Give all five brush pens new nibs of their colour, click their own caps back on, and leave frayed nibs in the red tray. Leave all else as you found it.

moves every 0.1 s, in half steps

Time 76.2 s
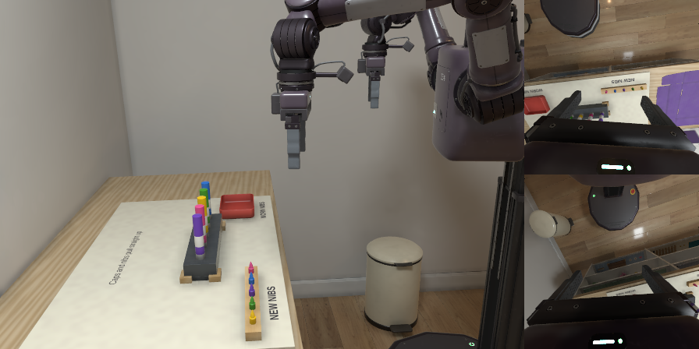C518 R575553570500600500483500401110e623471634 L514559459500600500484500401110e589485450

R502500502 L504498502
R502496502 L504494502
R504484502e498486498 L502484502e496486504
R504470502e496470500 L502468502e494470502
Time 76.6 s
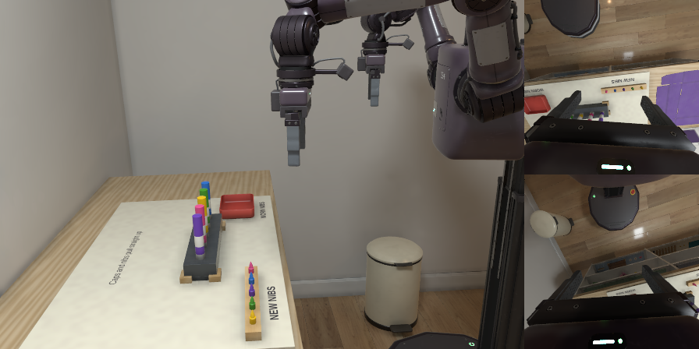C518 R575552570500600500484500401110e623470634 L514558459500600500484500401110e590483450

R504458502e496458498 L504456502e496460502
R504450502e500456496 L504448502e496456506
R502446502e502456496 L504446502e496454508
R502454502e500458496 L502454502e496458506
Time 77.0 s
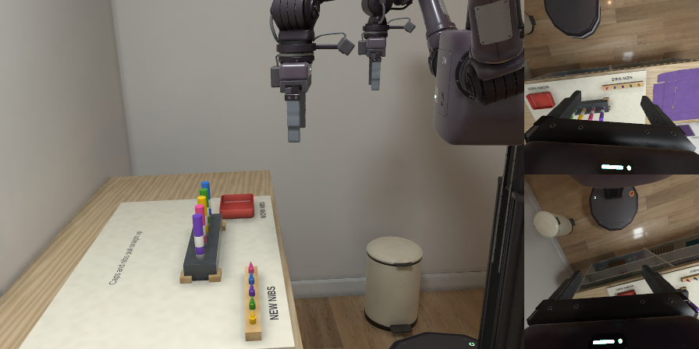C518 R575541570500600500484500401110e624461634 L514547459500600500484500401110e590474451

R502460502e498460498 L502460502e494460504
R502462502e496460498 L502460502e494462502
R502462502e496460498 L502460500e496462502
R504460502e498460498 L504458500e496462502
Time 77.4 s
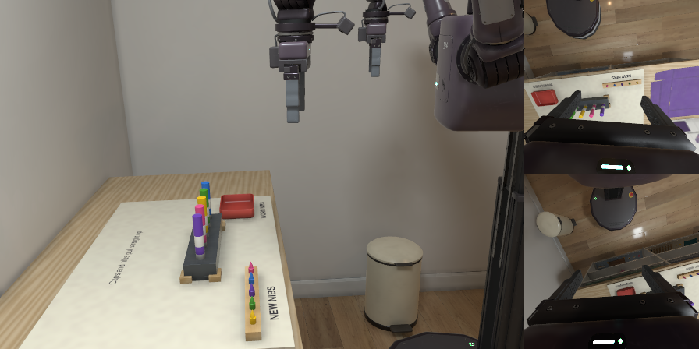C518 R575531570500600500484500401110e624452633 L514538459500600500484500401110e590465451

R504460502e498460498 L504458502e496460502
R504460502e496460498 L504458504e496460502
R504462502e494460498 L504460502e494460502
R502466502e492460500 L502466502e494462500
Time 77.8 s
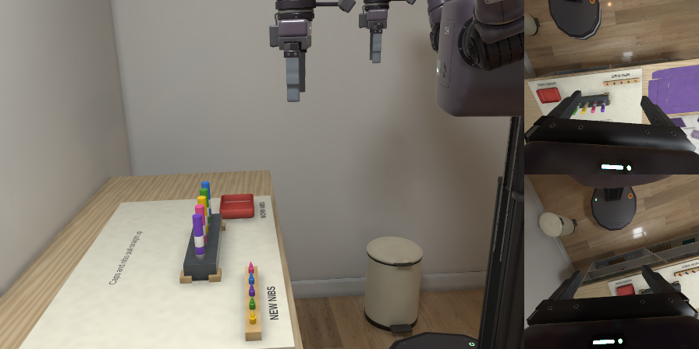C518 R575523570500600500484500401110e624443634 L514529459500600500484500401110e590456451

R502480502e490470500 L502480502e494474498
hold
R504498500
hold
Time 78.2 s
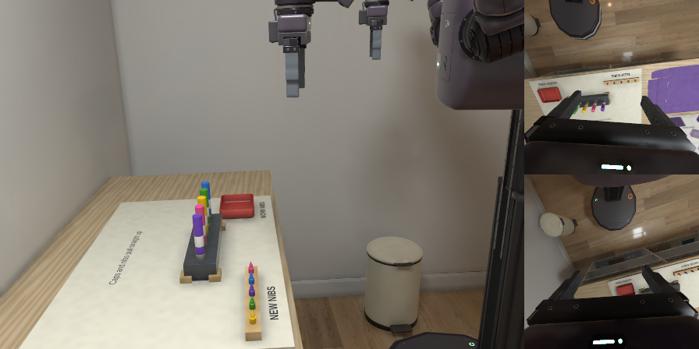C518 R575521570500600500483500401110e622439634 L514528459500600500483500401110e589453450

hold
hold
B501501501
B506505503
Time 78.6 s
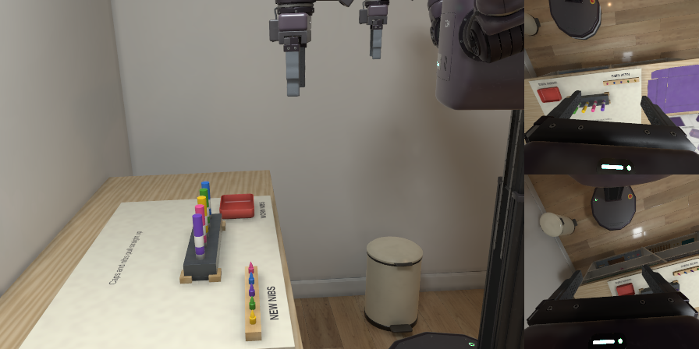C518 R575521569500600500484500401110e622439634 L514527459500600500484500401110e589453450

B515512508
B524520513
B532527517
B538532519
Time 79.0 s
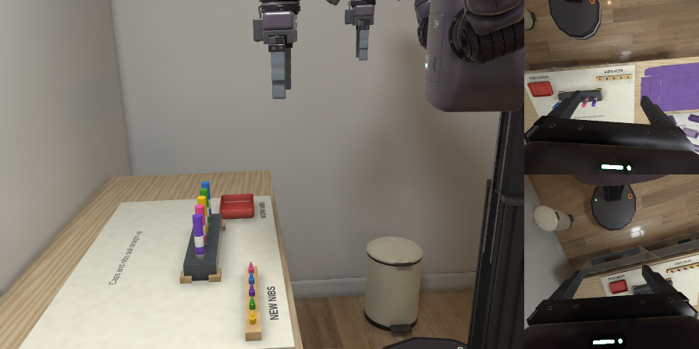C518 R561521559500600500488500401110e608439626 L505527446500600500488500401110e582453442

B542536522
B545538524
B546539525
B546539525
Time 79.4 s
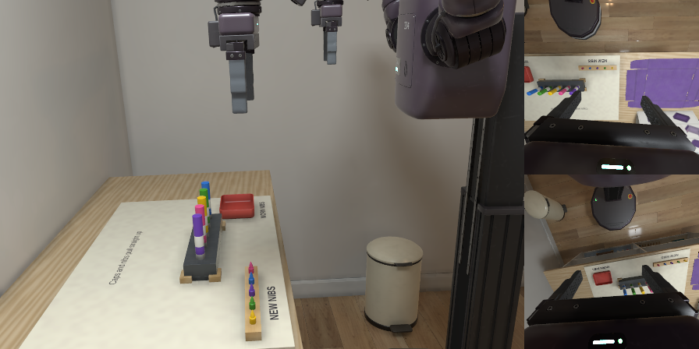C518 R537521538500600500495500400110e581439610 L490528421500600500495500400110e568453424

L506496503 B544538524
B541535523
B536531520
B530526516
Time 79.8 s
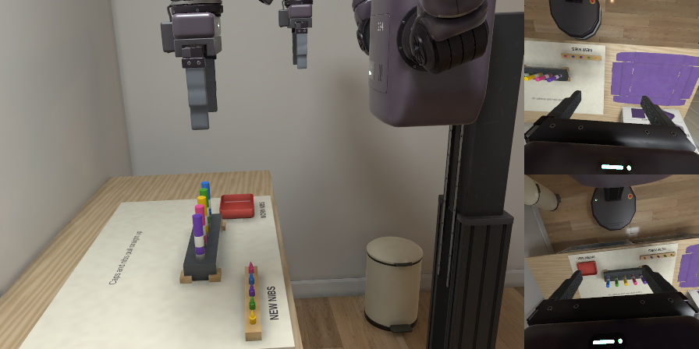C518 R518521518500600500502500400110e557439593 L479528398500600500502500400110e557453406

B523519512
B515512508
hold
hold
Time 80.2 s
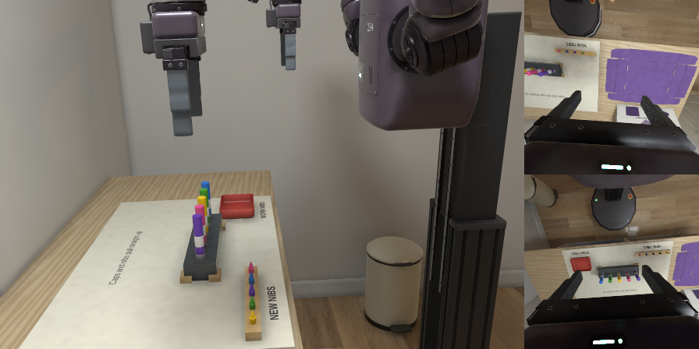C518 R513521512500600500504500400110e548439586 L476528392500600500504500400110e553452398

hold
hold
hold
hold
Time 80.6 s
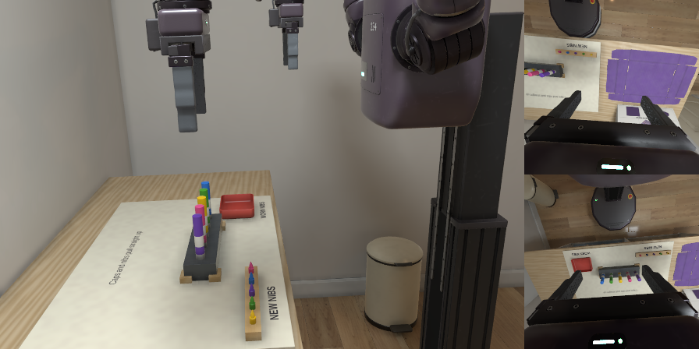C518 R514521514500600500504500400110e548439586 L477527393500600500504500400110e552453399

hold
hold
hold
hold
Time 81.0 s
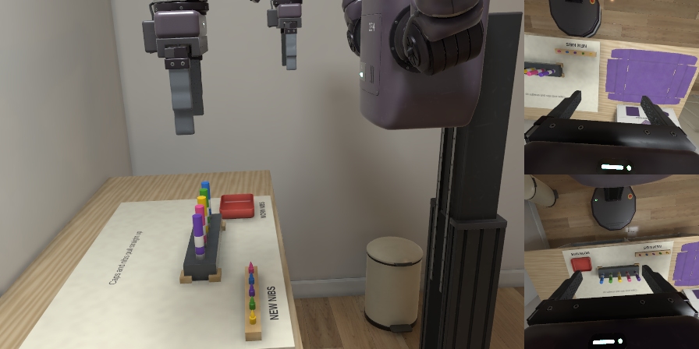C518 R514521513500600500504500400110e548439586 L476527392500600500504500400110e552453399

R497506505500522500460e471510499
R486514505500546500460
R476522507500572500460
R473526512500592500500
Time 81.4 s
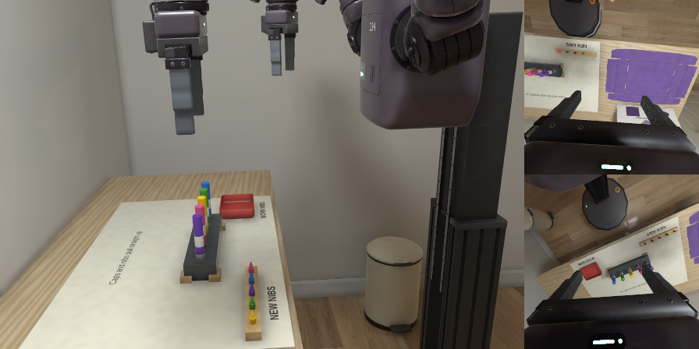C518 R510525514500600500463500407103e541442586 L476528392500600500504500400110e552453399

R472528514500598500500
R474528514500600502460
R474528514501602502460
R473528512502602500464
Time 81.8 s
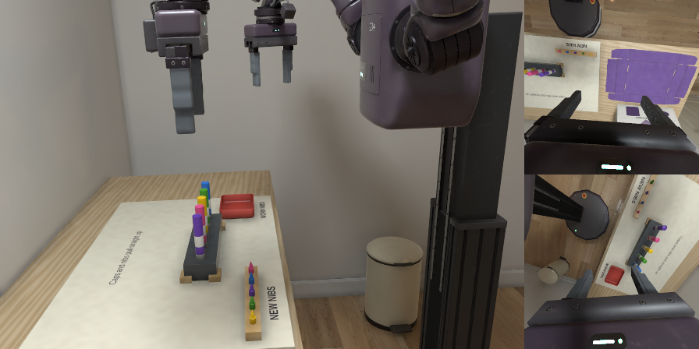C518 R504531516500600501413500451070e533447587 L476527392500600500504500400110e552453399

R471530512500602500500e467522499
R471530512500600502500e478514497
R472528514500600502500e478516497
R474528514500602502500e471522499
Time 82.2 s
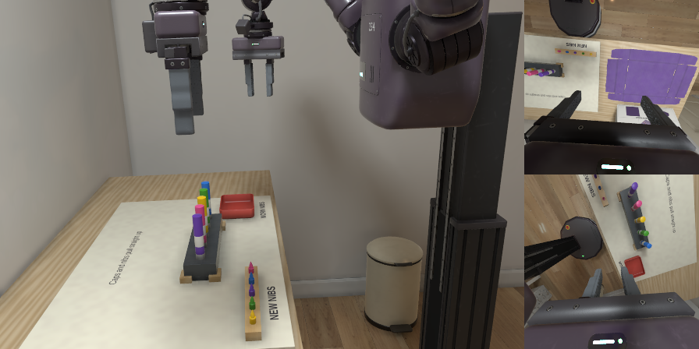C518 R497537518500600501403500525034e527451587 L476528392500600500504500400110e552453399

R472530514500602500500e469528501
R471530512500602500500e469528499
R471528512501600502500
R471528512501600502500
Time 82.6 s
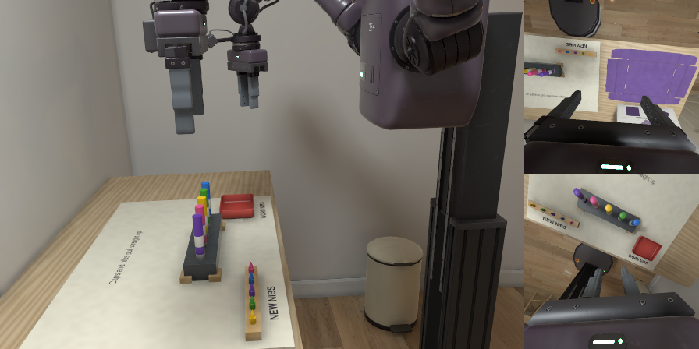C518 R489545521500600501456499590034e521457587 L476527392500600500504500400110e552453399

R473528512500602500500
R472528514500602500500e480520497
R472528514500602502500e484516496 L503498503
R473528512501602502500e478526497
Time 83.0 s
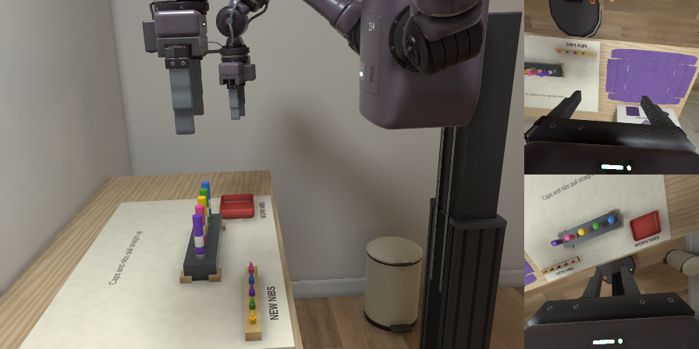C518 R482551523501600500532499595034e516462588 L476527392500600500504500400110e552452399

R474530512500602500500e478528497
R473530512500600500500e487514493
R471528512500600502500e485516492
R471528512500602502500e480526497
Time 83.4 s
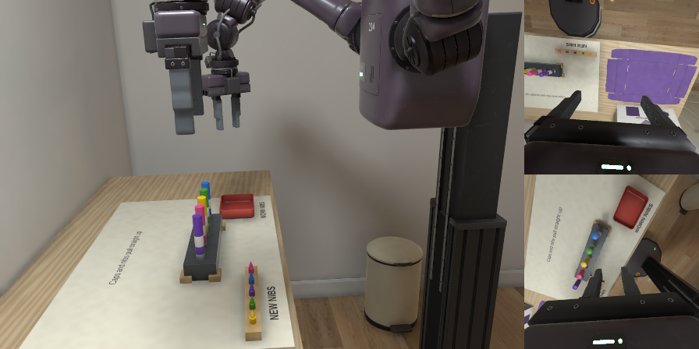C518 R476558525501600500589500546034e513466588 L476527392500600500504500400110e552453399

R473528512500602500500e478532499
R472528514500600500500e478534497
R470528514500602500500e480536497
R473530512500602500500e485524492
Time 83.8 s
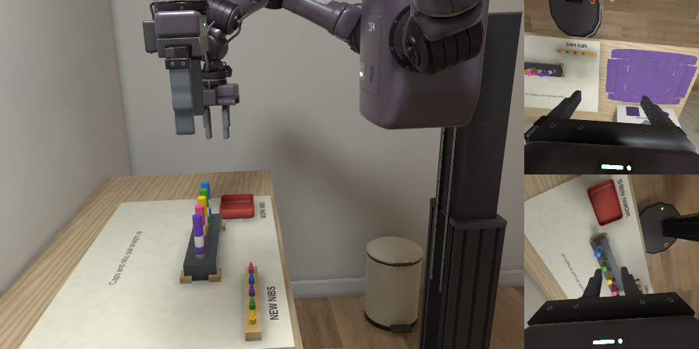C518 R469565528501600500595499470034e509474588 L476528392500600500504500400110e552453399

R473530512500600500500e486516489
R473528512500600502500e485524492
R473528512501602502500e483534494
R473528512500598500500e483536494
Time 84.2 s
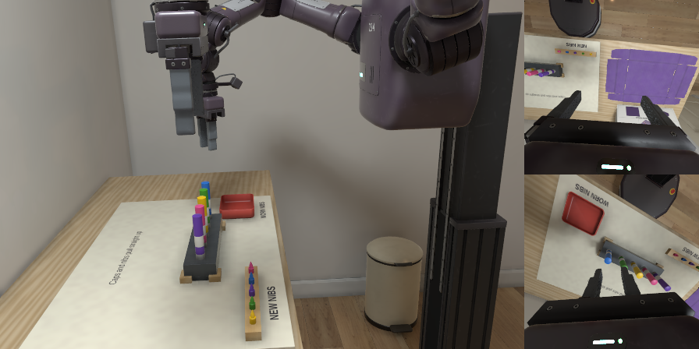C518 R462571530500600500548500412034e506479587 L476528392500600500504500400110e553453399

R477522511500580500500
R486516509500558500500
R495506505500530502500
hold
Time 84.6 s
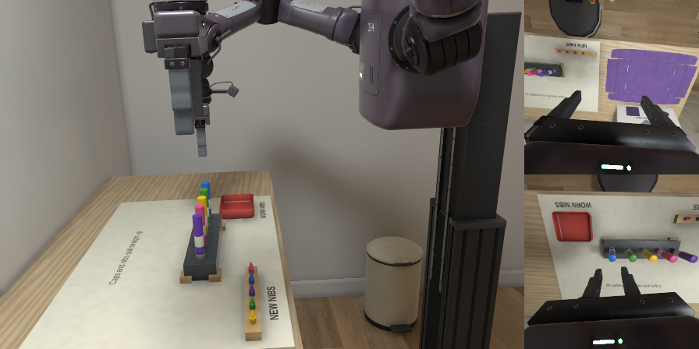C518 R459574531500600500514500401034e504483587 L476528392500600500504500400110e553453399

R504498501500500500500
hold
hold
hold
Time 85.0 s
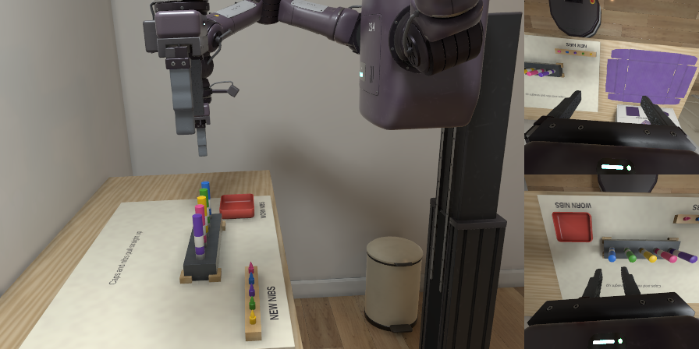C518 R459574531500600500514500401034e504483587 L476528392500600500504500400110e553453399

hold
R503498505
hold
hold
R503498503
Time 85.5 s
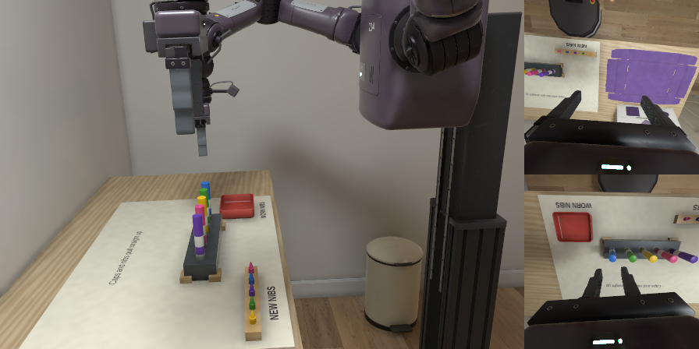C518 R459574531500600500514500401034e504483587 L476527392500600500504500400110e553453399

hold
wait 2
L505498497500498500500
L509498488500494502500
L515500479499492504500
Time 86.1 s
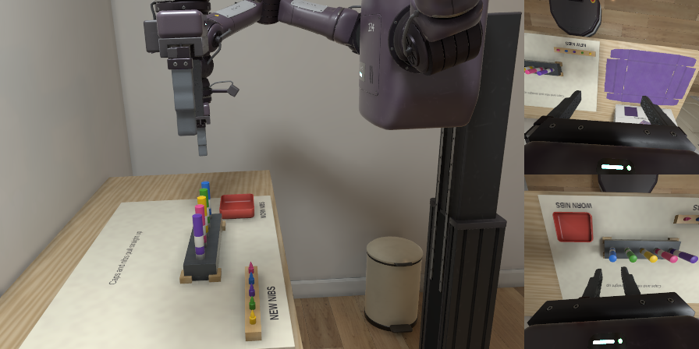C518 R459574532500600500514500401034e504483587 L477528390499600500507500400110e553453398

L521500470499488504500
L526502461499484506500
L529506455499482506500
L534512451499480506500e530514478
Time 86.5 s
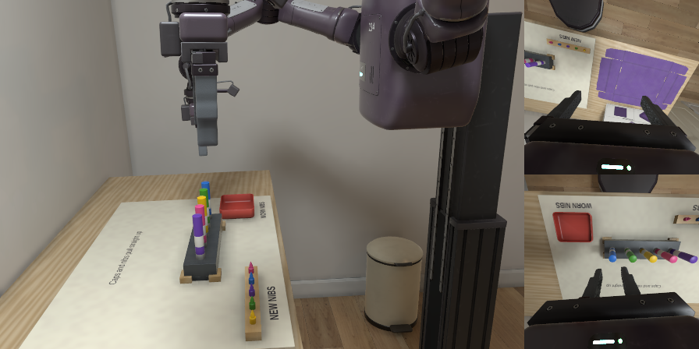C518 R459574531500600500514500401034e504483587 L482529381496600499519500402110e560456393

L537518449501478506500e535518475
L540526452501476506500e538528470
L542536454503476507500e539536466
L542546461505476505500
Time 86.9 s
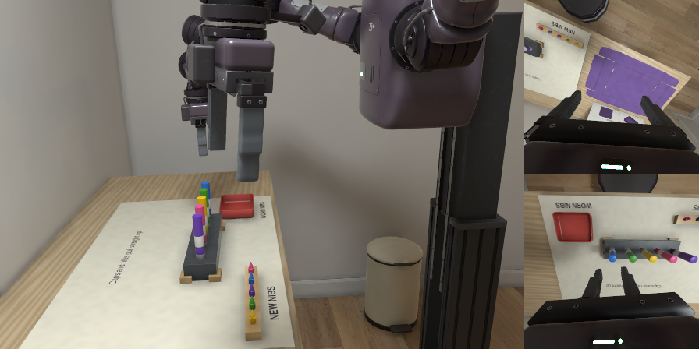C518 R459574531500600500514500401034e504483587 L491536370490600500536503407110e570462386

L538554470505476505500
L533564483505476505500
L525574498509478504500e527572465
L517584516512482503500e516582467
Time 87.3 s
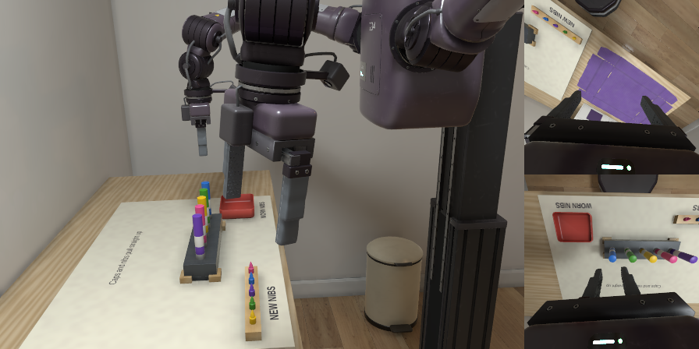C518 R459574531500600500514500401034e504483587 L496552367487599505551511415110e578476378

L504592536512488503500e503588470
L490596561512492503500e492594473
L478598585514496501500e476602478
L469592608514502501500e461604483
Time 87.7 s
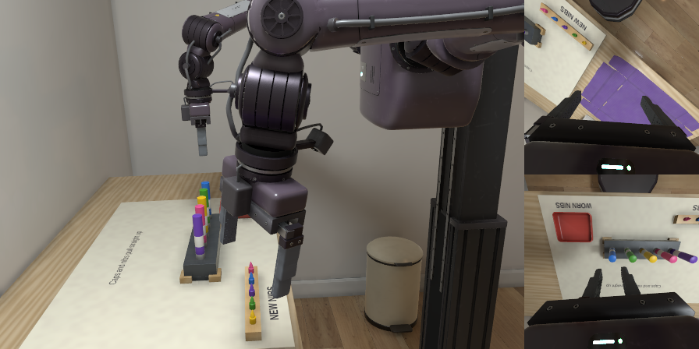C518 R459574531500600500514500401034e504483587 L493574381485598514555520419110e578495373

L460580628512510503500e448602492
L456568644511514505500e434596503
L456554654509518504500e423582513
L456538662507522506500e415570521
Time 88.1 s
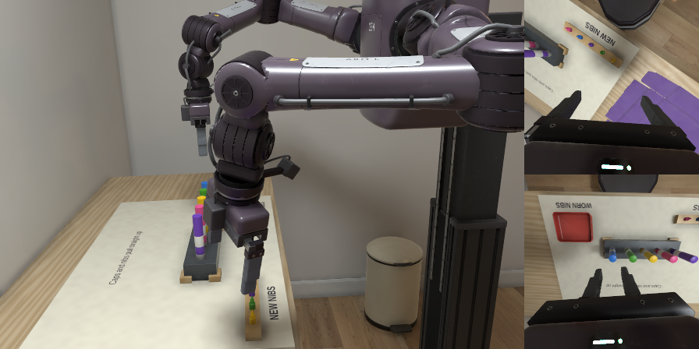C518 R459574531500600500514500401034e504483587 L482588413485596523545528415110e565515373

L459522667502524509500e407556529
L467512667500526510500e405546537
L474498662499528514500e403534547
L484490656496528516500e406520550
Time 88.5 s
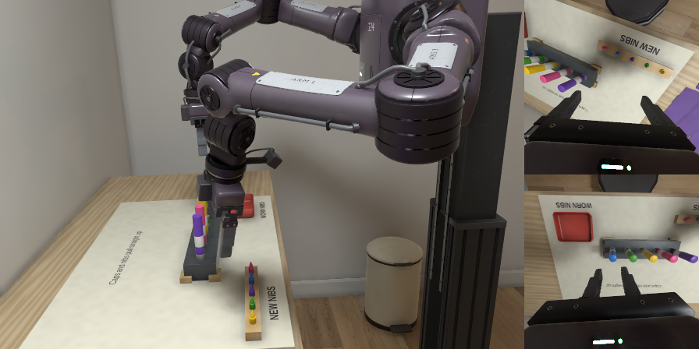C518 R459574532500600500514500401034e504483587 L475590449482595526524530408110e544525381

L492484646492528517500e405504556
L499480635492528519500e410494561
L504478622491528521500e420488561
L512478608489528520500e428484561
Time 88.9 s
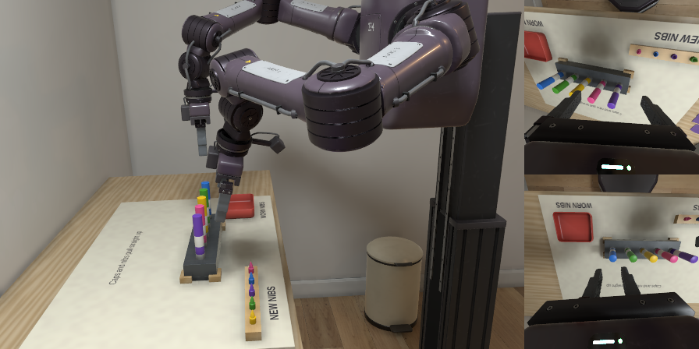C518 R459574532500600500514500401034e504483587 L475586478474594524500525403110e525524393

L515478594489526522500e434472563
L518480582489524522500e443468559
L518482570489522520500e451468558
L519484558490520518500e460468556
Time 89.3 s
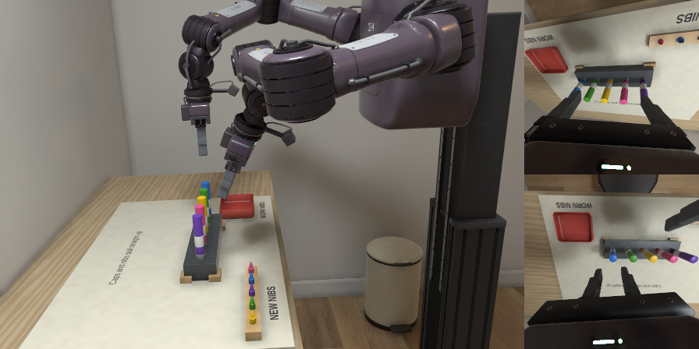C518 R459574532500600500514500401034e504483587 L478582495463591521479514403110e512517406

L518486547490518518500e466468548
L516488537492516517500e476470542
L514492530492514515500e481476537
L511492523493510513500e484482533
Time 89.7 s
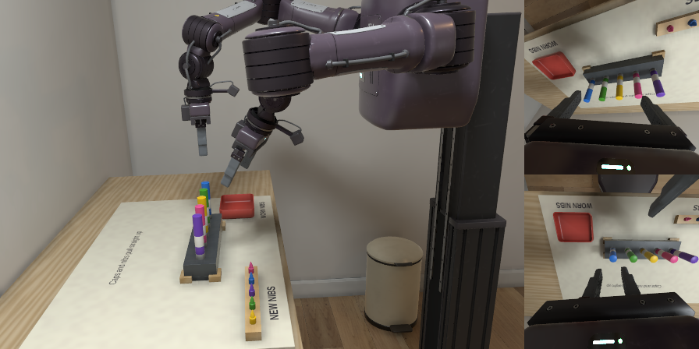C518 R459574532500600500514500401034e504483587 L481580502456588520468505405110e506511416

L510494517493508511500e486482525
L510498511496506507500e490486514
L507496506499504504500
L504498501500502502500
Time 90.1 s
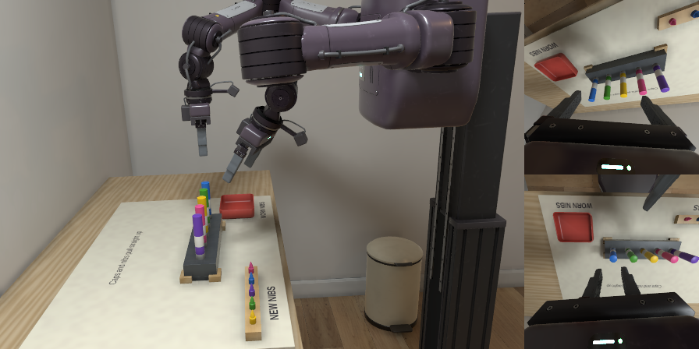C518 R459574532500600500514500401034e504483587 L482580505452585519463500407110e504508421

hold
hold
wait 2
L504498499
hold
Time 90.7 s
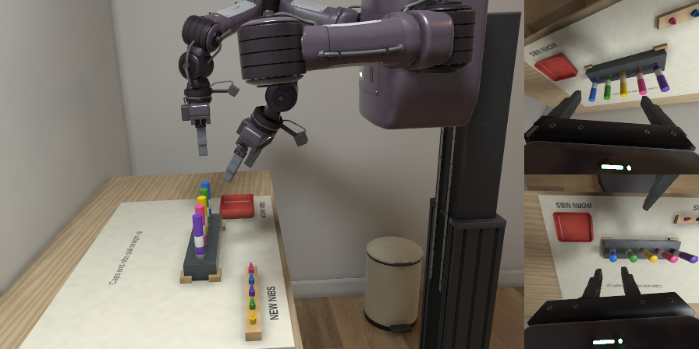C518 R459574532500600500514500401034e504483587 L482580505451585519463500407110e504508421

L504496499
hold
hold
R502502499 L501502502500500500460
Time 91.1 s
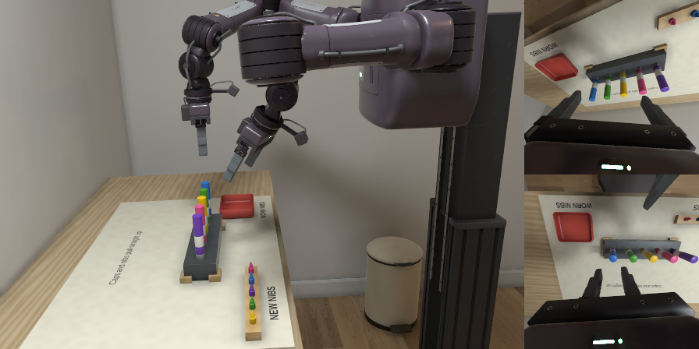C518 R459574532500600500514500401034e504483587 L482579505451585519463500407110e504507421

R502518499 L499518512503502507460
R503536497 L495538523505502514460
R501552496 L487556536508502518500
R499556496 L483566545510502521460e498544518
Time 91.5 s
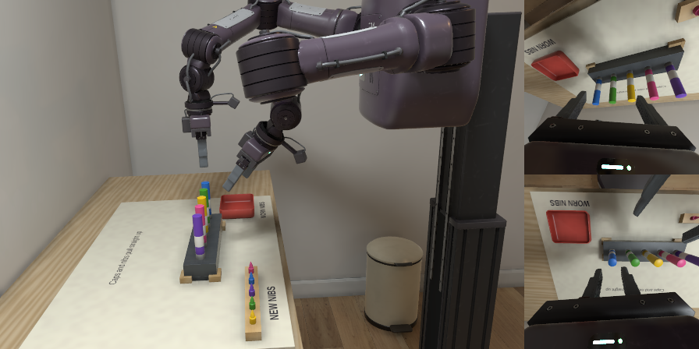C518 R459583531500600500514500401034e502487586 L480589512443579524462500408085e504514423

R500546498 L479568546509498523460e497536532
R502530499 L477562546507492522460
R504514499 L473554545507484522471
L471550545507478522500
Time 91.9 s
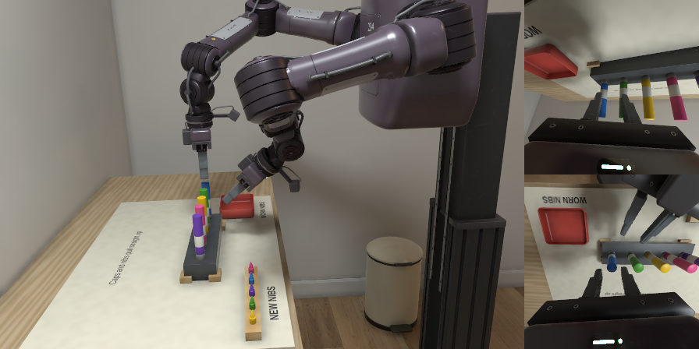C518 R459589531500600500514500401034e501491585 L473603522429567521470499405034e503523433

L472546541506478520500
L475540537506482518500
L480528526505486514500e507526547
L486518517504490509500e507520530
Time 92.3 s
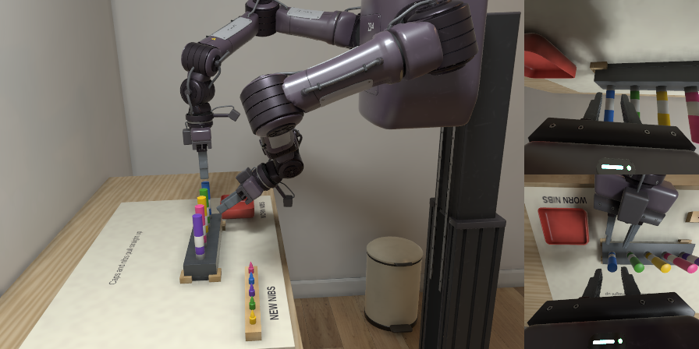C518 R459589531500600500514500401034e501491585 L468611529420558513483499401034e504531447

hold
L500500500
L502498499500500500500
hold
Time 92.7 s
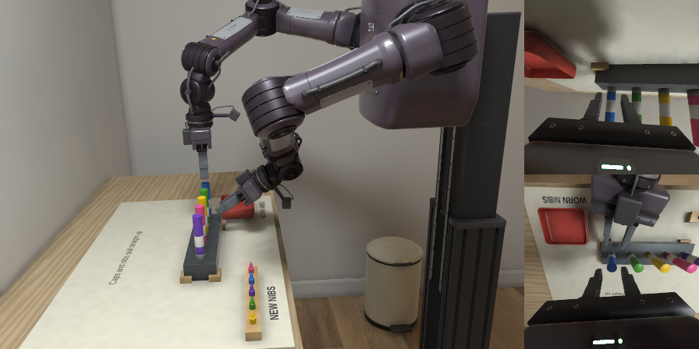C518 R459589531500600500514500401034e501491585 L467612529419557513484500401034e504533449

hold
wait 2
R503498497
R501498494
hold
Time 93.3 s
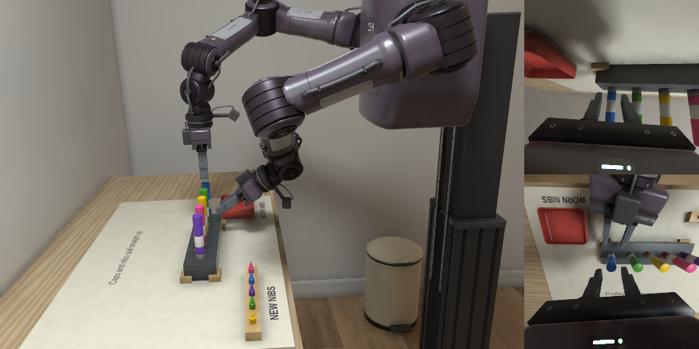C518 R458589530500600500514500401034e501491585 L467612530419557513484500401034e504533449

hold
hold
R504524499e496510493 L477506503
R506548499e491520486 L454512506
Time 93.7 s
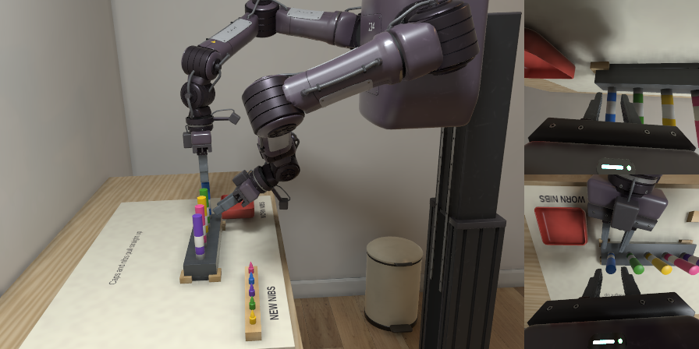C518 R459593530500600500514500401034e501492584 L464613530419557513484500401034e504532450

R504552499 L449512507
R502542499 L460508505
R502522499 L479504501
hold
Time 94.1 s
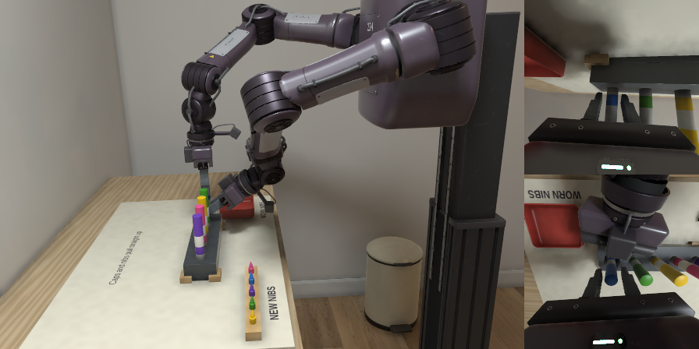C518 R459601530500600500514500401034e499496583 L456615531419557513484500401034e504531453

hold
R504496499500502500466 L503498497502500500466
R502498499
hold
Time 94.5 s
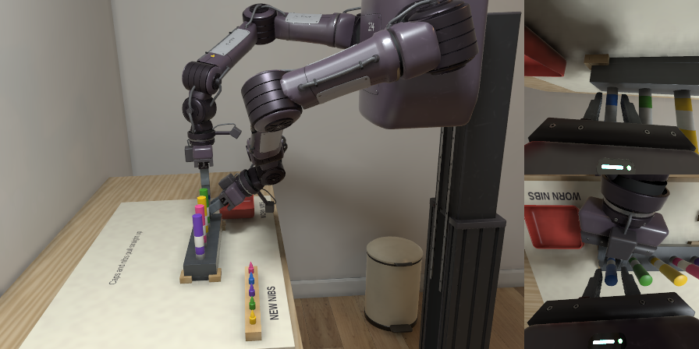C518 R459600530500600500514500401034e499496583 L456615531419557513484500401027e504530453

L502498499
hold
hold
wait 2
R503496497 L502508499
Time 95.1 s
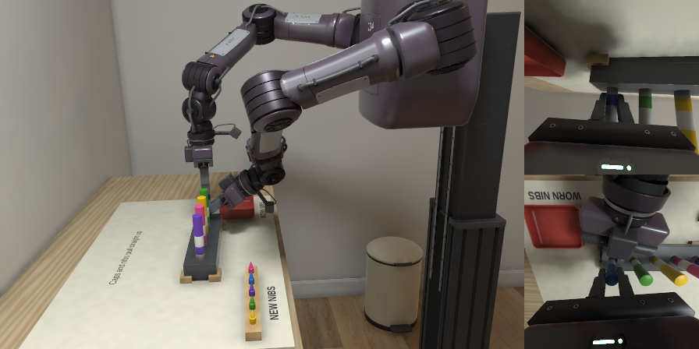C518 R459600531500600500514500401020e499496583 L456615531419557513484500401019e504530453

R503494497 L502516500
R503484497
R503474497 L502518499
R503468497
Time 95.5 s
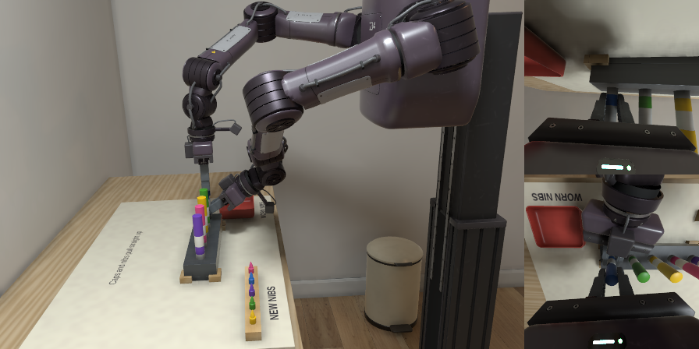C518 R459597530500600500514500401020e500495583 L456615531418556513485500401019e504531453

R502468499 L502516499499500498512
R500460502500500500500 L502508499
R498454501 L504500499
R500458498 L504498499
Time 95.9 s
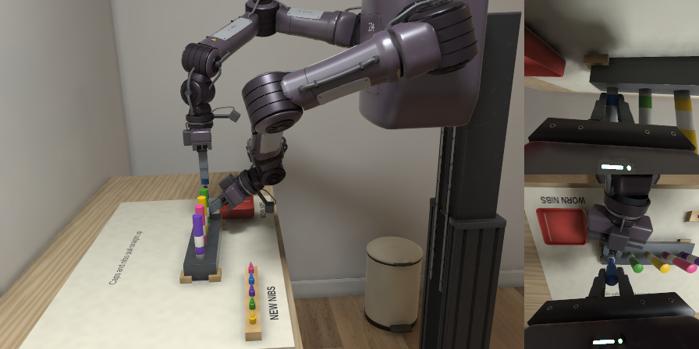C518 R459589530500600500514500401020e501491585 L456615531418556513485500401024e504531453

R504466499
R506480499 L502496499500500500500
hold
hold
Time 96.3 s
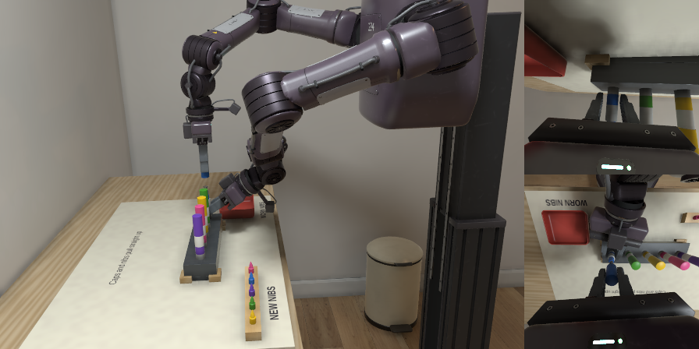C518 R459585531500600500514500401020e502489586 L457615531419557513485500401031e504531453

hold
hold
hold
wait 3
L503500497
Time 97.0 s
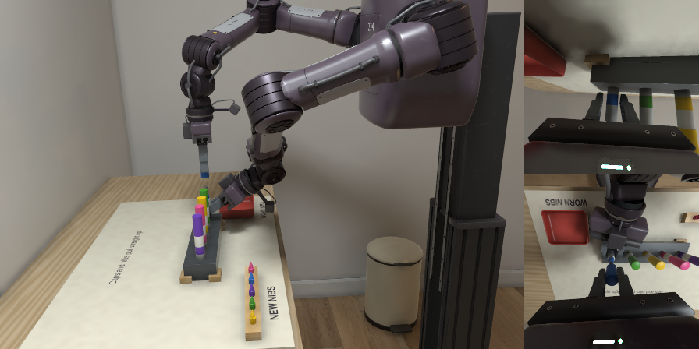C518 R459585531500600500514500401020e502489586 L456615531419557513485500401031e504531453

hold
L503498497
hold
hold
R501496523e504494507 L502478499
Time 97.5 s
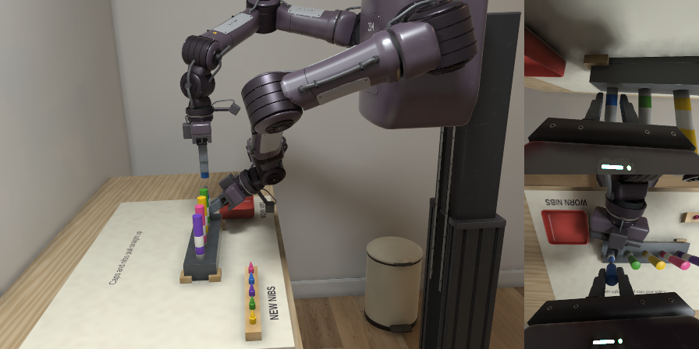C518 R459585531500600500514500401020e502489586 L457615531419557513485500401031e504531452

R499496549e514492528 L503458497e493486486
R499494576e522496544 L505446497e494484480
R501494593e528496554 L506442501
R499494598 L504450499
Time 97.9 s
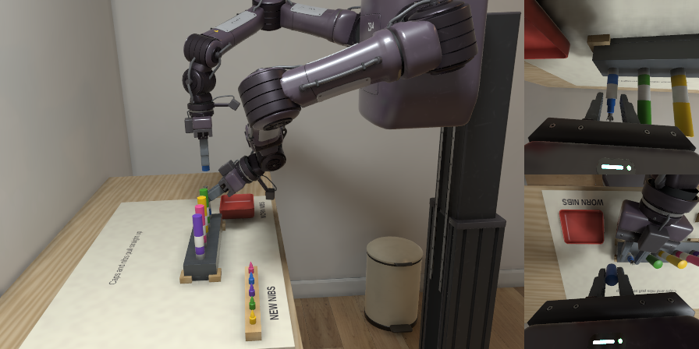C518 R458584546500600500514500401020e507487596 L457604531419557513485500401031e503529448

R498494596 L504466499500500500470
R498494588 L501482496
R500496580
R500496560
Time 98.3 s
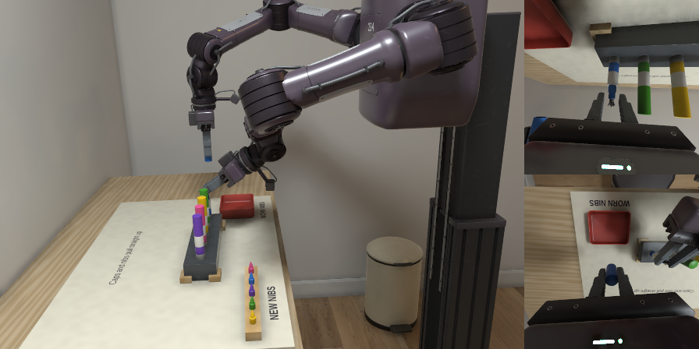C518 R457584566500600499514499401020e515488607 L457600531419557513484500401019e503529446

R499494539e508496508 L502498499
R502496519
hold
hold
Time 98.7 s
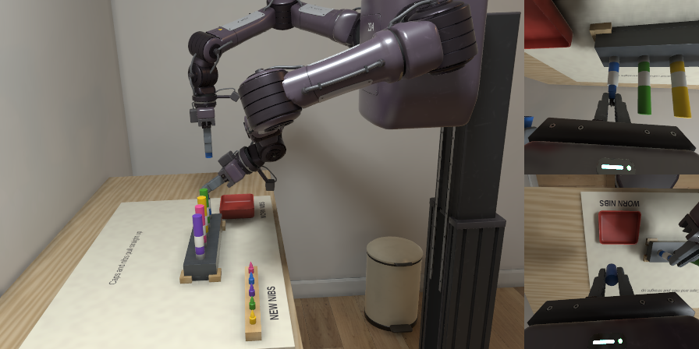C518 R457583572500600500514500401020e517487609 L457600531419557513484500401011e503529446

hold
L502482499
L506466499
L529468499
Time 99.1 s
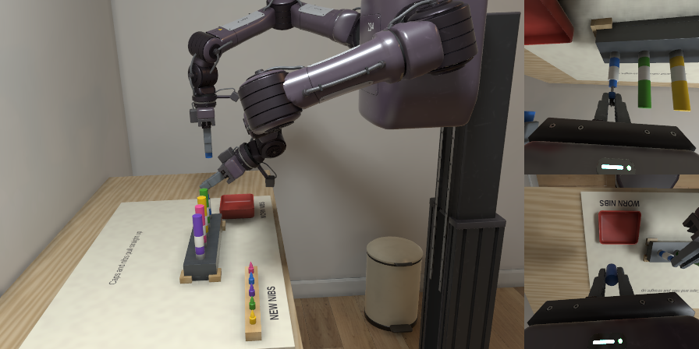C518 R457583572500600500514500401020e517487609 L457596531419557513484500401011e503530445

L555478501e509526496
L569492514500504500500
L566506532500508500500
L548516550499518498500
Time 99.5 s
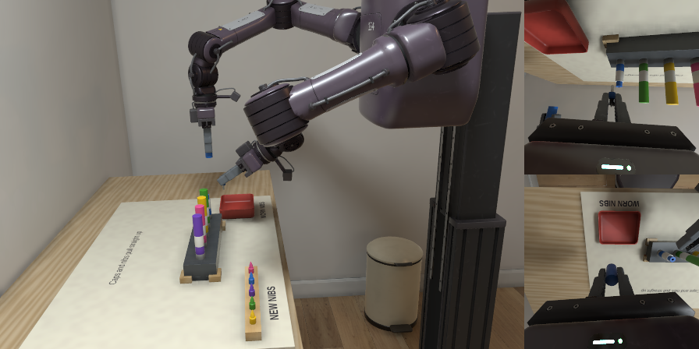C518 R457583572500600500514500401020e517487609 L470594534419557515481500402011e506536446

L525518561497528495500
L511518568499532496500e478434548
L510520572499534496500e485436554
L510520570499534496500e494450550
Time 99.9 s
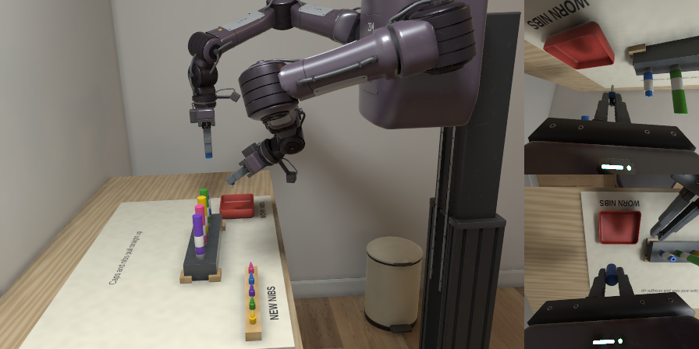C518 R457584572500600500514500401020e516487609 L474599550426560532460499408011e502525456

L512522564499532494500
L510528552499524496500e505498530
L508536537500516498500e510522521
L506538518500508498500e510534509
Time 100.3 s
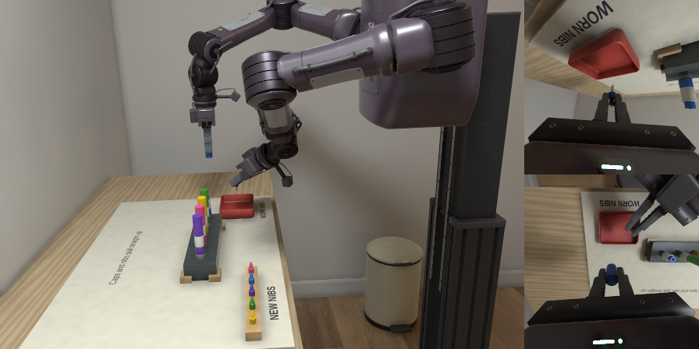C518 R457583572500600500514500401020e516487609 L475606562435562544444500417011e503523463

L503532505e510536500
L502518499
R502498499
hold
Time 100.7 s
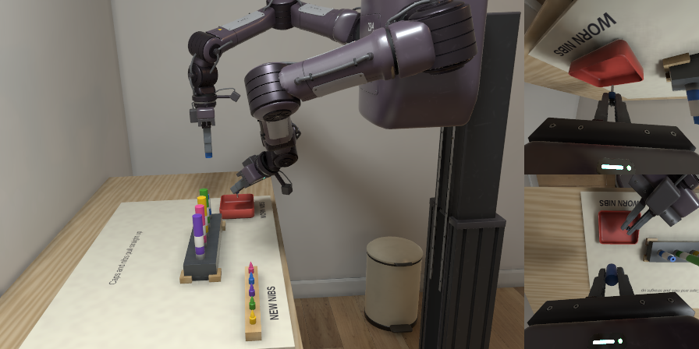C518 R457583572500600500514500401020e516487609 L475611563436562545443500418011e504528463

hold
L502520499e507520504
L502542499500500500515e514538503
L502546499e516542502
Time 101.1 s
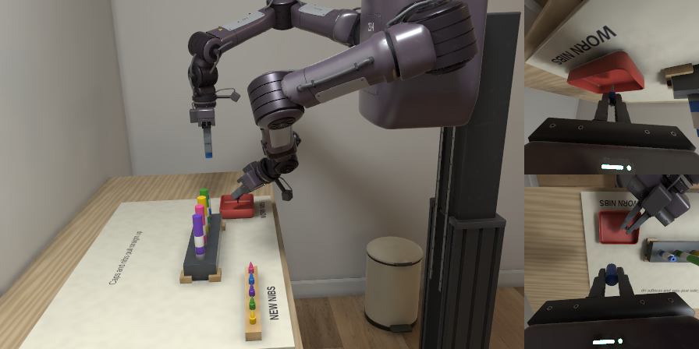C518 R457583572500600500514500401020e516487609 L475615563436563544443500418011e506532463

L500536498e514534501
L501518496e509520498
L503504497
hold
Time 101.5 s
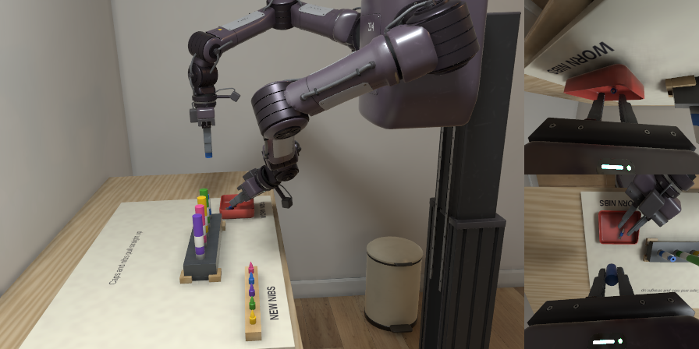C518 R457583572500600500514500401020e516487609 L475621563436563545443500418026e508536463

hold
hold
hold
L509472498
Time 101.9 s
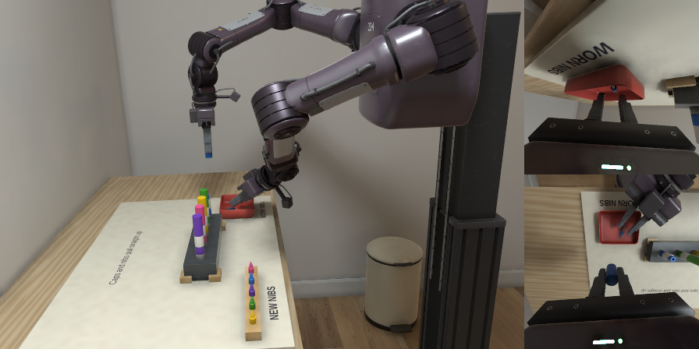C518 R457583572500600500514500401020e516487609 L476620563436563545443500418026e508536463

L517446490
L520444459499496498500e485484451
L518458424497492493500e486486429
L515476403496492491500e491490416
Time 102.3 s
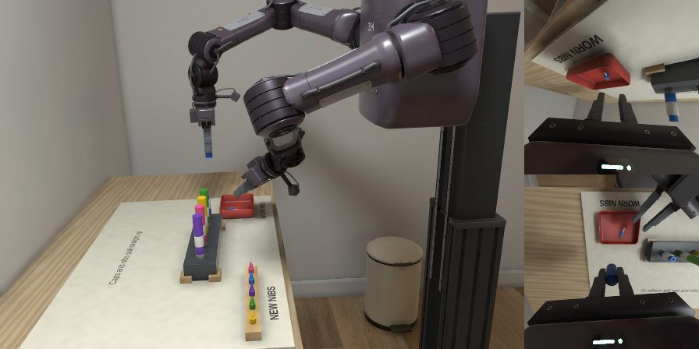C518 R457583572500600500514500401020e516487609 L479610555437565542445501417026e505533452

L511492392494492490500e498494411
L510500387494490488500e505494409
L510502387494490488500e511490410
L510502387494490490500e515486411
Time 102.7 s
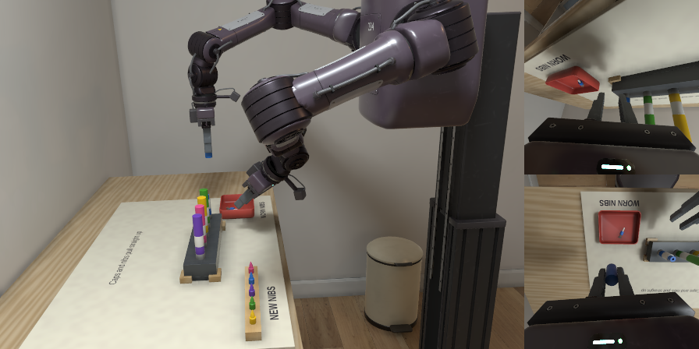C518 R457583572500600500514500401020e516487609 L481609531440571536451502413026e505531432

L512502388494490490500e521484412
L512502388494492488500e526478414
L512502388494492488500e532476415
L510502389494490488500e538476418
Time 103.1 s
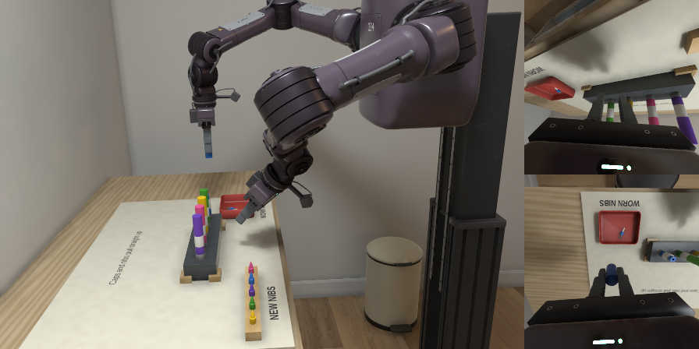C518 R457583572500600500514500401020e517487609 L484610503444578528457502410026e511526412

L512500390494490488500e543470422
L512500390494492490500e549466423
L512500390494492490500e557468425
L512500390494490488500e562470428
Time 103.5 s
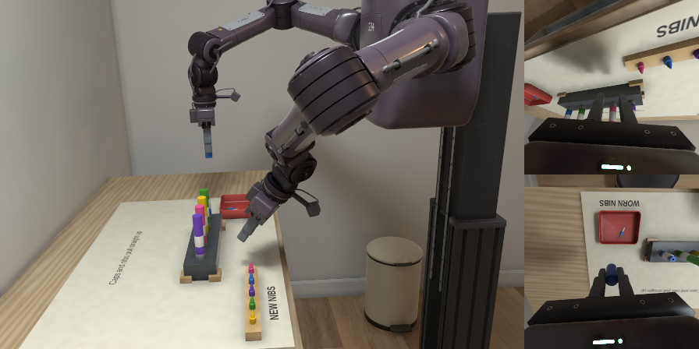C518 R457583572500600500514500401020e517487609 L486610479449583521464501407026e522519395

L513500390494490488500e568472438
L511502400494492490500e563474449
L510506414496492491500e555478459
L507518444e534492479
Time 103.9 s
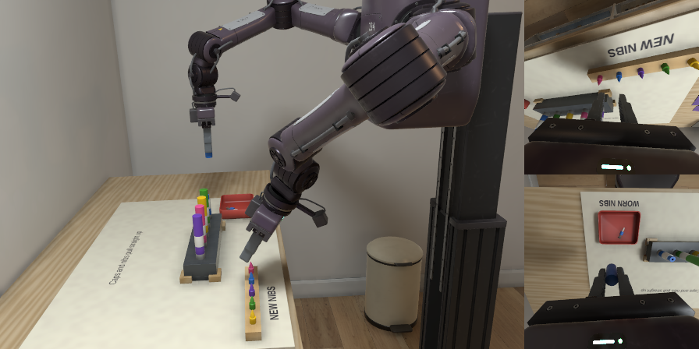C518 R457583571500600500514500401020e517487609 L488611459454587515470501405026e537513382

L502528474498498500500e510506494
L502520492498500500500e498508500
hold
L502500500
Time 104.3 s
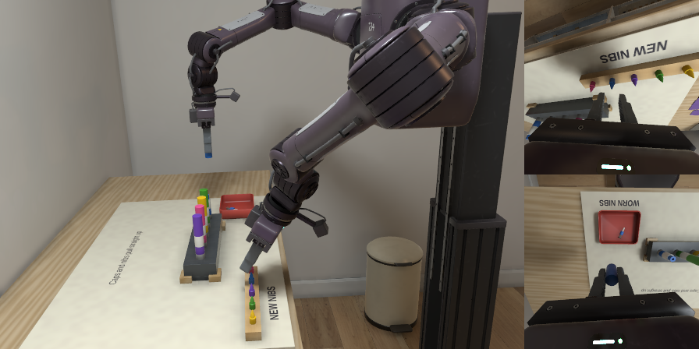C518 R457583572500600500514500401020e516487609 L488614457455588515470500405026e539514381

hold
hold
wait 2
L501498502
hold
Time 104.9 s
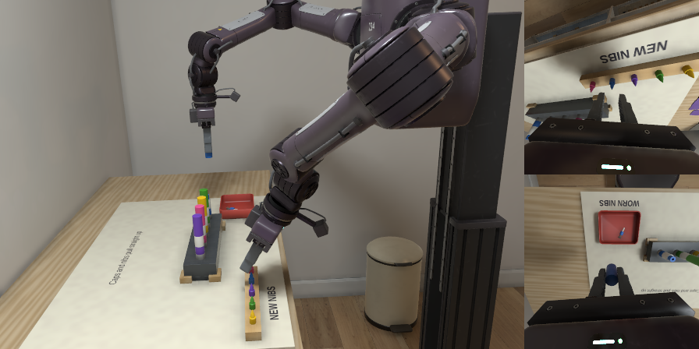C518 R457583571500600500514500401020e516487609 L488614457454588515470500405026e539514381

hold
hold
L502524500
L504546501500500500474
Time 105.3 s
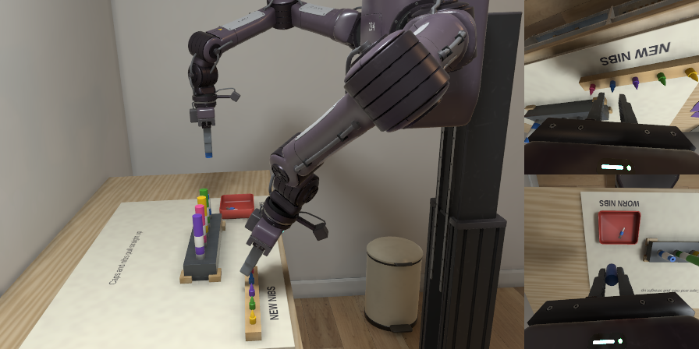C518 R457583572500600500514500401020e516487609 L488618457455588515470500405026e538515382

L504542499
L502524499
L502510500
hold
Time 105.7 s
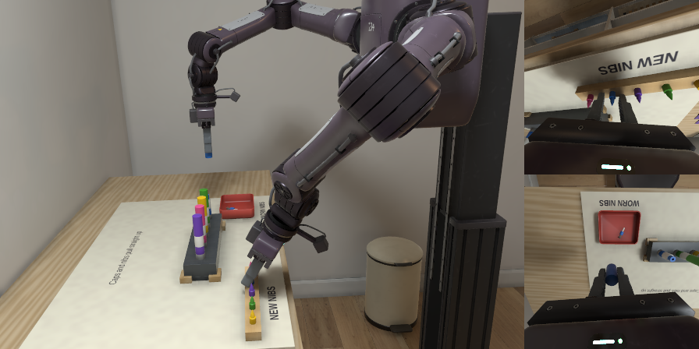C518 R457583571500600500514500401020e516487609 L488623457455588515470500405026e536518383

hold
hold
hold
hold
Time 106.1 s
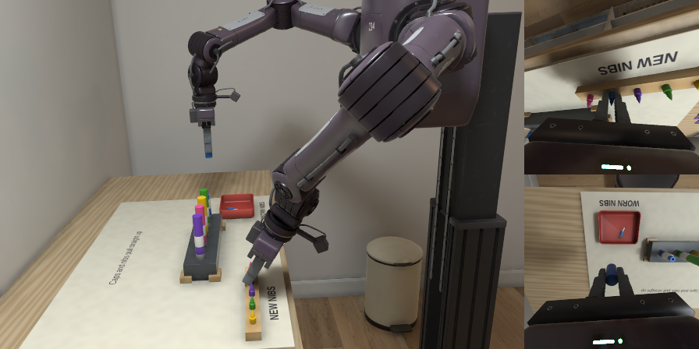C518 R457583571500600500514500401020e517487609 L488623457455588515470500405011e536518383

hold
hold
L502480500
L501460502
L499440514e496478499
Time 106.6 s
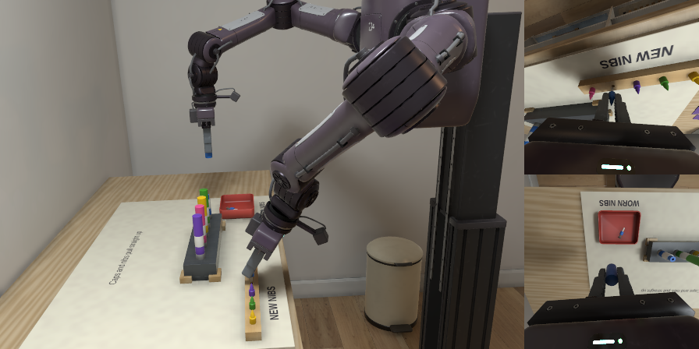C518 R457583571500600500514500401020e516487609 L488617458455588515470500405011e538517382

L495428532e477476511
L488438561e440484537
L483462589e410502567
L480474602e402508586
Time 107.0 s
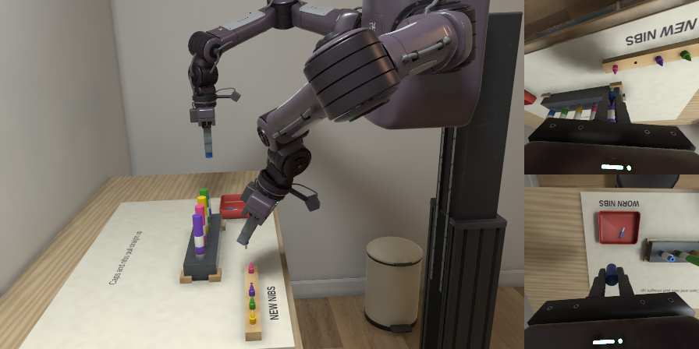C518 R457583571500600500514500401020e516487609 L485606473455588515470500405011e527514390

L480478604e410508596
L482476603e423508601
L484476601e435508602
L484478601e447506605
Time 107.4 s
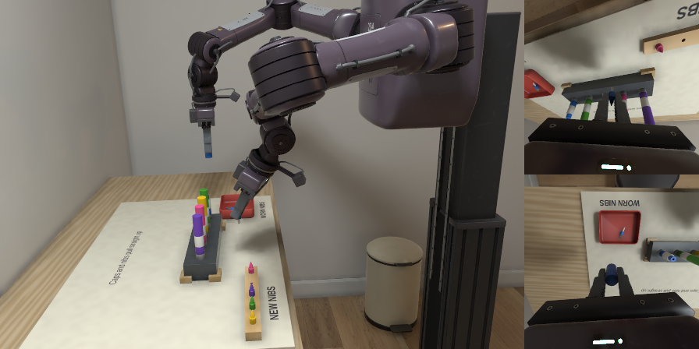C518 R457583572500600500514500401020e517487609 L480601496455588514470500405011e509516411

L481478600e457504603
L481478600e466500601
L481478600e475500599
L473478598e483498597
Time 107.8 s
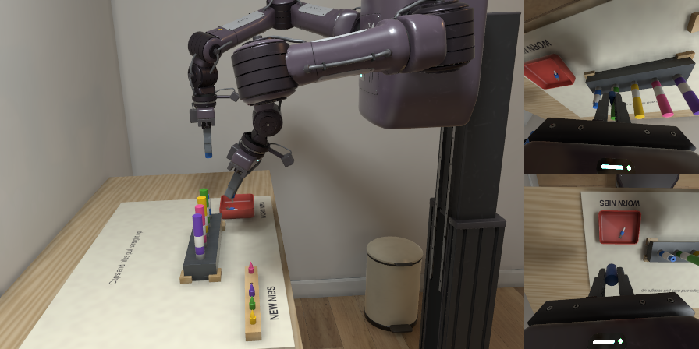C518 R457583572500600500514500401020e517487609 L475597518455588514470500405011e501516434

L461482589
L444490563
L432496537
L439500516
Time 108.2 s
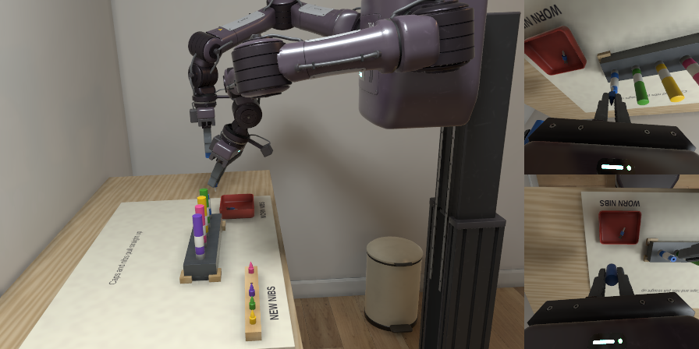C518 R457583572500600500514500401020e517487609 L462595531455588514470500405011e500516449

L456502504
L480500499
hold
L502498499
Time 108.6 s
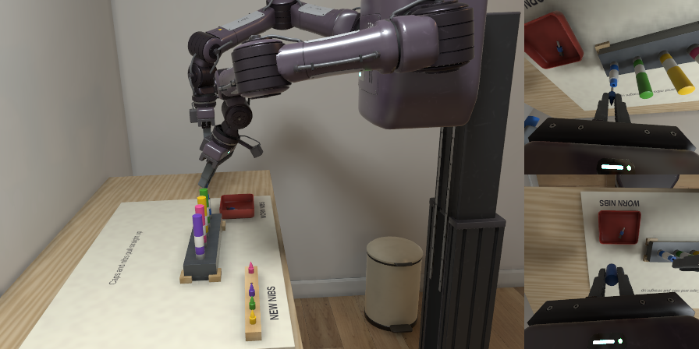C518 R457583572500600500514500401020e517487609 L457596532455588515470500405011e500516450

hold
hold
L501502496
L501506496
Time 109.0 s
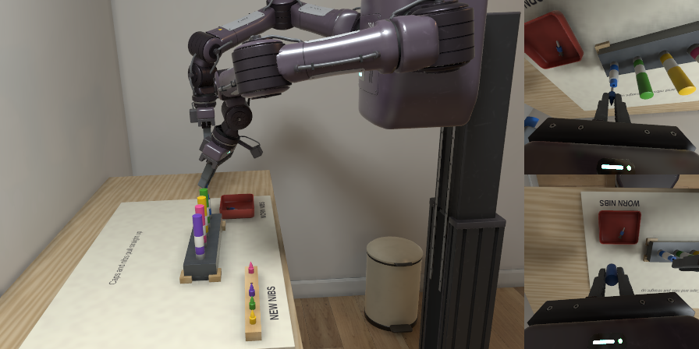C518 R457583572500600500514500401020e517487609 L457596532455588514470500405011e500516450

L503508497
L503508497e501500506
L503510497e501500506
L502510499
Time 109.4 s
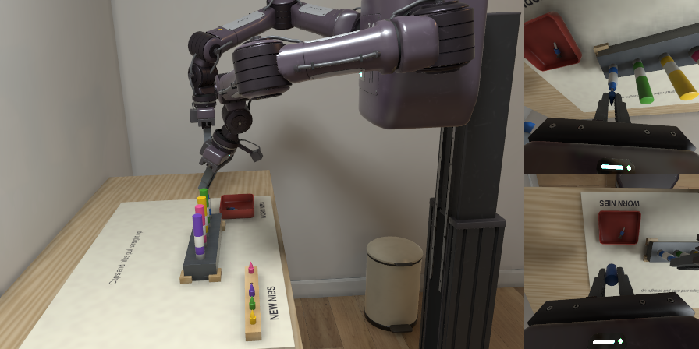C518 R457583572500600500514500401020e517487609 L457599531455588514470500405011e500516450

L502510499
L502508499
L502508499
hold
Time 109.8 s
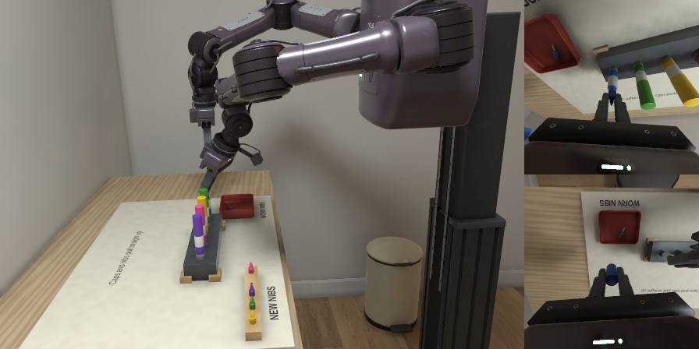C518 R457583572500600500514500401020e517487609 L457601531455588514470500405011e500517450

hold
L502500499
hold
L502500499500500500516
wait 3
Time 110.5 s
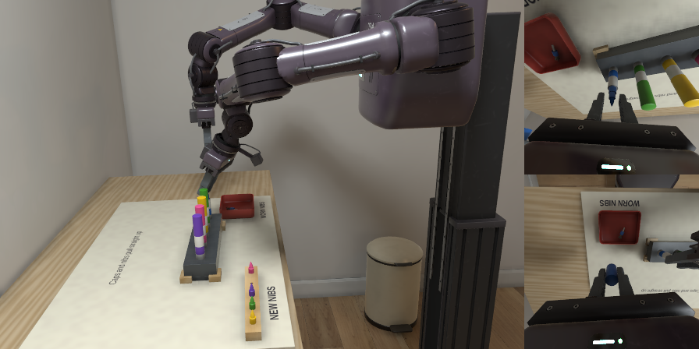C518 R457583572500600500514500401020e517487609 L457601531455588514470500405027e500518450

hold
L502498499
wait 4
L503498497
hold
hold
L503498497
hold
hold
R504500472 L525496489
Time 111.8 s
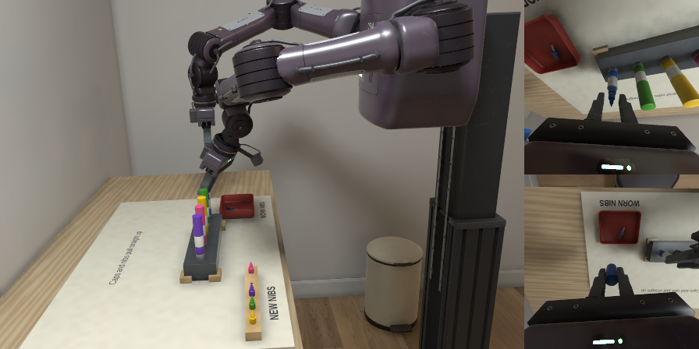C518 R457583571500600500514500401020e517487609 L458601531454588514470500405027e500518450

R505502442 L549498483501500502508
R506504415 L553504474502498509500
R507506399e457502445 L545514465505494515500e502508474
R507506393e457502437 L526520467507492524500e504512476
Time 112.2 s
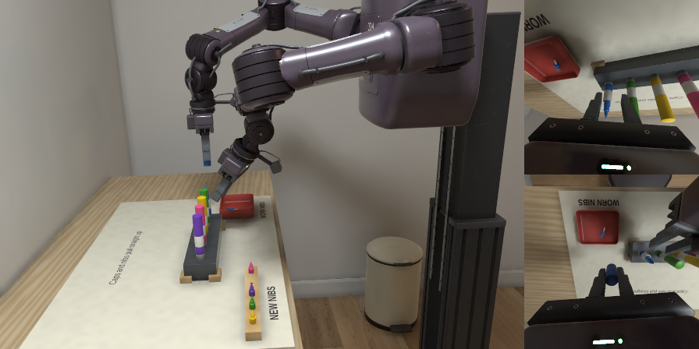C518 R458585552500600500514500401020e510488601 L468603525447583515473500404035e501519444

R508508397e460506435 L509522471505492530500e507528477
R506508405 L504524472507490530500e510538474
R506508415 L503524472507490530500e510532474
R506516440 L500524473507490532500e505518487
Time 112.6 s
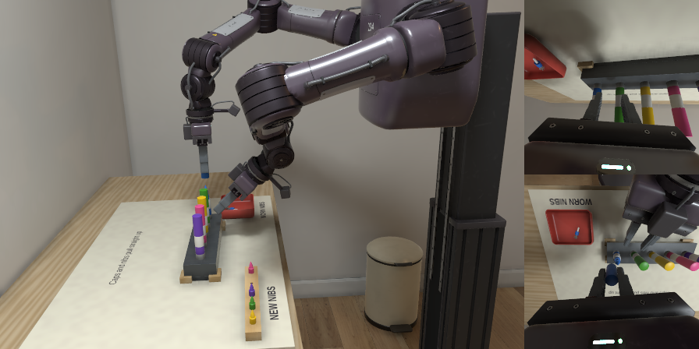C518 R459587533500600500514500401020e503489588 L468608519428568514480499402035e503526439

R505522470 L495520476507490530500e500502502
R502516490 L473522483505494522500e496490516
L452522495504496511500e494488517
R502500500 L452518501e499498512
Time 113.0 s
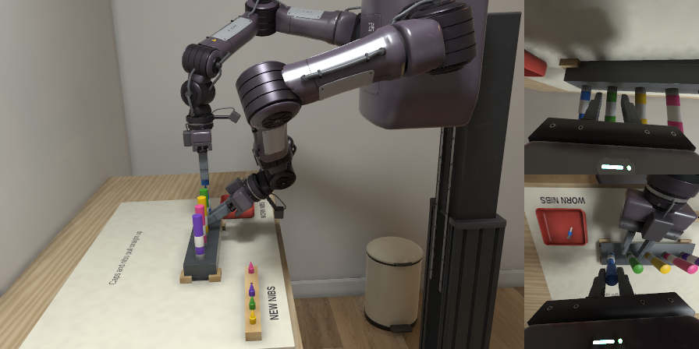C518 R459590530500600500514500401020e501491584 L461614517419557513485500401035e502526441

L464510504e500502508
L483504502500502500500e501502506
hold
hold
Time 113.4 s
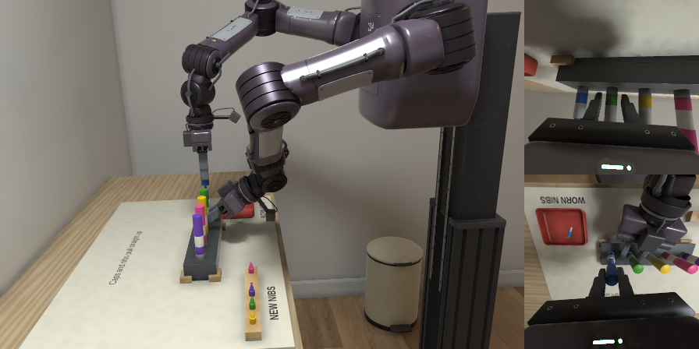C518 R459590530500600500514500401020e501491585 L457615517419557513484500401035e502526441

hold
R502512500
R502526500
R502530500
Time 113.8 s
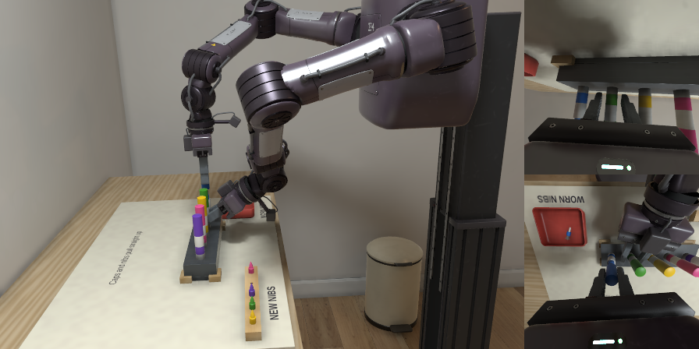C518 R459594531500600500514500401020e501493584 L457615517419557513484500401035e502526441

R502524499
R504514499
R504506499
R502506499
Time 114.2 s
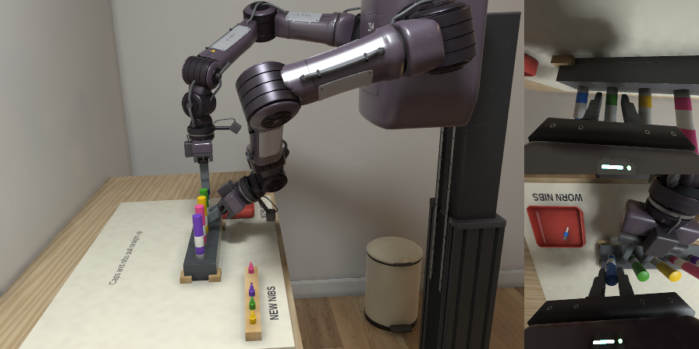C518 R459597531500600500514500401020e500495584 L457615517419557513484500401035e502526441

R502508499
R502506499
hold
hold
hold
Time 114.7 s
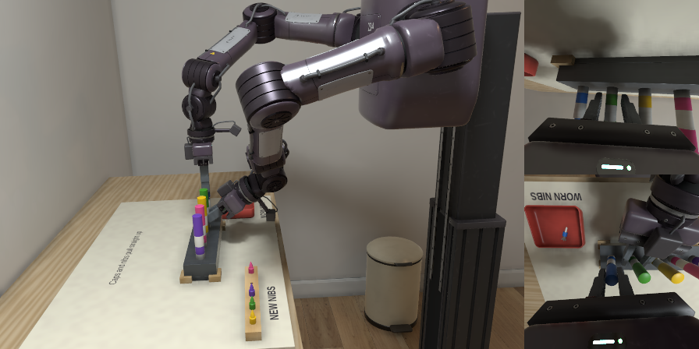C518 R459599531500600500514500401020e500496584 L457615517419557513484500401035e502526441

R502510499
R502522499
R502526499
R502528499
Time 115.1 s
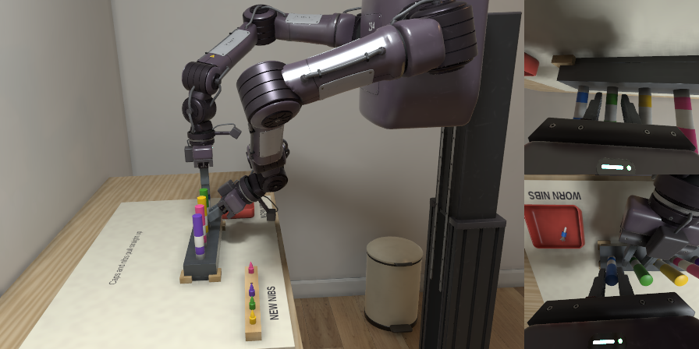C518 R459600531500600500514500401020e499497583 L457614517419557513484500401035e502526441

R502530499
R502528499
R504512499
R504498499
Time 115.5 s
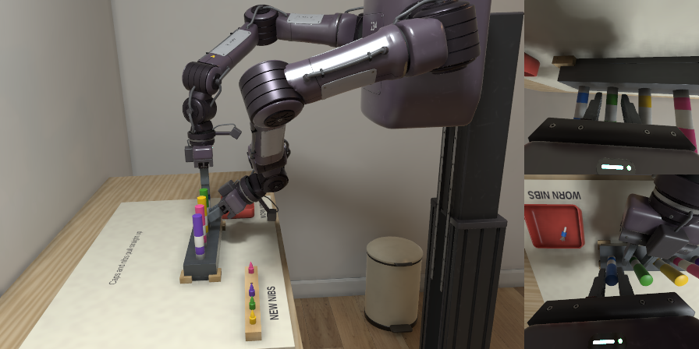C518 R459600531499600500514500401020e499497583 L457615517419557513484500401035e502526442

R504494499e500492498
hold
hold
hold
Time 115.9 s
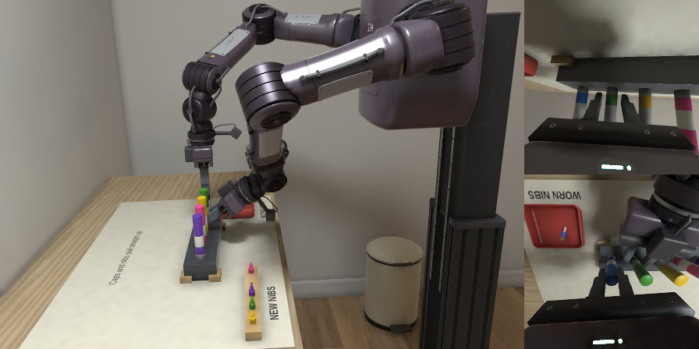C518 R459600531500600500514500401020e500496583 L457615517419557513484500401035e502526441

R503496497500500500514
R503498497
hold
hold
hold
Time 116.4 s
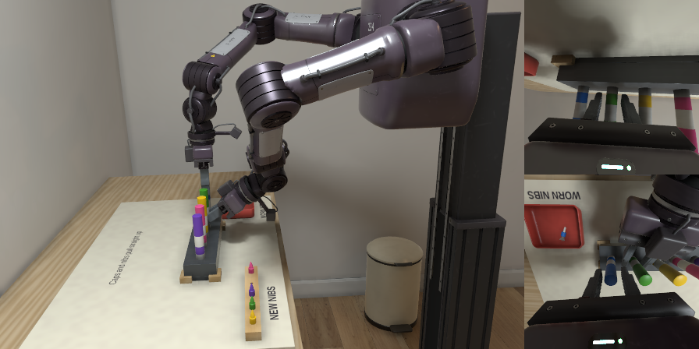C518 R459600530499600500514500401034e499496583 L457615517419557513484500401035e502526441

hold
hold
hold
R504472501
R503448495
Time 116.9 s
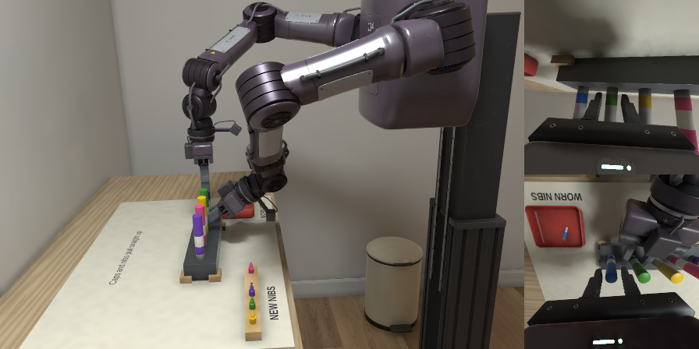C518 R459596531499600500514500401034e500495584 L457615517419557513484500401035e502526441

R502448464
R507466434
R506502432
R504538449e484522447
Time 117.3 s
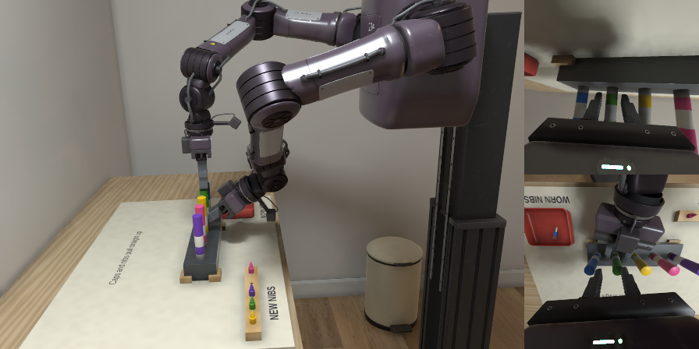C518 R459592520500600500514500401034e498494577 L457615517419557513484500401035e502526441

R502548474
R503538495
R503522503500500500500
hold
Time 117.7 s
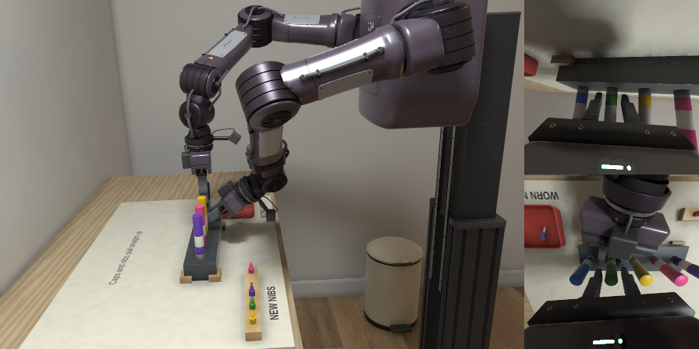C518 R459600517500600500514500401034e497498572 L457615517419557513484500401035e502526441

hold
R502498499500500500466 L502498499500500502466
R502498499
hold
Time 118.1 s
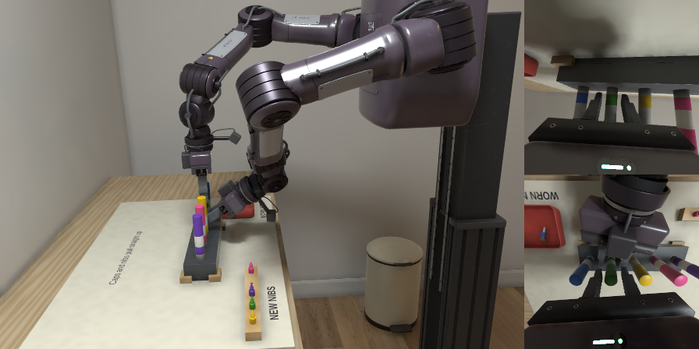C518 R459600517500600500514500401033e497498572 L457615517418556513484500401031e502526442

hold
hold
hold
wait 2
R502496499 L502508499
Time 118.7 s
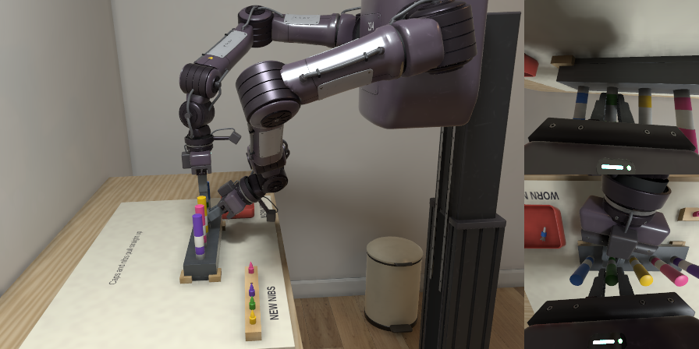C518 R459600517500600500514500401020e497498572 L457615517418556513484500401019e502526442

R502492499 L502516499
R502484499 L502518499
R502474499 L502518499500500498500
R502468499
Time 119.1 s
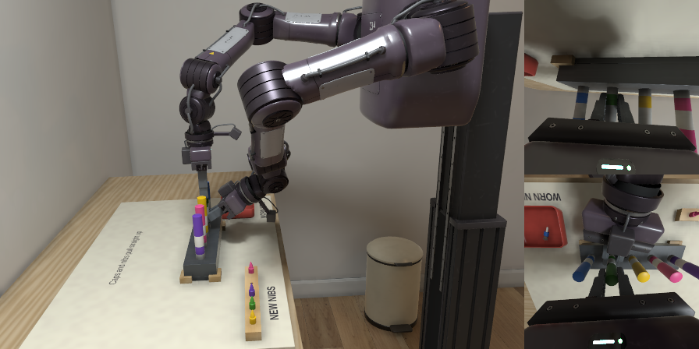C518 R460597517500600500514500401020e497497573 L457615517418555513485500401019e502526442

R502470499 L502516499499500498512
R500462502 L502508499
R500454502 L502500499
R500458500 L502498499
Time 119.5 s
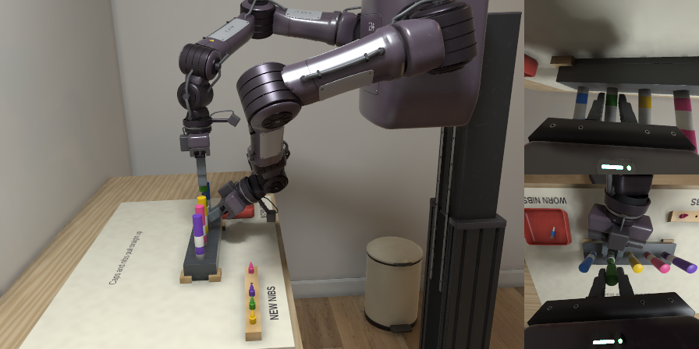C518 R459590517500600500514500401020e498493574 L457615517418556513484500401026e502526442

R504468501e503478495
R506480499e501488494
Re499498494
L502498499
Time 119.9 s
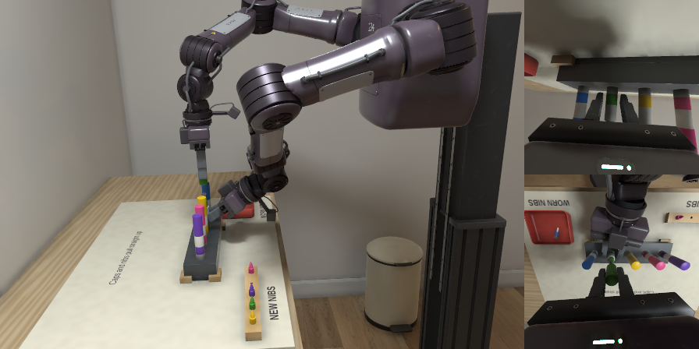C518 R460585517500600500514500401020e498490574 L457615517418556513484500401031e503527441

hold
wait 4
R502500500
hold
hold
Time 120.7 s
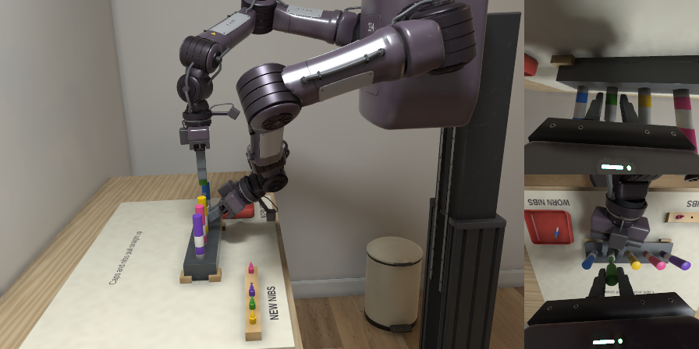C518 R459586517500600500514500401020e498490574 L457615517418556513484500401031e503527441

hold
R503496523 L502478499
R500496551 L504458499
R498494578 L504446499e498486475
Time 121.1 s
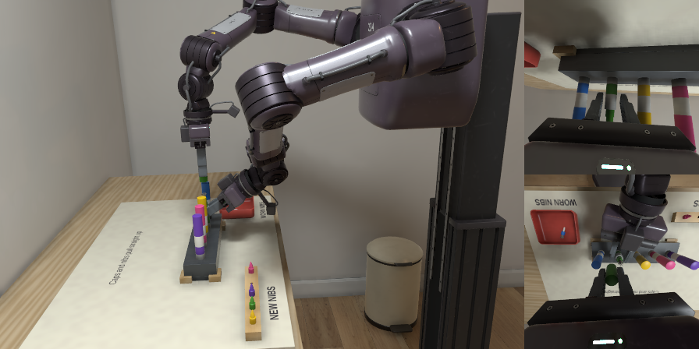C518 R459585524500600500514500401020e500489579 L457609517419557513484500401031e503526438

R499494592 L504442501e499488477
R499494598 L502450500
R499494598 L504466499500500500470
R497494590e527496550 L502482499
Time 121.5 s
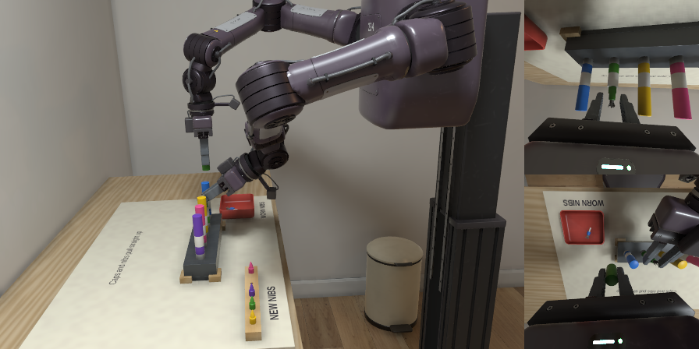C518 R458584546500600500514500401020e506488594 L458600517419557513484500401031e503525434

R498494580e526492539
R500494560
R501496539
R502498519 L503498497
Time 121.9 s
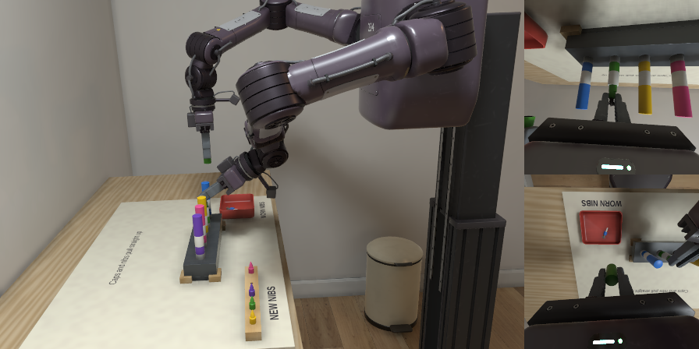C518 R458584557500600500514500401020e511487602 L458599517419557513484500401011e503525433

hold
hold
hold
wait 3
R503496497
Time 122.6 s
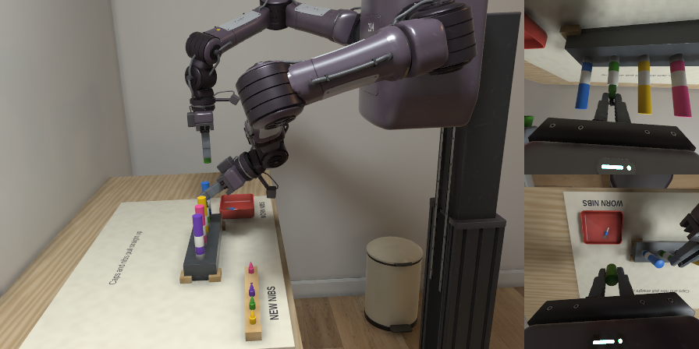C518 R458584558500600500514500401020e511487602 L458599517419557513484500401011e503525433

hold
hold
hold
L502482499
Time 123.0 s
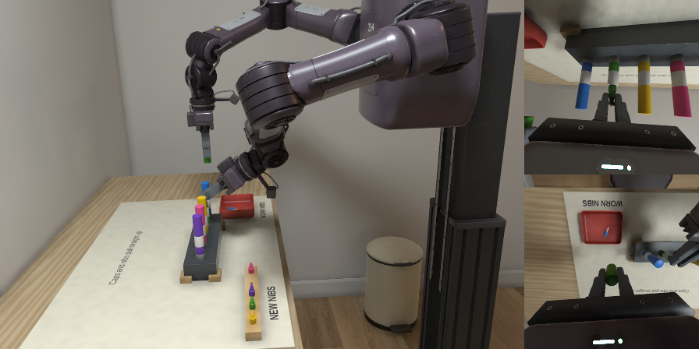C518 R458583558500600500514500401020e511487602 L458599517419557513484500401011e503525433

L507468497
L533468500
L561478504
L571492521500504500500e508532510
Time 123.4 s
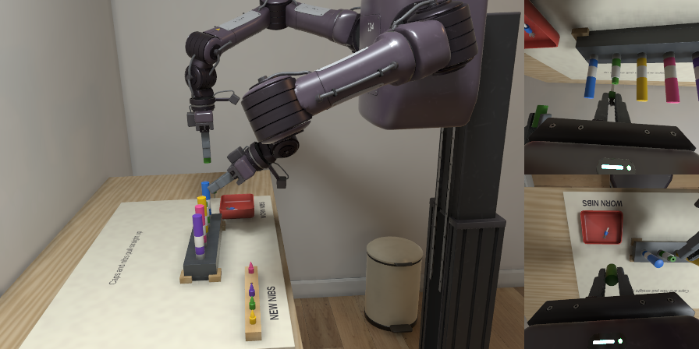C518 R458583558500600500514500401020e511487602 L466594518419557513484500401011e505530430

L568506543500510500500
L547514571499518498500
L526520592499526496500
L515520602499532496500e478454577
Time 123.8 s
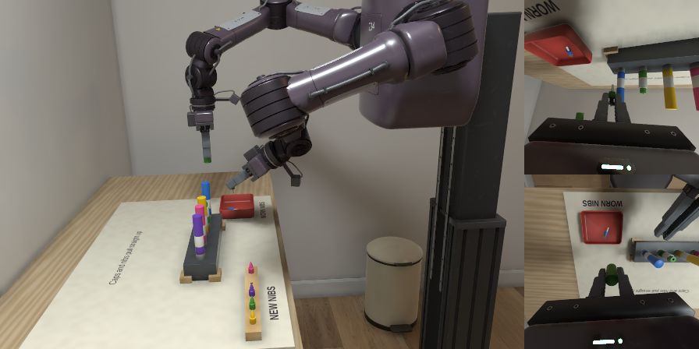C518 R458583558500600500514500401020e511487602 L475597535423559525469499405011e504531441

L515520602499532496500e485456581
L515518602499532496500e494466577
L516520598499530496500e502476572
L515528577499524496500e506488561
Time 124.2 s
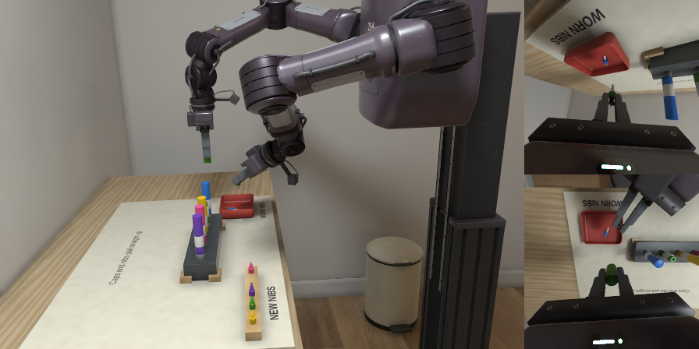C518 R458583558500600500514500401020e511487602 L478602557432561541448499414011e502524458

L510534554501518496500
L506536528500510498500e509516523
L504534509e509528506
L502520499e506522499
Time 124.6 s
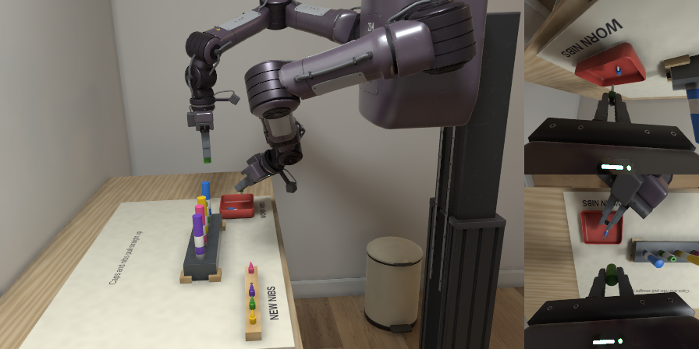C518 R458583558500600500514500401020e511487602 L478610563436562545443500418011e504527464

hold
hold
L502500499
L502504499
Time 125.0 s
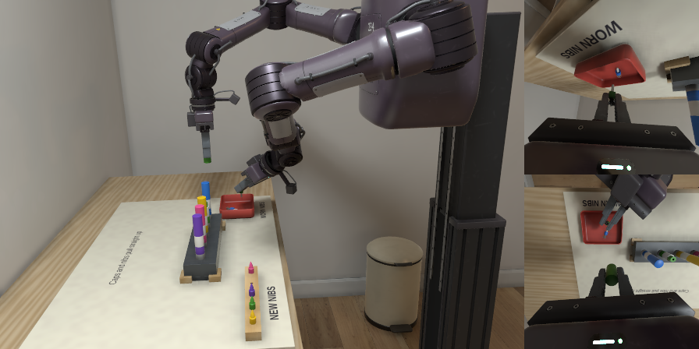C518 R458583558500600500514500401020e511487602 L478611563435562545443500418011e505528464

L502522499e506518501
L502540499500500500515e512534501
L503544497e514538501
L502536499e515532499
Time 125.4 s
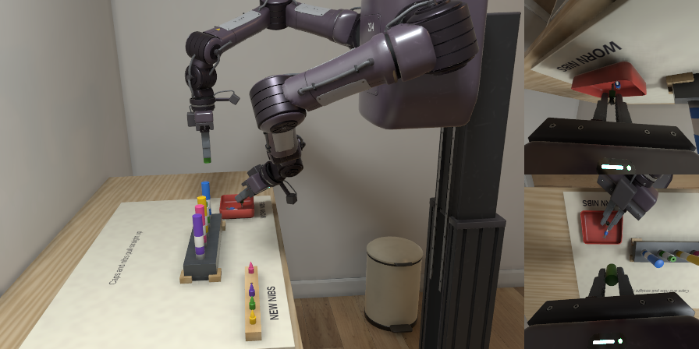C518 R458583558500600500514500401020e511487602 L478619563436562544443500418021e507534464

L502518499e508520500
L503504497
hold
R502498499 L500498498
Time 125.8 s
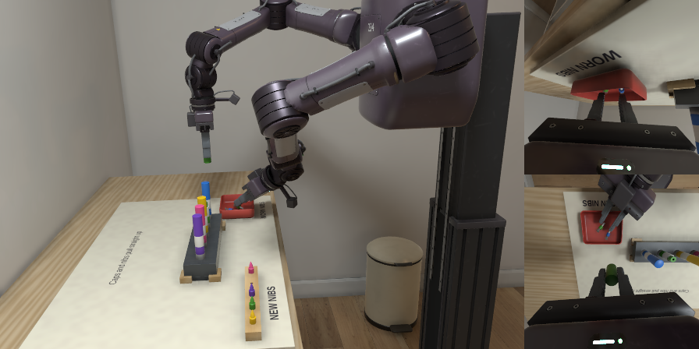C518 R458583558500600500514500401020e511487602 L478620563436562545443500418026e508536464

hold
hold
hold
hold
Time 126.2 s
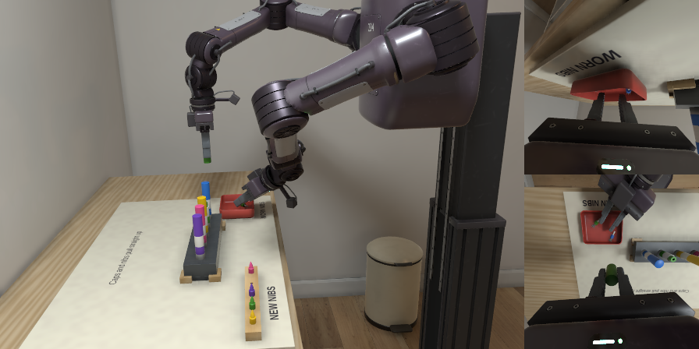C518 R458583558500600500514500401020e511487602 L478621563436562545443500418026e508536464

hold
hold
L509472496
L517448490
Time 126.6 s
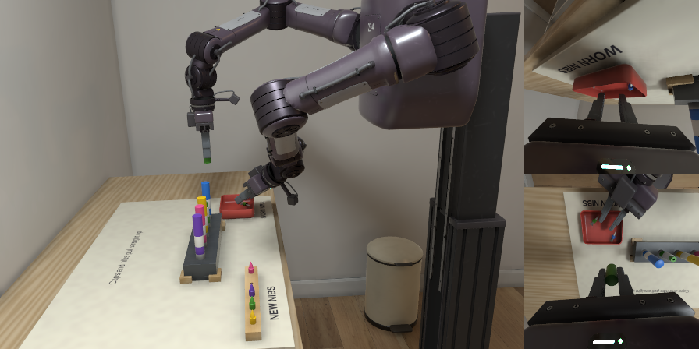C518 R458583558500600500514500401020e511487602 L479617563436562545443500418026e507536463

L517446461499498498500
L517456428497496493500e484484428
L512474404497494493500e487482417
L509492393496492493500e494486412
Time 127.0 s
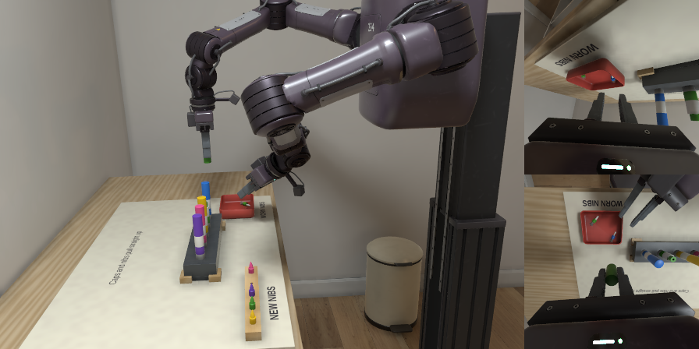C518 R458583558500600500514500401020e511487602 L482609547437566541446501416026e504532448

L507500391496492491500e500484412
L507500391496492491500e505480411
L507502391496492491500e510478412
L507500391496492491500e516474413
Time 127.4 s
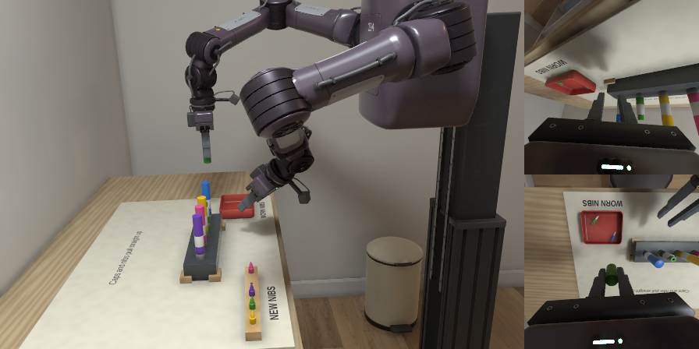C518 R458583558500600500514500401020e511487602 L483609526439571536450502413026e505527428

L507502391494492490500e521472419
L507500391494492492500e526468418
L509500391496494493500e532462417
L507500391496494491500e540460419
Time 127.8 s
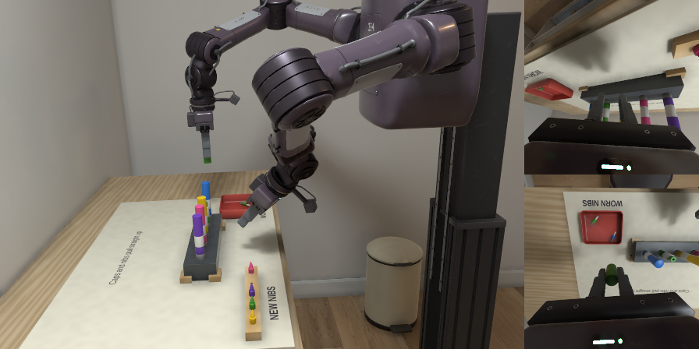C518 R458583558500600500514500401020e511487602 L485609499443576530456502410026e511520410

L507500391496492491500
L509500391496492491500e572486412
L509500393496492491500e591504408
L509502391496492493500
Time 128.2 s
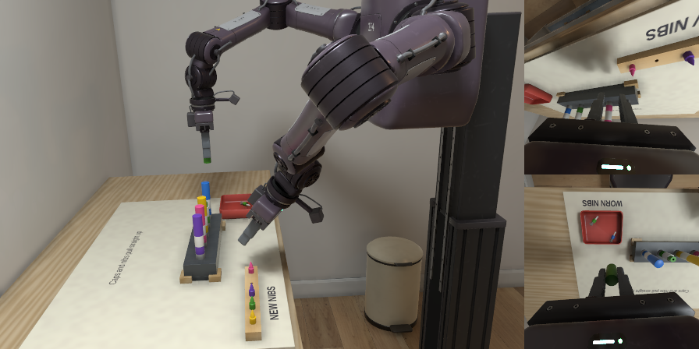C518 R458583558500600500514500401020e511487602 L486609475447581524461502408026e526516390

L507500391496494493500e596490434
L507500393496494491500e594484442
L509502391494492490500
L509500393494492492500
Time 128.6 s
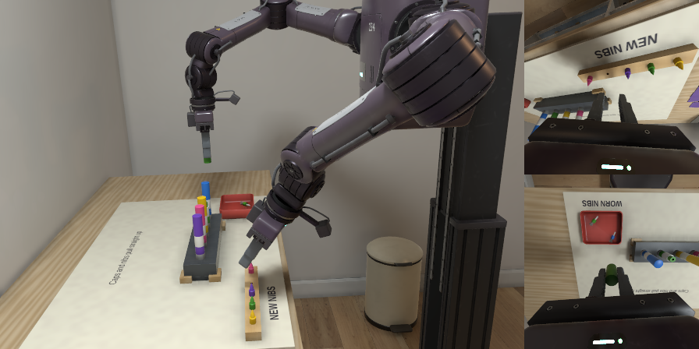C518 R458583558500600500514500401020e511487602 L488610451451585518466501406026e548513377

L507500401496492493500
L506506415496494493500
L505518444497496495500
L502526474
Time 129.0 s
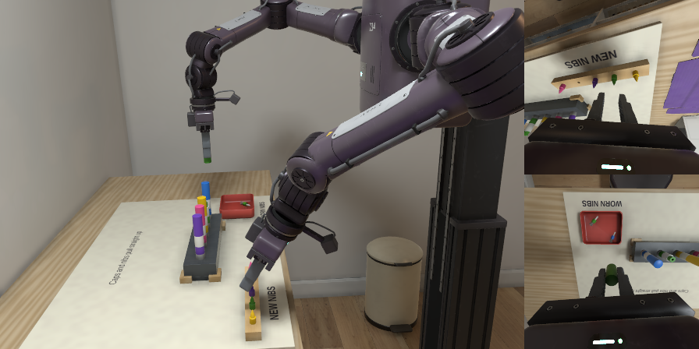C518 R458583558500600500514500401020e511487602 L489613435454588515470500405026e561511373

L502518492
L502506500
hold
hold
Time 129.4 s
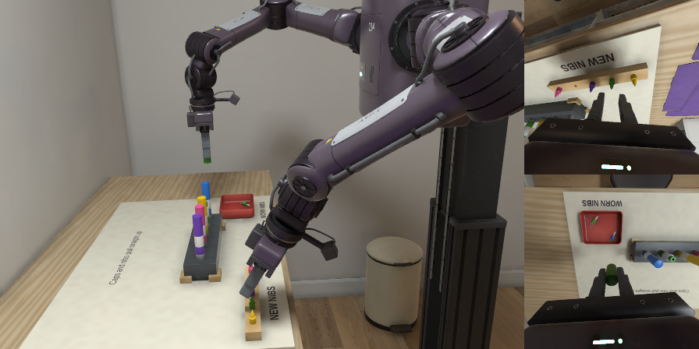C518 R458583558500600500514500401020e511487602 L489614435454588515470500405026e560511373

hold
hold
L501498502
L501498504
hold
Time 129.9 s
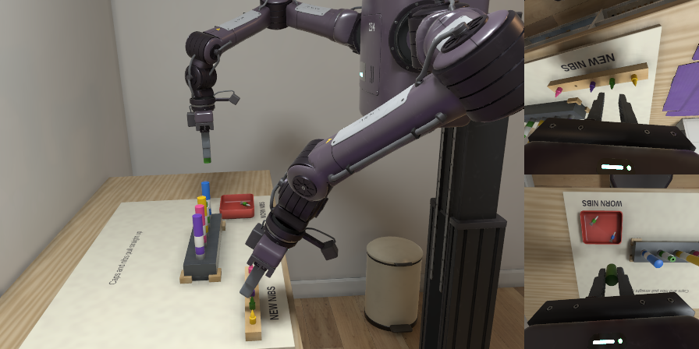C518 R458583558500600500514500401020e511487602 L489614435454588515470500405026e560511373

hold
hold
L502524500
L502546500500500500474
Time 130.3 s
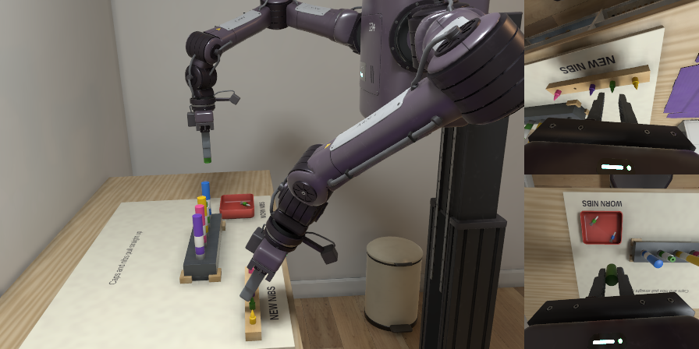C518 R458583558500600500514500401020e511487602 L489616435454588515470500405026e559512374

L502540500
L502522500
L504510501
hold
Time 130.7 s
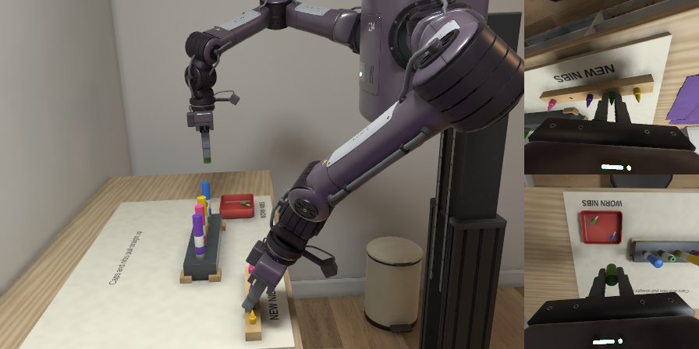C518 R458583558500600500514500401020e511487602 L489623435454588515470500405011e556514375

hold
hold
hold
L502482500
L501462504
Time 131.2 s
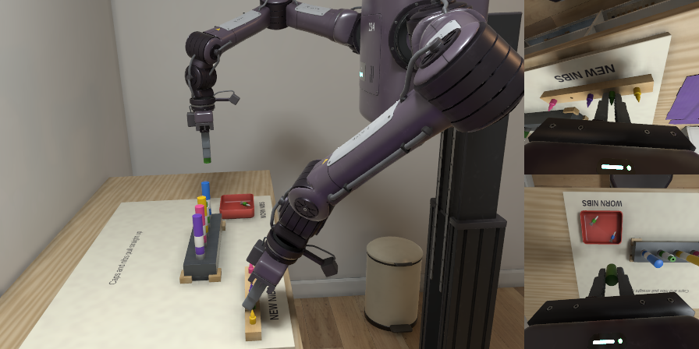C518 R458583558500600500514500401020e511487602 L489621435454588515470500405011e556514374

L499438514
L497428530
L490442559
L484462587
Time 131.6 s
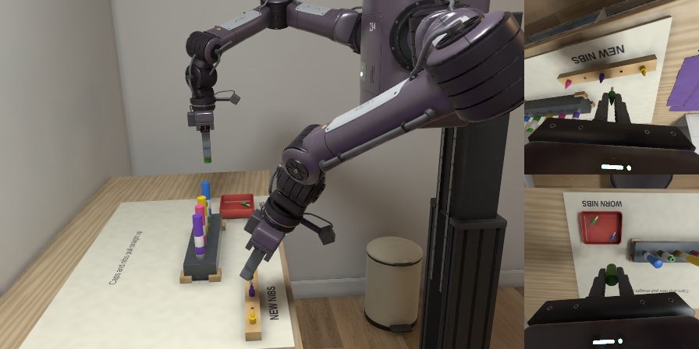C518 R458583558500600500514500401020e511487602 L488608442454587515470500405011e556511374

L481474600
L480480602
L483480601e388506564
L485480599e393504578
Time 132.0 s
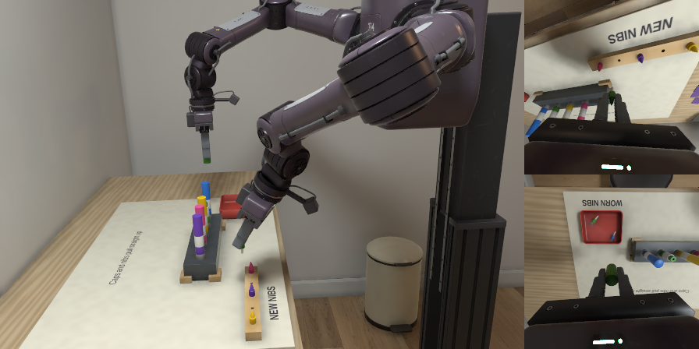C518 R457583558500600500514500401020e511487602 L483604464454588515470500405011e533514385

L485480599e402506586
L485480599e413508591
L483478601e422506595
L483480601e433506599
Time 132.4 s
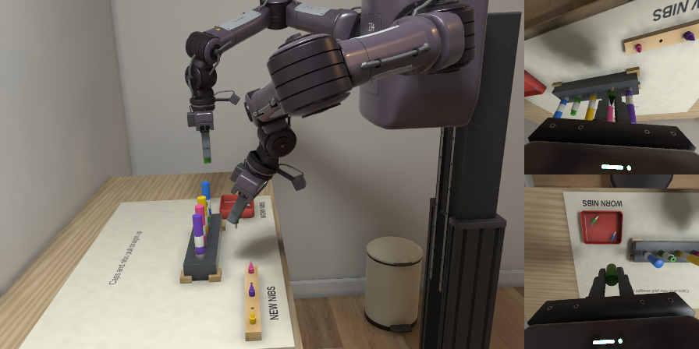C518 R458583558500600500514500401020e511487602 L479599486454588515470500405011e514515404

L485480599e444504600
L485480597e454502598
L474482594e465500597
L461486585
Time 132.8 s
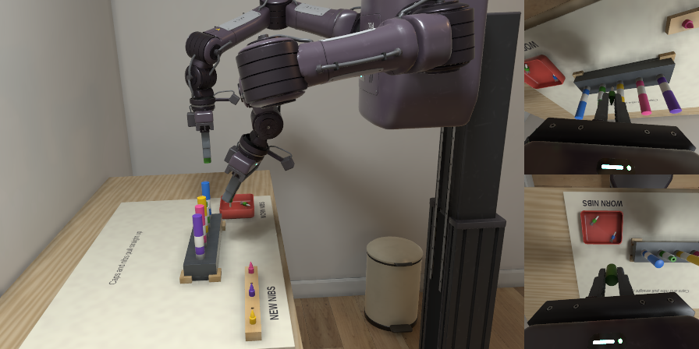C518 R458583558500600500514500401020e511487602 L474596508454588514470500405011e503515426

L443492560
L432498535
L441502513
L460502503
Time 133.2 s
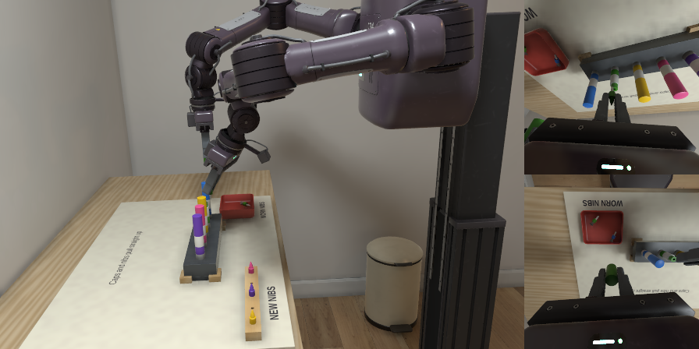C518 R458583558500600500514500401020e511487602 L462595518454588514470500405011e501516436

L482500500
hold
hold
hold
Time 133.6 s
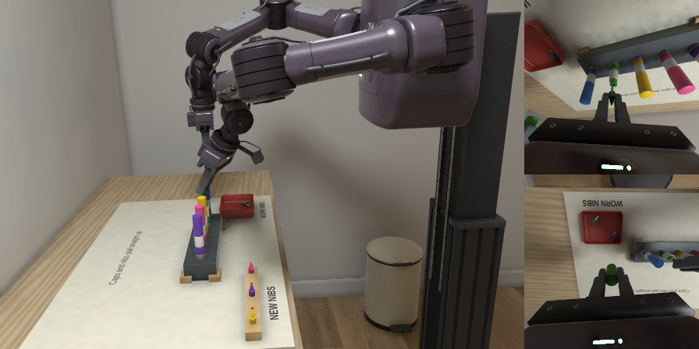C518 R458583558500600500514500401020e511487602 L458595518454588515470500405011e501516436

hold
hold
L501498494
hold
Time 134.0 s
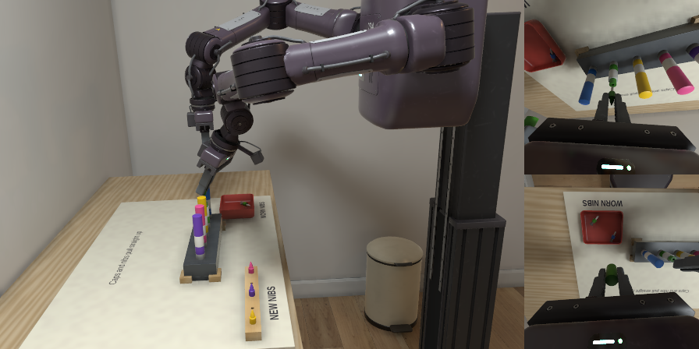C518 R458583558500600500514500401020e511487602 L458596518454588515470500405011e501516436

L503498497
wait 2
L503500497
L503504497
L503506497e499496504
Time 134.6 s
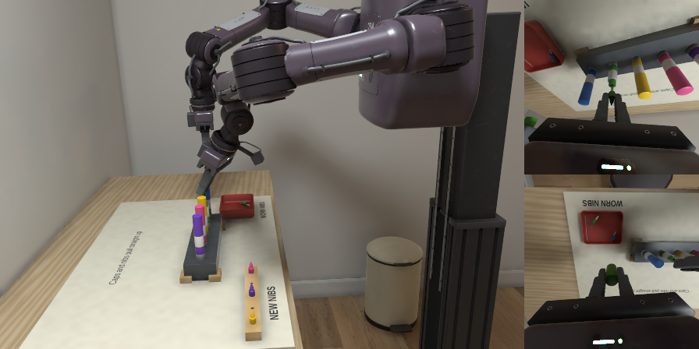C518 R458583558500600500514500401020e511487602 L458596517454588515470500405011e501516435

L502508499
L502508499
L502510499
L503510497
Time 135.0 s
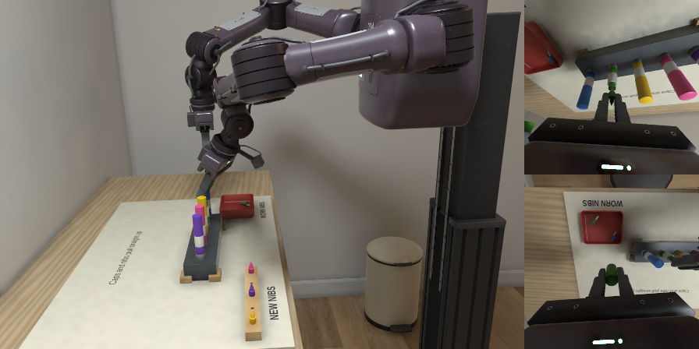C518 R458583558500600500514500401020e511487602 L458598517454588515470500405011e501516436

L502510499
L502510499
L502506499
L503502497
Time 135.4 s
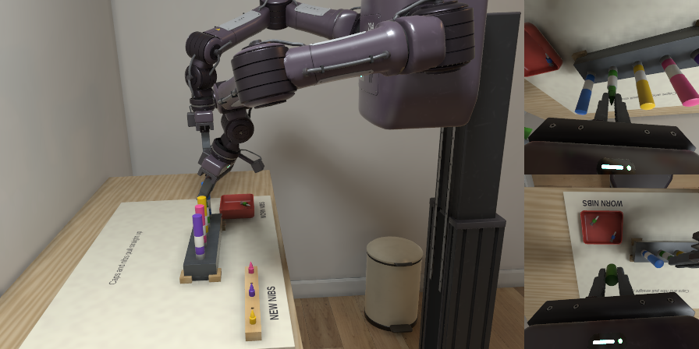C518 R458583558500600500514500401020e511487602 L458600517454588515470500405011e501517436

hold
hold
L502500499500500500516
hold
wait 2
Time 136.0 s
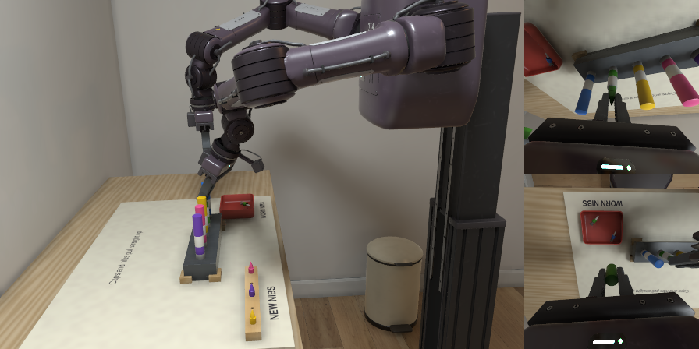C518 R458583558500600500514500401020e511487602 L458600517454587515470500405013e501517436

hold
hold
hold
L503498497
hold
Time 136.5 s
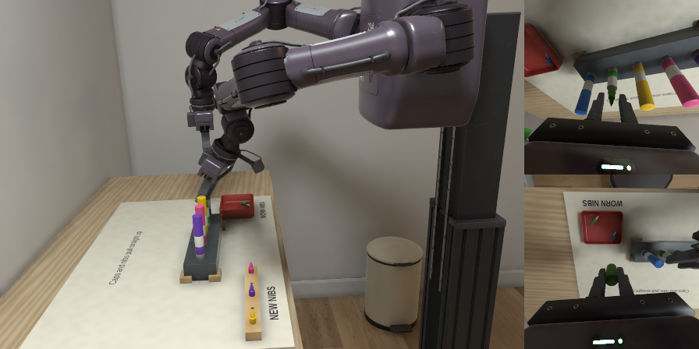C518 R458583558500600500514500401020e511487602 L458601517454588515470500405027e501518436

hold
hold
R504500472 L525498491
R505502442 L547498482500500500508
R508504415 L553504474503498507500
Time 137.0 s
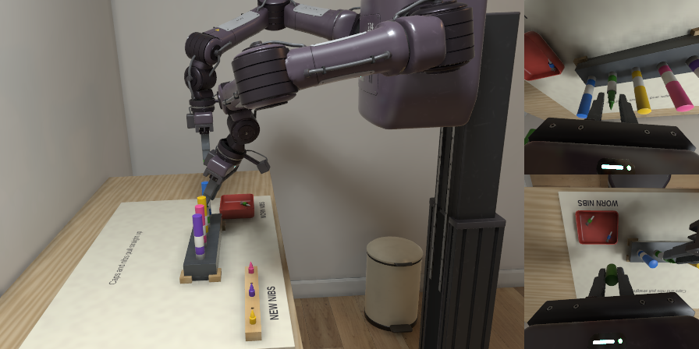C518 R458584555500600500514500401020e509488599 L461601516454588515470500405027e502518433

R507506399e462506436 L545512467505494515500
R507508393e462504425 L526520467505492524500
R506508395 L511524472505492530500e507510479
R506506405 L504526472507490532500e506506485
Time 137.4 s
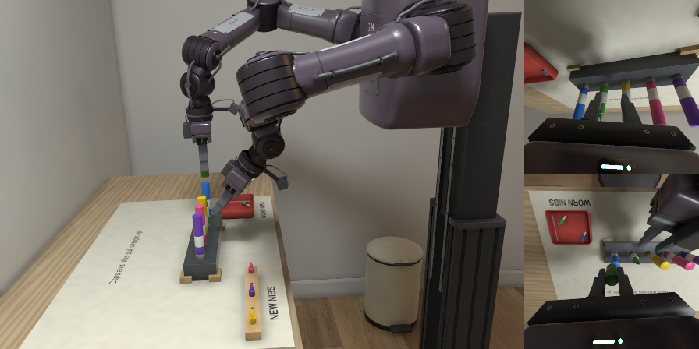C518 R459586530500600501514501401020e501489584 L469605509439578515475499403035e504521427

R505508417 L502524474509490533500
R505518444 L500522475509490531500
R505524470 L495520478508490529500e491488521
R504516491 L473522485505494522500e491488531
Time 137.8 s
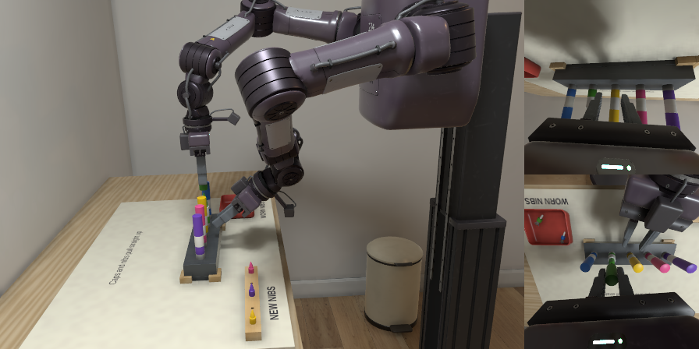C518 R459589517500600501514501401020e498492574 L468610503422561514483500402035e503520428

L454522495504496511500e491490531
L452516503501498504500e496502518
L464510506e501512502
L483504502e503510497
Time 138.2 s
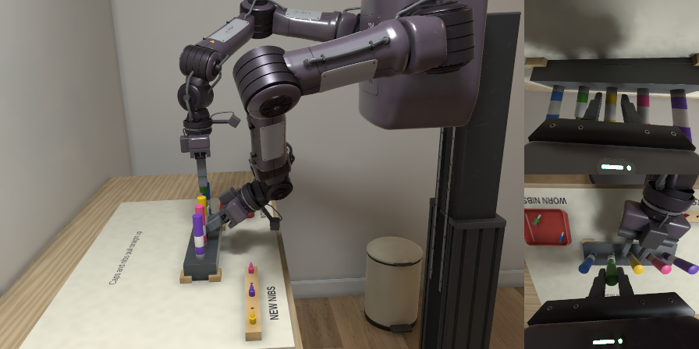C518 R459590517500600500514500401020e498492574 L458614503418557513485500401035e502520432

R502498499
hold
hold
hold
hold
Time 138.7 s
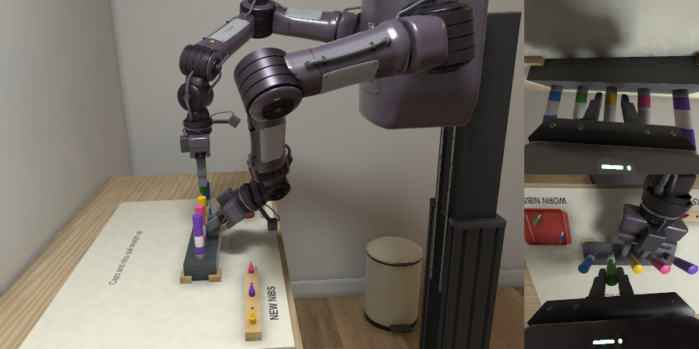C518 R459590517500600500514500401020e498492574 L458615503419557513485500401035e502521432

R502498500 L501500502
R501498502
hold
L502498500
hold
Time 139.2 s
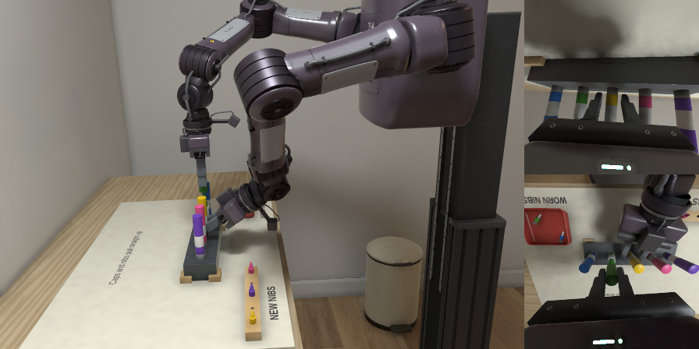C518 R459590517500600500514500401020e498492574 L458615504419557513485500401035e502521432

L502498500
R502506499
R504520501
R504528501
R502526500
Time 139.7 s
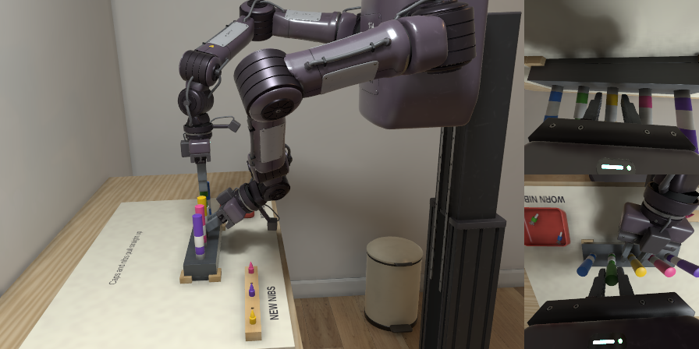C518 R459593517500600500514500401020e497494573 L458615504419557513485500401035e502521432

R502520500
R502510500
R504506499
R504508499
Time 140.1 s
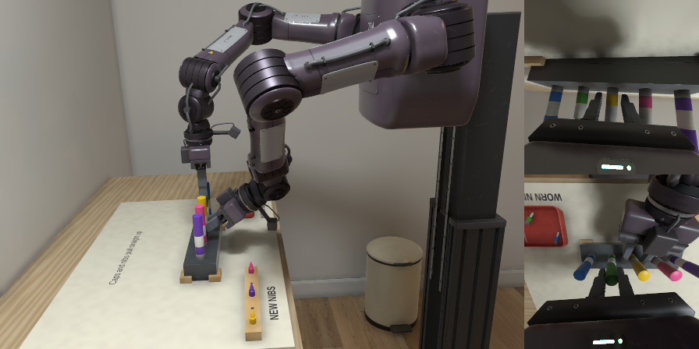C518 R459597517500600500514500401020e497496573 L458615504419557513485500401035e502521432

R502508500
hold
hold
hold
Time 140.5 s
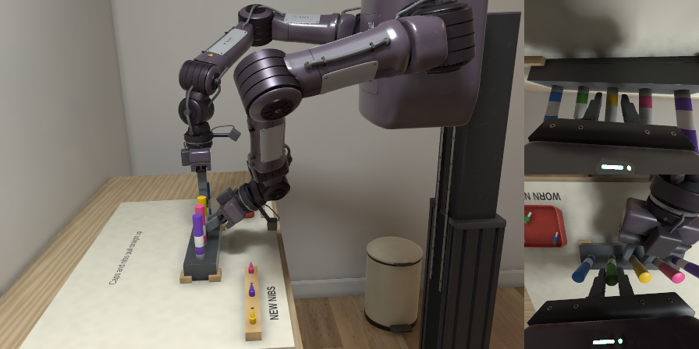C518 R459599517500600500514500401020e497497573 L458615504419557513485500401035e502521432

R504510499
R504522499
R502528500
R502528500
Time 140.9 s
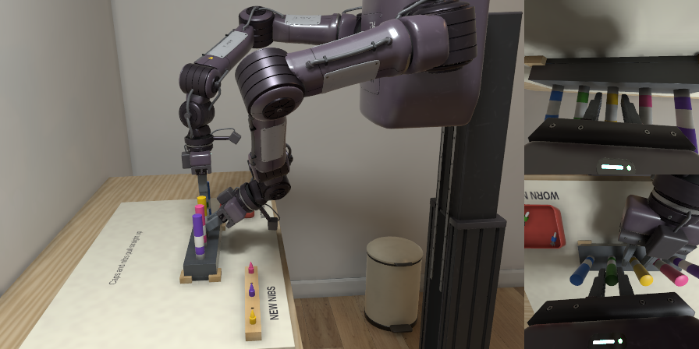C518 R459600517500600500514500401020e496499572 L458614504418556513484500401035e502521432

R502530500
R502528500
R502514500
R504498501e501492502
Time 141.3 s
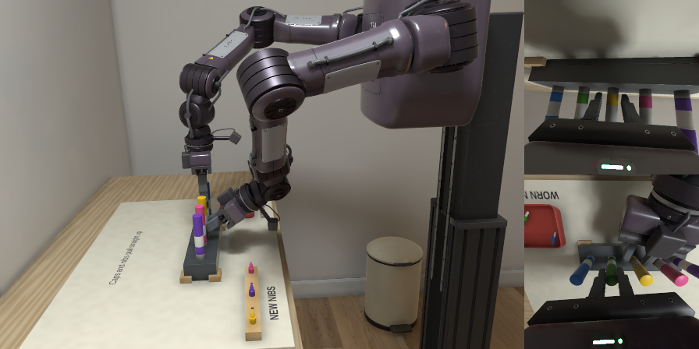C518 R459600517500600500514500401020e496499572 L458615504419557513484500401035e502521432

R504496501
hold
hold
hold
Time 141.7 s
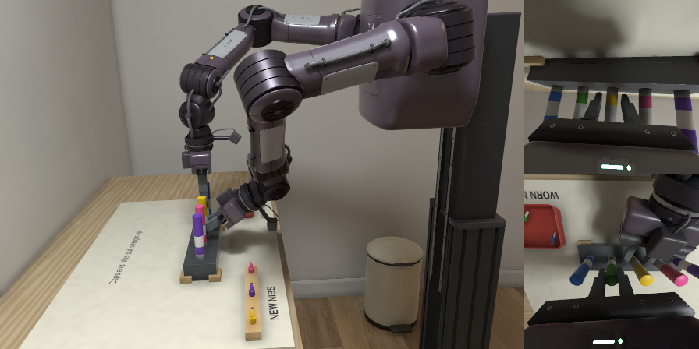C518 R459600517500600500514500401020e497498573 L458615504419557513485500401035e502521432

R502496499500500500514
R502498499
hold
hold
R502500500
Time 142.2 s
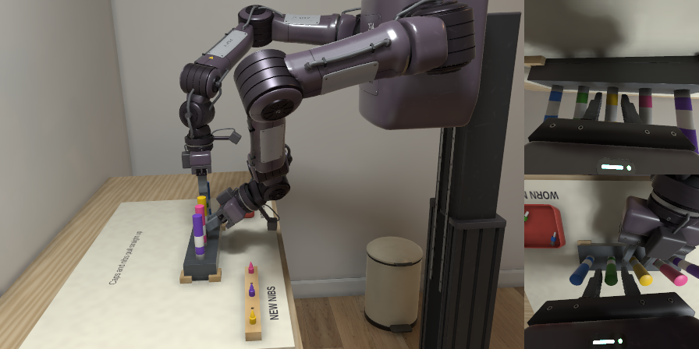C518 R459600517500600500514500401034e497498572 L458615504419557513485500401035e502521432

hold
hold
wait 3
R504472501
R503448495
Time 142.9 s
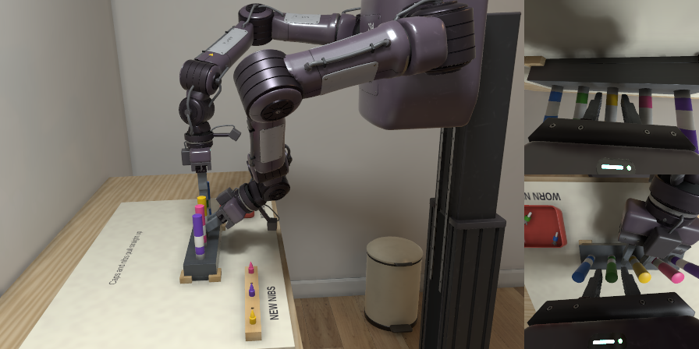C518 R459598517500600500514500401034e497497573 L457615504419557513485500401035e502521432

R504446464
R507466436
R505504433
R504538449e492522445
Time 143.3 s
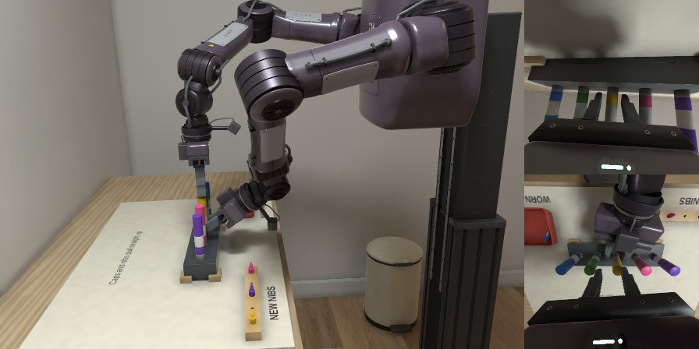C518 R460594505500600500514500401034e496495565 L458615504419557513485500401035e502521432

R504546476
R503538495
R503522503
hold
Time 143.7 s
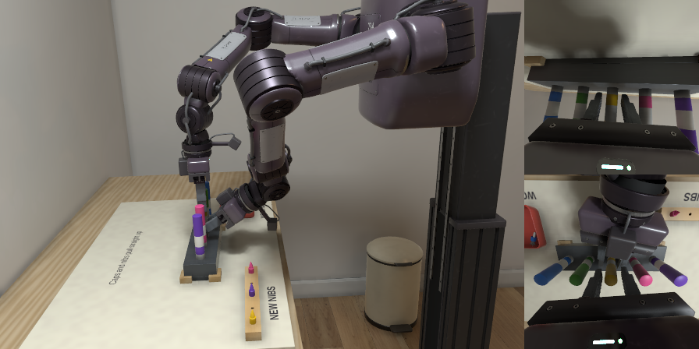C518 R460600503500600500514500401034e495499561 L458615504419557513485500401035e502521432

hold
R502498500500498500466 L502498499500500500466
hold
hold
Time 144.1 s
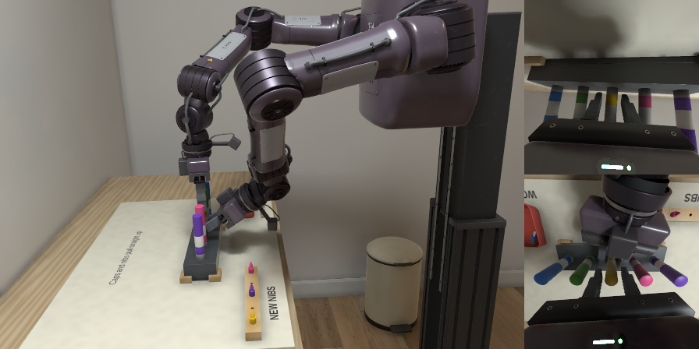C518 R460600503500600500515500401034e495499561 L458615503419557513484500401035e502521432

hold
hold
hold
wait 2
R504496501 L502508500
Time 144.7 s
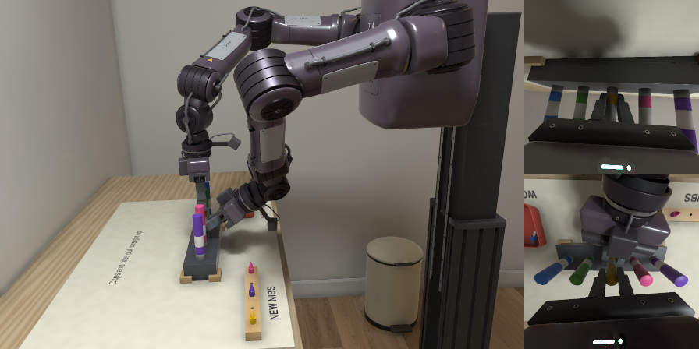C518 R460600503500600500515500401020e495499561 L458615504419557513484500401019e502521432

R502494500 L502516500
R502484500 L502518500
R502474500
R502470500
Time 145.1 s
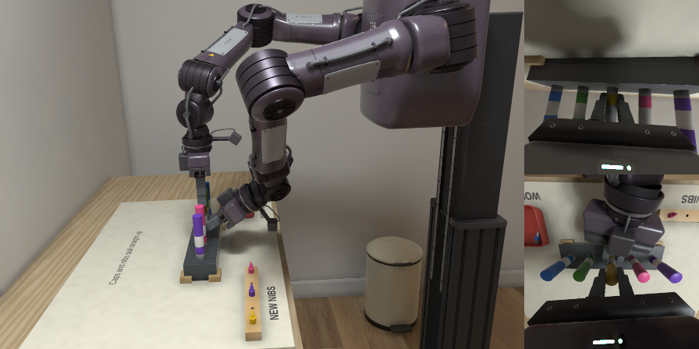C518 R460597503500600500515500401020e495498561 L458615504418556512485500401019e502521432

R500470500 L502516500500502498512
R498462501 L502508500
R500456502 L502500500
R502458500 L500494500
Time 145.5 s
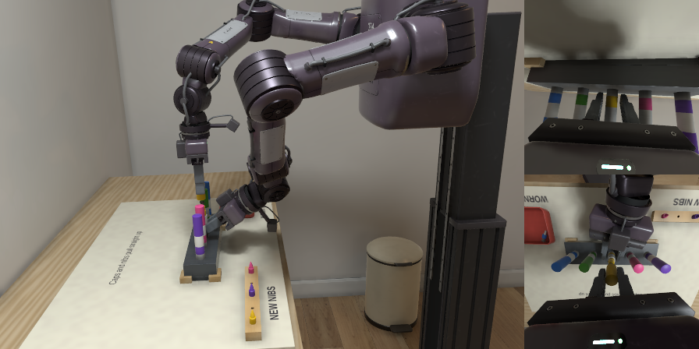C518 R460590503500600500515500401020e496494562 L457616504419557513484500401031e502521432

R506464501
R506480501
hold
hold
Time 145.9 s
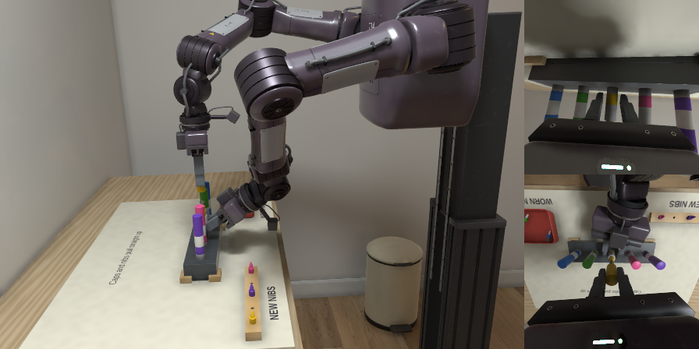C518 R460585503500600500515500401020e497491563 L458615504419557513484500401031e502521432

hold
hold
R502498525 L504478501
R502496552e505490538 L506458501
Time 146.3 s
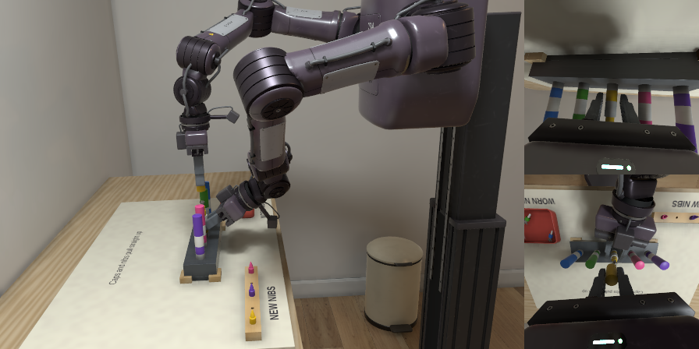C518 R460585507500600500515500401020e497491565 L458612503419557513484501401031e503520431

R500494578e511488560 L504446501
R498494594e515492569 L504442501e507488471
R497494600e518492570 L502450500
R499494600 L502464500500500500470
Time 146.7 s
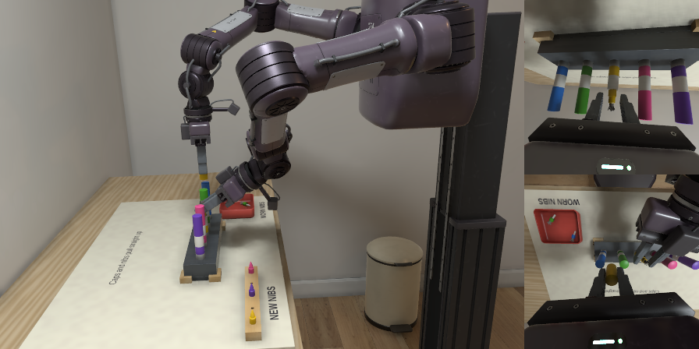C518 R459584527500600500515500401020e500489581 L458601504419557514484500401031e504518424

R499494592 L502482499
R500496580 L502494499
R500496562
R501496541
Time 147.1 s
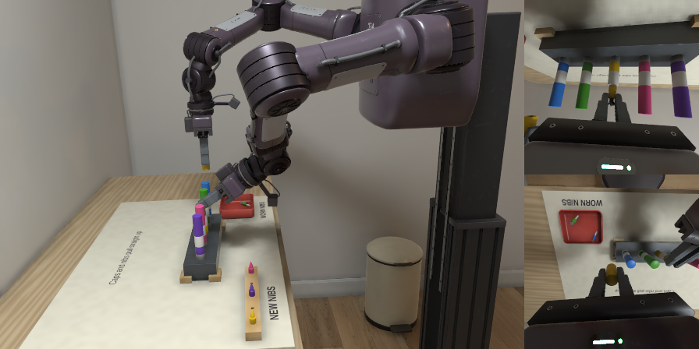C518 R458584542500600500515500401020e506488593 L458599504419557513484500401011e504518422

R502498519
hold
R502498499
hold
L502496499
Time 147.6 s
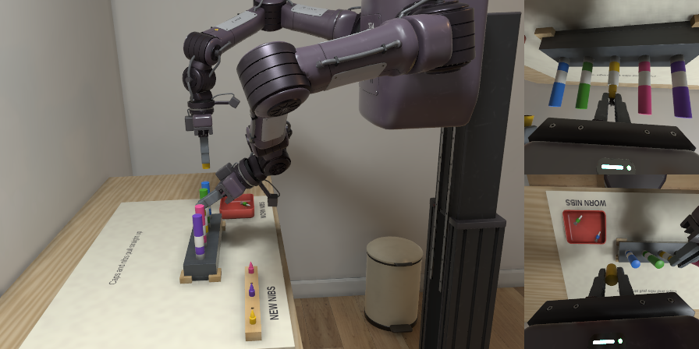C518 R458583545500600500515500401020e507488595 L458599504419557514484501401011e504518423

L502482500
L506468499
L531470499
L558480505
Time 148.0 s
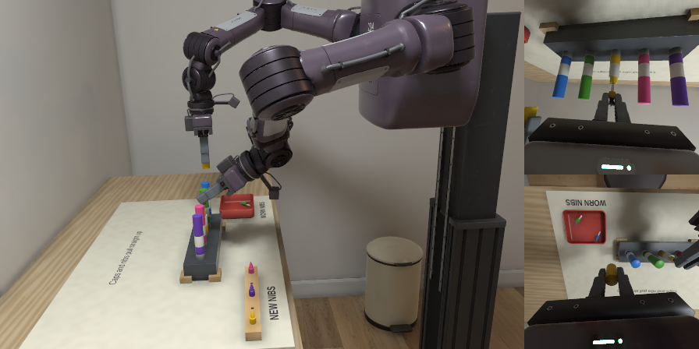C518 R458583545500600500515500401020e507488595 L459595504419557514484501401011e506519419

L570492525498504501500
L564504550498510500500e494530534
L537512579499516498500e482514559
L512516597499520498500
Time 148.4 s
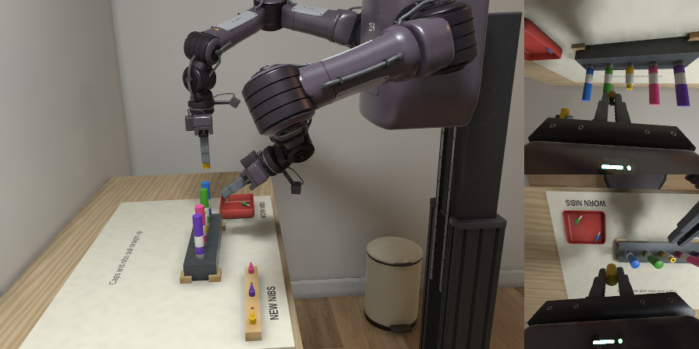C518 R458583544500600500515500401020e506488595 L473595514420557519477500403011e505526425

L502516605499524496500
L500516605499524496500e482486578
L501514603499524496500
L503514601499524498500
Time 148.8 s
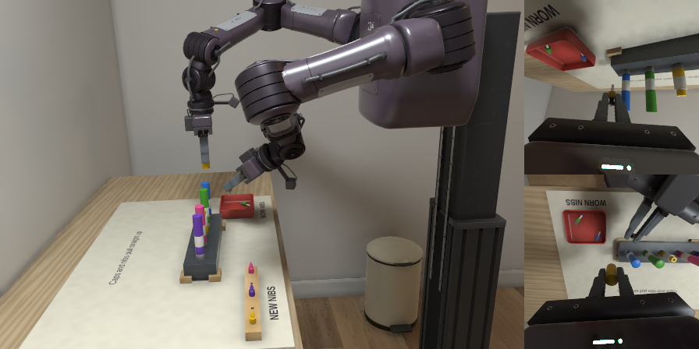C518 R458583545500600500515500401020e506488595 L472599538426560531460499408011e502525443

L503514601501524496500e499492576
L502516597501524496500e503492575
L500524580499520498500e506500561
L501532556500514498500e509506549
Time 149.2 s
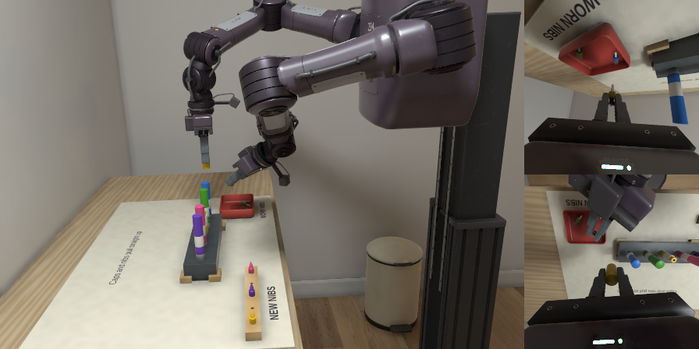C518 R458583545500600500515500401020e506488595 L472603557433562542447500415011e503525458

L501536529500508498500
L502532509
L502518499
hold
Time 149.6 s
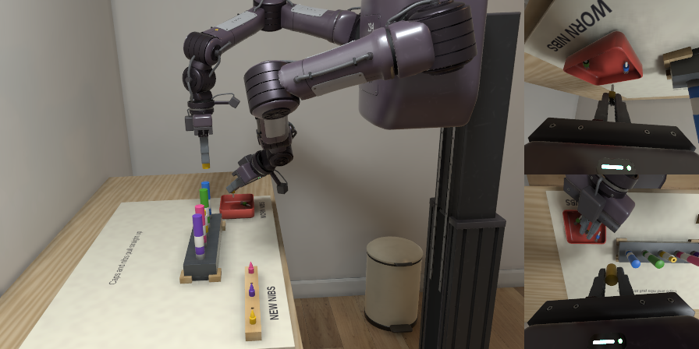C518 R458583545500600500515500401020e506488595 L472610563436563545443500418011e504527463

hold
L502498499
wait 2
L501498496
hold
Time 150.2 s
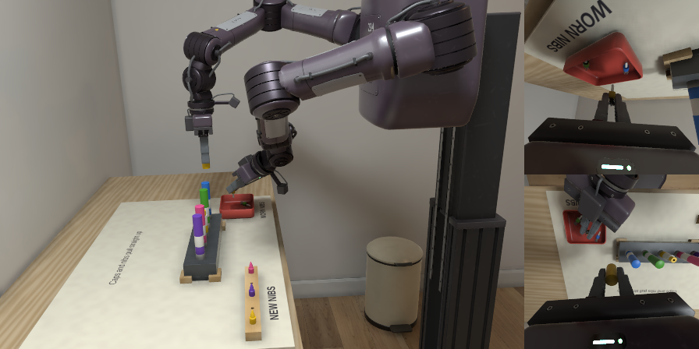C518 R458583545500600500515500401020e506488595 L472611563436563545443500418011e504527463

L503498497
hold
hold
hold
L502520499
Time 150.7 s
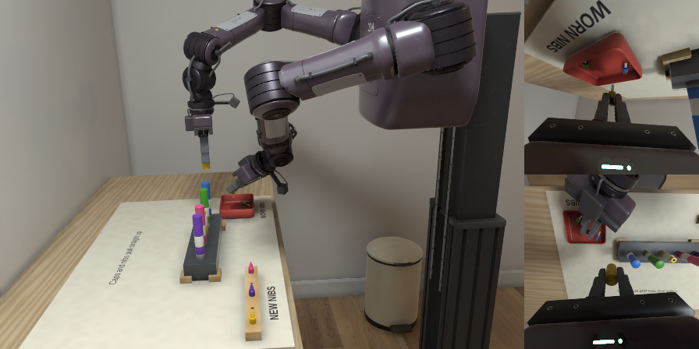C518 R458583545500600500515500401020e506488595 L472611563436563545443500418011e504527463

L502542499502500500515e514536503
L502546499e516546500
L501538496e515538497
L503520497e508522500
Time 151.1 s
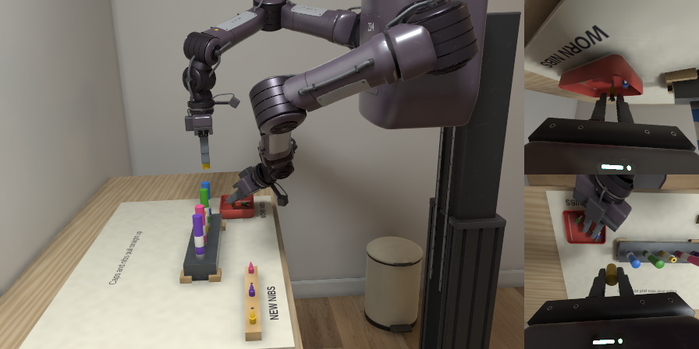C518 R458583545500600500515500401020e506488595 L472620563436562545443501418025e507535463

Le504508501
hold
hold
hold
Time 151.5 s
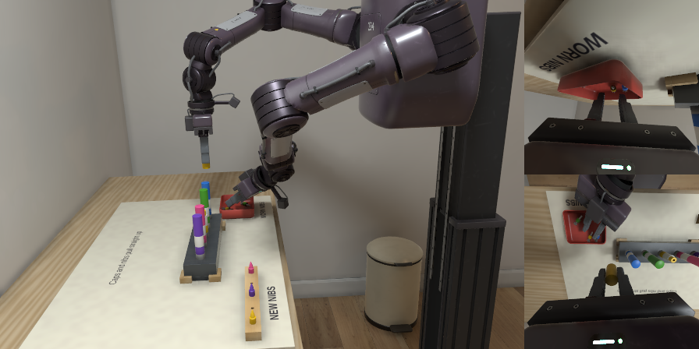C518 R458583545500600500515500401020e506488595 L472621563436562545443500418026e508536463

hold
L509472498
L517448490
L518444459499498498500
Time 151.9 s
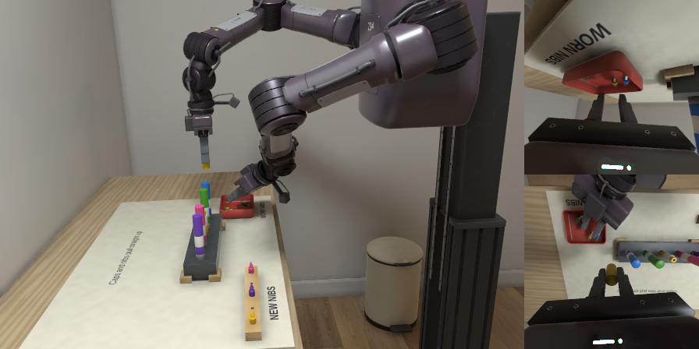C518 R458583545500600500515500401020e506488595 L474615562436562545443501418026e506534460

R503498497 L519456428497496495500e483480430
L516474407496494493500e488482421
L513492394496492493500e493482416
L511500392496492493500e500484414
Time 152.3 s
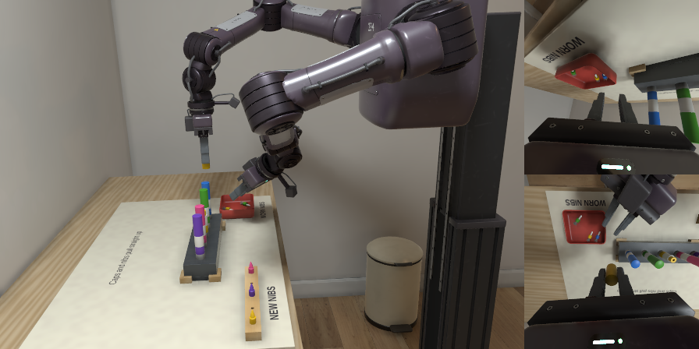C518 R458584544500600500515500401020e506488595 L477609543437566541446501416026e503530443

L513502392496494493500e506480415
L513500392496494493500e510476414
L511500392496494491500e516472415
L511500392496492491500e520468416
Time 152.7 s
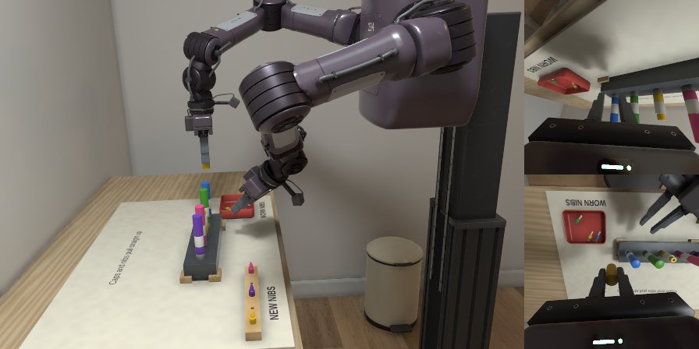C518 R458583545500600500515500401020e506488595 L480609520440571536450501413026e505524424

L512500390496492493500e527468420
L513500392496494493500e533466419
L513502394496494493500e540468419
L513500394497492493500e558482411
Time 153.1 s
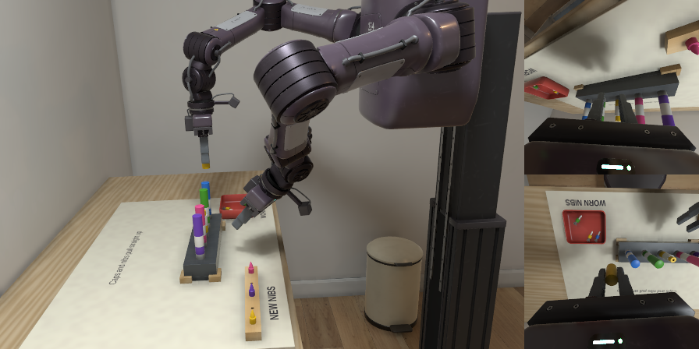C518 R458583544500600500515500401020e506488595 L482609499442575531454501411026e513517406

L513500394496492491500e578500405
L513500392496494491500e590502412
L511500392496494493500e596500422
L511500392496494493500
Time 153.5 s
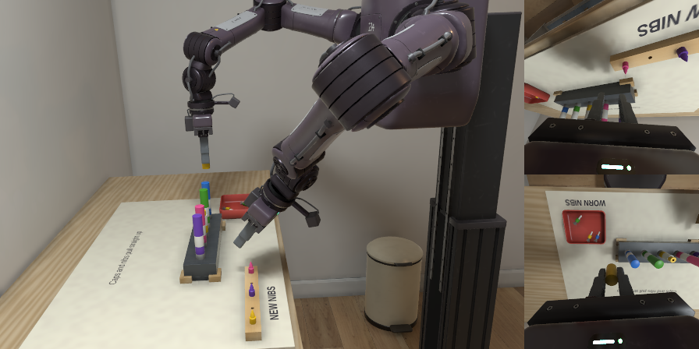C518 R458583544500600500515500401020e506488595 L484609472446580525460502408026e532516386

L513502392496494493500
L512500396496492493500
L513500394496492493500
L513500394496494493500
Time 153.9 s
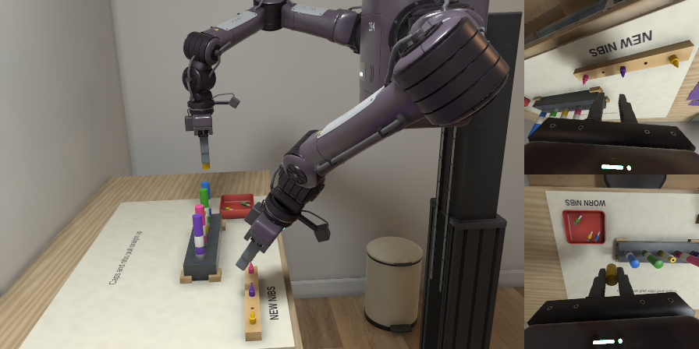C518 R458583544500600500515500401020e506488595 L487610449450584520464501407026e553512375

L513500394496494491500
L511500402496492491500
L509506416496494493500
L507518446497496497500
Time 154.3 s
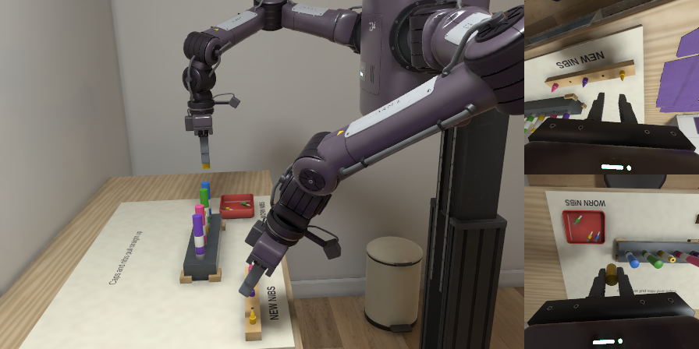C518 R458583544500600500515500401020e506488595 L489610427454587516469501405026e569509372

L504526476
L503518495
hold
hold
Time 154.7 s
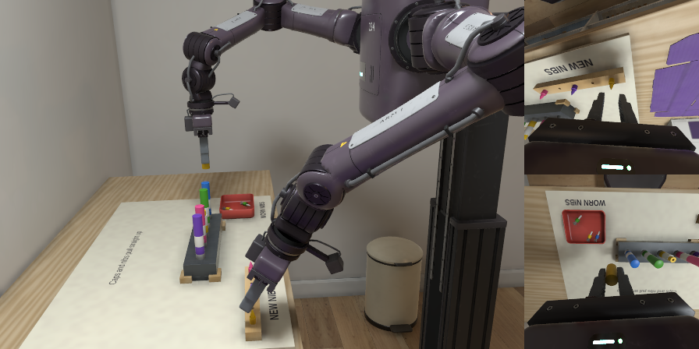C518 R458583544500600500515500401020e506488595 L489614424454588515470500405026e569510372

hold
hold
hold
L501500504
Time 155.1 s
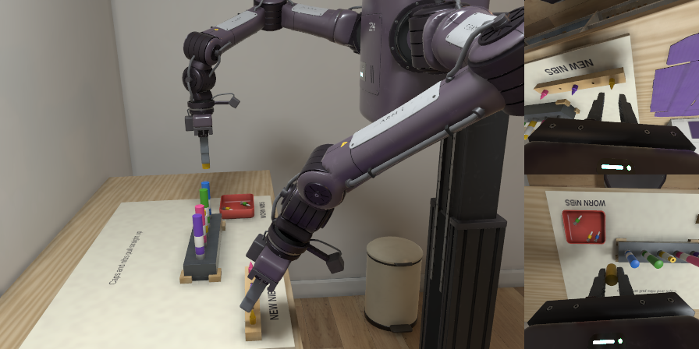C518 R458583544500600500515500401020e506488595 L489614424454588515470500405026e569510372

hold
L501498504
hold
hold
L502498500
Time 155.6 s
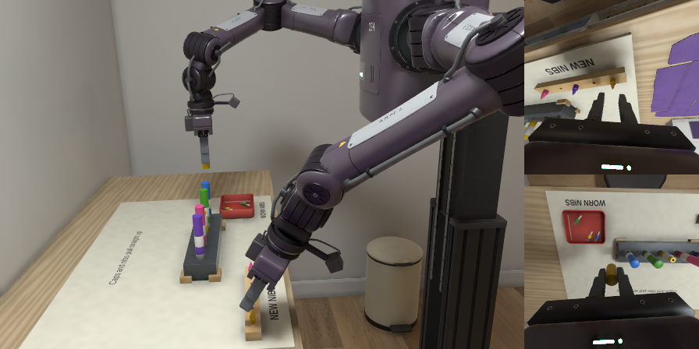C518 R458583544500600500515500401020e506488595 L489614424454588515470500405026e568510372

L502512500
L502534500
L504542501500500500474
L502532500
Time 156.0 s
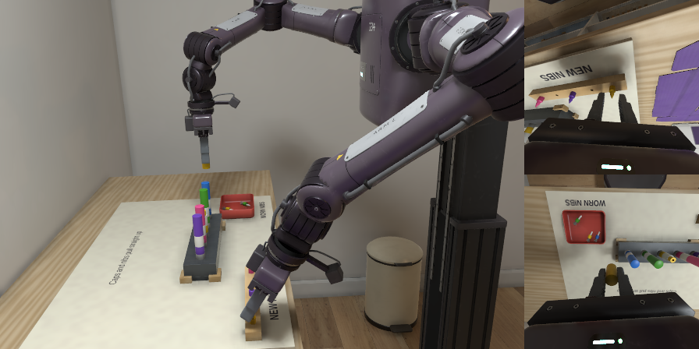C518 R458583544500600500515500401020e506488595 L489620424454588515470500405026e565511373

L501516502
L503504503
hold
hold
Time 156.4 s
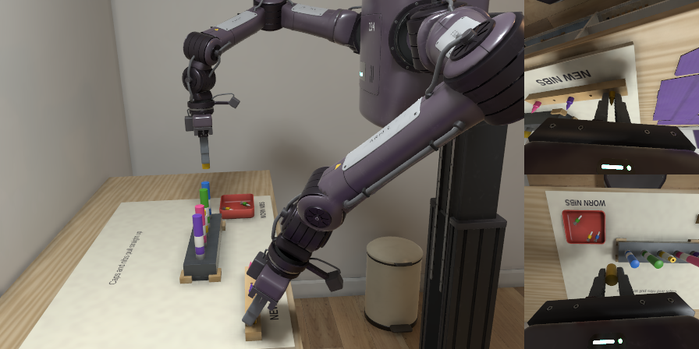C518 R458583544500600500515500401020e506488595 L489623424454588515470500405011e563512373

hold
hold
hold
L502480500
L501460504
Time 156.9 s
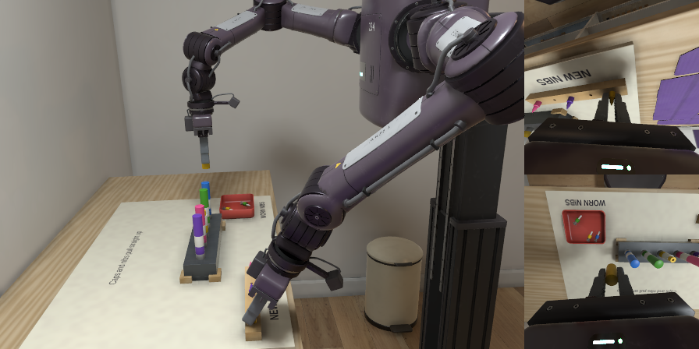C518 R458583544500600500515500401020e506488595 L489622424454588515470500405011e564512373

L499440514
L497430530
L490442559
L484462585
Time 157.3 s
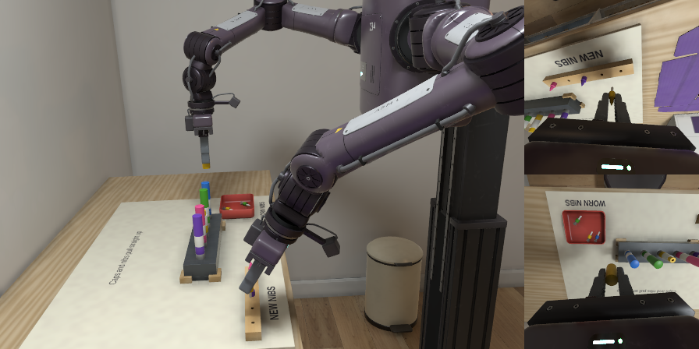C518 R458583544500600500515500401020e506488595 L488609429454587515470500405011e566510372

L481474596
L481478598
L483480599e390504538
L485480599
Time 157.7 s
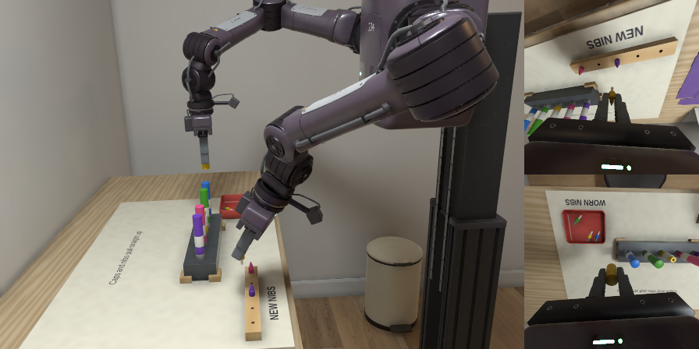C518 R458584544500600500515500401020e506488595 L484604449454588515470500405011e545512378

L485480599
L485480599
L483480597e403502580
L483480597e412500588
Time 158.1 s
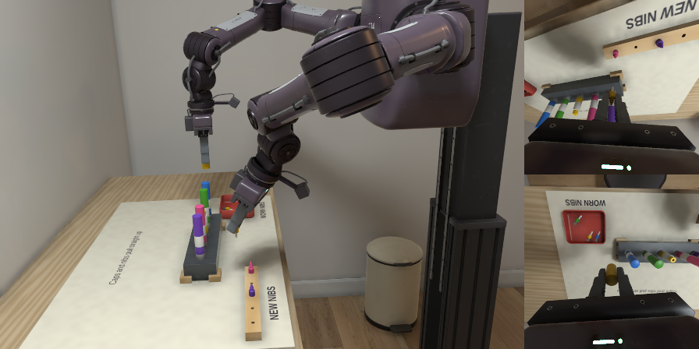C518 R458583544500600500515500401020e506488595 L479600473454588515470500405011e523513393

L483478599e421504590
L483480597e433504593
L472484592e444498592
L458486583
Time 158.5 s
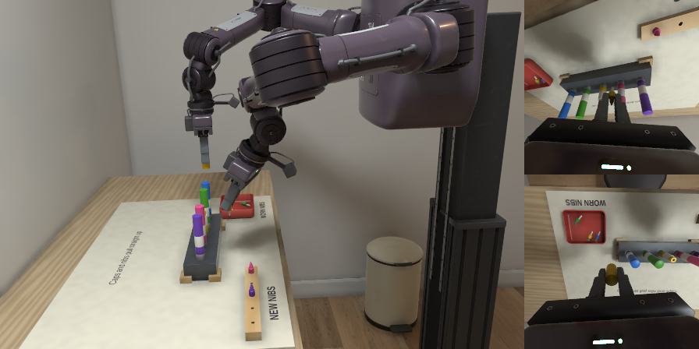C518 R458583544500600500515500401020e506488595 L474596495454588514470500405011e508513413

L443492559
L435500532
L443502513
L462500505
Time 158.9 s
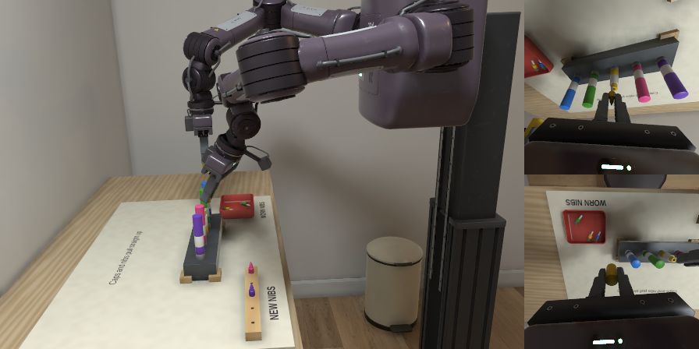C518 R458584545500600500515500401020e506488595 L461595504454588514470500405011e504514423

L484500500
L498498500
L502498499
hold
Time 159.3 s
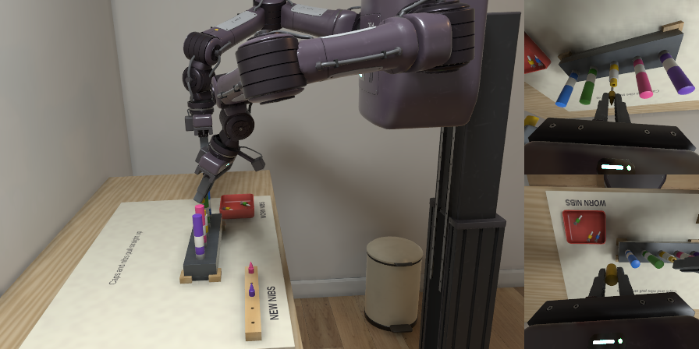C518 R458583545500600500515500401020e506488595 L458595504454588515470500405011e504514423

hold
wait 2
L503498497
hold
L503498497
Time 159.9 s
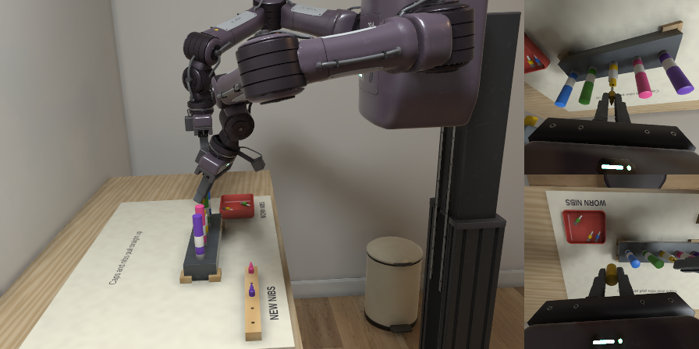C518 R458583545500600500515500401020e506488595 L458595504454588515470500405011e504514423

hold
hold
L502502499
L502504499
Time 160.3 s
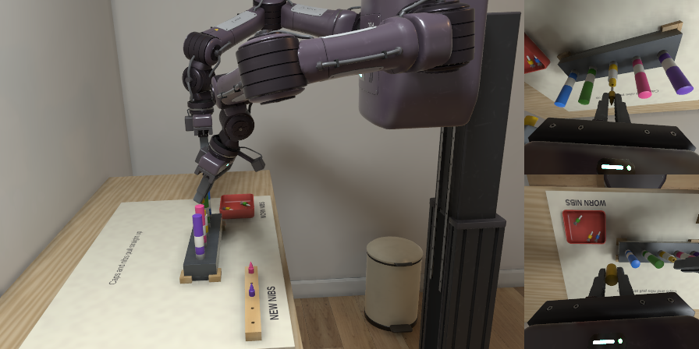C518 R458583545500600500515500401020e506488595 L458596504454588515470500405011e504514423

L502506499
L502508499
L502510499
L502510499
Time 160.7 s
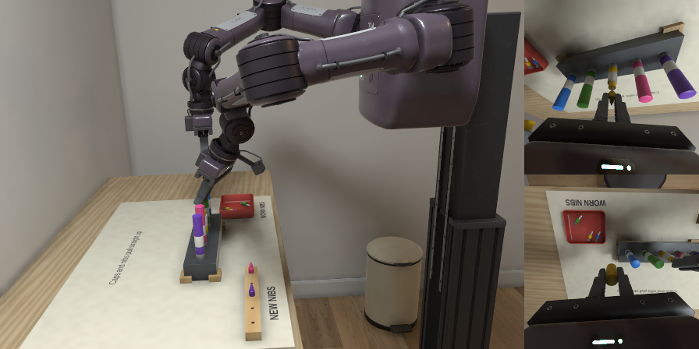C518 R458583545500600500515500401020e506488595 L458598504454588515470500405011e504515423

L502510499e499502504
L502510499e499500506
L502510499
L502508499
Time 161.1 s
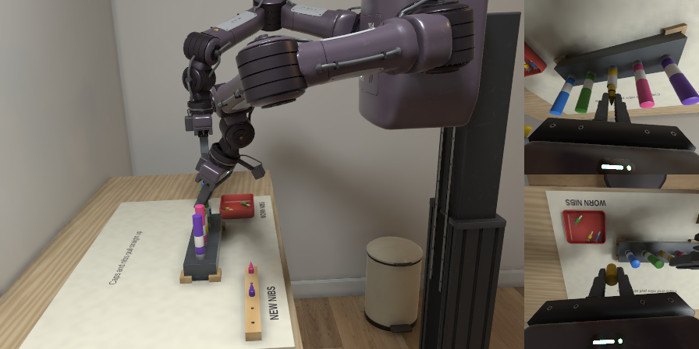C518 R458583545500600500515500401020e506488595 L458600504454588515470500405011e504515423

hold
hold
L502500499500500498516
hold
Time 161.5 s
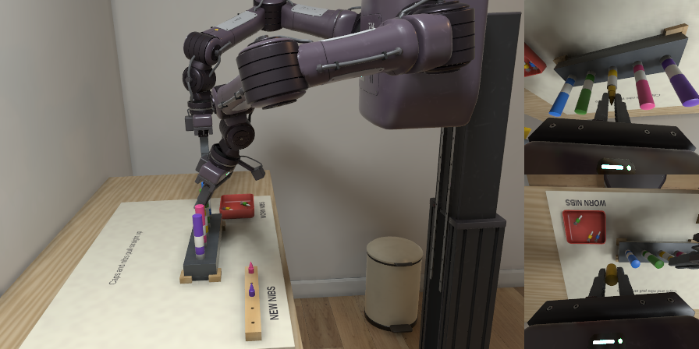C518 R458583545500600500515500401020e506488595 L458600504454588515470500405011e504516423

hold
hold
hold
hold
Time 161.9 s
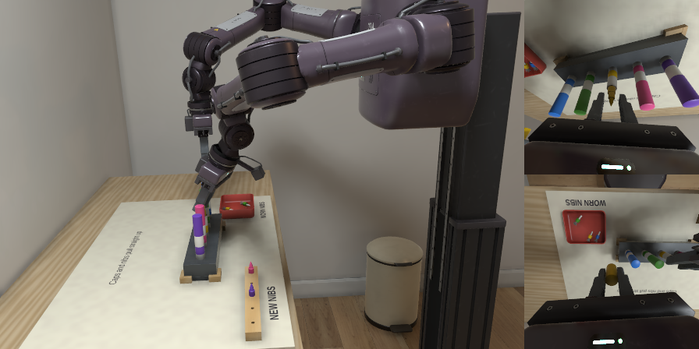C518 R458584544500600500515500401020e506488595 L458601503455588515470500405027e504516423

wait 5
L504498501
hold
hold
hold
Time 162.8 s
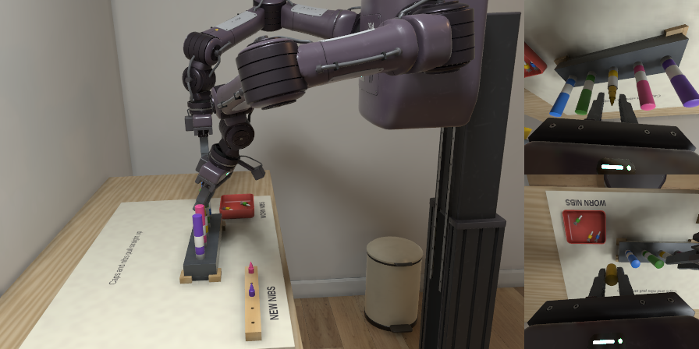C518 R458583545500600500515500401020e506488595 L458601504455588515470500405027e504516423

R504500472e488496474 L525498489
R505502444 L547498482500500502508
R505504417 L554504472502498509500
R507506399 L545514467505496515500
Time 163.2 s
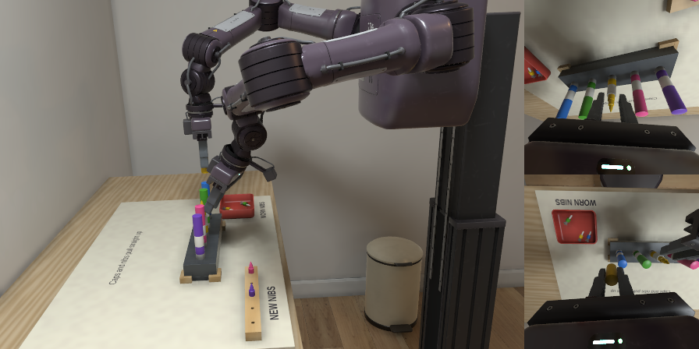C518 R459584534500600500515500401020e503488587 L466601501452586515470500405031e506516419

R507506393 L526520469505492524500e516516467
R506508395 L511522472507490530500e515510471
R506508403 L504524474509490533500e512502476
R506508415 L502526474507490530500e501490496
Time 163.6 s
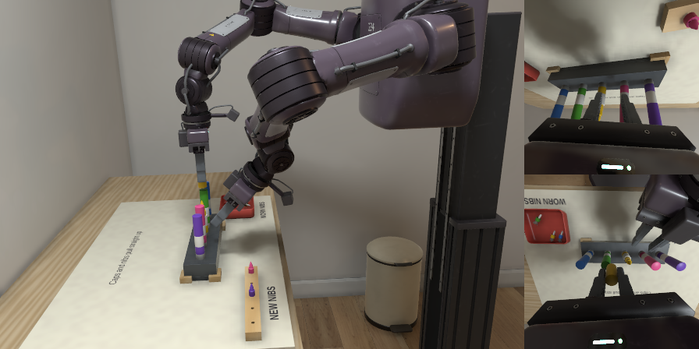C518 R460586511500600500515500401020e497491570 L469606494434574515477499403035e509519412

R505516446 L500522475507490530500
R504524474 L494520480507490530500
R501518494 L470520487505492522500
R501506502 L451522497504496511500
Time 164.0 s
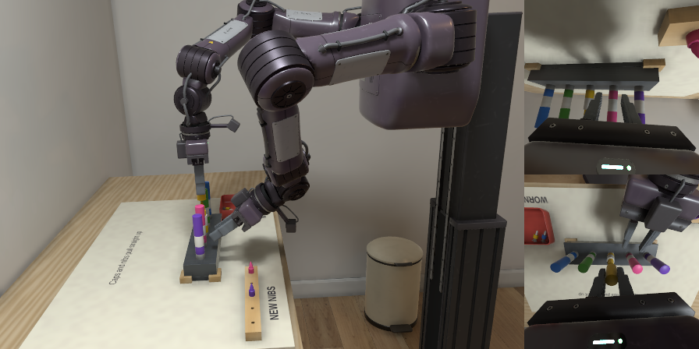C518 R460590503500600500515500401020e496494562 L466611489420558513484500401035e505514420

L454518502
L466512504
L483504502
L498500501
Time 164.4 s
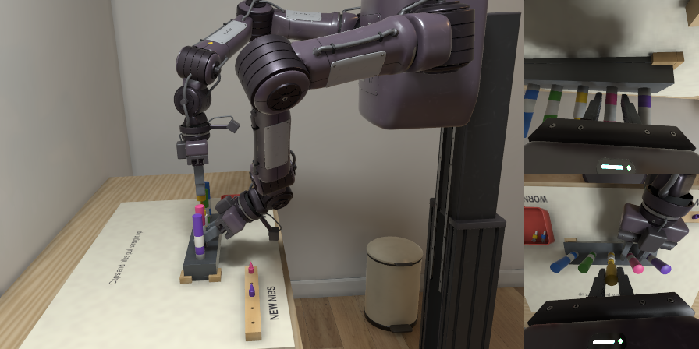C518 R460590503500600500515500401020e496494562 L458615490419557513484500401035e504516422

L502498500500500502500
hold
hold
hold
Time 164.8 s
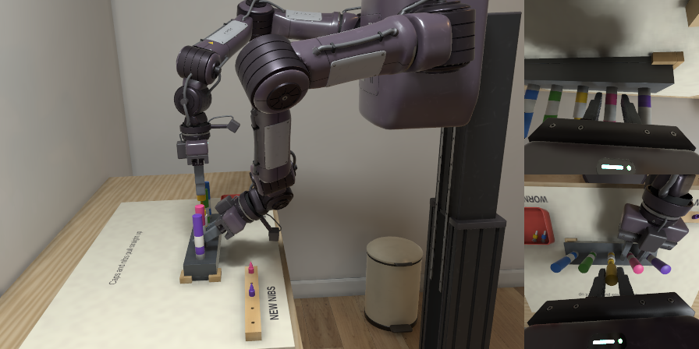C518 R460590503500600500515500401020e496494562 L458614490418556513484500401035e504516423

hold
R504512501
R503526503
R501528502
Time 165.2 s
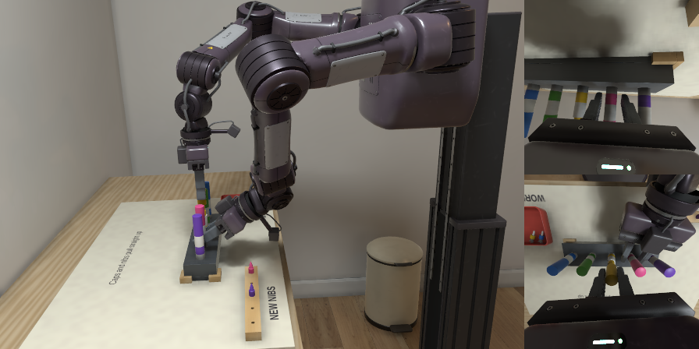C518 R460594503500600500515500401020e496496562 L458614490418556513484500401035e504516423

R502522500e498510489
R502514500
R504508501
R504508501
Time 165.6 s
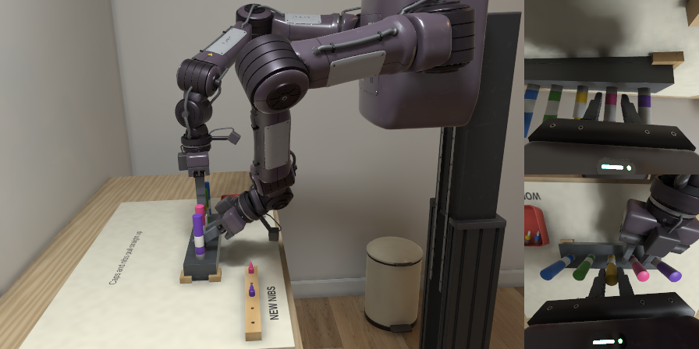C518 R460597503500600500515500401020e496497561 L458614489418556513484500401035e504516423

R501508502
R501506502
hold
hold
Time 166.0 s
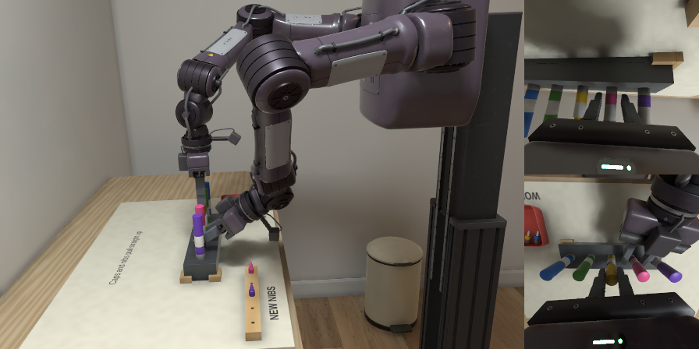C518 R460597503500600500515500401020e495498561 L458614490418556513484500401035e504516423

R501502502
R501496502
hold
hold
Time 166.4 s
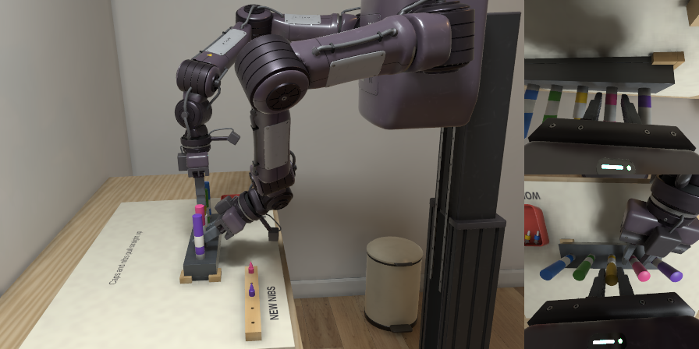C518 R460597503500600500515500401020e495498561 L458615490418556513484500401035e504516423

R504502501 L504498501
R502506500
R502506500
hold
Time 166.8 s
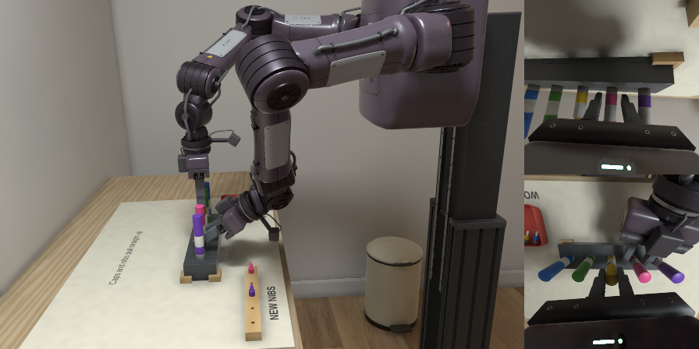C518 R460599503500600500515500401020e495498561 L458615490418556513484500401035e504516423

hold
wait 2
R502510500
R502522500
R504528501
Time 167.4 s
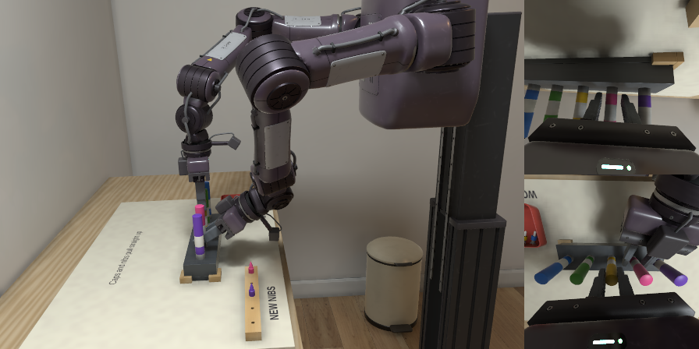C518 R460600503500600500515500401020e495500561 L458614490418556513484500401035e504516423

R502528500
R502530500
R502528500
R504512501
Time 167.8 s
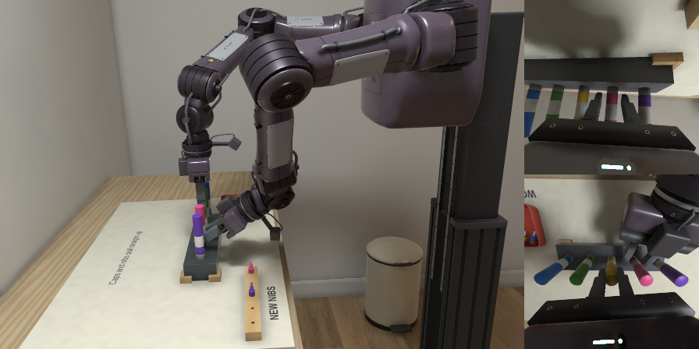C518 R460601503500600500514500401020e495500560 L459614490418556513484500401035e504516423

R504498501
R504494501
hold
hold
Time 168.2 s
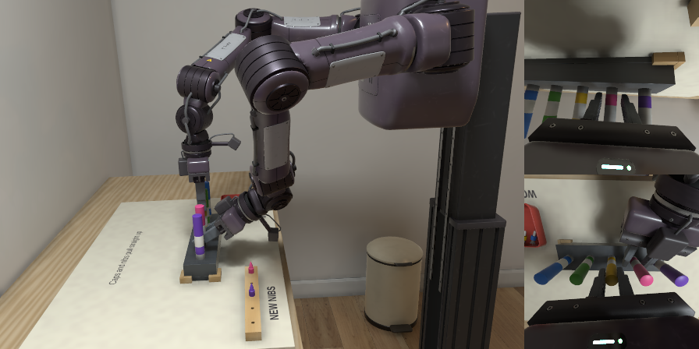C518 R460600503500600500515500401020e495500561 L458615490419557513484500401035e504516423

hold
R502496500500500500514
R502498500
hold
hold
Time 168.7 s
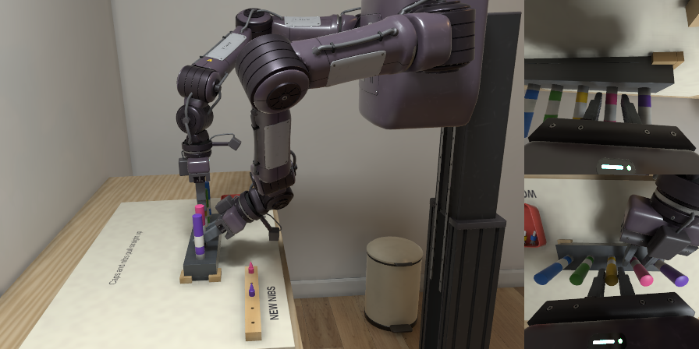C518 R460601503500600500515500401022e495500561 L458614490418556513484500401035e504516423

hold
R504500501
hold
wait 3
R502472500e501484494
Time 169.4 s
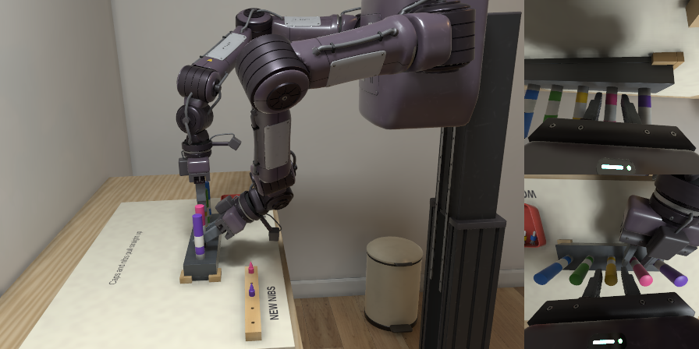C518 R460600503500600500515500401034e495500561 L458615490418556513484500401035e504516423

R503448497e503468495
R504446466
R506466438
R507502436
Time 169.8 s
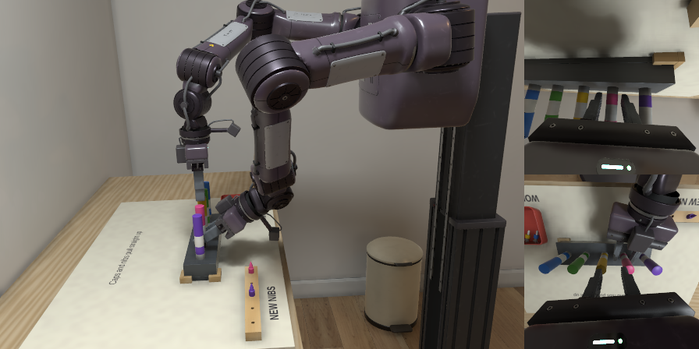C518 R460591496500600500515500401034e496495556 L458614490418556513484500401035e504516423

R505536452
R504548476500502500500
R501540496
R501522504
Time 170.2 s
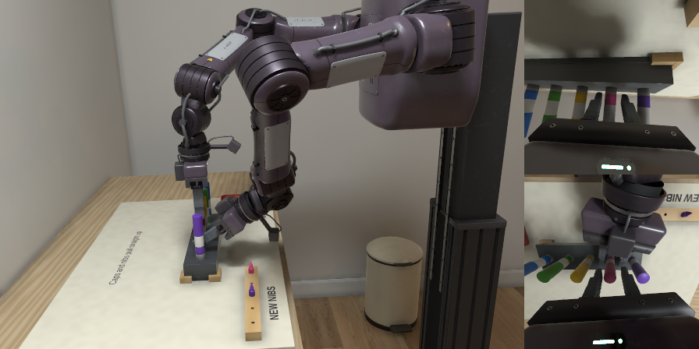C518 R460599489500600500514500401034e496501548 L458615489418556513484500401035e504516423

hold
hold
R504498501500500500466 L502498500500500500466
hold
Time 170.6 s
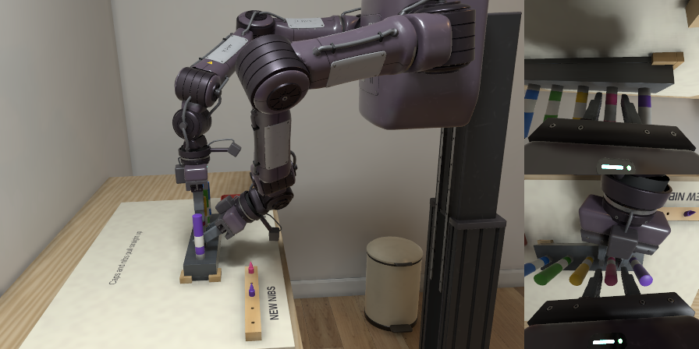C518 R461600489500600500514500401034e496502548 L458614490418556513484500401035e504516423

hold
hold
hold
hold
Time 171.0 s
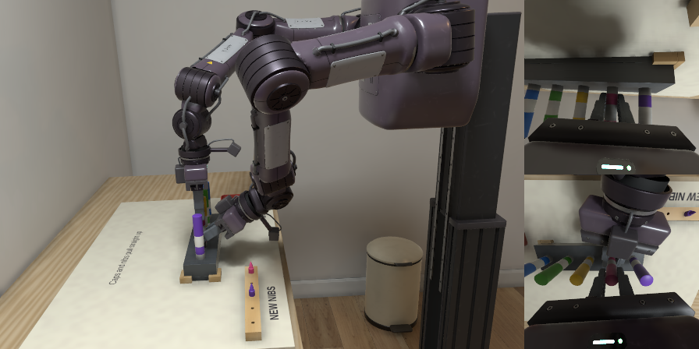C518 R461600489500600500514500401020e496502548 L458614490419557513484500401019e504516423

hold
L502500500
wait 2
R502496500 L502508500
R502492500 L502516500
R502484500 L502518500
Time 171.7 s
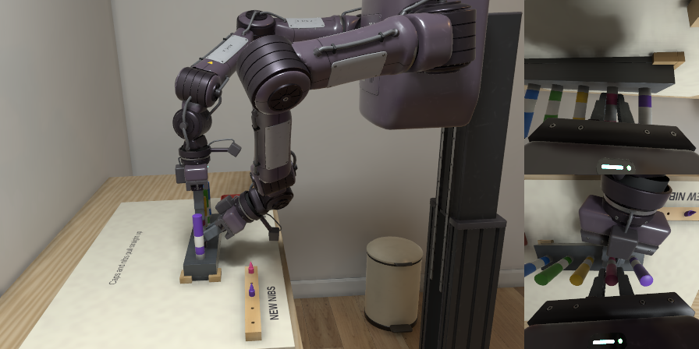C518 R461600489500600500514500401020e496502548 L458614490418556513485500401019e504516423

R502474500
R502470500e502478500
R502470500 L502518500499502498512
R498462501 L502510500
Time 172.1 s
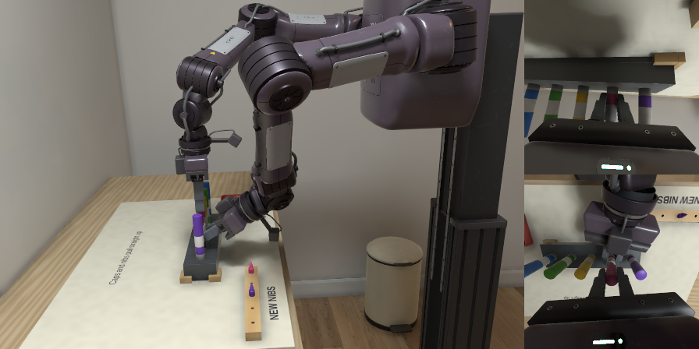C518 R461594489500600500514500401020e496498549 L458614490418556513485500401019e504516423

R498456501 L502502499
R500458502 L502500499
R503466503 L502498500
R505480503
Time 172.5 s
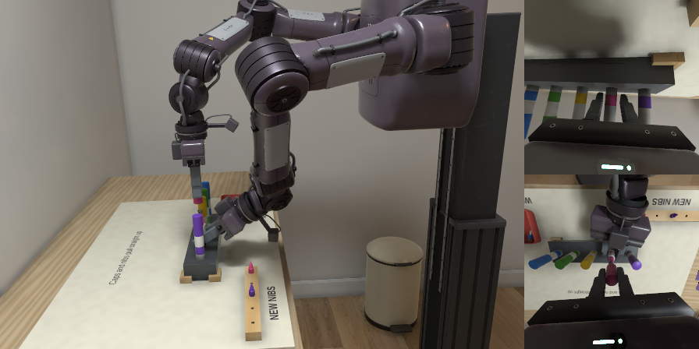C518 R460587489500600500514500401020e497493550 L458615489418556513484500401031e504516422

R506492501
hold
hold
hold
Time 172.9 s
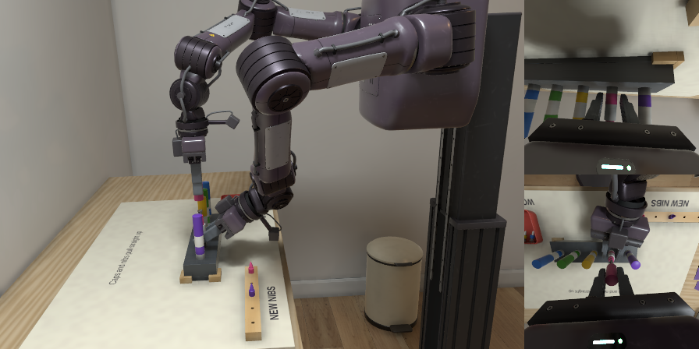C518 R461585489500600500514500401020e497493550 L458614490419557513484500401031e504516422

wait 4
R503498503 L501500502
hold
hold
hold
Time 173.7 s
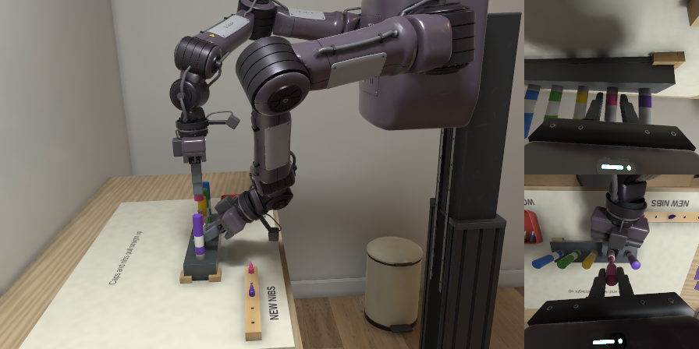C518 R461585489500600500514500401020e497493550 L458615490419557513484500401031e504516422

R502498527 L504480501
R501496556 L506458501
R500494580e499488566 L505444503
R498494596e504486579 L503440503
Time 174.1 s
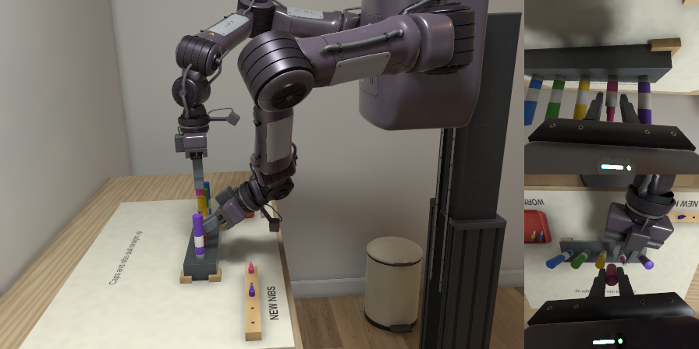C518 R460585499500600500514500401020e497491560 L459607490419557513484500401031e506514417

R499494602e508490580 L502450500
R499496600e513494577 L502466500500500500470
R499496592e515494567 L502482500
R500496580e515498557
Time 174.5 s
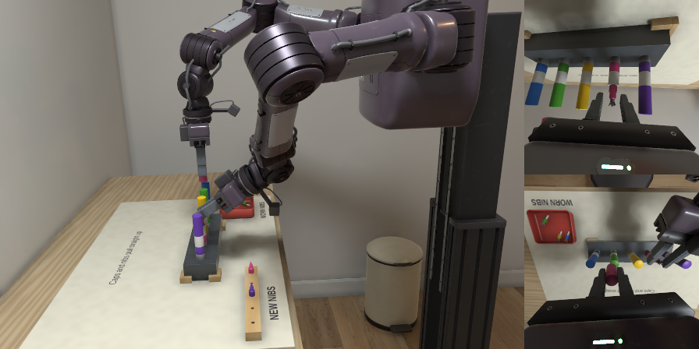C518 R459584521500600500514500401020e499489578 L459599490419557513484500401031e508512412

R500496562e513496540
R500496543
R501496521
hold
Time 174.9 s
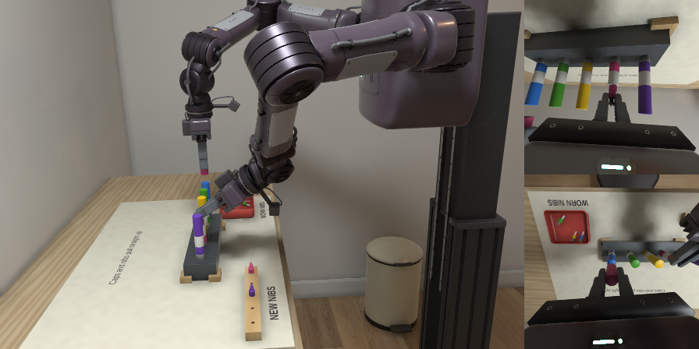C518 R459583531500600500514500401020e502488586 L459599490419557513484500401011e508512413

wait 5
R502500499
hold
hold
R502498500
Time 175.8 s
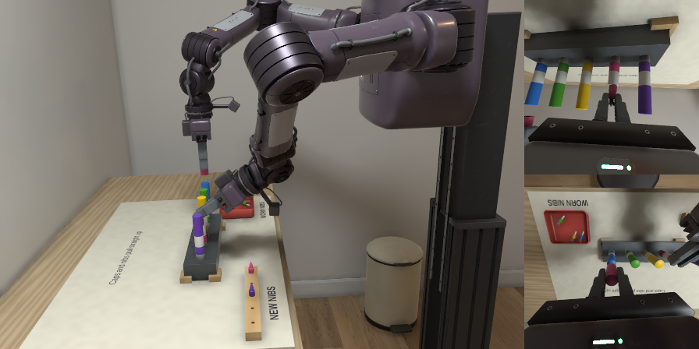C518 R459584531500600500514500401020e502488585 L459599490419557513484500401011e508512413

L502490500
L502474500
L518468500
L547472501
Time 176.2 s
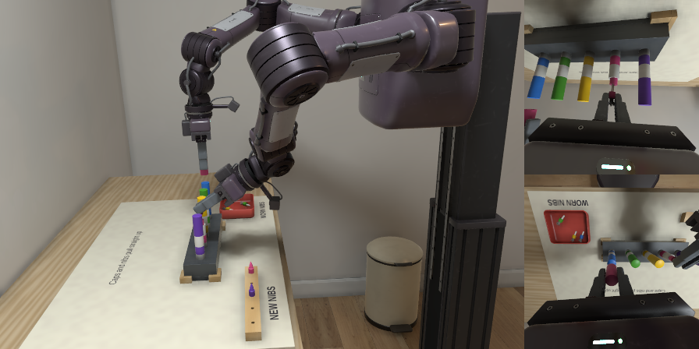C518 R459583531500600500514500401020e502488585 L460595490419557513484500401011e510512409

L564484515500502500500
L569498537500504500500
L555508562500510500500
L529512587499516498500e477534556
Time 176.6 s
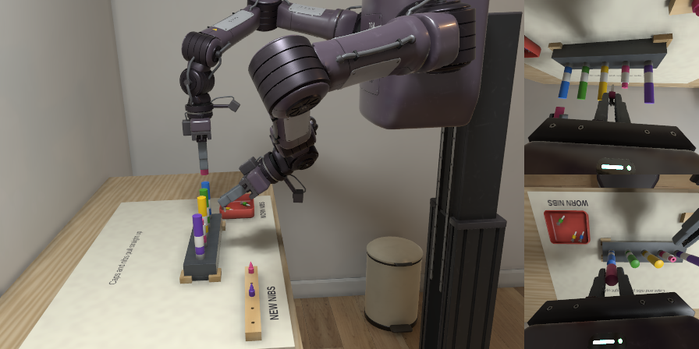C518 R459583530500600500514500401020e502488585 L473594495419557515481500402011e509516412

L507514600499520498500e480536559
L504514606499520496500e483536564
L506512604499520496500e484528570
L507512602499520498500e486524569
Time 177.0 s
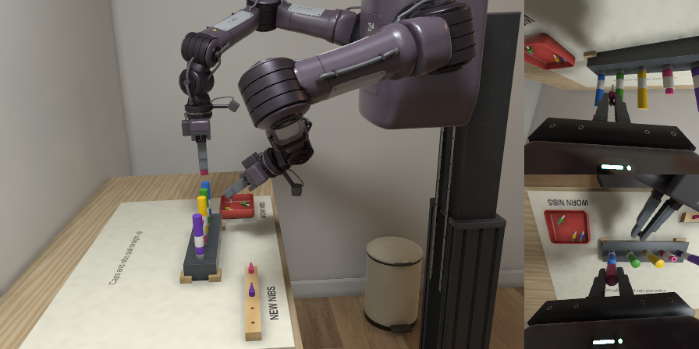C518 R459584531500600500514500401020e502488585 L474598520424559527466499406011e504524427

L505512602500520498500e492520570
L505512602500520498500e493514572
L505512602499520498500e495512573
L505512602499520498500e499510574
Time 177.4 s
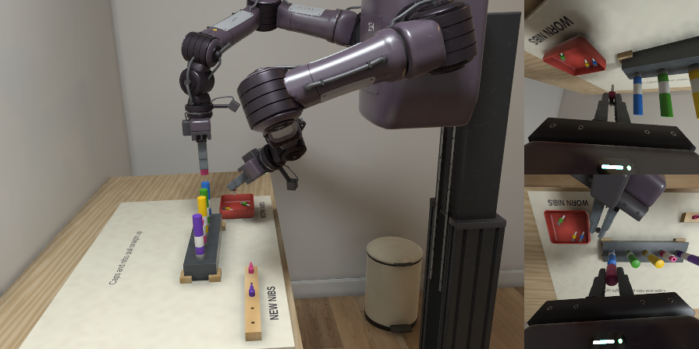C518 R459583531500600500514500401020e502488585 L475601543430561537452499412011e503528443

L506518590501518496500e502508568
L506528571500514498500e505506559
L504534546500510500500e507508547
L504534519e506508526
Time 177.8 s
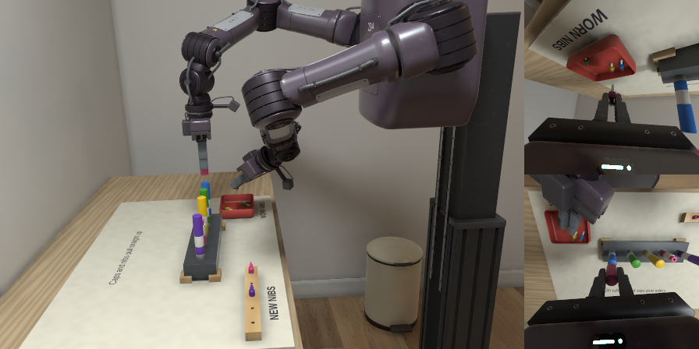C518 R459583531500600500514500401020e502488585 L476607560435562544443500418011e504530456

L503526503e505508514
hold
L503502497
hold
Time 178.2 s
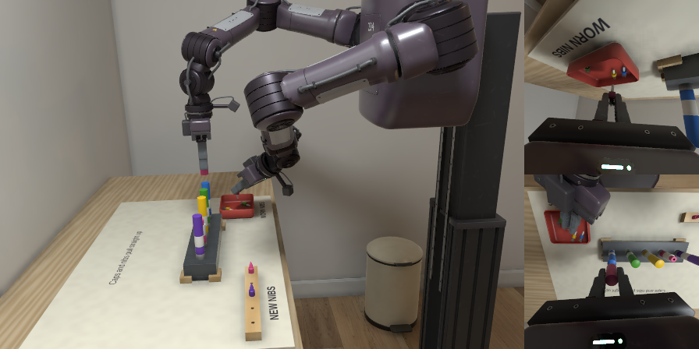C518 R459583531500600500514500401020e502488585 L476611560436562545443500418011e505531458

hold
hold
hold
L501496496
hold
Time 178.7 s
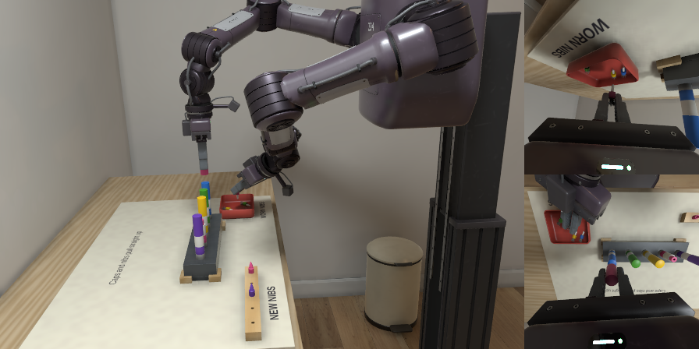C518 R459583531500600500514500401020e502488585 L476610560436562545443500418011e505531458

L501498496
hold
hold
L502520499
L502542499500500500516
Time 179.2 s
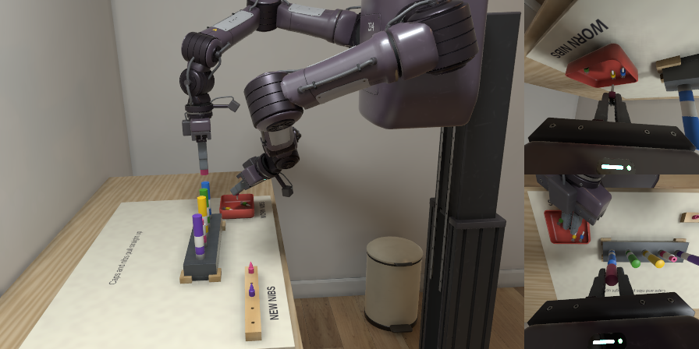C518 R459583531500600500514500401020e502488585 L476612560436562545443500418011e505532458

L502546499
L502536499
L502520499
Le501498506
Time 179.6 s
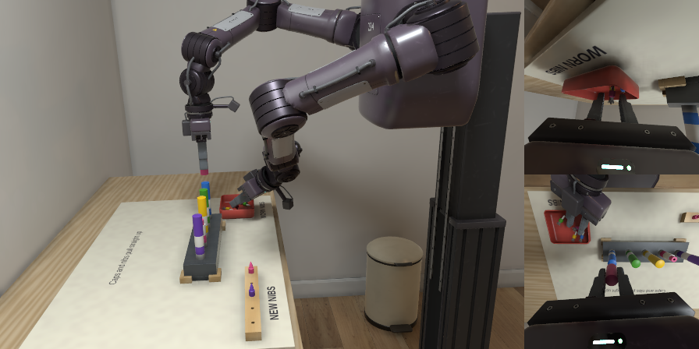C518 R459583531500600500514500401020e502488585 L476620560436562545443500418027e507535461

hold
hold
hold
hold
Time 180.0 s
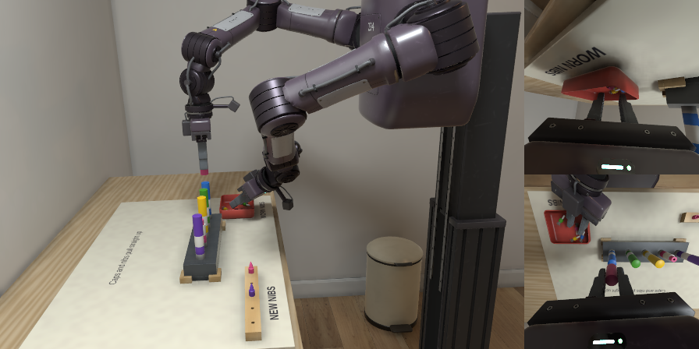C518 R459583531500600500514500401020e502488585 L476620560436562545443500418027e507535461

hold
hold
L509472496
L517448490
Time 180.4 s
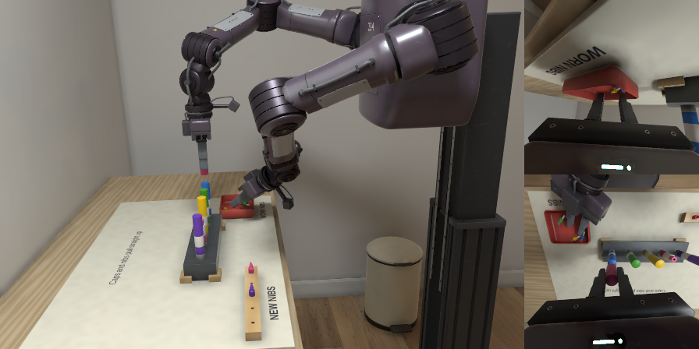C518 R459584531500600500514500401020e502488585 L476618560436562545443500418027e506534460

L519444463499498496500e485482449
L518456430496494491500e487486431
L514476407494490490500e493492418
L511492394494490488500e500494412
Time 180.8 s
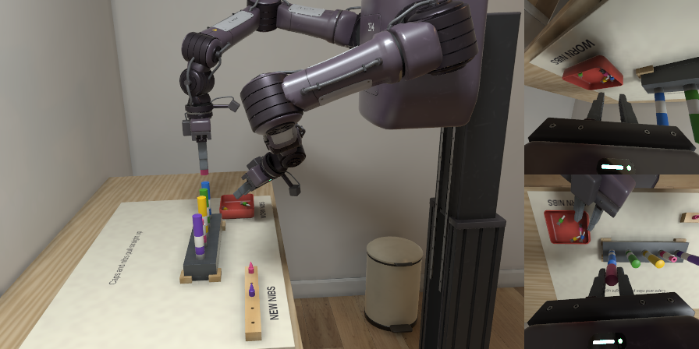C518 R459584531500600500514500401020e502488585 L480609550437566542445501416027e504531446

L512500390494490488500e507494409
L512500390494490488500e515494411
L513502390493488488500e518494414
L512502390493488486500e522488415
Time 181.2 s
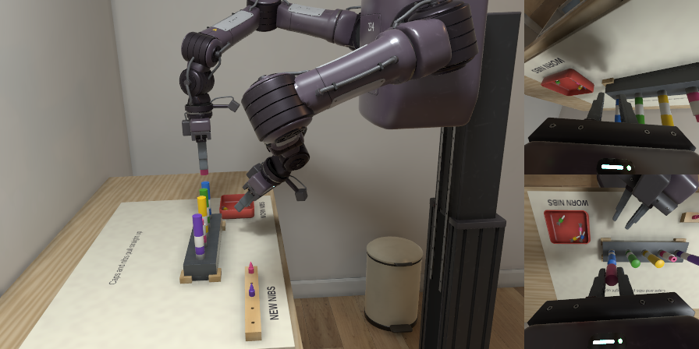C518 R459583531500600500514500401020e502488586 L482609523441574533453501412027e506529426

L512500390495490486500e526478414
L512500390494490488500e532476417
L512500390493490488500e537476420
L513502392493490488500e543476424
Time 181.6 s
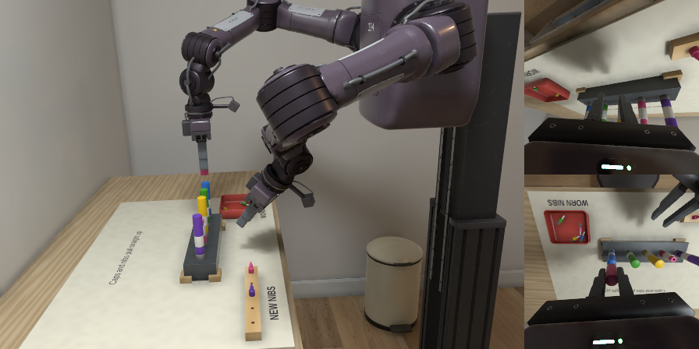C518 R459583531500600500514500401020e502488586 L484609502446580526459502409027e513524407

L511500392493490488500e546470427
L513500394493490488500e551472432
L511502402494490488500e553474442
L511508416494490488500e543480457
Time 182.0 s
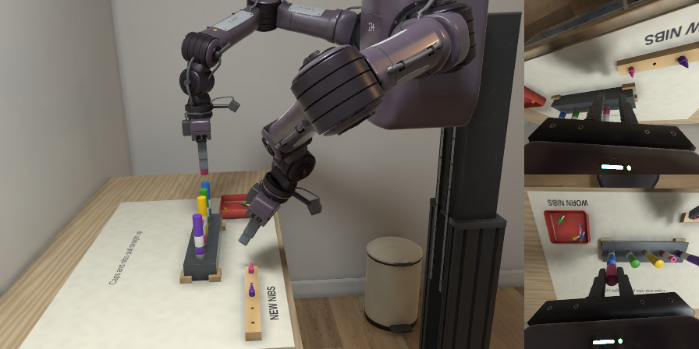C518 R459583531500600500514500401020e502488585 L487610475452586517467501406027e525518392

L507518446
L504526474
L502520492
hold
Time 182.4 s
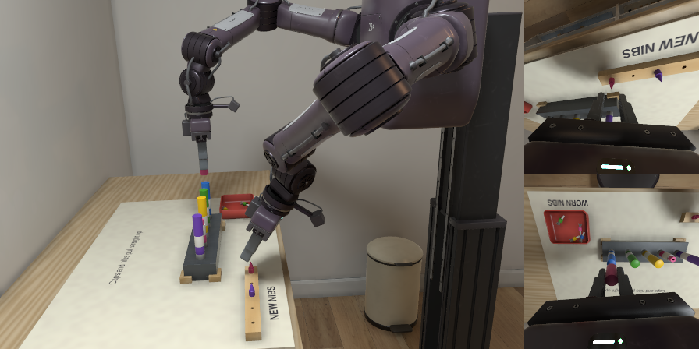C518 R459583530500600500514500401020e502488585 L487614468455588515469500405027e530518388

hold
hold
hold
hold
L501498504
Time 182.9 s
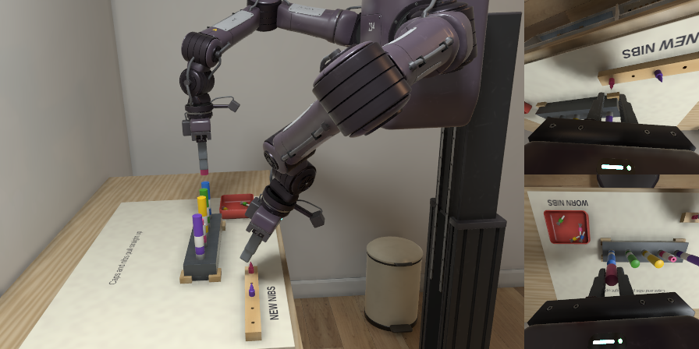C518 R459583531500600500514500401020e502488585 L487614468454588515469500405027e530518388

hold
L503500503
hold
hold
hold
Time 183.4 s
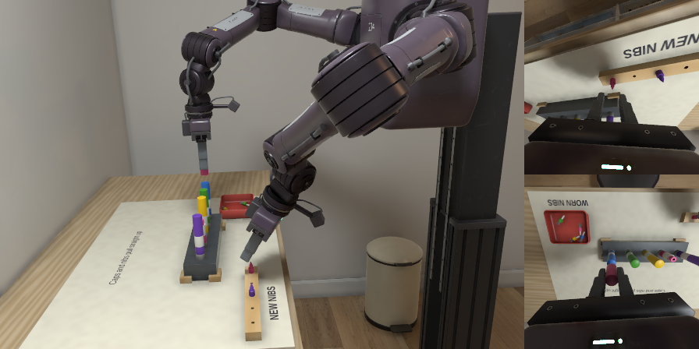C518 R459583531500600500514500401020e502488585 L487614468454588515469500405027e529518388

L502522500
L502544500500500500474
L502542500
L502524500
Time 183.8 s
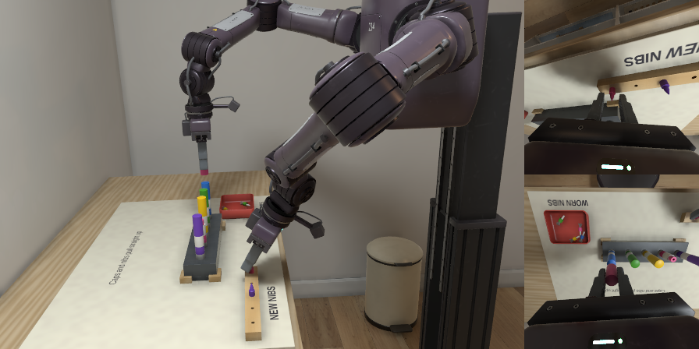C518 R459583531500600500514500401020e502488585 L487621468455588515469500405027e529522390

L502510500
Le490494506
hold
hold
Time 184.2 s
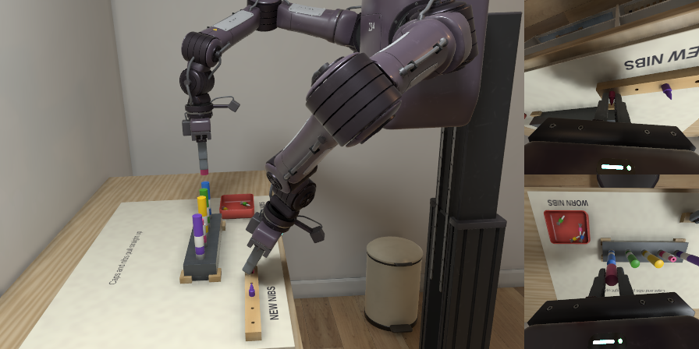C518 R459583531500600500514500401020e502488585 L487623468455588515469500405011e528521390

hold
hold
hold
L502480500
L501460502
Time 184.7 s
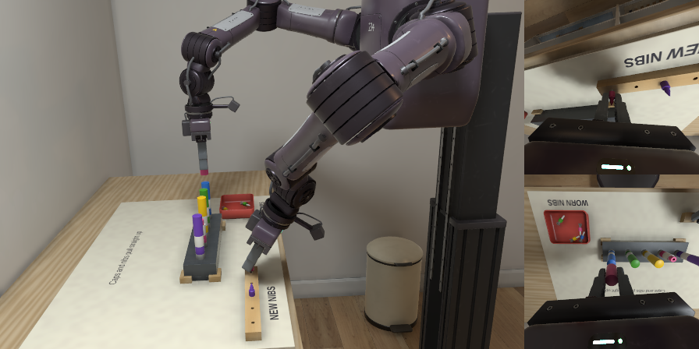C518 R459583531500600500514500401020e502488585 L487620468454588515469500405011e528521390

L495436511
L488418524
L473420545e453472534
L458430564
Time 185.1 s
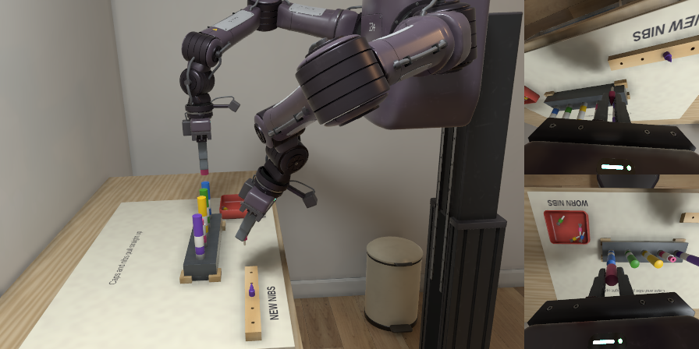C518 R459583530500600500514500401020e502488585 L484606473454588515469501405011e524516392

L444440573
L436450571
L428468555
L424486534e471490547
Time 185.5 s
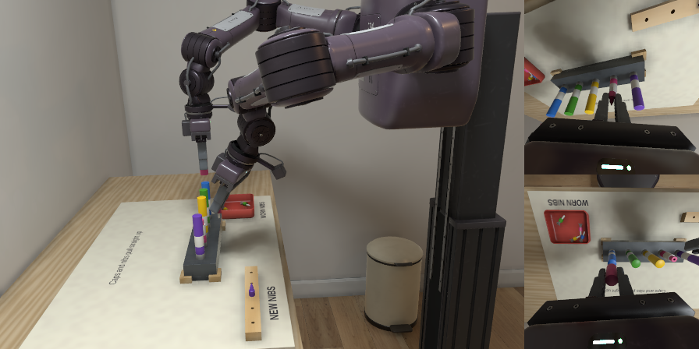C518 R459584531500600500514500401020e502488585 L467595489455588515469500405011e512513406

L436498518
L455500508
L477500501
hold
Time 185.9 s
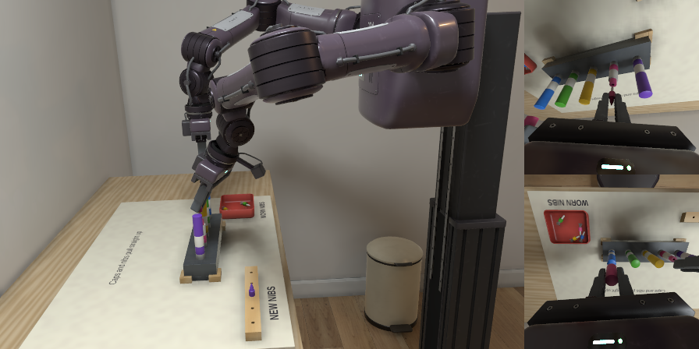C518 R459583531500600500514500401020e502488585 L459595490455588515469500405011e509512411

hold
hold
hold
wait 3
L504502499
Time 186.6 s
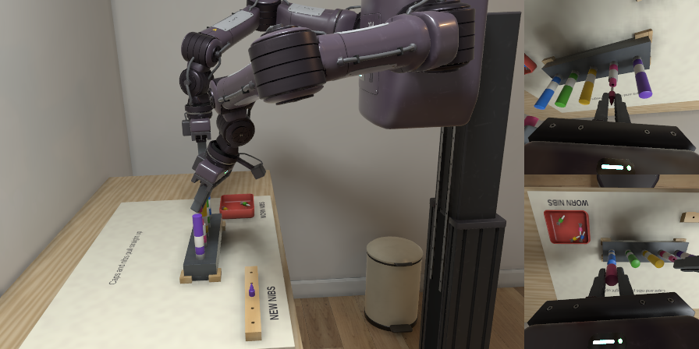C518 R459583531500600500514500401020e502488586 L459596490455588515469500405011e509512410

L502504499
L502506499
L502508499
L502510499
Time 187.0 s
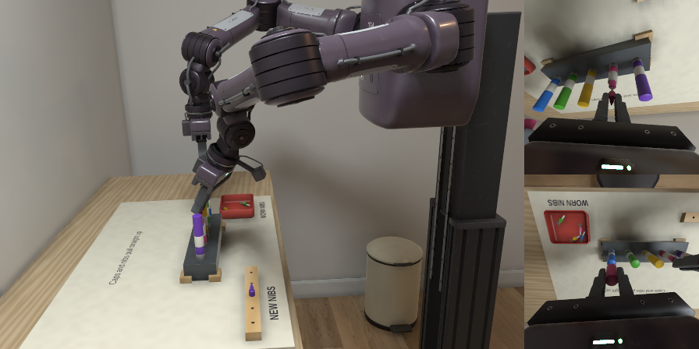C518 R459583531500600500514500401020e502488586 L459597490455588515469500405011e509513410

L502510500
L502510500
L502510500
L502508500
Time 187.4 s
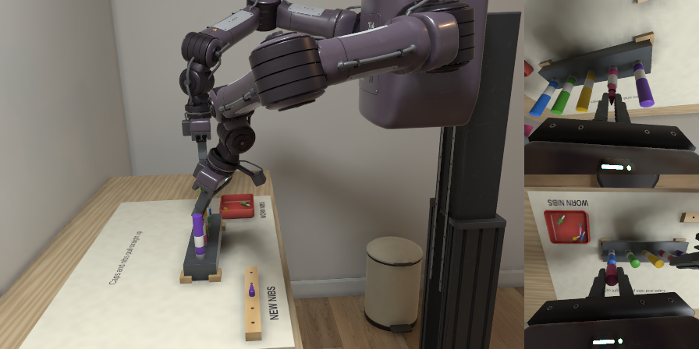C518 R459583531500600500514500401020e502488585 L459600490455588515469500405011e509514411

L502506500
hold
hold
L502502499500500500516
hold
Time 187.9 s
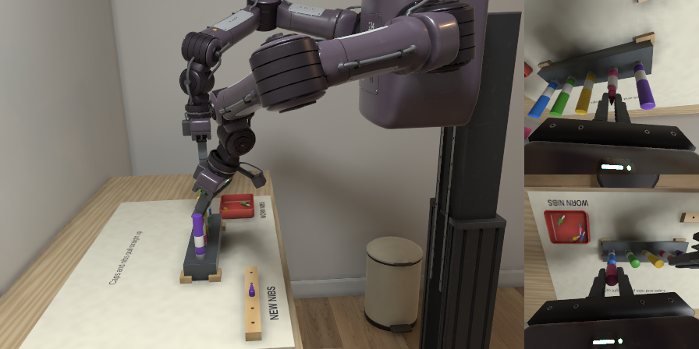C518 R459583531500600500514500401020e502488585 L459600490454588515469500405011e509515411

hold
hold
hold
hold
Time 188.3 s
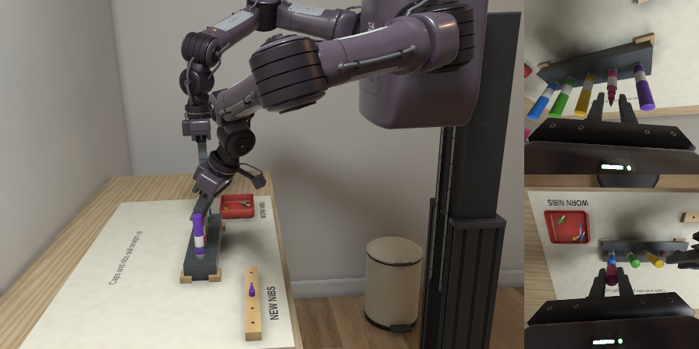C518 R459584531500600500514500401020e502488585 L459601490455588515469500405027e509515411

hold
hold
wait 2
R504500474 L526496494
R505504444 L549498485500498502508e509496478
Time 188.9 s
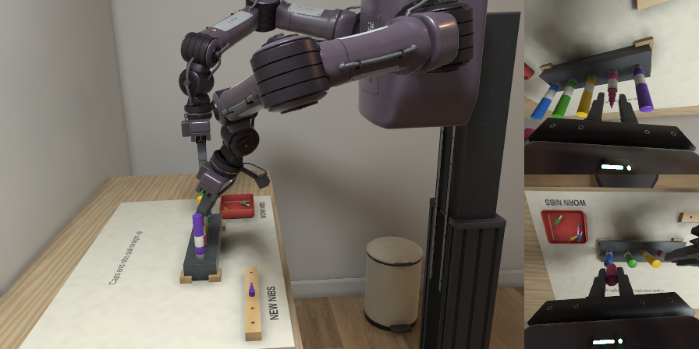C518 R459584527500600500514500401020e501488584 L462601489454588515469500405027e510515410

R508506415 L553504474502496509500
R507504401 L545512467505496515500
R506506395e482512410 L528520470507494522500
R506508397e487514405 L510524474508492529500
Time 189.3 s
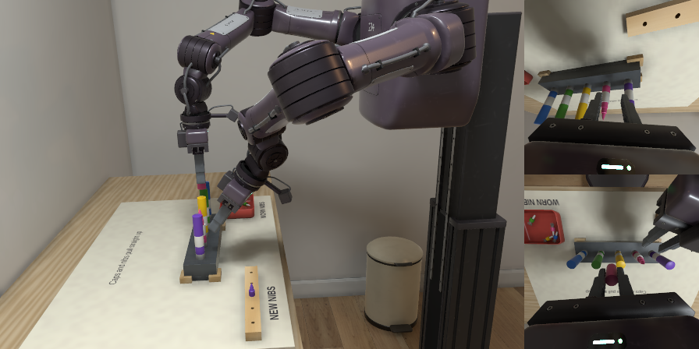C518 R460585508500600500514500401020e497491568 L470603484445582516473500404034e516517401

R507508411e494514412 L504524476507490530500
R506506423 L503522478506490528500
R504512448 L500520482506490528500e481484518
R504522472 L496518483507490530500
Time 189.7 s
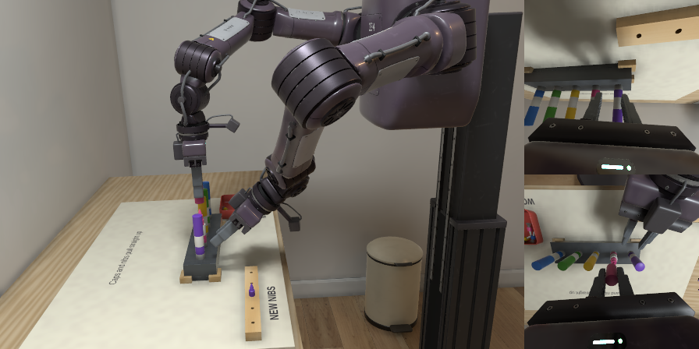C518 R461588490500600501514501401020e496494551 L470609477425565514481499402035e517517399

R502520490 L481516485506492526500e464496547
L459520490505496515500e492526519
R502500500 L453522499503498507500e511542496
L459514501e517540490
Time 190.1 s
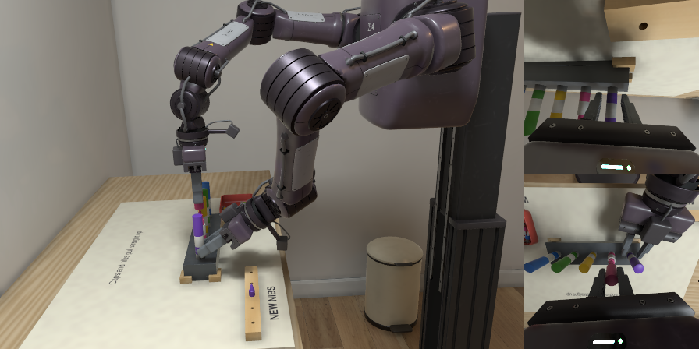C518 R460590489500600500514500401020e496496549 L462614476419557513484500401035e514520405

L475506502e515526489
L491500504e507514496
Le502504499
hold
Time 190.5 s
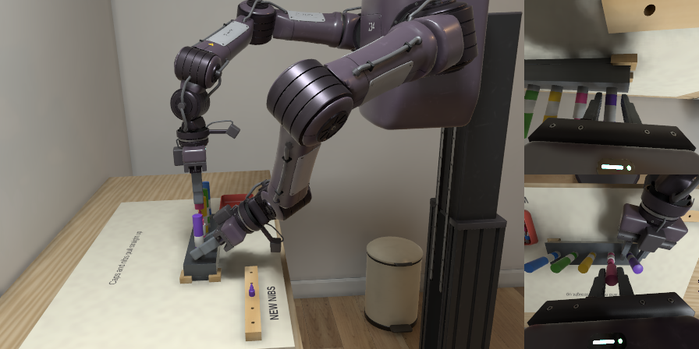C518 R461590489500600500514500401020e496496549 L459615476419557513484500401035e516524404

L501498502
hold
hold
R503498505
hold
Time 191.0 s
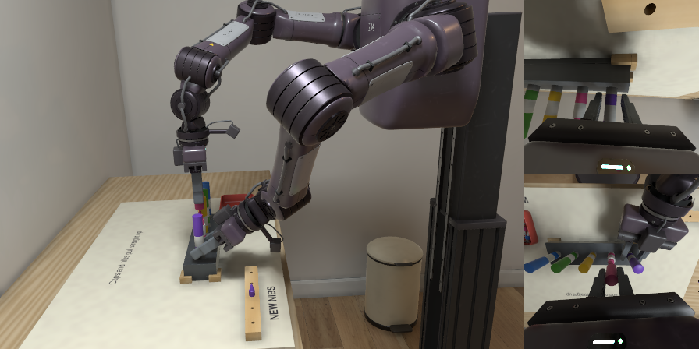C518 R461590489500600500514500401020e496496550 L459615476419557513484500401035e516523404

L503498503500500502500
hold
hold
R503514503
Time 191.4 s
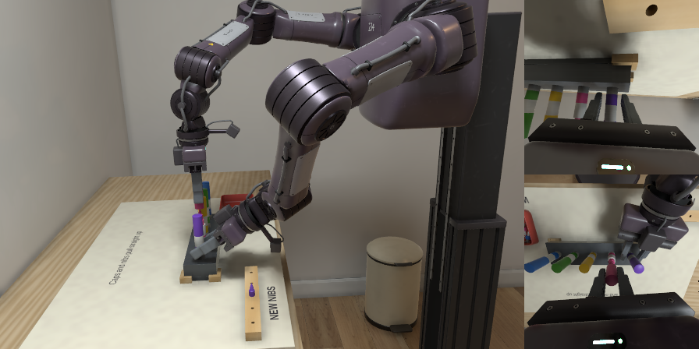C518 R460590489500600500514500401020e496495550 L459615476419557513484500401035e515523404

R503528503
R501530502
R501522502
R503514503
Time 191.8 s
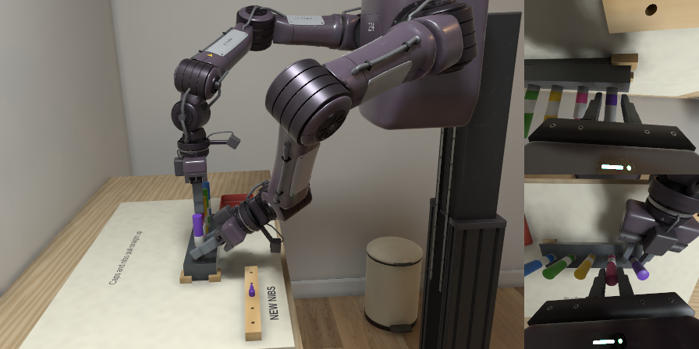C518 R461597489500600500514500401020e496499549 L459615476419557513484500401035e515523404

R503506503
R501506502
R501508502
hold
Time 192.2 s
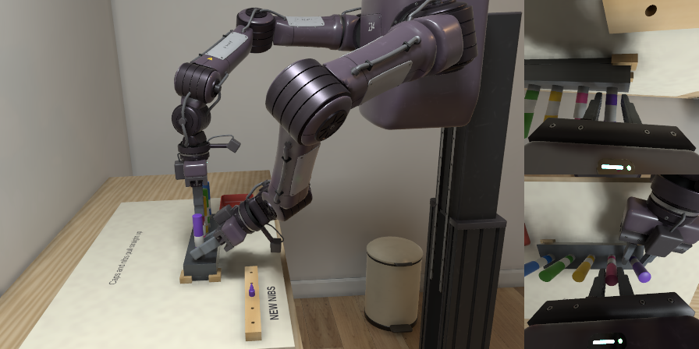C518 R460598489500600500514500401020e496500549 L459615476419557513484500401035e515523404

R503502503
hold
R503498503
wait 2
R501510502
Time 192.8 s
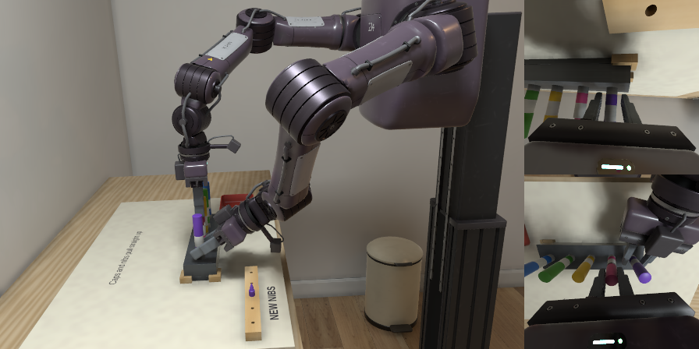C518 R460599489500600500514500401020e496501549 L459615476419557513484500401035e515523404

R502524500
R504528501
R503528503
R503530503
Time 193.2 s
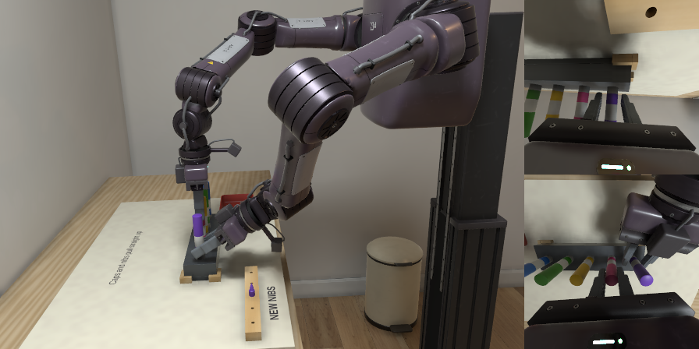C518 R461600489499600500514500401020e496502548 L460614476418556513484500401035e515523404

R503528503
R503514503
R503498503e500492502
R503496503
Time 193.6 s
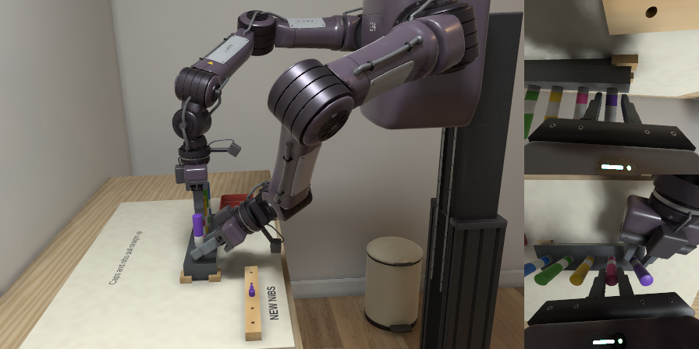C518 R460601489500600500514500401020e496502548 L459615476419557513484500401035e516524404

R503494503
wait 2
R504496501500500500514
R504498501
hold
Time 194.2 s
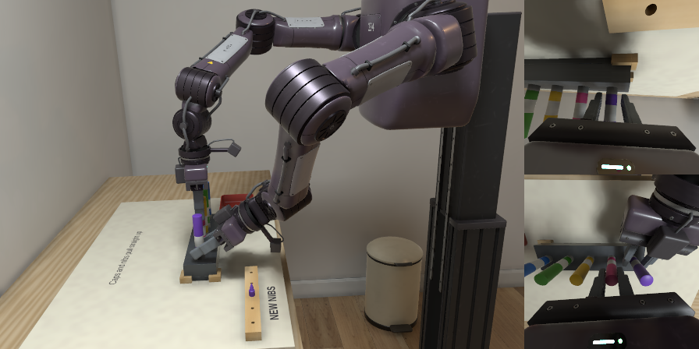C518 R460601489500600500514500401020e496501548 L459615476419557513484500401035e515523404

hold
hold
hold
hold
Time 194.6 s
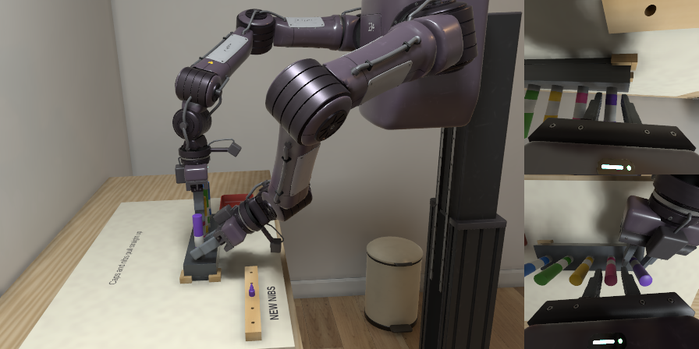C518 R461600489500600500514500401034e496501548 L459615476419557513484500401035e515523404

R501500504
hold
hold
hold
R503472503 Le505508497
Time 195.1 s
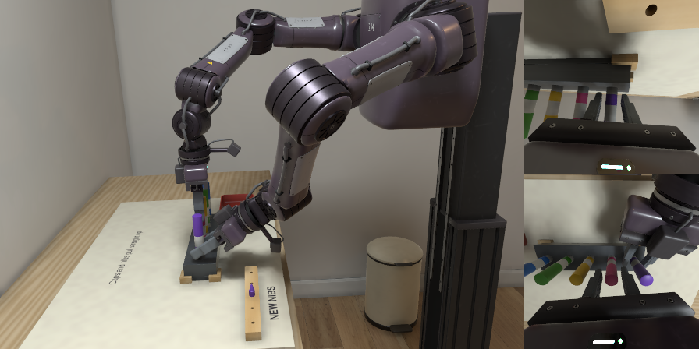C518 R460601489500600500514500401034e496501548 L459615476419557513484500401035e515523404

R503446497
R503446468
R508466438
R507504436
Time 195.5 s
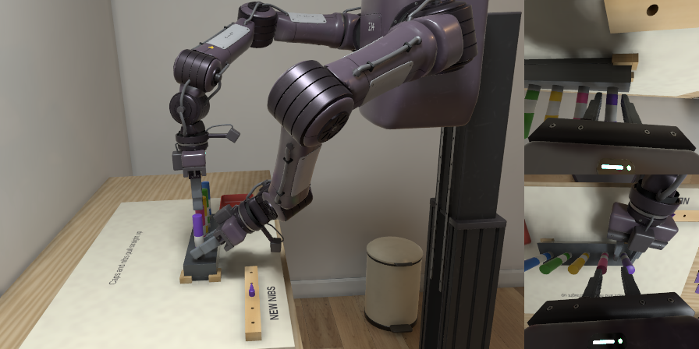C518 R461591482500600500514500401034e497497543 L459615476419557513484500401035e516524403

R505538452
R503548478
R502538499
R503520507
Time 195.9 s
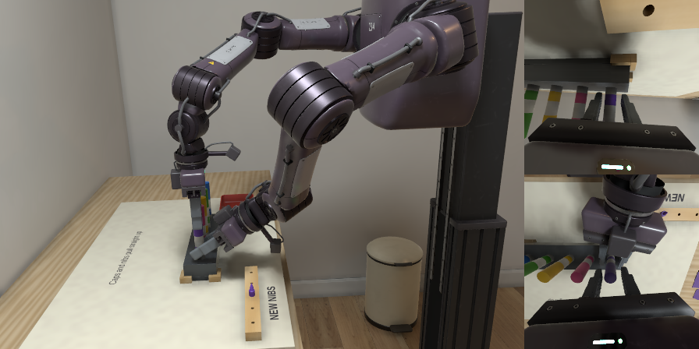C518 R461600475500600500514500401034e499504534 L459615476419557513484500401035e516524404

hold
hold
R502498500500500500466 L502498500500500500466
hold
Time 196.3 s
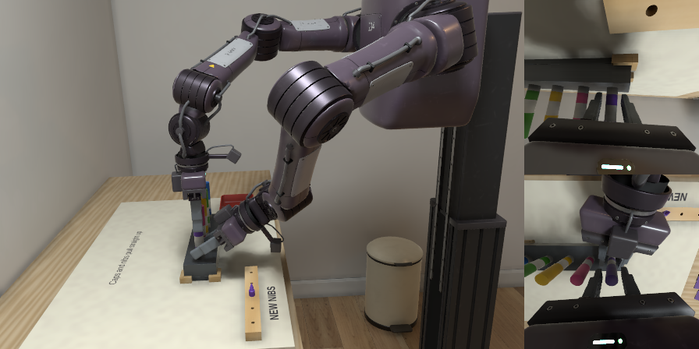C518 R461600476500600500514500401034e499504534 L459615476419557513484500401035e516524404

hold
hold
hold
hold
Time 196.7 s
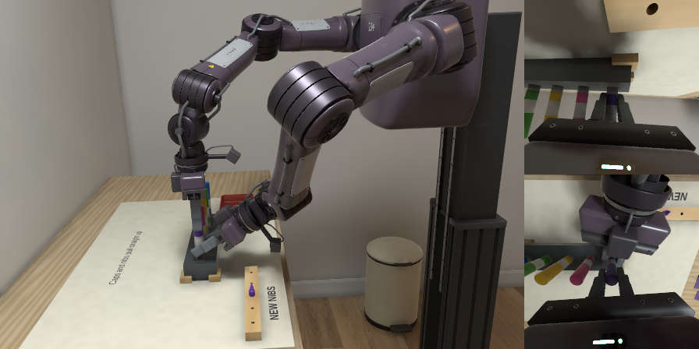C518 R461600476500600500514500401020e499504534 L459615476419557513484500401019e516524403

hold
hold
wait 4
R503496503 L501508502e507516497
R503492503 L501516502e508524500
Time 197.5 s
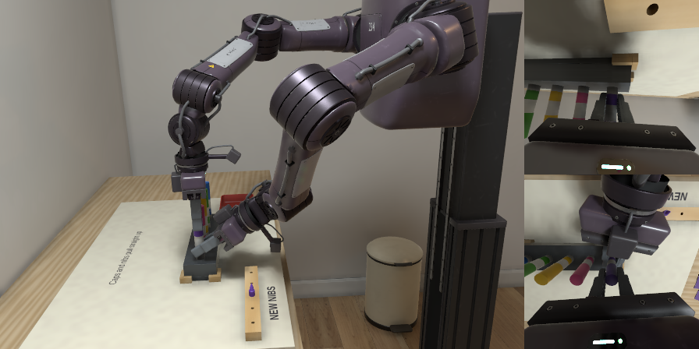C518 R461600476500600500514500401020e499504534 L459615476418556513484500401019e517525403

R503484503 L501518502e506518501
R504474501
R504462501
R503468503e503476497 L501516502500502498512
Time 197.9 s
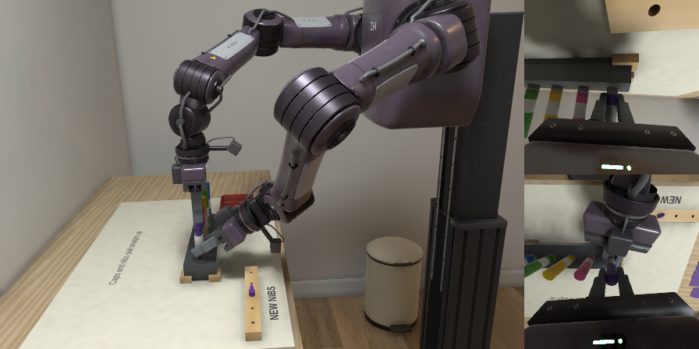C518 R462596475500600500514500401020e499502535 L459615476418556513485500401019e517526403

R499462504e502474500 L501508502
R497456503e501476502 L503500503e508508492
R499458504 L503498503e511508490
R503466503
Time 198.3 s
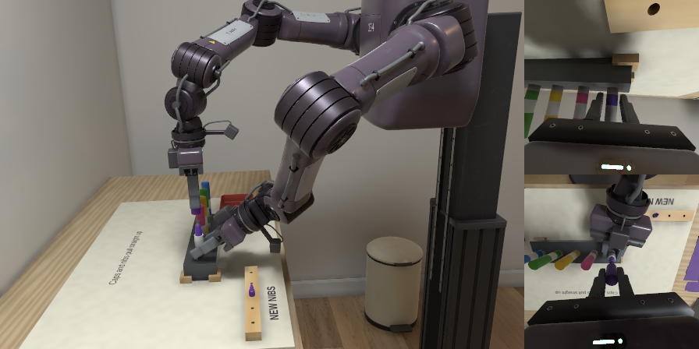C518 R461587476500600500514500401020e499496536 L458615476419556513484500401031e518527402

R508480502
hold
hold
hold
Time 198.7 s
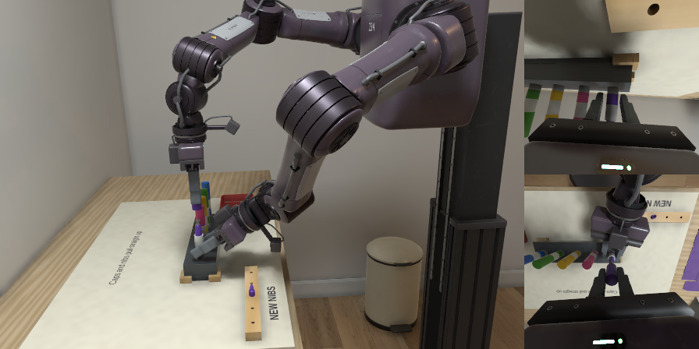C518 R461585476500600500514500401020e500495536 L459614476419557514484501401031e519527401

hold
hold
hold
R502496527 L504478501e511502486
R499496555 L504458501e522500474
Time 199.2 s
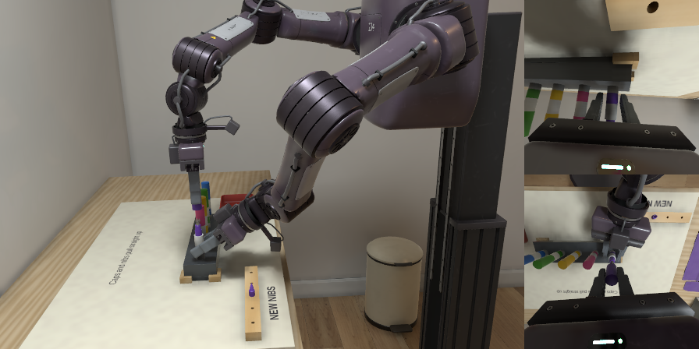C518 R461585477500600501514501401020e499494538 L459613476419557514484501401031e520527400

R500494580 L504446501
R500494597 L503442503
R499494602 L503450503
R499494600e501488582 L504466501498500500470
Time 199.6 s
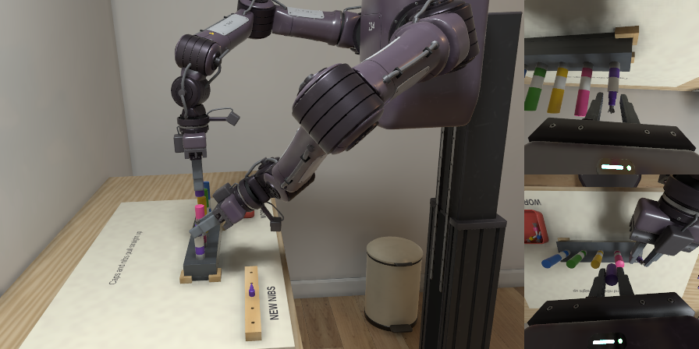C518 R460584494500600500514500401020e496492558 L459603476419557514484501401031e524524394

R499494592e507486576 L502482500
R499496582e509490566
R500496562
R500496543
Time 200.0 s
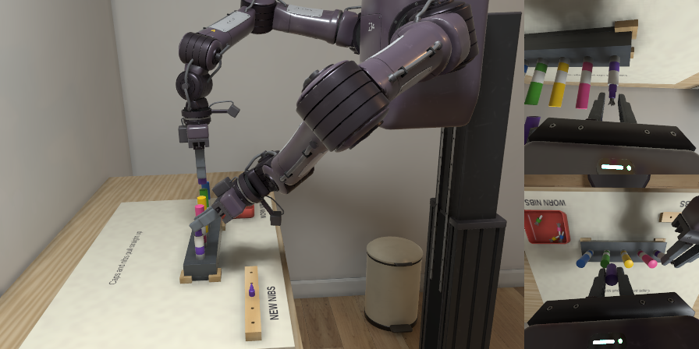C518 R460583514500600500514500401020e498489573 L459599476419557513484500401017e525524393

R501498523
hold
hold
hold
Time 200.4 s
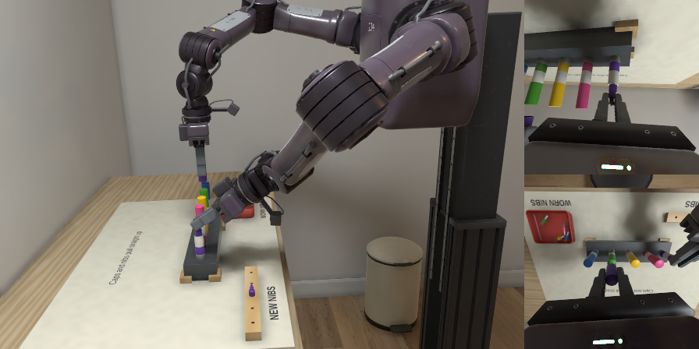C518 R459583517500600500514500401020e499489575 L459599476419557513484500401011e525524393

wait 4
L504500501
hold
L504502501
hold
L504502501500500500500
L502498500
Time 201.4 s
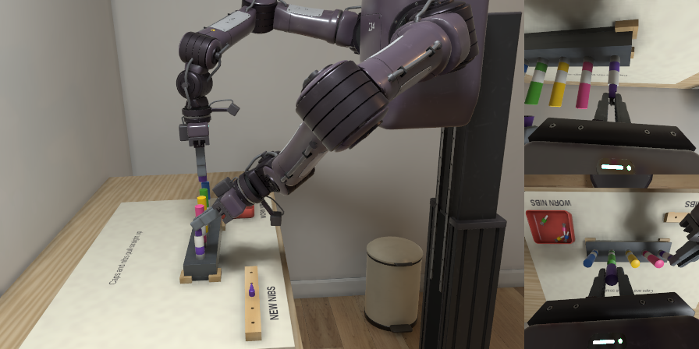C518 R459583517500600500514500401020e499489575 L459599476419557513484500401011e525524394

L502484500500500500500
L508470500
L534468502e507486489
L564478509e499486498
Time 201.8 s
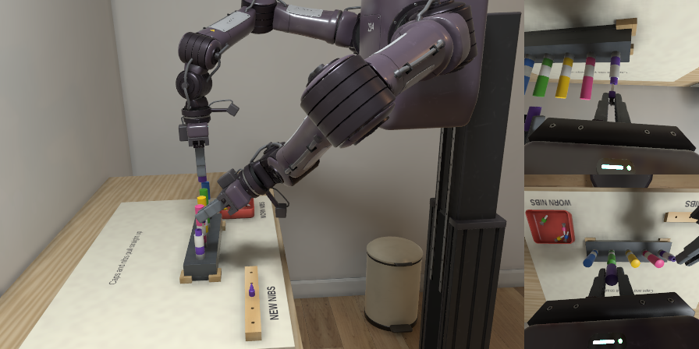C518 R459583517500600500514500401020e499489575 L464594476419557513484500401011e526522391

L572492535500504500500e475496521
L563504564500508500500e454508547
L537510589498512500500e456530557
L512512606499514498500e473552553
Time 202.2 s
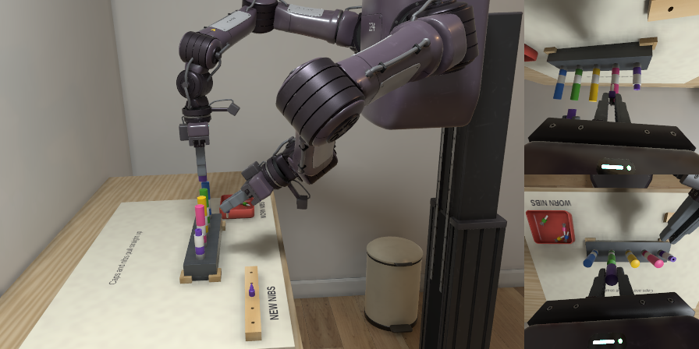C518 R459583517500600500514500401020e499489575 L474595491420557519477500403011e519523400

L505512612499516498500e483564554
L505512610499518498500e489566557
L505510610500518498500e490560561
R504498501 L505510610500516498500e493558566
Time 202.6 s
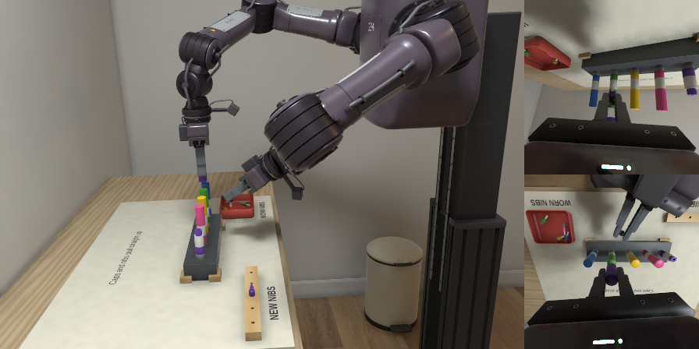C518 R459583517500600500514500401020e499489575 L474598516424559528465500406011e514536413

L505510610499516498500e496554571
L503510610499516498500e497548573
L503510610500516498500e499540576
L503510608500516498500e502532581
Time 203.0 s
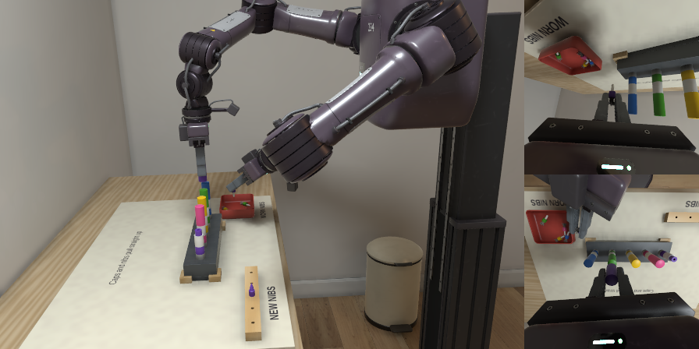C518 R459583517500600500514500401020e499489575 L475600540429560536454500411011e513546430

L505510608499518498500e503526583
L504512606499518498500e503520583
L503520591500514498500e505512575
L503528573500512498500
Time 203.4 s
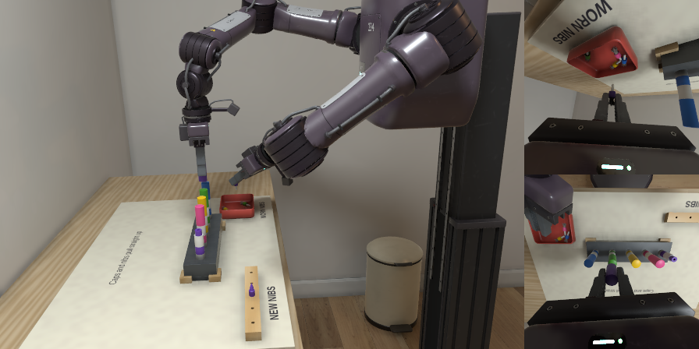C518 R459583517500600500514500401020e499489575 L475605562435562543445500417011e514551448

L504536542
L503536515
L500520500
L501506496
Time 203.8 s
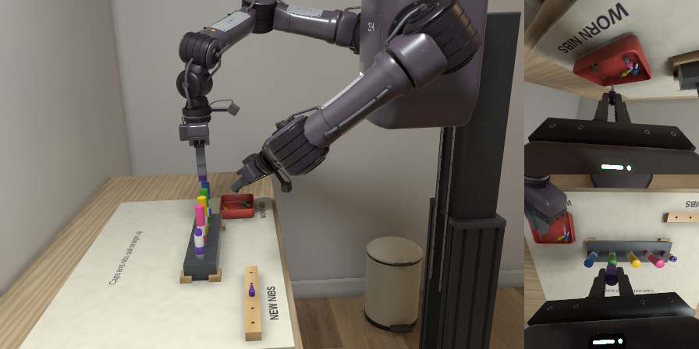C518 R459583517500600500514500401020e499489575 L475611566436562545443500418011e516552455

hold
hold
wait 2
L503496497
L501496494
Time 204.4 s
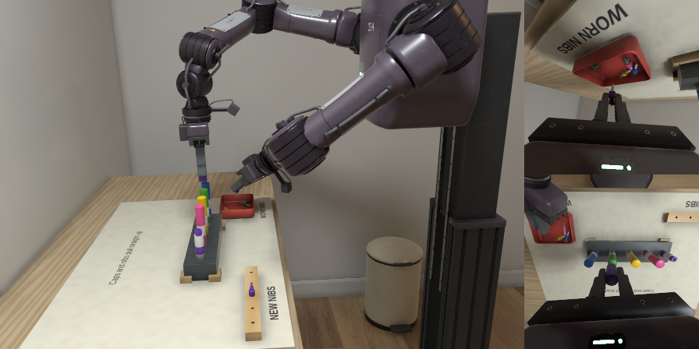C518 R459583517500600500514500401020e499489575 L475611566436562545443500418011e516552455

hold
hold
hold
L502520499
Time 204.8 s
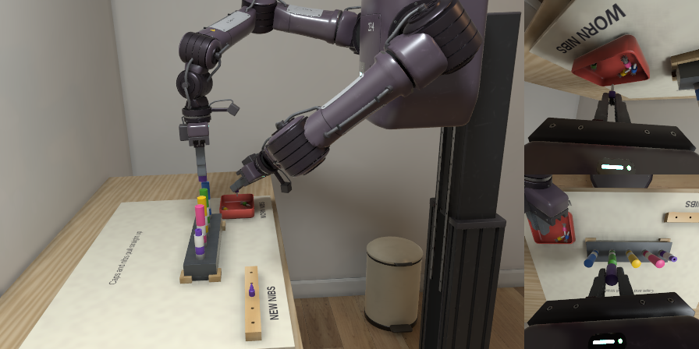C518 R459583517500600500514500401020e499489575 L475611566436562545443500418011e516552454

L502542499500500500515
L504546499
L502536499
L502520499e500498508
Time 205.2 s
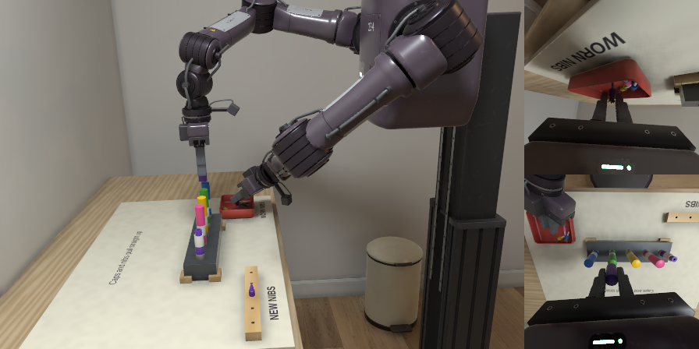C518 R459583517500600500514500401020e499489575 L475620566436563544443500418022e517554457

hold
hold
hold
hold
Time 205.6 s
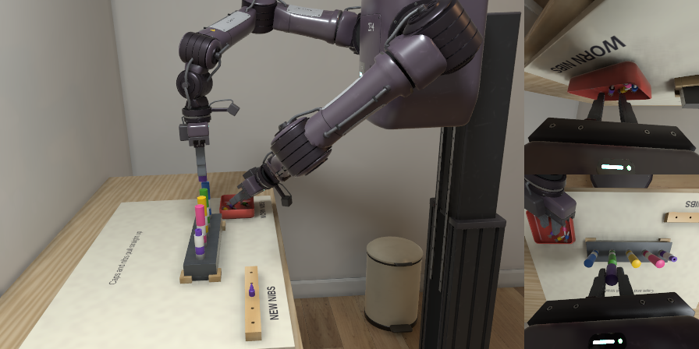C518 R459583517500600500514500401020e499489575 L475621566436562545443500418026e517553457

hold
hold
hold
L509472496
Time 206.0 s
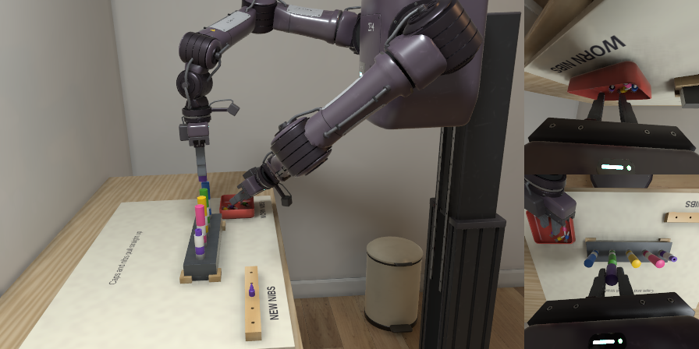C518 R459583517500600500514500401020e499489575 L475620566436562545443500418026e517553457

L517446490
L520444459499498498500
L518458424497494493500
L515476401496492491500e503500408
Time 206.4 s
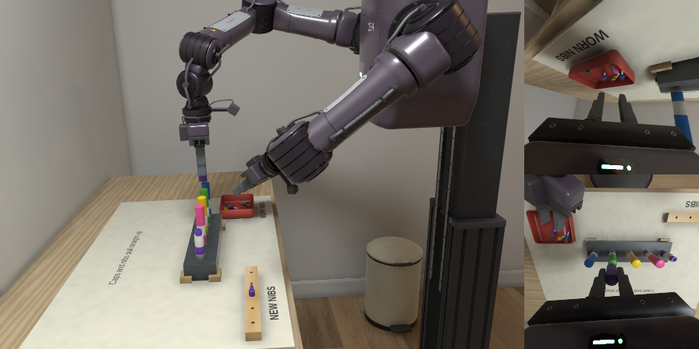C518 R459583518500600500514500401020e499489575 L479610557437565543445501417026e516553446

L512492390496492491500
L510500387496492491500
L512504388494492490500
L512500388494492490500e532494409
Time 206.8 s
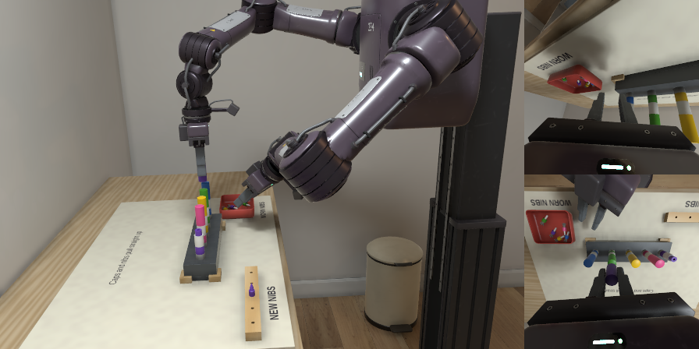C518 R459583517500600500514500401020e499489575 L481609533439570537450502414026e520553425

L512502388494492490500
L510500389496492491500
L512502390496492491500e548482417
L512502388494492490500e547474423
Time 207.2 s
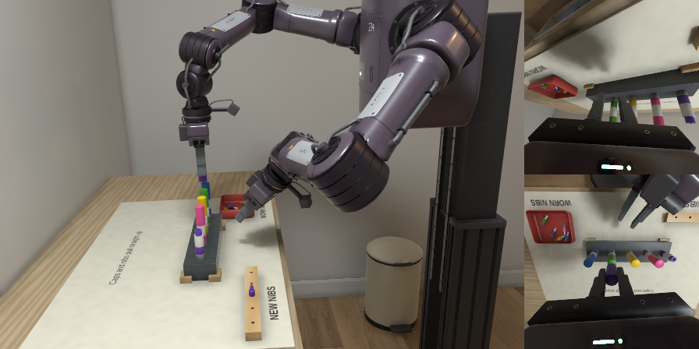C518 R459583517500600500514500401020e499489575 L483609506443576530456502410026e529549405

L512502390494492490500e547470429
L510500389494492490500e549464431
L509500391494492490500e548458437
L511500392496492491500e551450442
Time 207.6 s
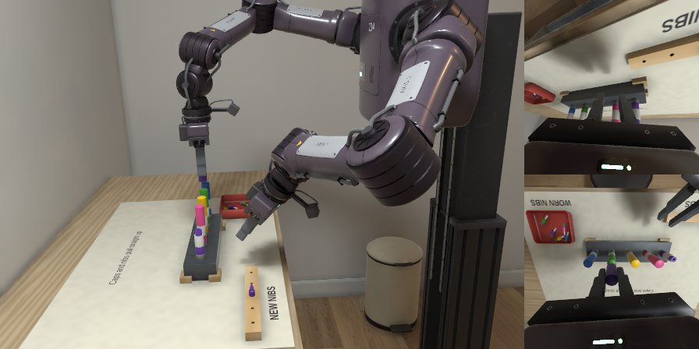C518 R459583517500600500514500401020e499489575 L485609484447581524460501408026e540541390

L513500392496492491500e554448447
L512500390494492490500e552446453
L511502392494492490500e550446460
L509502399494492490500
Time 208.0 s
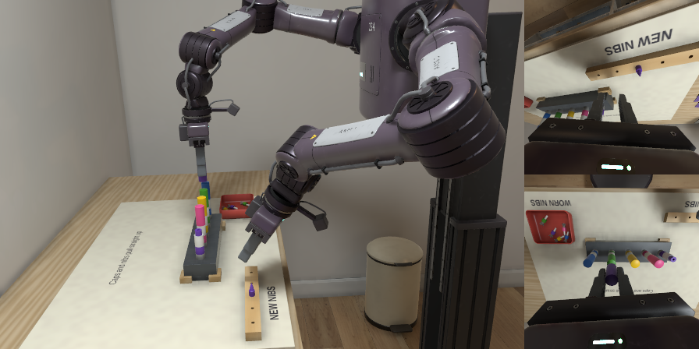C518 R459583517500600500514500401020e499489575 L487610457452586518467501406026e553528379

L510506414496492491500
L507516444
L504526472498498500500
L502520492
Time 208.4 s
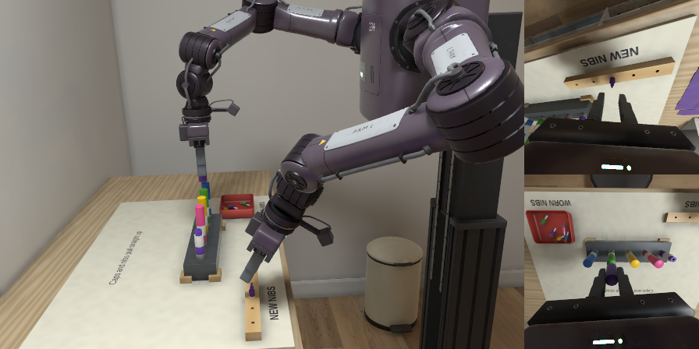C518 R459583517500600500514500401020e499489575 L488614446454588515470500405026e560523375

hold
hold
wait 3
L503498503
L503498505
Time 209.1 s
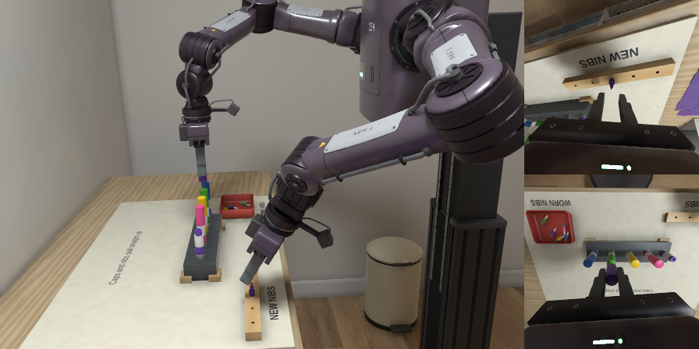C518 R459583517500600500514500401020e499489575 L488614446454588515470500405026e560523375

hold
hold
L501498502
hold
L501512502
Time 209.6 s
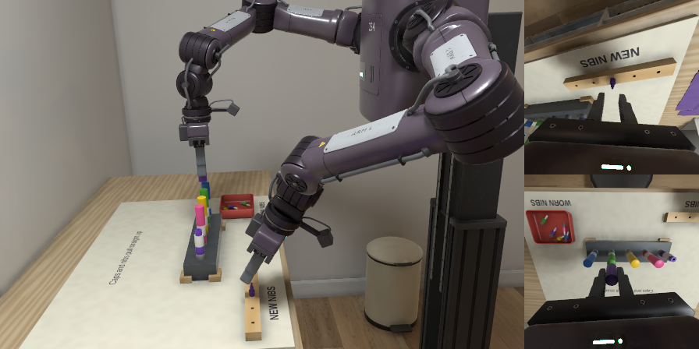C518 R459583517500600500514500401020e499489575 L488614446454588515470500405026e559524375

L501536502
L501544502500500500474
L502532500
L504516501
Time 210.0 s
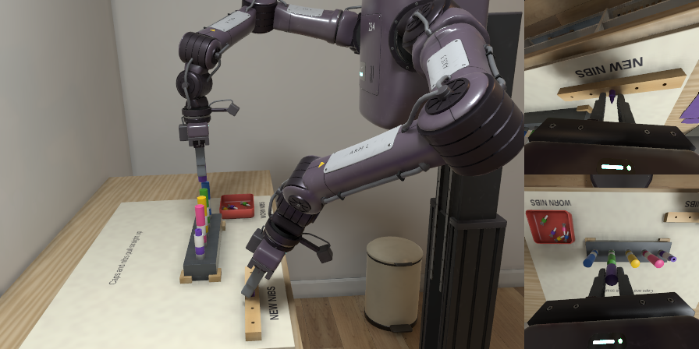C518 R459583517500600500514500401020e499489575 L488622446454588515470500405013e558527377

hold
hold
L502500500
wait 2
L502482500
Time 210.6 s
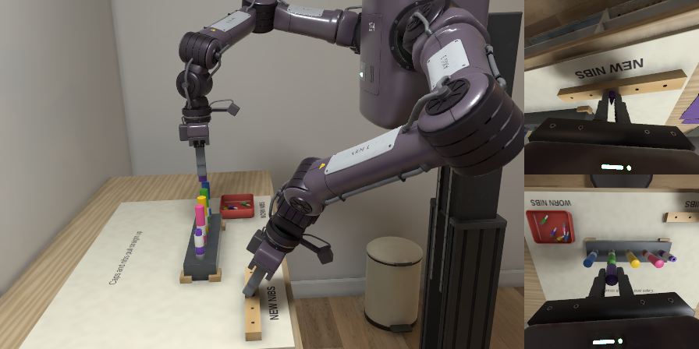C518 R459583517500600500514500401020e499489575 L488622446454588515470500405011e558527377

L501462502
L497438512
L490424524
L481428547e454506514
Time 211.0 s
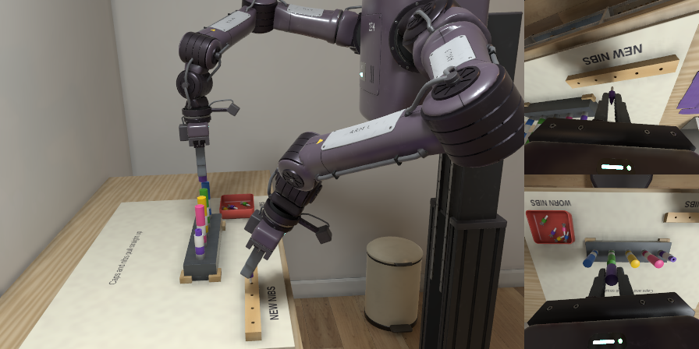C518 R459583517500600500514500401020e499489575 L487611448454588515470500405011e558524376

L469440569e425524530
L463450580e409534544
L460454583
L453458579
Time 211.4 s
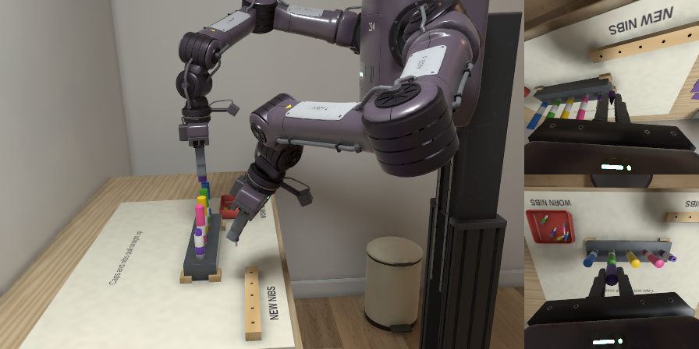C518 R459583517500600500514500401020e499489575 L479599464454588515470500405011e540530384

L445466569
L435482548
L433494530
L443500515
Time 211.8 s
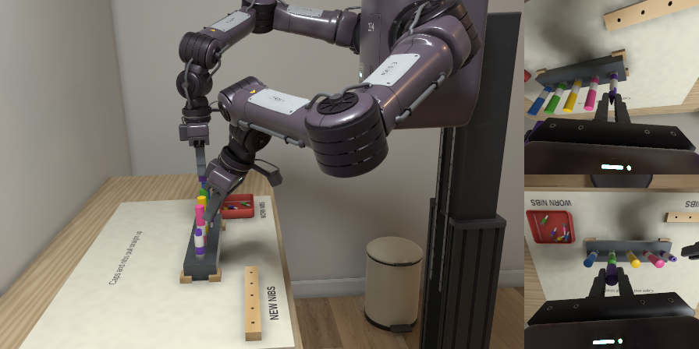C518 R459583517500600500514500401020e499489575 L465595476455588515470500405011e526533396

L461500507
L481500504
hold
hold
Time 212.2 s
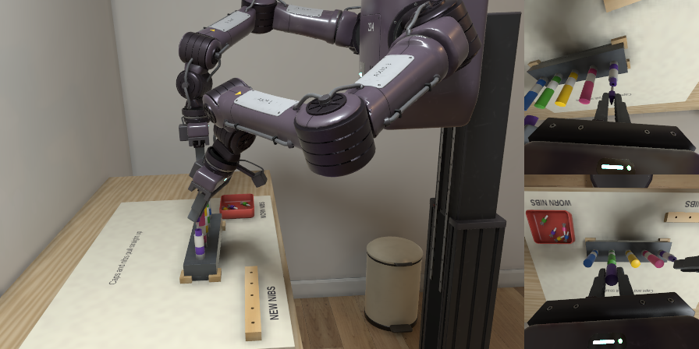C518 R459583517500600500514500401020e499489575 L459595477454588515470500405011e524534399

L504498501
hold
L502502500
L502504499
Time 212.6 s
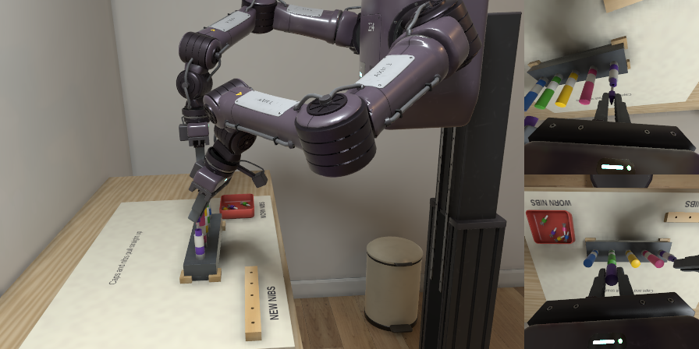C518 R459583517500600500514500401020e499489575 L460596476454588515470500405011e524534399

L502508499
L504510501
L504510501
L502510500
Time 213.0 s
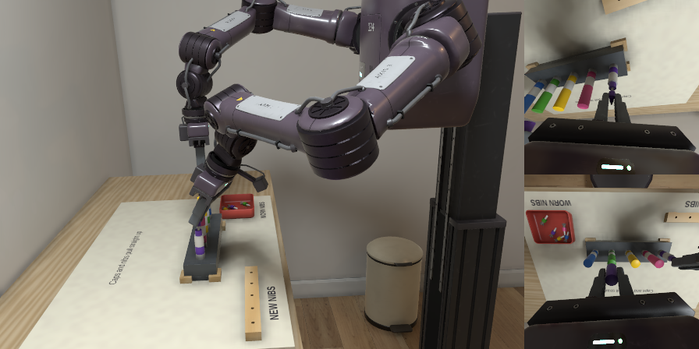C518 R459583517500600500514500401020e499489575 L460598476454588515470500405011e525535398

L502510500
L501510502
L502508500e495496503
L504504501
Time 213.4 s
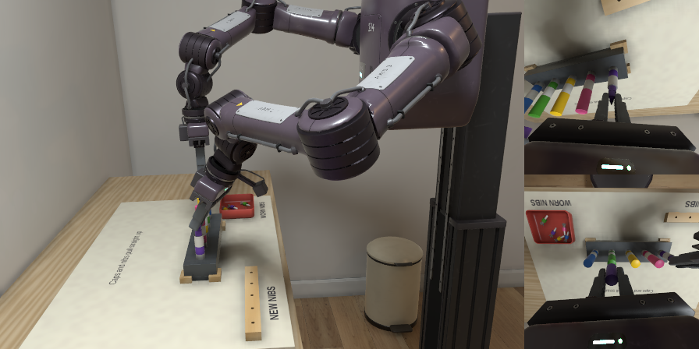C518 R459583517500600500514500401020e499489575 L460600476454588515470500405011e525535398

hold
hold
hold
hold
L502500500500500500516
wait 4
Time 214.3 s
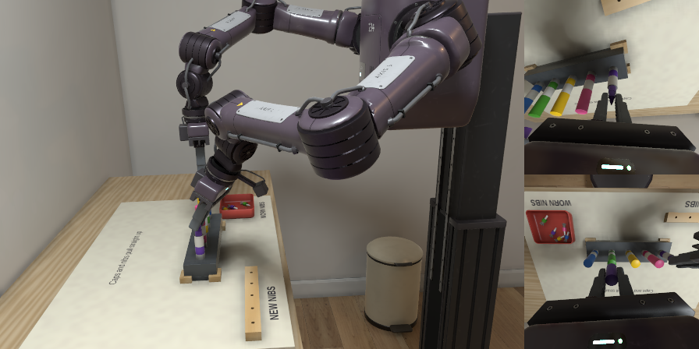C518 R459583517500600500514500401020e499489575 L460600476454588515470500405013e525535398

hold
hold
hold
R504500474 L526496494
R505504446 L553494484
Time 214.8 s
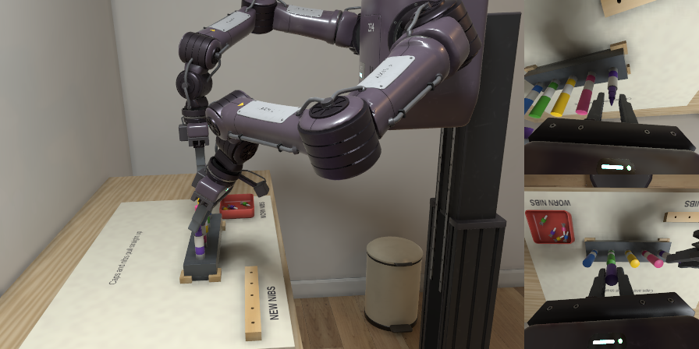C518 R459583515500600500514500401020e498490573 L462600476454588515470500405027e526535397

R507506419 L569490461
R507506401e490514409 L573484441500500500500
R508506395e497512401 L570482428
R508508397e504518396 L561478424
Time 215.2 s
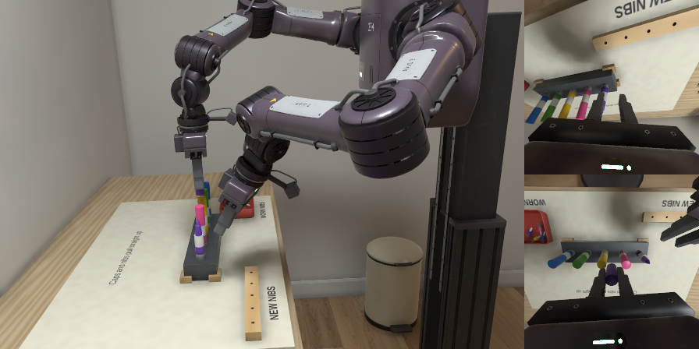C518 R460585495500600501514501401020e496492555 L477597464454588515470500405027e539530385

R506508405e511520402 L556478429
R507508419e516518413 L550480438
R504516449 L538484451
R502524476 L526488469
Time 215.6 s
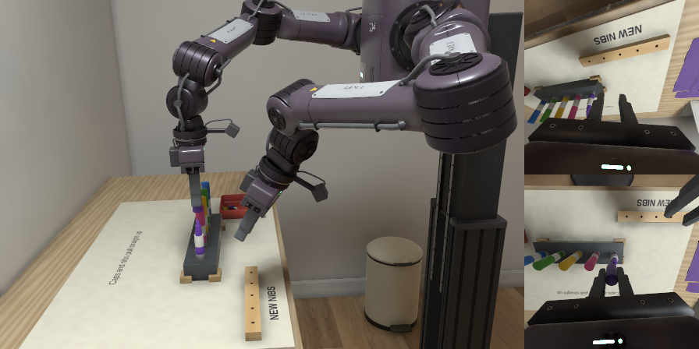C518 R461588477500600501514501401020e499496537 L487594449454588515470500405027e556520375

R501516494 L511494486
hold
hold
hold
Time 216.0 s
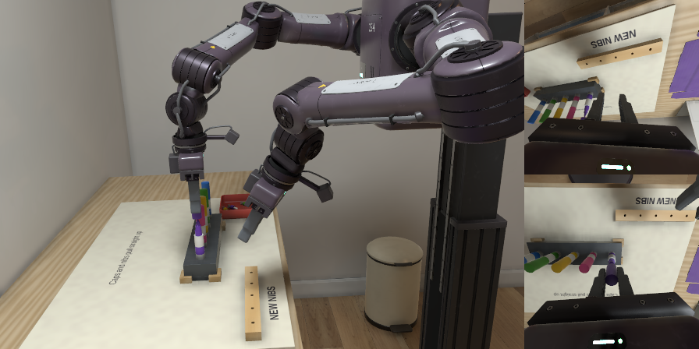C518 R461590476500600500514500401020e499498536 L488593448454588515470500405027e559518374

hold
hold
hold
R503498503
hold
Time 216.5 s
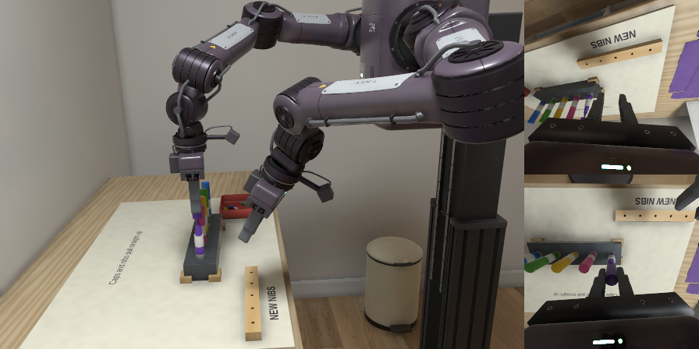C518 R461590476500600500514500401020e499498536 L488593447454588515470500405027e559518374

hold
R503512503
R503526503
R503530503
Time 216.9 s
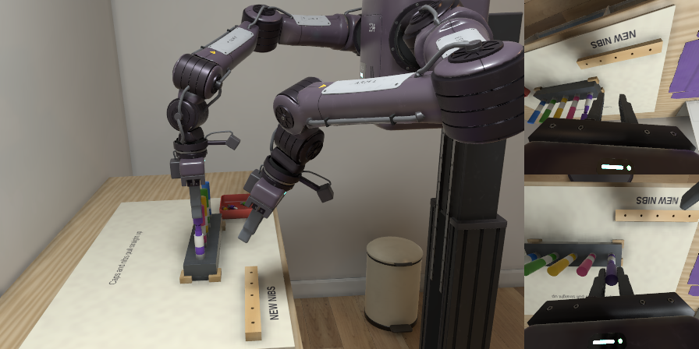C518 R461594476500600500514500401020e499499535 L488593447454588515470500405027e559518374

R503524505
R503514505
R503508503
R501506502
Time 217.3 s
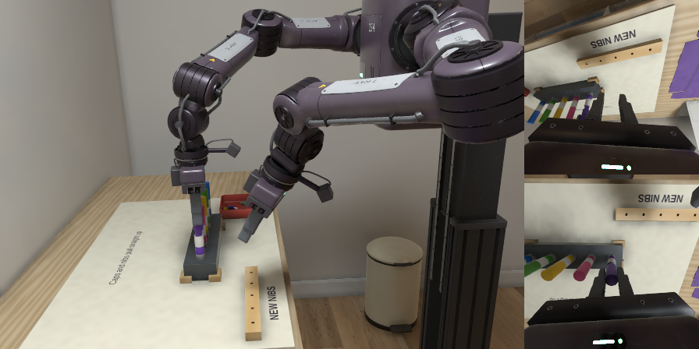C518 R461597476500600500514500401020e499502535 L488593447454588515470500405027e559518374

R503508503
R503506503
hold
hold
R503502503
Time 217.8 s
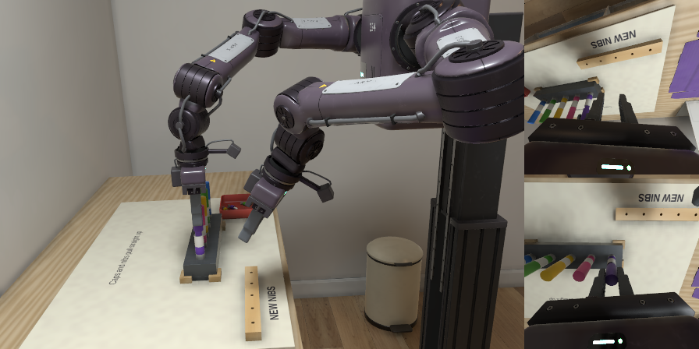C518 R461598476500600500514500401020e499502535 L489593447454588515470500405027e559518374

R501498502 L501498502
R501496502
hold
R503500505
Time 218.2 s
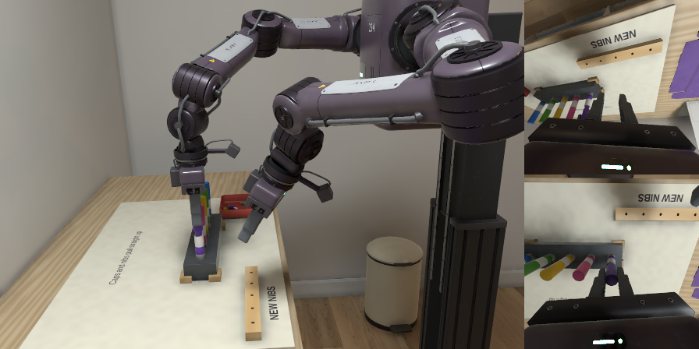C518 R461597475500600500514500401020e499502535 L488593447454588515470500405027e559518374

R503506505
hold
hold
hold
hold
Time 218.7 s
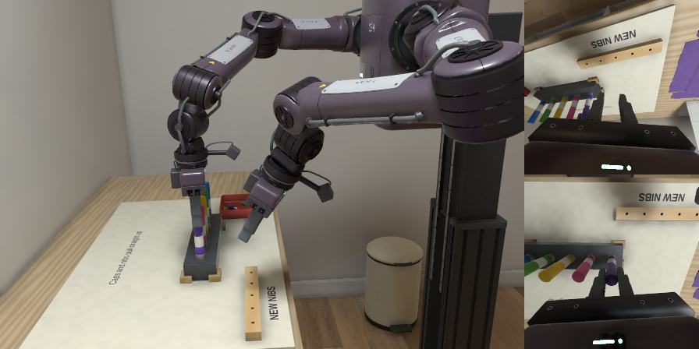C518 R461598476500600500514500401020e499503535 L488593447454588515470500405027e559518374

R503512503
R504524501
R504526501
R503528503
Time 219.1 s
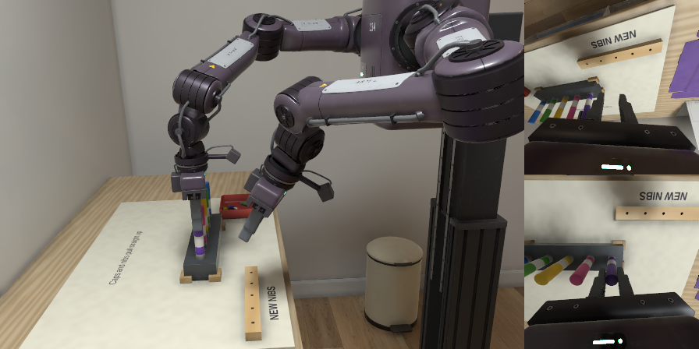C518 R461600476500600500514500401020e500505534 L489593448454588515470500405027e559518374

R503530503
R503526503
R503512503
R505498503e497508505
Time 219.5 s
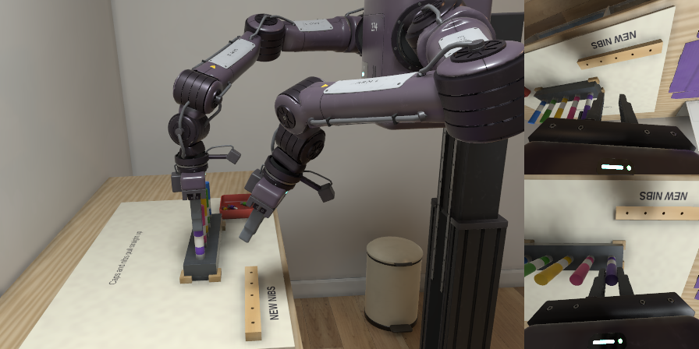C518 R461601476500600500514500401020e500505533 L489593448454588515470500405027e559518374

R505494503
hold
hold
hold
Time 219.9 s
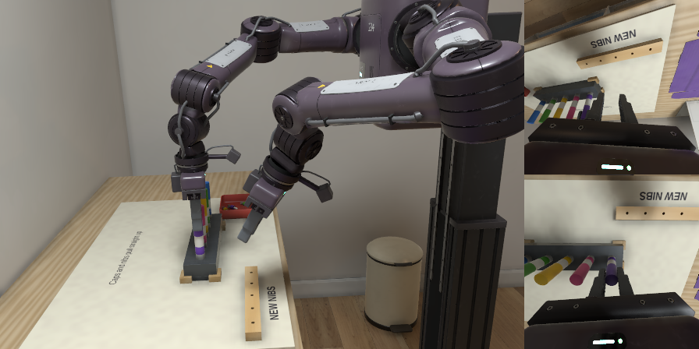C518 R461600476500600500514500401020e499506535 L488593447454588515470500405027e559518374

R504496501500500500514
R504498501
hold
hold
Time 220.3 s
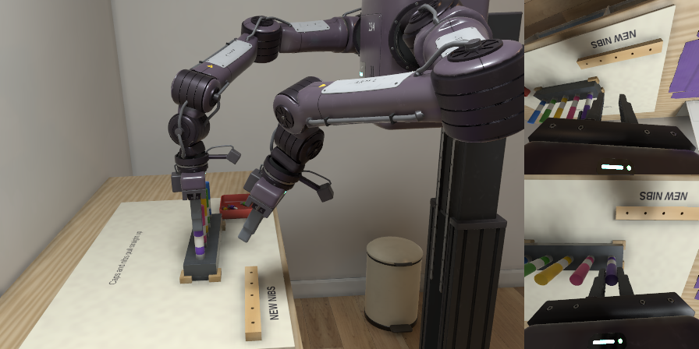C518 R461601476500600500514500401025e499506535 L488593448454588515470500405027e559517374

R503498503
hold
hold
hold
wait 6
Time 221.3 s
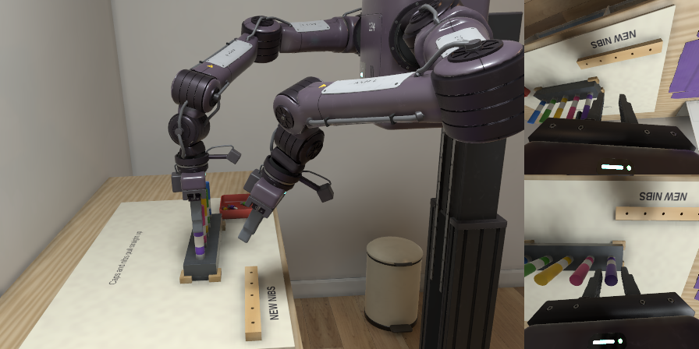C518 R461600476500600500514500401034e499506535 L488593447454588515470500405027e559517374

R501474504
R503446505
R506424510
R512414519e497444528
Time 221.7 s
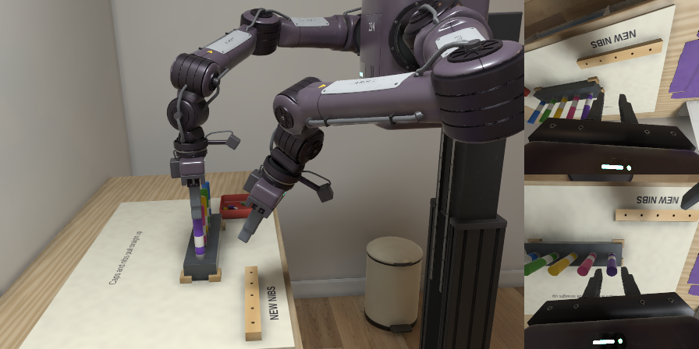C518 R461593476500600500514500401034e499500537 L488593447454588515470500405027e559517374

R521420544e496434552
R532436567e495442573
R534452574e501446576
R531462569e505456567
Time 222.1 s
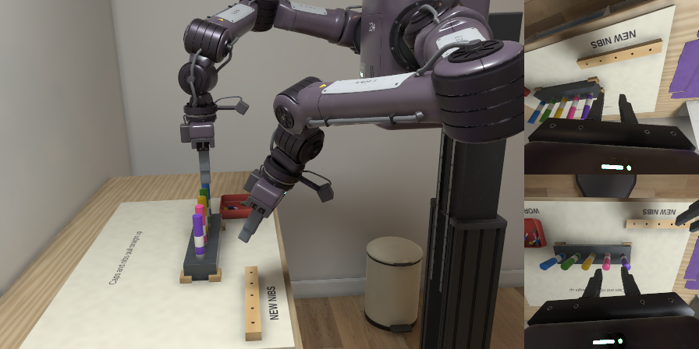C518 R467576488499600500514500401034e498486553 L488593448454588515470500405027e559517374

R525472553e505474548
R518480535e505486532
R510490517
hold
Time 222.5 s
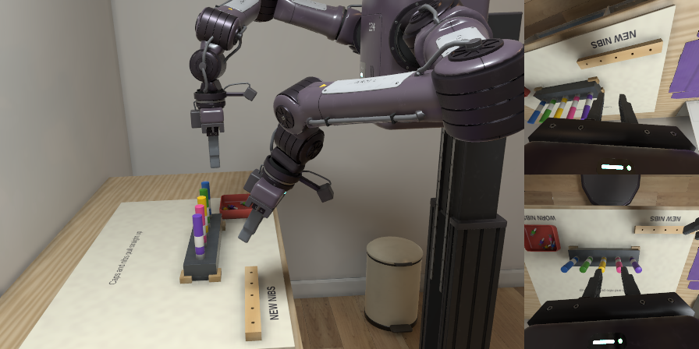C518 R470572496500600500514500401034e499482562 L488593447454588515470500405027e560517374

hold
hold
hold
hold
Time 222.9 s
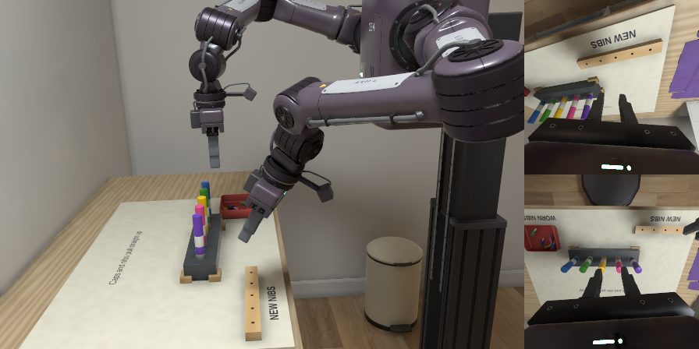C518 R470572496500600500514500401034e499482562 L488593447454588515470500405027e559517374

hold
hold
hold
hold
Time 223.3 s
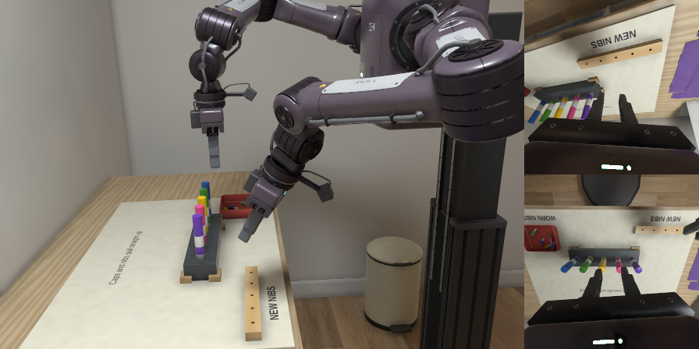C518 R470572496500600500514500401034e499482562 L488593447454588515470500405027e559517374

hold
hold
hold
hold
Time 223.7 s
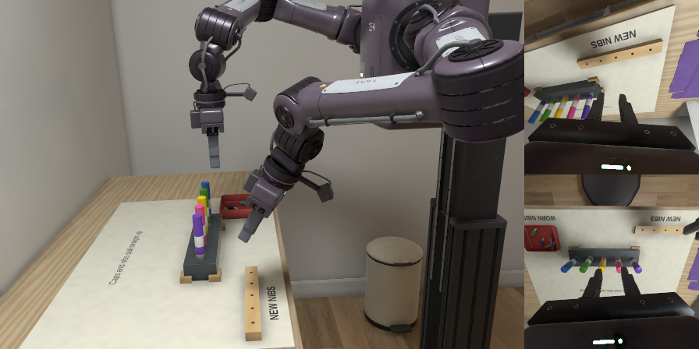C518 R470572496500600500514500401034e499482562 L488593447454588515470500405027e559517374

done
